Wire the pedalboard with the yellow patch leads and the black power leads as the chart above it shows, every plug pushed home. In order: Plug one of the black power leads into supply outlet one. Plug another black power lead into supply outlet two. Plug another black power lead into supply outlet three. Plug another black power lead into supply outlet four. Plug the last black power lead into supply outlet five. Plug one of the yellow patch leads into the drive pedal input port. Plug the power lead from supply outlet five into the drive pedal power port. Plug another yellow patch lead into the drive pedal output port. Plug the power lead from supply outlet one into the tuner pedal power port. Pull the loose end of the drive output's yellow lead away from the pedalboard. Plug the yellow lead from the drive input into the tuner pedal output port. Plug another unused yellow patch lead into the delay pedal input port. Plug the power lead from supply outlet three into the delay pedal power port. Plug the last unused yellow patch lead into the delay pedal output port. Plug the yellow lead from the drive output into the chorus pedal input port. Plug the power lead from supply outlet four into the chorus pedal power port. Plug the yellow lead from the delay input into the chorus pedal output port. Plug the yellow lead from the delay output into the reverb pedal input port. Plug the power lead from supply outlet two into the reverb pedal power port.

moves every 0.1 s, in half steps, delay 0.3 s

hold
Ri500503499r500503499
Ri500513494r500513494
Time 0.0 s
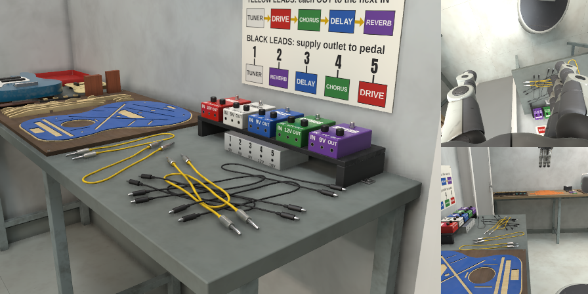C518 R452491375500600500464500593152t500408676i530590678m500590678r470590678e361389396

Ri500520490r500520490
Ri500528482r500528482
Ri500522485r500522485
Ri500515489r500515489
Ri500508494r500508494
hold
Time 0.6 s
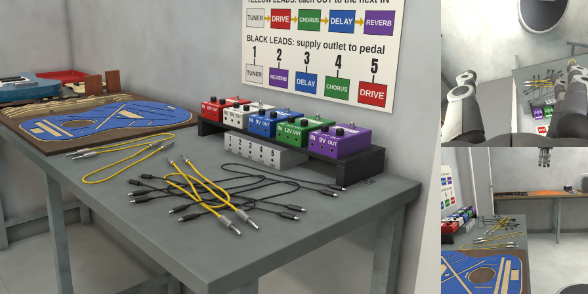C518 R452491375500600500464500593152t500407676i530613666m500590678r470613666e361389396

Rt500501500m500499500
R502502506t500509500m500491500
R505506514t500512500m500488500
R510512527t500511500m500489500
R515518543500498500500t500509499m500490499
R520526565500496500500t500508499m500489499
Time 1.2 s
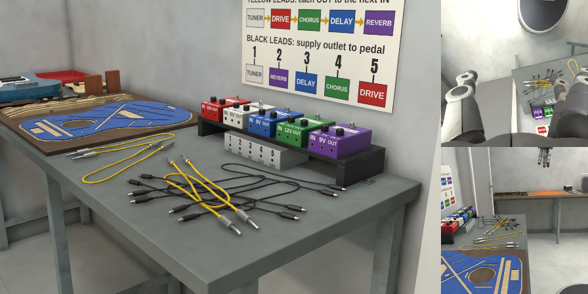C518 R453491376500600500464500593149t500412677i530624658m500585679r470624658e362389396

R523532583t500507500m500489500
R522538595500498500500t500507500m500488500
R518540599500496500500t500507500m500488500
R514540601t500508500m500488500
R510540604500496498500t500508500m500488500
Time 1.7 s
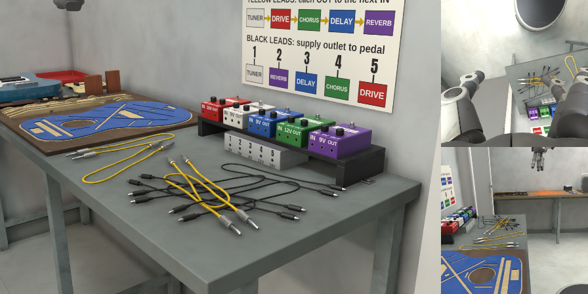C518 R458498393500600500462500593119t500425676i530624658m500567678r470624658e366390396

R504540604502496498500t500508500m500488500
R498538602502496500500t500509500m500488495
R492538601502496500500t500509499m500488489e537514510
R490540601t500510500m500487483e537514512
R484540601500496498500t500510500m500489487e537514520
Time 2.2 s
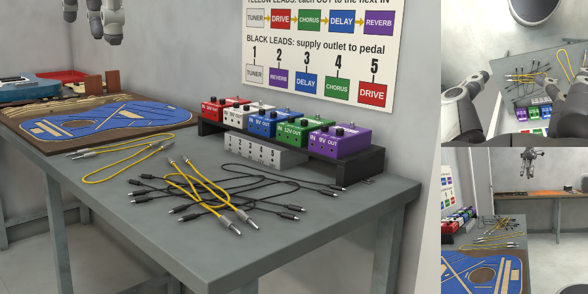C518 R460509421500600500459500591091t500435676i530624658m500550678r470624658e376393398

R480540601t500510500m500489492
R474540602502496500500t500511493m500490497
R468540598502496500500t500512489m500489499
R464538596502496500500t500512485m500495500
R460538595502496500500t500513486m500495500
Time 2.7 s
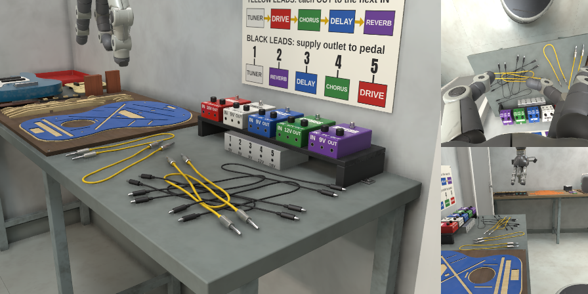C518 R456521449500600499456501590059t500448676i530624658m500531661r470624658e387397403

R457540593t500510491m500497500
R453540589502496500500t500507496
R447538587t500505499
R445538583500496498500t500505501
R446534571500496500500t500507501
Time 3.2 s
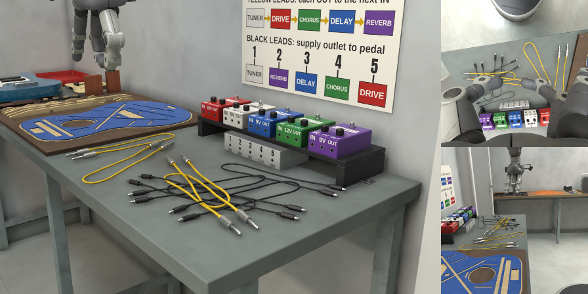C518 R445532476500600500454500589031t500467658i530624658m500522660r470624658e396401414

R455526557
R468518538502498500500t500505500
R479512523t500502499i500500499m500495498r500500499
R489506511t500502500i500501499m500499500r500501499
Rt500502498i500500499m500496498r500500499
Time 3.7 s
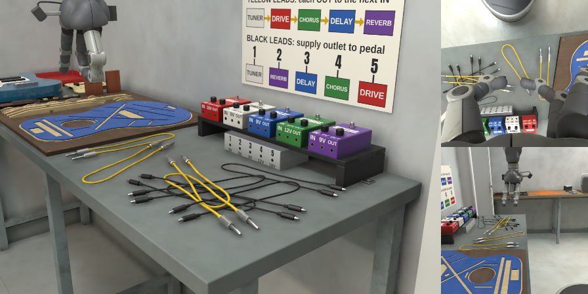C518 R432541495500600499451501587022t500475658i530624658m500521660r470624658e401406428

Rt500501500i500505496m500502501r500505496
hold
Ri500505496r500505496
B501500498
Ri500501499r500501499 B502500493
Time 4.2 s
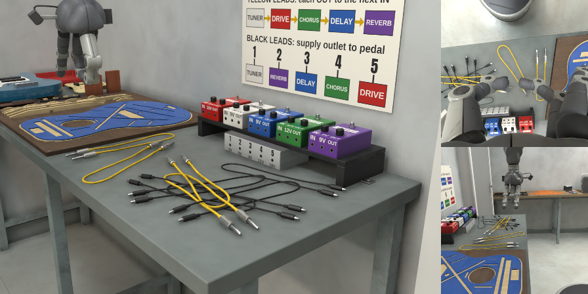C518 R429542498500600500451500587017t500477657i530621660m500518659r470621660e401407430

B503500485
R502500500 B505500477
B508500469
B509500463
B511500456
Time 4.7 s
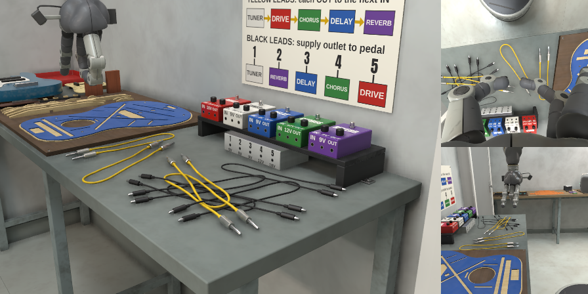C518 R433542495500600500453500588019t500477658i530625657m500520660r470625657e402407429

R500500498 B512499450
B514499444
R502500498 B515499440
B516499435
B517499430
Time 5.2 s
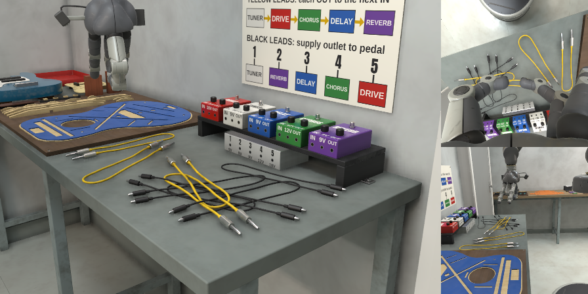C518 R451542478500600500468500595019t500477658i530625657m500520660r470625657e409407419

R500500498 B518499427
B519499424
B520498420
B520498418
B520498419
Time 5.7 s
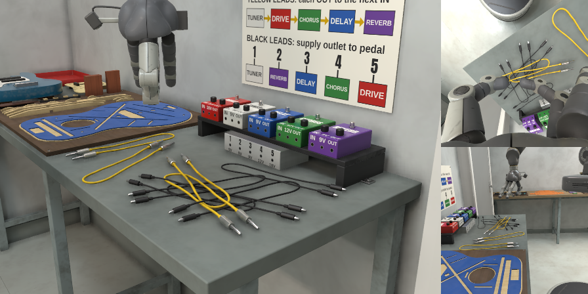C518 R474542445500600500494500600019t500477658i530625657m500520660r470625657e418407400

B520498420
B520498419
B520498420
B520498421
B519498424
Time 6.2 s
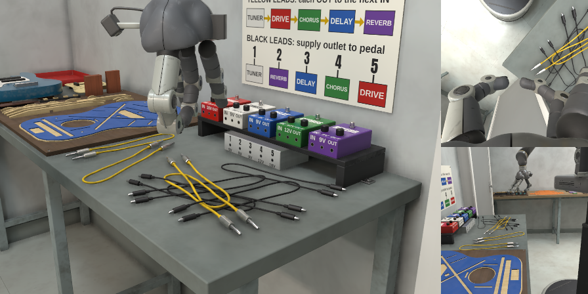C518 R488542400500600500526500597019t500477658i530625657m500520660r470625657e421407375

B518498427
B517498431
B516498435
B515499440
B514499444
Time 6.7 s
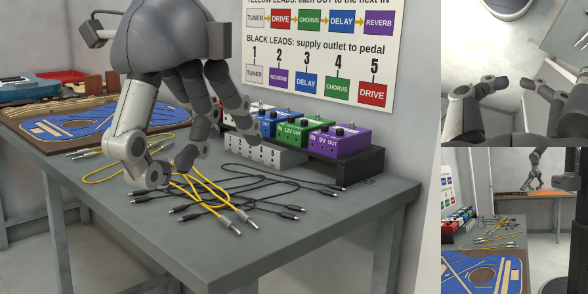C518 R489542356500600500553500585019t500477658i530625657m500520660r470625657e417407351

B512499449
B510499456
B509499462
B508499468
R502500502 B506499476
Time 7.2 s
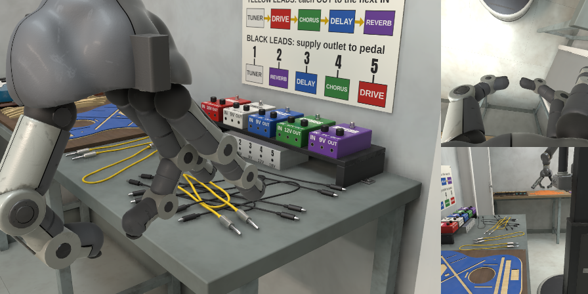C518 R481542324500600500570500571019t500477658i530625657m500520660r470625657e409407335

B504499484
B502499491
B500499497
B500499504
B500499511
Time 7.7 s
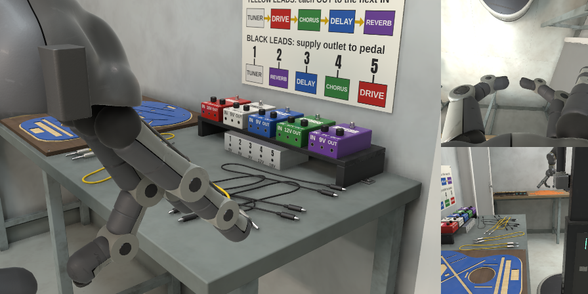C518 R475542311500600500577500564019t500477658i530625657m500520660r470625657e404407327

B501499519
R500500502 B502499526
B503499533
R502500502 B503499540
B503499546
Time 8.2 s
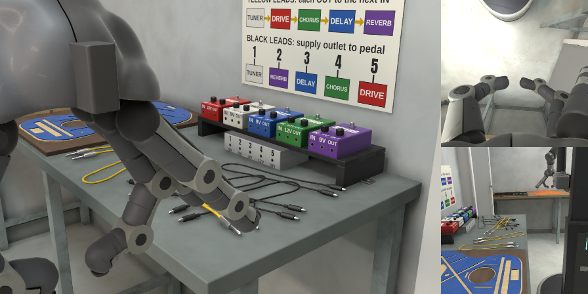C518 R479542315500600500574500567019t500477658i530625657m500520660r470625657e406407328

B504499551
B504499555
R500500500 B505499561
B505499566
B505499570
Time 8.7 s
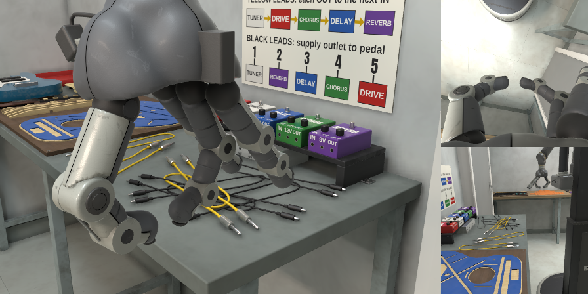C518 R492542333500600500562500579019t500477658i530625657m500520660r470625657e417407333

B506499574
B506499578
R500500500 B506499581
B507499582
B507499584
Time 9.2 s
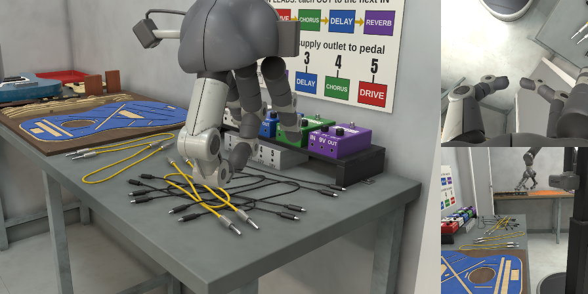C518 R505542364500600500540500592019t500477658i530625657m500520660r470625657e433407345

B507499588
B507499587
B507499587
B507499587
B507499585
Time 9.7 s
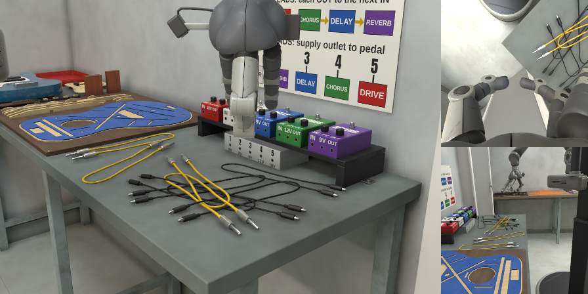C518 R510542405500600500509500600019t500477658i530625657m500520660r470625657e448407364

B507499583
B507499581
B506499579
B506499575
B506499570
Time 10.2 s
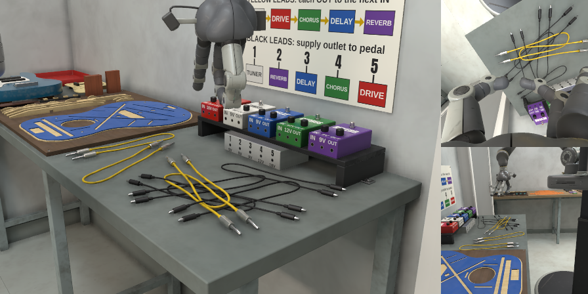C518 R503542445500600500478500598019t500477658i530625657m500520660r470625657e456407387

B507499566
B506499561
B506499556
B505498549
R502500498 B505498544
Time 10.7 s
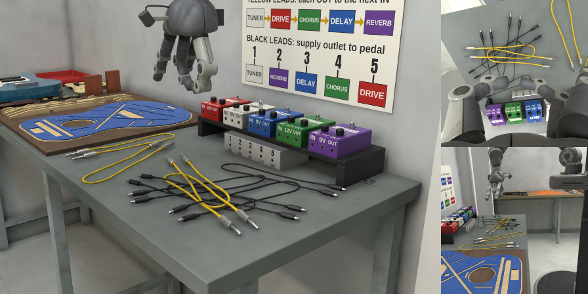C518 R487542476500600500454500589019t500477658i530625657m500520660r470625657e456407408

B504498537
B503498531
B503498523
R500498498 B503498515
R504500498 B502498509
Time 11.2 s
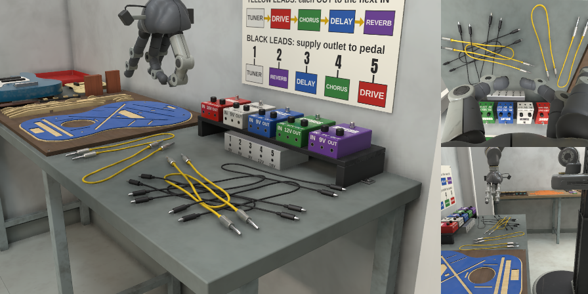C518 R473542493500600500439500579019t500477658i530625657m500520660r470625657e454407422

Re508504494
hold
hold
hold
hold
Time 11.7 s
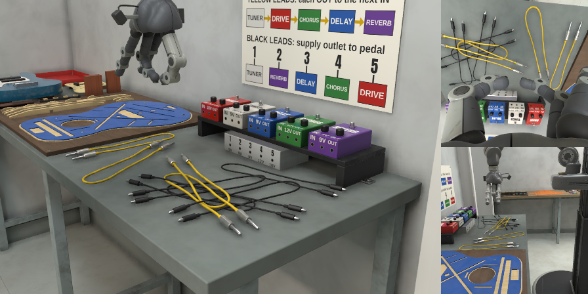C518 R469542497500600500436500577019t500477658i530625657m500520660r470625657e454407425

R498506498500488500500 B500500500
R498514494500476500500
R495524490502462502500
R493528488502448502500
R493532486502442502500
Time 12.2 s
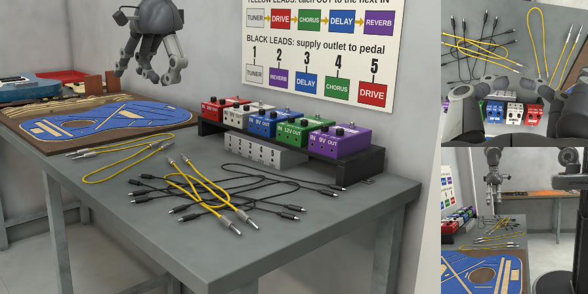C518 R469543497500600500431500573019t500477658i530625657m500520660r470625657e454407425

R493534486502440504500
R493534488502440504500
R493534486500440502500
R491534486500440502500
R491534488500440504500
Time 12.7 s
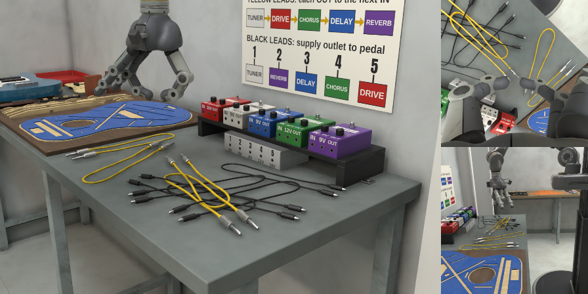C518 R467552493497600501404497529019t500477658i530625657m500520660r470625657e461412423

R493536486500440504500
R493536486500442502500
R491534488498440502500
R491532488498440502500e524532505
R493534488498440502500
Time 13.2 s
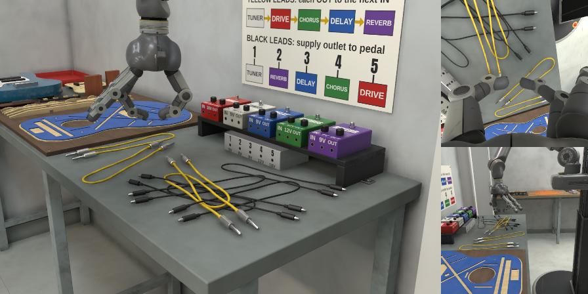C518 R465562489494600498404494471019t500477658i530625657m500520660r470625657e469420422

R491534486498442502500
R491534488498444502500
R491532490498448502500
R496534492498466500500
R498534496500484500500
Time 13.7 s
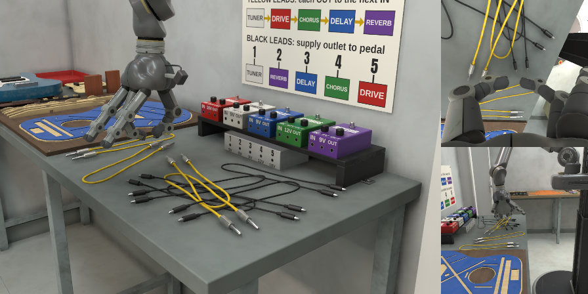C518 R463571486494600493436491424019t500477658i530625657m500520660r470625657e475428425

R498520500
hold
hold
R500500498
R500504500
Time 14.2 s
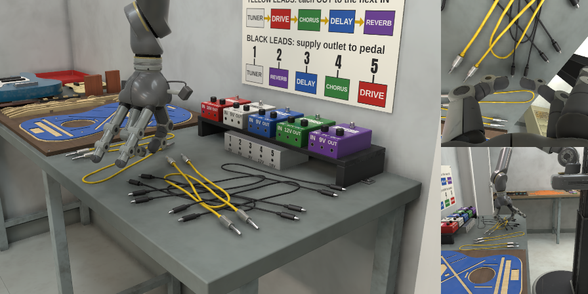C518 R462579485495600491455490411019t500477658i530625657m500520660r470625657e477434429

R500516498500502500500
R498530496
R498542498500502500500
R500546498
R500538498500502500500
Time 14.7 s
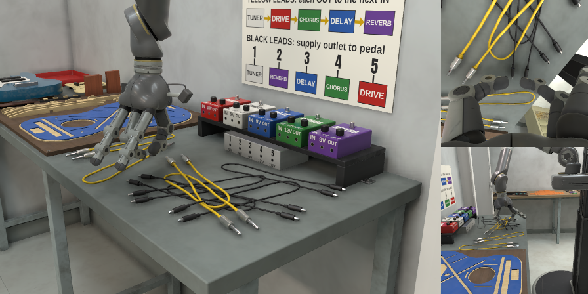C518 R462581484495600491454490412019t500477658i530625657m500520660r470625657e477435429

R498526500
R498520500e506518506
R500518500e504516506
R502510500e502508504
Re500502502
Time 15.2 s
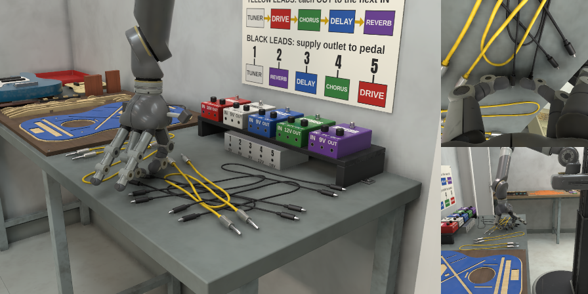C518 R461591484495599491453490412019t500477658i530625657m500520660r470625657e480442434

Rm500501501
hold
Rt500504501m500497501
Rm500496501
Rt500505500m500496500
Rt500504500m500495500
Rt500504500m500495500
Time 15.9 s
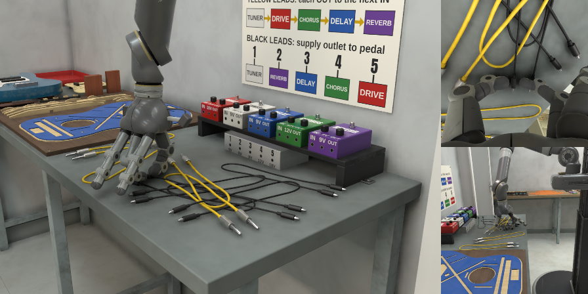C518 R462593484495599491453490413018t500478658i530625657m500519660r470625657e480444434

Rm500495500
Rt500503500m500495500
Rt500501498i500499501m500495497r500499501
Ri500497502r500497502
R500494498t500503498i500497503m500494497r500497503
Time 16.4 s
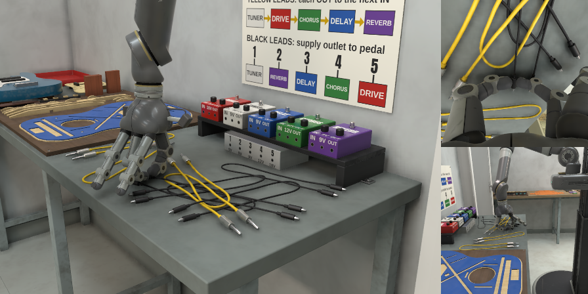C518 R462593484495600492453490412006t500483658i530625657m500513661r470625657e480444434

R500486500i500497503m500495498r500497503
R502478500i500496503r500496503
R504474498t500504499i500498502r500498502
R508466496t500504498i500499501m500495497r500499501
R510458493t500505498i500497502m500494497r500497502
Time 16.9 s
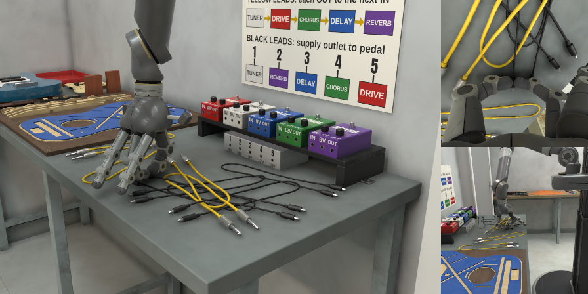C518 R462591484495600491453490412003t500484657i530623659m500510660r470623659e480443434

R510460495i500499501m500493496r500499501
R508470496
R504484498t500506497i500498502m500491495r500498502
Rt500507496i500499501m500490495r500499501
hold
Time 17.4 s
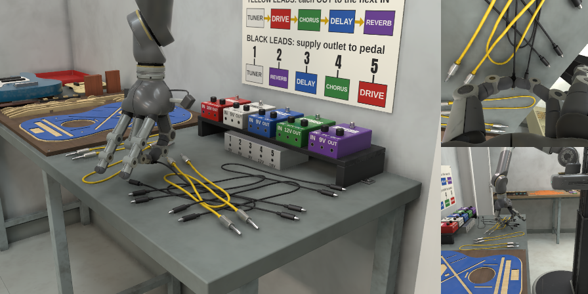C518 R464582483495600492453490412003t500484658i530618663m500511660r470618663e478436428

Rt500508496m500488494
R502500502500502500500
R506500508498512500500t500509495i500499500m500487492r500499500
R513502515496524500500t500510494i500499501m500486491r500499501e508516502
R524502527496538502500e512524503
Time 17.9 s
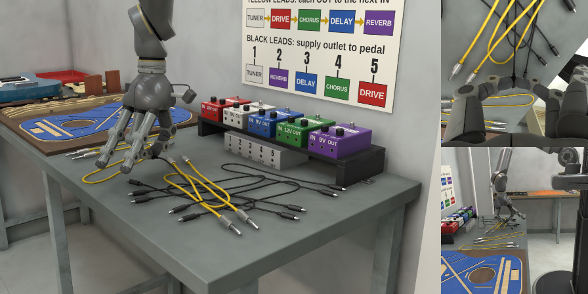C518 R464580483495600491453490413003t500484658i530618663m500511660r470618663e478434427

R530502534496550504500t500511494i500496503m500484491r500496503
R532502540494558506500i500498501m500483490r500498501
R532504540494560506500
R534504540496560506500t500512493i500503498m500482489r500503498
R534502540498560506500t500512492m500481488
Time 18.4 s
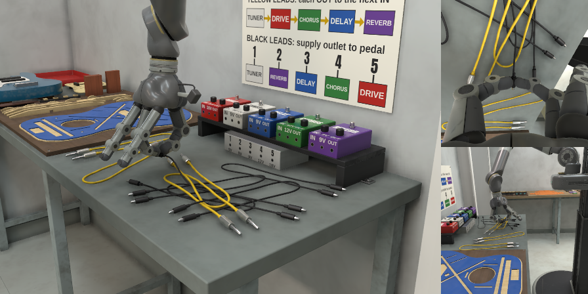C518 R469580488491599491430487430003t500485658i530617664m500511661r470617664e480439428

R534502538498560508500
R534502538500560508500t500513492i500502498m500480487r500502498
R534504538500560506500
R534502538500558506500t500514491i500499500m500478486r500499500e512526493
R532504538502558508500
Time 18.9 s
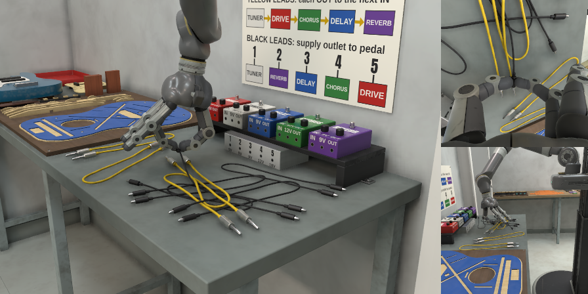C518 R478581500479598495404478481002t500485659i530614666m500511661r470614666e483447430

R534504538504560508500t500515490i500503498m500477484r500503498
R534502538504560506500
R532502538504560506500t500516489m500476483
R530504538506558506500
R530506534506554504500i500500499m500475482r500500499
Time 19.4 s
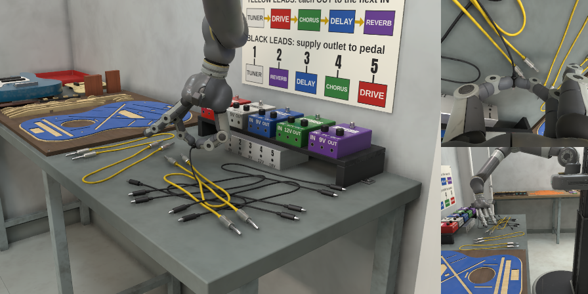C518 R487582511473596510411471536002t500485659i530609670m500511661r470609670e486454429

R530512530504538502500
R528520528504518502500t500517488i500499500m500474481r500499500
R525524523502506500500
R521522515t500518487i500504498m500472480r500504498
R511512509
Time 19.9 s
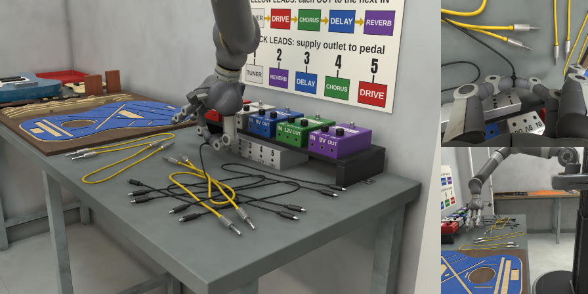C518 R496584521478594526441466573002t500485659i530609669m500511661r470609669e486457430

Rt500519486i500504497m500471478r500504497
Ri500500499r500500499
Rt500520485i500496502m500470477r500496502
R500500500502502500500i500494504r500494503
R502502500506504494500t500521485i500492505m500469476r500492505
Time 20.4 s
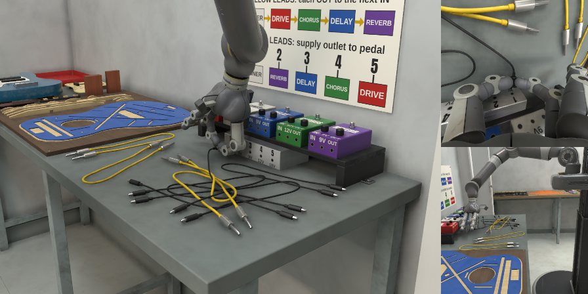C518 R500588525478594527443465574002t500485659i530610669m500511661r470610669e487463433

R502502500509504487500m500469475r500492504
R500500500507502490500t500521484i500497502m500468475r500493504
Rt500523483i500498501m500467474
Rr500496502
hold
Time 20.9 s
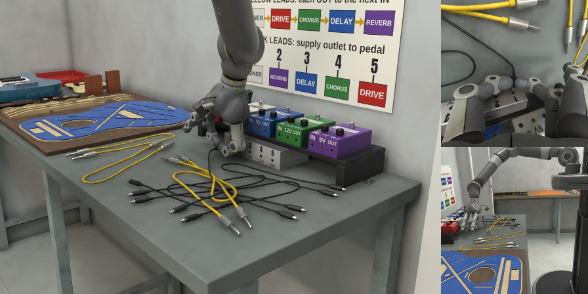C518 R501588525484593532442465574002t500485659i530602673m500510661r470602673e487461431

hold
hold
R500500502t500521484i500499500r500499500
hold
R504500502
R508498506t500521485i500497501
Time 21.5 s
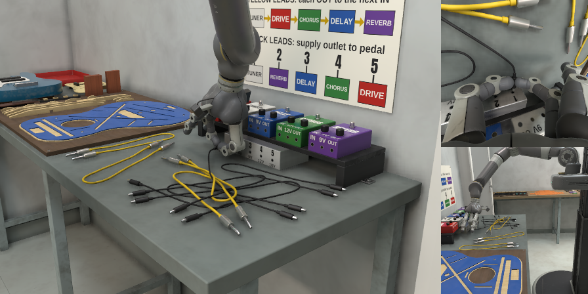C518 R501588525485593533442465574001t500486658i530600675m500511661r470596676e487460431

R510498507
R508500508i500496501
R508500508
R513500509
R515498511
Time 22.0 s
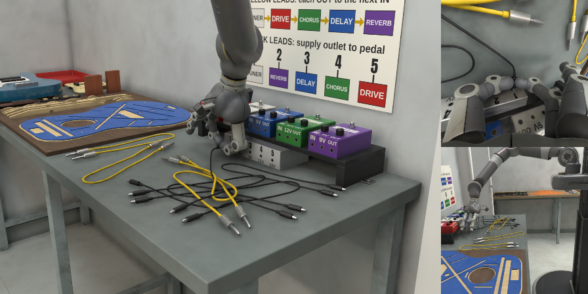C518 R502588526485593533442465574001t500486658i530597675m500511661r470595676e487461432

R517496513
R517496513
R519496515
R521494517
R521496517
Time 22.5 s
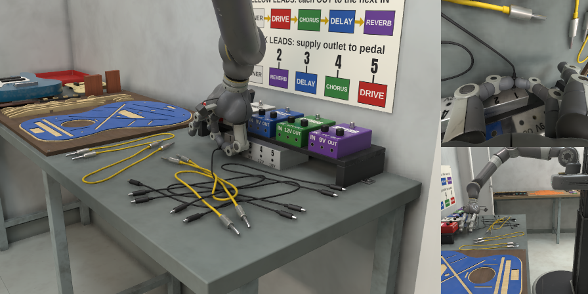C518 R503589527485593532442465574001t500486659i530594676m500510661r470595676e487462433

R517496515
hold
hold
R510496507t500511493m500481488
R504496504t500499500m500499500
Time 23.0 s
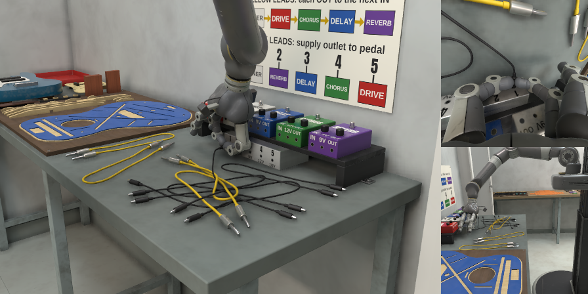C518 R504589527484593532442465574001t500486659i530594676m500510661r470595676e487464433

R502496502t500498500m500501500
R502494502t500497500m500503500
R504482494t500497500m500505500
R503462486t500493499i500509496m500509499r500508496
R499438480t500485501i500519490m500515499r500517491
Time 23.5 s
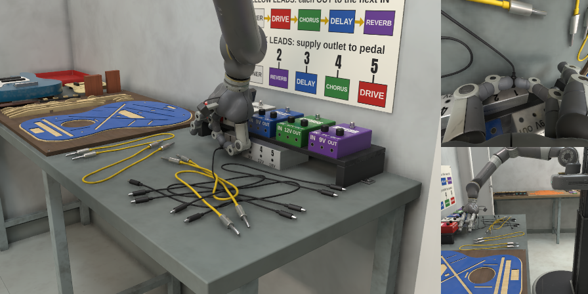C518 R504588528485593533442465574002t500484659i530594676m500510662r470595676e487462433

R495420482t500487499i500518490m500515499r500517491
R493406486496498504500i500516490r500516490
R493400486494500506500i500513490r500514489
R507404476492514506500i500511492r500512491
R520416461492530506500i500508494r500508493e478438467
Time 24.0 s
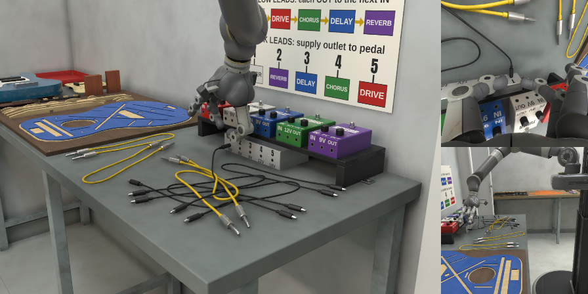C518 R504575524486593533442465574027t500473659i530609669m500524661r470609669e486452428

R535450448492546504500
R545482441490556505500i500501499
R551498441492560502500r500501499
R553500441492562498500
R550498439492562498500i500502498
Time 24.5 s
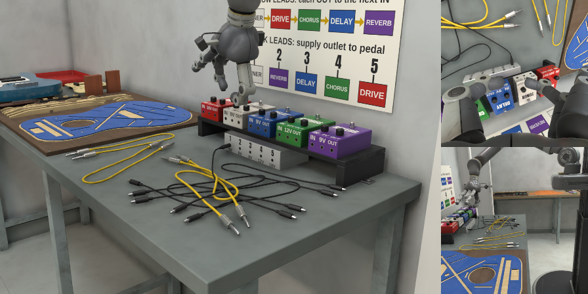C518 R508553515488594530461467586037t500469658i530624657m500529660r470623658e480434420

R551498441490562501500
R551500445484558503500
R549500449480556505500
R549500447486558505500i500503497
R553500443494562500500
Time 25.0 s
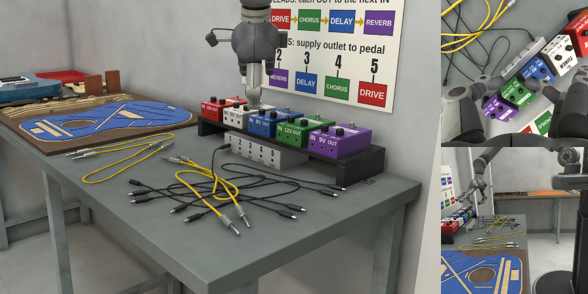C518 R522553499504597525517474595037t500469658i530622659m500529660r470624657e473424419

R554498439498562498500
R552498439498562500500
R553500441498562502500
R553502441498562502500
R553502441496560504500
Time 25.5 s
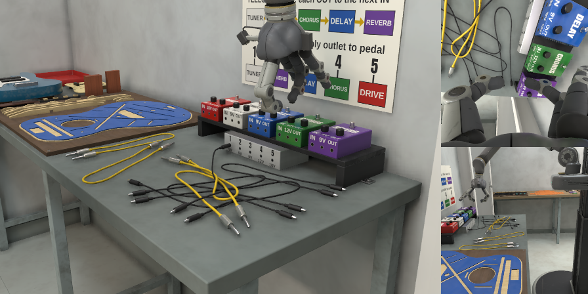C518 R537553483511599512568484572037t500469658i530622659m500529660r470624657e470423425

R551508443496558506500e520526503
R541532455498548504500
R530554466498534502500
R515564483498518502500
R506562496500506500500
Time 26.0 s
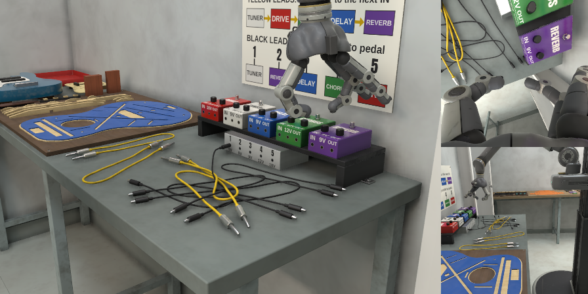C518 R551553466511599503597489522037t500469658i530622659m500529660r470624657e473427426

R502562500
R500560498
R500554500
R500542500
R498522500
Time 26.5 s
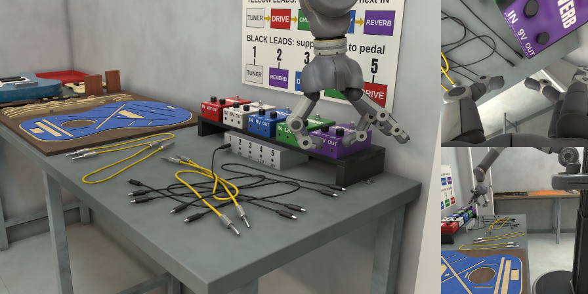C518 R556570462509600500599491505037t500469658i530622659m500529660r470624657e480439429

R498506500
hold
hold
R498514498
R498532496500502500500
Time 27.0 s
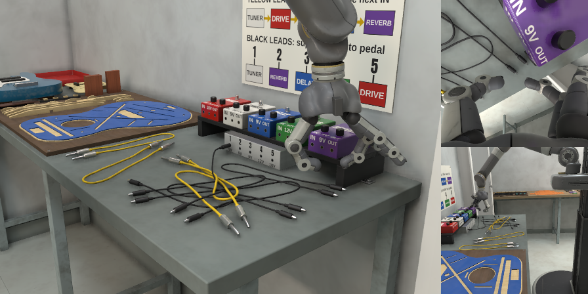C518 R556579462510600500599490505037t500469658i530622659m500529660r470624657e482444430

R498544496
R498546498500502500500
R498538500
R500528500
R500522500
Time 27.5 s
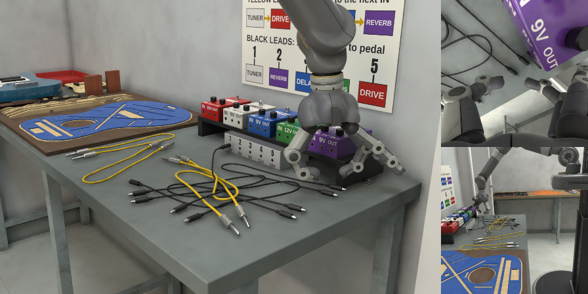C518 R555585461509600500599491504037t500469658i530622659m500529660r470624657e483448430

R500518500
R500510500
hold
hold
Rt500504501i500503497m500495500
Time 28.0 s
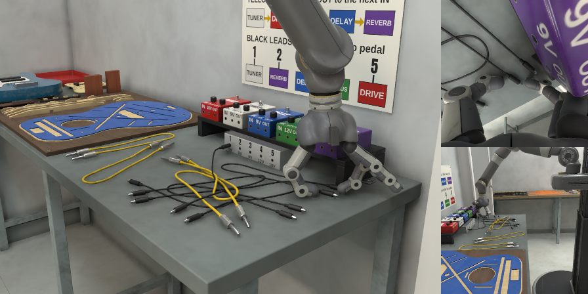C518 R555593461509600500599491504037t500469657i530622659m500529660r470624657e485454431

hold
Rt500504501m500495500
Rt500503501i500503497m500495500
Rt500503501m500495500
Rt500498500m500495499
Rm500495500
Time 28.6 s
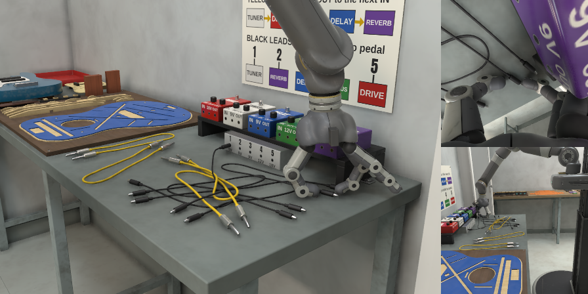C518 R555593461509600500600491504030t500472657i530622660m500525660r470624657e485454431

Rm500495500
Rm500495500
Rt500503500m500497498
Rt500504500i500502498m500497498r500497503
Rt500506499i500501499m500495497r500496504
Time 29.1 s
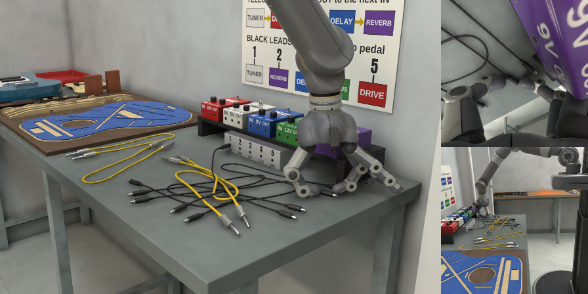C518 R555593461509600500599491504024t500471657i530621660m500519660r470624657e485454431

Ri500500499r500495505
Rt500505499i500500499m500495498r500494505
R500496500t500505500i500501499m500495499r500497502
R500486500t500505499i500502498m500495498
R500476492500504500500t500505499i500503498m500494498r500498501
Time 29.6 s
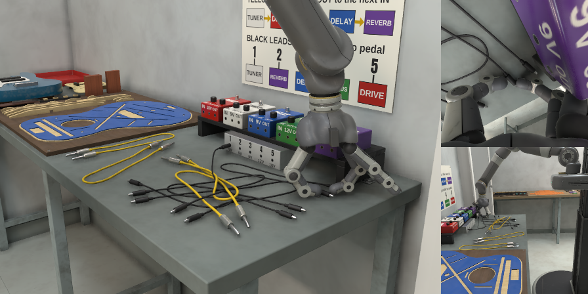C518 R555593461509600500599491504014t500476656i530619662m500513658r470621660e485454431

R501472478500508500500t500506498i500502498m500494498r500494504
R504480464500516500500t500506499i500501499m500493498r500492505
R503496456500528500500t500506498i500499501m500492497r500492505
R504510462500526500500t500507498m500490496r500493504
R503520478500514500500t500508497i500501499m500488494
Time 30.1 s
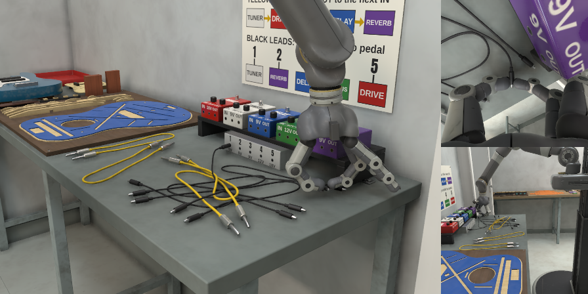C518 R555589459510600500600490501004t500480656i530615665m500508657r470616664e484450430

R499520490t500509496m500487493r500497503
Rt500510495m500486492r500498502
R500502500t500511495i500498501m500485491
Ri500497502m500484490
Rt500511494i500496503m500483489
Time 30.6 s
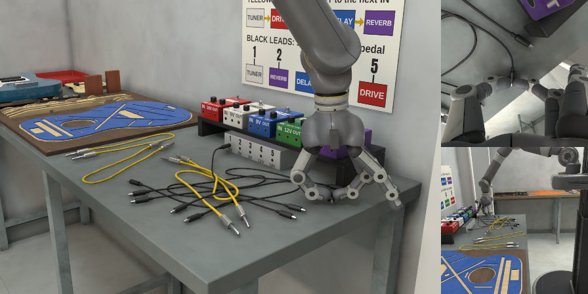C518 R556591451510600499598490484003t500482658i530613667m500508659r470607670e485451429

Rt500506497i500499501m500491495
R500502500t500500499i500502499m500499500
R500504500t500498500m500501500
Rt500496500m500503500
R500500502t500495500m500505500
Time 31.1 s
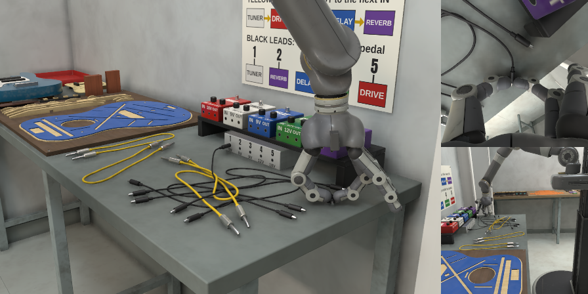C518 R556592451510600499598490485002t500482658i530610669m500508660r470605671e485451429

R500498508t500493500i500504497m500510500r500506496
R503500514t500497500i500505496m500509500r500512492
R503502516t500500499i500509492r500515490
R501504512t500502500i500508493r500513491
R500504504i500509492r500508493
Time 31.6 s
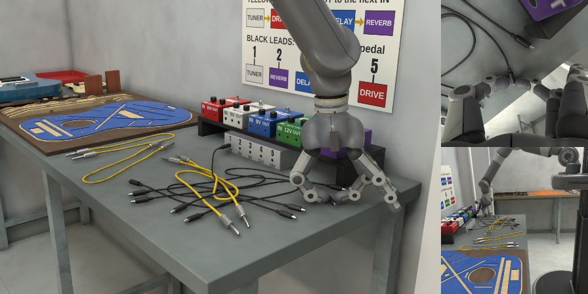C518 R556592452510600499598490485012t500478658i530613667m500513660r470606671e485452429

R500504500i500507494r500504496
Ri500506495r500504496
Ri500505496r500505496
hold
Rr500505496
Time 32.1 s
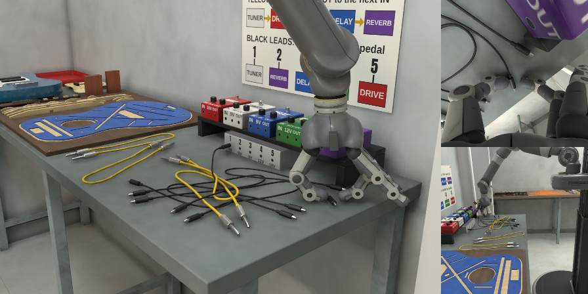C518 R556593454510600499598490485018t500478658i530620661m500519660r470620661e485453431

Rt500505500m500495500r500502498
hold
hold
Rt500504500m500495500
Rm500495500
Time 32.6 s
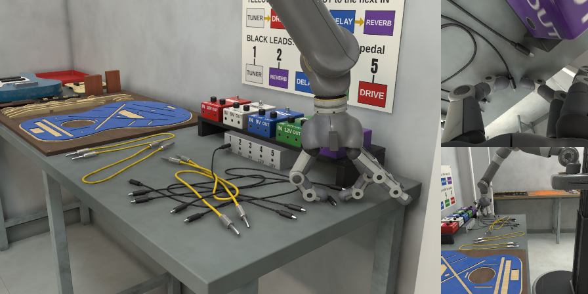C518 R556593454510600499598490485017t500478658i530623658m500519660r470624657e485453431

Rt500500501m500495500
Rt500501499i500500499m500496498r500501499
Rt500503498i500499501m500495497r500499500
R500498500i500499501
R500490500t500503499
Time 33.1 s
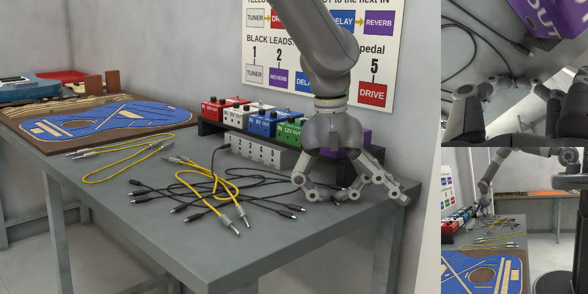C518 R556593454510600499598490485006t500483658i530623658m500513661r470622659e485453431

R500482502t500503499i500500499m500496498r500502498
R500476502t500504499i500499501m500495498r500503497
R500470506m500494497r500503497
R501462510t500505498i500495504m500493497r500503497
R503458512i500498502m500492496r500504497
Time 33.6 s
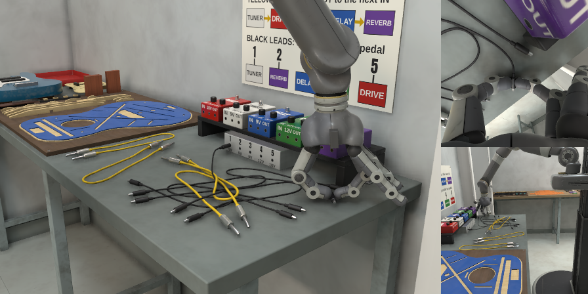C518 R556591454510600499598490485003t500484657i530621660m500511659r470616664e485452430

R501464510t500506497m500491496
R500476508i500499501m500490495r500504497
Rt500507497i500499501
Rt500507496m500489494
hold
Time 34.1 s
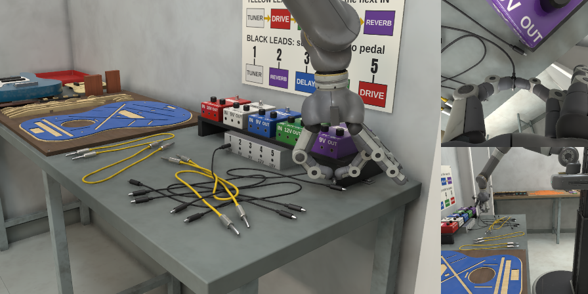C518 R557581457510599499598490485002t500485657i530618663m500510660r470616664e482445431

Rt500508496m500487493r500499501
hold
R494492494t500509495i500499501m500486492
R483478485e491470485
R468462474t500510494m500485490r500498501e483450477
R456450465
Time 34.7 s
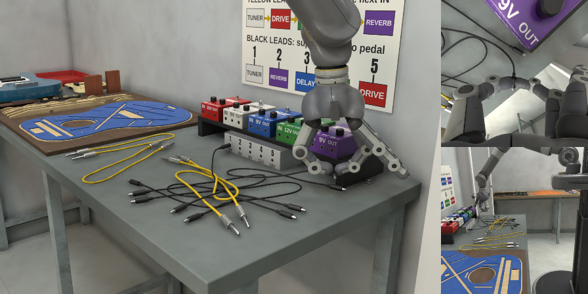C518 R557580457510600499598490485002t500485658i530617663m500510660r470618663e482445431

R450444463500498500500t500510493i500498501m500483489r500499501
R446442463500496500500t500511493r500496503
R441454479500482500500
R438468504498464498500i500496503m500481488r500498502
R442490528498450496500t500512492i500494504m500481487r500498501
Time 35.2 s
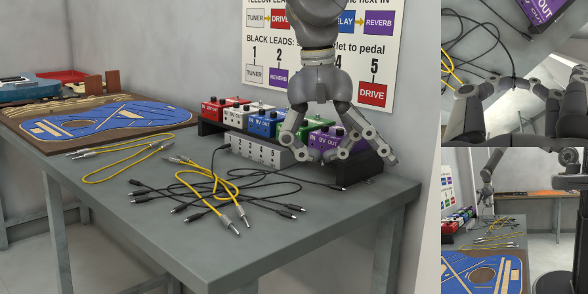C518 R547569450511599499598489485002t500485658i530616665m500510660r470615665e476430426

R449508547500442496500
R457518553502440496500t500513491m500479486
R459518555502438498500i500496502r500496502
R459518557500438500500t500514491i500496502m500478485r500495503
R457520557500438500500i500495503r500495503
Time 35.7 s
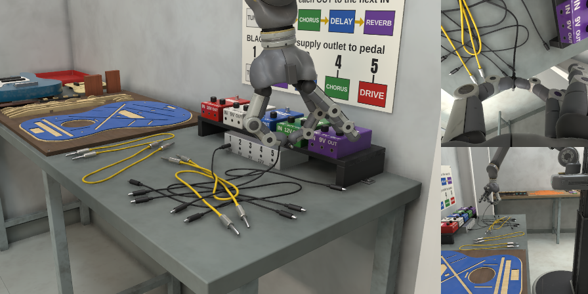C518 R532563453514599503597486521002t500485658i530610669m500510660r470611668e467418422

R459520557502438500500t500515490m500477484r500495503
R459518557502438500500
R459518555504440500500i500497501m500476483r500496502
R459518553508442498500t500516489m500475482
R461518550512444495500
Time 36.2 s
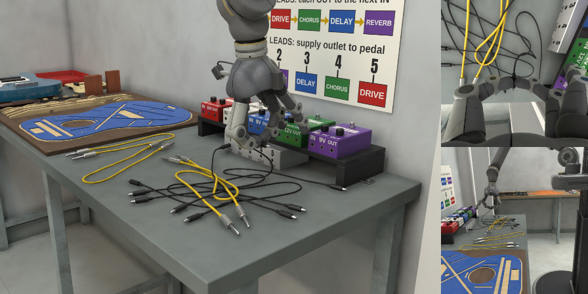C518 R520569469511599511567484572002t500485658i530604672m500510660r470606671e470420421

R463518550516444495500t500517489i500499501m500474481r500498501
R461518550516442499500
R461518552512440501500t500517488i500498501m500473480r500497501
R461518554510440501500
R461520556508440502500t500518487i500497501m500472478r500497501
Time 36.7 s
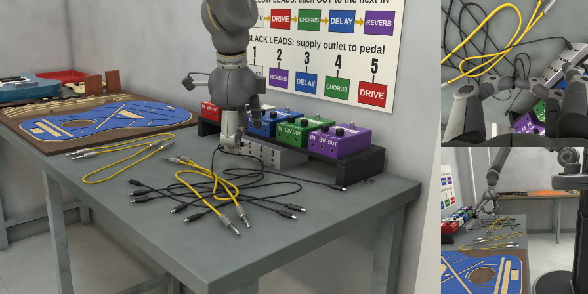C518 R509574484505597523517476596001t500485658i530601673m500510660r470602673e475427417

R463520558506440502500
R467520558506442504500i500498501m500470477r500498501
R483522555506454504500t500519486i500498501
R509524550504470502500e521570519
R522522541502486502500i500498501m500470476r500498501e513556521
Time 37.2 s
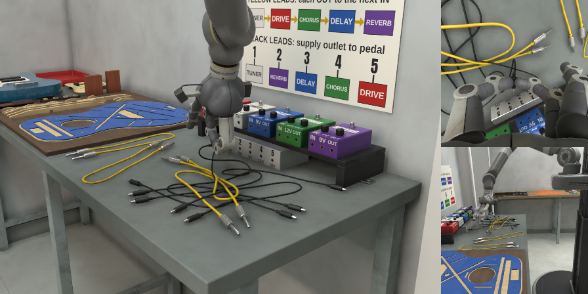C518 R498579499488595529462468587001t500486658i530598674m500510660r470598674e485443413

R528520528502496502500
R527516524
R527514522
R527514520500500498500
R525514519
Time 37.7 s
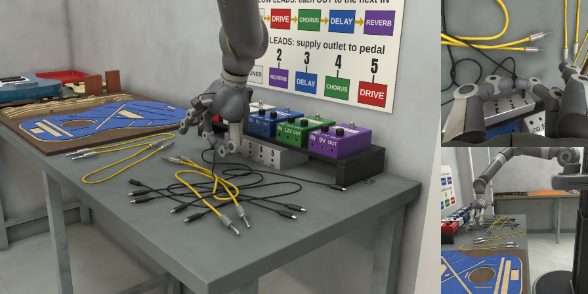C518 R499585511478593528442464574001t500486658i530596675m500510660r470596675e490459418

R517510515
hold
hold
hold
hold
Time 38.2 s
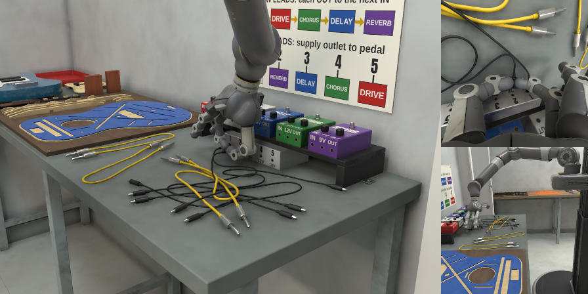C518 R506588517478594528442465573001t500486658i530596676m500510660r470595676e491466423

hold
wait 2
R506502504
R511502509500498500500
R511502511
R511500509
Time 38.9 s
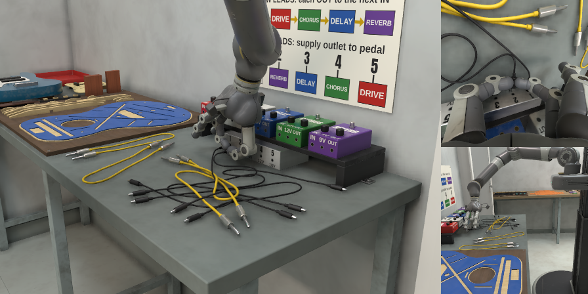C518 R506588517478594528442465573001t500486658i530596676m500510660r470595676e490466423

R510498505
R510498505
R510500507
R513500509
R515500511
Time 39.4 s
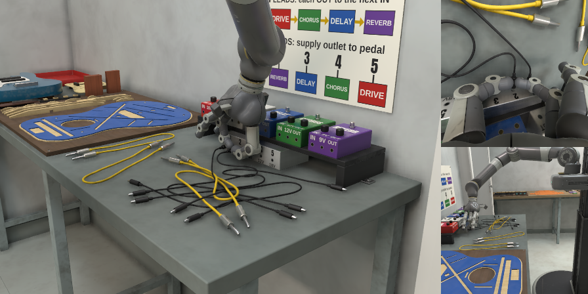C518 R509589519478594527441465573001t500486658i530596676m500510660r470595676e490469426

R517500513
R517498513
R515500511
hold
hold
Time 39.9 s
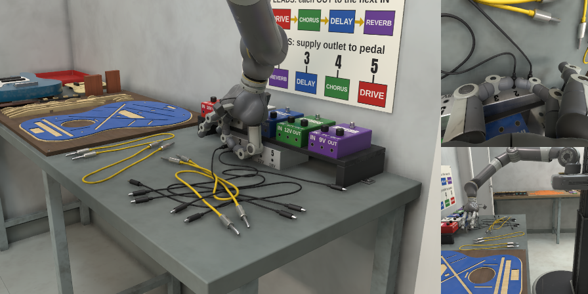C518 R510589520478594527442465573001t500486658i530596676m500510660r470595676e490470427

hold
R508498506t500510494m500483490
R504498502t500500499m500499500
R502500502t500498500m500501500
R502498502t500497500m500503500
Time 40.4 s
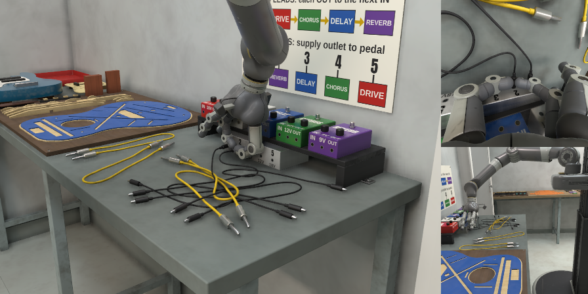C518 R510589520478594528441465573001t500486658i530596676m500510660r470595676e490470427

R504484496t500496500m500504500
R505464488t500492501i500508496m500509500r500508496
R497442476t500494500i500516491r500515492
R490436463498506500500i500517490r500518490
R498454440496522498500i500516490r500520487
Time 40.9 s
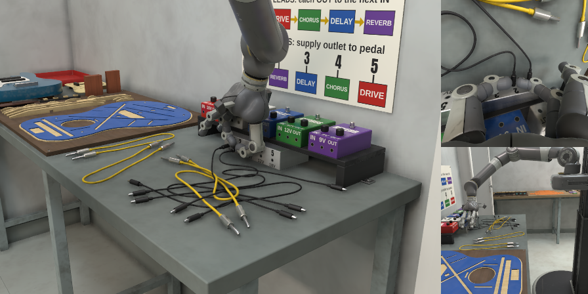C518 R511586520478594528441465573008t500482658i530596676m500513660r470595676e490468426

R513478415494540498500i500513491r500516489e492436438
R522494401492548498500i500510492r500511492e489440443
R526498400490550497500i500508494e483442457
R526500404490550497500r500502498e478442469
R524500404490550499500
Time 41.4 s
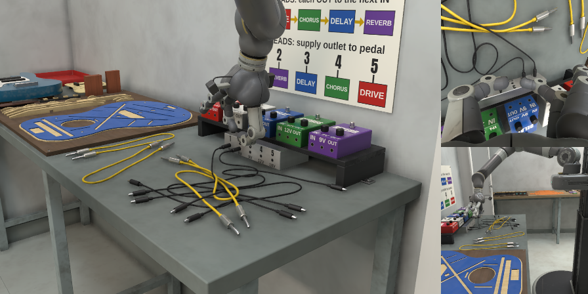C518 R512575503486595528458468585020t500477657i530618662m500520660r470621660e489451414

R526500402490550501500r500502498
R528500402490550501500r500503497
R526500404490550501500
R527498406488550501500
R528500404488550503500
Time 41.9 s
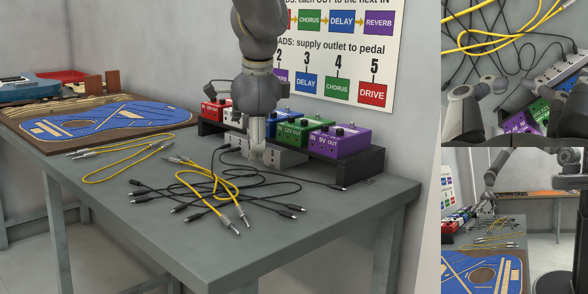C518 R520575476500597523503477597020t500477658i530625657m500520660r470622659e483436405

R527500406490550505500
R527500408490548505500
R525502416492542504500
R517514447494528502500
R507524476496512500500
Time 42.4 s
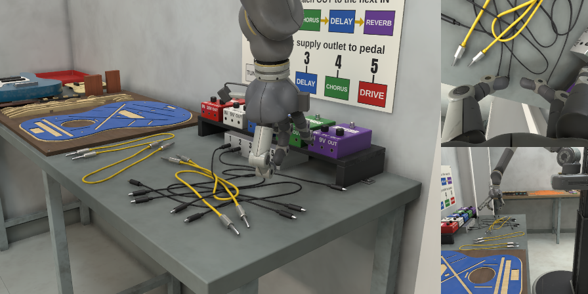C518 R527575449506599512549486586020t500477658i530624657m500520660r470622659e478428402

R502520494498504500500
hold
hold
hold
R498516500500500500500
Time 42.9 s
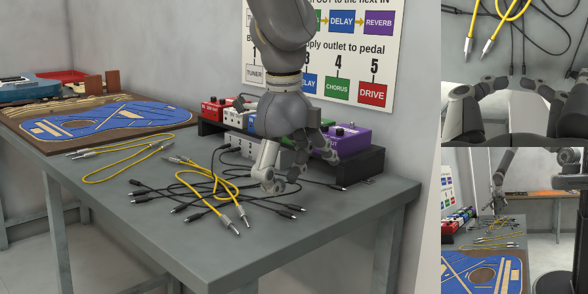C518 R530579439506599508565490576020t500477658i530624657m500520660r470622659e479429402

R498532498500502500500
R500544498500504500500
R500546500
R498538500500502500500
R498526498
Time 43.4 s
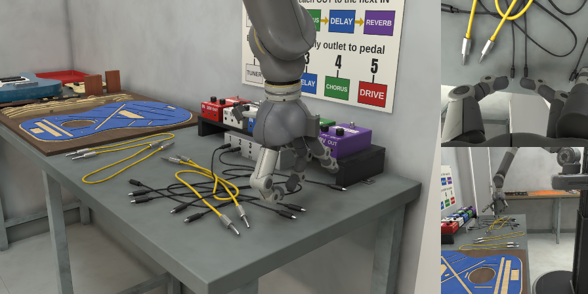C518 R530583439507600508565490575020t500477658i530624657m500520660r470622659e480431403

R500520500
R500518500
R500510500
hold
hold
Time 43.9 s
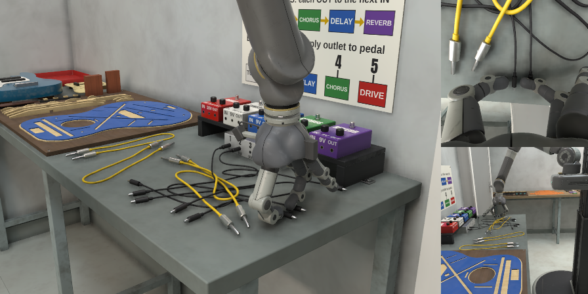C518 R530592439506600507567490574020t500477658i530624657m500520660r470622659e484438405

R500504500
Rt500504500m500497501r500503497
Rt500505500
Rm500497501
Rt500504500m500496501r500503497
Rt500503500m500496501
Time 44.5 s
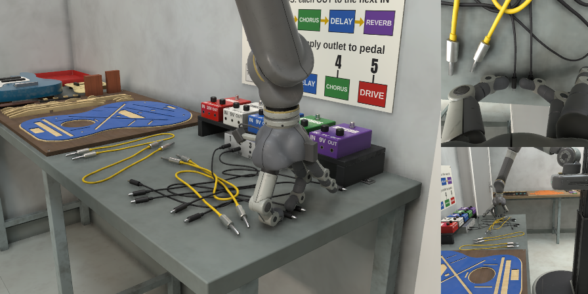C518 R530593439507599508566489574016t500478658i530624657m500518659r470622660e484439405

Rt500503500m500496501
Rt500504500m500496501
Rt500504500m500496500
Rt500499500m500499500
Rt500501498i500499501m500496497r500502498
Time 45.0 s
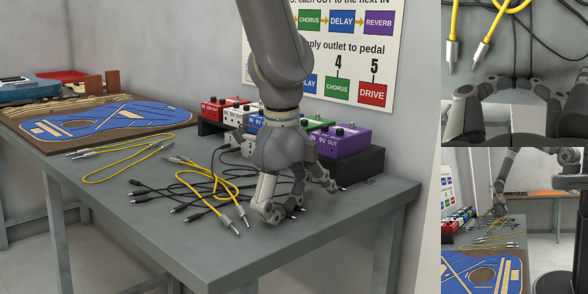C518 R530593439507599508566490574005t500483658i530624657m500512660r470621660e484439405

Rt500503498i500498502m500494497r500501499
R498496500i500497502m500495498r500501499
R498486500i500497502r500501499
R498478500
R498474500i500497503
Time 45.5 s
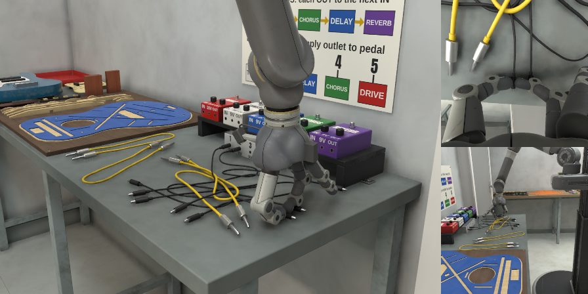C518 R530593439507599508566490574003t500484657i530623658m500511659r470620662e484439405

R494466504i500496503m500494497r500502498e487476491
R490458509e483470491
R490460509t500505498m500492496r500502498
R492470506i500498502r500502498
R496484504t500506497i500498502m500491495
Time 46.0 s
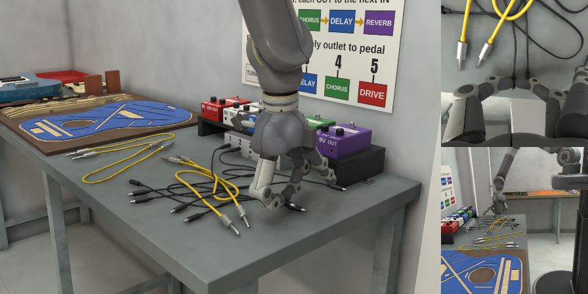C518 R529586440507599508566490574002t500485657i530618663m500511660r470617664e482434404

Ri500497502m500490494
hold
Rt500507496i500498501m500488493r500504497
R498500502500498500500
R493500516502488498500t500508496i500498501m500487492r500503497
R488502537506476496500
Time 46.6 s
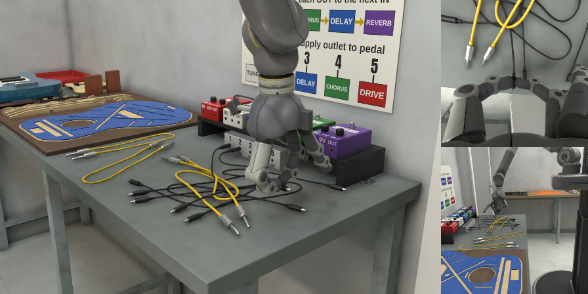C518 R528580441507600507566490574002t500485658i530614666m500510660r470614666e479429404

R480504561508462496500t500509495i500498502m500485491
R475504578508452496500i500498502r500502498
R473504584514448493500t500510495m500484490
R473504584520448493500
R473504582520446497500t500510494i500498501m500482489r500504497
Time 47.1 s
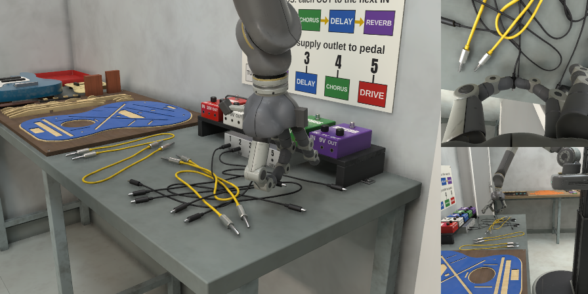C518 R525581449507599512552486584002t500485658i530612667m500510660r470612667e479430404

R473504586520444499500
R473504588520446499500t500511493i500498501m500481487
R475504590518446501500
R475504590518444505500t500512493i500498501m500480486r500503498
R475506588518444505500
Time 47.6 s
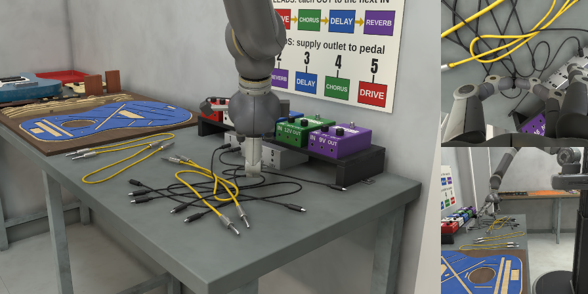C518 R517582473501596529503471596002t500485658i530609669m500510660r470611668e485439398

R475506588516446507500t500513492i500498501m500478485r500502498
R477506584514450507500
R492516567510466505500t500514492i500498501m500477484
R511524545506484504500t500514491i500497502m500476483r500496503
R520524529r500493504
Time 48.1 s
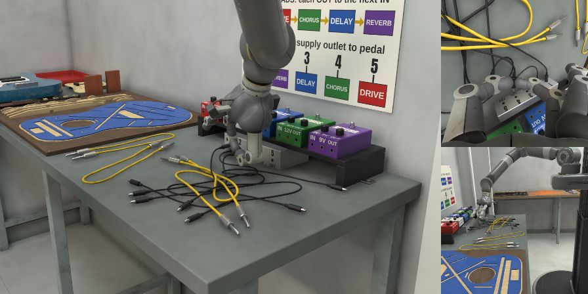C518 R510583497478589539457455579001t500485658i530606670m500510660r470613667e492462398

R519520517
R510512507500500498500t500515490i500498501m500475481r500496502
Rt500517489i500498501m500474481r500495503
R500500500
Ri500498501m500473481r500494503
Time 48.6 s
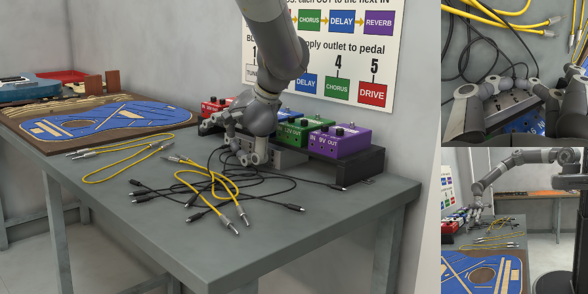C518 R512588509469587539446450568001t500485658i530603672m500510660r470607670e494476408

Rt500518489i500498501m500472480
Rt500518488i500497501m500471479r500497501
hold
Rt500519487i500498501m500469477r500498501
hold
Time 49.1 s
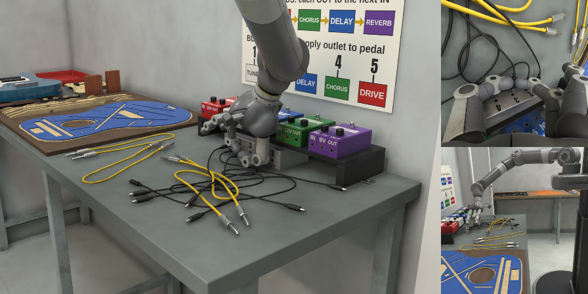C518 R512589510469587539446450568001t500486658i530601673m500510661r470600674e494477408

R504500502t500520486i500498501m500468475r500498501
R508502506500498500500
R513502509t500521485i500497501m500467474r500498501
R511502511
R509500510
R508500508i500499501r500498501
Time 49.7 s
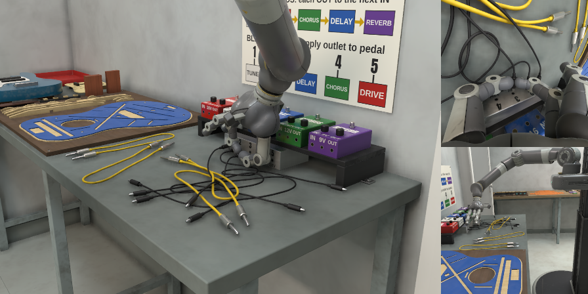C518 R513589510469587539445450568001t500486658i530597675m500510661r470598675e494477409

R510500507
R513500511
R513502511
R515500511
R513500511
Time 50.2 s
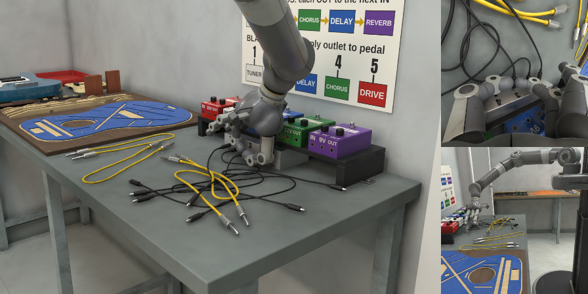C518 R515589512469587539445450568001t500486658i530595676m500510661r470596676e494479412

R515502513
hold
R515500513
hold
hold
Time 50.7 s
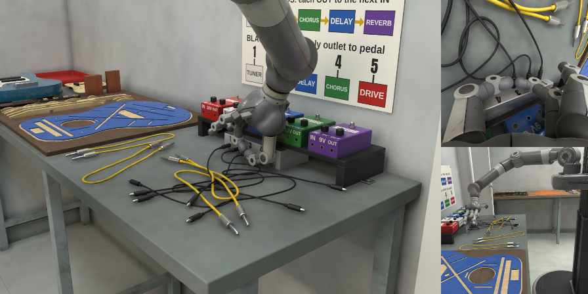C518 R516589513468587538446450568001t500486658i530595676m500510661r470595676e494480413

R508502508t500520486i500502499m500469476r500501499
R504502504t500510493i500513493m500483487r500509496
R502502504500500500500t500497499i500517491m500502497r500523486
R504498502t500491501i500522486m500510499r500522486
R508484496t500490501i500519487m500512500r500519487
R505468484i500514489r500507495e503484480
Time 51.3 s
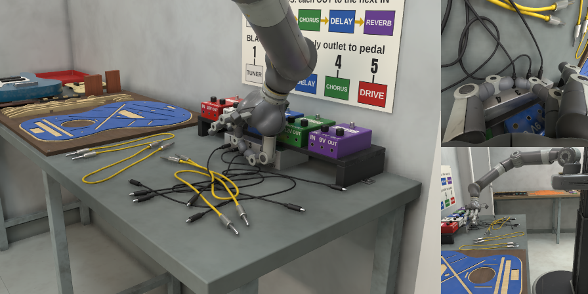C518 R516589513469587539446450568001t500486658i530598675m500510661r470597675e494479412

R488454465t500496500m500504501r500507494
R467452450500502500500t500499499r500505496
R451454443498512500500m500499500r500505496
R442466441496526500500t500501500
R455480449494542498500
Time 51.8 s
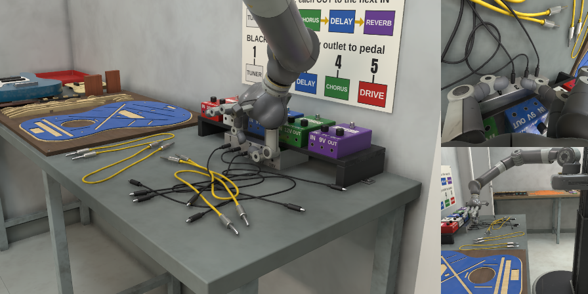C518 R516583509469587539445450568021t500477658i530624658m500522660r470620661e494475407

R471492458494554496500r500499501
R482500465492560498500
R484502467490560499500
R484500471484556499500
R486498473480552501500
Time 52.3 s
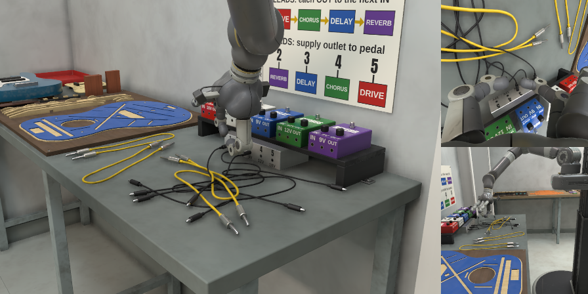C518 R505575495484589543468454583020t500477658i530625657m500521660r470625656e489451393

R489498477474548502500
R491498477468548504500e441446614
R491496477472550506500e445462593
R490498475480554505500e452472573
R488498471488558505500e455478557
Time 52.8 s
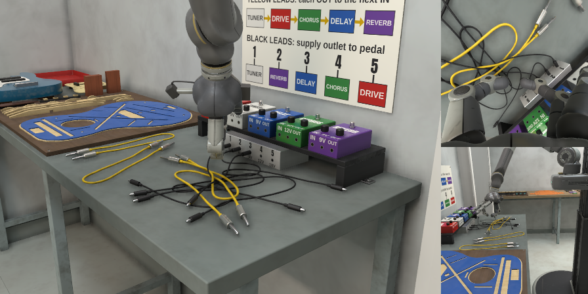C518 R501576486504595531515469594020t500477658i530625657m500521660r470625657e476427416

R486500467494560502500
R484500467498560500500
R486500467500560500500
R488500467500562500500
R486500467498560500500
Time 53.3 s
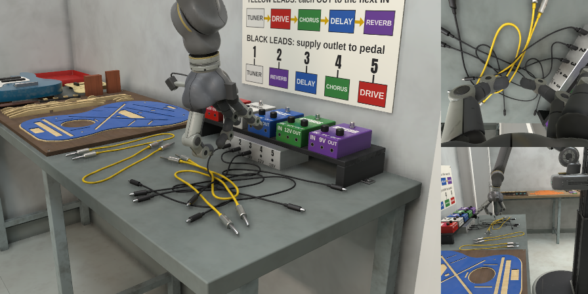C518 R498575478510599512564484575020t500477658i530625657m500521660r470625657e463419434

R486500467498560500500
R486500467498560500500
R486500467498560500500
R488500467500560500500
R488500467500560500500
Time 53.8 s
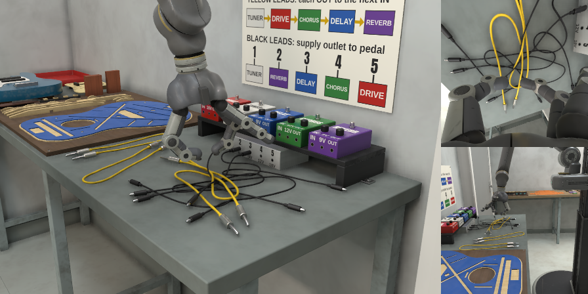C518 R494575468515599505595484527020t500477658i530625657m500521660r470625657e453415444

R488500467500560504500
R490500469500558506500
R490502469502554508500
R491512477502540506500
R495524486500520504500
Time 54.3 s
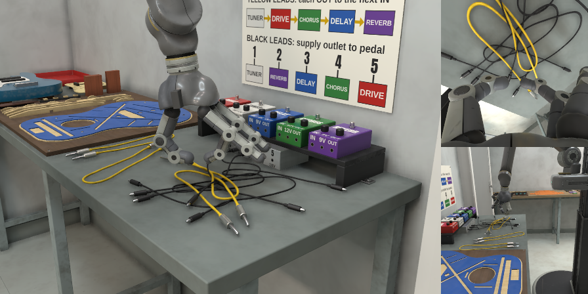C518 R491575459514599496594486469020t500477658i530625657m500521660r470625657e447415449

R500522496500508502500
R500510500500502500500
hold
hold
R500508500504490496500
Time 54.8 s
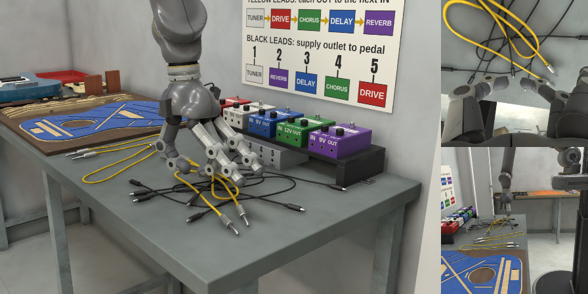C518 R489579454508600494580490441020t500477658i530625657m500521660r470625657e451417449

R498520498506480494500
R496532494508478492500
R498542496508482492500
R500538498508490494500
R498528500510496495500
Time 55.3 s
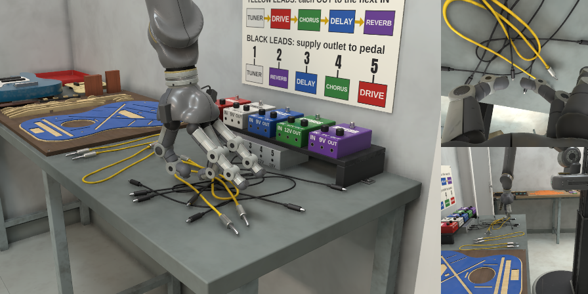C518 R489581454511599497584489447020t500477658i530625657m500521660r470625657e453418448

R498520498
R500518498
hold
hold
hold
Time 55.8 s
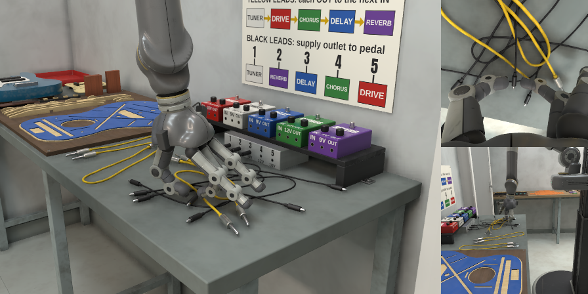C518 R488590453516599505588488454020t500477658i530625657m500521660r470625657e462424444

hold
Rt500504500m500496500
Rm500495500
R500500500t500504500m500495500
Rt500504500m500495500
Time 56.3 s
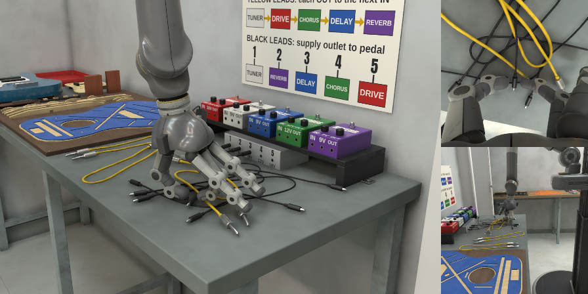C518 R488591453516599505588488454020t500477658i530625657m500521660r470625657e463426444

Rm500495500
Rt500503500m500495500
Rt500504500m500495500
Rt500504500m500495500
Rt500501500m500499500
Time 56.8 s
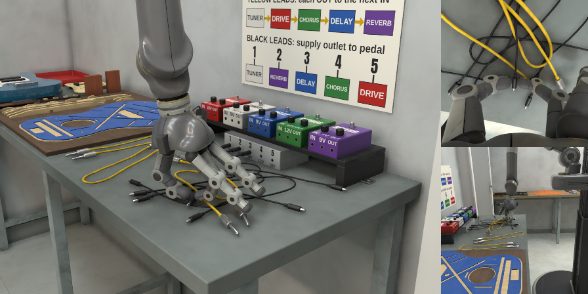C518 R489591453516599505588488454008t500482658i530625657m500514660r470625657e463426444

Rt500502498i500498502m500495497r500499501
Rt500503498i500496504m500493496r500497502
R500492500i500495505r500497503
R500480500t500504498i500497503r500497502
R502468504m500492496r500495504
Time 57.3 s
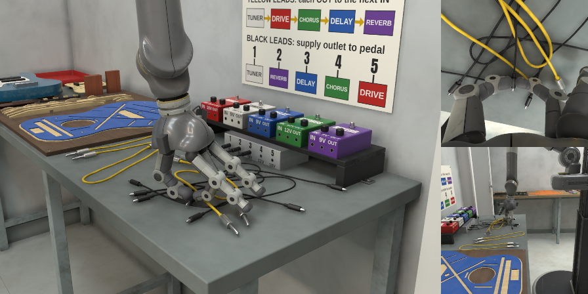C518 R489591453516599505588488454003t500485658i530625657m500511661r470625657e463426444

R504462508t500505497i500499501
R507460512m500491495r500495504
R507464514
R504478508t500507496i500499501m500489494r500497502
hold
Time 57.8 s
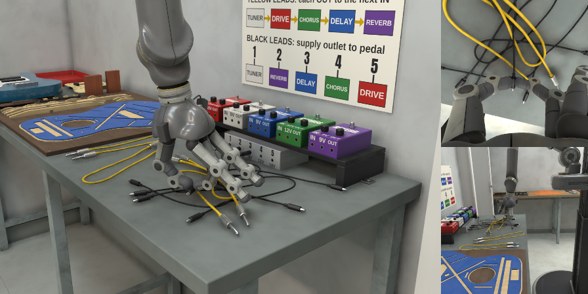C518 R489585454516599505588488454002t500484658i530620661m500510661r470618662e459420443

R500500500i500498501m500488493r500498502
hold
R500500502500498500500t500509495i500499501m500486492r500497502
R504500506500488498500i500495503r500500499
R507500512500476496500t500510494i500494504m500485491r500501499
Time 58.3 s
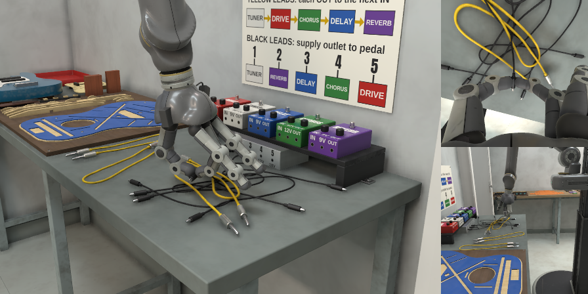C518 R490580456516599505588488454002t500484658i530618663m500510661r470615665e455416442

R511502521498462496500i500497502m500484490r500498501
R516502529498448494500i500496502
R518502533500442496500t500511493i500497502m500483489r500495503
R518502531500438500500
R520500531500438500500t500512493i500498502m500481488
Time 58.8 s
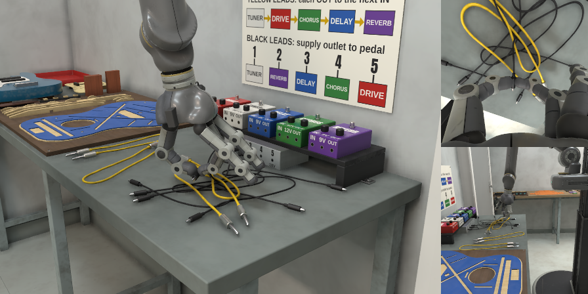C518 R491580459517598507595486471002t500485658i530612666m500510661r470614666e456417442

R520500533500438500500i500498502m500481487r500498501
R520500535498438500500
R520502535496440498500t500513492i500498501m500479486r500498502
R520502535494442496500
R518502535494440494500t500514491m500478485r500498502e525520484
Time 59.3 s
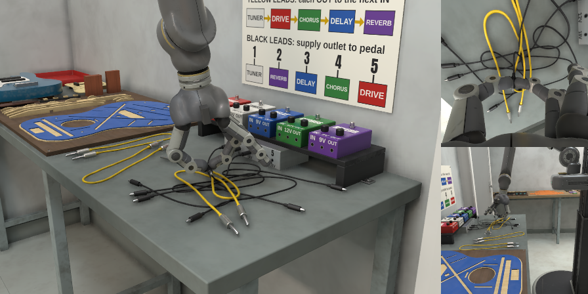C518 R496581468512598515594484529002t500485659i530609669m500510661r470609669e464420434

R518500533494440494500i500498501r500497501
R518500531496442492500t500515490i500497501m500477484r500499501
R518502533504442492500i500497502m500476483r500499501
R516502531512444491500t500516490i500498501r500498501
R518502525521446491500i500498501m500475482r500499500
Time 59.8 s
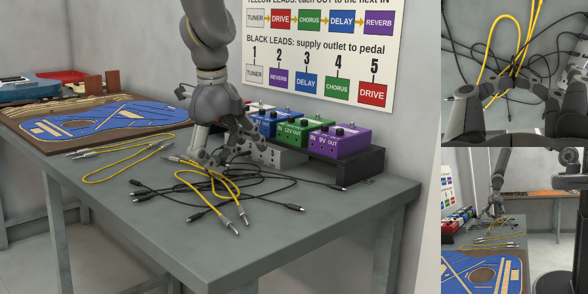C518 R502581478507599514562484577002t500485659i530607670m500510661r470606671e471426429

R515504523532448492500e552550397
R515504523532450496500t500517489i500498501m500474481r500498501e557574376
R518502525526450500500
R520500529518448503500t500517488i500498501m500473480r500496502
R522500529514446503500t500518488i500498501m500472479r500497502
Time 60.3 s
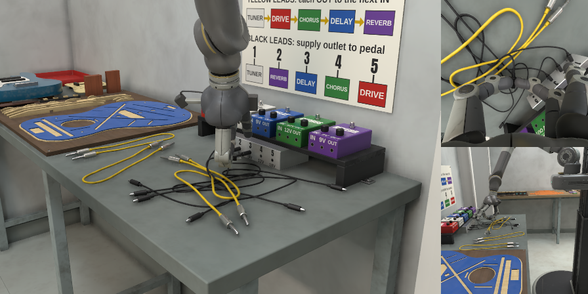C518 R506582486504595531512469594002t500485659i530603672m500510661r470605671e481434414

R520502531510444503500
R520502533510444503500t500519487i500498501m500471478r500497501
R522510535508454504500
R526522531504470502500t500519486i500497501m500470476
R524526527502486500500t500520486i500497501m500469476r500499501
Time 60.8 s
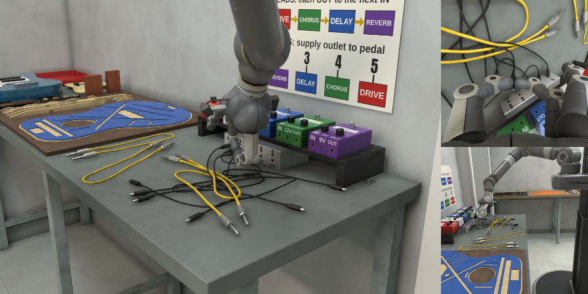C518 R511582494483589542467454582002t500485659i530601673m500510661r470601674e492462391

R521524519
R513516511500500500500t500520485i500498501m500468474r500498501
R506506504
Rt500521485i500498501r500497501
hold
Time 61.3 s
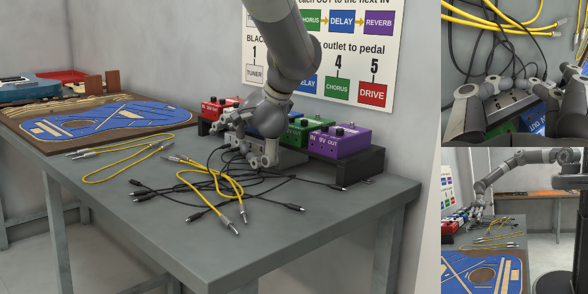C518 R517587501470587540448450570002t500485659i530597675m500510661r470598675e494477400

hold
hold
hold
R504504506500496500500
R511506509500490500500
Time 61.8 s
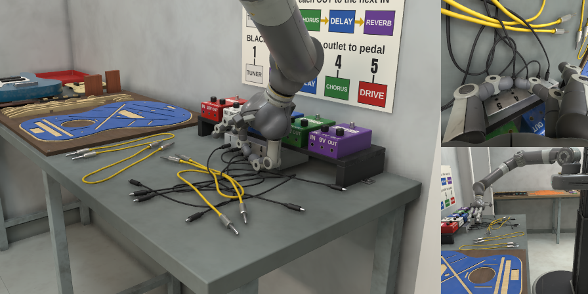C518 R518588502470587540448450570002t500485659i530595675m500510661r470595676e494478401

R511506511t500522485i500499501m500467474
R511502509
R508500508
R510500507
R513500509
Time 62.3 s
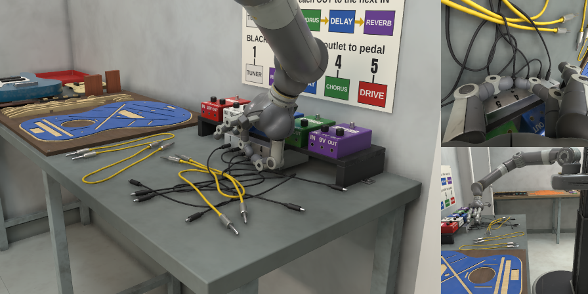C518 R520588503469587539445450568002t500485659i530595676m500510661r470595676e494480404

R515500513
R515500513
R515500513t500522484m500466473
R513500513
R513500513
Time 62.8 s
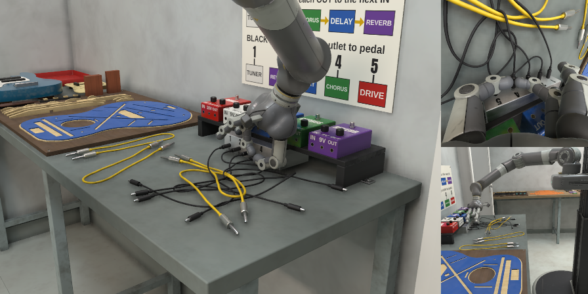C518 R521588504468587538446450568001t500486659i530594676m500510661r470595676e494481406

hold
hold
hold
R507500510t500512493m500481488
R502500504t500500499m500499500
R500500504t500498500m500501500
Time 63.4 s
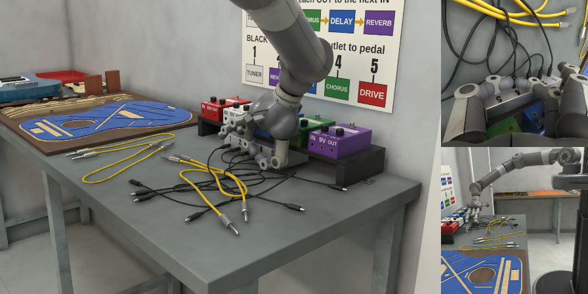C518 R522589505468587538446450568001t500486659i530594676m500510661r470595676e494482408

R500496502t500497500m500503500
R504484494t500496500m500504500
R503468482t500492500i500509496m500509499r500508496
R486454465t500492499i500519490m500510499r500519490
R463452450500502500500t500495499i500523486m500507499r500520488
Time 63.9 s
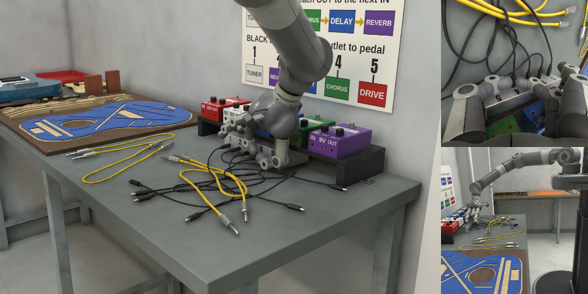C518 R522588505469587539445450567005t500484659i530594676m500512662r470595676e494481407

R445458445498514500500i500519486r500517489e489436418
R435468448496528498500r500511492e481426419
R442482461496540498500i500508493r500509492e475408457
R454494475494550498500r500505495e474402498
R463500480492556498500i500503498r500505496e471402524
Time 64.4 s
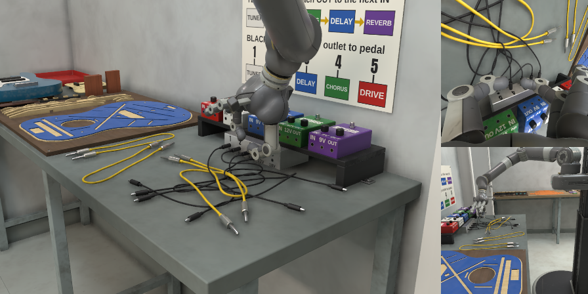C518 R514577494473587540450452572021t500477658i530617663m500521660r470617664e493468393

R465502482494558500500i500502499r500505496e465400552
R465500482490554501500e457398587
R471498486482546499500r500504496e448408611
R475498491476542499500r500502498e443424622
R475498491470544504500r500501499e441442620
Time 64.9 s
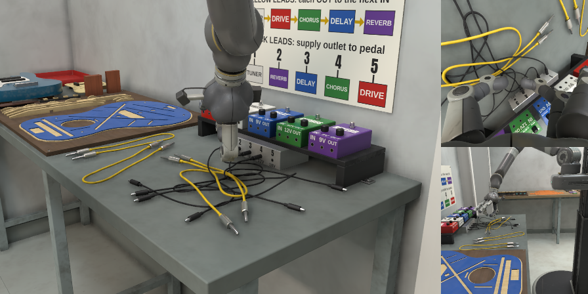C518 R502576486495590543492457590021t500476658i530625657m500521660r470622659e485441393

R473496490468548506500e442456612
R469498488474552508500e442464598
R467500484484558505500e441470584
R465500482492562502500
R463498480498562500500
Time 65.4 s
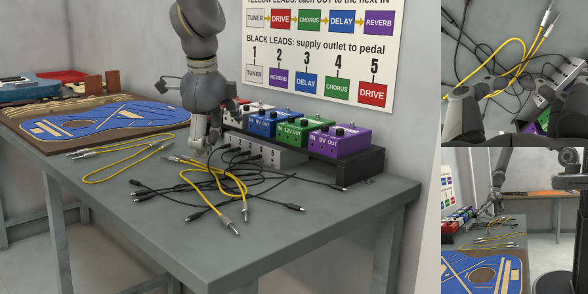C518 R495575483507598520534479592021t500476658i530625657m500521660r470625657e471422423

R463500480500562500500
R463500480498562500500
R465500480498564500500
R465500480498562500500
R463500480498562500500
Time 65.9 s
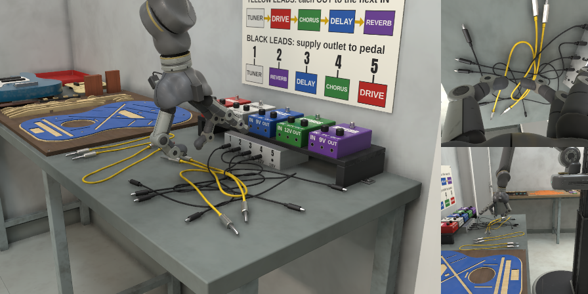C518 R485575477513599510580484557021t500476658i530625657m500521660r470625657e454415442

R465500480498562498500
R465502480498562500500
R465500482500562500500
R465500480500562500500
R465500480498562500500
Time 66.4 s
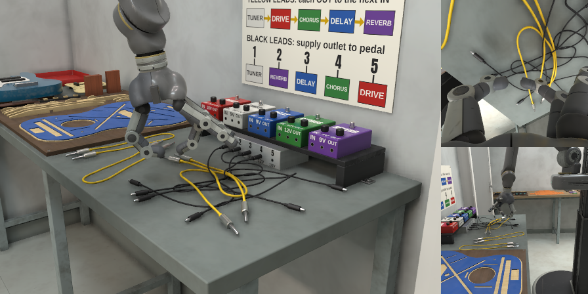C518 R475575471516599500599484501021t500476658i530625657m500521660r470625657e439413455

R465500480500560502500
R467502482500558502500
R479512485500540502500
R488526493500520502500
R496522498500508502500
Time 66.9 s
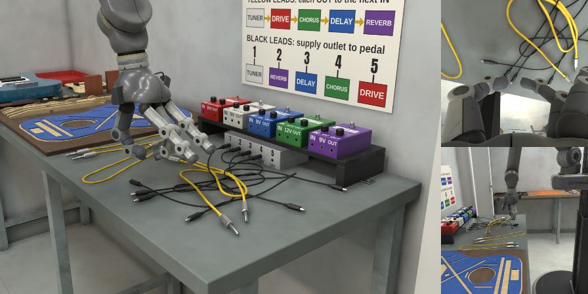C518 R466575466513599492582485445021t500476658i530625657m500521660r470625657e429413461

R500508500
hold
hold
R500516498502504500500t500501500
R498532496502508502500
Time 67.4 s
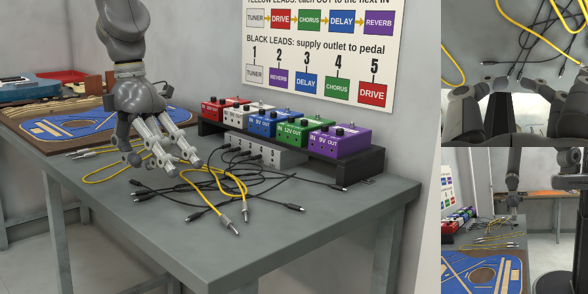C518 R463579464510599490573486433021t500476658i530625657m500521660r470625657e430415464

R498542496502506502500
R500546498502504502500
R500538498
R500526498
R500520500
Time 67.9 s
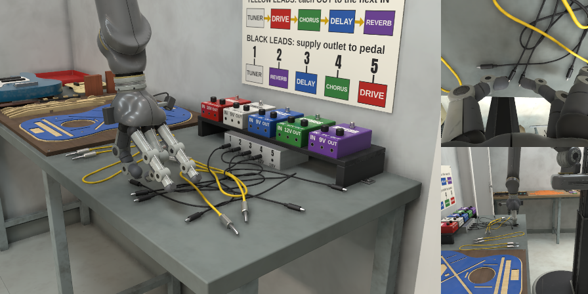C518 R463586464509599491570488429021t500477657i530625657m500521660r470625657e435420465

R500518500
R500512500
hold
Rm500504504
hold
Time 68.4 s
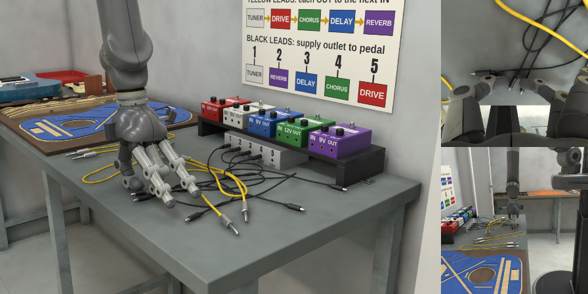C518 R463592464508599491569488429017t500477657i530625657m500518657r470625657e440426468

Rm500505505
Rt500505500m500500504
Rm500499503
Rt500505500m500498502
Rt500504500m500497502
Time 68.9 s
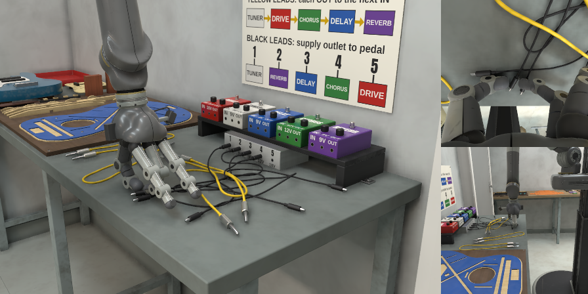C518 R463593464509599491569488429016t500477658i530625657m500517657r470625657e440427468

Rt500504501m500497502
Rm500497502
Rt500499500m500501500
Rt500506496i500498502m500488493r500496503
Rt500514491i500494505m500477484r500493506
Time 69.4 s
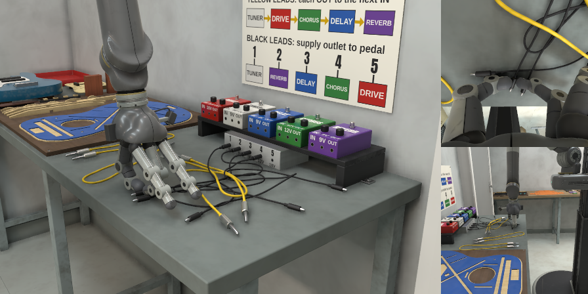C518 R463593464508599491569488429006t500484658i530625657m500513660r470625657e440427468

Rt500519487i500491508m500471478r500493506
R498498498t500516490i500491507m500475482r500492506
R500492498t500517489i500492506m500472479r500492506
R500484500t500515490i500492506m500474481r500492506
R502478500t500512493i500492505m500478485r500492505
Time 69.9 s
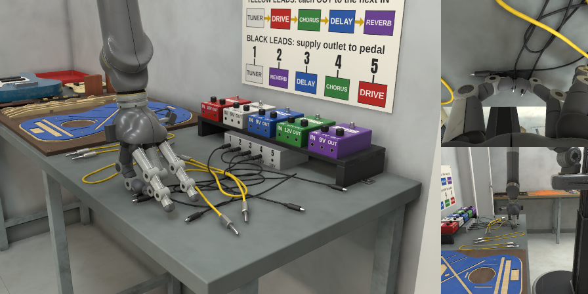C518 R463593464508599491569488429002t500485656i530618663m500511659r470619662e440427468

R502474502t500509495i500492505m500483489r500492505
R508466504t500506497i500492505m500488492r500492505
R512458505i500492504r500492505
R512462503i500494503r500492505
R508472504
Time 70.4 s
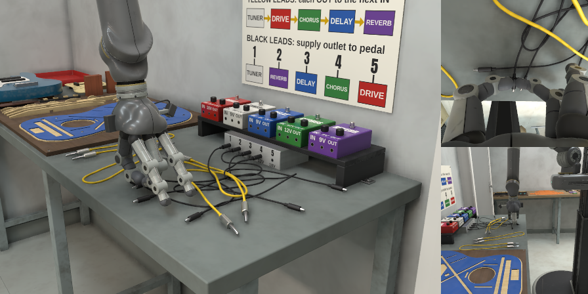C518 R463588464508599491570488429002t500485657i530606671m500511659r470606670e438423466

R504484502i500497501r500498501
hold
Ri500497501m500487492r500501499
Ri500497501
Rr500499500
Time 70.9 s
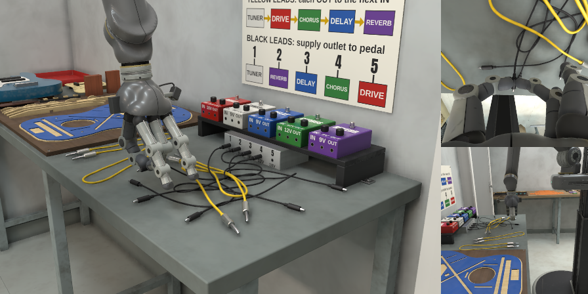C518 R466580465508599491570488429002t500485657i530598675m500511659r470598676e434416462

hold
R504500502500494500500m500487491r500497501
R510500505498484498500
R519502509498468496500
R527502514498452494500
R535502518498442496500t500508496m500484489r500499500
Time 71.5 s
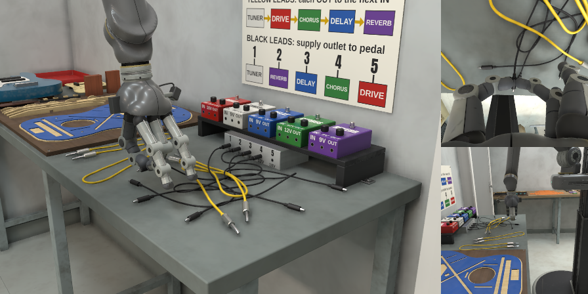C518 R466580465508599491571488430002t500485657i530595676m500511659r470597675e434416462

R539502518498438498500t500510494m500481486
R539502518500436498500t500512493m500478484
R539502518500436500500t500514491m500476481
R539502518500436500500t500515490m500473478
R539502518502436500500t500516489m500472477
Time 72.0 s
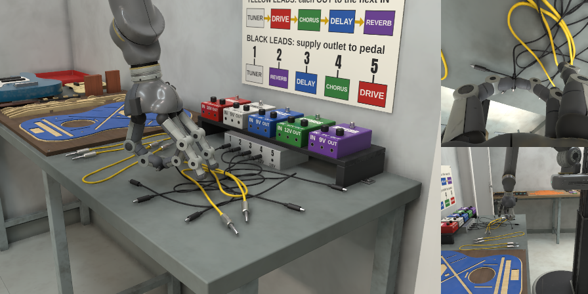C518 R474581469515599495594484469002t500485657i530594676m500511659r470595676e436418462

R539502516502438500500t500519489m500469476
R541502518500438500500
R539502518500436500500
R539502518500436502500
R539502518502438502500e570518426
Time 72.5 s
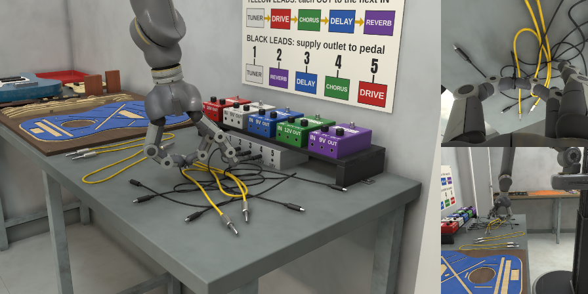C518 R485581474516599505594484530002t500486657i530594676m500511659r470595676e449419454

R541502518502438500500e569524422
R539502516504438498500e566528422
R539502516508438498500e559530420
R535502514516444495500m500468474
R531504512526450494500e552538403
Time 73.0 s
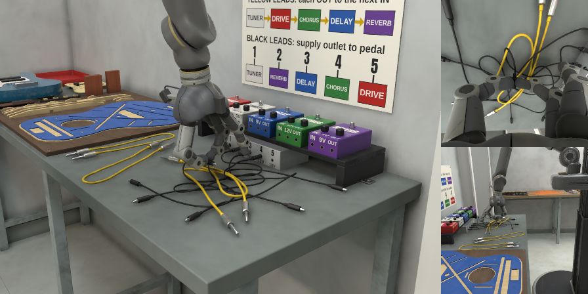C518 R495582479510599512559484579002t500486657i530594676m500511660r470595676e466424437

R527504510530454494500e553550387
R527502508526456496500e553566379
R527502510522456501500e549586377
R531504514518454503500
R535504516514450503500
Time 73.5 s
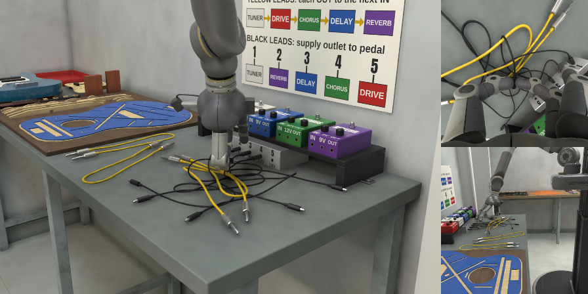C518 R505583484504595532511468594001t500486657i530594676m500511660r470595676e481434413

R537502516510446501500
R535502518508444504500
R535504520508446504500
R535516522506458504500
R533524524502474502500
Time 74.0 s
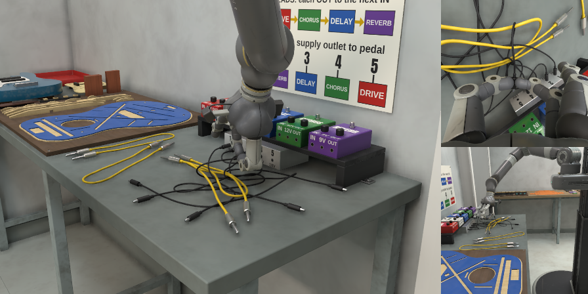C518 R513583487485589543469455584001t500486657i530594676m500511660r470595676e491460388

R527526522500488500500
R519522519
R511512509t500515491i500498501m500472477r500498501
R504504502t500512493i500494503m500476481r500494503
Rt500508496i500493503m500480486r500493503
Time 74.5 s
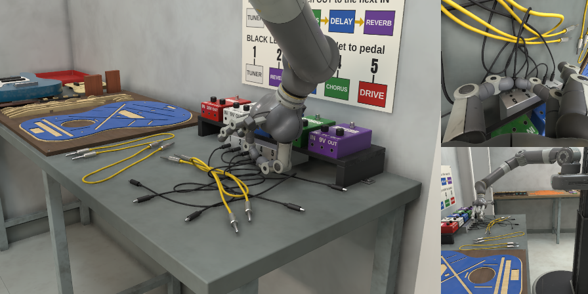C518 R522587493468587538446450567001t500486657i530594676m500511660r470595676e494477397

Rt500507497i500497501m500483488r500497501
Ri500501499r500501499
R502500502i500504498m500483487r500504498
R506500506
R511500509
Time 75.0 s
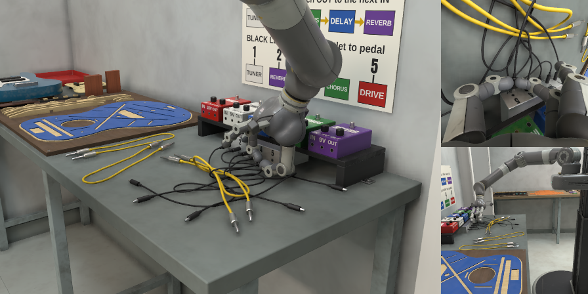C518 R524589494469587538445450568002t500486658i530589679m500511660r470589679e494479399

R513500509i500502499r500502499
R510500507
R508500508
R510500507t500508496i500501500m500481486r500501500
R513500509t500510495i500501500m500478484
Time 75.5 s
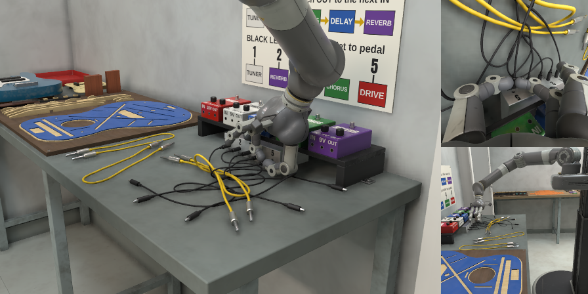C518 R526589496469587538445450568002t500486658i530592677m500511660r470593677e495480401

R513500509t500512493m500476481
R513500511t500514492m500473478
R515500511t500516490m500471475
R513500511t500520486m500469476
R515500511
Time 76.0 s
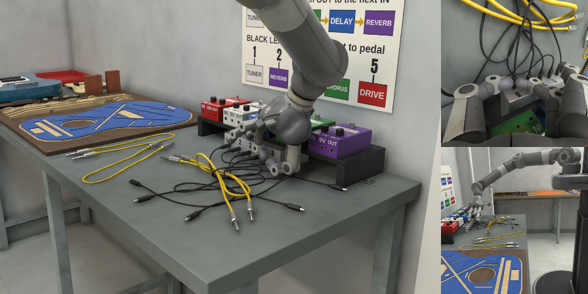C518 R527589497468587538446450568002t500486658i530594676m500511660r470594676e494482404

hold
hold
hold
R508498508t500518488i500503499m500472479r500503499
R504498502t500507495i500514492m500486490r500510495
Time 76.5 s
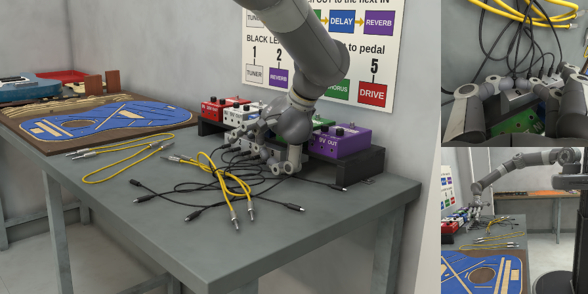C518 R528589498468587538446450568001t500486657i530594676m500511660r470594676e494482405

R502500502t500494500i500524486m500504498r500519490
R504496502500500500500t500489502i500522486m500511500r500526483
R508484494t500487502i500516489m500513500r500522485
R507468484t500491501i500508493m500511502r500507494
R499448476t500496500i500505496m500504501r500505495
R483438479t500500499i500505496r500504497e496450462
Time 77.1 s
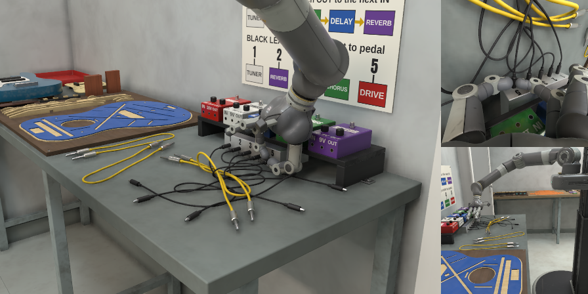C518 R528589498469587539445450568007t500483657i530616664m500513658r470612667e495482404

R456452505496494496500i500504496r500505495e495450484
R430474532492488494500r500505496
R417490553490486493500r500502498
R417498555487486491500i500504496
R417498555489486491500
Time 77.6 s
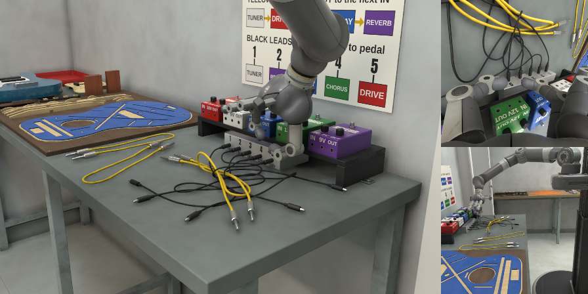C518 R525576494470588537444452567025t500475658i530623659m500523660r470623659e494471398

R419498557489486491500
R417500557489486491500e484472567
R417498557491486488500e482476567
R417498557491486488500e476476574
R417498555491486488500e471476580
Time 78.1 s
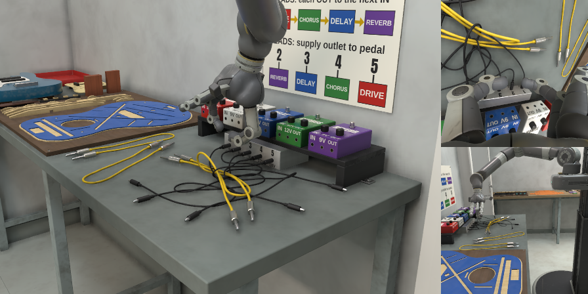C518 R502575509474593524431464563024t500475657i530621660m500523660r470624657e491459413

R417500557491484488500e465476582
R417500557493486488500
R421498553493486488500
R431500546493488490500
R456514531496492494500
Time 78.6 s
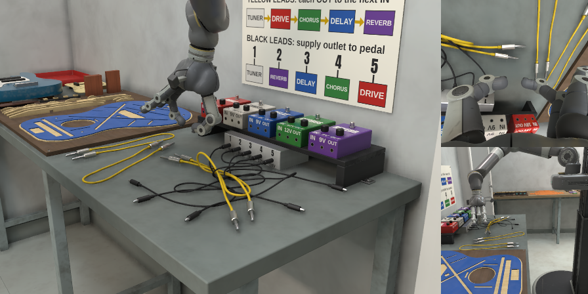C518 R479575524481597513420477555024t500475657i530622660m500523660r470624657e484453434

R481524513
R496518502
hold
hold
hold
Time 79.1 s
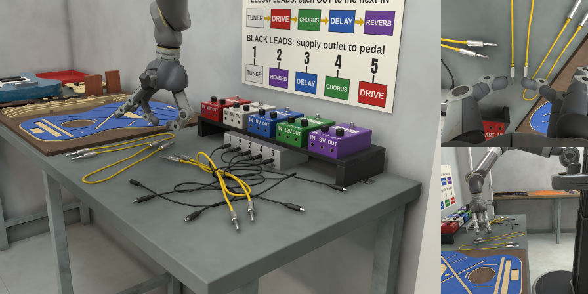C518 R464578535488599506414486549024t500475657i530622660m500523660r470624657e475452450

R500520500500498500500
R498542500
R498552502
R500548500
R500536500e504528506
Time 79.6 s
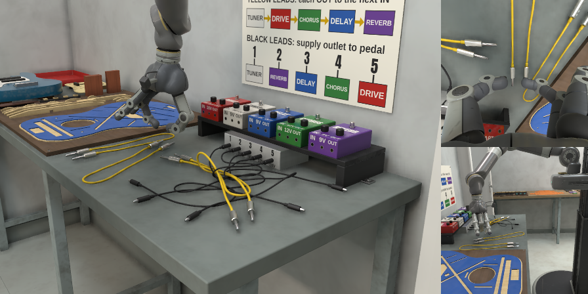C518 R464580535487599507414486548024t500475657i530622660m500523660r470624657e476453451

R500526500e502520504
R500514500e502510500
hold
hold
hold
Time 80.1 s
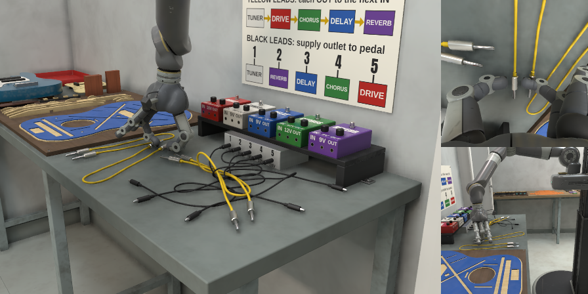C518 R464592535487599507414486548024t500475657i530622660m500523660r470624657e476461454

Rt500505500i500503497m500496500
hold
Rm500496500
Rt500503500m500496500
Rt500503501m500496501
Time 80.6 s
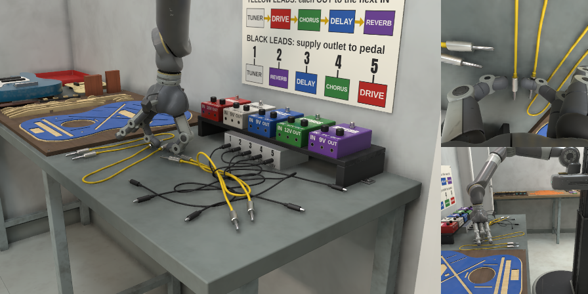C518 R464592535487599507414486548020t500477658i530621660m500521660r470624657e476462453

Rt500503500m500496500
Rt500504500m500495500
Rt500504500m500495500
Rt500499500m500499500
Rt500506496i500502498m500488493r500497503
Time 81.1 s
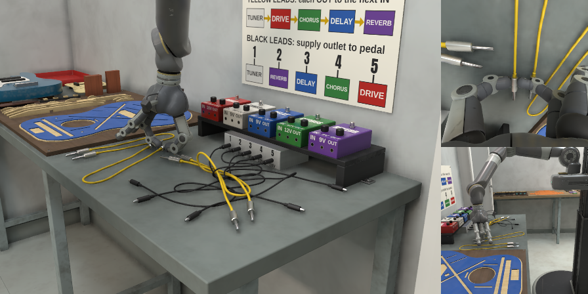C518 R464592535487599507414486548010t500482658i530621661m500515660r470624657e476462453

Rt500514490i500499501m500477484r500493506
Rt500518487i500495504m500472479r500493506
R500494500t500518488i500493505m500472479r500492506
R500486500t500519488i500492506m500470478r500492506
R498472496i500492505m500469477r500492506
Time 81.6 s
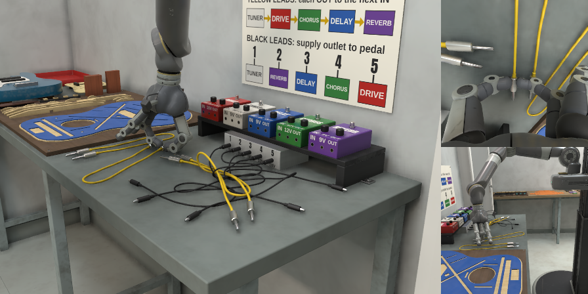C518 R464592535487599507414486548006t500483657i530619662m500513660r470621660e476462453

R495460490t500519488i500492505r500492505
R493454488i500493504r500492505
R493456488i500492504r500492505
R496470492i500493504r500492505
R498488496i500493504r500492504
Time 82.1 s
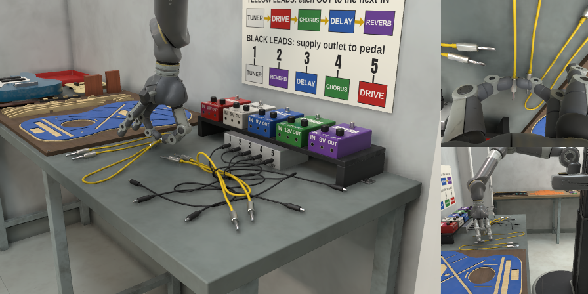C518 R463585534488599507414486548005t500484657i530607670m500513660r470609669e476457452

Ri500494503r500495502
R500500500
Rm500468476r500496502
Ri500498501
hold
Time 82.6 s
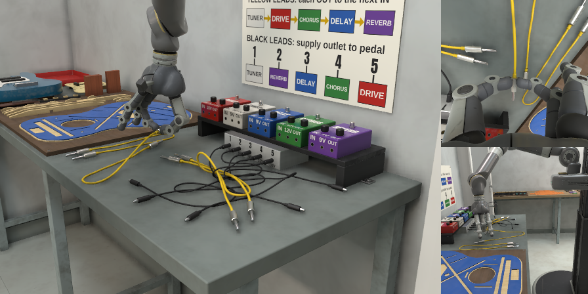C518 R463580532488599507414486548005t500484657i530597676m500513660r470598675e476451449

hold
R504496506502504504500
R511492515507510510500
R520490527513520519500
R526484539520530527500
R531482544524534531500
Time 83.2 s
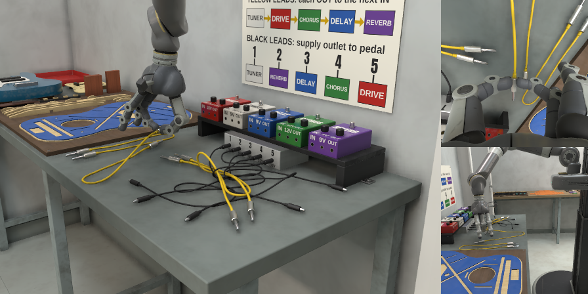C518 R463580533486599507414485549005t500484657i530595677m500513660r470595677e476452449

R533480548528536530500
R533486544525530525500e533560450
R532492538519520515500e520550471
R528498530510512507500e509536487
R523500523e502526504
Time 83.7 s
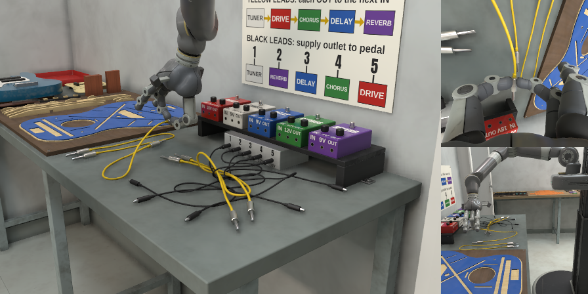C518 R469576544469590531437456564005t500484657i530595677m500513660r470595677e485464437

R515502513e499514510
R506502506e498502504
hold
hold
Rt500519488m500468474
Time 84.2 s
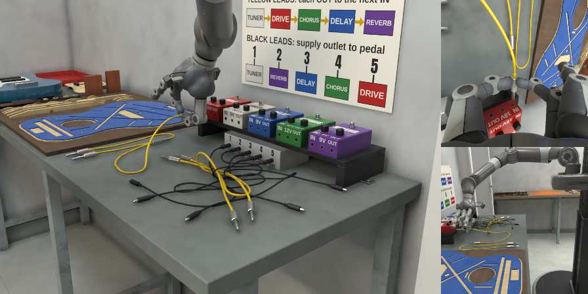C518 R476575552466584542447446566005t500484657i530595677m500513660r470595677e488473435

hold
hold
hold
R510500505
R519500513
R521500517
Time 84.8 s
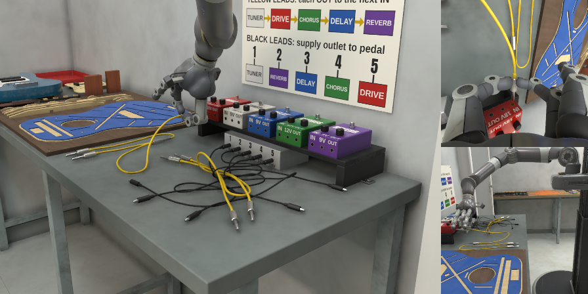C518 R476575552466584542447446566005t500484657i530595677m500513660r470595677e488473435

R517500517
R517500515
R517500511
R515498511
R515498511
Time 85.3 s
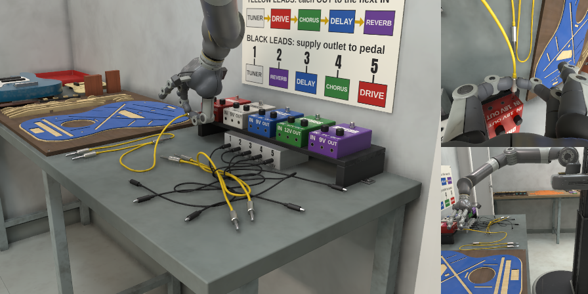C518 R481575555466584542447446566005t500484657i530595677m500513660r470595677e487475438

R513500511
R515498511
R519500513
R521500515
R517500513t500519487m500469476
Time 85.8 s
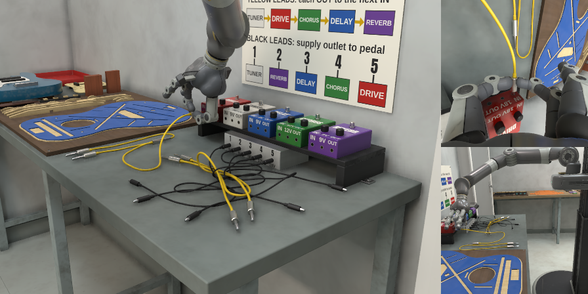C518 R483575557466584541447446566005t500484657i530595677m500513660r470595677e486477441

R515498511
hold
hold
hold
R508498506t500510494m500482489
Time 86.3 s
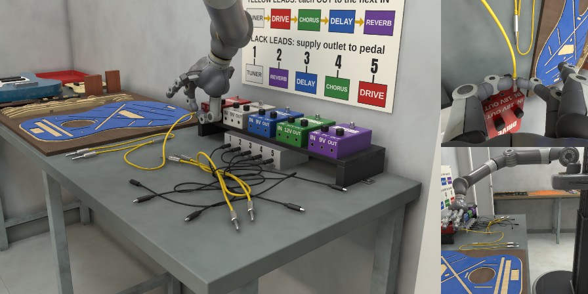C518 R485575559466584541447446566005t500484657i530595677m500513660r470595677e485478443

R504500502t500499500m500499500
R502500500t500498500m500501500
R504498500t500497500m500503500
R508486492t500496500m500504500
R507470480500502500500t500493500i500509496m500508499r500509496
R496466462500508500500t500495500i500517491r500517491
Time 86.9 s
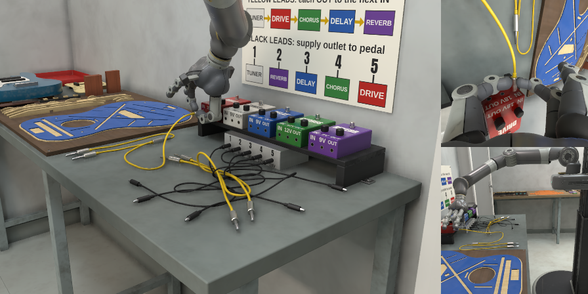C518 R485575559467584542447446566007t500483657i530595677m500514661r470595677e485478442

R481476451498516500500i500521487m500504500r500518489
R479488447496530498500i500518488r500514491e501416456
R483500445494544496500i500514489r500512491e484394475
R484504441492550496500i500509492r500512491e471392492
R484504441492552498500t500500501i500506495e453388515
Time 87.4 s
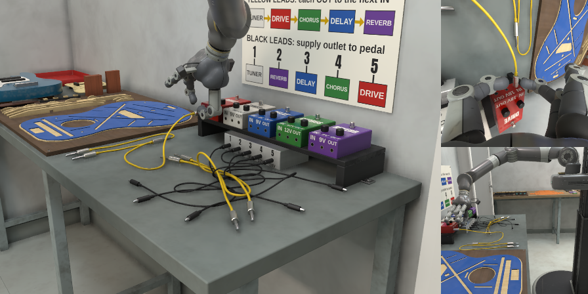C518 R485569552470585544452447569021t500477657i530609669m500521660r470608670e488469433

R487504443488554499500e429384546
R485504445480552499500r500503498
R485502449472550500500
R489500451466552502500
R489498451466552504500
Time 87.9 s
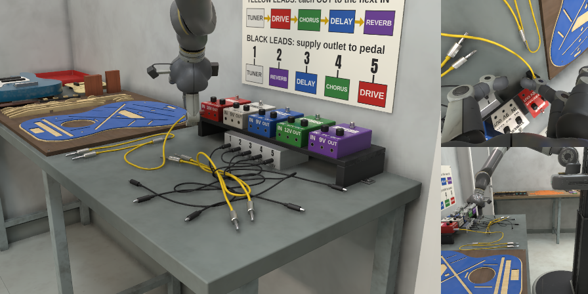C518 R481570536493589546488454588021t500476658i530625657m500521660r470623658e477438435

R487502447470554506500
R487504445478556507500
R486504441488558505500
R484506435494560500500
R484506433498562500500
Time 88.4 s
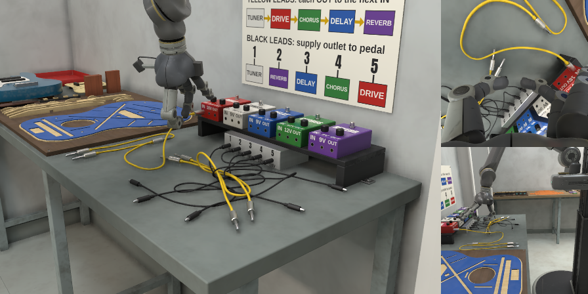C518 R478570520507598520535479591021t500477658i530625657m500521660r470624658e455422451

R484506435498562500500
R486506435498562500500
R486506435498562500500
R486506433498560500500
R488504435500560500500
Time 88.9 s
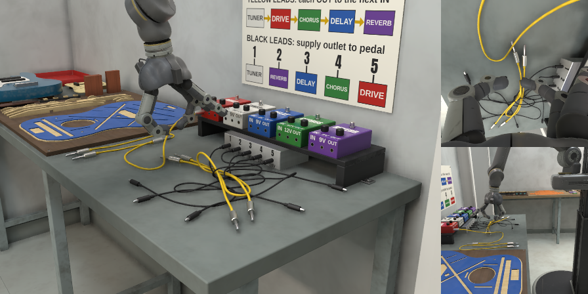C518 R474572502513599510581484557021t500477658i530625657m500521660r470624658e441416457

R488504435500562498500
R486506433498562500500
R486506435498560500500
R488506435498562500500
R488506435500562502500
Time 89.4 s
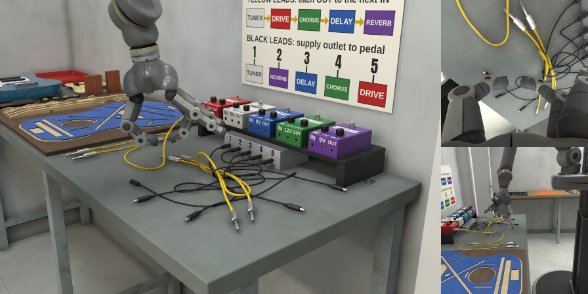C518 R471573483516599501599484501021t500477658i530625657m500521660r470624658e431413460

R488504435502560506500
R490504434504556506500
R491508444504550506500
R492520466502532504500
R497526486500514502500
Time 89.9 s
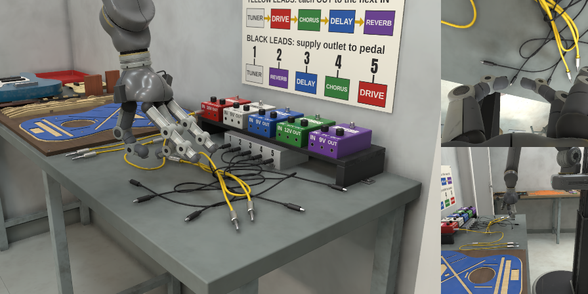C518 R467575465512599493582486445021t500477658i530625657m500521660r470624658e431412459

R500516496
R500504498
hold
hold
R498516500t500501500m500499500
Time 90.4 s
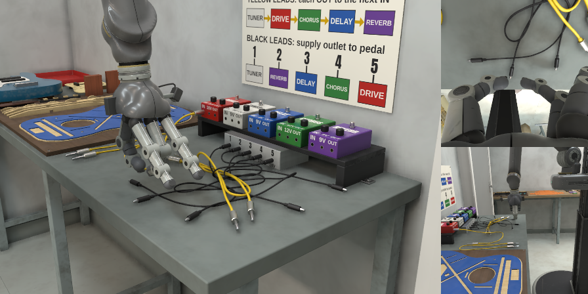C518 R466579457507599492565490425021t500477658i530625657m500521660r470624658e439414456

R496532498
R496542498
R498546500
R500538500
R500528500
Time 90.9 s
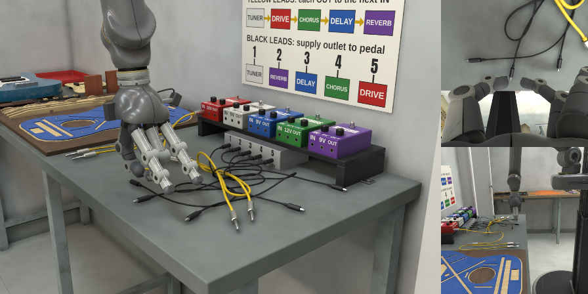C518 R465582456507599492566490425020t500477658i530625657m500521660r470624658e441417458

R498520500
R500518500
hold
R502502500500502500500
R502502498t500499501
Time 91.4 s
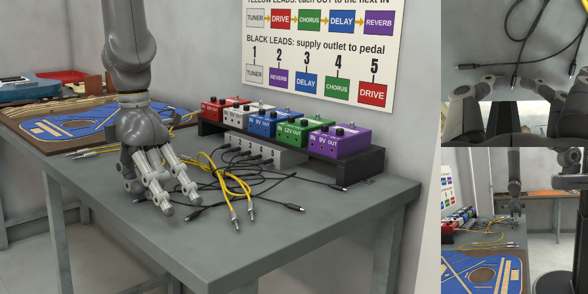C518 R465592456507599492566490425020t500477658i530625657m500520660r470624658e447425462

R502502498500500500500
hold
Rt500503501m500496500
R500502500t500504501m500495500
Rm500495500
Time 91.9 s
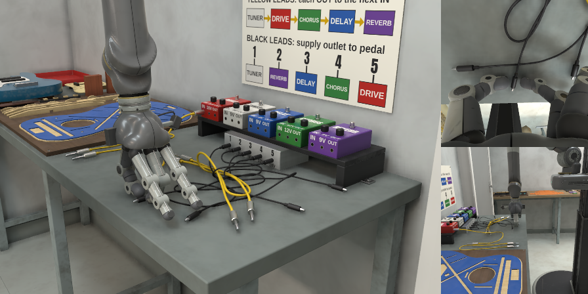C518 R465593456507600493565490425019t500478657i530625657m500520660r470624658e448426462

Rt500504501m500495500
Rt500503500m500495500
Rt500503500m500495500
Rt500504500m500495500
Rm500498499
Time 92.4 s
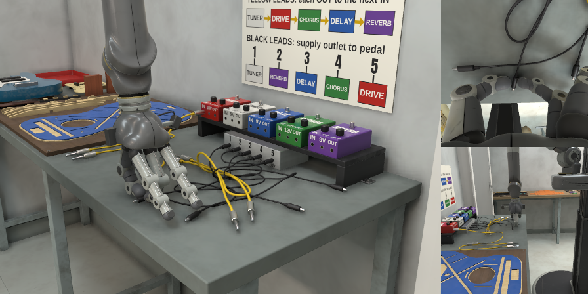C518 R465593457506600493565490425011t500481658i530625657m500515660r470624658e448426462

Rt500502499m500495497r500500499
Ri500498502r500499501
Rt500502499i500497502m500493497r500499501
R500494498t500502499i500497503
R500486498m500495498r500499500
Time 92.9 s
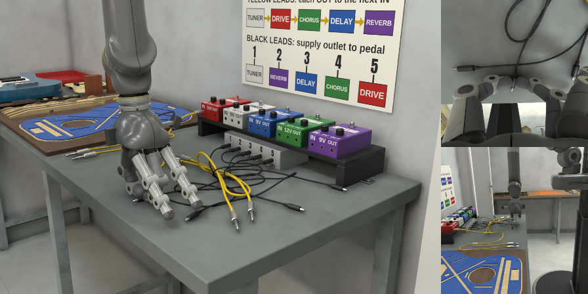C518 R465593457507600493565490425004t500484658i530625657m500512661r470623658e448426462

R502480500t500503499i500496503m500495498r500499501
R504474502t500504498i500497502m500494497
R506464504t500505498m500493497r500496503
R508458506i500497502m500492496r500498501
R510462505
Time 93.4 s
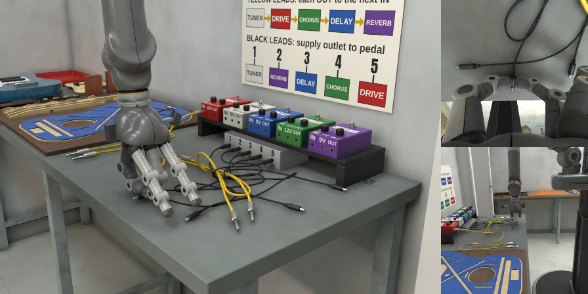C518 R465590456507600493565490425003t500484658i530621660m500510660r470620661e446424461

R508472506t500506497i500496503m500490495r500497502
R504484504
Rt500508496i500497502m500489494r500495504
Rm500488493r500496503
hold
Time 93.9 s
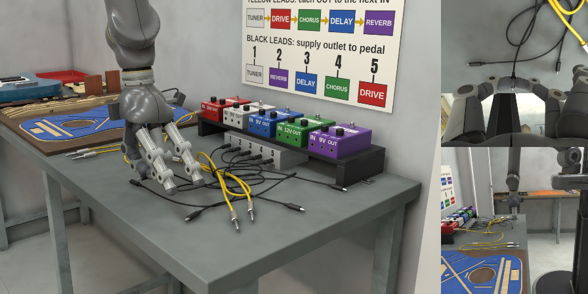C518 R467581458507600493565490425002t500484658i530616664m500510660r470618662e440416457

R502496500t500509495i500498502m500486492r500498502
R500478500
R500462504500496500500t500510495i500497502m500485491r500498501
R501464524498476498500t500510494m500484490r500500499e466476494
R507476548496454494500e461490512
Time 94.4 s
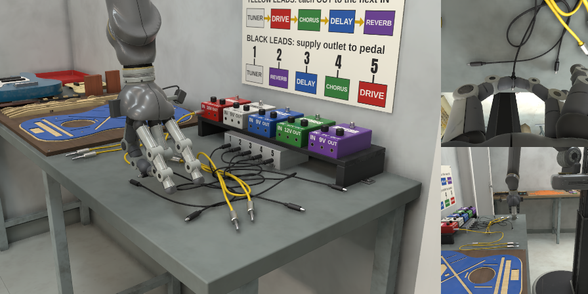C518 R467580458507599492565490425002t500484658i530613666m500509661r470613666e439415457

R508488562494442494500t500511493i500499501m500483489r500498501
R506494564496436494500
R510498562498436496500t500512493i500498501m500481488r500496503
R510498562500436498500
R510498564500436500500t500513492i500497501m500480487r500497502
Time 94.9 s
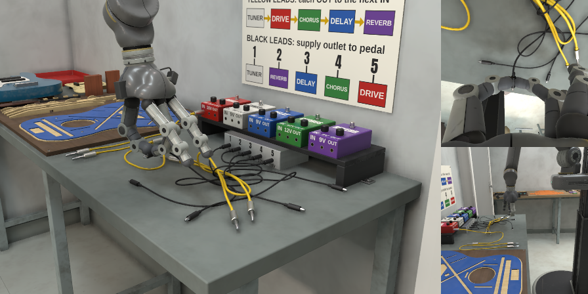C518 R468572467512599493584486448001t500485658i530610668m500509661r470612666e430411458

R510496564500436500500
R510496562502436500500i500498501m500479486r500498501
R510498562502438500500
R510498562502438500500t500514491i500498501m500477485r500498501
R510498564500436502500
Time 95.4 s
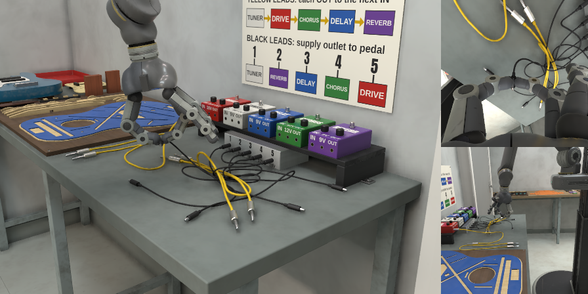C518 R471572485516599500598484507001t500485658i530607670m500510661r470607670e431412459

R510496564500436502500t500515490i500498502m500476483r500498501
R512496563502438500500
R510498564502438500500t500516489i500498502m500475482r500497502
R510498564502436500500
R509498558510440497500t500517489i500497501m500474481r500497502
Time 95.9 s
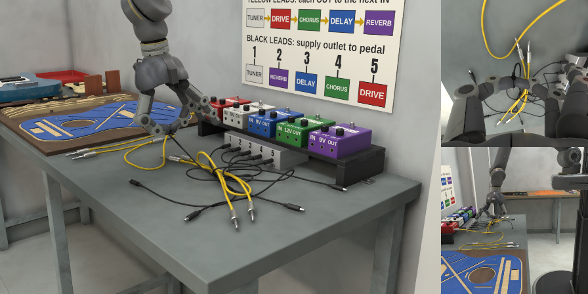C518 R474571502512599509576485563001t500485658i530605671m500509661r470605671e442415456

R509498554520444495500
R509498550530444492500t500518488i500498501m500473480r500498501
R509500548536446494500i500499501m500472479r500498501
R509500548534448500500
R511500549528450502500t500519487i500498501m500471478r500498501
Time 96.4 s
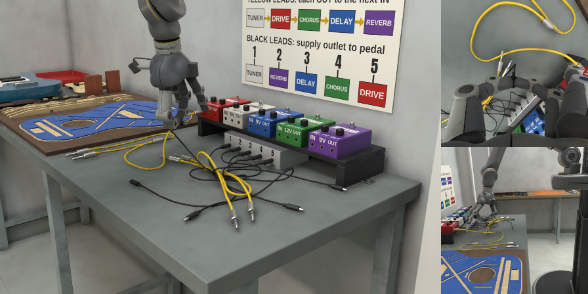C518 R476570519506597521528478593001t500485658i530601673m500509661r470602673e455422451

R513498551520448503500
R511498555514446505500t500519486i500497501m500470476r500497501
R513498555510446505500
R513500555510446505500t500520486i500498501m500469475r500497501
R513504553508454506500
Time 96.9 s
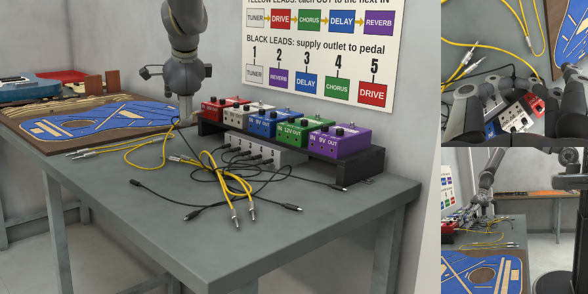C518 R478570534490589545480454586001t500485658i530599674m500509661r470599674e479440432

R521514545506470504500t500521485i500498501m500468474
R526522533502486500500
R523522523502496500500i500498501r500499501
R517516517
R508508508
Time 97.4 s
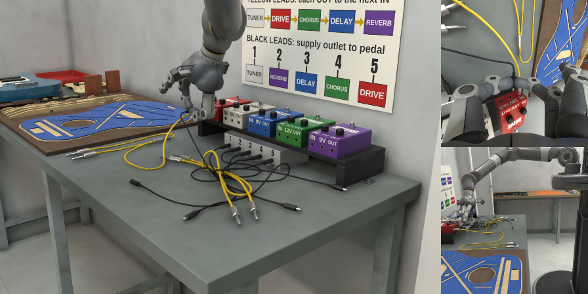C518 R483571548467584542448446567001t500485658i530597675m500509661r470596675e489469431

hold
hold
hold
hold
hold
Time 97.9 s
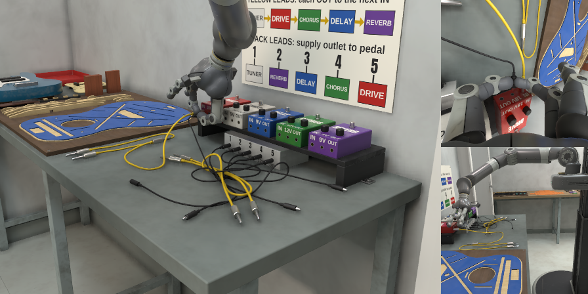C518 R486574552466584542447446565001t500485658i530595676m500510661r470595676e488475436

R500500500
hold
hold
R504500504
R510500507
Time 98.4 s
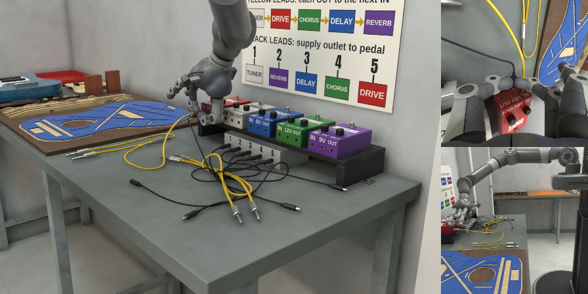C518 R487574552466584542447446565001t500485658i530595676m500510661r470595676e488475436

R513500509
R511500509
R508500508
R508500508
R510500507
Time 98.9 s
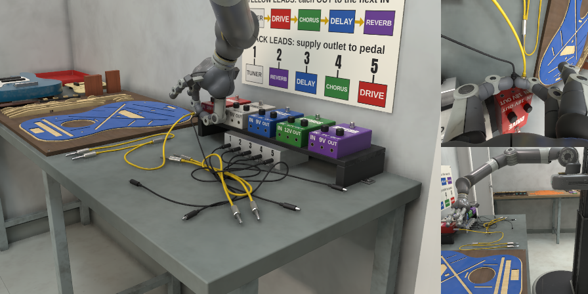C518 R488575553466584542447446565001t500485658i530595676m500510661r470595676e487476437

R510500507
R513500509
R513500509
R513500509
R515500511
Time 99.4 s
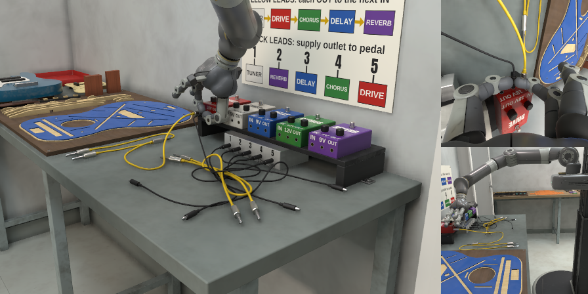C518 R490575555466584542447446565001t500485658i530595676m500509661r470595676e487477439

hold
R515500511
hold
hold
R510500507t500514491m500477484
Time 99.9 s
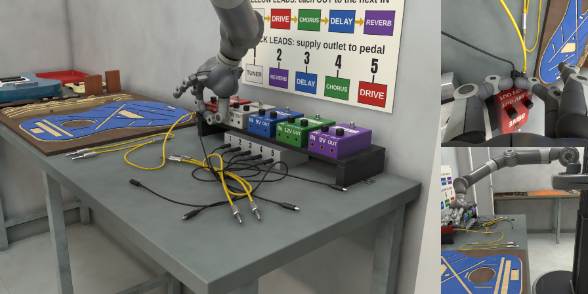C518 R491575555465584542447446566001t500485658i530595676m500509661r470595676e486478440

R504500502t500503498m500494497
Rt500499500m500501500
R504498500t500497500m500502500
R508484492t500496500m500504500
R509466481t500494500i500504498m500507500r500504498
R500442472498498500500t500488500i500516491m500512499r500516491
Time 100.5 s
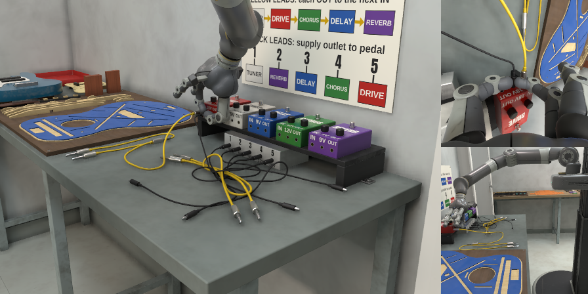C518 R491574555466584542447446565002t500485658i530595676m500510661r470595676e486477439

R488434465498492498500t500490500i500517491m500510499r500517491
R484460461494470494500t500496500i500516490m500506499r500516490
R487494457490448493500i500515489r500515489
R489514457489440491500i500513490r500512490
R489518457491438486500
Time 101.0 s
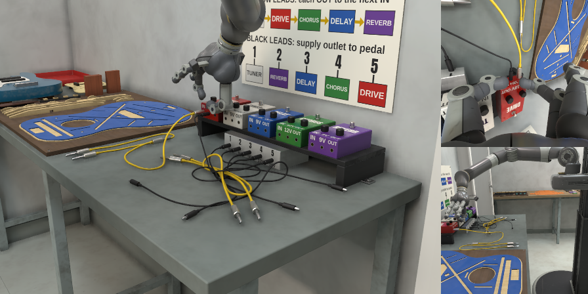C518 R491563549466585541445447564022t500475658i530607670m500521660r470607670e488468433

R489518455493438484500i500505496r500505496
R489518455493438484500
R489520457493438484500e489496523
R489520457495438484500e491490515
R487520455499438484500
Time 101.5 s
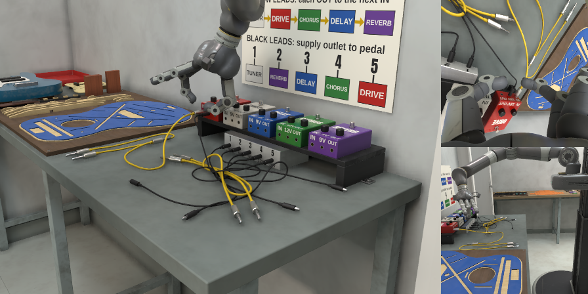C518 R488565536461591515414459529024t500475658i530624657m500522660r470623658e485466439

R487518453501438484500
R487518453503438486500
R489520453505440486500
R489518455505442488500
R490518459505446490500e503480478
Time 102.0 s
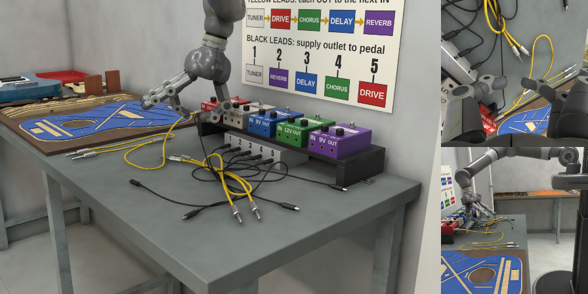C518 R485571524474596494407473475024t500475658i530625657m500522660r470625657e483461441

R492524472504464492500e505498484
R497530486502484496500e506510494
R500520496e502508500
R500508498500500500500
hold
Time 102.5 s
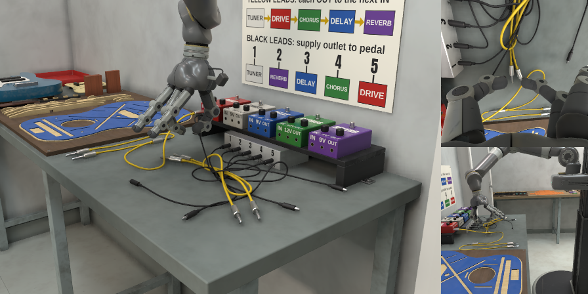C518 R483576512490599490429486431024t500475658i530625657m500522660r470625657e484455436

R500498500
hold
hold
R489506513502498500500
R479514525502496498500
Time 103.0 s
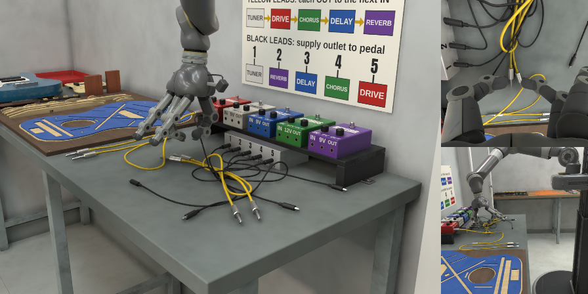C518 R483579512490599490430486430024t500475658i530625657m500522660r470625657e484456436

R470522538502494498500
R464526542504494498500
R472534534504496496500
R481540521502496498500
R491538511
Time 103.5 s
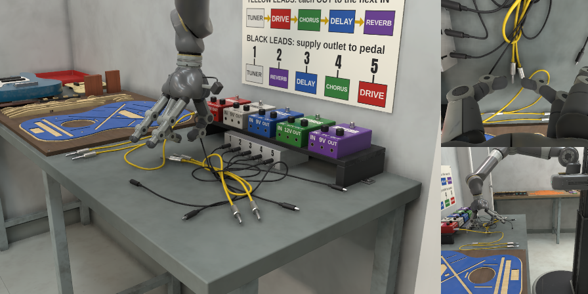C518 R479582517491599491432487428024t500475658i530625657m500522660r470625657e483459441

R500532500
R505518490
R509504481e511502481
R511500477
R513500477t500501500
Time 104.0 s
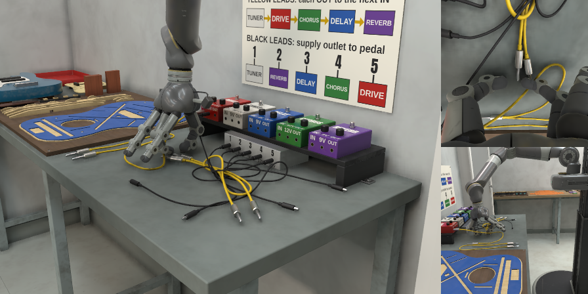C518 R474592522493599492434489426024t500475658i530625657m500522660r470625657e481465447

R517500479
R521500481
R523500481
R521500481
R515500485
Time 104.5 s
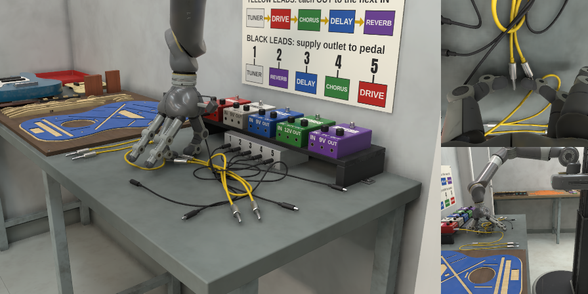C518 R477592517493599492434490426024t500475658i530625657m500522660r470625657e483465443

R509502489
Rm500501501
R502502498t500499500
hold
hold
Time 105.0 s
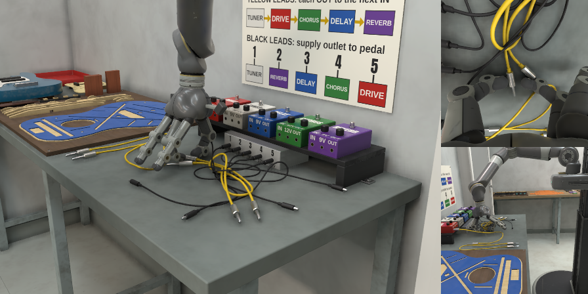C518 R482592513493599492434490426023t500476658i530625657m500522660r470625657e485464439

hold
hold
Rt500505500m500495501
Rm500495500
Rt500505500m500495500
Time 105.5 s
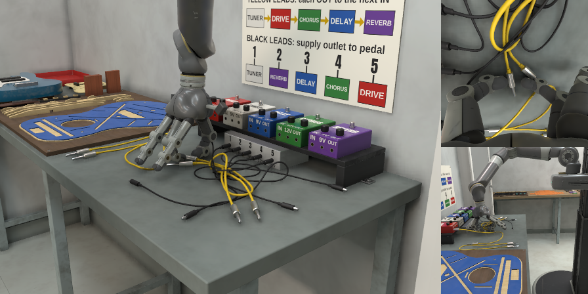C518 R482592512493599492434489426024t500475658i530625657m500522660r470625657e485464439

Rt500504500m500495500
Rt500503500m500495500
Rt500503500m500495500
Rt500499500m500495500
Rt500503498m500495497r500499501
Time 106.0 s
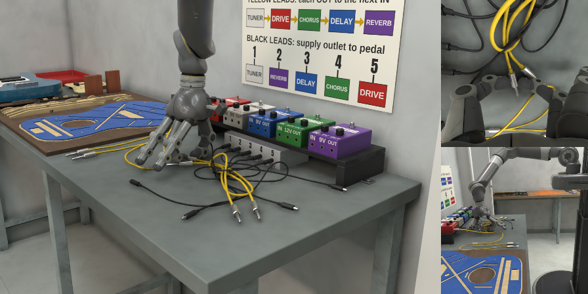C518 R482593512493599492434489426013t500480658i530625657m500516660r470625657e485464439

R500496500i500498502m500494497r500498502
R500486500t500504498i500497502r500497502
R504472498t500504498i500497503r500497502
R508458494t500504498i500497502m500494497r500498502
R510454491t500505498i500494505r500493505e501472480
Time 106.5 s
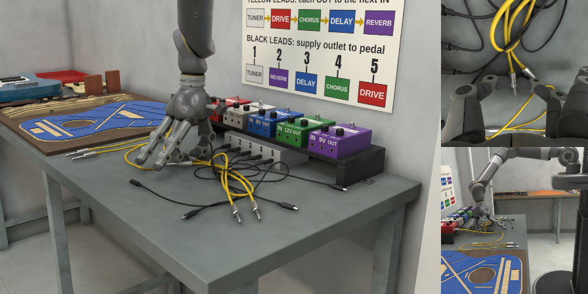C518 R482592512493599492434489426008t500481658i530624658m500513660r470624658e485464439

R510458491m500493497r500492506e501474478
R508470494t500506497i500492506m500492496r500495504e499480486
R502486498500500500500t500506497i500495504m500491495e500492494
R500496500t500507497m500490495
Ri500498501m500489494
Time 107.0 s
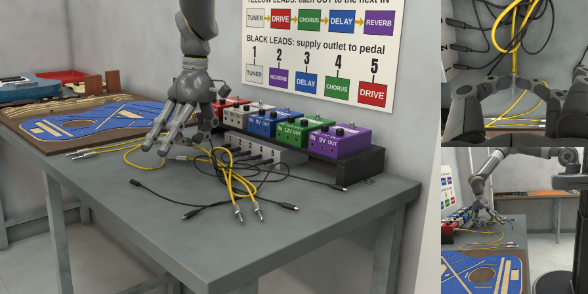C518 R485581510493599493434490426007t500482658i530617664m500512660r470612668e485457435

Rt500508496i500500499m500488494
Ri500501499m500487493
R500498500t500509495i500499500m500486492
R496484502498506496500t500510495
R492464504494514494500i500497502m500485491
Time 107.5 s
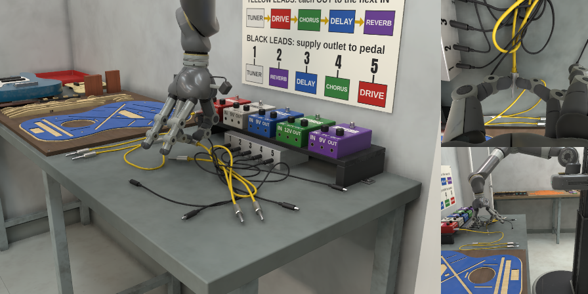C518 R485580510493599493434490426006t500482658i530612667m500512660r470613667e485456434

R487446511490524495500
R487442517488536497500t500511494i500499501m500483490
R491460525488546503500
R498484530491554511500t500512493i500498501m500482489r500502498e499526524
R500498532493558516500e509544517
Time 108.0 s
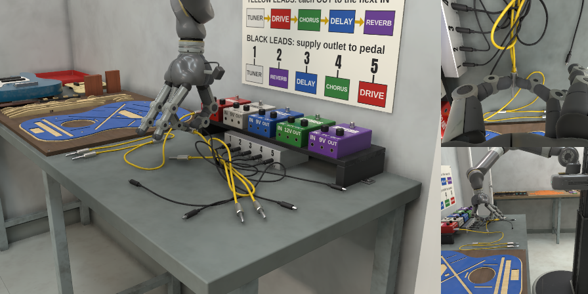C518 R483571512495599488424489436006t500483658i530610668m500512660r470613667e482450437

R502502532493558518500i500498501m500480488
R502502532497558516500t500513492i500498501m500480487r500503498
R500502532499558516500
R500500530501558518500t500514492i500498501m500478486
R502500528503558518500
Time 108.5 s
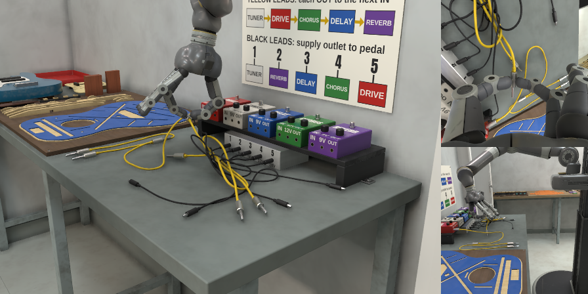C518 R482568520476596487405474485006t500483659i530608669m500512661r470610669e481456442

R500502528505558516500t500515491i500498502m500477485r500500499e522526463
R500502530507558516500
R500500528511558515500t500516490i500498502m500476483r500499500
R500502528513558513500i500497501m500475483r500493504
R502506530513552511500
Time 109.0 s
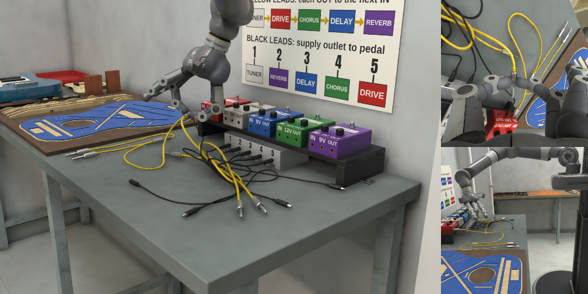C518 R481568529459591507416459536006t500483659i530606671m500512661r470613667e485464438

R508510532511542509500t500517489i500498501m500474482r500492505
R514516531506526506500i500499501m500473481r500493504
R518522527504510502500
R519522523t500518488i500497501m500472480r500495503
R519518519t500516490i500495502m500476483r500493503
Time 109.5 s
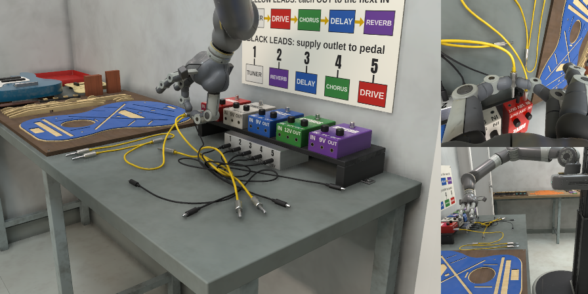C518 R483570538459584535446447565006t500483659i530603672m500512661r470605671e490468428

R513510511t500512492i500493503m500481487r500492504
Rt500511493i500493503m500483489
Ri500496502
hold
R500500502
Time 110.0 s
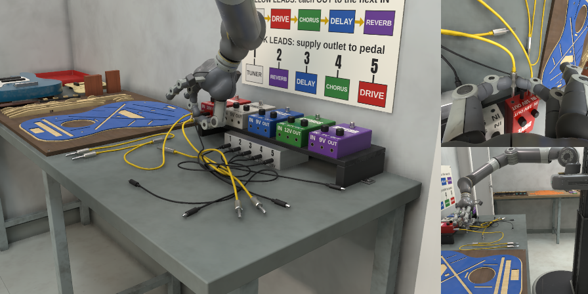C518 R487575543459584536448446566006t500483659i530597675m500512661r470596676e489474433

R506500506
R513498511500502500500
R517498515
R517500517
R517500515
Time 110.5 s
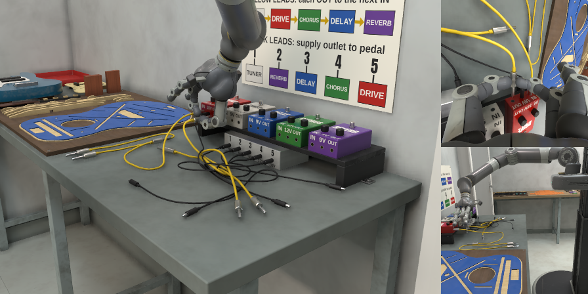C518 R488574544460584537448446566006t500483659i530594676m500512661r470594677e489475433

R517500513
R515500511
R517498511t500513492i500501500m500480487r500501499
R515500513t500515491m500477484
R515500511t500517489m500474481
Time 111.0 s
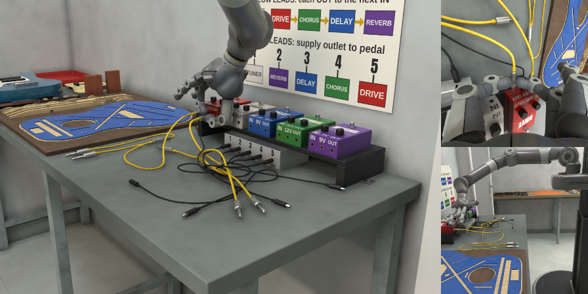C518 R492574548460584537448446566006t500483659i530594676m500512661r470594677e487477438

R513500509t500519488m500471479
Rt500520486m500469475
Rt500521485m500468474
hold
hold
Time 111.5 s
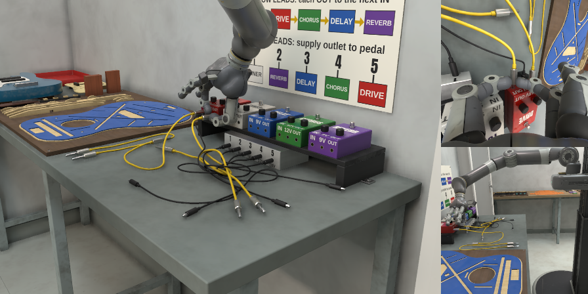C518 R494574550460584537448446567006t500483659i530595676m500512661r470594676e486479440

hold
hold
hold
hold
hold
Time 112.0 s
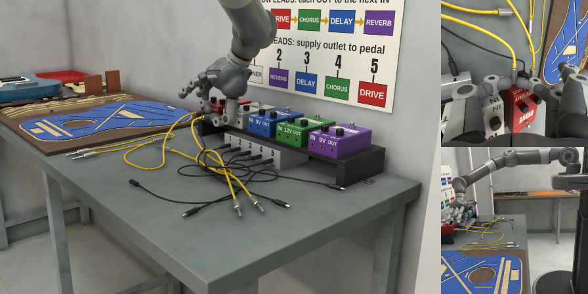C518 R495574550461584538449446567006t500483658i530595676m500512661r470594676e486479440

hold
R504500504t500519488m500470477
R502500502t500509495m500485491
Rt500499500m500499500
R500500500t500498500m500502500
R490500493t500497500m500503500
R479500481t500496500m500505500e511496477
R471500476t500493500i500511494m500508500r500511494e512492471
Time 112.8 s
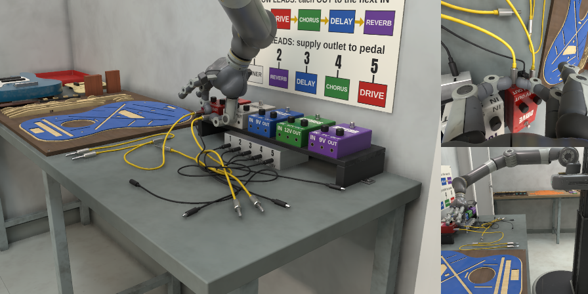C518 R494574550461584538449446567006t500483659i530595676m500512661r470594676e486478440

R473500478t500495499i500517491m500506499r500517491
R483500487t500499499i500517490r500522487
R494500494t500501500i500516489r500518488
Ri500512491r500514490
Ri500511491r500509493
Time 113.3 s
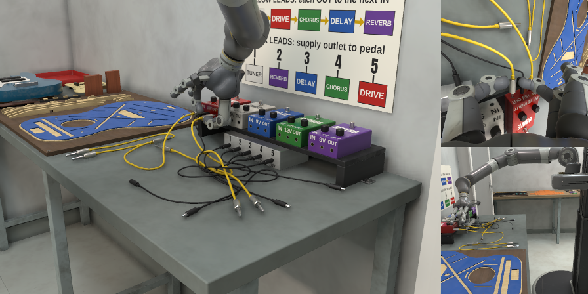C518 R489574545460584537448446566019t500477658i530603672m500519661r470603672e489476434

Rt500505500i500508494m500496500
Rt500505500m500495500r500502498
Rt500505500m500495500
Rt500504500m500495500
Rt500499500m500495500
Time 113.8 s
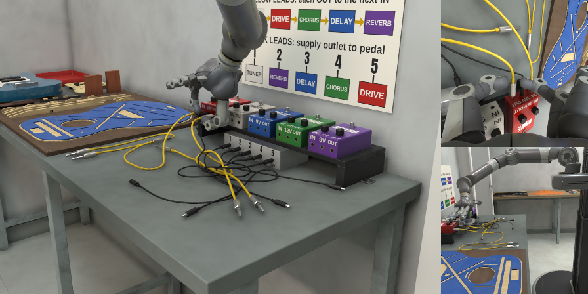C518 R488574545460584537448446566019t500478658i530623659m500520660r470624658e489476433

Rm500495500
Rm500495500
Rm500495500
Rt500503499i500501499m500497498r500499501
Rt500510495i500498501m500487492r500495504
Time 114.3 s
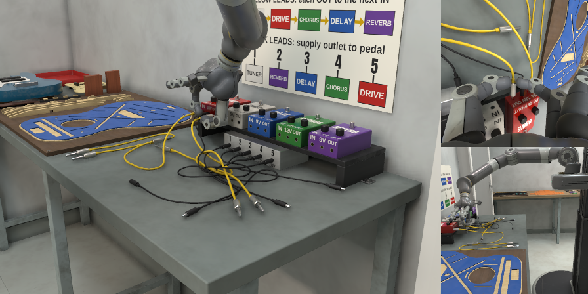C518 R488574545460584537448446566008t500481658i530624658m500512660r470625657e489476433

Rt500517490i500495504m500477483r500493506
Rt500522486i500492506m500470475r500493506
Ri500493505r500492506
R502500502t500523485i500495503m500468475r500492506
R506500504i500498501r500492506
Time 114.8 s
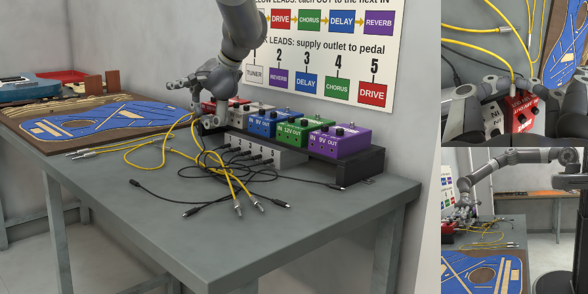C518 R488574545460584537448446566005t500481658i530619662m500510660r470621660e489476433

R508500506i500501499r500492505
R513500509i500503498r500492505
R515500509r500492505
R517500511r500492505
R521500513r500493504
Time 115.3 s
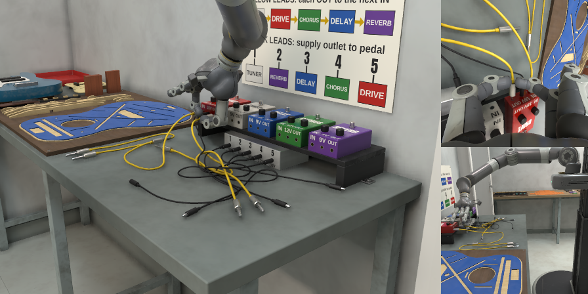C518 R488574545460584537448446566005t500482659i530604673m500510660r470610668e488476434

R523498513
R525498515
R527500516
R517500513
R517498511i500503498r500498500
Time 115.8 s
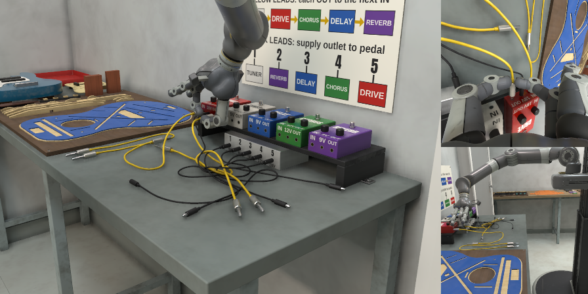C518 R489574546459584536448446566004t500482659i530605672m500510660r470599675e488477435

hold
hold
Rr500498501
hold
hold
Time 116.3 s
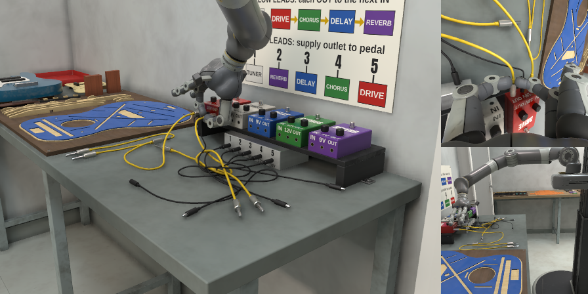C518 R491575547459584536448446567003t500484659i530605673m500510661r470596675e487478437

R510498505t500511493i500502499m500482488r500499500
R506498502t500499500i500501500m500499500r500501499
R504498500t500498500m500501500
R506496500t500497500m500503500
R510484493t500496500m500504500
R509470481500498500500t500493500i500506496m500509499r500509496
R494468464498492500500i500512491m500510499r500518490
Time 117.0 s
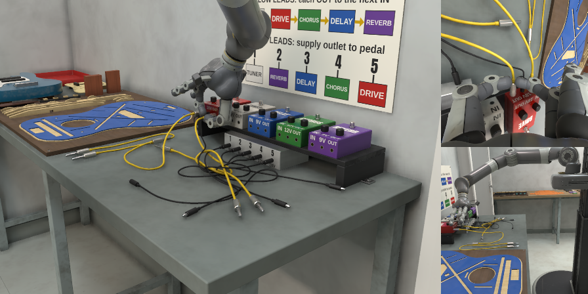C518 R491574547460584537448446566005t500483659i530605672m500511662r470595676e488477436

R477476449496484496500t500497500i500510493m500507499r500518490
R466492436495466490500t500499499i500514489r500516489
R462504426495450486500i500512490r500512491
R459508422495444484500i500509493r500510492
R457508422497442482500e497464482
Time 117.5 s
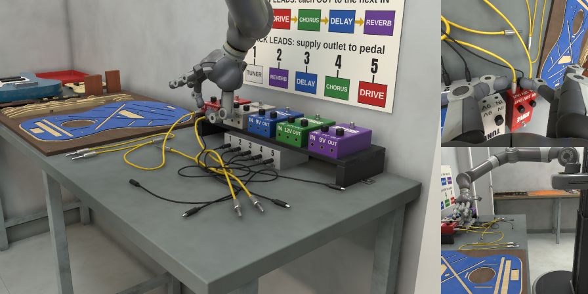C518 R490568539459585534443448564022t500476658i530610669m500521661r470610668e489470430

R457508420499440482500i500505496r500504497e497464480
R457508420497440482500i500505496m500499500e493460484
R457508420497440484500i500505496
R457510420497438484500
R457510420499438484500
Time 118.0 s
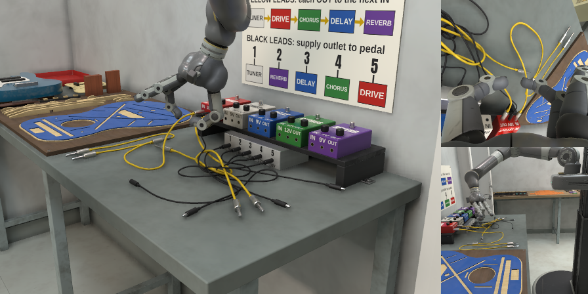C518 R479570518462592512412461526022t500476657i530620661m500522660r470624657e489460424

R457510420501438484500
R457508420503440484500
R457508420505440486500e487456477
R457508420507442488500
R462510428507448490500
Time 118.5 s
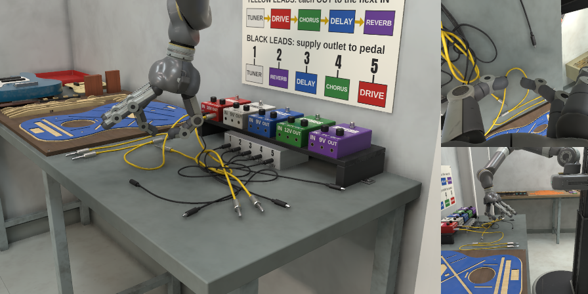C518 R468573495477597494407476472022t500476657i530624657m500521660r470625657e486447420

R475518453506466492500
R487526479502484496500
R496520494
hold
hold
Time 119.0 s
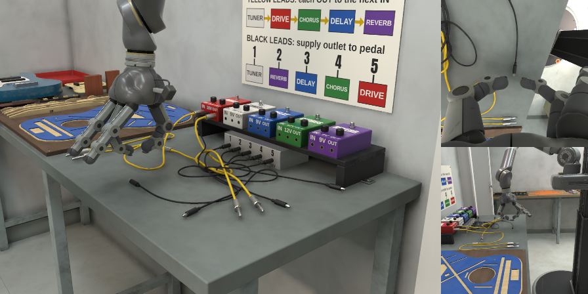C518 R458576476493600493430490430021t500476657i530625657m500521660r470625657e482437415

hold
R498516500500508500500m500499499
R496532498500514500500t500501501
R496544498500514500500e515536511
R496546500500510500500t500501500
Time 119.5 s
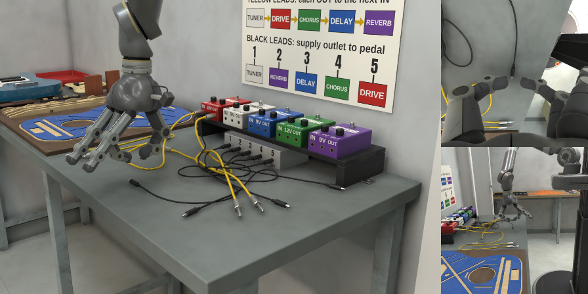C518 R457579476493600493431490428021t500476657i530625657m500521660r470625657e482438416

R498538498m500500501
R500526500
R500522500
R500518500
R500510500
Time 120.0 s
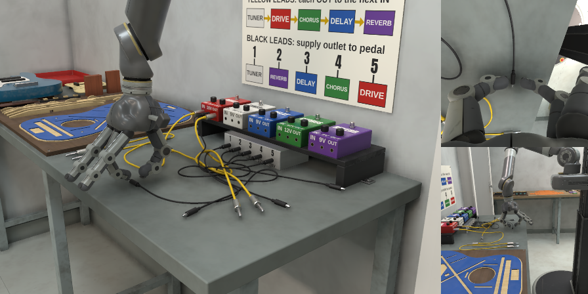C518 R456589475492599493424490435020t500477658i530625657m500520660r470625657e486446420

hold
hold
Rt500504501m500494500
hold
hold
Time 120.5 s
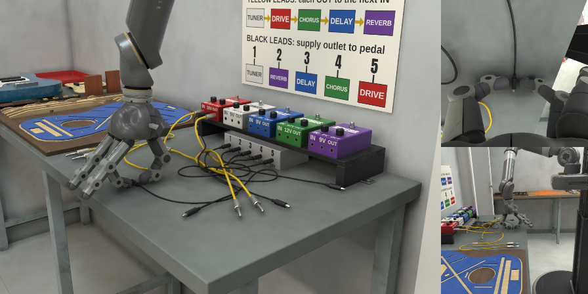C518 R456593475493600494424490435019t500478657i530625657m500520661r470625657e486449421

Rt500503501m500494500
Rt500503501m500494500
hold
Rt500504500m500494499
Rt500502499i500499501m500494497
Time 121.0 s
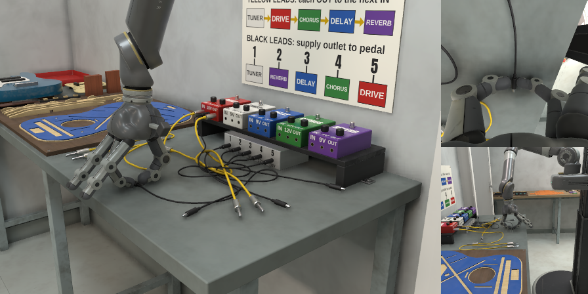C518 R457593476493600494424490435008t500481657i530625657m500513661r470625657e486449421

R498498498i500497503r500498502
R498492498t500503498i500496503m500494496r500497502
R500484498i500497502r500497503
R502478498t500504498i500498501m500494497r500498502
R504468496i500496503r500495504
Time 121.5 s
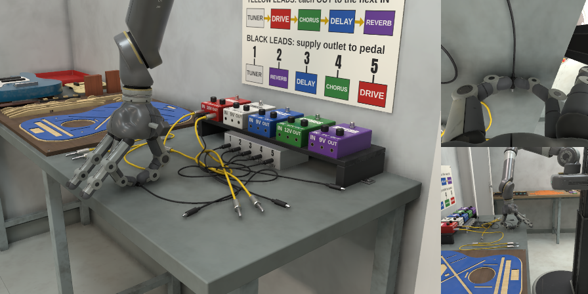C518 R456592475493600493424490435003t500483658i530623658m500509660r470624658e486448421

R506460492m500493496r500497502e494472472
R507460490t500505498i500496504m500492496
R508466492
R506476494t500506497i500497502m500490495r500504497
R502490498t500507496i500499500m500489494
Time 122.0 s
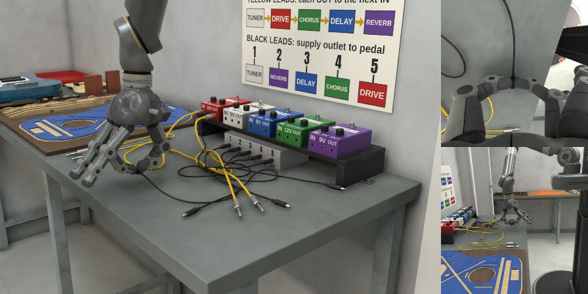C518 R457584474493600493424490435002t500483658i530618663m500509660r470615665e485443417

hold
Rt500508496i500498501m500488493r500502498
hold
R504498508500506502500t500509495i500496503m500486492
R515496521496518504500r500501499
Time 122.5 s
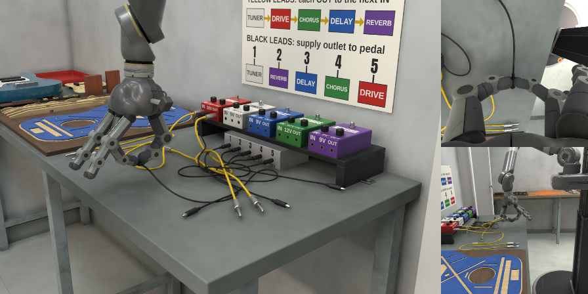C518 R458580473493600493424490435002t500483658i530616664m500509660r470618663e483439414

R528496538494532508500t500509495i500497502m500485491
R539496558493546512500
R548492569493554514500t500510494i500498502m500483490r500503498e519548509
R552492573495558516500e518550507
R554492571497560516500t500511494i500498502m500482489e518552503
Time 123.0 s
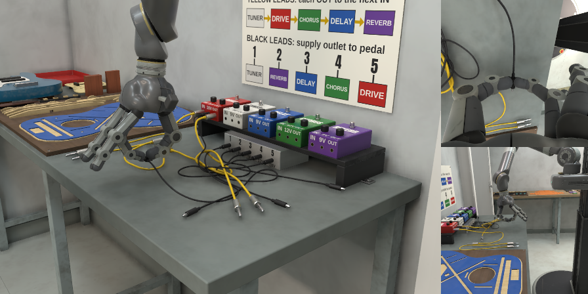C518 R463579479487599492415485450002t500484658i530611667m500509661r470613667e484441414

R552492571499560516500e516550505
R552492569501560518500t500512492i500500499m500481487r500499500
R552492571503560518500
R552492571505560516500t500513492i500499500m500480486
R550492569507560516500i500497502m500479486
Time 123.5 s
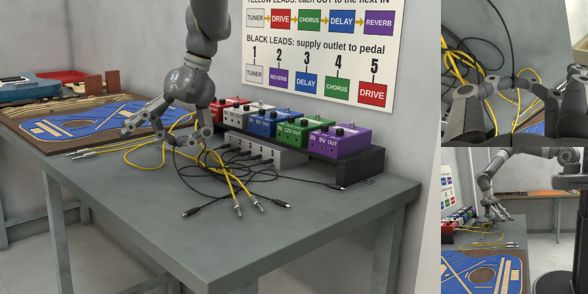C518 R476577499468595501405468504001t500484658i530609669m500509661r470615665e489455417

R550492569511560513500
R550492569513560511500t500514491i500496502m500478484r500505497
R548494563511554511500e505532488
R543498554510542507500t500515490i500497501m500477483r500504497e506534494
R539500544508526504500e502526506
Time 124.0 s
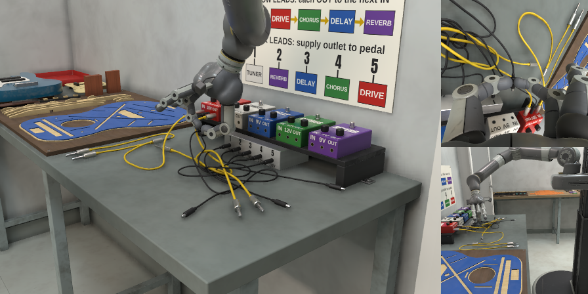C518 R491575520461588527429453552001t500484658i530606670m500509661r470608670e492466418

R530502530t500516490i500498501m500475482r500499501
R519502517r500497502
R508502508t500517489i500498501m500474481
hold
Ri500498502m500473480r500498501
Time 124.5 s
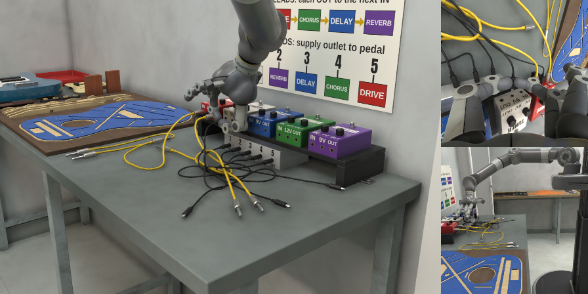C518 R501574532465584542448446566001t500484658i530603672m500509661r470612667e492474419

Rt500518488i500498502m500472479r500497502
hold
Rt500519487i500497501m500471478r500496502
hold
Ri500498501m500470477
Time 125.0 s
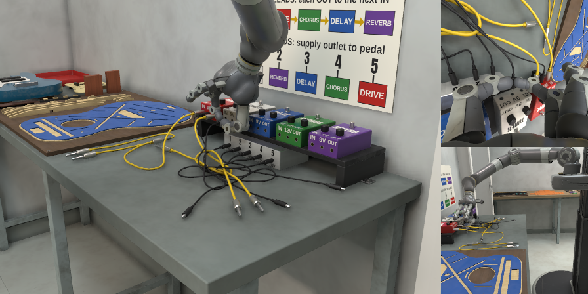C518 R502574533466584542447446566001t500484658i530601674m500509661r470608670e492474420

R502500502t500520486i500499501m500469475r500496502
R506500506i500498501r500495503
R508502508
R508500508i500498501m500468474r500496502
R508500508
R508500508
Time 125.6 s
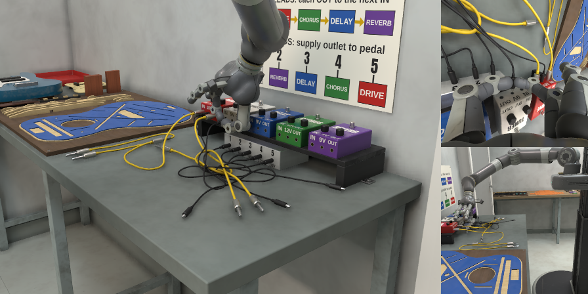C518 R503574533466584542447446566001t500484658i530597675m500509661r470601674e492475421

R508500508i500499500r500498500
R508500508
R510500507i500499500r500497501
R513500509
R513500509
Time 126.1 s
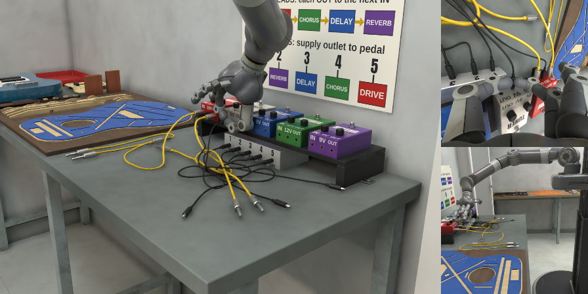C518 R504574535466584542447446566001t500484658i530595676m500509661r470596676e492476423

R513500509
R515500511
hold
hold
hold
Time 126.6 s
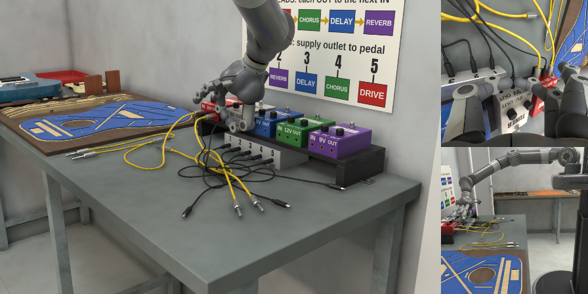C518 R505574536465584542448446566001t500484658i530595676m500509661r470594676e491477425

R508500506t500511494m500482489
R502500502t500500501m500499500
R502500500t500498500m500501500
R502498498t500497500m500503500
R506486492t500496499m500504499
R505470478t500492499i500509496m500511499r500509496
R481466457t500492500i500519490m500512500r500517491
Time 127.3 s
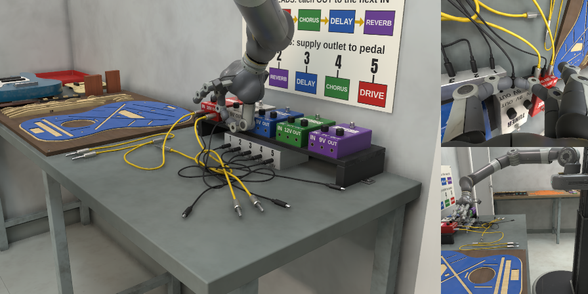C518 R506574536466584542447446566002t500484659i530595676m500509661r470594676e492476424

R455476445500496498500t500495500i500520489m500510500r500520488
R439490454496478496500i500517489m500505500r500516490
R440502471492458492500i500512490r500515489e495482512
R453510491489446489500i500509492r500511492e491494549
R466510504487440487500i500507494e484500575
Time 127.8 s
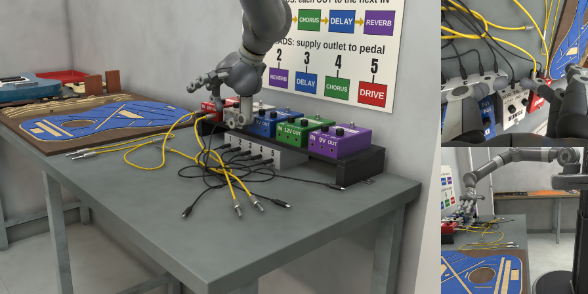C518 R502568527466584542446446565022t500476658i530610668m500521661r470608669e493468415

R471508510489436485500r500503497
R469510512491436485500
R469510512495436482500r500503497
R471510510497436482500r500505496
R470508508499438482500
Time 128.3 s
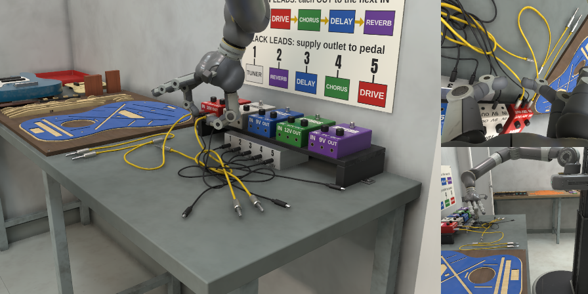C518 R489570524462591516415459534024t500475658i530625657m500523660r470623659e489465427

R470508508501438482500r500503497
R468508506503438482500
R468508506505440484500e483484525
R468508506507440486500e489486515
R472512504507446486500e491486511
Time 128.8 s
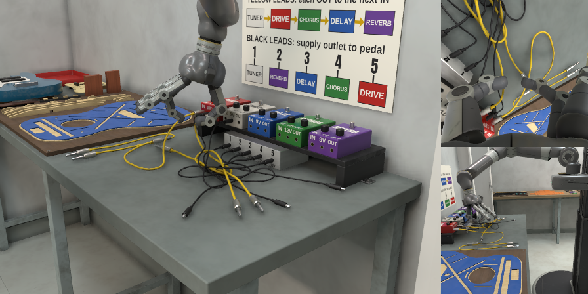C518 R481573526475597495406475478024t500475658i530625657m500523660r470625657e483461442

R482520503505464490500
R490528501504482496500
R496520500502492500500
hold
hold
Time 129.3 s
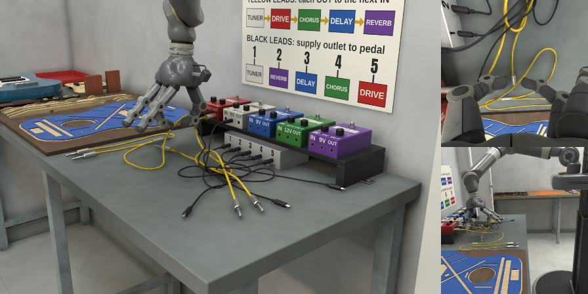C518 R474576527492599492427489433024t500475658i530625657m500523660r470625657e479458447

hold
R502516498500496500500m500499499
R502532494500492500500t500503499i500498502m500495498r500498502
R502544494500492500500t500503500i500500499m500497500r500500501
R502546496500494500500t500504499i500498502m500494498r500497502
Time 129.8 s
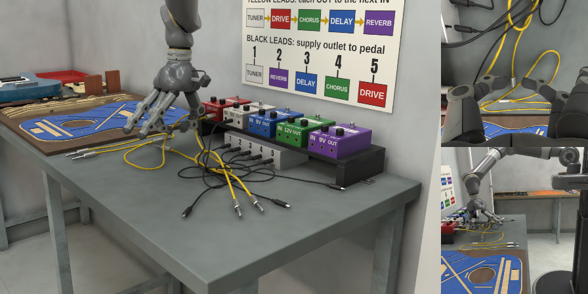C518 R474579527493599493429490430024t500475658i530625657m500523660r470625657e480459447

R500538498t500501501i500500499m500500501r500500499
R500530498t500503499i500501499m500495498r500499501
R500524500t500500501i500504496m500502501r500503497
R500522500r500503497
Rr500504496
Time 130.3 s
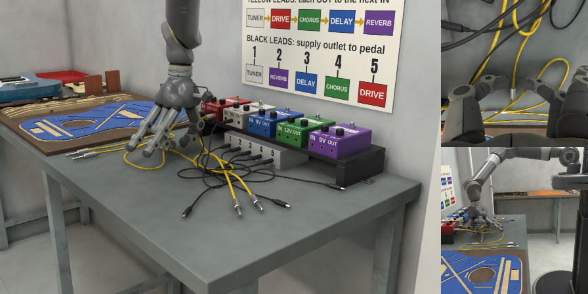C518 R474589526493600493433490426017t500477657i530622660m500518659r470620661e480465449

hold
R498504498r500505496
Rr500505496
Rt500505500i500503497m500496500
Rr500502498
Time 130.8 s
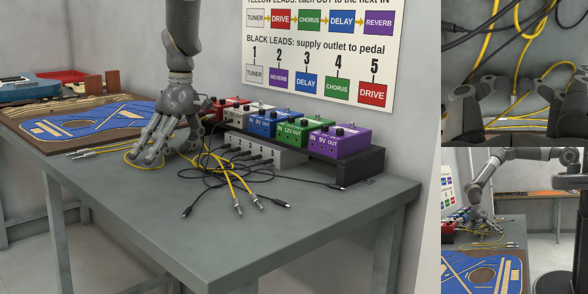C518 R474593526494600493433491426018t500478658i530621660m500519660r470620661e480467450

Rm500496500
Rt500504500m500495500
Rt500503500
Rt500503500m500495500
Rt500504500m500495500
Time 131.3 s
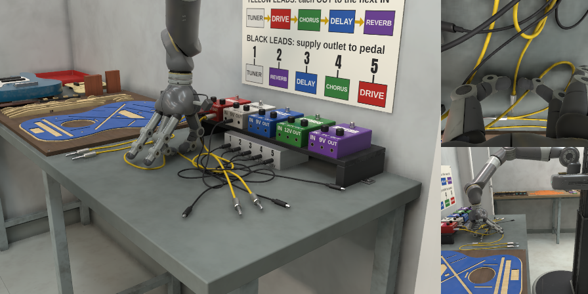C518 R474593526494600493433491426011t500481657i530620661m500516660r470622659e480467449

Rm500495500
Rt500504500m500495500
Rt500504500m500495500
Rt500504500m500495500
Rt500505500m500498500
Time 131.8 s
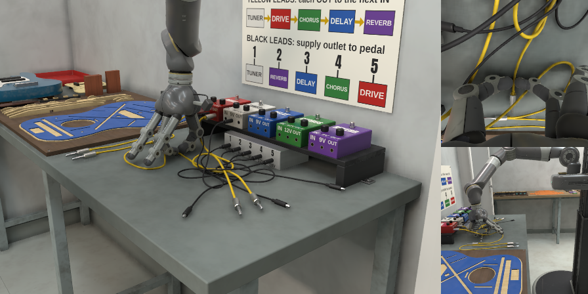C518 R474593526494600493433491426001t500485658i530620661m500510660r470622660e480467450

Rt500501499m500498498
Rt500509495i500502498m500485491r500501499
Rt500516489i500499501m500474481r500497502
Rt500521485i500495504m500467473r500493505
R498502500i500493505r500492506
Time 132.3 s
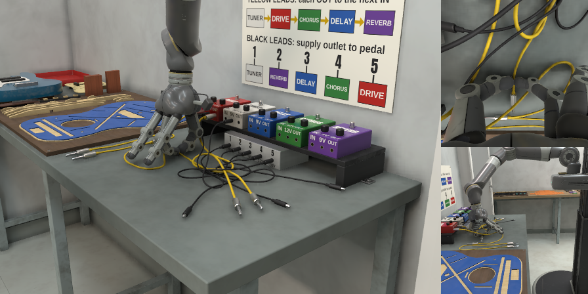C518 R475593526494600493433491426000t500487659i530620661m500509662r470622660e480467450

R500492500498502500500i500492506r500495504
R500482498498508500500i500492505r500498501
R502482496500522502500i500492505e507494486
R506488492500538502500r500499500e511496479
R509492487500552500500i500493504r500495503e511494479
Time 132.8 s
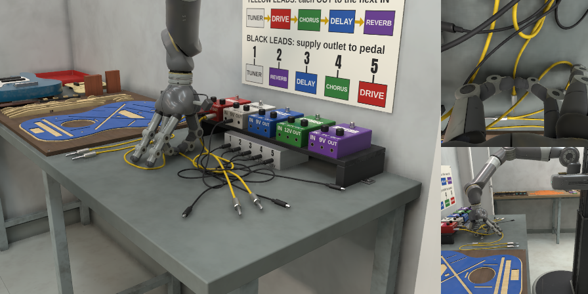C518 R474592526494600493433491427000t500487658i530613667m500508661r470609670e480467450

R509490485500560500500i500494503r500493504
R507488482500560500500i500494503r500493504
R507484478500556500500i500495502
R502470464500540502500i500495502r500496502
R501458448500522502500i500495502r500496502
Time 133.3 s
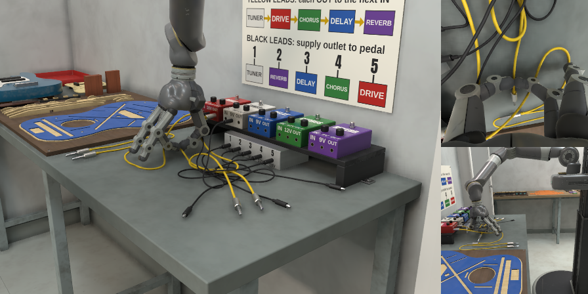C518 R476589523491600496410490458000t500487658i530602673m500508661r470605671e482464445

R498456438500498500500e509454443
R494466432498478500500r500497501e507462446
R494486430498460500500e507472449
R492500426498446500500r500498501
R490508424498440502500r500498501
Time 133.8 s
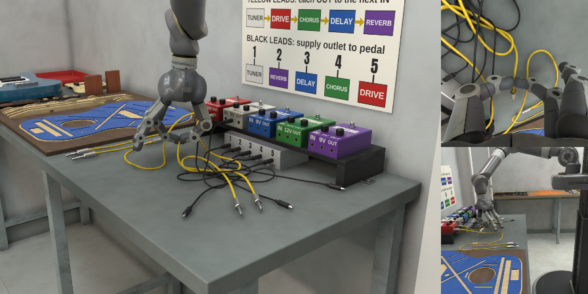C518 R476580512490600499401490486000t500487658i530595676m500508661r470599675e485454433

R490510426500438502500
R488516433500438500500
R484522439498440500500r500499500e503496480
R481530451498442500500
R480538463500446500500
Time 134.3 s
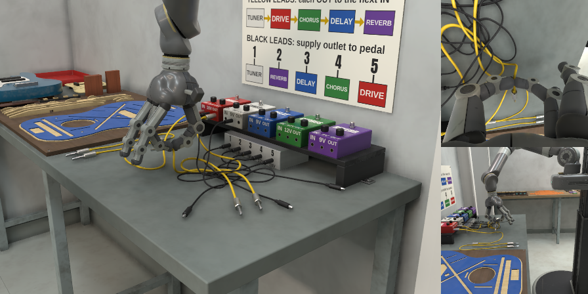C518 R474580492492600495420490440000t500487658i530595676m500508661r470596676e486447420

R485542479500466500500
R491538490498486500500
R498522496
hold
R500500500
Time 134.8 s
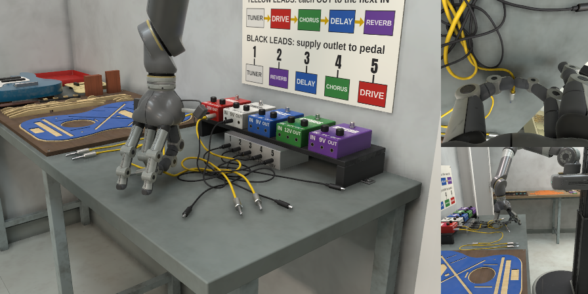C518 R469589479496600491458490410000t500487658i530595676m500508661r470595676e487448419

hold
hold
hold
Rt500520486m500468474
Rt500512491i500509496m500479484r500509496
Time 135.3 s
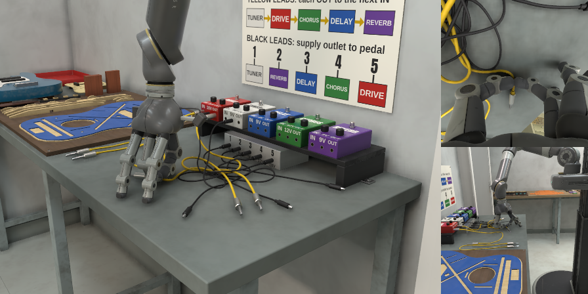C518 R469592479496599490460490409000t500487658i530595676m500508661r470595676e487450420

Rt500497497i500517491m500500495r500517491
Rt500488500i500522487m500514499r500525484
Rt500487501i500516489m500517500r500520486
Rt500488502i500514489m500516502r500515488
Rt500493501i500510492m500507501
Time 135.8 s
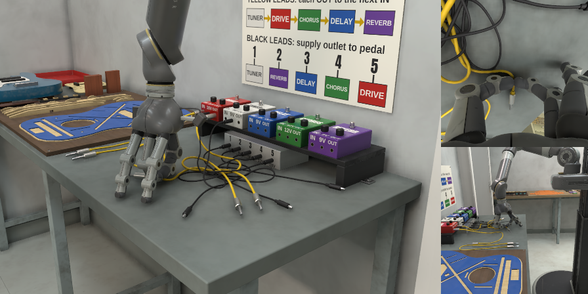C518 R469592479496599490460490409000t500487658i530602673m500508660r470602673e487450421

Rt500498500m500501500
hold
hold
hold
hold
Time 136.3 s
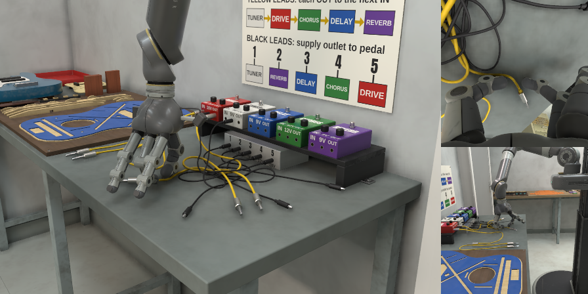C518 R469592479496599490460490409027t500474658i530625657m500524660r470624657e487450420

R500496500
R500480500
R498460498e495474480
R492440492
R484430495500506500500
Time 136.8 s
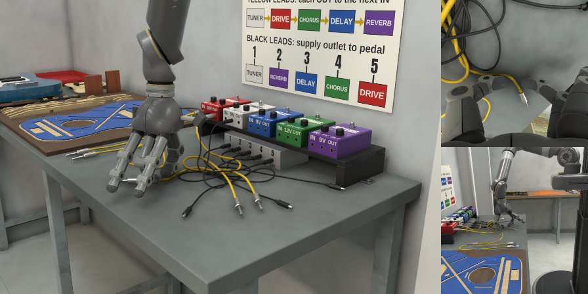C518 R469591479496599491460490409026t500474658i530625657m500523660r470624657e487450420

R475446523500526500500
R473470554500548500500
R474488572500558502500e500518538
R476498576500560502500e503528544
R478500575500562500500e499526548
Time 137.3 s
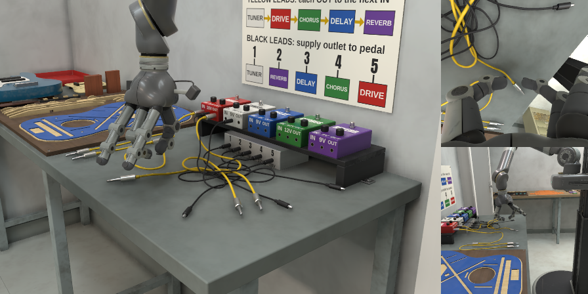C518 R465577480496600491452490413025t500474658i530625657m500523660r470624657e483440417

R477500578500562500500
R477500578500562500500
R477500578500562500500
R477500578502560500500
R478500575502560500500e489520543
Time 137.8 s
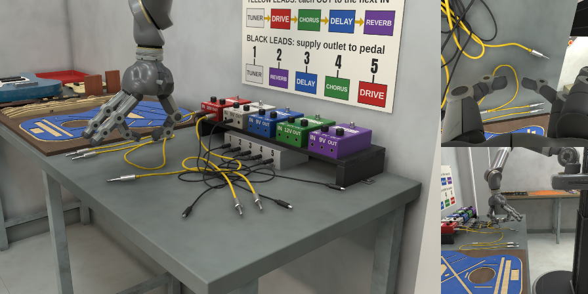C518 R459575501491599495412490454025t500474658i530625657m500523660r470624657e483445429

R478500575502562500500
R478500575502560500500
R476500574502558500500
R478502565502552500500
R488514541502534500500
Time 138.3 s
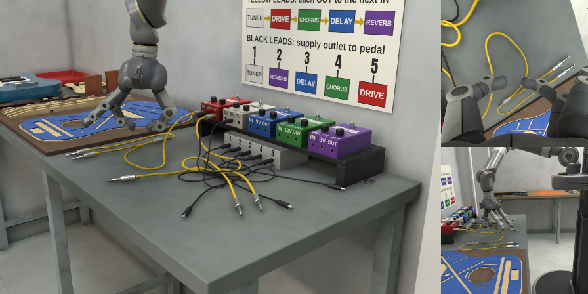C518 R452575522490599501401490512025t500474658i530625657m500523660r470624657e479450443

R497524518502516500500
R498518504
hold
R500500498
hold
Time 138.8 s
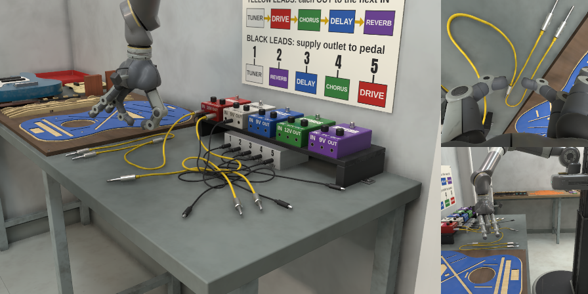C518 R448578537491599505414489549025t500474658i530625657m500523660r470624657e474454454

hold
R500502498
R494514492e506512498
R487530487500502500500
R487542485
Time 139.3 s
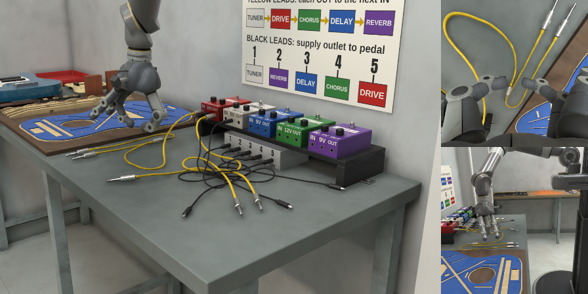C518 R448579537491599506414489549025t500474658i530625657m500523660r470624657e474454454

R489548489
R496544494
R502534502
R507520514
R514506525
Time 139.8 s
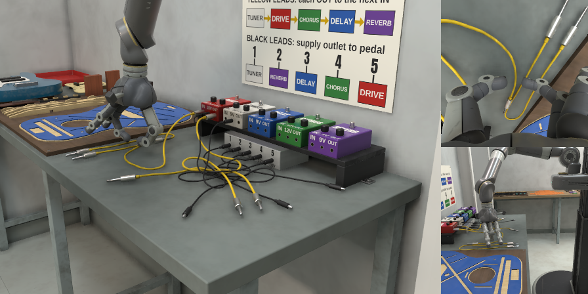C518 R445589534491599505414489550025t500474658i530625657m500523660r470624657e474459455

R518500531
R518500531
R518500529
R518500527
R518500525
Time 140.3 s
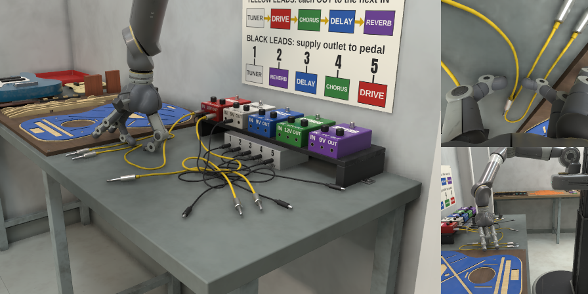C518 R448593539491599505414489550025t500475658i530625657m500523660r470624657e473464458

R519500523t500501501
R519500521e500518504
R519500519
R517500515
R511500511500500500500
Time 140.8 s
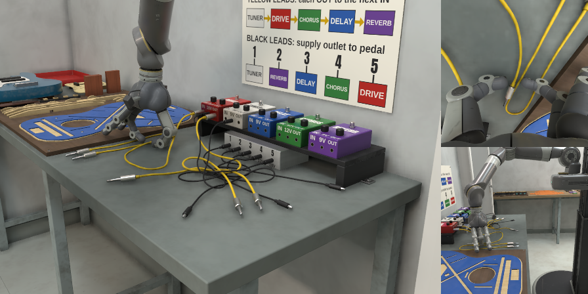C518 R453593546491599505414489550025t500475658i530625657m500523660r470624657e472468462

R504500506t500499500
hold
hold
R502496500t500499500
R502494500
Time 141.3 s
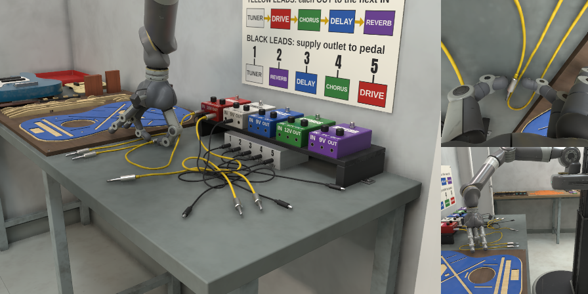C518 R456593549491599505414489550024t500476658i530625657m500523660r470624657e471471463

R504494498t500499500
R508498496
hold
R502500500
hold
hold
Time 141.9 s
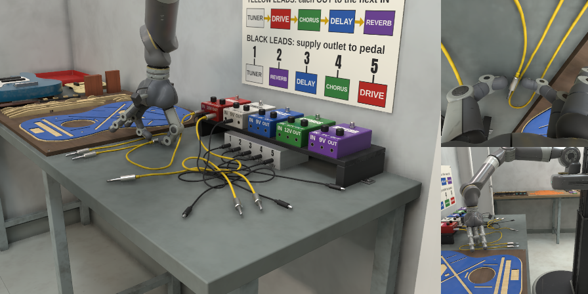C518 R457592549491599506414489550025t500475658i530625657m500523660r470624657e472470462

hold
Rt500505500m500495500
hold
Rt500505500m500495500
Rt500504500m500495500
Rt500503500m500495500
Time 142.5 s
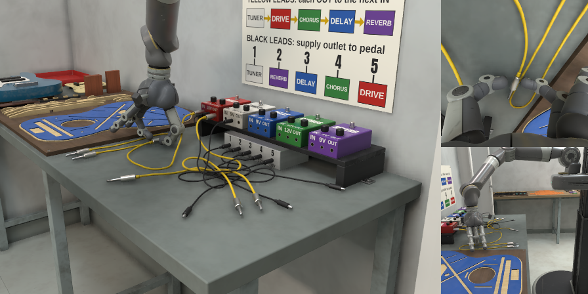C518 R458592549491599505414489550022t500476658i530625657m500521660r470624657e472470462

Rt500503500m500495500
Rt500504500m500495500
Rt500504500m500495500
Rt500500499m500499499
Rt500508495i500498502m500486492r500498502
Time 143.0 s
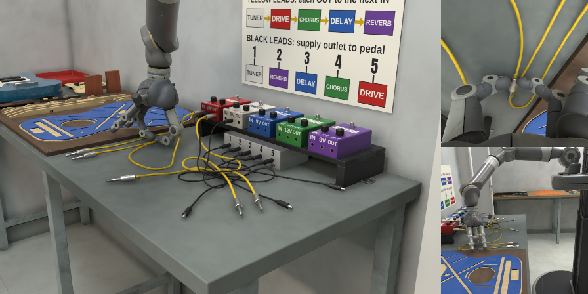C518 R458592549491599505414489550010t500481658i530625657m500514660r470624657e472470462

Rt500516489i500494505m500474482r500495504
Rt500521486i500491508m500468476r500493506
R500498500i500491507r500492506
R500490500t500522485i500492506r500492506
R500478498t500523484i500492506m500468476r500492506
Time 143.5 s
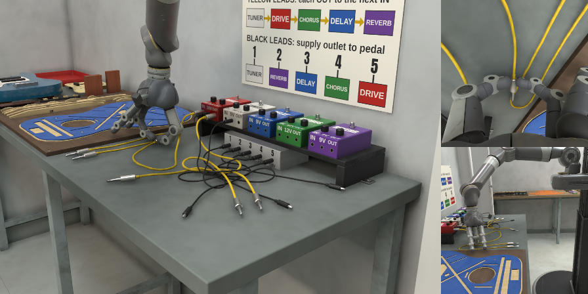C518 R458592549491599505414489550006t500483659i530621660m500512660r470622659e472470462

R496464492i500492505r500492505
R493456488i500492505r500492505
R495458488m500467476r500492505
R495468490i500493504r500493504
R498484494i500494503r500493504
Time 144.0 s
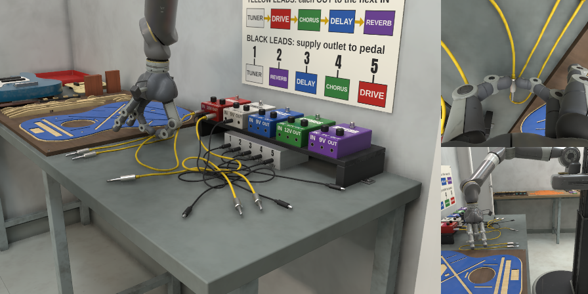C518 R457586548491599506414489550006t500483659i530609669m500512660r470610668e472466461

Ri500494503m500467475r500493504
hold
Ri500496502r500494503
R498494500
R498478500
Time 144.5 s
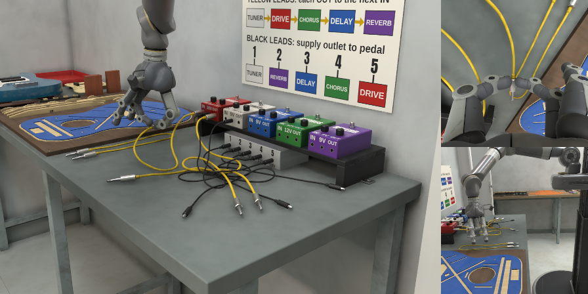C518 R456580546491599506414489550005t500483660i530600674m500511661r470600674e473461458

R502458498i500497501e505480484
R515440489502504504500e514470467
R531436478505510510500e525468446
R552462461509514515500
R573492446513520521500
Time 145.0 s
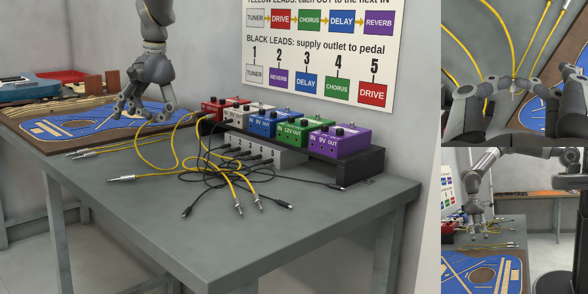C518 R456574546490599506414489550005t500483660i530595676m500511661r470595676e473458457

R581506439515522523500
R580508437517522523500
R577508439519522521500e547544381
R579508439519522519500e539554381
R579508441519522519500e528554390
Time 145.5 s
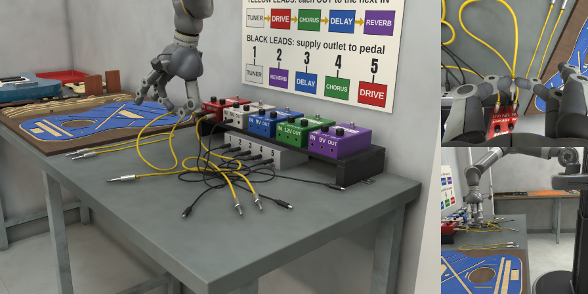C518 R473568534476595520427469561005t500483660i530594676m500511661r470595676e484456435

R573510452517520517500e517552409
R557518481511512509500
R540524506506506504500
R529524518
R521518515
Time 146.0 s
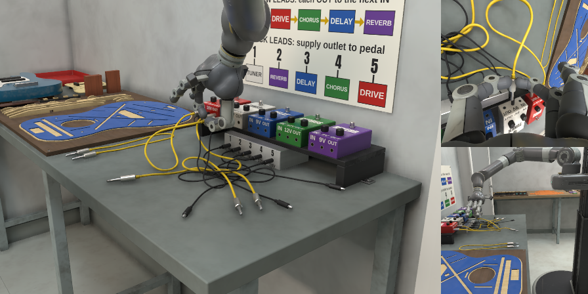C518 R494570519467585541447447566005t500483660i530594676m500511661r470595676e494470405

R510508507
hold
hold
R500500502
R506498506500498500500
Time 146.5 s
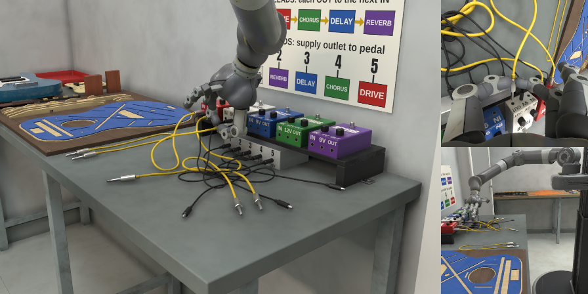C518 R500574522466584543448446566005t500483660i530594676m500511661r470595676e494477407

R513498511
R517498515500498500500
R517500515
R519500513
R517500513
R517500511
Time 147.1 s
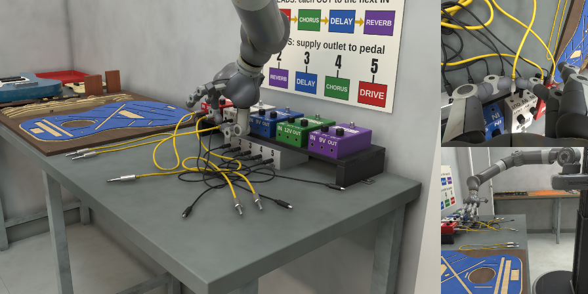C518 R502574525466584542447446566005t500483660i530594676m500511661r470595676e494478410

R515500511
R515500511
R517502513
R519502517
R517502515
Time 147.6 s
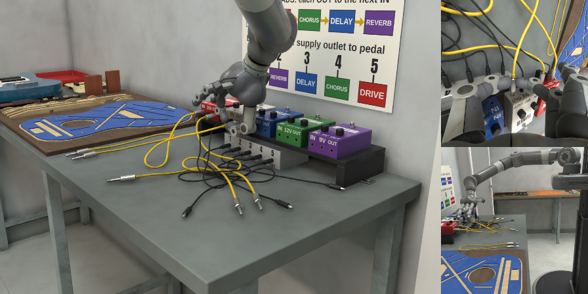C518 R505574527465584542447446566005t500482660i530594676m500511661r470595676e494479414

R515502513
R515502513
hold
hold
hold
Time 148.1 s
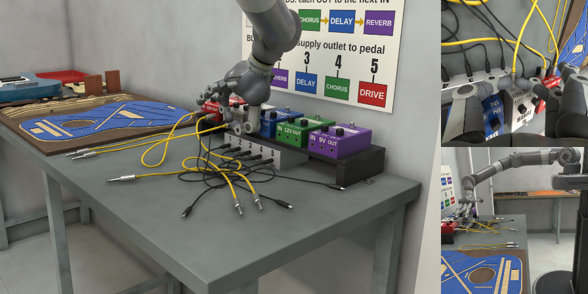C518 R508574529466584542447446566005t500482660i530594676m500511661r470595676e493480417

hold
hold
hold
hold
Rt500524482m500469477
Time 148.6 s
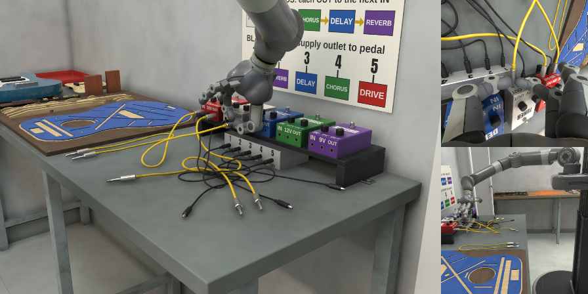C518 R510574530466584542447446565005t500482660i530594676m500511660r470595676e493481418

Rt500523484m500477484
hold
Rt500521486i500502499m500479486r500502499
Rt500510492i500513493m500493495r500512494
Rt500497498i500517491m500511503r500522487
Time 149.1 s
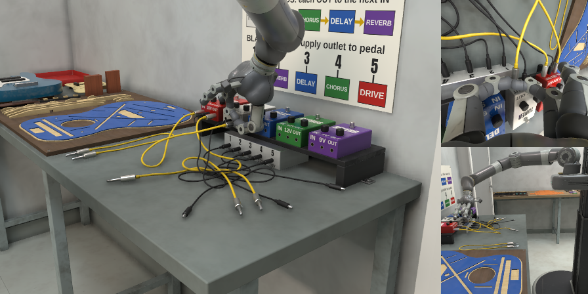C518 R510574530466584542447446566000t500485658i530595676m500502654r470595676e493481418

Rt500491499i500522486m500519505r500522487
Ri500519487r500516489
Ri500514489m500516506r500511491
Rm500506502
Rr500505496
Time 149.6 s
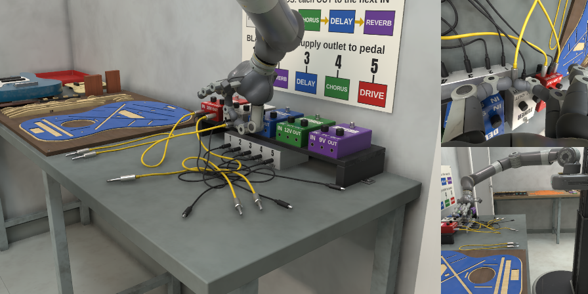C518 R510574530466584542447446566007t500481657i530613666m500512657r470617664e493481418

Ri500504496m500499500
Ri500505496r500505496
R494500494r500504496
R483500485
R475500477i500501499
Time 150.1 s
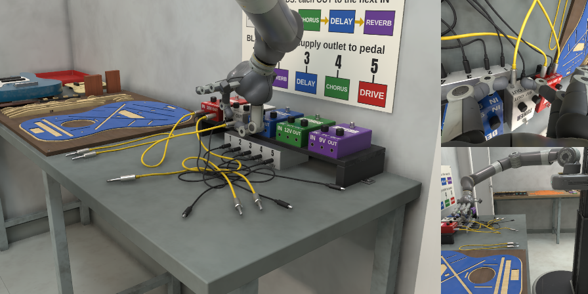C518 R510574531466584542447446565022t500476657i530621661m500522660r470622660e493481418

R471502476r500501499e504490468
R477502481e502494472
R487500491e501498486
Re500500494
hold
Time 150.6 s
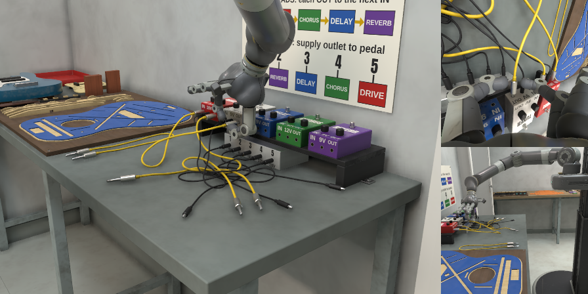C518 R504574526466584542447446566022t500476658i530625657m500521660r470625657e494479412

hold
Rt500505500m500495500
hold
Rm500495500
Rt500504500m500495500
Rm500495500
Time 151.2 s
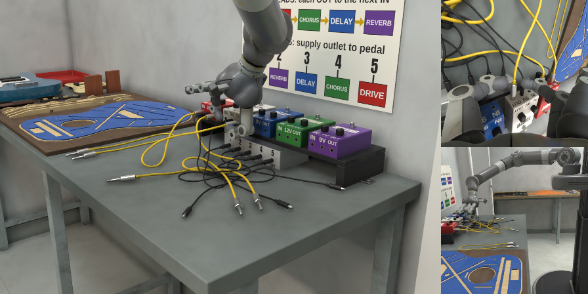C518 R503574525466584542447446565021t500476658i530625657m500520660r470625656e494478411

Rt500503500m500495500
Rt500504500m500495500
Rt500504500m500495500
Rt500504500m500495500
Rt500504500
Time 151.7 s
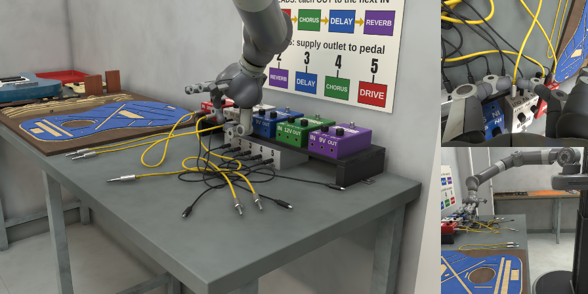C518 R503574525466584542447446565007t500482658i530625657m500513660r470625656e494478411

R502500502t500505500m500500499
R504500504t500500499m500499499
R506500506t500506495i500497502m500487492r500497503
R508500508t500513490i500494505m500475483r500493506
R513500509t500520486i500493506m500468474r500493506
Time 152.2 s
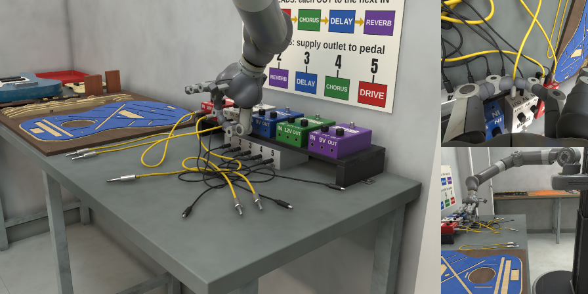C518 R503574525466584542447446565000t500487659i530625657m500509661r470625656e494478411

R517500511i500492506r500492506
R519500513t500521485i500492506m500468474r500492506
R521500515i500492506r500492506
R515500511i500492505r500492505
R515500511i500492505r500492505
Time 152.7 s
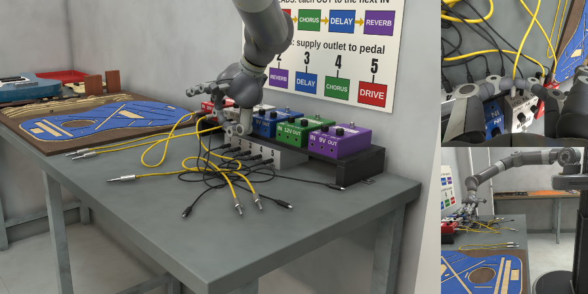C518 R503574526465584542448446566000t500486658i530618663m500508660r470618662e494479412

R515502511t500521485i500492505m500467474r500492505
R517502513i500492505r500492505
R519502515i500492505r500492505
hold
hold
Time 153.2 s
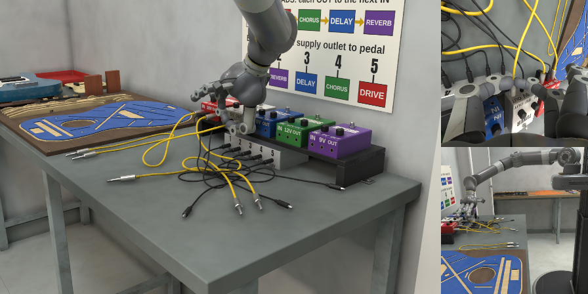C518 R505574527465584542448446566000t500486658i530606671m500508661r470606670e493480414

hold
R510502507t500519486i500502498m500470476r500501499
R504502502t500508493i500512493m500485487r500511493
R502502502t500494498i500520487m500507497r500520487
R504500500t500487500i500516490m500517499r500519488
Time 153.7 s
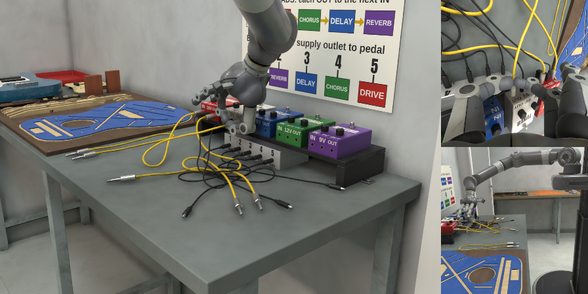C518 R505574527465584542448446566000t500486658i530598676m500508661r470598675e493480415

R508484492t500485501i500514489m500519500r500516489
R509468481500502500500t500486503i500511491m500514502r500510492
R488468473498508500500t500494501m500505501
R466476470496516498500t500499500
R449488485494530496500t500502499e492428472
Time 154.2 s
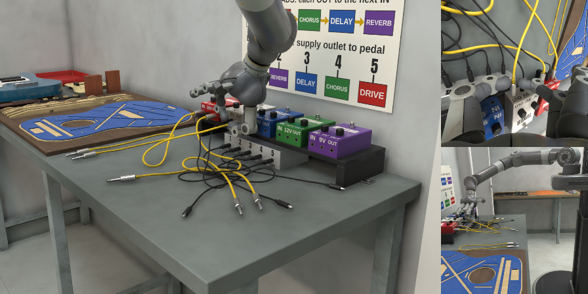C518 R506573527466584542447446566018t500478658i530616664m500520659r470619662e494478413

R442496499492540496500e483402509
R440502506492544496500e467378544
R442502505492544496500e450372573
R444500503490544497500
R448500503488544497500
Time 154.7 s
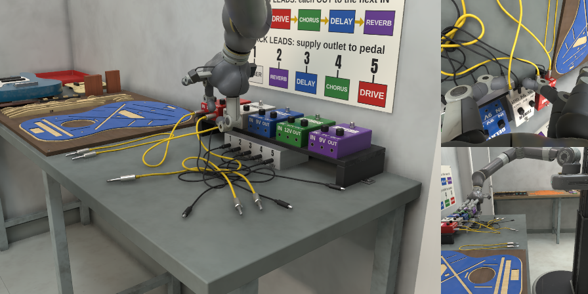C518 R497568522478587545462450578028t500473658i530625657m500525660r470625657e492460407

R450500505486542499500
R450498507484540499500e410432602
R448498509478542501500e413452593
R444500509470546504500e415470591
R436500510470550506500e419482585
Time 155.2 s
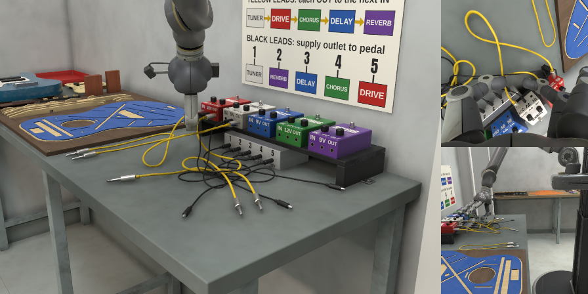C518 R482569523498591541497459591028t500474658i530625657m500525660r470625657e473430432

R430502510476554505500
R428502510484558505500
R424502508492562502500
R422504507498562500500
R420502509500562500500
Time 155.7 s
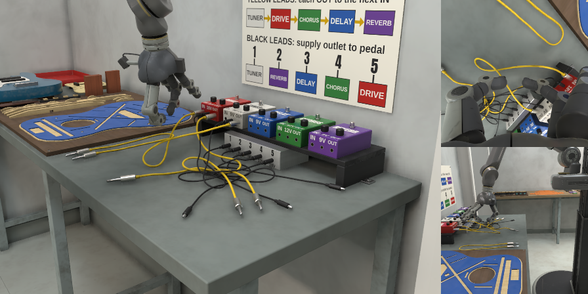C518 R466569525507598518541481589028t500474658i530625657m500525660r470625657e451421455

R422502509500564500500
R424504506500564500500
R424504506498562502500
R424502508496562506500
R426502508497560510500e471508516
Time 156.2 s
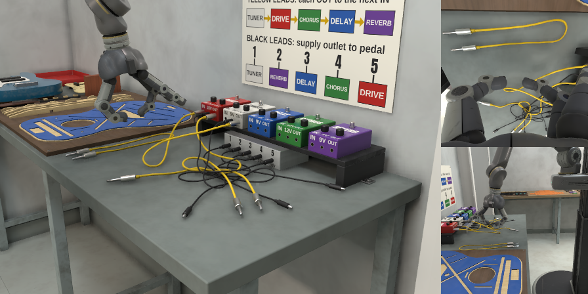C518 R445570527513599509585484550028t500474658i530625657m500525660r470625657e426418468

R428504508499560512500
R432510506501556512500
R442522505503548512500
R462532504502534508500
R484538501
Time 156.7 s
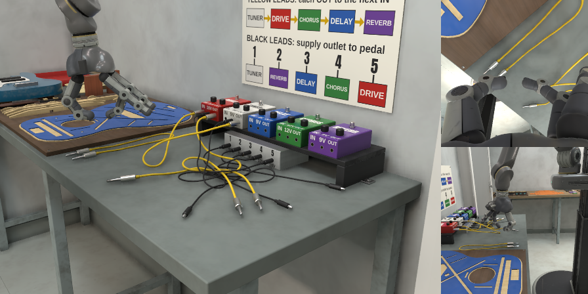C518 R425571529509600499599491494028t500474658i530625657m500525660r470625657e413420474

R496532498500502502500
hold
R502502500
hold
hold
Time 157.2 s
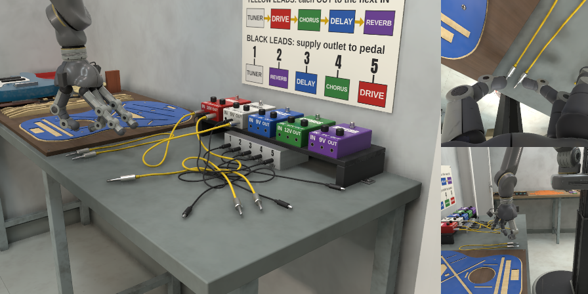C518 R415579529503600499595497468028t500474658i530625657m500525660r470625657e410425479

R498520500
R498540498502500502500
R498550498
R500548500
R498538500
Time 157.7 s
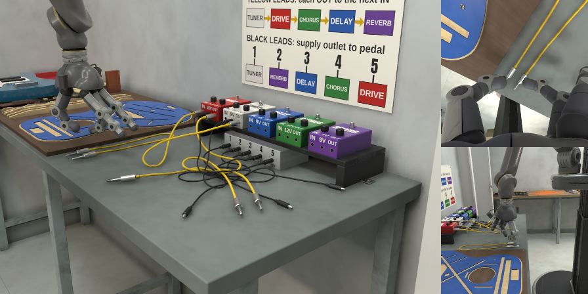C518 R415581530503600499595497468028t500474658i530625657m500525660r470625657e410427480

R500526500
R500512500
R502508498t500499501
hold
hold
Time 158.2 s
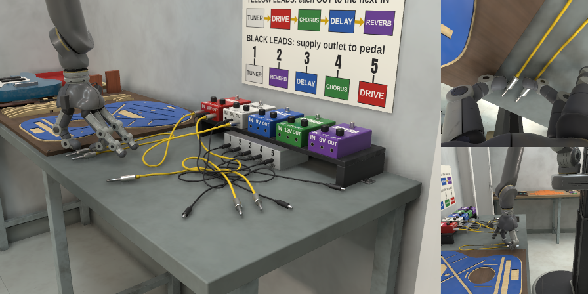C518 R415591530502600500595498468027t500474657i530625657m500525660r470625657e411435484

Rt500504501m500495500
R502506498498500498500
Rm500495500
Rt500504500m500495500
Rt500504500m500495500
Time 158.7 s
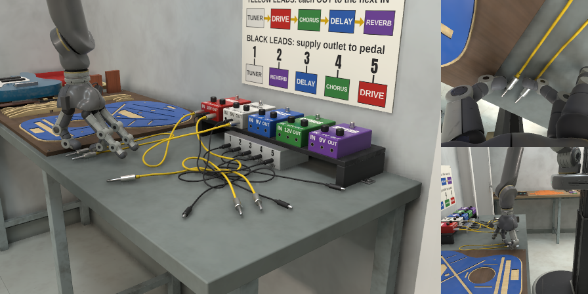C518 R415592530501600501595499468027t500474657i530625657m500524660r470625657e412435484

Rt500504500m500495500
Rt500505500m500495500
Rt500505500m500495500
Rt500505500m500495500
Rt500506500m500495500
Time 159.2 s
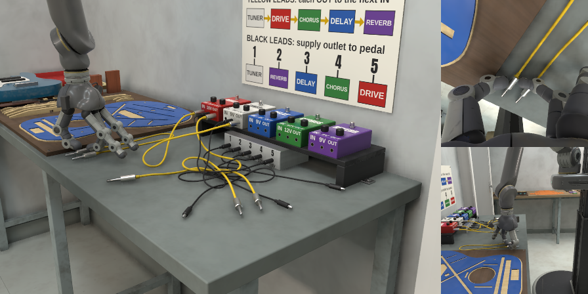C518 R415592530500600500595500469016t500477658i530625657m500516660r470625657e412435484

Rt500504497i500499501m500494496r500499500
Rt500512492i500495505m500483488r500496503
Rt500518488i500493506m500474480r500493506
Rt500520487i500493506m500472478r500492506
R502500498t500522487i500490507m500470478r500492506
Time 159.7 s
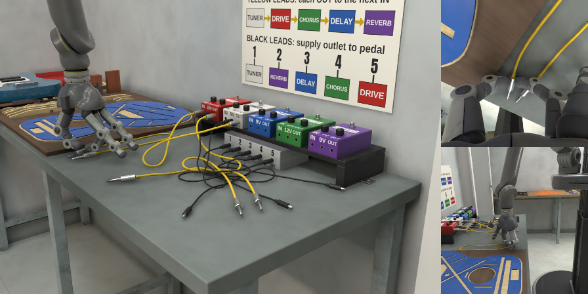C518 R415592530500600500595500468007t500480659i530625657m500511660r470624657e412435484

R502492498t500523486i500493505m500470478r500492506
R502476502t500523485i500495504r500492505
R506458506r500492505
R508452508i500501499r500492505
R510456507t500523484r500492505
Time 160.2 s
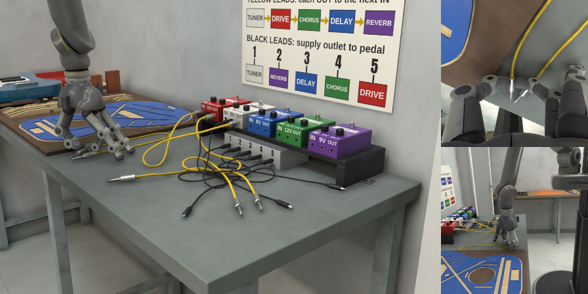C518 R415591529501600500595499468006t500480659i530609669m500509659r470614665e412434484

R508470508i500499501r500492505
Ri500496502r500492504
R500498500
hold
Ri500496502r500497501
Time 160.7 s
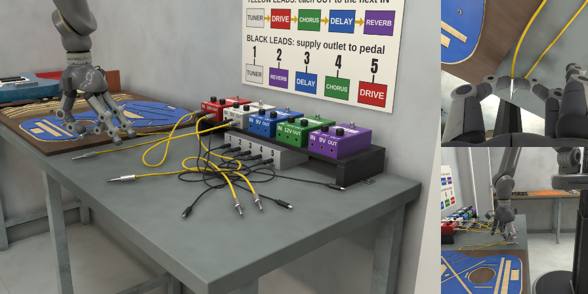C518 R417580531502600500595498468006t500481659i530608670m500510660r470602673e412427480

R502488498i500496502
R502468500e507478482
R514460495500486498500i500496502
R537466486498464492500
R555480481497448488500
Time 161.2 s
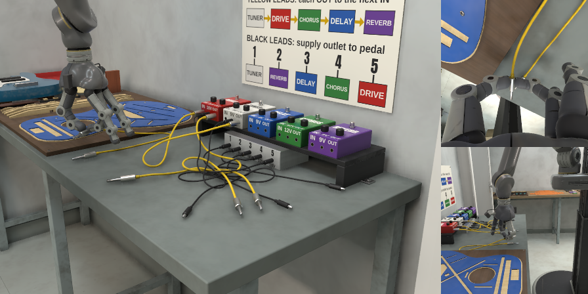C518 R417578531502600500595498468005t500481659i530601674m500510660r470595676e412426479

R563490478499440488500t500523483i500498501m500470478
R565496476499436488500
R567494476501436488500
R567494476503438490500
R567496474502436496500
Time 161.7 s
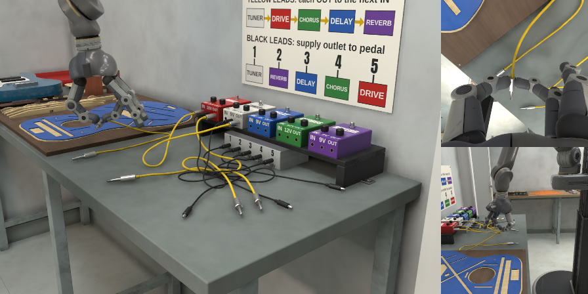C518 R430572527510599501599490510005t500481659i530598675m500510660r470595676e416420473

R569496474500436498500
R571496474500438500500
R569494476500436500500
R569494476500436500500
R567496476506438498500
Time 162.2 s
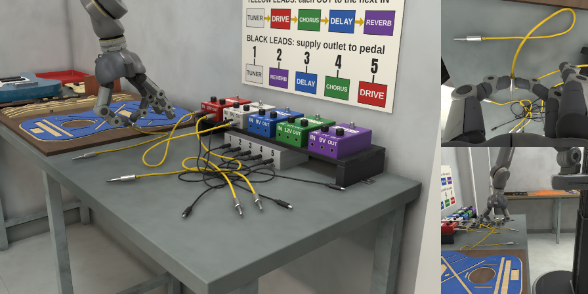C518 R449571521512599511574484566005t500481659i530597676m500510660r470595676e428417466

R565496476518442495500
R553496479526450494500
R543498481526460494500
R537500484524466497500
R535500486520468499500e575528415
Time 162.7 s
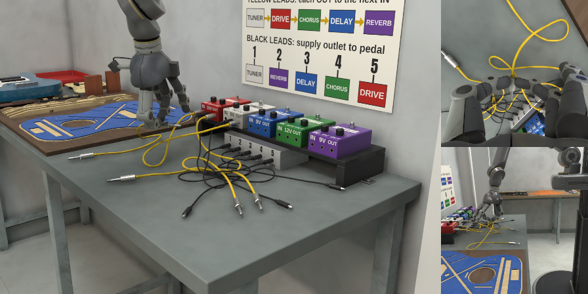C518 R467569514506597524525475594005t500481659i530597676m500510660r470595676e451418450

R533500486514470501500e581542407
R531498488510474501500
R529498490508474502500
R529498490506472502500e563566406
R537498488508468504500e560582402
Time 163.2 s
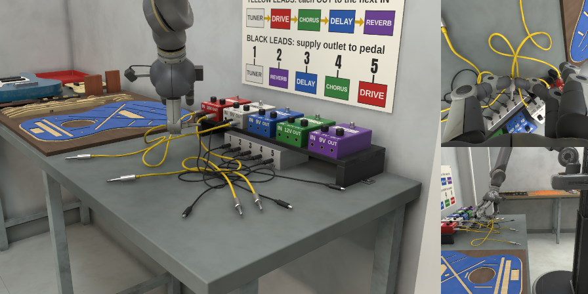C518 R477569511497591542494458591005t500481659i530597676m500510660r470595676e469423429

R543498485508460504500e558602394
R549498485510458503500e548612405
R558502491510456503500e536608438
R562506496508456506500
R554512507506468506500
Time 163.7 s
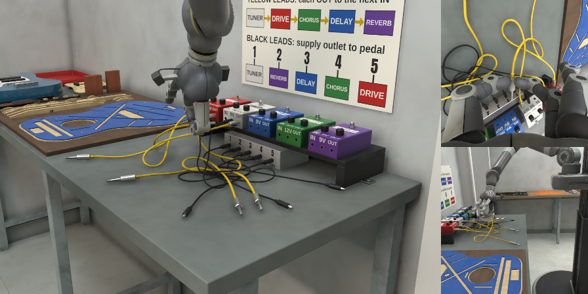C518 R486568508482588544467452581005t500481659i530597676m500510660r470595676e486444402

R543516517504484502500
R533516524
R529516524
R529516522
R527514520500500500500t500523482i500499500m500470479
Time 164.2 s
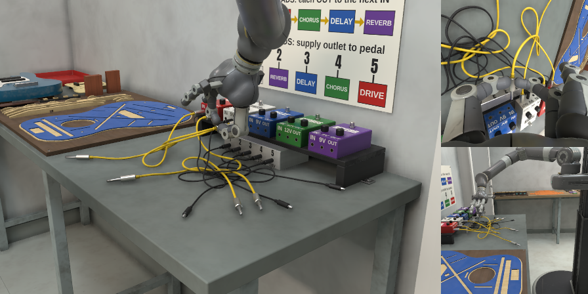C518 R501570509467584543448446566005t500481659i530597676m500510660r470595676e493467396

R517508513
hold
R500500500500500498500i500498500m500469477
hold
Rt500521484m500467474
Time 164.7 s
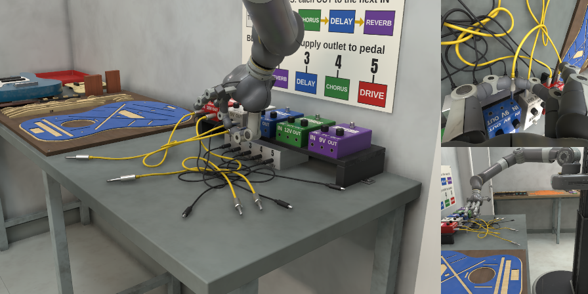C518 R507574514466584542448446566005t500482659i530596676m500511661r470595676e494472403

hold
R500498500
hold
Rt500520486m500466472
R508500504500498500500
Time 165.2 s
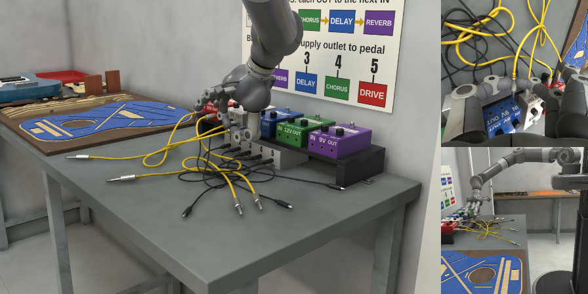C518 R507574514467584542448446566005t500483657i530594676m500512663r470595676e494472404

R516500507
R519500511
R519500515
R519500513
R517500513
R515500511
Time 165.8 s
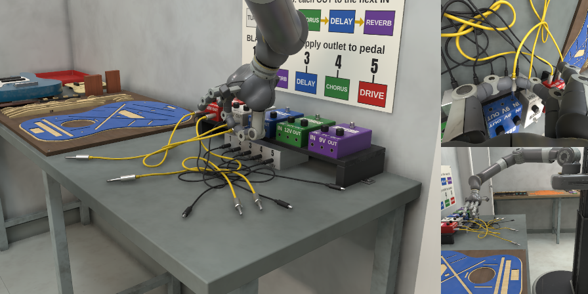C518 R510574515466584542447446566005t500483657i530594676m500512663r470595676e494473406

R513500509t500519487m500466471
R508500508
hold
hold
R504500504t500510494m500480487
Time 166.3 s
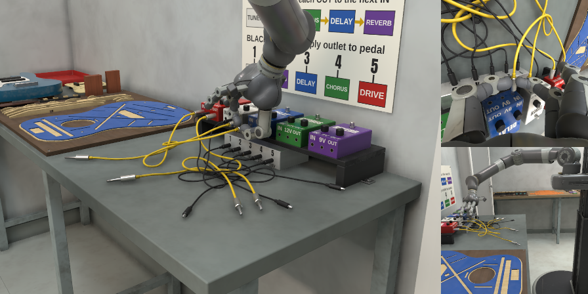C518 R513574518466584542448446566005t500483657i530594676m500512663r470595676e494475410

R502500502t500501500m500499500
R496502498t500498500m500501500
R490502493t500497500m500503500
R485504489t500496500m500505500
R485504489t500493500i500509496m500511499r500509496
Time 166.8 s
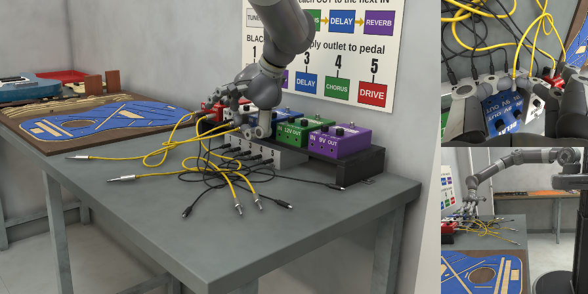C518 R513574518466584542448446566005t500483658i530594676m500512663r470595676e494475410

Ri500519490m500510498r500519490
R498500498t500497500i500518490m500506498r500520489
Ri500516490m500501498r500516489
Ri500513491r500512491
Rt500506500i500512491m500495499r500510491
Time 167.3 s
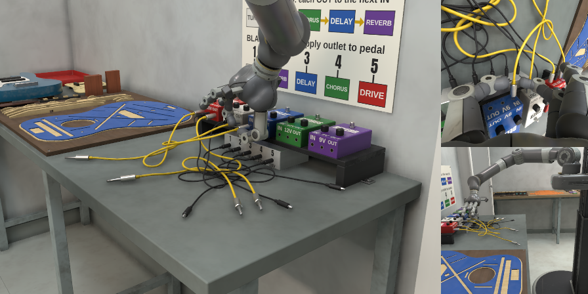C518 R511575516467584542447446566020t500477658i530601673m500521662r470602673e494474407

Ri500508493m500495500
Rt500505500m500495500
Rt500503500m500495500
Rt500502500m500495500
Rt500503500m500495500
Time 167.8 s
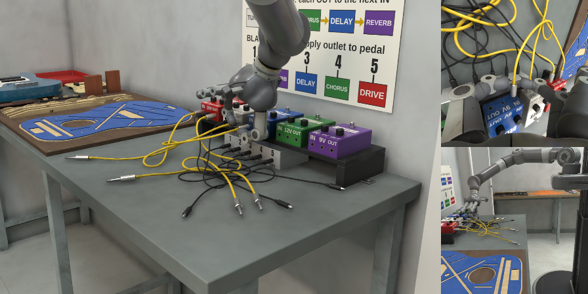C518 R511575516466584542447446566017t500479658i530623659m500519660r470621660e494474407

Rt500503500m500495500
Rt500504500m500495500
Rt500504500m500495500
Rt500504500m500496500
Rt500504500
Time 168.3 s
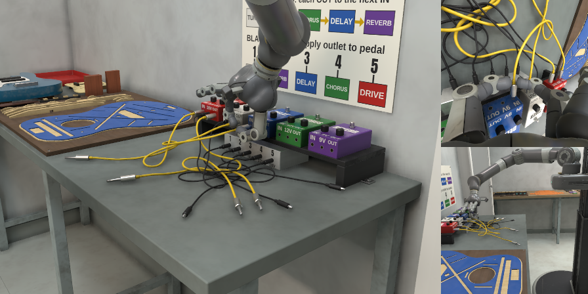C518 R511575516466584542447446566006t500483658i530624657m500512660r470619662e494474407

R502500502t500505500m500500499
R506500506t500503498i500499501m500493496r500505496
R508500508t500510492i500497503m500481487r500502498
R509500510t500516487i500494505m500470477r500498502
R513500509t500519486i500492506m500468474r500493505
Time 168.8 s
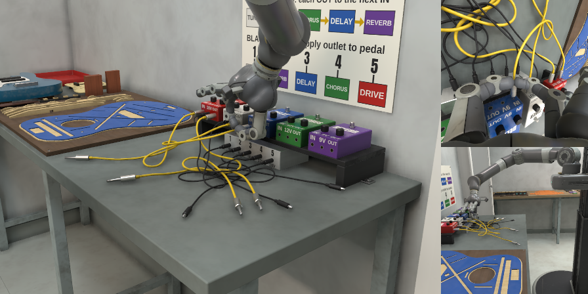C518 R511574516466584542447446566000t500487659i530624657m500509661r470619662e494474407

R515500511t500520486i500492506m500468474r500493506
R515500511i500492506r500493505
R515500511t500520485i500492505m500467474r500492505
R513500511i500492505r500492505
R515500511i500492505r500493504
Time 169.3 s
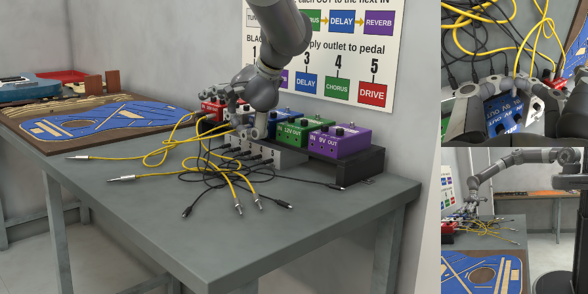C518 R512575517466584542448446566000t500487658i530617663m500509661r470614666e494475409

R517500513t500521485i500493504m500467473r500493504
R519500515i500493504r500494503
Ri500493504r500495503
hold
Ri500495503r500497501
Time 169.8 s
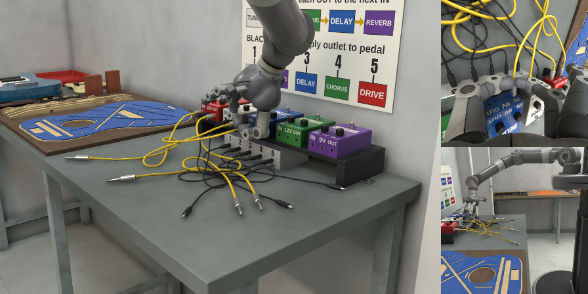C518 R513574518466584542448446566000t500487658i530606670m500508661r470604672e494476411

Ri500495503r500499500
hold
Rr500497501
R517500515r500497501
R511500509t500514490i500507496m500477482r500505497
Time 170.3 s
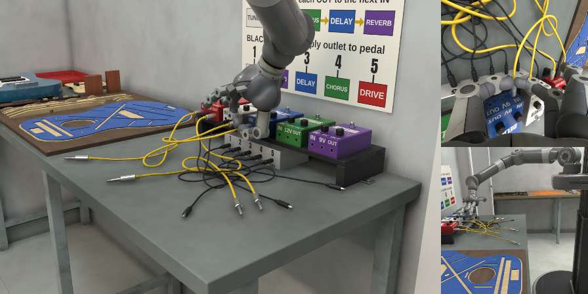C518 R513574518466584542448446566000t500487658i530597675m500508661r470597675e494476411

R502500504t500500496i500519490m500496493r500519489e501504490
R502500502t500491500i500522486m500511499r500522487e501508490
R504498500t500489500i500520486m500514499e500502496
R508482492t500488501i500512491m500515501r500514489e500486494
R511470479t500489502i500509492m500507501
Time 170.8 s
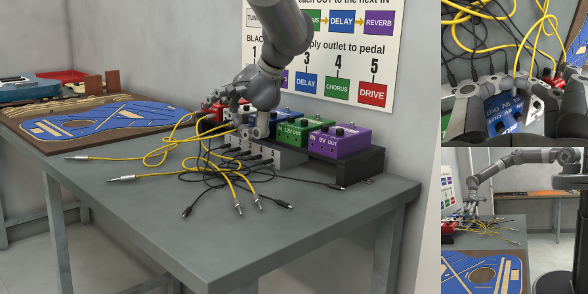C518 R513574518466584542448446566000t500487658i530602673m500508661r470602673e494476409

R502470458498508500500t500496501
R494476440496518498500t500501500
R503488424490536495500
R517498413483552491500i500503497
R523502409480560493500i500503497
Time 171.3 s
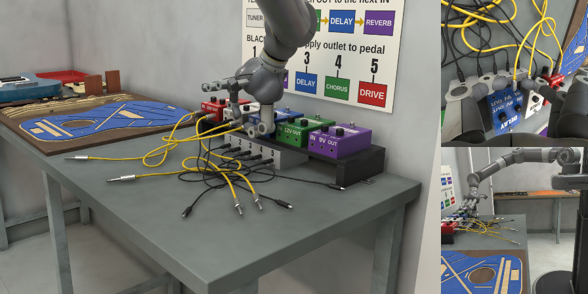C518 R514570513468585542449447568025t500474658i530622660m500522660r470624658e494471404

R525504408480560495500i500503497
R525504408480560497500i500506495e466414500
R525504408478560499500e467422518
R527504412474560502500e468432536
R527502416474558506500e473446544
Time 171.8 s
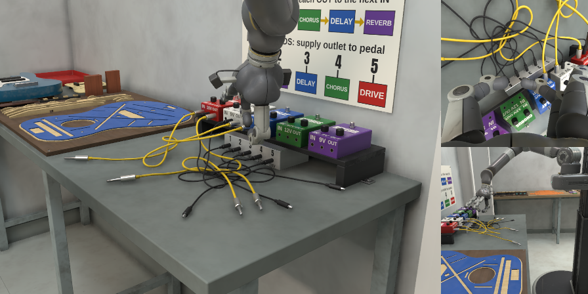C518 R519569490493592539485461591022t500476658i530618663m500522660r470625657e488447391

R527504414478558507500e478460531
R529506412484558505500e485474519
R523516420486552507500e495492514
R518528439486542507500e507508514
R512538467492522504500e513520515
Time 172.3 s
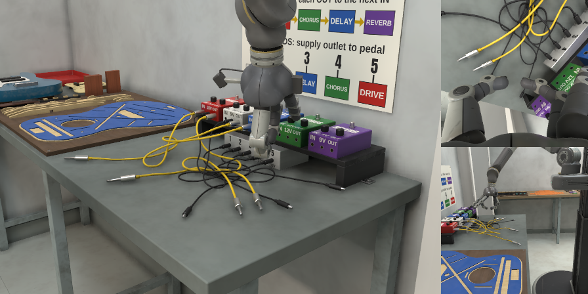C518 R526570465507598518539481590022t500476658i530624657m500522660r470625657e480431398

R504540492e515524513
R500524500498500500500e509516510
R500506500
hold
R498500500
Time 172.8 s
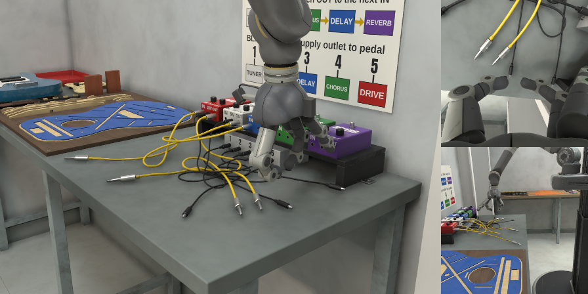C518 R530578451506599508565490575022t500476658i530624657m500522660r470625657e481433400

R498502500
R498516498500494500500t500502499i500499501m500497499r500498502
R498530498500490500500t500499500i500500499m500500501r500501500
R500542498500492500500t500502499i500499501m500496499r500498502
R500546500500494500500t500500501i500501499m500500501r500500499
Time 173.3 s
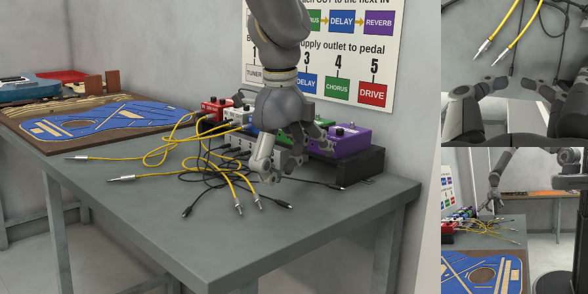C518 R530579451506600508565490576022t500476658i530624657m500522660r470625657e482434401

R498538500i500504496
R500528498i500503497r500504497
R500520498m500501500r500503497
R500518500i500503497r500505496
R500510502r500502498
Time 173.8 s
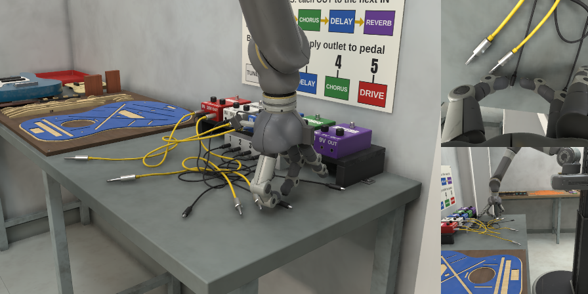C518 R530590450505600508560491579019t500477658i530623659m500520660r470620661e485441403

Ri500504496
hold
hold
Rt500505500i500503498m500495500
hold
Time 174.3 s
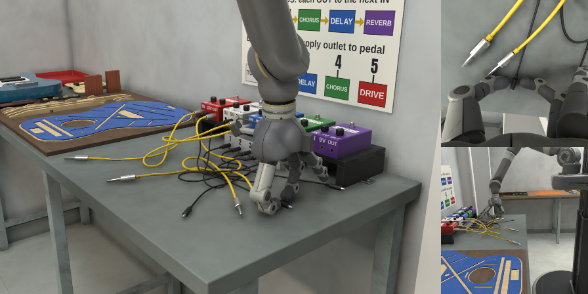C518 R530593450506600508560491579020t500477658i530622659m500521660r470625657e486444404

Rm500495500
Rt500503501m500495500
Rt500503501m500495500
Rm500495500
Rt500503500m500495500
Rt500501500m500499500
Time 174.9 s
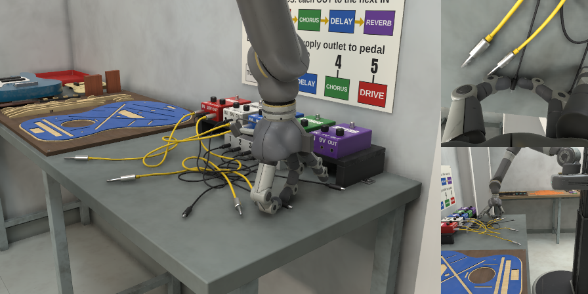C518 R530593450506600508560491579010t500482657i530624657m500515660r470625657e486444404

Rt500502499i500498502m500495497r500498502
Rt500503498i500496504m500494496r500496504
R500498500t500503499i500495504m500494497r500495505
R500490500r500496503
R500482500i500498501r500499501
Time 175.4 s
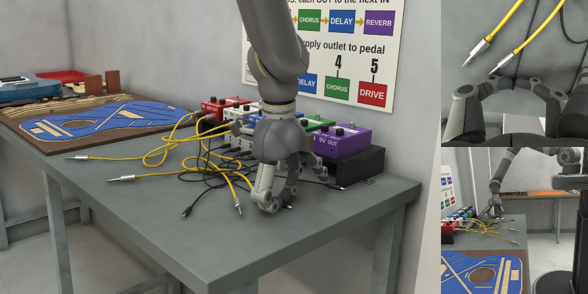C518 R530593450506600508560491579005t500483658i530624657m500512661r470625657e486444404

R500476500t500503498i500498502m500494497r500499500
R496470504t500504498i500497502r500497502
R492462508t500505498i500496503m500493497r500497502
R493458510m500492496r500496503
R492464508
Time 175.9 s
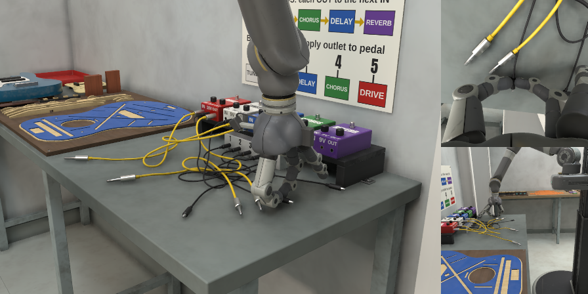C518 R530590450506600508560490579003t500484658i530619661m500510660r470620661e485441403

R494478504t500506497i500498502m500490495r500497503
R498490502t500507496m500489494r500497502
hold
Rt500508496i500497502m500487493r500499500
Ri500498501m500487492r500499501
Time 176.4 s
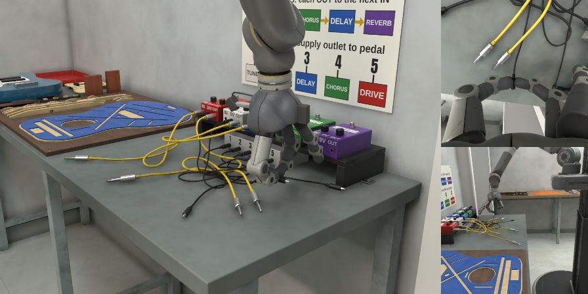C518 R528580453506600508560490579002t500484658i530616664m500510660r470616664e482434403

R500500504502494498500
R501496514506482496500t500509495i500498501m500485491r500497502
R501492524510466495500
R502490532512452495500t500510494i500498501m500483490e511520453
R504490540516444495500t500511494i500498501r500498501
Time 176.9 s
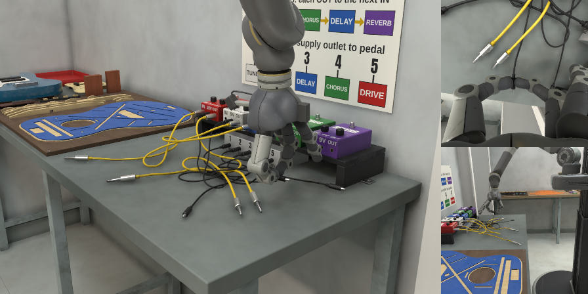C518 R528580454507599509557489581002t500485658i530612667m500510661r470613667e482434403

R504488542518440495500i500498501m500482489
R505488544520440497500
R505486546520440499500t500512493i500498501m500481488r500498501
R501486550520440501500m500480487
R492486563520440505500
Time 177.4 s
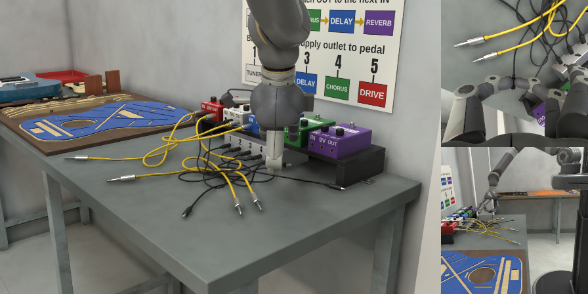C518 R529577464503597525511475596001t500485658i530609668m500510661r470609668e485440391

R478488575518448507500t500513492i500498502m500479486r500498501
R465490582514462505500
R457488587512470505500t500514491i500498502m500478484r500498502e514538537
R453488587512476505500e512536537
R455490585512480507500t500515490i500498501m500476483r500497502
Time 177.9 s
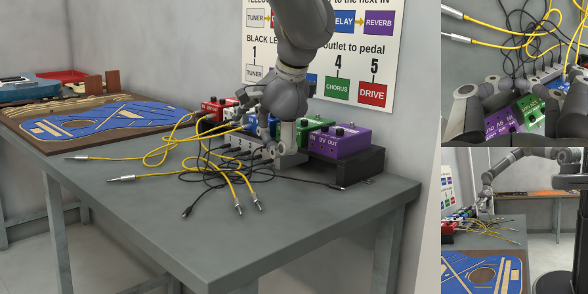C518 R526573481482591538463458583001t500485658i530607670m500510661r470607670e490458384

R455490583510480507500
R470498572508482506500i500498501m500475482
R495512556506490504500t500516490i500498501r500498501
R516518539504496502500t500516489i500497501m500474481
R522520525
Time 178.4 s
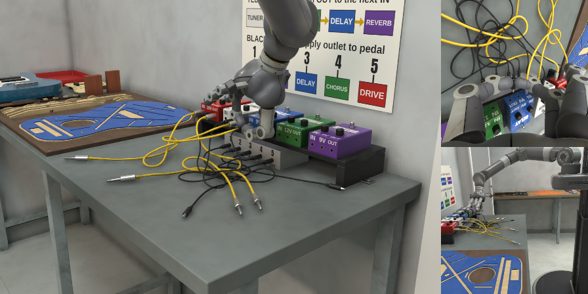C518 R513570505468585541449448568001t500485658i530604672m500510661r470603672e493467396

R517514515t500517489i500498501m500473480r500498501
R508506506t500518488i500499501m500472479r500498501
R504500500
Ri500498501m500471478r500497501
hold
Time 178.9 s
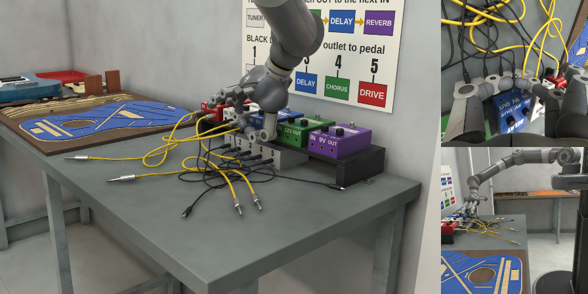C518 R516574513465584542447446565001t500485658i530601673m500510661r470602673e494475406

Rt500519487i500497501m500470476r500497501
R500500500
Rt500520486i500498501m500469475r500498501
hold
R504502504i500498501m500468474r500498501
R510502507
R511502509
R511502509
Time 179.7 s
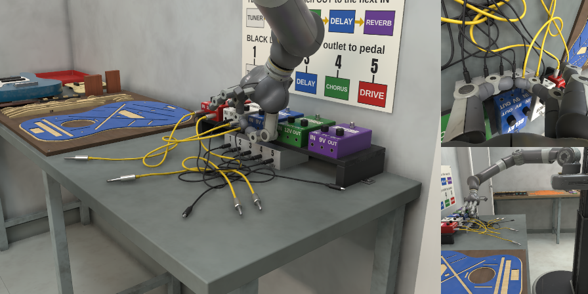C518 R517574513466584542447446565001t500485658i530597675m500510661r470597675e494476406

R508500508
R508500506
R510500507
R511500509
R511500509
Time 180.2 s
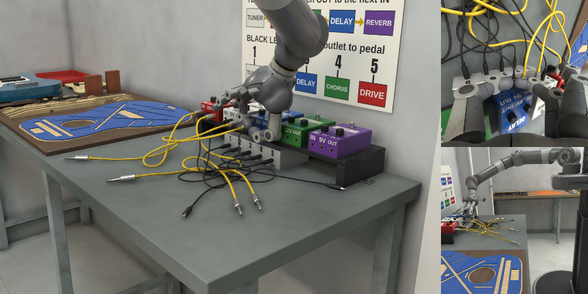C518 R519575515466584542447446565001t500485658i530596676m500510661r470596675e494477410

R511502509
R513502509
R515500511
R515502513
hold
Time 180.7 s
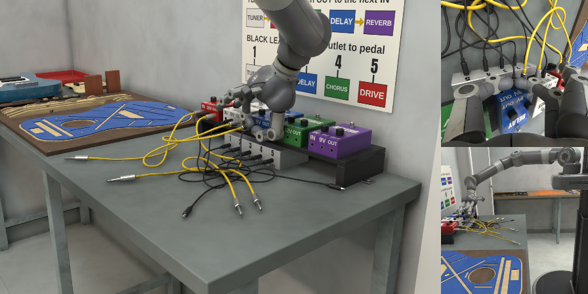C518 R520575516465584542448446565001t500486658i530596676m500510661r470596675e494478412

hold
R508502508500500498500t500512493m500480488
R502502502t500501499m500497499
Rt500499500m500501500
R502498500t500497500m500503500
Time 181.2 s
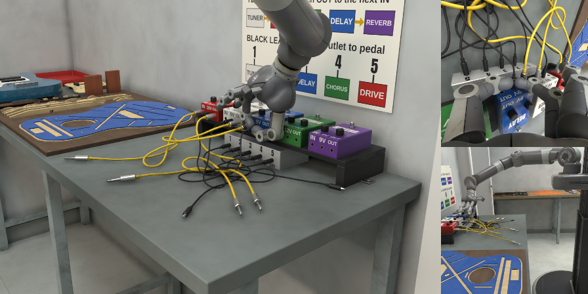C518 R521575516466584542448446566001t500485658i530596676m500510661r470596675e494479412

R506486492t500496500m500504500
R505472480t500492500i500507497m500509499r500507497e501484476
R482468461t500491500i500517490m500511500r500515492e501472448
R459474444500504500500t500493500i500520488m500509500r500517490
R452484435496520498500i500518488m500505500r500516490
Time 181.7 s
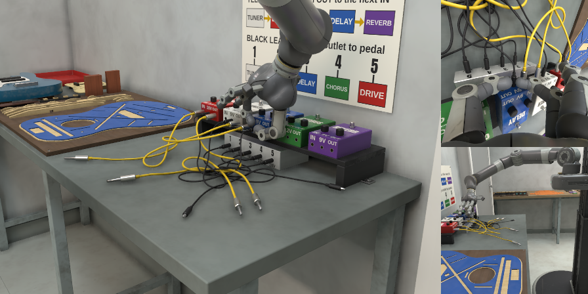C518 R521573515466584542447446566007t500482658i530596676m500513661r470596675e494477411

R458494434494536496500t500499500i500514490r500514490
R475500443492550496500i500509493r500511492
R493502452490558497500i500506495r500508494
R504502458488560499500
R504502460486558499500
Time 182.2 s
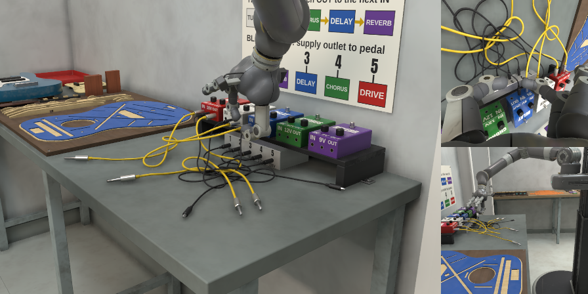C518 R512568499477586545460449577024t500475658i530620661m500523660r470618662e492463391

R502502464478556499500
R504500468470554502500r500501499
R506500472464552504500r500502498
R508498471464552508500e464458594
R508498465476556507500e472472562
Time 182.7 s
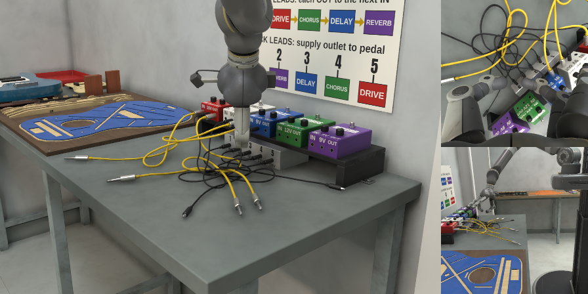C518 R513569488502593537508463593024t500475658i530624657m500523660r470623658e484437396

R506502460488560503500e474474540
R506502458496562500500e474474532
R506504460498562500500
R508504459498562500500
R507502457500562500500
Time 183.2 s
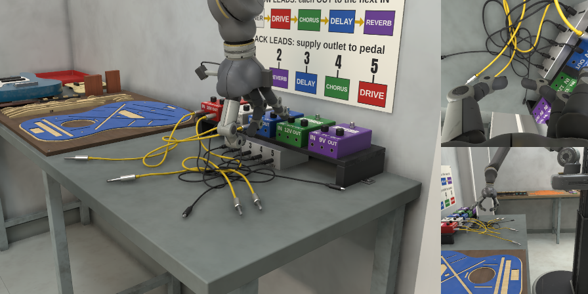C518 R515569477509599513558484580024t500475658i530624657m500523660r470623659e474425416

R507502457500562500500
R507502457498562500500
R508504459498562502500
R508504459498562506500
R508514461498554508500
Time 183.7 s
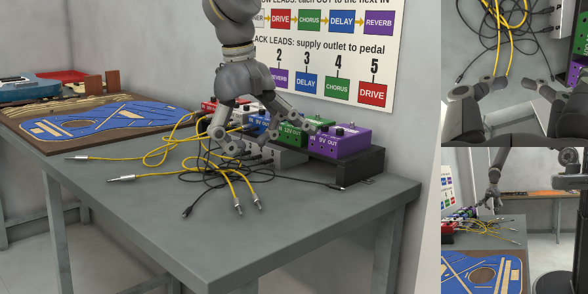C518 R517570466515599506593484533024t500475658i530624657m500523660r470623659e468419424

R506526470500544508500
R503538482500526504500
R502538494
R498526500500500500500
hold
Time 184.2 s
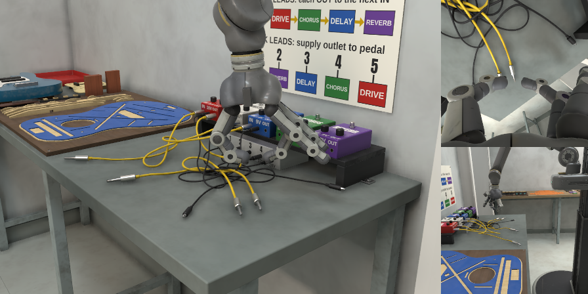C518 R519574456510599499598490483024t500475658i530624657m500523660r470623659e468421427

hold
hold
R498520502500500504500
R496542502500500508500
R498550500500500508500
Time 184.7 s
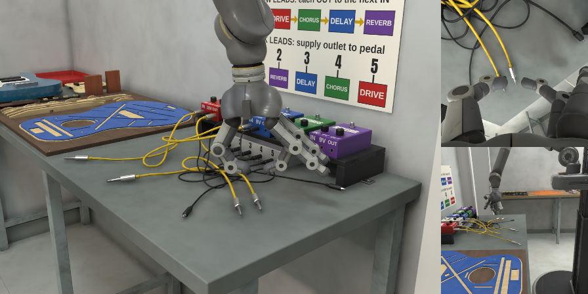C518 R519579455510600499598490482024t500475658i530624657m500523660r470623659e470425429

R498548500
R498538500
R498526500
R500512500
hold
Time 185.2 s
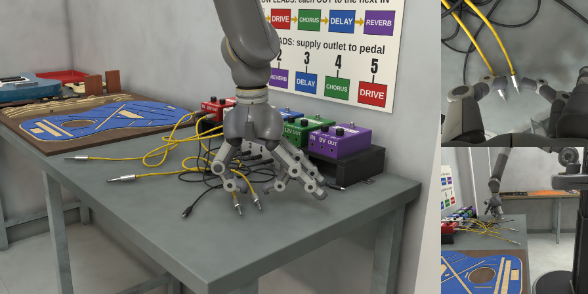C518 R518590456505600499598495482024t500475658i530624657m500523660r470623659e476433429

hold
hold
hold
Rt500505500m500495500r500502498
hold
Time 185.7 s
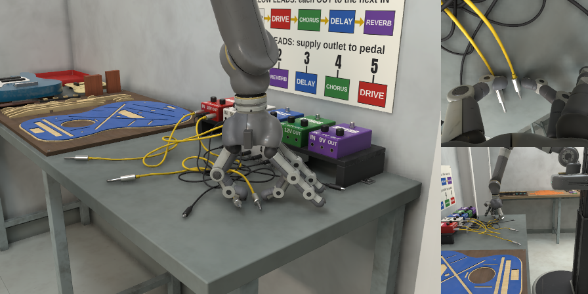C518 R518592456505600499598495482024t500475658i530624657m500523660r470623659e477436431

Rm500495500
Rt500504500m500495500
Rm500495500
Rt500503500m500495500
Rt500504500m500495500
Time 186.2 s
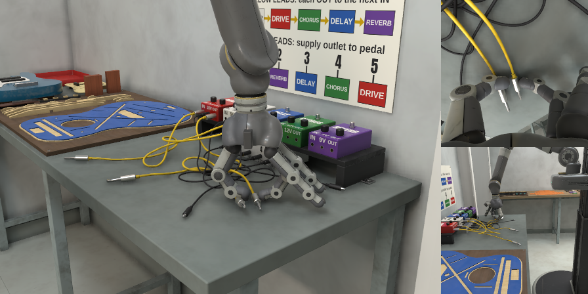C518 R518592456505600499598495482015t500479658i530624657m500518660r470622659e477436431

Rt500500499m500498499
R500498500t500503498i500498502m500494497r500501499
R500490500t500503498i500496504
R500478502i500495504m500494497r500499500
R500462506t500504498i500497503m500494497e491474483
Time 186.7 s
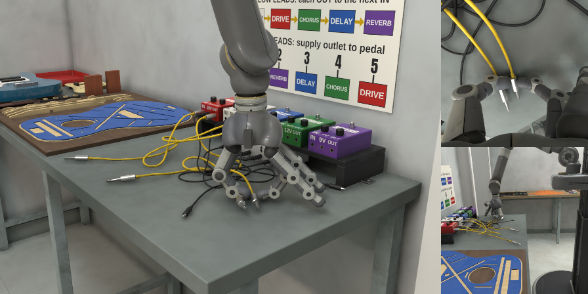C518 R518592456505600499598495482009t500481658i530624657m500514661r470622660e477435431

R499454512m500493497r500500499e487470483
R499456514t500505498i500497502r500502498e484472493
R497466512t500506497i500498502m500492496e486478497
R498482508m500491495r500504497e492488498
Rt500507497i500497502m500490495r500504497e498498498
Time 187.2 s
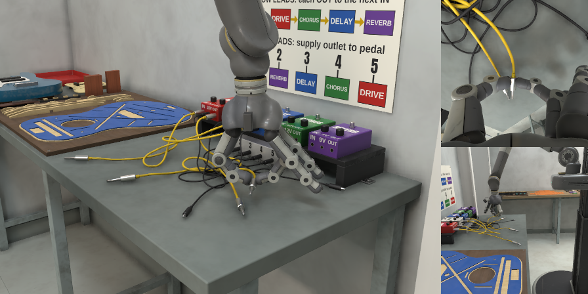C518 R518584457506600499598494482007t500482658i530620661m500512660r470616665e475430428

Rt500508496i500499501m500489494r500503497
hold
Rt500509495i500498501m500487493
Ri500499500r500495503
Rt500510495m500486492r500494505
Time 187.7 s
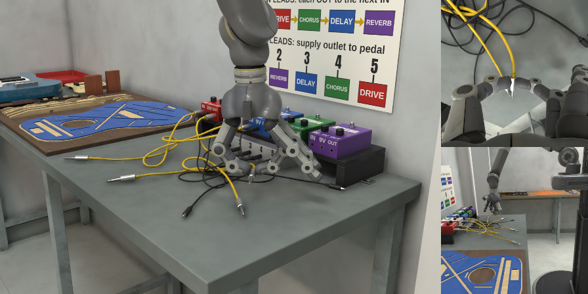C518 R518580459505600499598495482006t500482658i530617664m500512660r470617663e473427428

R492492492t500510494i500496502m500485491r500494505
R479480483
R469468480500492498500t500511493i500494504m500483490r500498501
R463462484500478496500
R468470502500462494500t500512493i500497502m500482489
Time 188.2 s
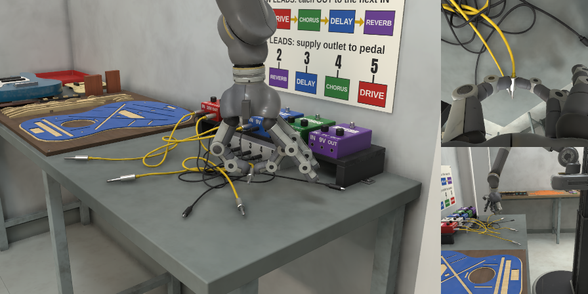C518 R517579458505600499598495482006t500482659i530614665m500512660r470612667e472426427

R483484523501450490500i500498502m500481489r500497501
R496494536501442490500
R498498542501438490500t500513492i500498502m500480488r500497502
R498498542502438494500m500479487r500498501
R498496540502440498500t500514491i500498501m500479486r500498502
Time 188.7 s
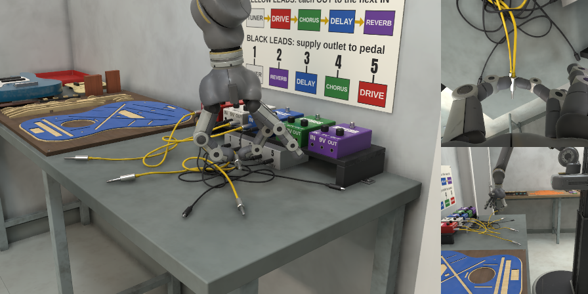C518 R510572459512599502598488514006t500482659i530609669m500512660r470609668e465417425

R502498540500440500500
R500498540500438500500t500515490m500478485r500498501
R500496542502438500500t500516490i500498501m500477485r500498501
R500496540502440502500
R500498538508442498500t500517489i500497502m500476483r500498501
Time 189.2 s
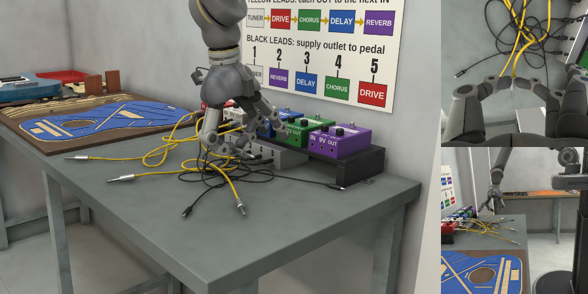C518 R510571470512599510573484567006t500482659i530606671m500512660r470606671e468419422

R500498536518444493500
R498500532526446492500i500497501m500474482r500498501
R500500528534448494500
R502500530532448498500t500518488i500498501m500473481r500498501
R504498534524444501500
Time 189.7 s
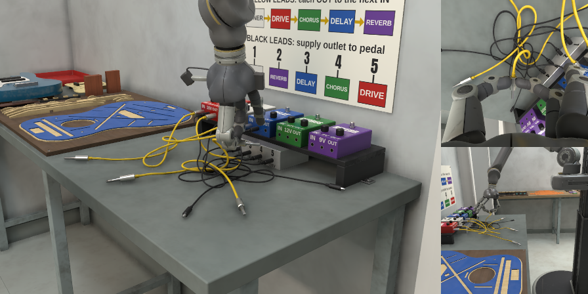C518 R509570481506597524525475594006t500482659i530604672m500512660r470603672e476426411

R504498540520442503500t500519487i500498501m500472480r500497502
R504498540516442505500
R504498538514444505500t500520486i500498501m500471479r500497501
R502500540512444505500
R508506540508454504500t500521485i500498501m500470477r500498501
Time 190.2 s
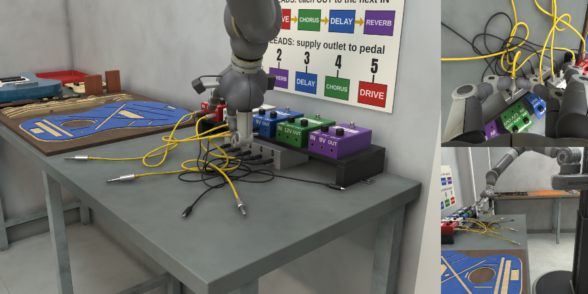C518 R509570491487589544476454585006t500482659i530600674m500512660r470601673e487449386

R518518535504474502500
R526522529502488502500i500497501m500469476r500498501
R525522521
R517516513t500522484i500498501m500468475r500497501
R506506506
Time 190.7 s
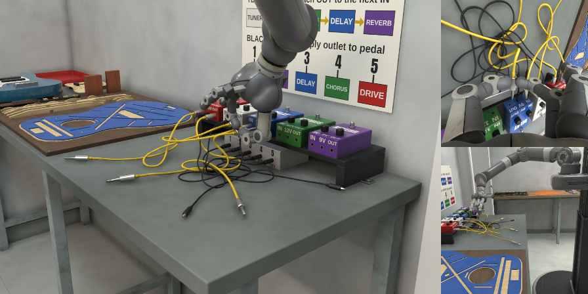C518 R512572501466584542448446566006t500482659i530598675m500512660r470598675e493469392

hold
hold
hold
R508500508i500499501r500499501
R517498513
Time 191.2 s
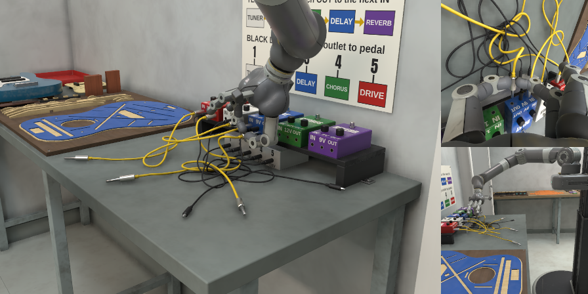C518 R515574504466584542447446566006t500482659i530596676m500512660r470595676e494474398

R519498517e501514516
R519500517
R519500513
R515500513
R515500513
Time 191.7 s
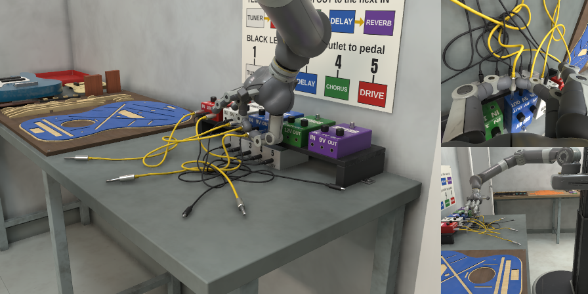C518 R519574506466584542447446566006t500482659i530595676m500511660r470595676e494476400

R515500511
R515500511
R515500511
R515500511
R517500513
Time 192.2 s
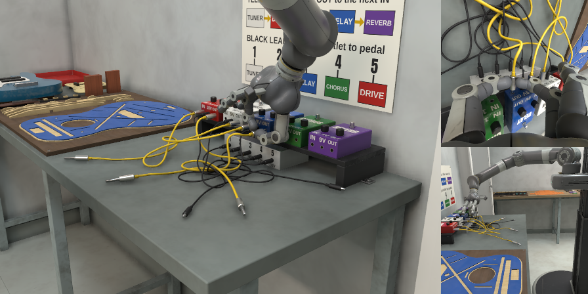C518 R522574509466584542448446566006t500482659i530595676m500511660r470594676e494478405

R521500515
R515502513
R508502508
hold
hold
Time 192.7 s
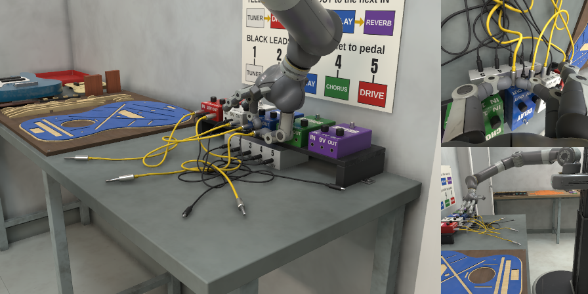C518 R525574511466584542447446566006t500482659i530595676m500511660r470594676e494479408

hold
Rt500517488m500475483
Rt500506496m500490495
Rt500499500m500501500
Rt500498500m500502500
Rt500496500m500504500
Rt500495500m500505500
Rt500492499i500514492m500509500r500515492
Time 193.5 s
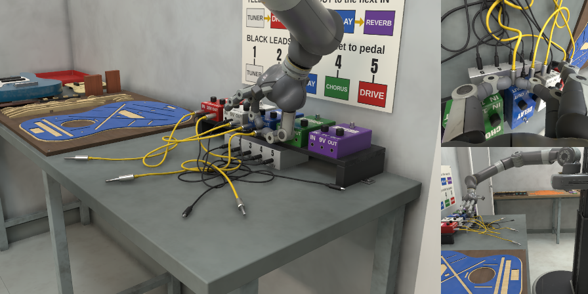C518 R526574512466584542447446566006t500482659i530595676m500511660r470594676e494479409

Rt500493499i500522487r500520489
Rt500494499i500523486r500524485
Rt500497499i500516489r500516489
R500500498i500510492r500511491
R489500489i500505495r500506495
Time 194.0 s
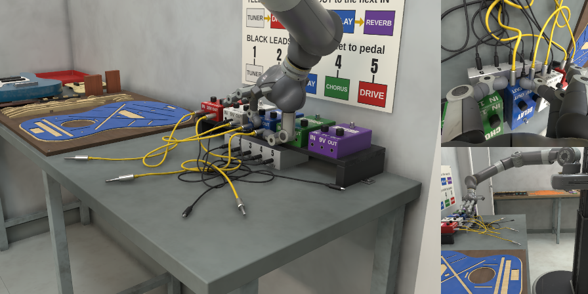C518 R526574512466584542448446566022t500474658i530610668m500520660r470609669e494479409

R477502479t500501500i500504496r500504496
R469502476t500503500i500504496
R471500478i500503497
R483500487500500500500i500503497
Rt500502501i500503497
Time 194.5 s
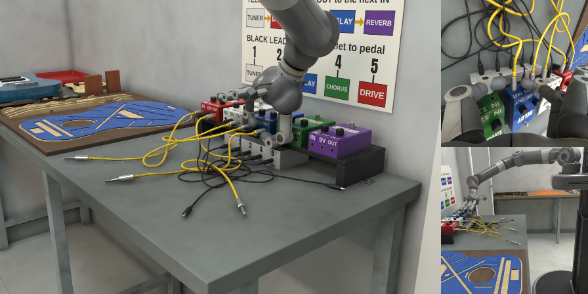C518 R522574509466584542447446566025t500473657i530620661m500522660r470624658e494478406

Ri500503497
Ri500503497
R498500500t500504500i500506495m500496500
Rt500505500m500495500
Rm500495500
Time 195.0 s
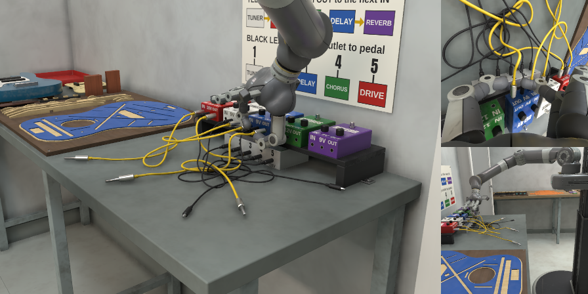C518 R519575507466584542447446566022t500476658i530619662m500522660r470624657e494476401

Rt500504500m500495500
Rt500503500m500495500
Rt500503500m500495500
Rt500504500m500495500
Rt500504500m500495500
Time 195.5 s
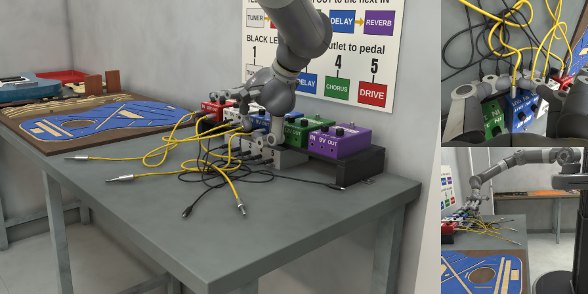C518 R519575507466584542447446566011t500481658i530624657m500516660r470624657e494476401

Rt500505499m500495500
Rt500505499m500496500
Rt500505499
R504500502t500504500m500500499
R506500506t500506496i500498501m500489494r500497503
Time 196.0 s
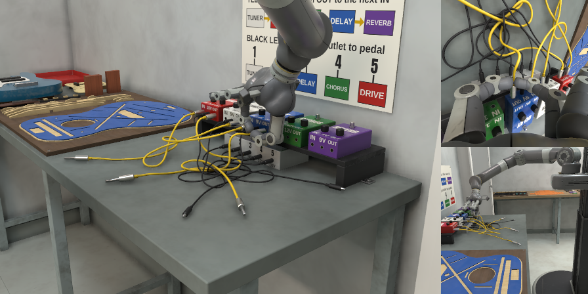C518 R519575507466584542447446566000t500486658i530624657m500509660r470624657e494476401

R508500508t500512491i500495504m500478485r500494505
R510500507t500519486i500492507m500469476r500493506
R515500509t500520485i500492506m500468474r500492506
R515500511i500492506r500492506
R515500511i500492506m500467474r500492506
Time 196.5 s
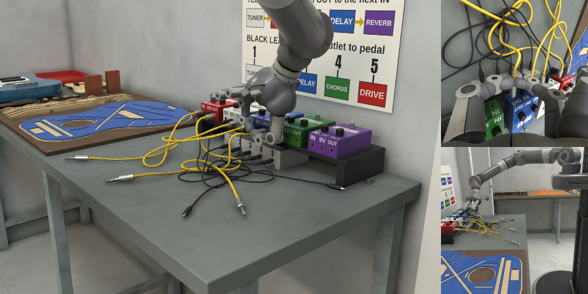C518 R520575507466584542448446566000t500488658i530621660m500508660r470621660e494476402

R517500511i500492505r500492505
R519500513i500492505r500492505
R521500515t500521485i500492505r500492505
R521500515i500492505r500492505
R521500515i500492504r500492505
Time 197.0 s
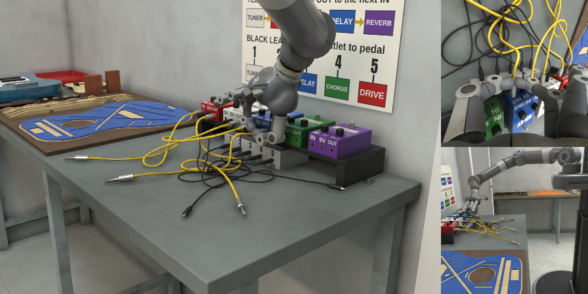C518 R520574508465584542448446566000t500488658i530609669m500508661r470609668e494477404

Rt500521484i500496502r500493504
Ri500498501
Ri500497501
hold
hold
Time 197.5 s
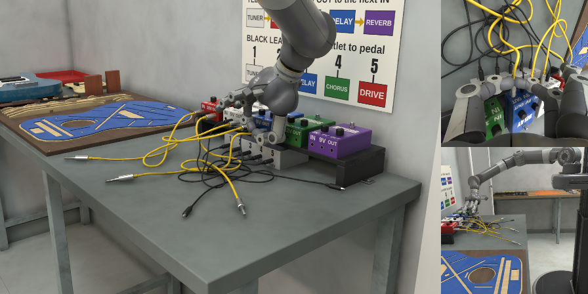C518 R521574508465584541448446566000t500488659i530599675m500508661r470599675e494477405

R523500517i500498501r500499500
hold
R525500519
R527500520r500498500
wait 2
R515500511t500518486i500503498m500471477r500503499
R506500502t500507493i500514492m500487489r500515493
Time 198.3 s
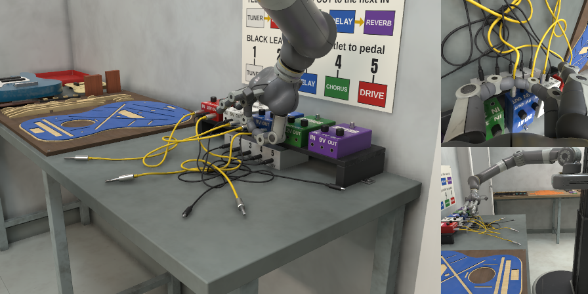C518 R521574508465584541448446566000t500488659i530595677m500508661r470596676e494478405

R504500502t500493498i500524486m500507497r500519490e499500490
R504498500t500487501i500521487m500514500r500521487e500504494
R510482491t500486502i500516489m500517501r500516489
R509468481500502500500t500487502i500507494m500512502r500513490
R492468470500510500500t500494500i500505496m500505501
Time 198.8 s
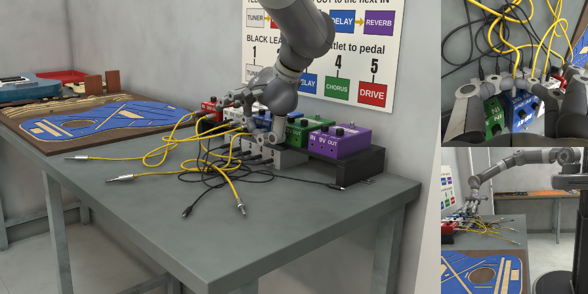C518 R520575508466584542448446566000t500487657i530606670m500508659r470606671e494477403

R472476466498520498500t500499499i500505496
R460486472496536496500t500502499i500505496m500499500e485424451
R457496485494550498500e477396481
R459502488494556498500e472392508
R461502488492556498500e466392530
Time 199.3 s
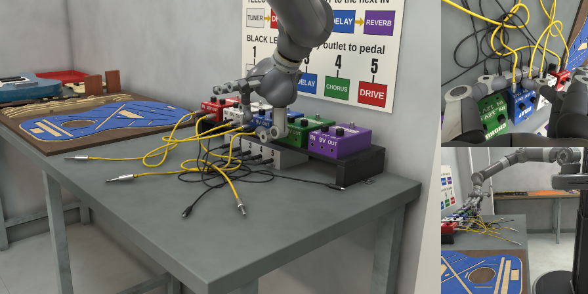C518 R519568502470585544453447570027t500473658i530621660m500523660r470624658e494469394

R463502488486552499500
R468500494478548497500
R470498498472544500500e441410620
R472498498468542502500e441434614
R474498496468542506500e441452612
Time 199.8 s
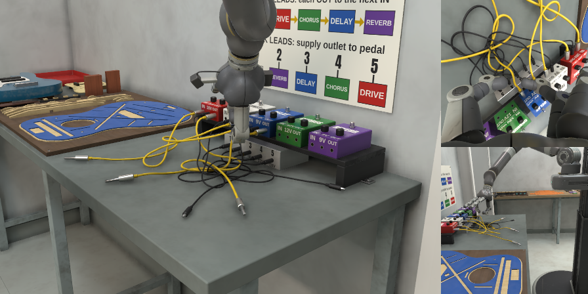C518 R509569498495589545493454589024t500475658i530625657m500523660r470624657e485440399

R470498496474548506500e440462600
R464500494480556505500
R459502490488560505500
R459502490494564502500
R457502489498564500500
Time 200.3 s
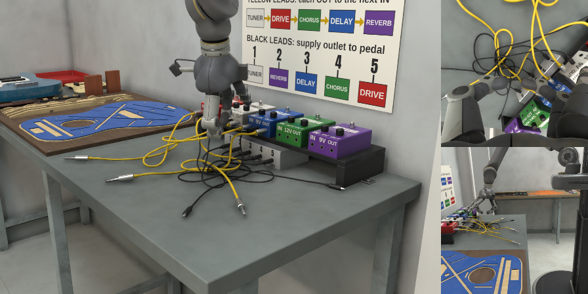C518 R501569496507598520534479592024t500475658i530625657m500523660r470624657e469422428

R455502491500564498500
R457502489498564500500
R459502488498564500500
R459502488500564500500
R457502491500564500500
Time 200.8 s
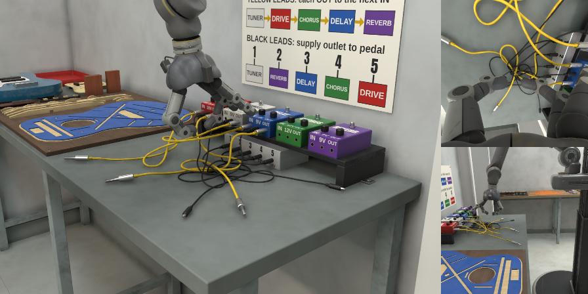C518 R489569493513599510581484556024t500475658i530625657m500523660r470624657e452415446

R457502491498564500500
R457502489498564500500
R459502488498564500500
R459502488500564500500
R459502488500564500500
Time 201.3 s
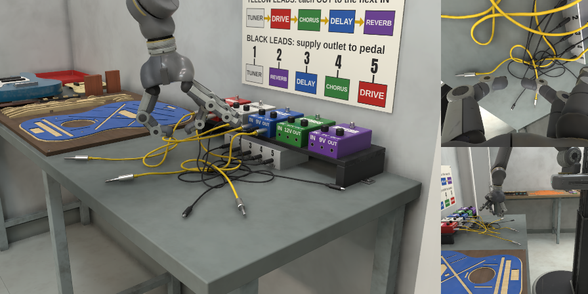C518 R478570490516599500599484498024t500475658i530625657m500523660r470624657e436413458

R459502488498564500500
R459502488498564500500
R459502488500564500500e475502512
R461502488502562502500e484498503
R461502486504562504500
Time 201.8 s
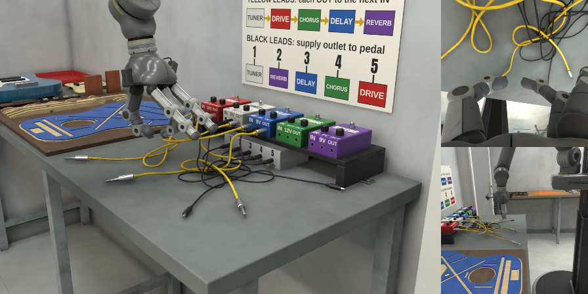C518 R467570486513599491579484441024t500475658i530625657m500523660r470624657e423414465

R463510488506558504500
R469522490506552502500
R479534491504534502500
R492540496502514502500
R498530500
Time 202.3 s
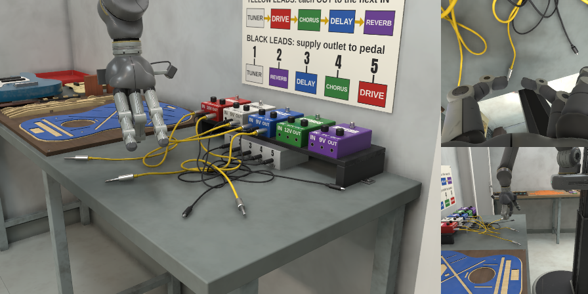C518 R455571483504599489531488406024t500475658i530625657m500523660r470624657e418414466

R500512500
hold
hold
R500502500
R498518500
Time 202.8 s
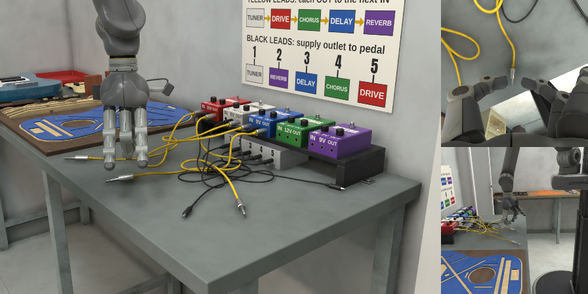C518 R453579482502599490516490402024t500475658i530625657m500523660r470624657e421418470

R498534498
R498542498500502500500
R500542500
R500536498
R500524500
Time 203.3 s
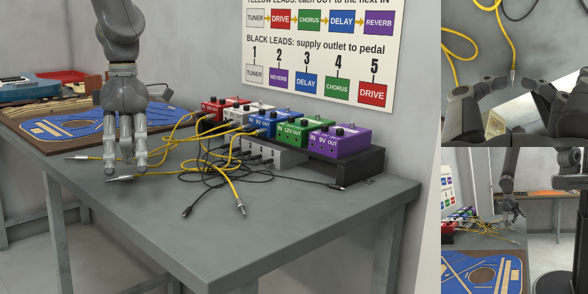C518 R452583482501599490516490402024t500475658i530625657m500523660r470624657e423421472

R500510500
hold
hold
hold
Rt500503500m500496500
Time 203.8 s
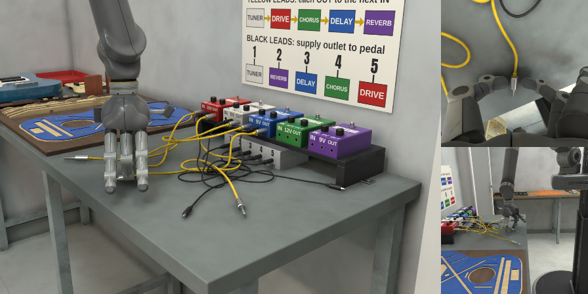C518 R452591482501599490515490402024t500475658i530625657m500523660r470624657e426427476

Rt500504500m500495500
Rm500495500
Rt500504500m500495500
Rt500503500m500495500
Rt500503500m500495500
Rt500504500m500495500
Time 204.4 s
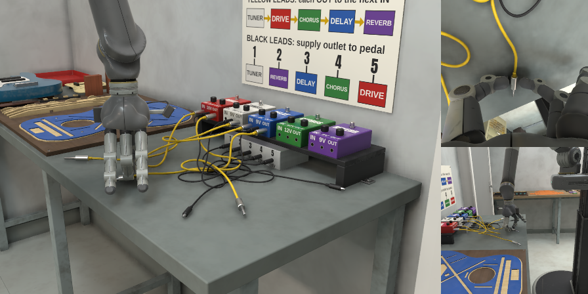C518 R452591482502599490515490402017t500478658i530625657m500519660r470624657e426427476

Rt500504500m500495500
Rt500504500m500495500
Rt500500499m500498499
Rt500502498i500497503m500495497r500499501
Rt500503497i500493506m500493495r500495504
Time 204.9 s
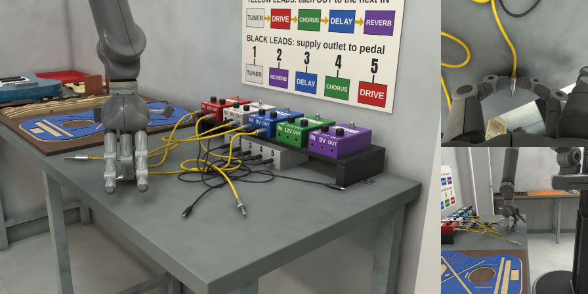C518 R452591482502599490515490402007t500482658i530625657m500512661r470624657e426427475

R500502500t500505497i500493506m500492495r500491508
R500506500t500506497i500492506m500491495
R500510500i500492506r500492506
R500508500i500492506r500492506
Ri500492505r500492506
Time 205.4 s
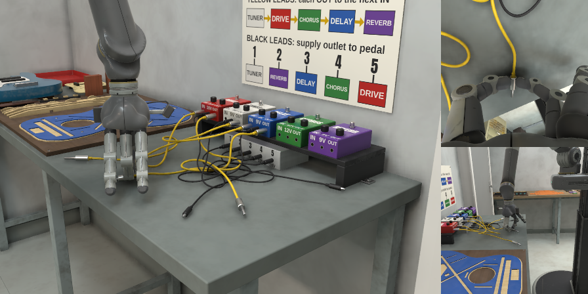C518 R452591482502599490515490402006t500482658i530620661m500512660r470620661e426427476

R500504500i500492505r500492505
Ri500492505r500496503
Rt500508496i500492504m500488493r500500499
Rt500514492i500496502m500479486r500502499
R500500500t500520487i500497501m500469477r500503498
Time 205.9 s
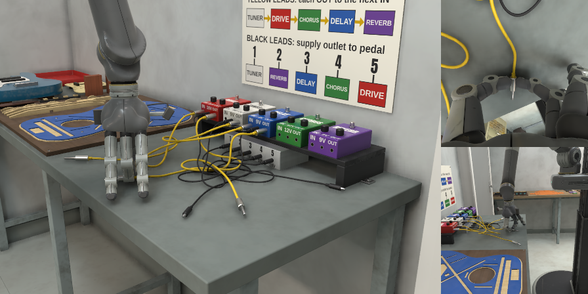C518 R452592482502599490515490402006t500482658i530608670m500512660r470609670e427428476

R500492500t500521486i500497502m500468475r500503498
R500482500t500521486i500495502
R506466500i500495502r500499500
R512456501m500467474
R514454503i500498501r500498501
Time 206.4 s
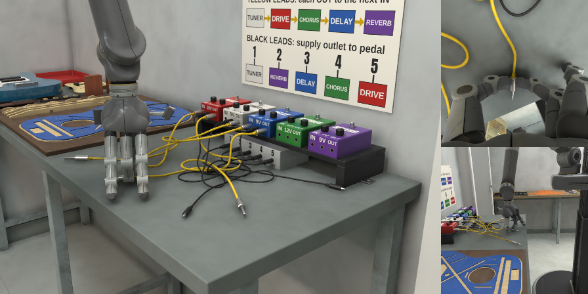C518 R452592482502599490515490402006t500483658i530601673m500512661r470609670e427428476

R512462501r500494503
R508478500
Rr500494503
Rr500494503
hold
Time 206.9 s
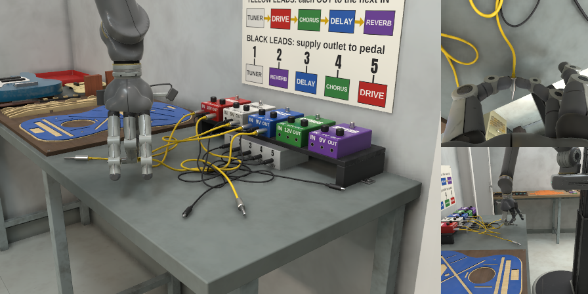C518 R455581482502599490515490402005t500483658i530595676m500512661r470606671e423420471

R502500500500498500500r500495502
R506498498500488500500
R514498495500474500500r500497501
R522496493500458500500
R527494490500446500500
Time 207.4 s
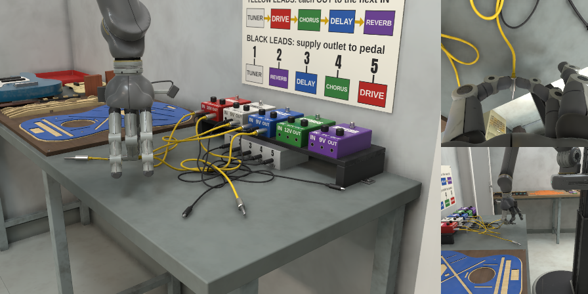C518 R455580482502599490516490402005t500483658i530595676m500512661r470598675e423420471

R529492488500440500500
R531492488500438500500
R533494488500436500500e534490472
R533494488500436500500e536492472
R533492488500438498500e532490472
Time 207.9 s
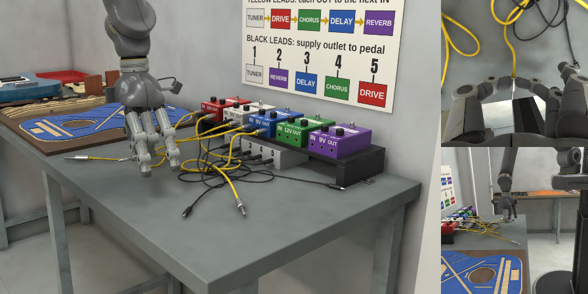C518 R461579480506599491555490417005t500483658i530595676m500512661r470595676e428418467

R531492488500438498500
R531494488500438500500
R533494488500438500500
R533494486500438500500
R531492486500436500500
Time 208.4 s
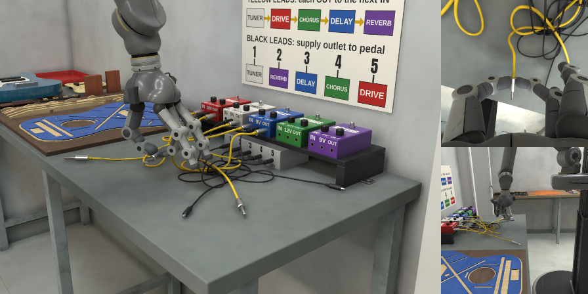C518 R470577477511599496593489464005t500483658i530595676m500512661r470595676e437415459

R531492488500436500500
R533492488500438500500
R533494490502438498500
R534492496504438496500
R534492502504438496500
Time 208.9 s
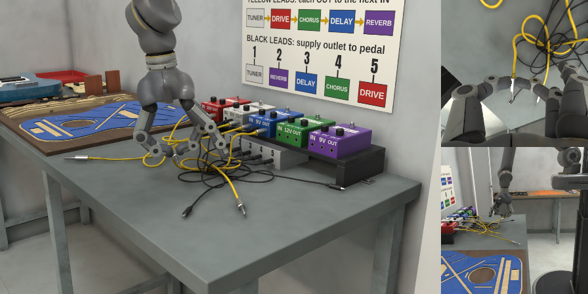C518 R479575474511599503596489524005t500483658i530595676m500512661r470595676e448414448

R535492508504438496500
R535492514504438498500
R535492518504438500500
R533494516512440495500
R531494512524444493500
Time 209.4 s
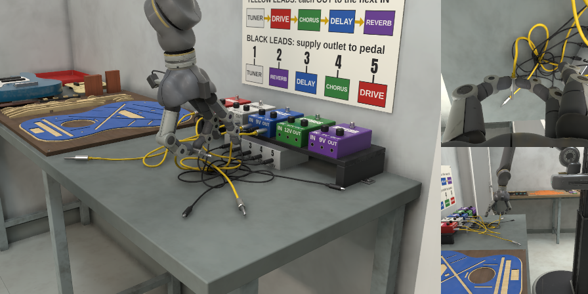C518 R489573474510599511565485575005t500483658i530595676m500512661r470595676e459414433

R527494510526450494500e552540391
R527496510526454496500e551554385
R527496512522452499500e553576377
R529494514518450501500e551598377
R531494514518448503500e546612393
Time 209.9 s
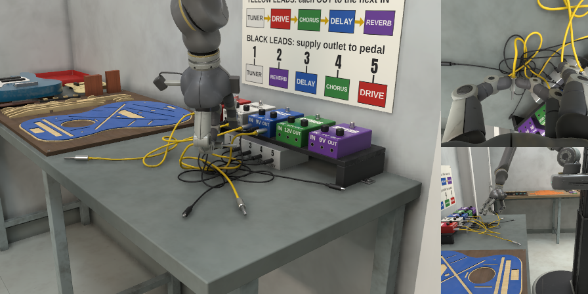C518 R497571478505596529515471595005t500483658i530595676m500512661r470595676e473422409

R533494516518446505500
R533494518516446507500
R537500522512450507500
R542506528510456505500
R540512532508470504500
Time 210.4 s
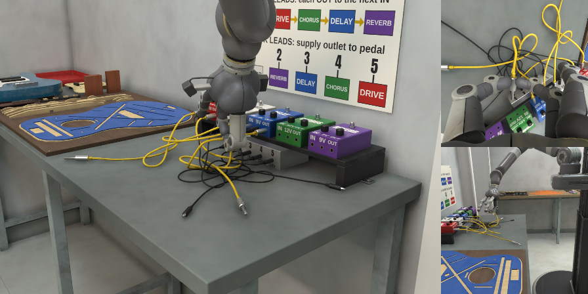C518 R505569482485589543471455584005t500483658i530595676m500512661r470595676e486448380

R536516530504486502500
R531516524
R527514522500500500500
R527514522
R525514521
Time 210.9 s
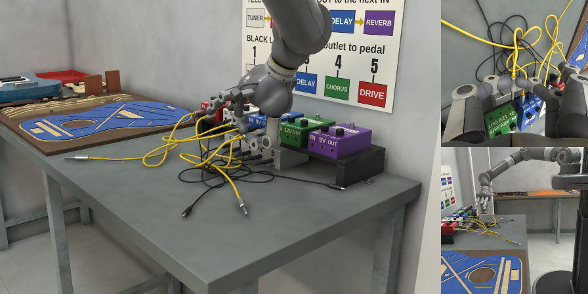C518 R516571490467584543448446566005t500483658i530595676m500512661r470595676e492468386

R515508511
R504500504500500498500
hold
hold
R506500506
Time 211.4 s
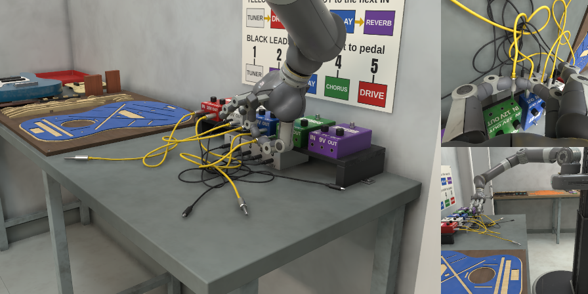C518 R522574495466584542448446566005t500483658i530595676m500512661r470595676e494473393

R515500511500498500500
R519500515
R519502517
R517500515
R515500513
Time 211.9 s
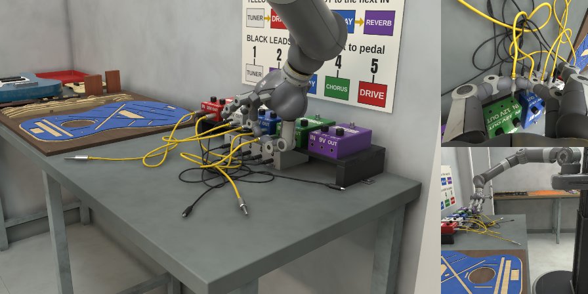C518 R524574496466584542447446566005t500483658i530595676m500512661r470595676e494474395

R515500511
R513500511
R513500511
R515500511
R515500513
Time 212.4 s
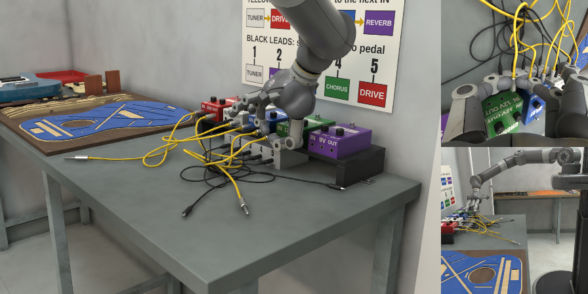C518 R528574499466584542447446566005t500483658i530595676m500512661r470595676e494476401

R515500513
R515500511
R515500511
hold
hold
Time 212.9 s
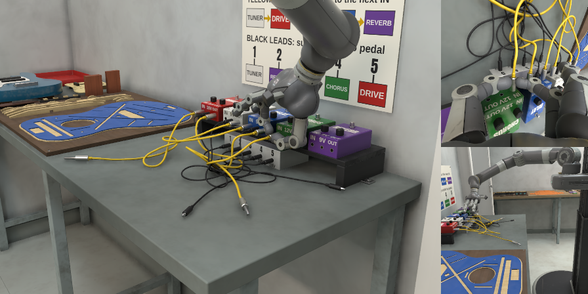C518 R531574501466584542447446566005t500483658i530595676m500512661r470595676e494477404

hold
R508500506t500511494m500482489
R502500502t500501500m500499500
Rt500498500m500501500
R502498500t500497500m500503500
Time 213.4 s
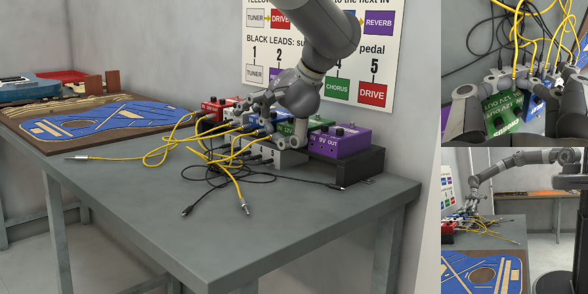C518 R531574501466584542447446566005t500483658i530595676m500512661r470595676e494478405

R504484492t500495500m500504500
R505470480500502500500t500492500i500509496m500510500r500508496
R492468466498508500500t500496499i500517491m500508499r500516491e497468454
R475476455496518498500i500517490r500517491e494458428
R467488454494534496500i500516489r500516490
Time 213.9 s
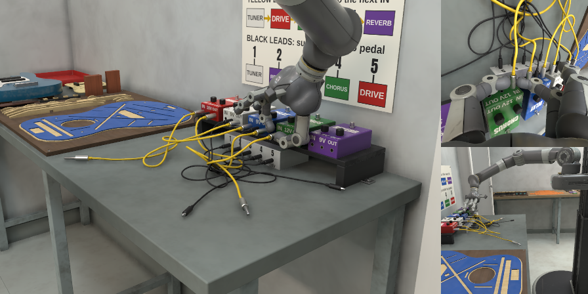C518 R532572500467584542447446566012t500479658i530595676m500515661r470595676e494476403

R465496456494548496500i500515489r500514490
R462502460492556496500r500512491
R462502460490558499500i500507494
R464502464486554499500
R468502466480552499500i500502498
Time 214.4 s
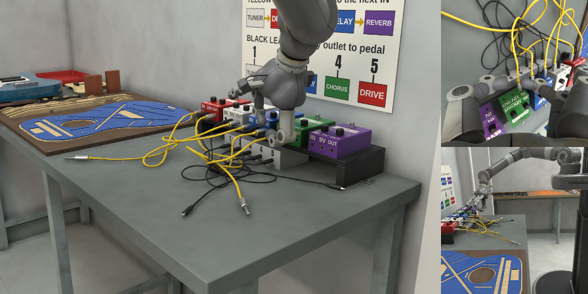C518 R525568489483587546469451581022t500476657i530620661m500522660r470618662e491462386

R468502470474550502500r500501499
R468500470468550504500
R470498468466552506500
R470498466474556508500
R468500462484560507500
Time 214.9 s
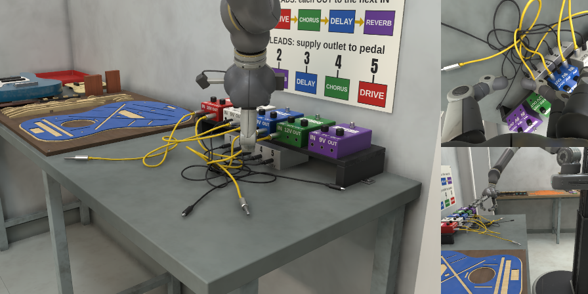C518 R516569479504595532514468594022t500476657i530625657m500522660r470624657e482434394

R465502458492562502500
R463504458496562500500
R461504458498562500500
R461502456498564500500
R463502456498564500500
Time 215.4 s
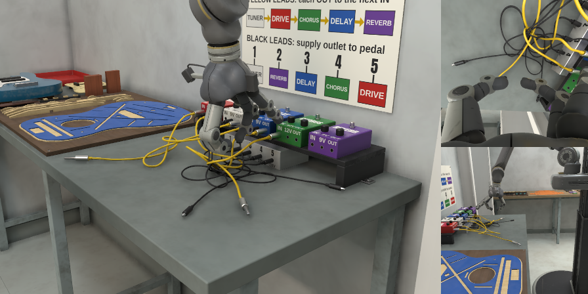C518 R507569468511599513564483575022t500476657i530625657m500522660r470625657e469418416

R463502458500562500500
R463504458500562500500
R465504458498562502500
R465502458498562506500
R468508460498558508500
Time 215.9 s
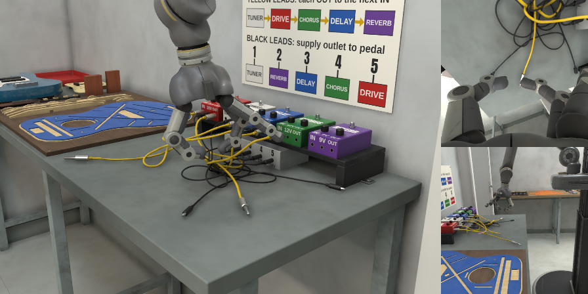C518 R497570456516599505596483524022t500476657i530625657m500522660r470625657e456411430

R472522464500550508500
R480532475500536506500
R489538489500518504500
R496534498
R500518500
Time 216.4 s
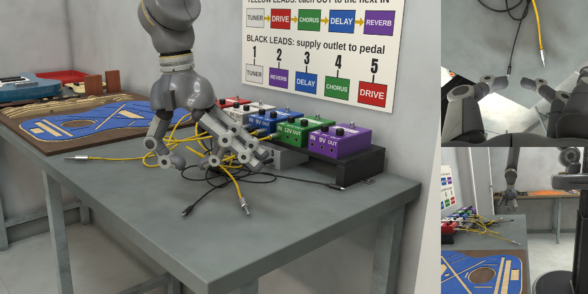C518 R488574445511599497595489471022t500476657i530625657m500522660r470625657e452410436

hold
hold
R500504500500508498500m500499500
R498510500500518498500t500502500i500498502m500496499r500498502
R496518498498528498500t500500501i500499500m500499500r500499500
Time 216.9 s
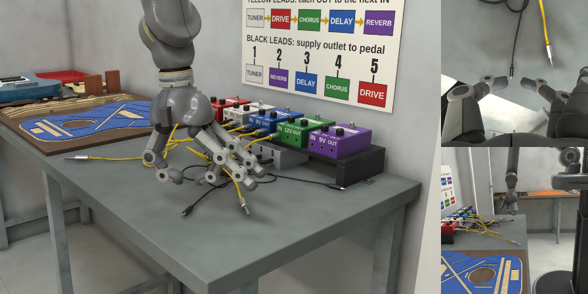C518 R487579444509600497594490467022t500476657i530625657m500522660r470625657e457415438

R498524496498532498500t500501500
R498536498500522498500i500501499
R498542498500510498500r500505496
R500538498r500505496
R500528502
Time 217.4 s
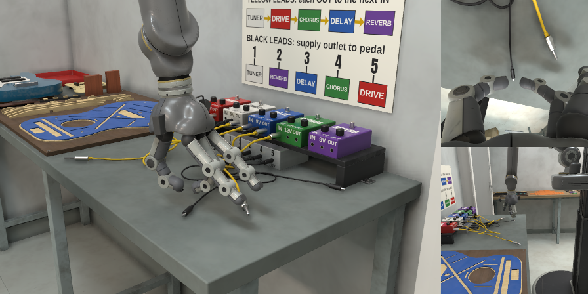C518 R487584444510599494584488448020t500477658i530623657m500520660r470620661e457418444

R500520500r500503497
R500516500r500501499
R500510500
hold
Rt500500501
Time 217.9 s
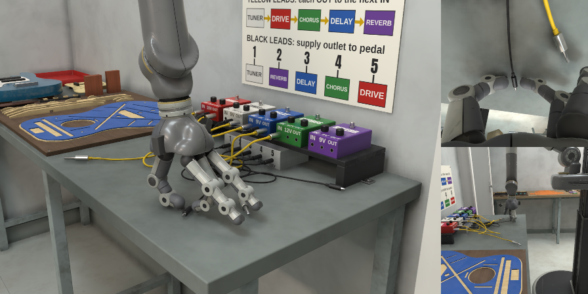C518 R487592443510599494583488446020t500477658i530625656m500520660r470624657e461426449

Rt500499502
Rt500503502m500496500
Rt500504501m500495500
Rm500495500
Rt500504501m500495500
Rt500503501m500495500
Rt500503501m500495500
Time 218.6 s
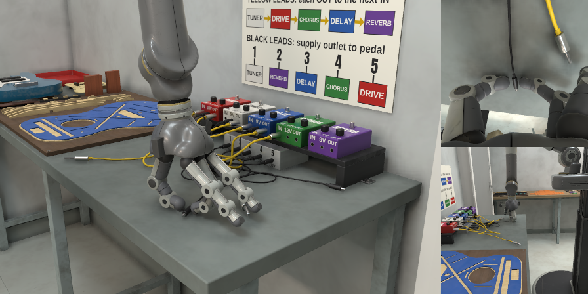C518 R486593444510599494583488446015t500479657i530625657m500518660r470625657e462427449

Rt500503501m500495500
Rt500504500m500499500
Rt500502499i500499501m500495497r500499501
Ri500496503r500497503
Rt500502499i500495504m500493497
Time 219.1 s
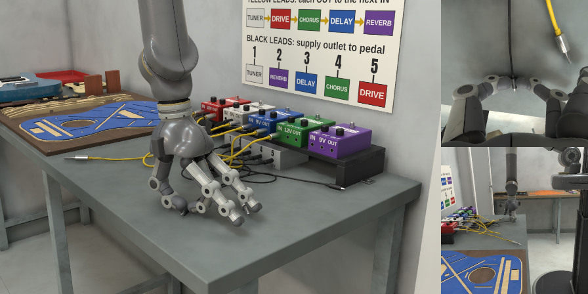C518 R487593444510599494583488446005t500483658i530625657m500512661r470625657e462427449

R500496498i500495504
R500486498i500497503m500495498
R500480500t500503499r500499501
R500474502t500504498i500497502m500494497r500498501
R504464508
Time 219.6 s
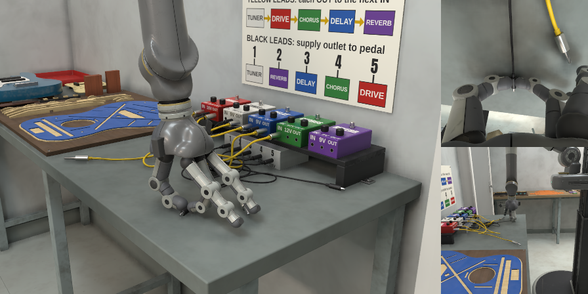C518 R487593444510599494583488446003t500484657i530621660m500510660r470622659e461427449

R505458512t500505497i500497502m500492496r500499501
R505462512r500496503
R505470510t500506497i500498502m500491495r500495504
R502484506i500498502m500490495r500497502
Rt500507496i500498502m500489494r500497502
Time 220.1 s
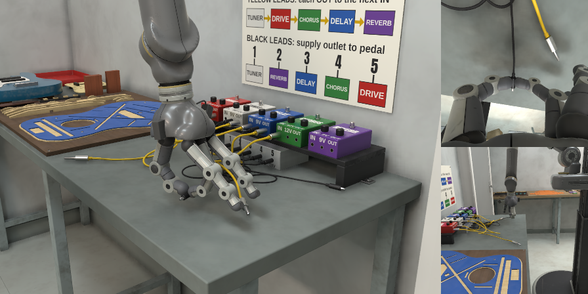C518 R487584445511599494583488446002t500484658i530616663m500510660r470620661e456420446

Ri500497502r500497502
Rt500508496m500488493
R502500500500498502500m500487492r500497502
R506498502500488500500t500509495i500499501m500486492
R510496505500476500500
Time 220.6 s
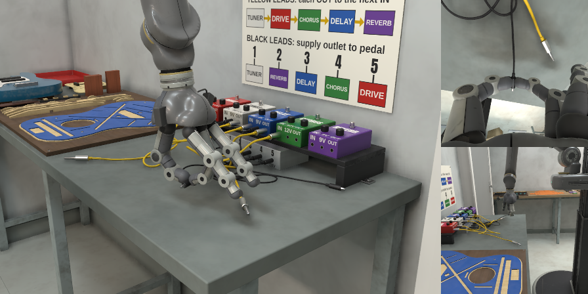C518 R488580446510599494583488446002t500484658i530614666m500510660r470615665e454417445

R515494509500462500500t500510495i500498501m500485491r500498502
R523492513500450500500
R527492512500442500500t500511494i500498501m500483490r500497502e520496461
R527492512500440500500i500498501m500482489r500499501
R527490514500440500500
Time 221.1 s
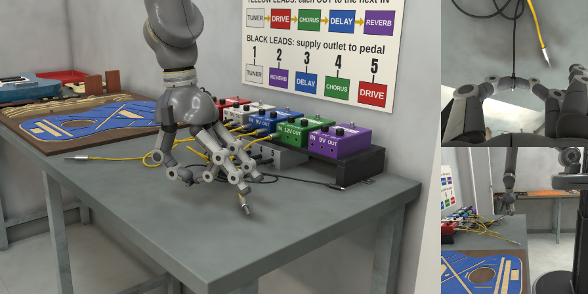C518 R490580448511599495592488462002t500485658i530612667m500510660r470612667e455416443

R527490514500440500500t500512493i500498501m500481488r500499500
R527492512502440500500i500498501m500480487r500501499
R527492512502440502500
R527492512500440502500t500513492i500498501m500479486r500497501
R529490516500440500500
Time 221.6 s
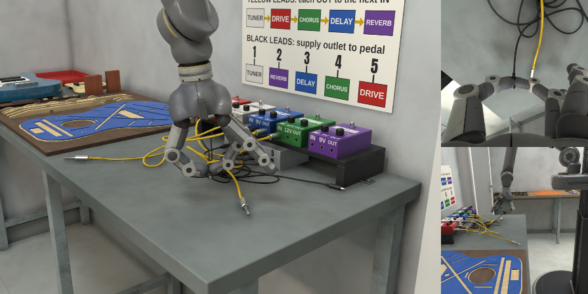C518 R497577452512599502598488518001t500485658i530608669m500510661r470610669e461415432

R527492518502440498500t500514491i500498502m500478485r500495503
R527492520504440498500
R528492528506442498500i500498502m500477484r500497502
R528492536508442498500t500515490i500497501m500476483
R529494542514444493500
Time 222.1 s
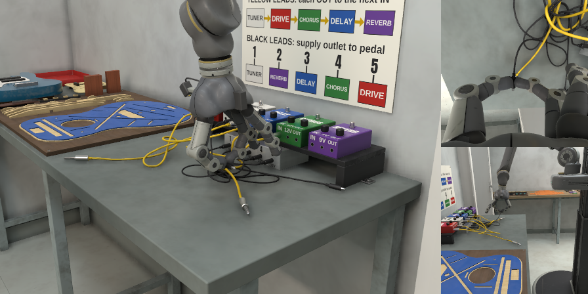C518 R505575456509599508571488569001t500485658i530606670m500510661r470606670e469418416

R529494544522446493500t500516490i500498501m500475482r500498501
R529494544524444495500
R531494544524444497500t500517489i500498501m500474481r500497501
R531494548522444501500m500473480r500497501
R531494548520444503500
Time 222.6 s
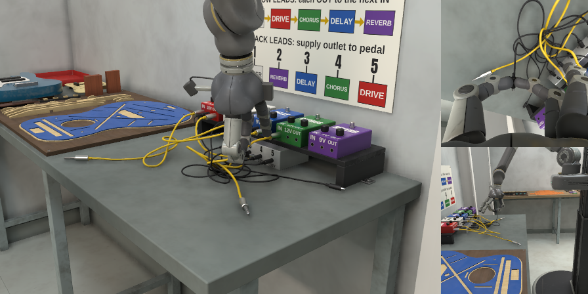C518 R512573467505597523524477594001t500485658i530603672m500510661r470604672e477427399

R531496546520446505500t500518488i500498501m500472479r500498501
R531496548520446505500m500471478
R533496548518446507500
R533500550517448509500t500519487i500498501m500470477r500498501
R531510542512464505500
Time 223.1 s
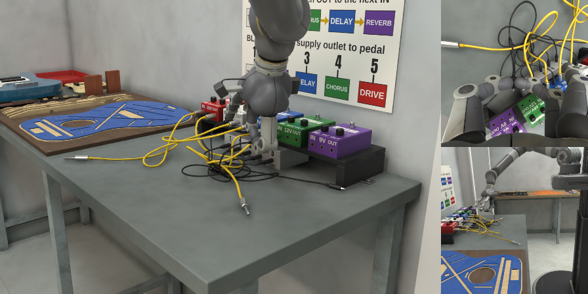C518 R521571480487591540474458587001t500485658i530600673m500510661r470600673e488453382

R528518534506484502500t500519486i500497501m500469475r500498502
R525518523
R523518519500500500500t500520485i500497501m500468474r500497501
R515512511
hold
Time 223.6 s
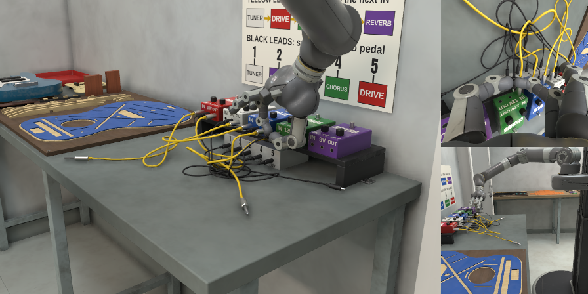C518 R529572492466584542448446566001t500485658i530598675m500510661r470598674e494474393

R500500500500500498500
hold
hold
hold
hold
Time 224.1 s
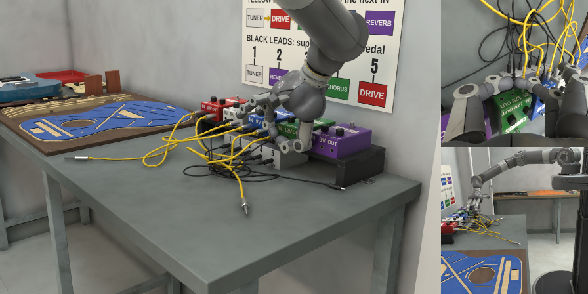C518 R532574494466584542448446566001t500486658i530595675m500510661r470595676e494477398

hold
hold
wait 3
R506500504
R510500507
R511502509
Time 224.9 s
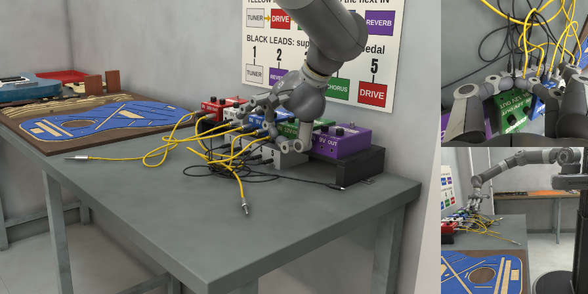C518 R532575494466584542447446566001t500486658i530595675m500510661r470595676e494477398

R510502507
R510500507
R508498508
R510498507
R510500507
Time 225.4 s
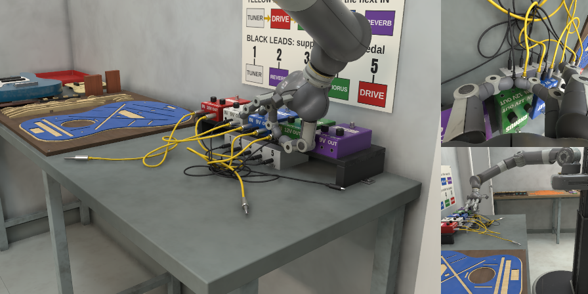C518 R535575496466584542447446566001t500486658i530595675m500510661r470595676e494478401

R513500509
R513500511
R513500509
R515500511
hold
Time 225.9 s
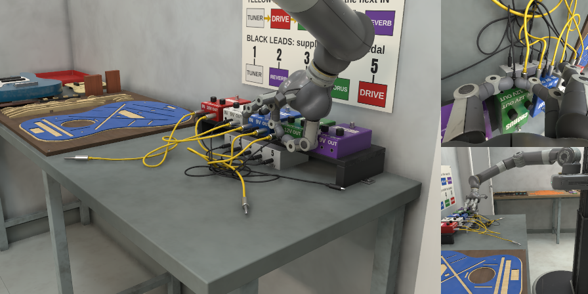C518 R536575497466584542448446566001t500486658i530595675m500510661r470595676e494480404

R515500511
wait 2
R508500506t500510494m500482489
R504500502t500500501m500499500e502502494
R502500502t500498500m500501500e502506496
R502498502500498500500t500497500m500503500
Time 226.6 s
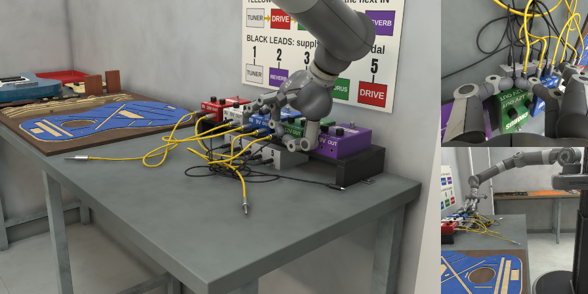C518 R536575497466584542448446566001t500486658i530595675m500510661r470595676e494480405

R506486494t500496500m500504500
R505468480t500492500i500508496m500510500r500509496
R488452461t500489499i500515492m500511499r500519490
R463448450500502500500t500493499i500522487m500508499r500518490
R443458457498512500500t500497500r500516489
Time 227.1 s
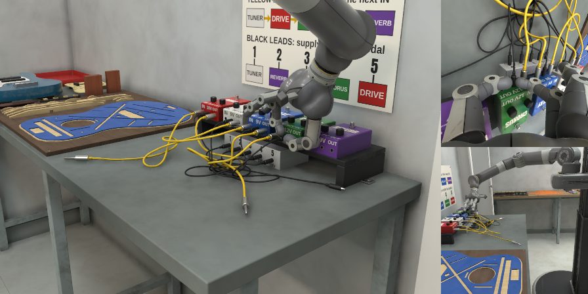C518 R537573497466584542447446565006t500483658i530595675m500512661r470595676e495479403

R432470468498522500500i500512492r500513490
R431482482496532498500i500509493
R438494500496542498500i500507495e472424466
R441504512496550500500r500504497e472416500
R445508515492552498500i500502498e472410528
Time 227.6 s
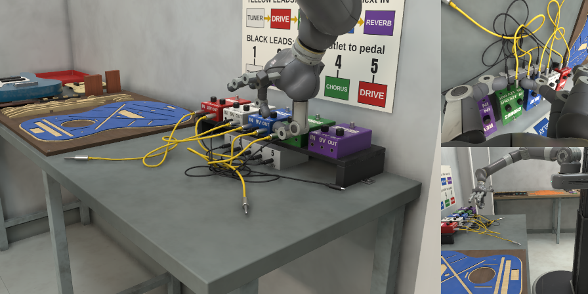C518 R526562487471585544453447571024t500475658i530617663m500522660r470617663e492464384

R447506515490550499500e469402558
R453506515486544499500e465404588
R461504512480538499500i500501499
R465502512478534499500
R467502514476534501500
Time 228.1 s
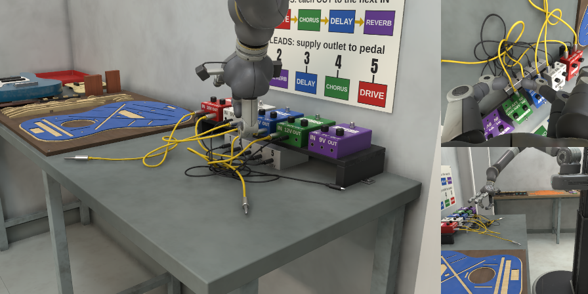C518 R511563489494588546489453588024t500475658i530624658m500522660r470625657e484440387

R465502514474534504500
R463502514472536506500
R457504517478544505500
R447506519486554505500
R439506518492560502500
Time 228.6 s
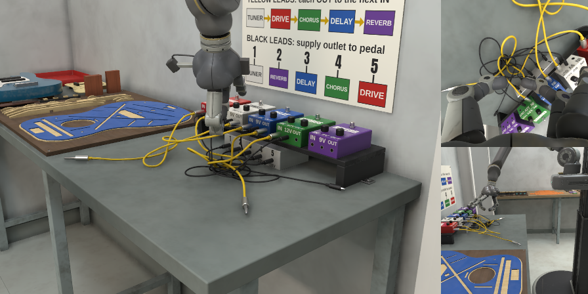C518 R501564492505596527521472594024t500475658i530624657m500522660r470625657e470420417

R437508518496562500500
R437508520500562500500
R435510518500562500500
R435508518498562500500
R435508520498564500500
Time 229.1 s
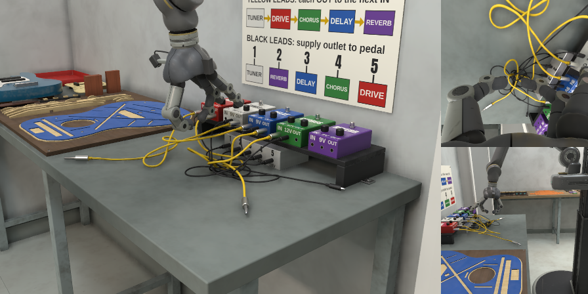C518 R486566496511599512566484573024t500475658i530625657m500522660r470625657e453414442

R435510522500564500500
R435510520500564500500
R435510518498564500500
R437508520498562498500
R437508520500562498500
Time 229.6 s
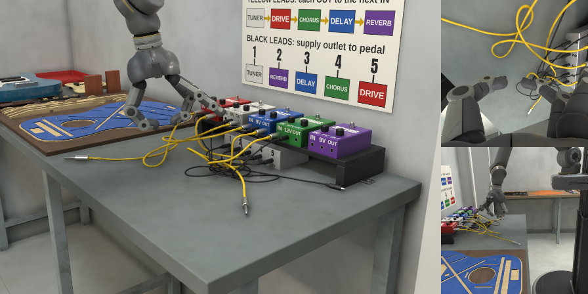C518 R469568501515599504596484522024t500475658i530625657m500522660r470625657e432413460

R437510518500564500500
R437510518500564500500e451516525
R437508520500562500500e453516523
R437510520500562500500
R437510520500564500500
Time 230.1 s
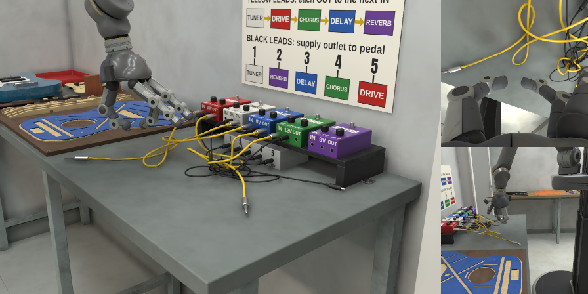C518 R451571506515599494591484461024t500475658i530625657m500522660r470625657e412417471

R437510518500564502500
R439508518504562504500
R441508516506560504500
R443506515508558502500
R455514513506548502500
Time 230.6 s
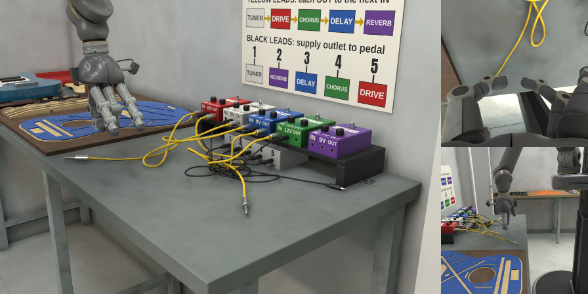C518 R433573511508599487551484416024t500475658i530625657m500522660r470625657e399421477

R474526508504528502500
R490524503502510502500
R498512500
hold
hold
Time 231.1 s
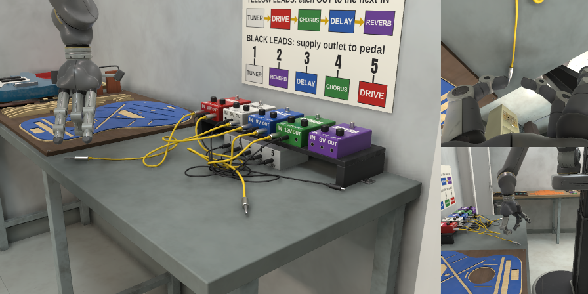C518 R420578515501599490507490401024t500475658i530625657m500522660r470625657e392424479

R500500500500500500500
hold
hold
R498512498500508500500
R498526498500516500500
R498538498500516500500
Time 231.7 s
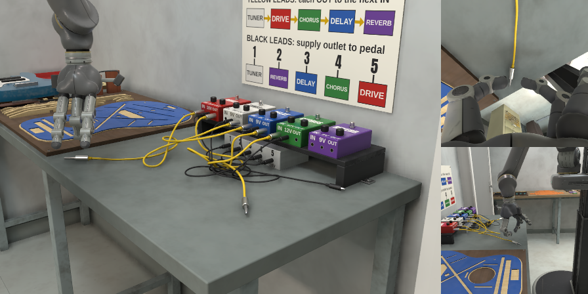C518 R419579515500599490506490401024t500475658i530625657m500522660r470625657e392425479

R498544498500514500500
R498538498
R500528500
R502522500
R502516498
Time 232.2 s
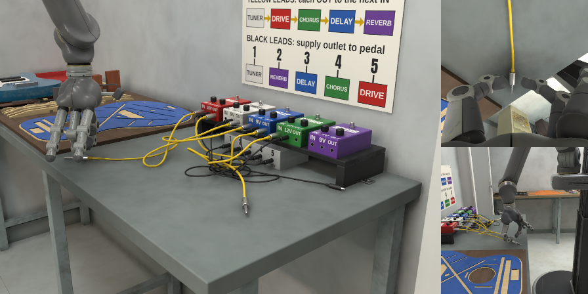C518 R419588515499599489494489401024t500475658i530625657m500522660r470625657e392431483

R500510498500502500500
hold
hold
Rt500504500m500496500
Rt500505500m500495500
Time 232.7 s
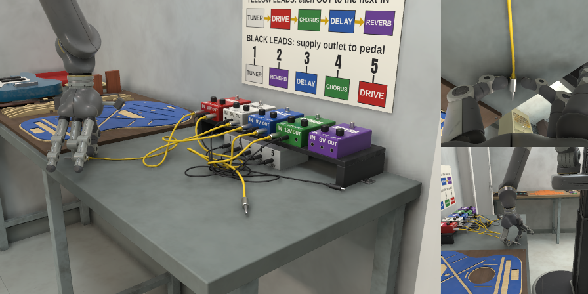C518 R419593515499599490493490401024t500475658i530625657m500522660r470625657e393436486

Rm500495500
Rt500504500m500495500
Rt500503500m500495500
Rt500503500m500495500
Rt500504500m500495500
Rt500500499m500499499
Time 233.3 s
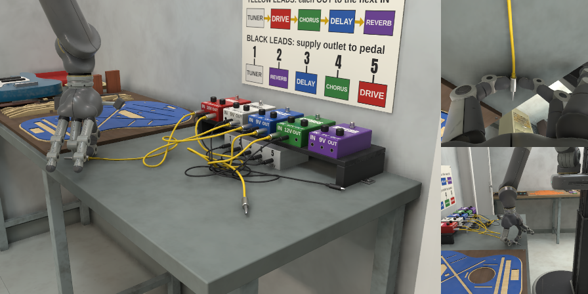C518 R419593515499599490493490401014t500480658i530625657m500517660r470625657e393436486

Rt500507496i500496503m500488493r500496503
R500500500t500514491i500493506m500477484r500493506
R500498500t500519487i500493506m500470477r500493506
R500490500i500492506m500471478r500492506
R502480500t500519488i500492506m500469478r500492506
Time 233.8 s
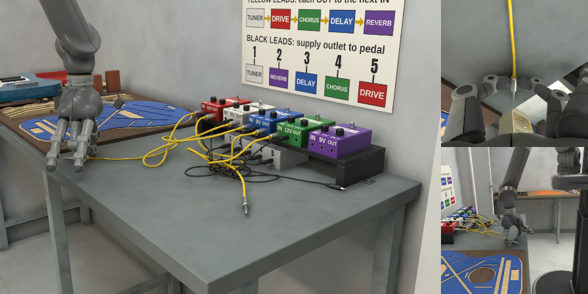C518 R419593515499599490493490401008t500482658i530624657m500513660r470624657e393436486

R506466500i500492506r500492506e505472484
R512454497i500492505m500469477r500492505
R514454499i500492505r500492505
R512462499i500492505r500492505
R508478500i500492505r500492505
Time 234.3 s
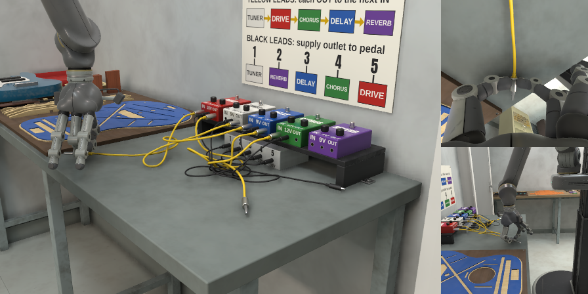C518 R419588515499599490493490401005t500483657i530612666m500512660r470612667e393432484

Ri500492504r500492504
hold
Ri500495502
Ri500496502m500469476r500496501
hold
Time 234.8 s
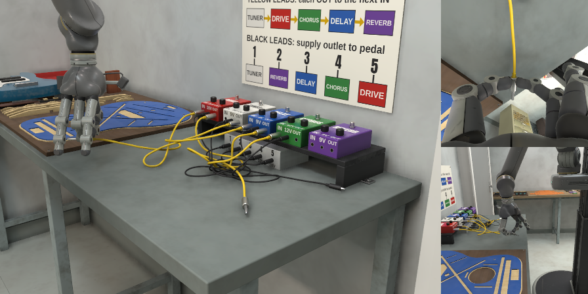C518 R422580515499599490493490401005t500483657i530601674m500512660r470601674e394426480

hold
R507498486500488500500
R518496471500474500500
R529492454502458500500
R537488442500446500500
R540488434500440500500
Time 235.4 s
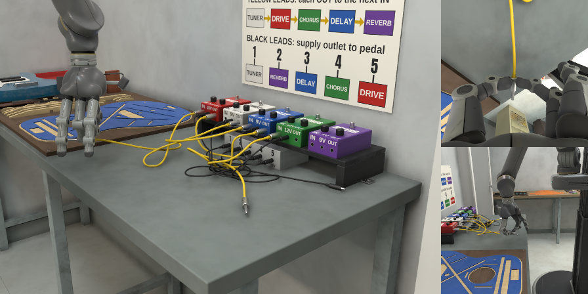C518 R423580513500599490499490401005t500483657i530594676m500512660r470594676e394426480

R542488433500438500500
R544488431500438500500
R544488433500438500500
R544488433498438500500
R546488437498440500500
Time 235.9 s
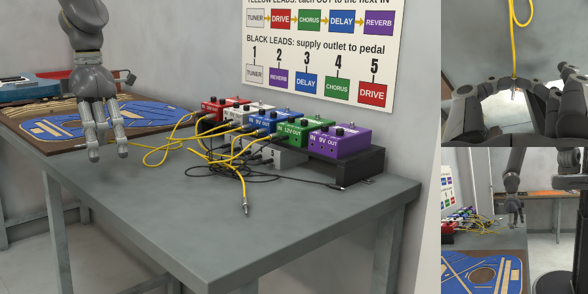C518 R434577496505600492551490414005t500483657i530594677m500512660r470594676e405418473

R553490443500440500500
R557492447500438500500
R563492454500438498500
R568492462498438498500
R572492468498440498500
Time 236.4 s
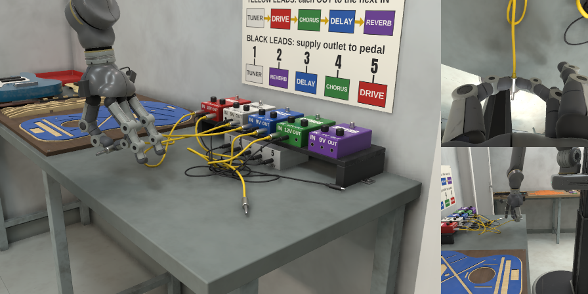C518 R447574479509600496590490458005t500483657i530594677m500512660r470594676e420411463

R574494468500440500500
R572494468500440500500
R572494470500440498500
R570494470500442498500
R570494470500442500500e564504424
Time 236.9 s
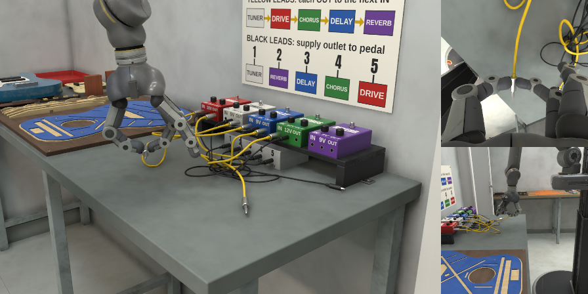C518 R467572469510599502598489517005t500483657i530594677m500512660r470594676e437409451

R571494474502442500500e558508424
R567496478504442498500e552510427
R564496490506440496500
R562496500506438496500
R559498511510440495500
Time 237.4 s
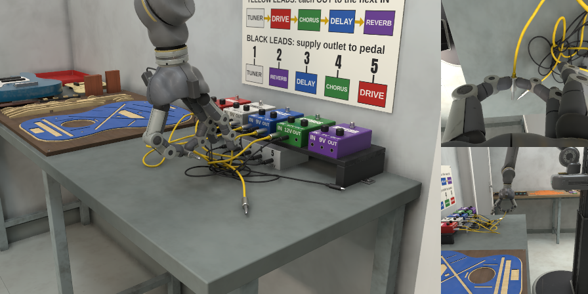C518 R486571462509599508573488567005t500483657i530594677m500512660r470594676e454410432

R551500517518444493500
R545500523522448493500
R544500527520448497500
R548500529520446499500t500519489m500469475
R550500531522444501500
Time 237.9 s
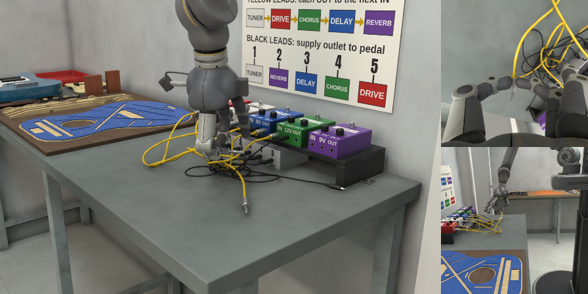C518 R502570464506597522526477594005t500483657i530594677m500512660r470594676e469417408

R550498531522444503500
R550500531520446505500
R548502531520448505500
R548504531518448507500
R548504531514452507500
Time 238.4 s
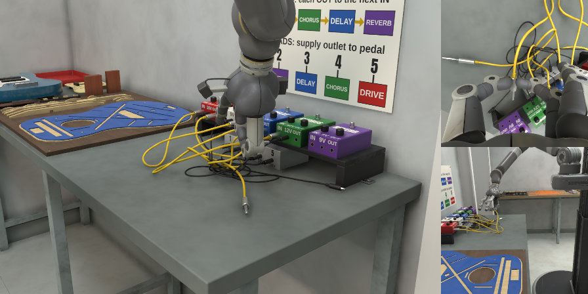C518 R515570473489591539477459588005t500484657i530594677m500512660r470594676e483442380

R540512532510468505500
R534520530504484504500
R527522522
R523518517
R513510509500500498500
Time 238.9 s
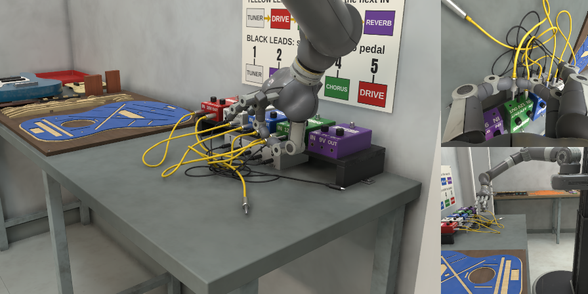C518 R527572481467584542449446567005t500484658i530594677m500512660r470594676e492468383

R504502504
hold
hold
hold
R506500506
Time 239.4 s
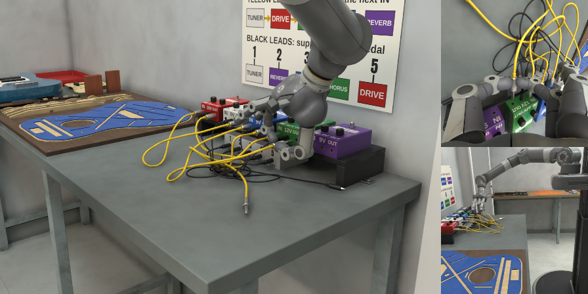C518 R531575484466584542447446566005t500484658i530594677m500512660r470594676e494474390

R515500513
R519500517
R519500517
R517500515
R517500513m500468474
R515500511
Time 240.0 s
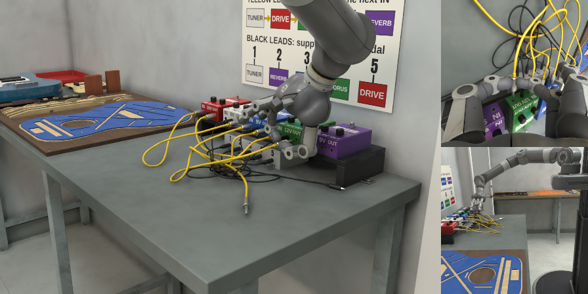C518 R534575487466584542448446566005t500484658i530594677m500512660r470594676e494475394

R513500509
R513500509
R513500509
R515500511
R517500511
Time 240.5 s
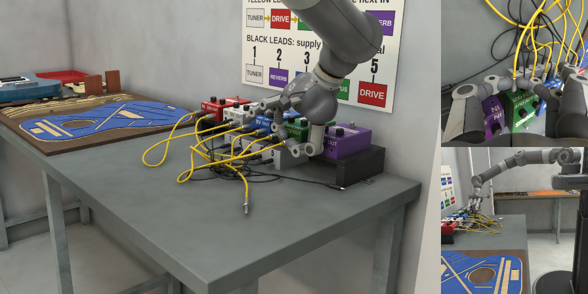C518 R537575490466584542448446566005t500484658i530594677m500512660r470594676e494477399

R515500511
R513500509
R513500509t500519487m500469476
hold
hold
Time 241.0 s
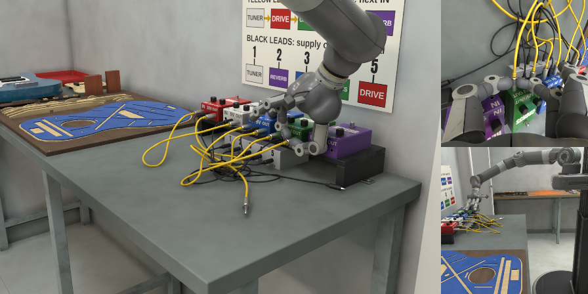C518 R539575491466584542448446566005t500484657i530594677m500512660r470594676e494479403

R508500506t500510494m500482489
R502500502t500500501m500499500
Rt500498500m500501500
R502498500t500497500m500503500
R506484492t500496500m500504500
R507464482t500492500i500509496m500509500r500509496
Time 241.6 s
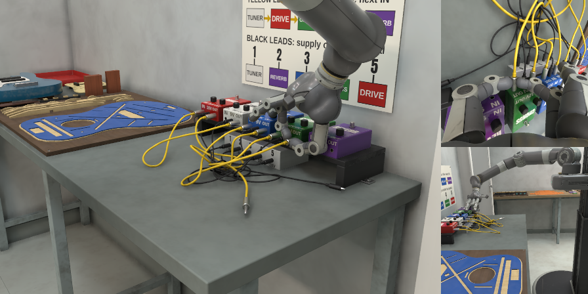C518 R539575491466584542448446566006t500483658i530594677m500513661r470594676e494479402

R503438476t500494500i500517491r500519490e496464468
R494422474500502500500i500517491r500518490
R484426471498516498500i500516489r500516490
R474442469494534496500i500513491m500501499r500513491
R470476468492550496500i500510492r500511492
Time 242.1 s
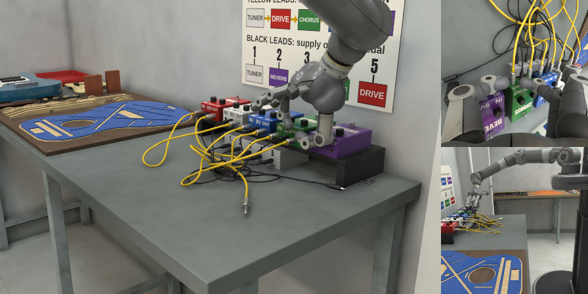C518 R540567488466584542448446566020t500477658i530602673m500520661r470602673e494474398

R470506468490558497500i500509493r500507494
R472520470488560499500r500503497
R474520471486560499500r500502498
R476520473480558499500r500505496
R479518477470554500500i500501499
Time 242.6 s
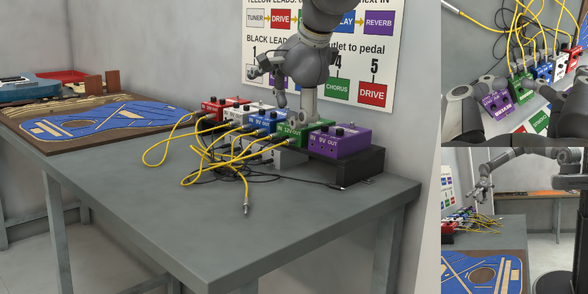C518 R535556480485588545473452584024t500475657i530622660m500523660r470623659e488452381

R481516481464552504500r500503497
R481514481464554508500
R480516473476558507500i500502498e477464580
R478518469490562503500e477472549
R476520467496564500500e477474543
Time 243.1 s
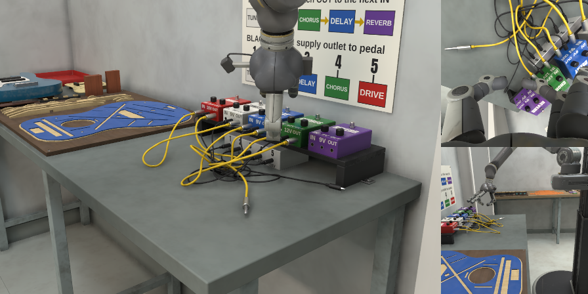C518 R529562472505596526522473594024t500475658i530623658m500523660r470625657e479430396

R476520469498564500500e475476548
R476522471500564500500
R476522469500564500500
R476520469498564500500
R476520471498564502500
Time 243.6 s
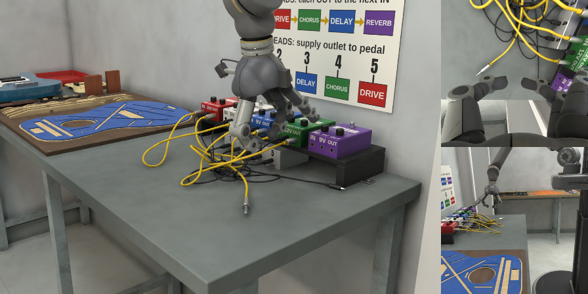C518 R523567464512599511572484567024t500475658i530623659m500523660r470625657e472421412

R478522471498562506500
R482520473498556508500
R487526481498538508500
R491532490498520506500
R498524496
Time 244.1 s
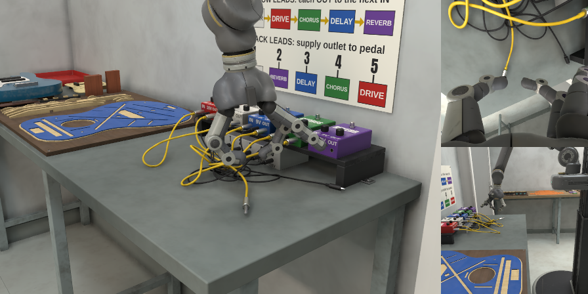C518 R516573455514599502598486513024t500475658i530623659m500523660r470625657e467419425

hold
hold
hold
R498512496
R496528492
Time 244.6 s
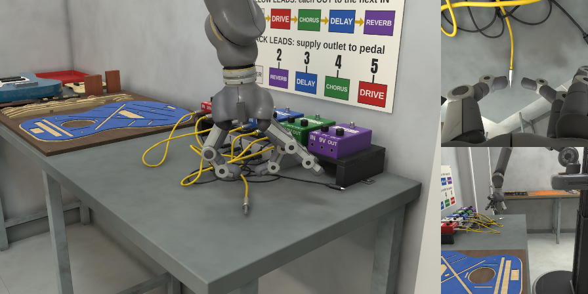C518 R515579453510600499599490493024t500475658i530623659m500523660r470625657e469423428

R496540492
R498544496
R500536498
R498528498
R500522500
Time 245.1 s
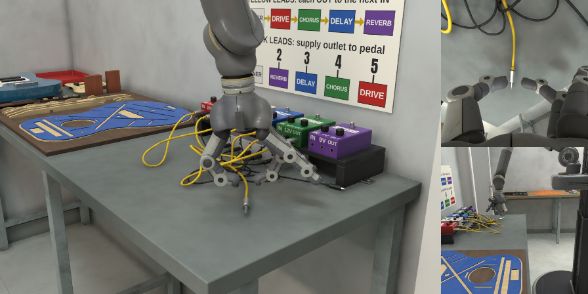C518 R514584451509600499599491494024t500475658i530623659m500523660r470625657e471426429

R500518500
hold
hold
hold
hold
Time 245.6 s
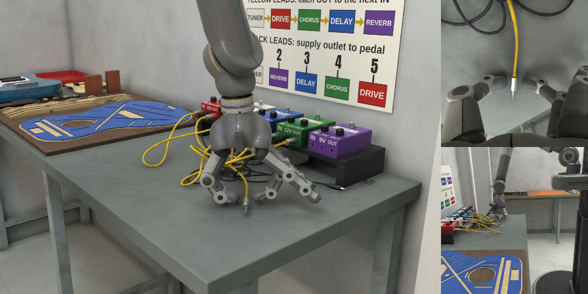C518 R514592451510600499599490494024t500475658i530623659m500523660r470625657e474432432

Rt500504500i500502498m500496500
Rt500505500m500495500
hold
Rt500504500m500495500
Rm500495500
Rt500503500m500495500
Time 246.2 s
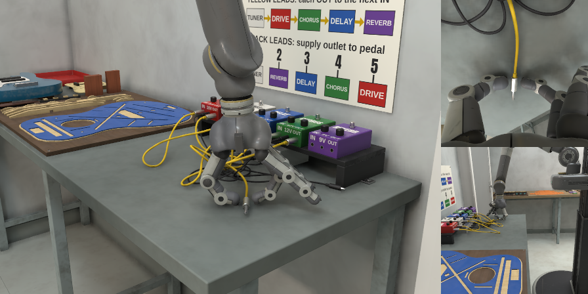C518 R514592451510600499599490494019t500477658i530622659m500520660r470625657e474432432

Rt500503500m500495500
Rt500504500m500495500
Rt500502498i500502498m500495497r500499501
Rt500510493i500499500m500483489r500494505
Rt500517488i500496503m500473480r500493506
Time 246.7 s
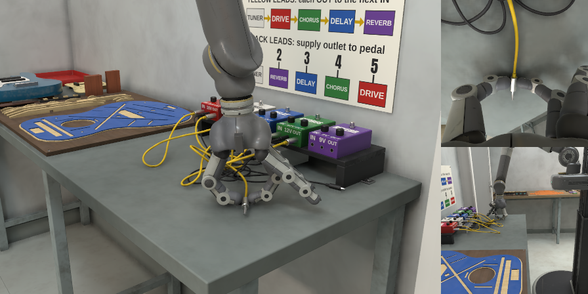C518 R514592451510600499599490494009t500481658i530622660m500514660r470625657e474432432

Rt500519488i500493505m500470478r500493506
Rt500520488i500494505m500469477r500492506
R500492500t500520487i500496503r500492506
R500480500i500498501m500468476r500492506
R500466506i500498501r500492505
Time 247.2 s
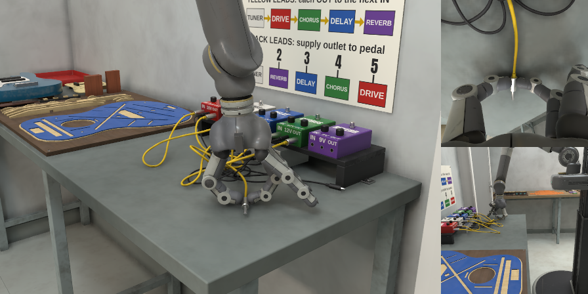C518 R514592451510600499599490494006t500483657i530614666m500513660r470619662e474432432

R501454512i500498501r500492505
R501454514i500496503m500468475r500492505
R501462512i500495503r500492505
R500478506
R500494502i500500499r500496502
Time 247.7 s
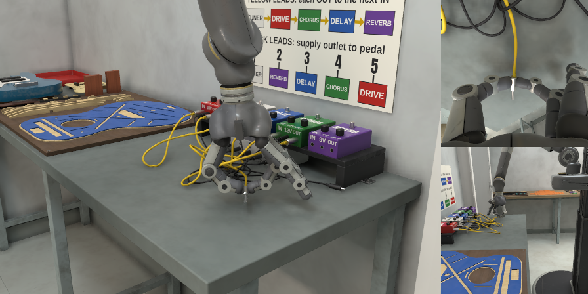C518 R514585452510600499599490494006t500483658i530608670m500513661r470607670e471427431

Ri500499500
Ri500497501
R500496500i500494503r500499500
R500480500
R500460500i500495502r500498501
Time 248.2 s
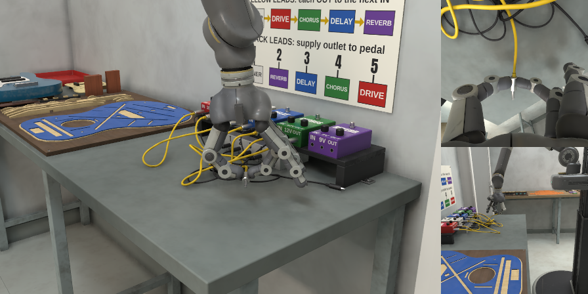C518 R514580454510600499599490494006t500483658i530604672m500513661r470599675e469424430

R502440502500490498500i500496502r500497501
R506436506502476494500e474458465
R511460511502458492500
R515492513502444492500
R519508515500440496500
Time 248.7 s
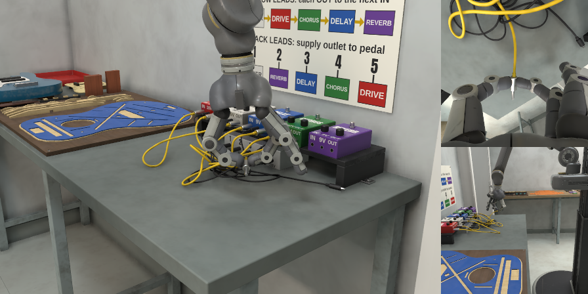C518 R514572454511599500599489497006t500483658i530597675m500513661r470597676e465418427

R519508517500438500500
R519506517502438500500
R519506515502438500500
R517506515500438500500
R519506517500438500500
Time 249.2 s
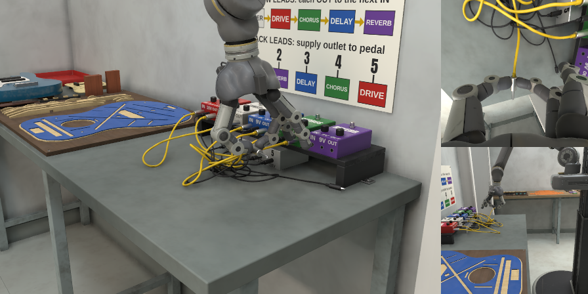C518 R518568458514599507588485546006t500483658i530595676m500513661r470595676e468417418

R517508517504438498500
R517508513510440497500
R517506511520444495500
R517506509530448492500
R515508509534450494500e528590368
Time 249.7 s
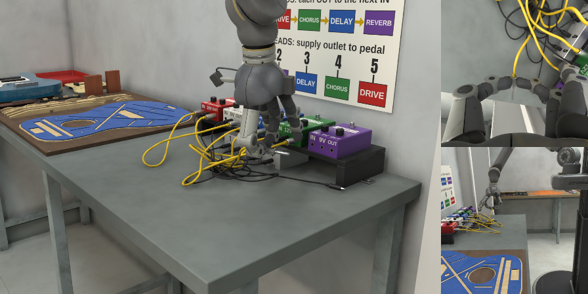C518 R523570463508599514546483587006t500483658i530595676m500513661r470595676e476426405

R517508509532448498500e527614374
R521506511526446500500
R521506515518444503500
R519508519514440503500
R519508519512440505500
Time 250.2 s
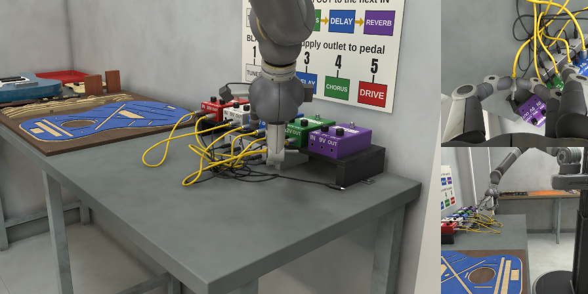C518 R528572466499592540497460592006t500483658i530595676m500513661r470595676e484446376

R523508521510448505500t500519488i500499500m500468474
R527508524506460504500
R527506524504476502500
R525504523
R515502513
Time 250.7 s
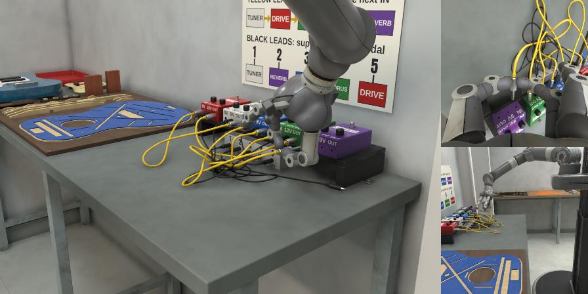C518 R533573471472585544454447572006t500483658i530595676m500513661r470595676e491470377

hold
R500500500
hold
hold
R506500504
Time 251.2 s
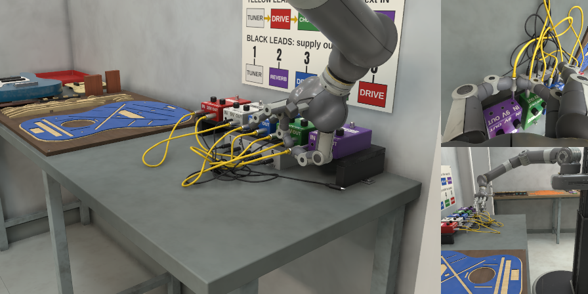C518 R538574476466584543447446565006t500483658i530594676m500512661r470595676e493476387

R513502511
R517502515
R519500515
R519500515
R517500513
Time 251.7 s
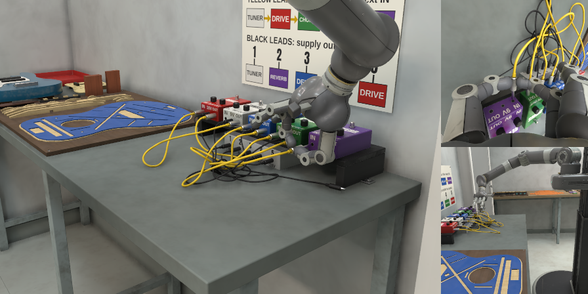C518 R540575477466584543448446566006t500483658i530594676m500512661r470595676e494477389

R515500511
R515500509
R513500509
R515500509
R519500511
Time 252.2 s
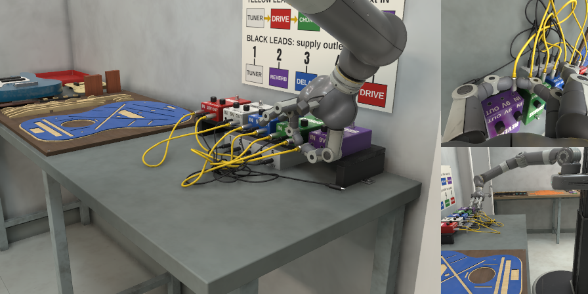C518 R544575480466584543448446565006t500483658i530594676m500513661r470595676e494480395

R517500511
R515500511m500467473
R515500511
R515500509t500520486m500468475
hold
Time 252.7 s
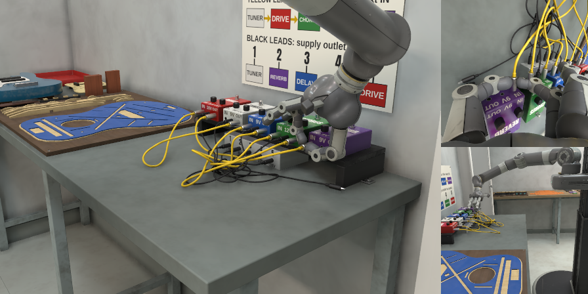C518 R546575482466584543448446565006t500484658i530594676m500513661r470595676e495482399

hold
R508500506t500512493m500479487
R504500502t500502499m500496498
R502500500t500499500m500501500
R504498500t500497500m500503500
R506484492t500496500m500504500
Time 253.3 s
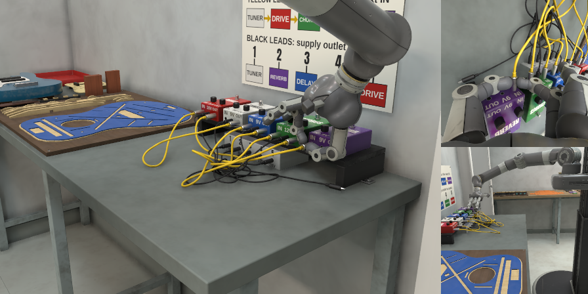C518 R547575482466584543448446566006t500484658i530594676m500513661r470595676e495482400

R507470482498502500500t500493500i500506497m500507500r500505497
R504456470494516496500t500487500i500516491m500514499r500516491e495452450
R496454464488534493500t500485501i500517491m500516499r500520488e487426421
R488454463485546491500i500516490r500520488
R484460467484552493500i500514490m500506500r500513491
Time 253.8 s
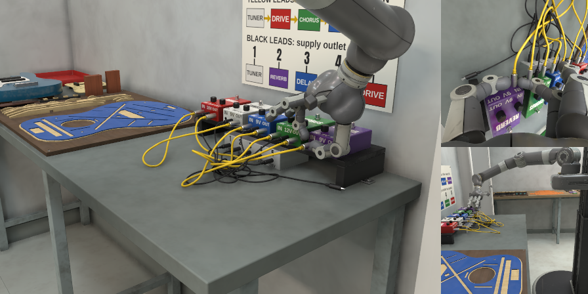C518 R548571480467584542448446566013t500480658i530595676m500517661r470595676e495479398

R484466469480556495500i500513490r500510493
R488468471478558495500t500499499r500506495
R494474474480560499500r500505496
R503484480484560501500i500502498
R511496487480558503500
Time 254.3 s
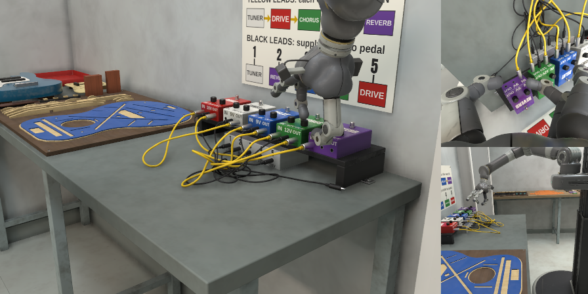C518 R546560471491592538479461590043t500466658i530619662m500532660r470620661e489454382

R518502493474556508500i500501499
R522506497480558507500e500490568
R526510494490560503500
R527512488496562500500
R526510492500562500500
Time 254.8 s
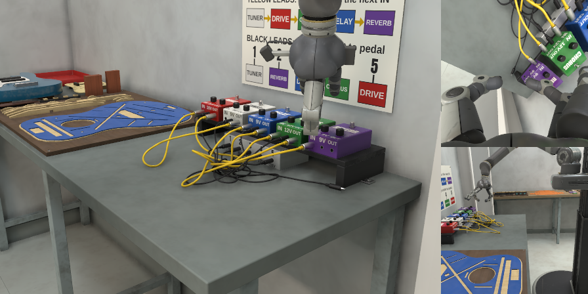C518 R548557465506598519532480592043t500465657i530624657m500532660r470625657e483437394

R526510496500562500500
R526510494498562500500
R526512492496562502500
R526516494496562506500e510528535
R522530501498556506500
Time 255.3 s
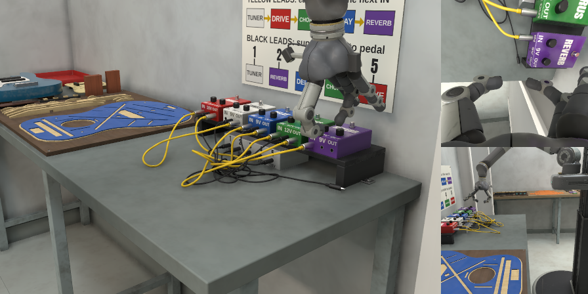C518 R555560463512599510579485559043t500465657i530625657m500532660r470625657e483436405

R518548505498550504500
R511558509498538502500
R505560514500526502500
R501554514500518500500
R503544510500514500500
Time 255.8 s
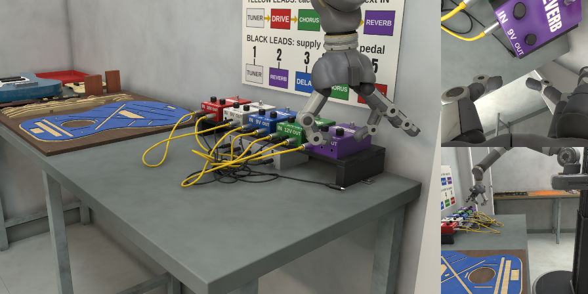C518 R561567462510600501599490507043t500465657i530625657m500532660r470625657e486445415

R500526508500508498500
hold
hold
hold
hold
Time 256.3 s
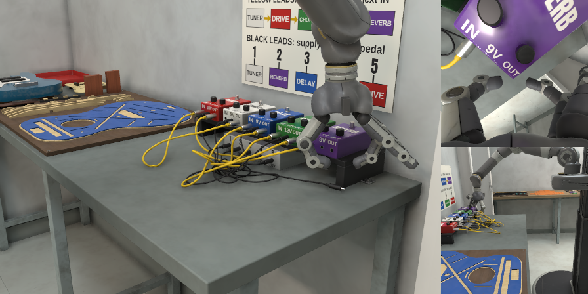C518 R562581466509600499599491490043t500465657i530625657m500532660r470625657e488455422

R500512502504500498500
R500522504510500495500
R498528504512498497500
R500526504510498497500
R500528506510498497500
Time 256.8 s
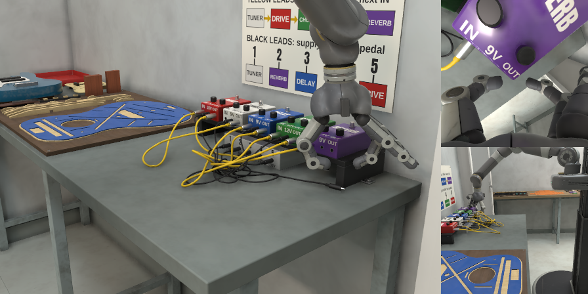C518 R562581466510599500599490490043t500465657i530625657m500532660r470625657e488455421

R500526504510500499500
R500524502508500500500
R500520502
R498518502502500500500
R500514500
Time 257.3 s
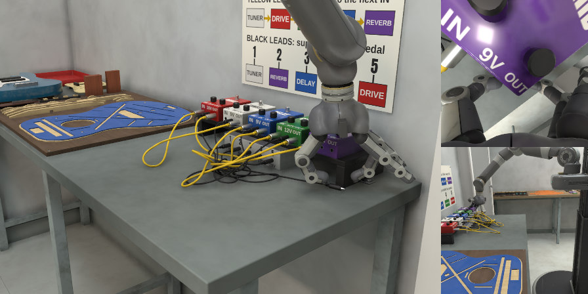C518 R562589467512599509599489490043t500465657i530625657m500532660r470625657e490459417

hold
Rt500500501
hold
hold
R498502498t500506501m500495500
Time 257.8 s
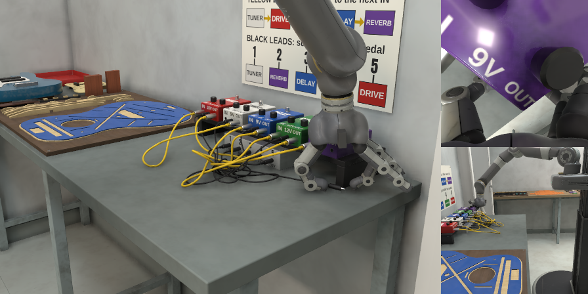C518 R562593468512599512599489489043t500466657i530625657m500532660r470625657e491462416

R496502498
R496502496m500495500
R496502496t500504500m500495500
R496502496m500495500
R494502494t500502500m500495500
R494500494t500502501m500495500
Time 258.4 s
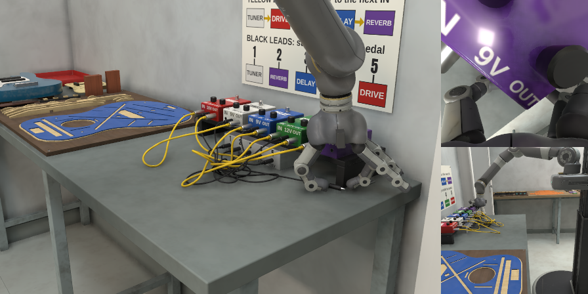C518 R561593468512599512599489489034t500470657i530625657m500527660r470625657e491461416

R494500496t500503501m500501500
R494502498m500502500
R494502498t500504500
Rt500503500
R496500498t500503500
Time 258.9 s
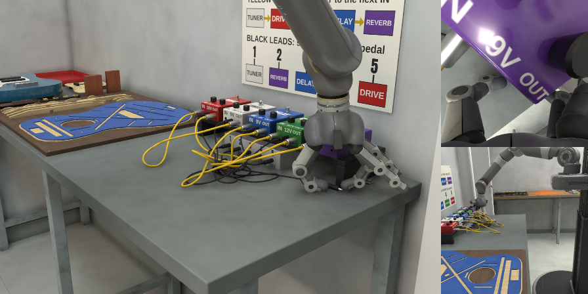C518 R560593467512599512599489489024t500474658i530625657m500521660r470625657e491460415

R496500496t500503500
R496500496t500503500
R492496492t500503500
R485490487
R479488477t500503500e497474476
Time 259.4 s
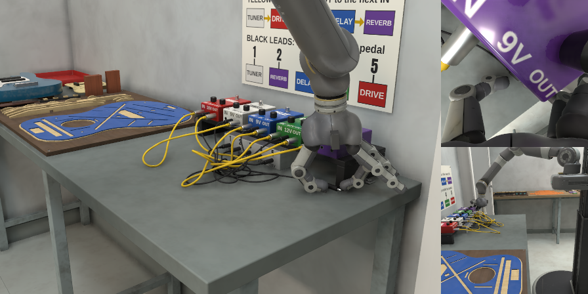C518 R559593466512599511599489489022t500479658i530625657m500524660r470625657e490459415

R472490472500498500500
R470494470500494500500t500502500
R470498472500490500500t500502500
R481498481t500502500
R494498494500498502500t500502500
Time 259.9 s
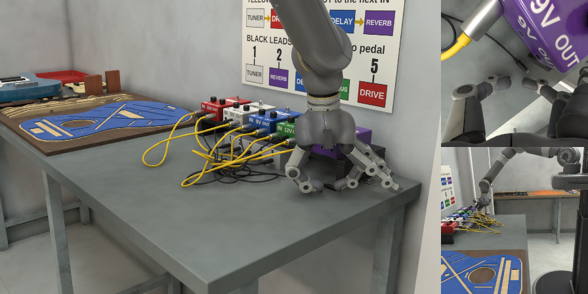C518 R554591461513599512599489490018t500482658i530625657m500524660r470625657e489453411

Rt500502500
Rt500502500
Rt500502500
Rt500502500
Rt500502500
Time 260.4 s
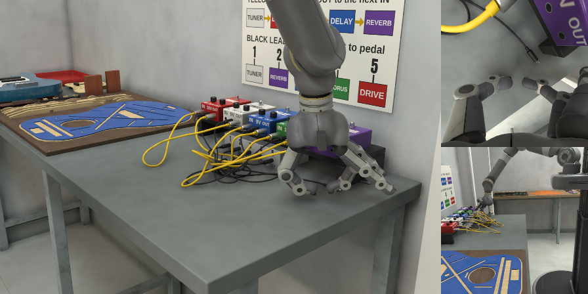C518 R550590457512599512599489494016t500485658i530625657m500524660r470625657e489450407

Rt500502500
Rt500502500
Rt500502500
Rt500502500
Rt500502500
Rt500502500
Rt500499500i500499501m500497499r500499500
Rt500499500i500500501m500498500r500500499
Rt500501500m500495500r500500499
Rm500496500
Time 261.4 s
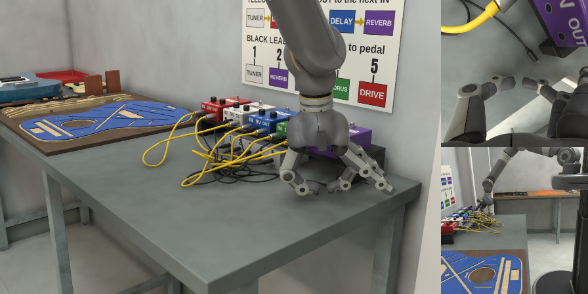C518 R550590457511599512599489494011t500490658i530625657m500524660r470625657e489450408

Rm500495500r500501500
Ri500501499m500495500
Rm500495500
Rm500495500
R502498502500502500500t500487500i500502498m500504500
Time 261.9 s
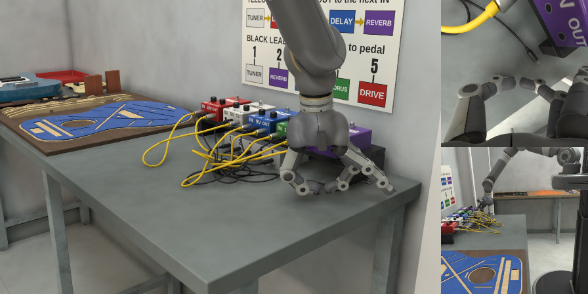C518 R550590457511599512599489494005t500491658i530623659m500519660r470625656e489450408

R506494506500506500500t500480500m500512500
R513490511500508500500
R519488517500506500500i500503497
R523488521
R525490523
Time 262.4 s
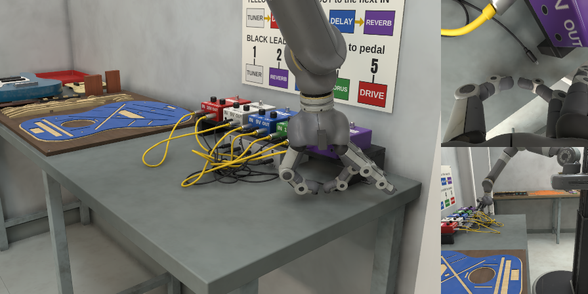C518 R550590458512599512599489492012t500483658i530623659m500518660r470625657e489450408

R523494523
R521498523
R517502519
R513508513
R508508508
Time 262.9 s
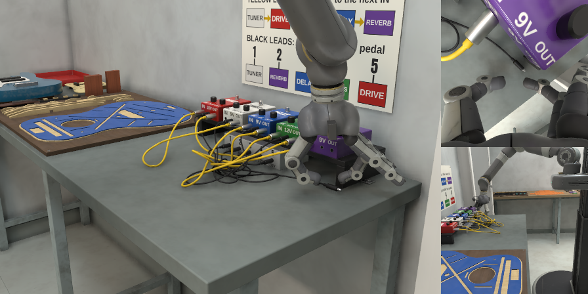C518 R557587463512599512599489490032t500471657i530622659m500527660r470625657e489453412

R504510504
R502512502
R500516502
R500516500
R500516500
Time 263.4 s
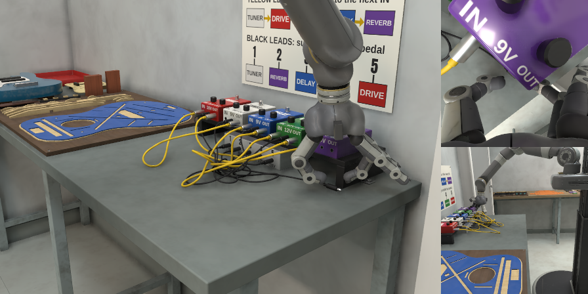C518 R560589467512599512599489490032t500471658i530622659m500527660r470625657e490457414

R500512500
hold
R500504500
Rt500500501
hold
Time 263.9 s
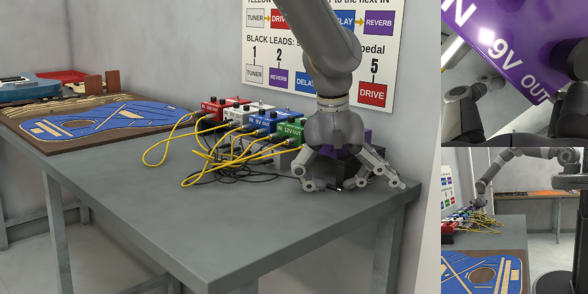C518 R560593467512599512599489490032t500471657i530622659m500527660r470625657e491460415

Rt500505501i500502498m500495500
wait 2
Rt500503500i500503497m500495500
Rm500495500
Rt500502500m500495500
Rt500503500m500495500
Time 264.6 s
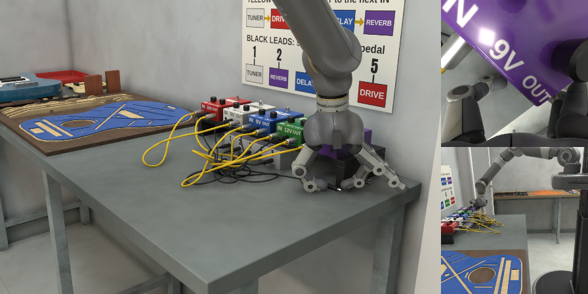C518 R560593467512599512599490490024t500475657i530621660m500522660r470625657e491460415

Rt500504501m500495500
Rm500500501
Rt500504501m500501500
Rt500504500
Rt500504500
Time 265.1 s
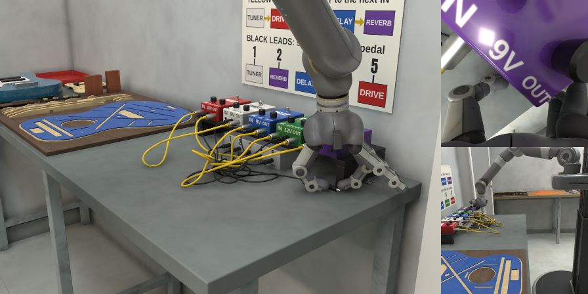C518 R560593467512599512599489490015t500477657i530621660m500516660r470625657e491460415

Rt500504500
Rt500504500
Rt500504500
Rt500504500
Rt500500499m500497499
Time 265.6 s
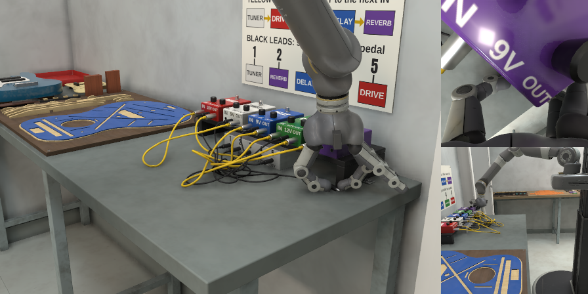C518 R560593467512599512599489490011t500482658i530621660m500517660r470625657e491460415

Rt500507495i500501499m500484491r500497502
Rt500514491i500497502m500473483r500494506
Rt500517489i500494505m500472481r500492507
R498496496t500514491i500491506m500480487r500492506
R491486490t500512493i500491506m500483490r500492506
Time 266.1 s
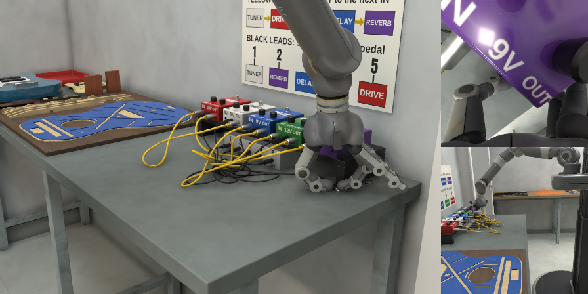C518 R560593467512599512599489490005t500485657i530621661m500514659r470624658e491460415

R481480479500496500500t500508496i500492505m500488494r500492506
R464480462500490502500i500492505m500489494r500492505
R451488451500480502500t500508495i500493504m500487493r500492505
R441496449500468502500t500510493m500484490r500493505e492468438
R441506457500464502500t500512492m500481488r500492504
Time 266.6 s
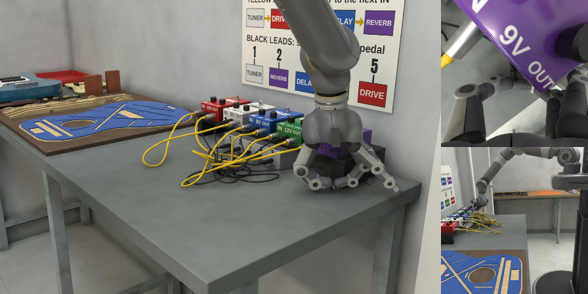C518 R558591465512599512599489491001t500487656i530608670m500512659r470613667e490456413

R454512469500472502500t500514490i500497501m500478485r500495503
R469514480500484500500t500516489m500475483r500500499
R485510491t500518488i500497501m500472480r500498500
R496504498500498502500t500516489i500496502m500475483r500497501
Rt500513492i500493503m500480487r500492504
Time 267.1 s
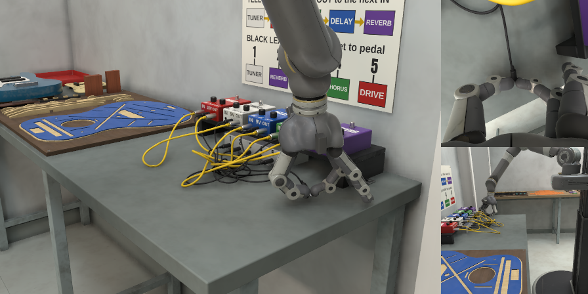C518 R543590453508599514598490517001t500487657i530601674m500512659r470600674e488448400

Rt500509494i500492503m500485491r500491504
R500500500498502500500t500505497i500497501m500491495r500495502
R498504500494502500500t500501499i500504498m500498499r500501499
R498506500492500500500t500499500m500501500
R500504502490500499500t500497500i500505498m500502500r500502499
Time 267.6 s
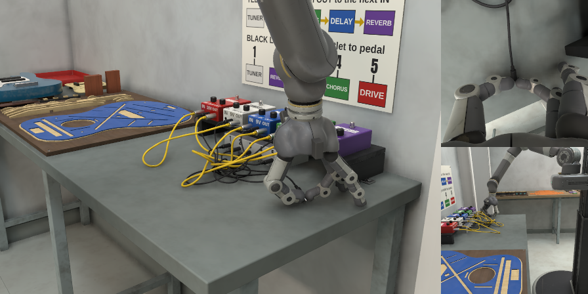C518 R542592452508599515597490520001t500487657i530593677m500512659r470598675e488448399

R502502502488502499500t500496500m500504500r500501500
R500500502488502499500t500492500i500506497m500506500r500504498
R498500504492502498500t500490500i500515491m500509500r500511493
R496500508494504500500t500492501i500519489r500520487
R497500512496506500500i500519487m500505501r500519487
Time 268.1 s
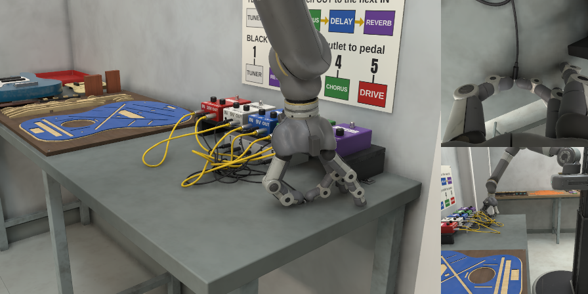C518 R542592452509599507598490519006t500485657i530597675m500514659r470600674e488447407

R493500518498508500500i500514490r500514490
R493500516500508500500
R497504510t500499500r500504497
R498506504500502500500i500505496
R500504502500502500500r500501499
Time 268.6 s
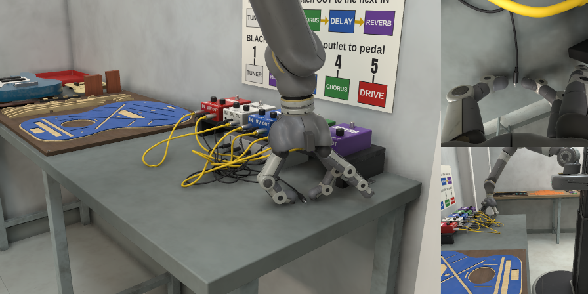C518 R541592454510600501598490515023t500476658i530618663m500523660r470620660e486446414

Rt500499501
hold
Rr500503497
R500502502500502500500t500504501m500495500r500503497
R504502506500508500500
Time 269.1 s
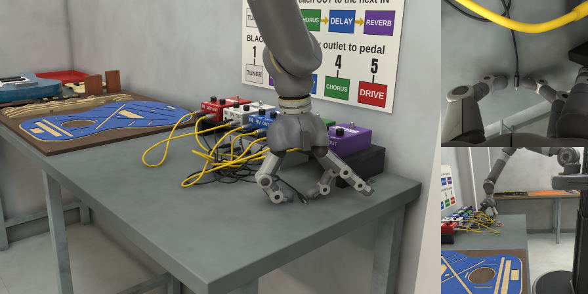C518 R540593456510600501599490513024t500475657i530624657m500523660r470623659e486447416

R506502508500510500500t500504501m500495500
Rt500503501m500495500
R502502502t500503501m500495500
Rm500495500
Rt500504500m500495500
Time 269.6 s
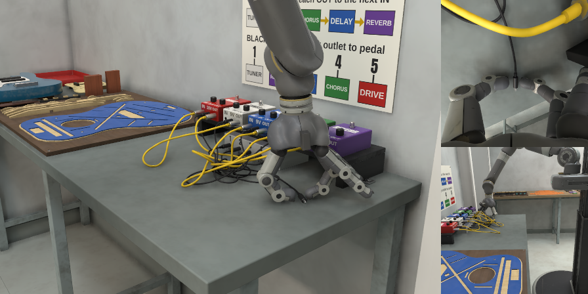C518 R541593457509600501599491508017t500479657i530625657m500519660r470621660e486447417

Rt500504500m500495500
Rt500504500m500495500
Rt500504500m500501500
R500498500t500501499m500496498
R500490500t500502498i500497502m500494496r500502498
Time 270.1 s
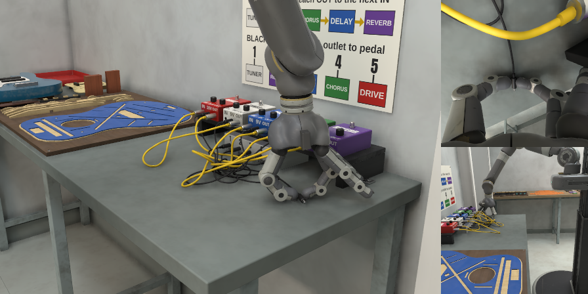C518 R541593457509600501599491508006t500482658i530625657m500512660r470621660e486447417

R498478498t500502498i500496503r500501499
R494462492t500503498i500495504m500494497r500501499
R489454491i500496504m500494497r500501499
R487454489t500504498i500496504m500493497r500501499
R487464491500500500500i500496503m500492496r500501499
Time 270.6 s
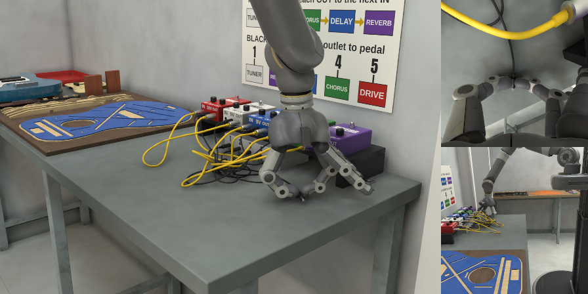C518 R541590457510600501599490508003t500484658i530622659m500510660r470620661e486445417

Rt500505497i500499500r500501499
R498496498t500506497i500501499m500491495
Ri500498502m500490495
Rt500507496i500496503m500489494r500502498
Rt500508496i500496503m500488494r500502498
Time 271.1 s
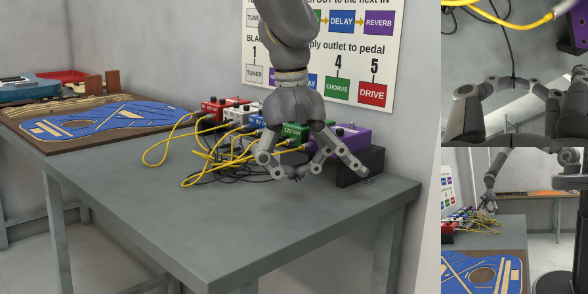C518 R538581455510599501599490508003t500484658i530616664m500510660r470617664e482436414

R498498498500494500500i500500499m500487493r500502498
R490492493500484498500t500509495i500499501
R481482485500470498500i500497502m500486492r500504497e492476468
R471472478502454496500e487468451
R468470472502444496500t500510494i500498501m500485491r500504497
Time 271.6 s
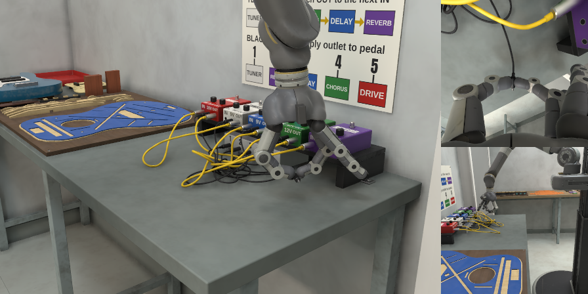C518 R538580454510600501599490509002t500484658i530614666m500510660r470613667e482436413

R471470476504440494500t500511493i500498501m500484490r500502498
R477474483504440496500
R484480493502438500500t500512493i500497502m500483489r500500499
R492484502500438500500
R498488508500438500500t500513492i500497502m500481488
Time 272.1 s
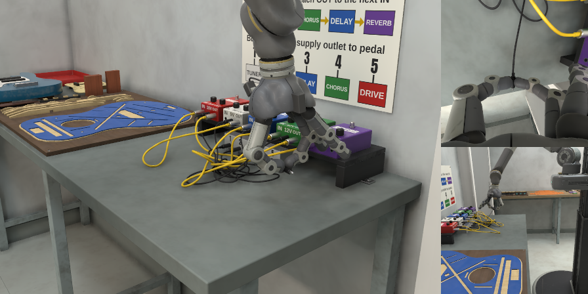C518 R531573449513599508585485551002t500484658i530611667m500509661r470615665e478427402

R501490514506440500500
R503492512516444495500i500498501m500480487r500505497
R505492510524446493500e506550401
R505494512528446494500t500514491i500498501m500479486r500504497e508572391
R511496517528446498500t500515490i500498501m500478485r500501499
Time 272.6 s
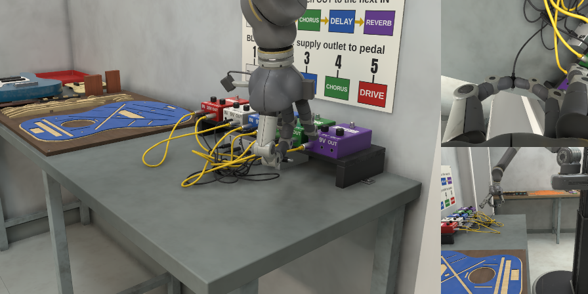C518 R528569450507598516542483589002t500484658i530608670m500510661r470610669e478430387

R520498527524444501500r500498501
R528502536518442503500i500498501m500477484r500497502
R535506546516442503500t500516489i500498501m500476483r500496503
R539508554516444505500i500498501r500495503
R541510552514450505500
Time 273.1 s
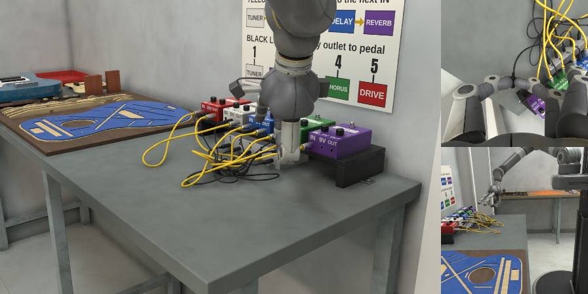C518 R531567455496592539491460591002t500484658i530605671m500510661r470613667e481449364

R539512550510456505500t500517489i500498501m500474482r500498501
R535516542506468504500t500518488i500497502m500474481r500497502
R532520534504484502500m500473481r500496502
R529520524
R523518517t500519486i500498501m500472479
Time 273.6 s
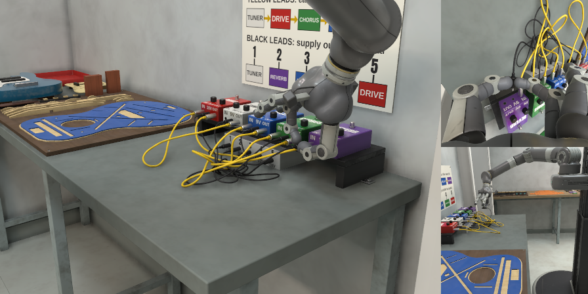C518 R541569468470585543452447570002t500484658i530603672m500509660r470607670e492473379

R513512511i500498501r500496502
R504506504t500520486i500497501m500471478r500495502
R502500498500500498500
Rt500520485i500498501m500470476r500496502
hold
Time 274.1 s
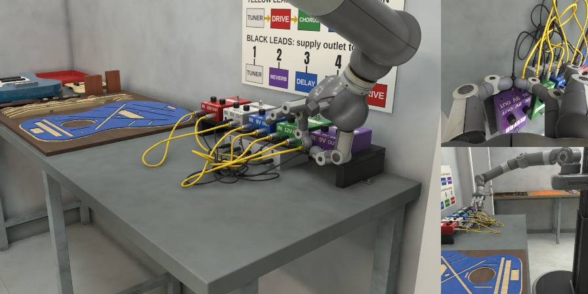C518 R547574475466584543448445566002t500484659i530600674m500509661r470602673e494482393

R502500502t500521484i500498501m500469475r500498501
R506500506
R511500509500498500500
R511500509
R511500509i500499501r500499501
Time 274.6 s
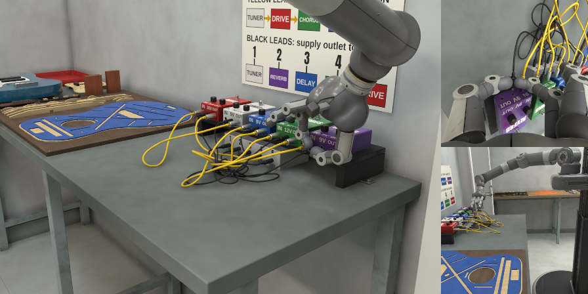C518 R548574475467584543448446566002t500484659i530597675m500509661r470597675e494481393

R510500507
R508500508
R510500507
R512500507
R513498509
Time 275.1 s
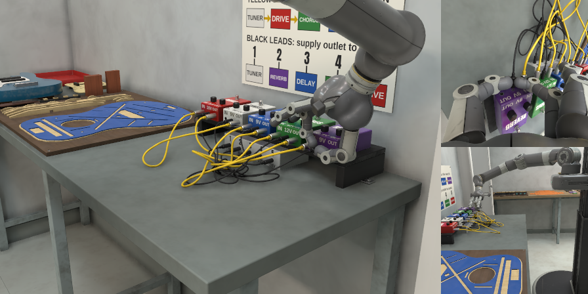C518 R550574477466584542447446565002t500484659i530596676m500510661r470595676e495484399

R513498509
R513496509
R515496511
hold
R515496509
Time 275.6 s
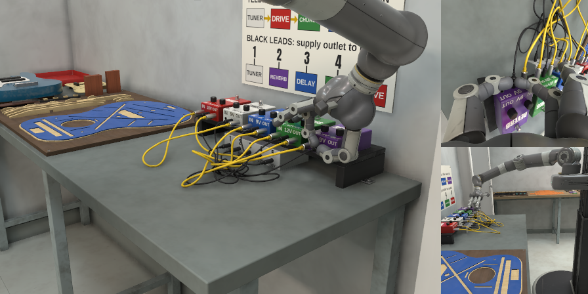C518 R552575478466584542447446565001t500485658i530595676m500510661r470595677e494485402

hold
hold
R508496506t500510494m500482489
R504496502t500500501m500499500
R502496502t500498500m500501500
R504494500t500497500m500503500
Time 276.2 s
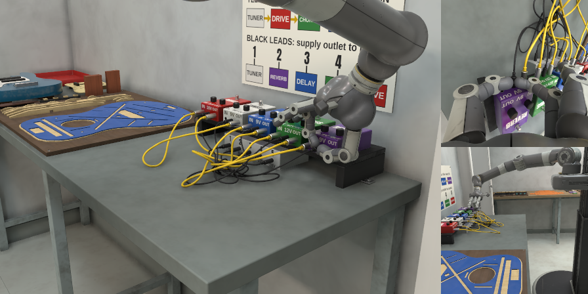C518 R552575478466584542447446566001t500485658i530595676m500510661r470595677e494486403

R506484492t500496499m500504500
R507466482t500493499i500508496m500510499r500509496
R496448472498500498500t500491499i500517491m500512499r500517491e500462460
R480438469494500496500t500493500i500517490r500521487
R460438470492500494500i500516490r500517488
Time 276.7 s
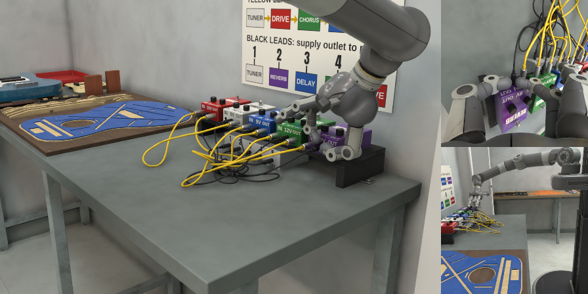C518 R553572477466584542447446565007t500482658i530595676m500513661r470595677e495484401

R440446471490500493500i500511491m500502500r500514489
R424462472487500491500i500512491r500509492
R414474473487500491500r500506495
R408480475485498491500i500506495r500503497
R406480475485498489500e464424464
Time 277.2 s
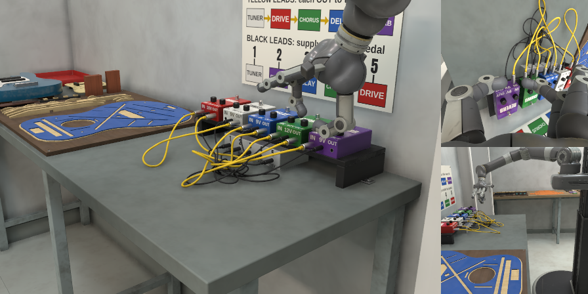C518 R543557469472589536444454569026t500474658i530617663m500523660r470620661e492466385

R406482473485500489500r500501499e460424470
R406482472483500491500e457422485
R406480473483500491500e456420497
R406480475483498489500e452422503
R406480475485498489500
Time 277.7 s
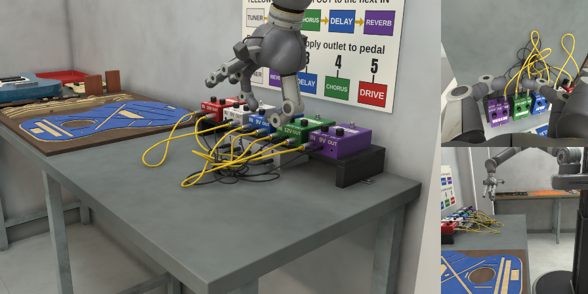C518 R518552461483596523440471575026t500474658i530624657m500523660r470624657e482443373

R406482473485500491500
R408482473483500491500
R412482475483500489500
R427486480487500491500
R447490485492500494500e469468514
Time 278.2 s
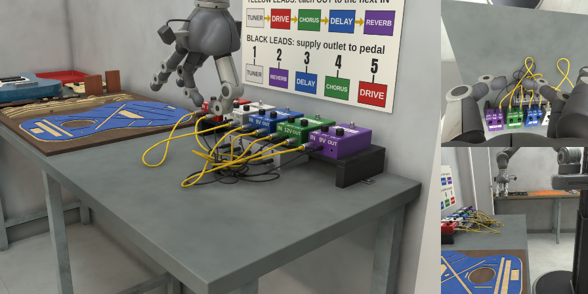C518 R492546454494599509438489578026t500474658i530625657m500523660r470625657e467421374

R473494492e486488505
R494498496498500502500e498498502
Re504504500
R500500502
hold
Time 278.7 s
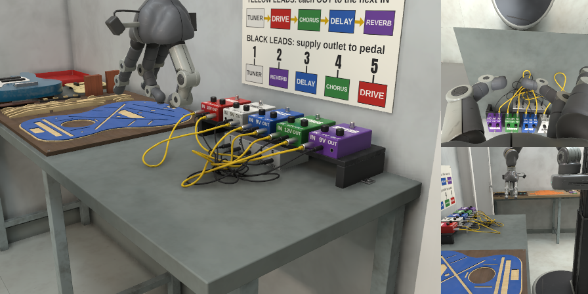C518 R478543449501600500438500578026t500474658i530625657m500523660r470625657e456407380

hold
hold
hold
hold
hold
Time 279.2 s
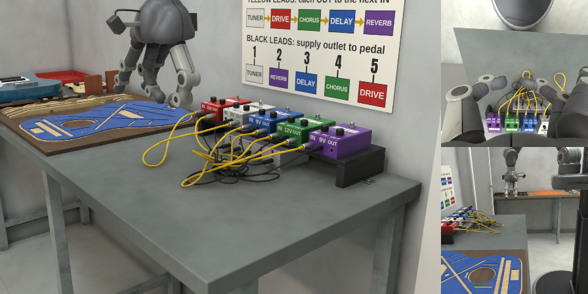C518 R478543449500600500438500578026t500474658i530625657m500523660r470625657e456408380

hold
hold
hold
hold
hold
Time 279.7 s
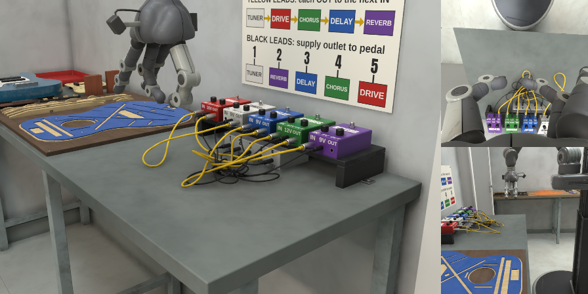C518 R478543449500600500438500578026t500474658i530625657m500523660r470625657e456408380

done
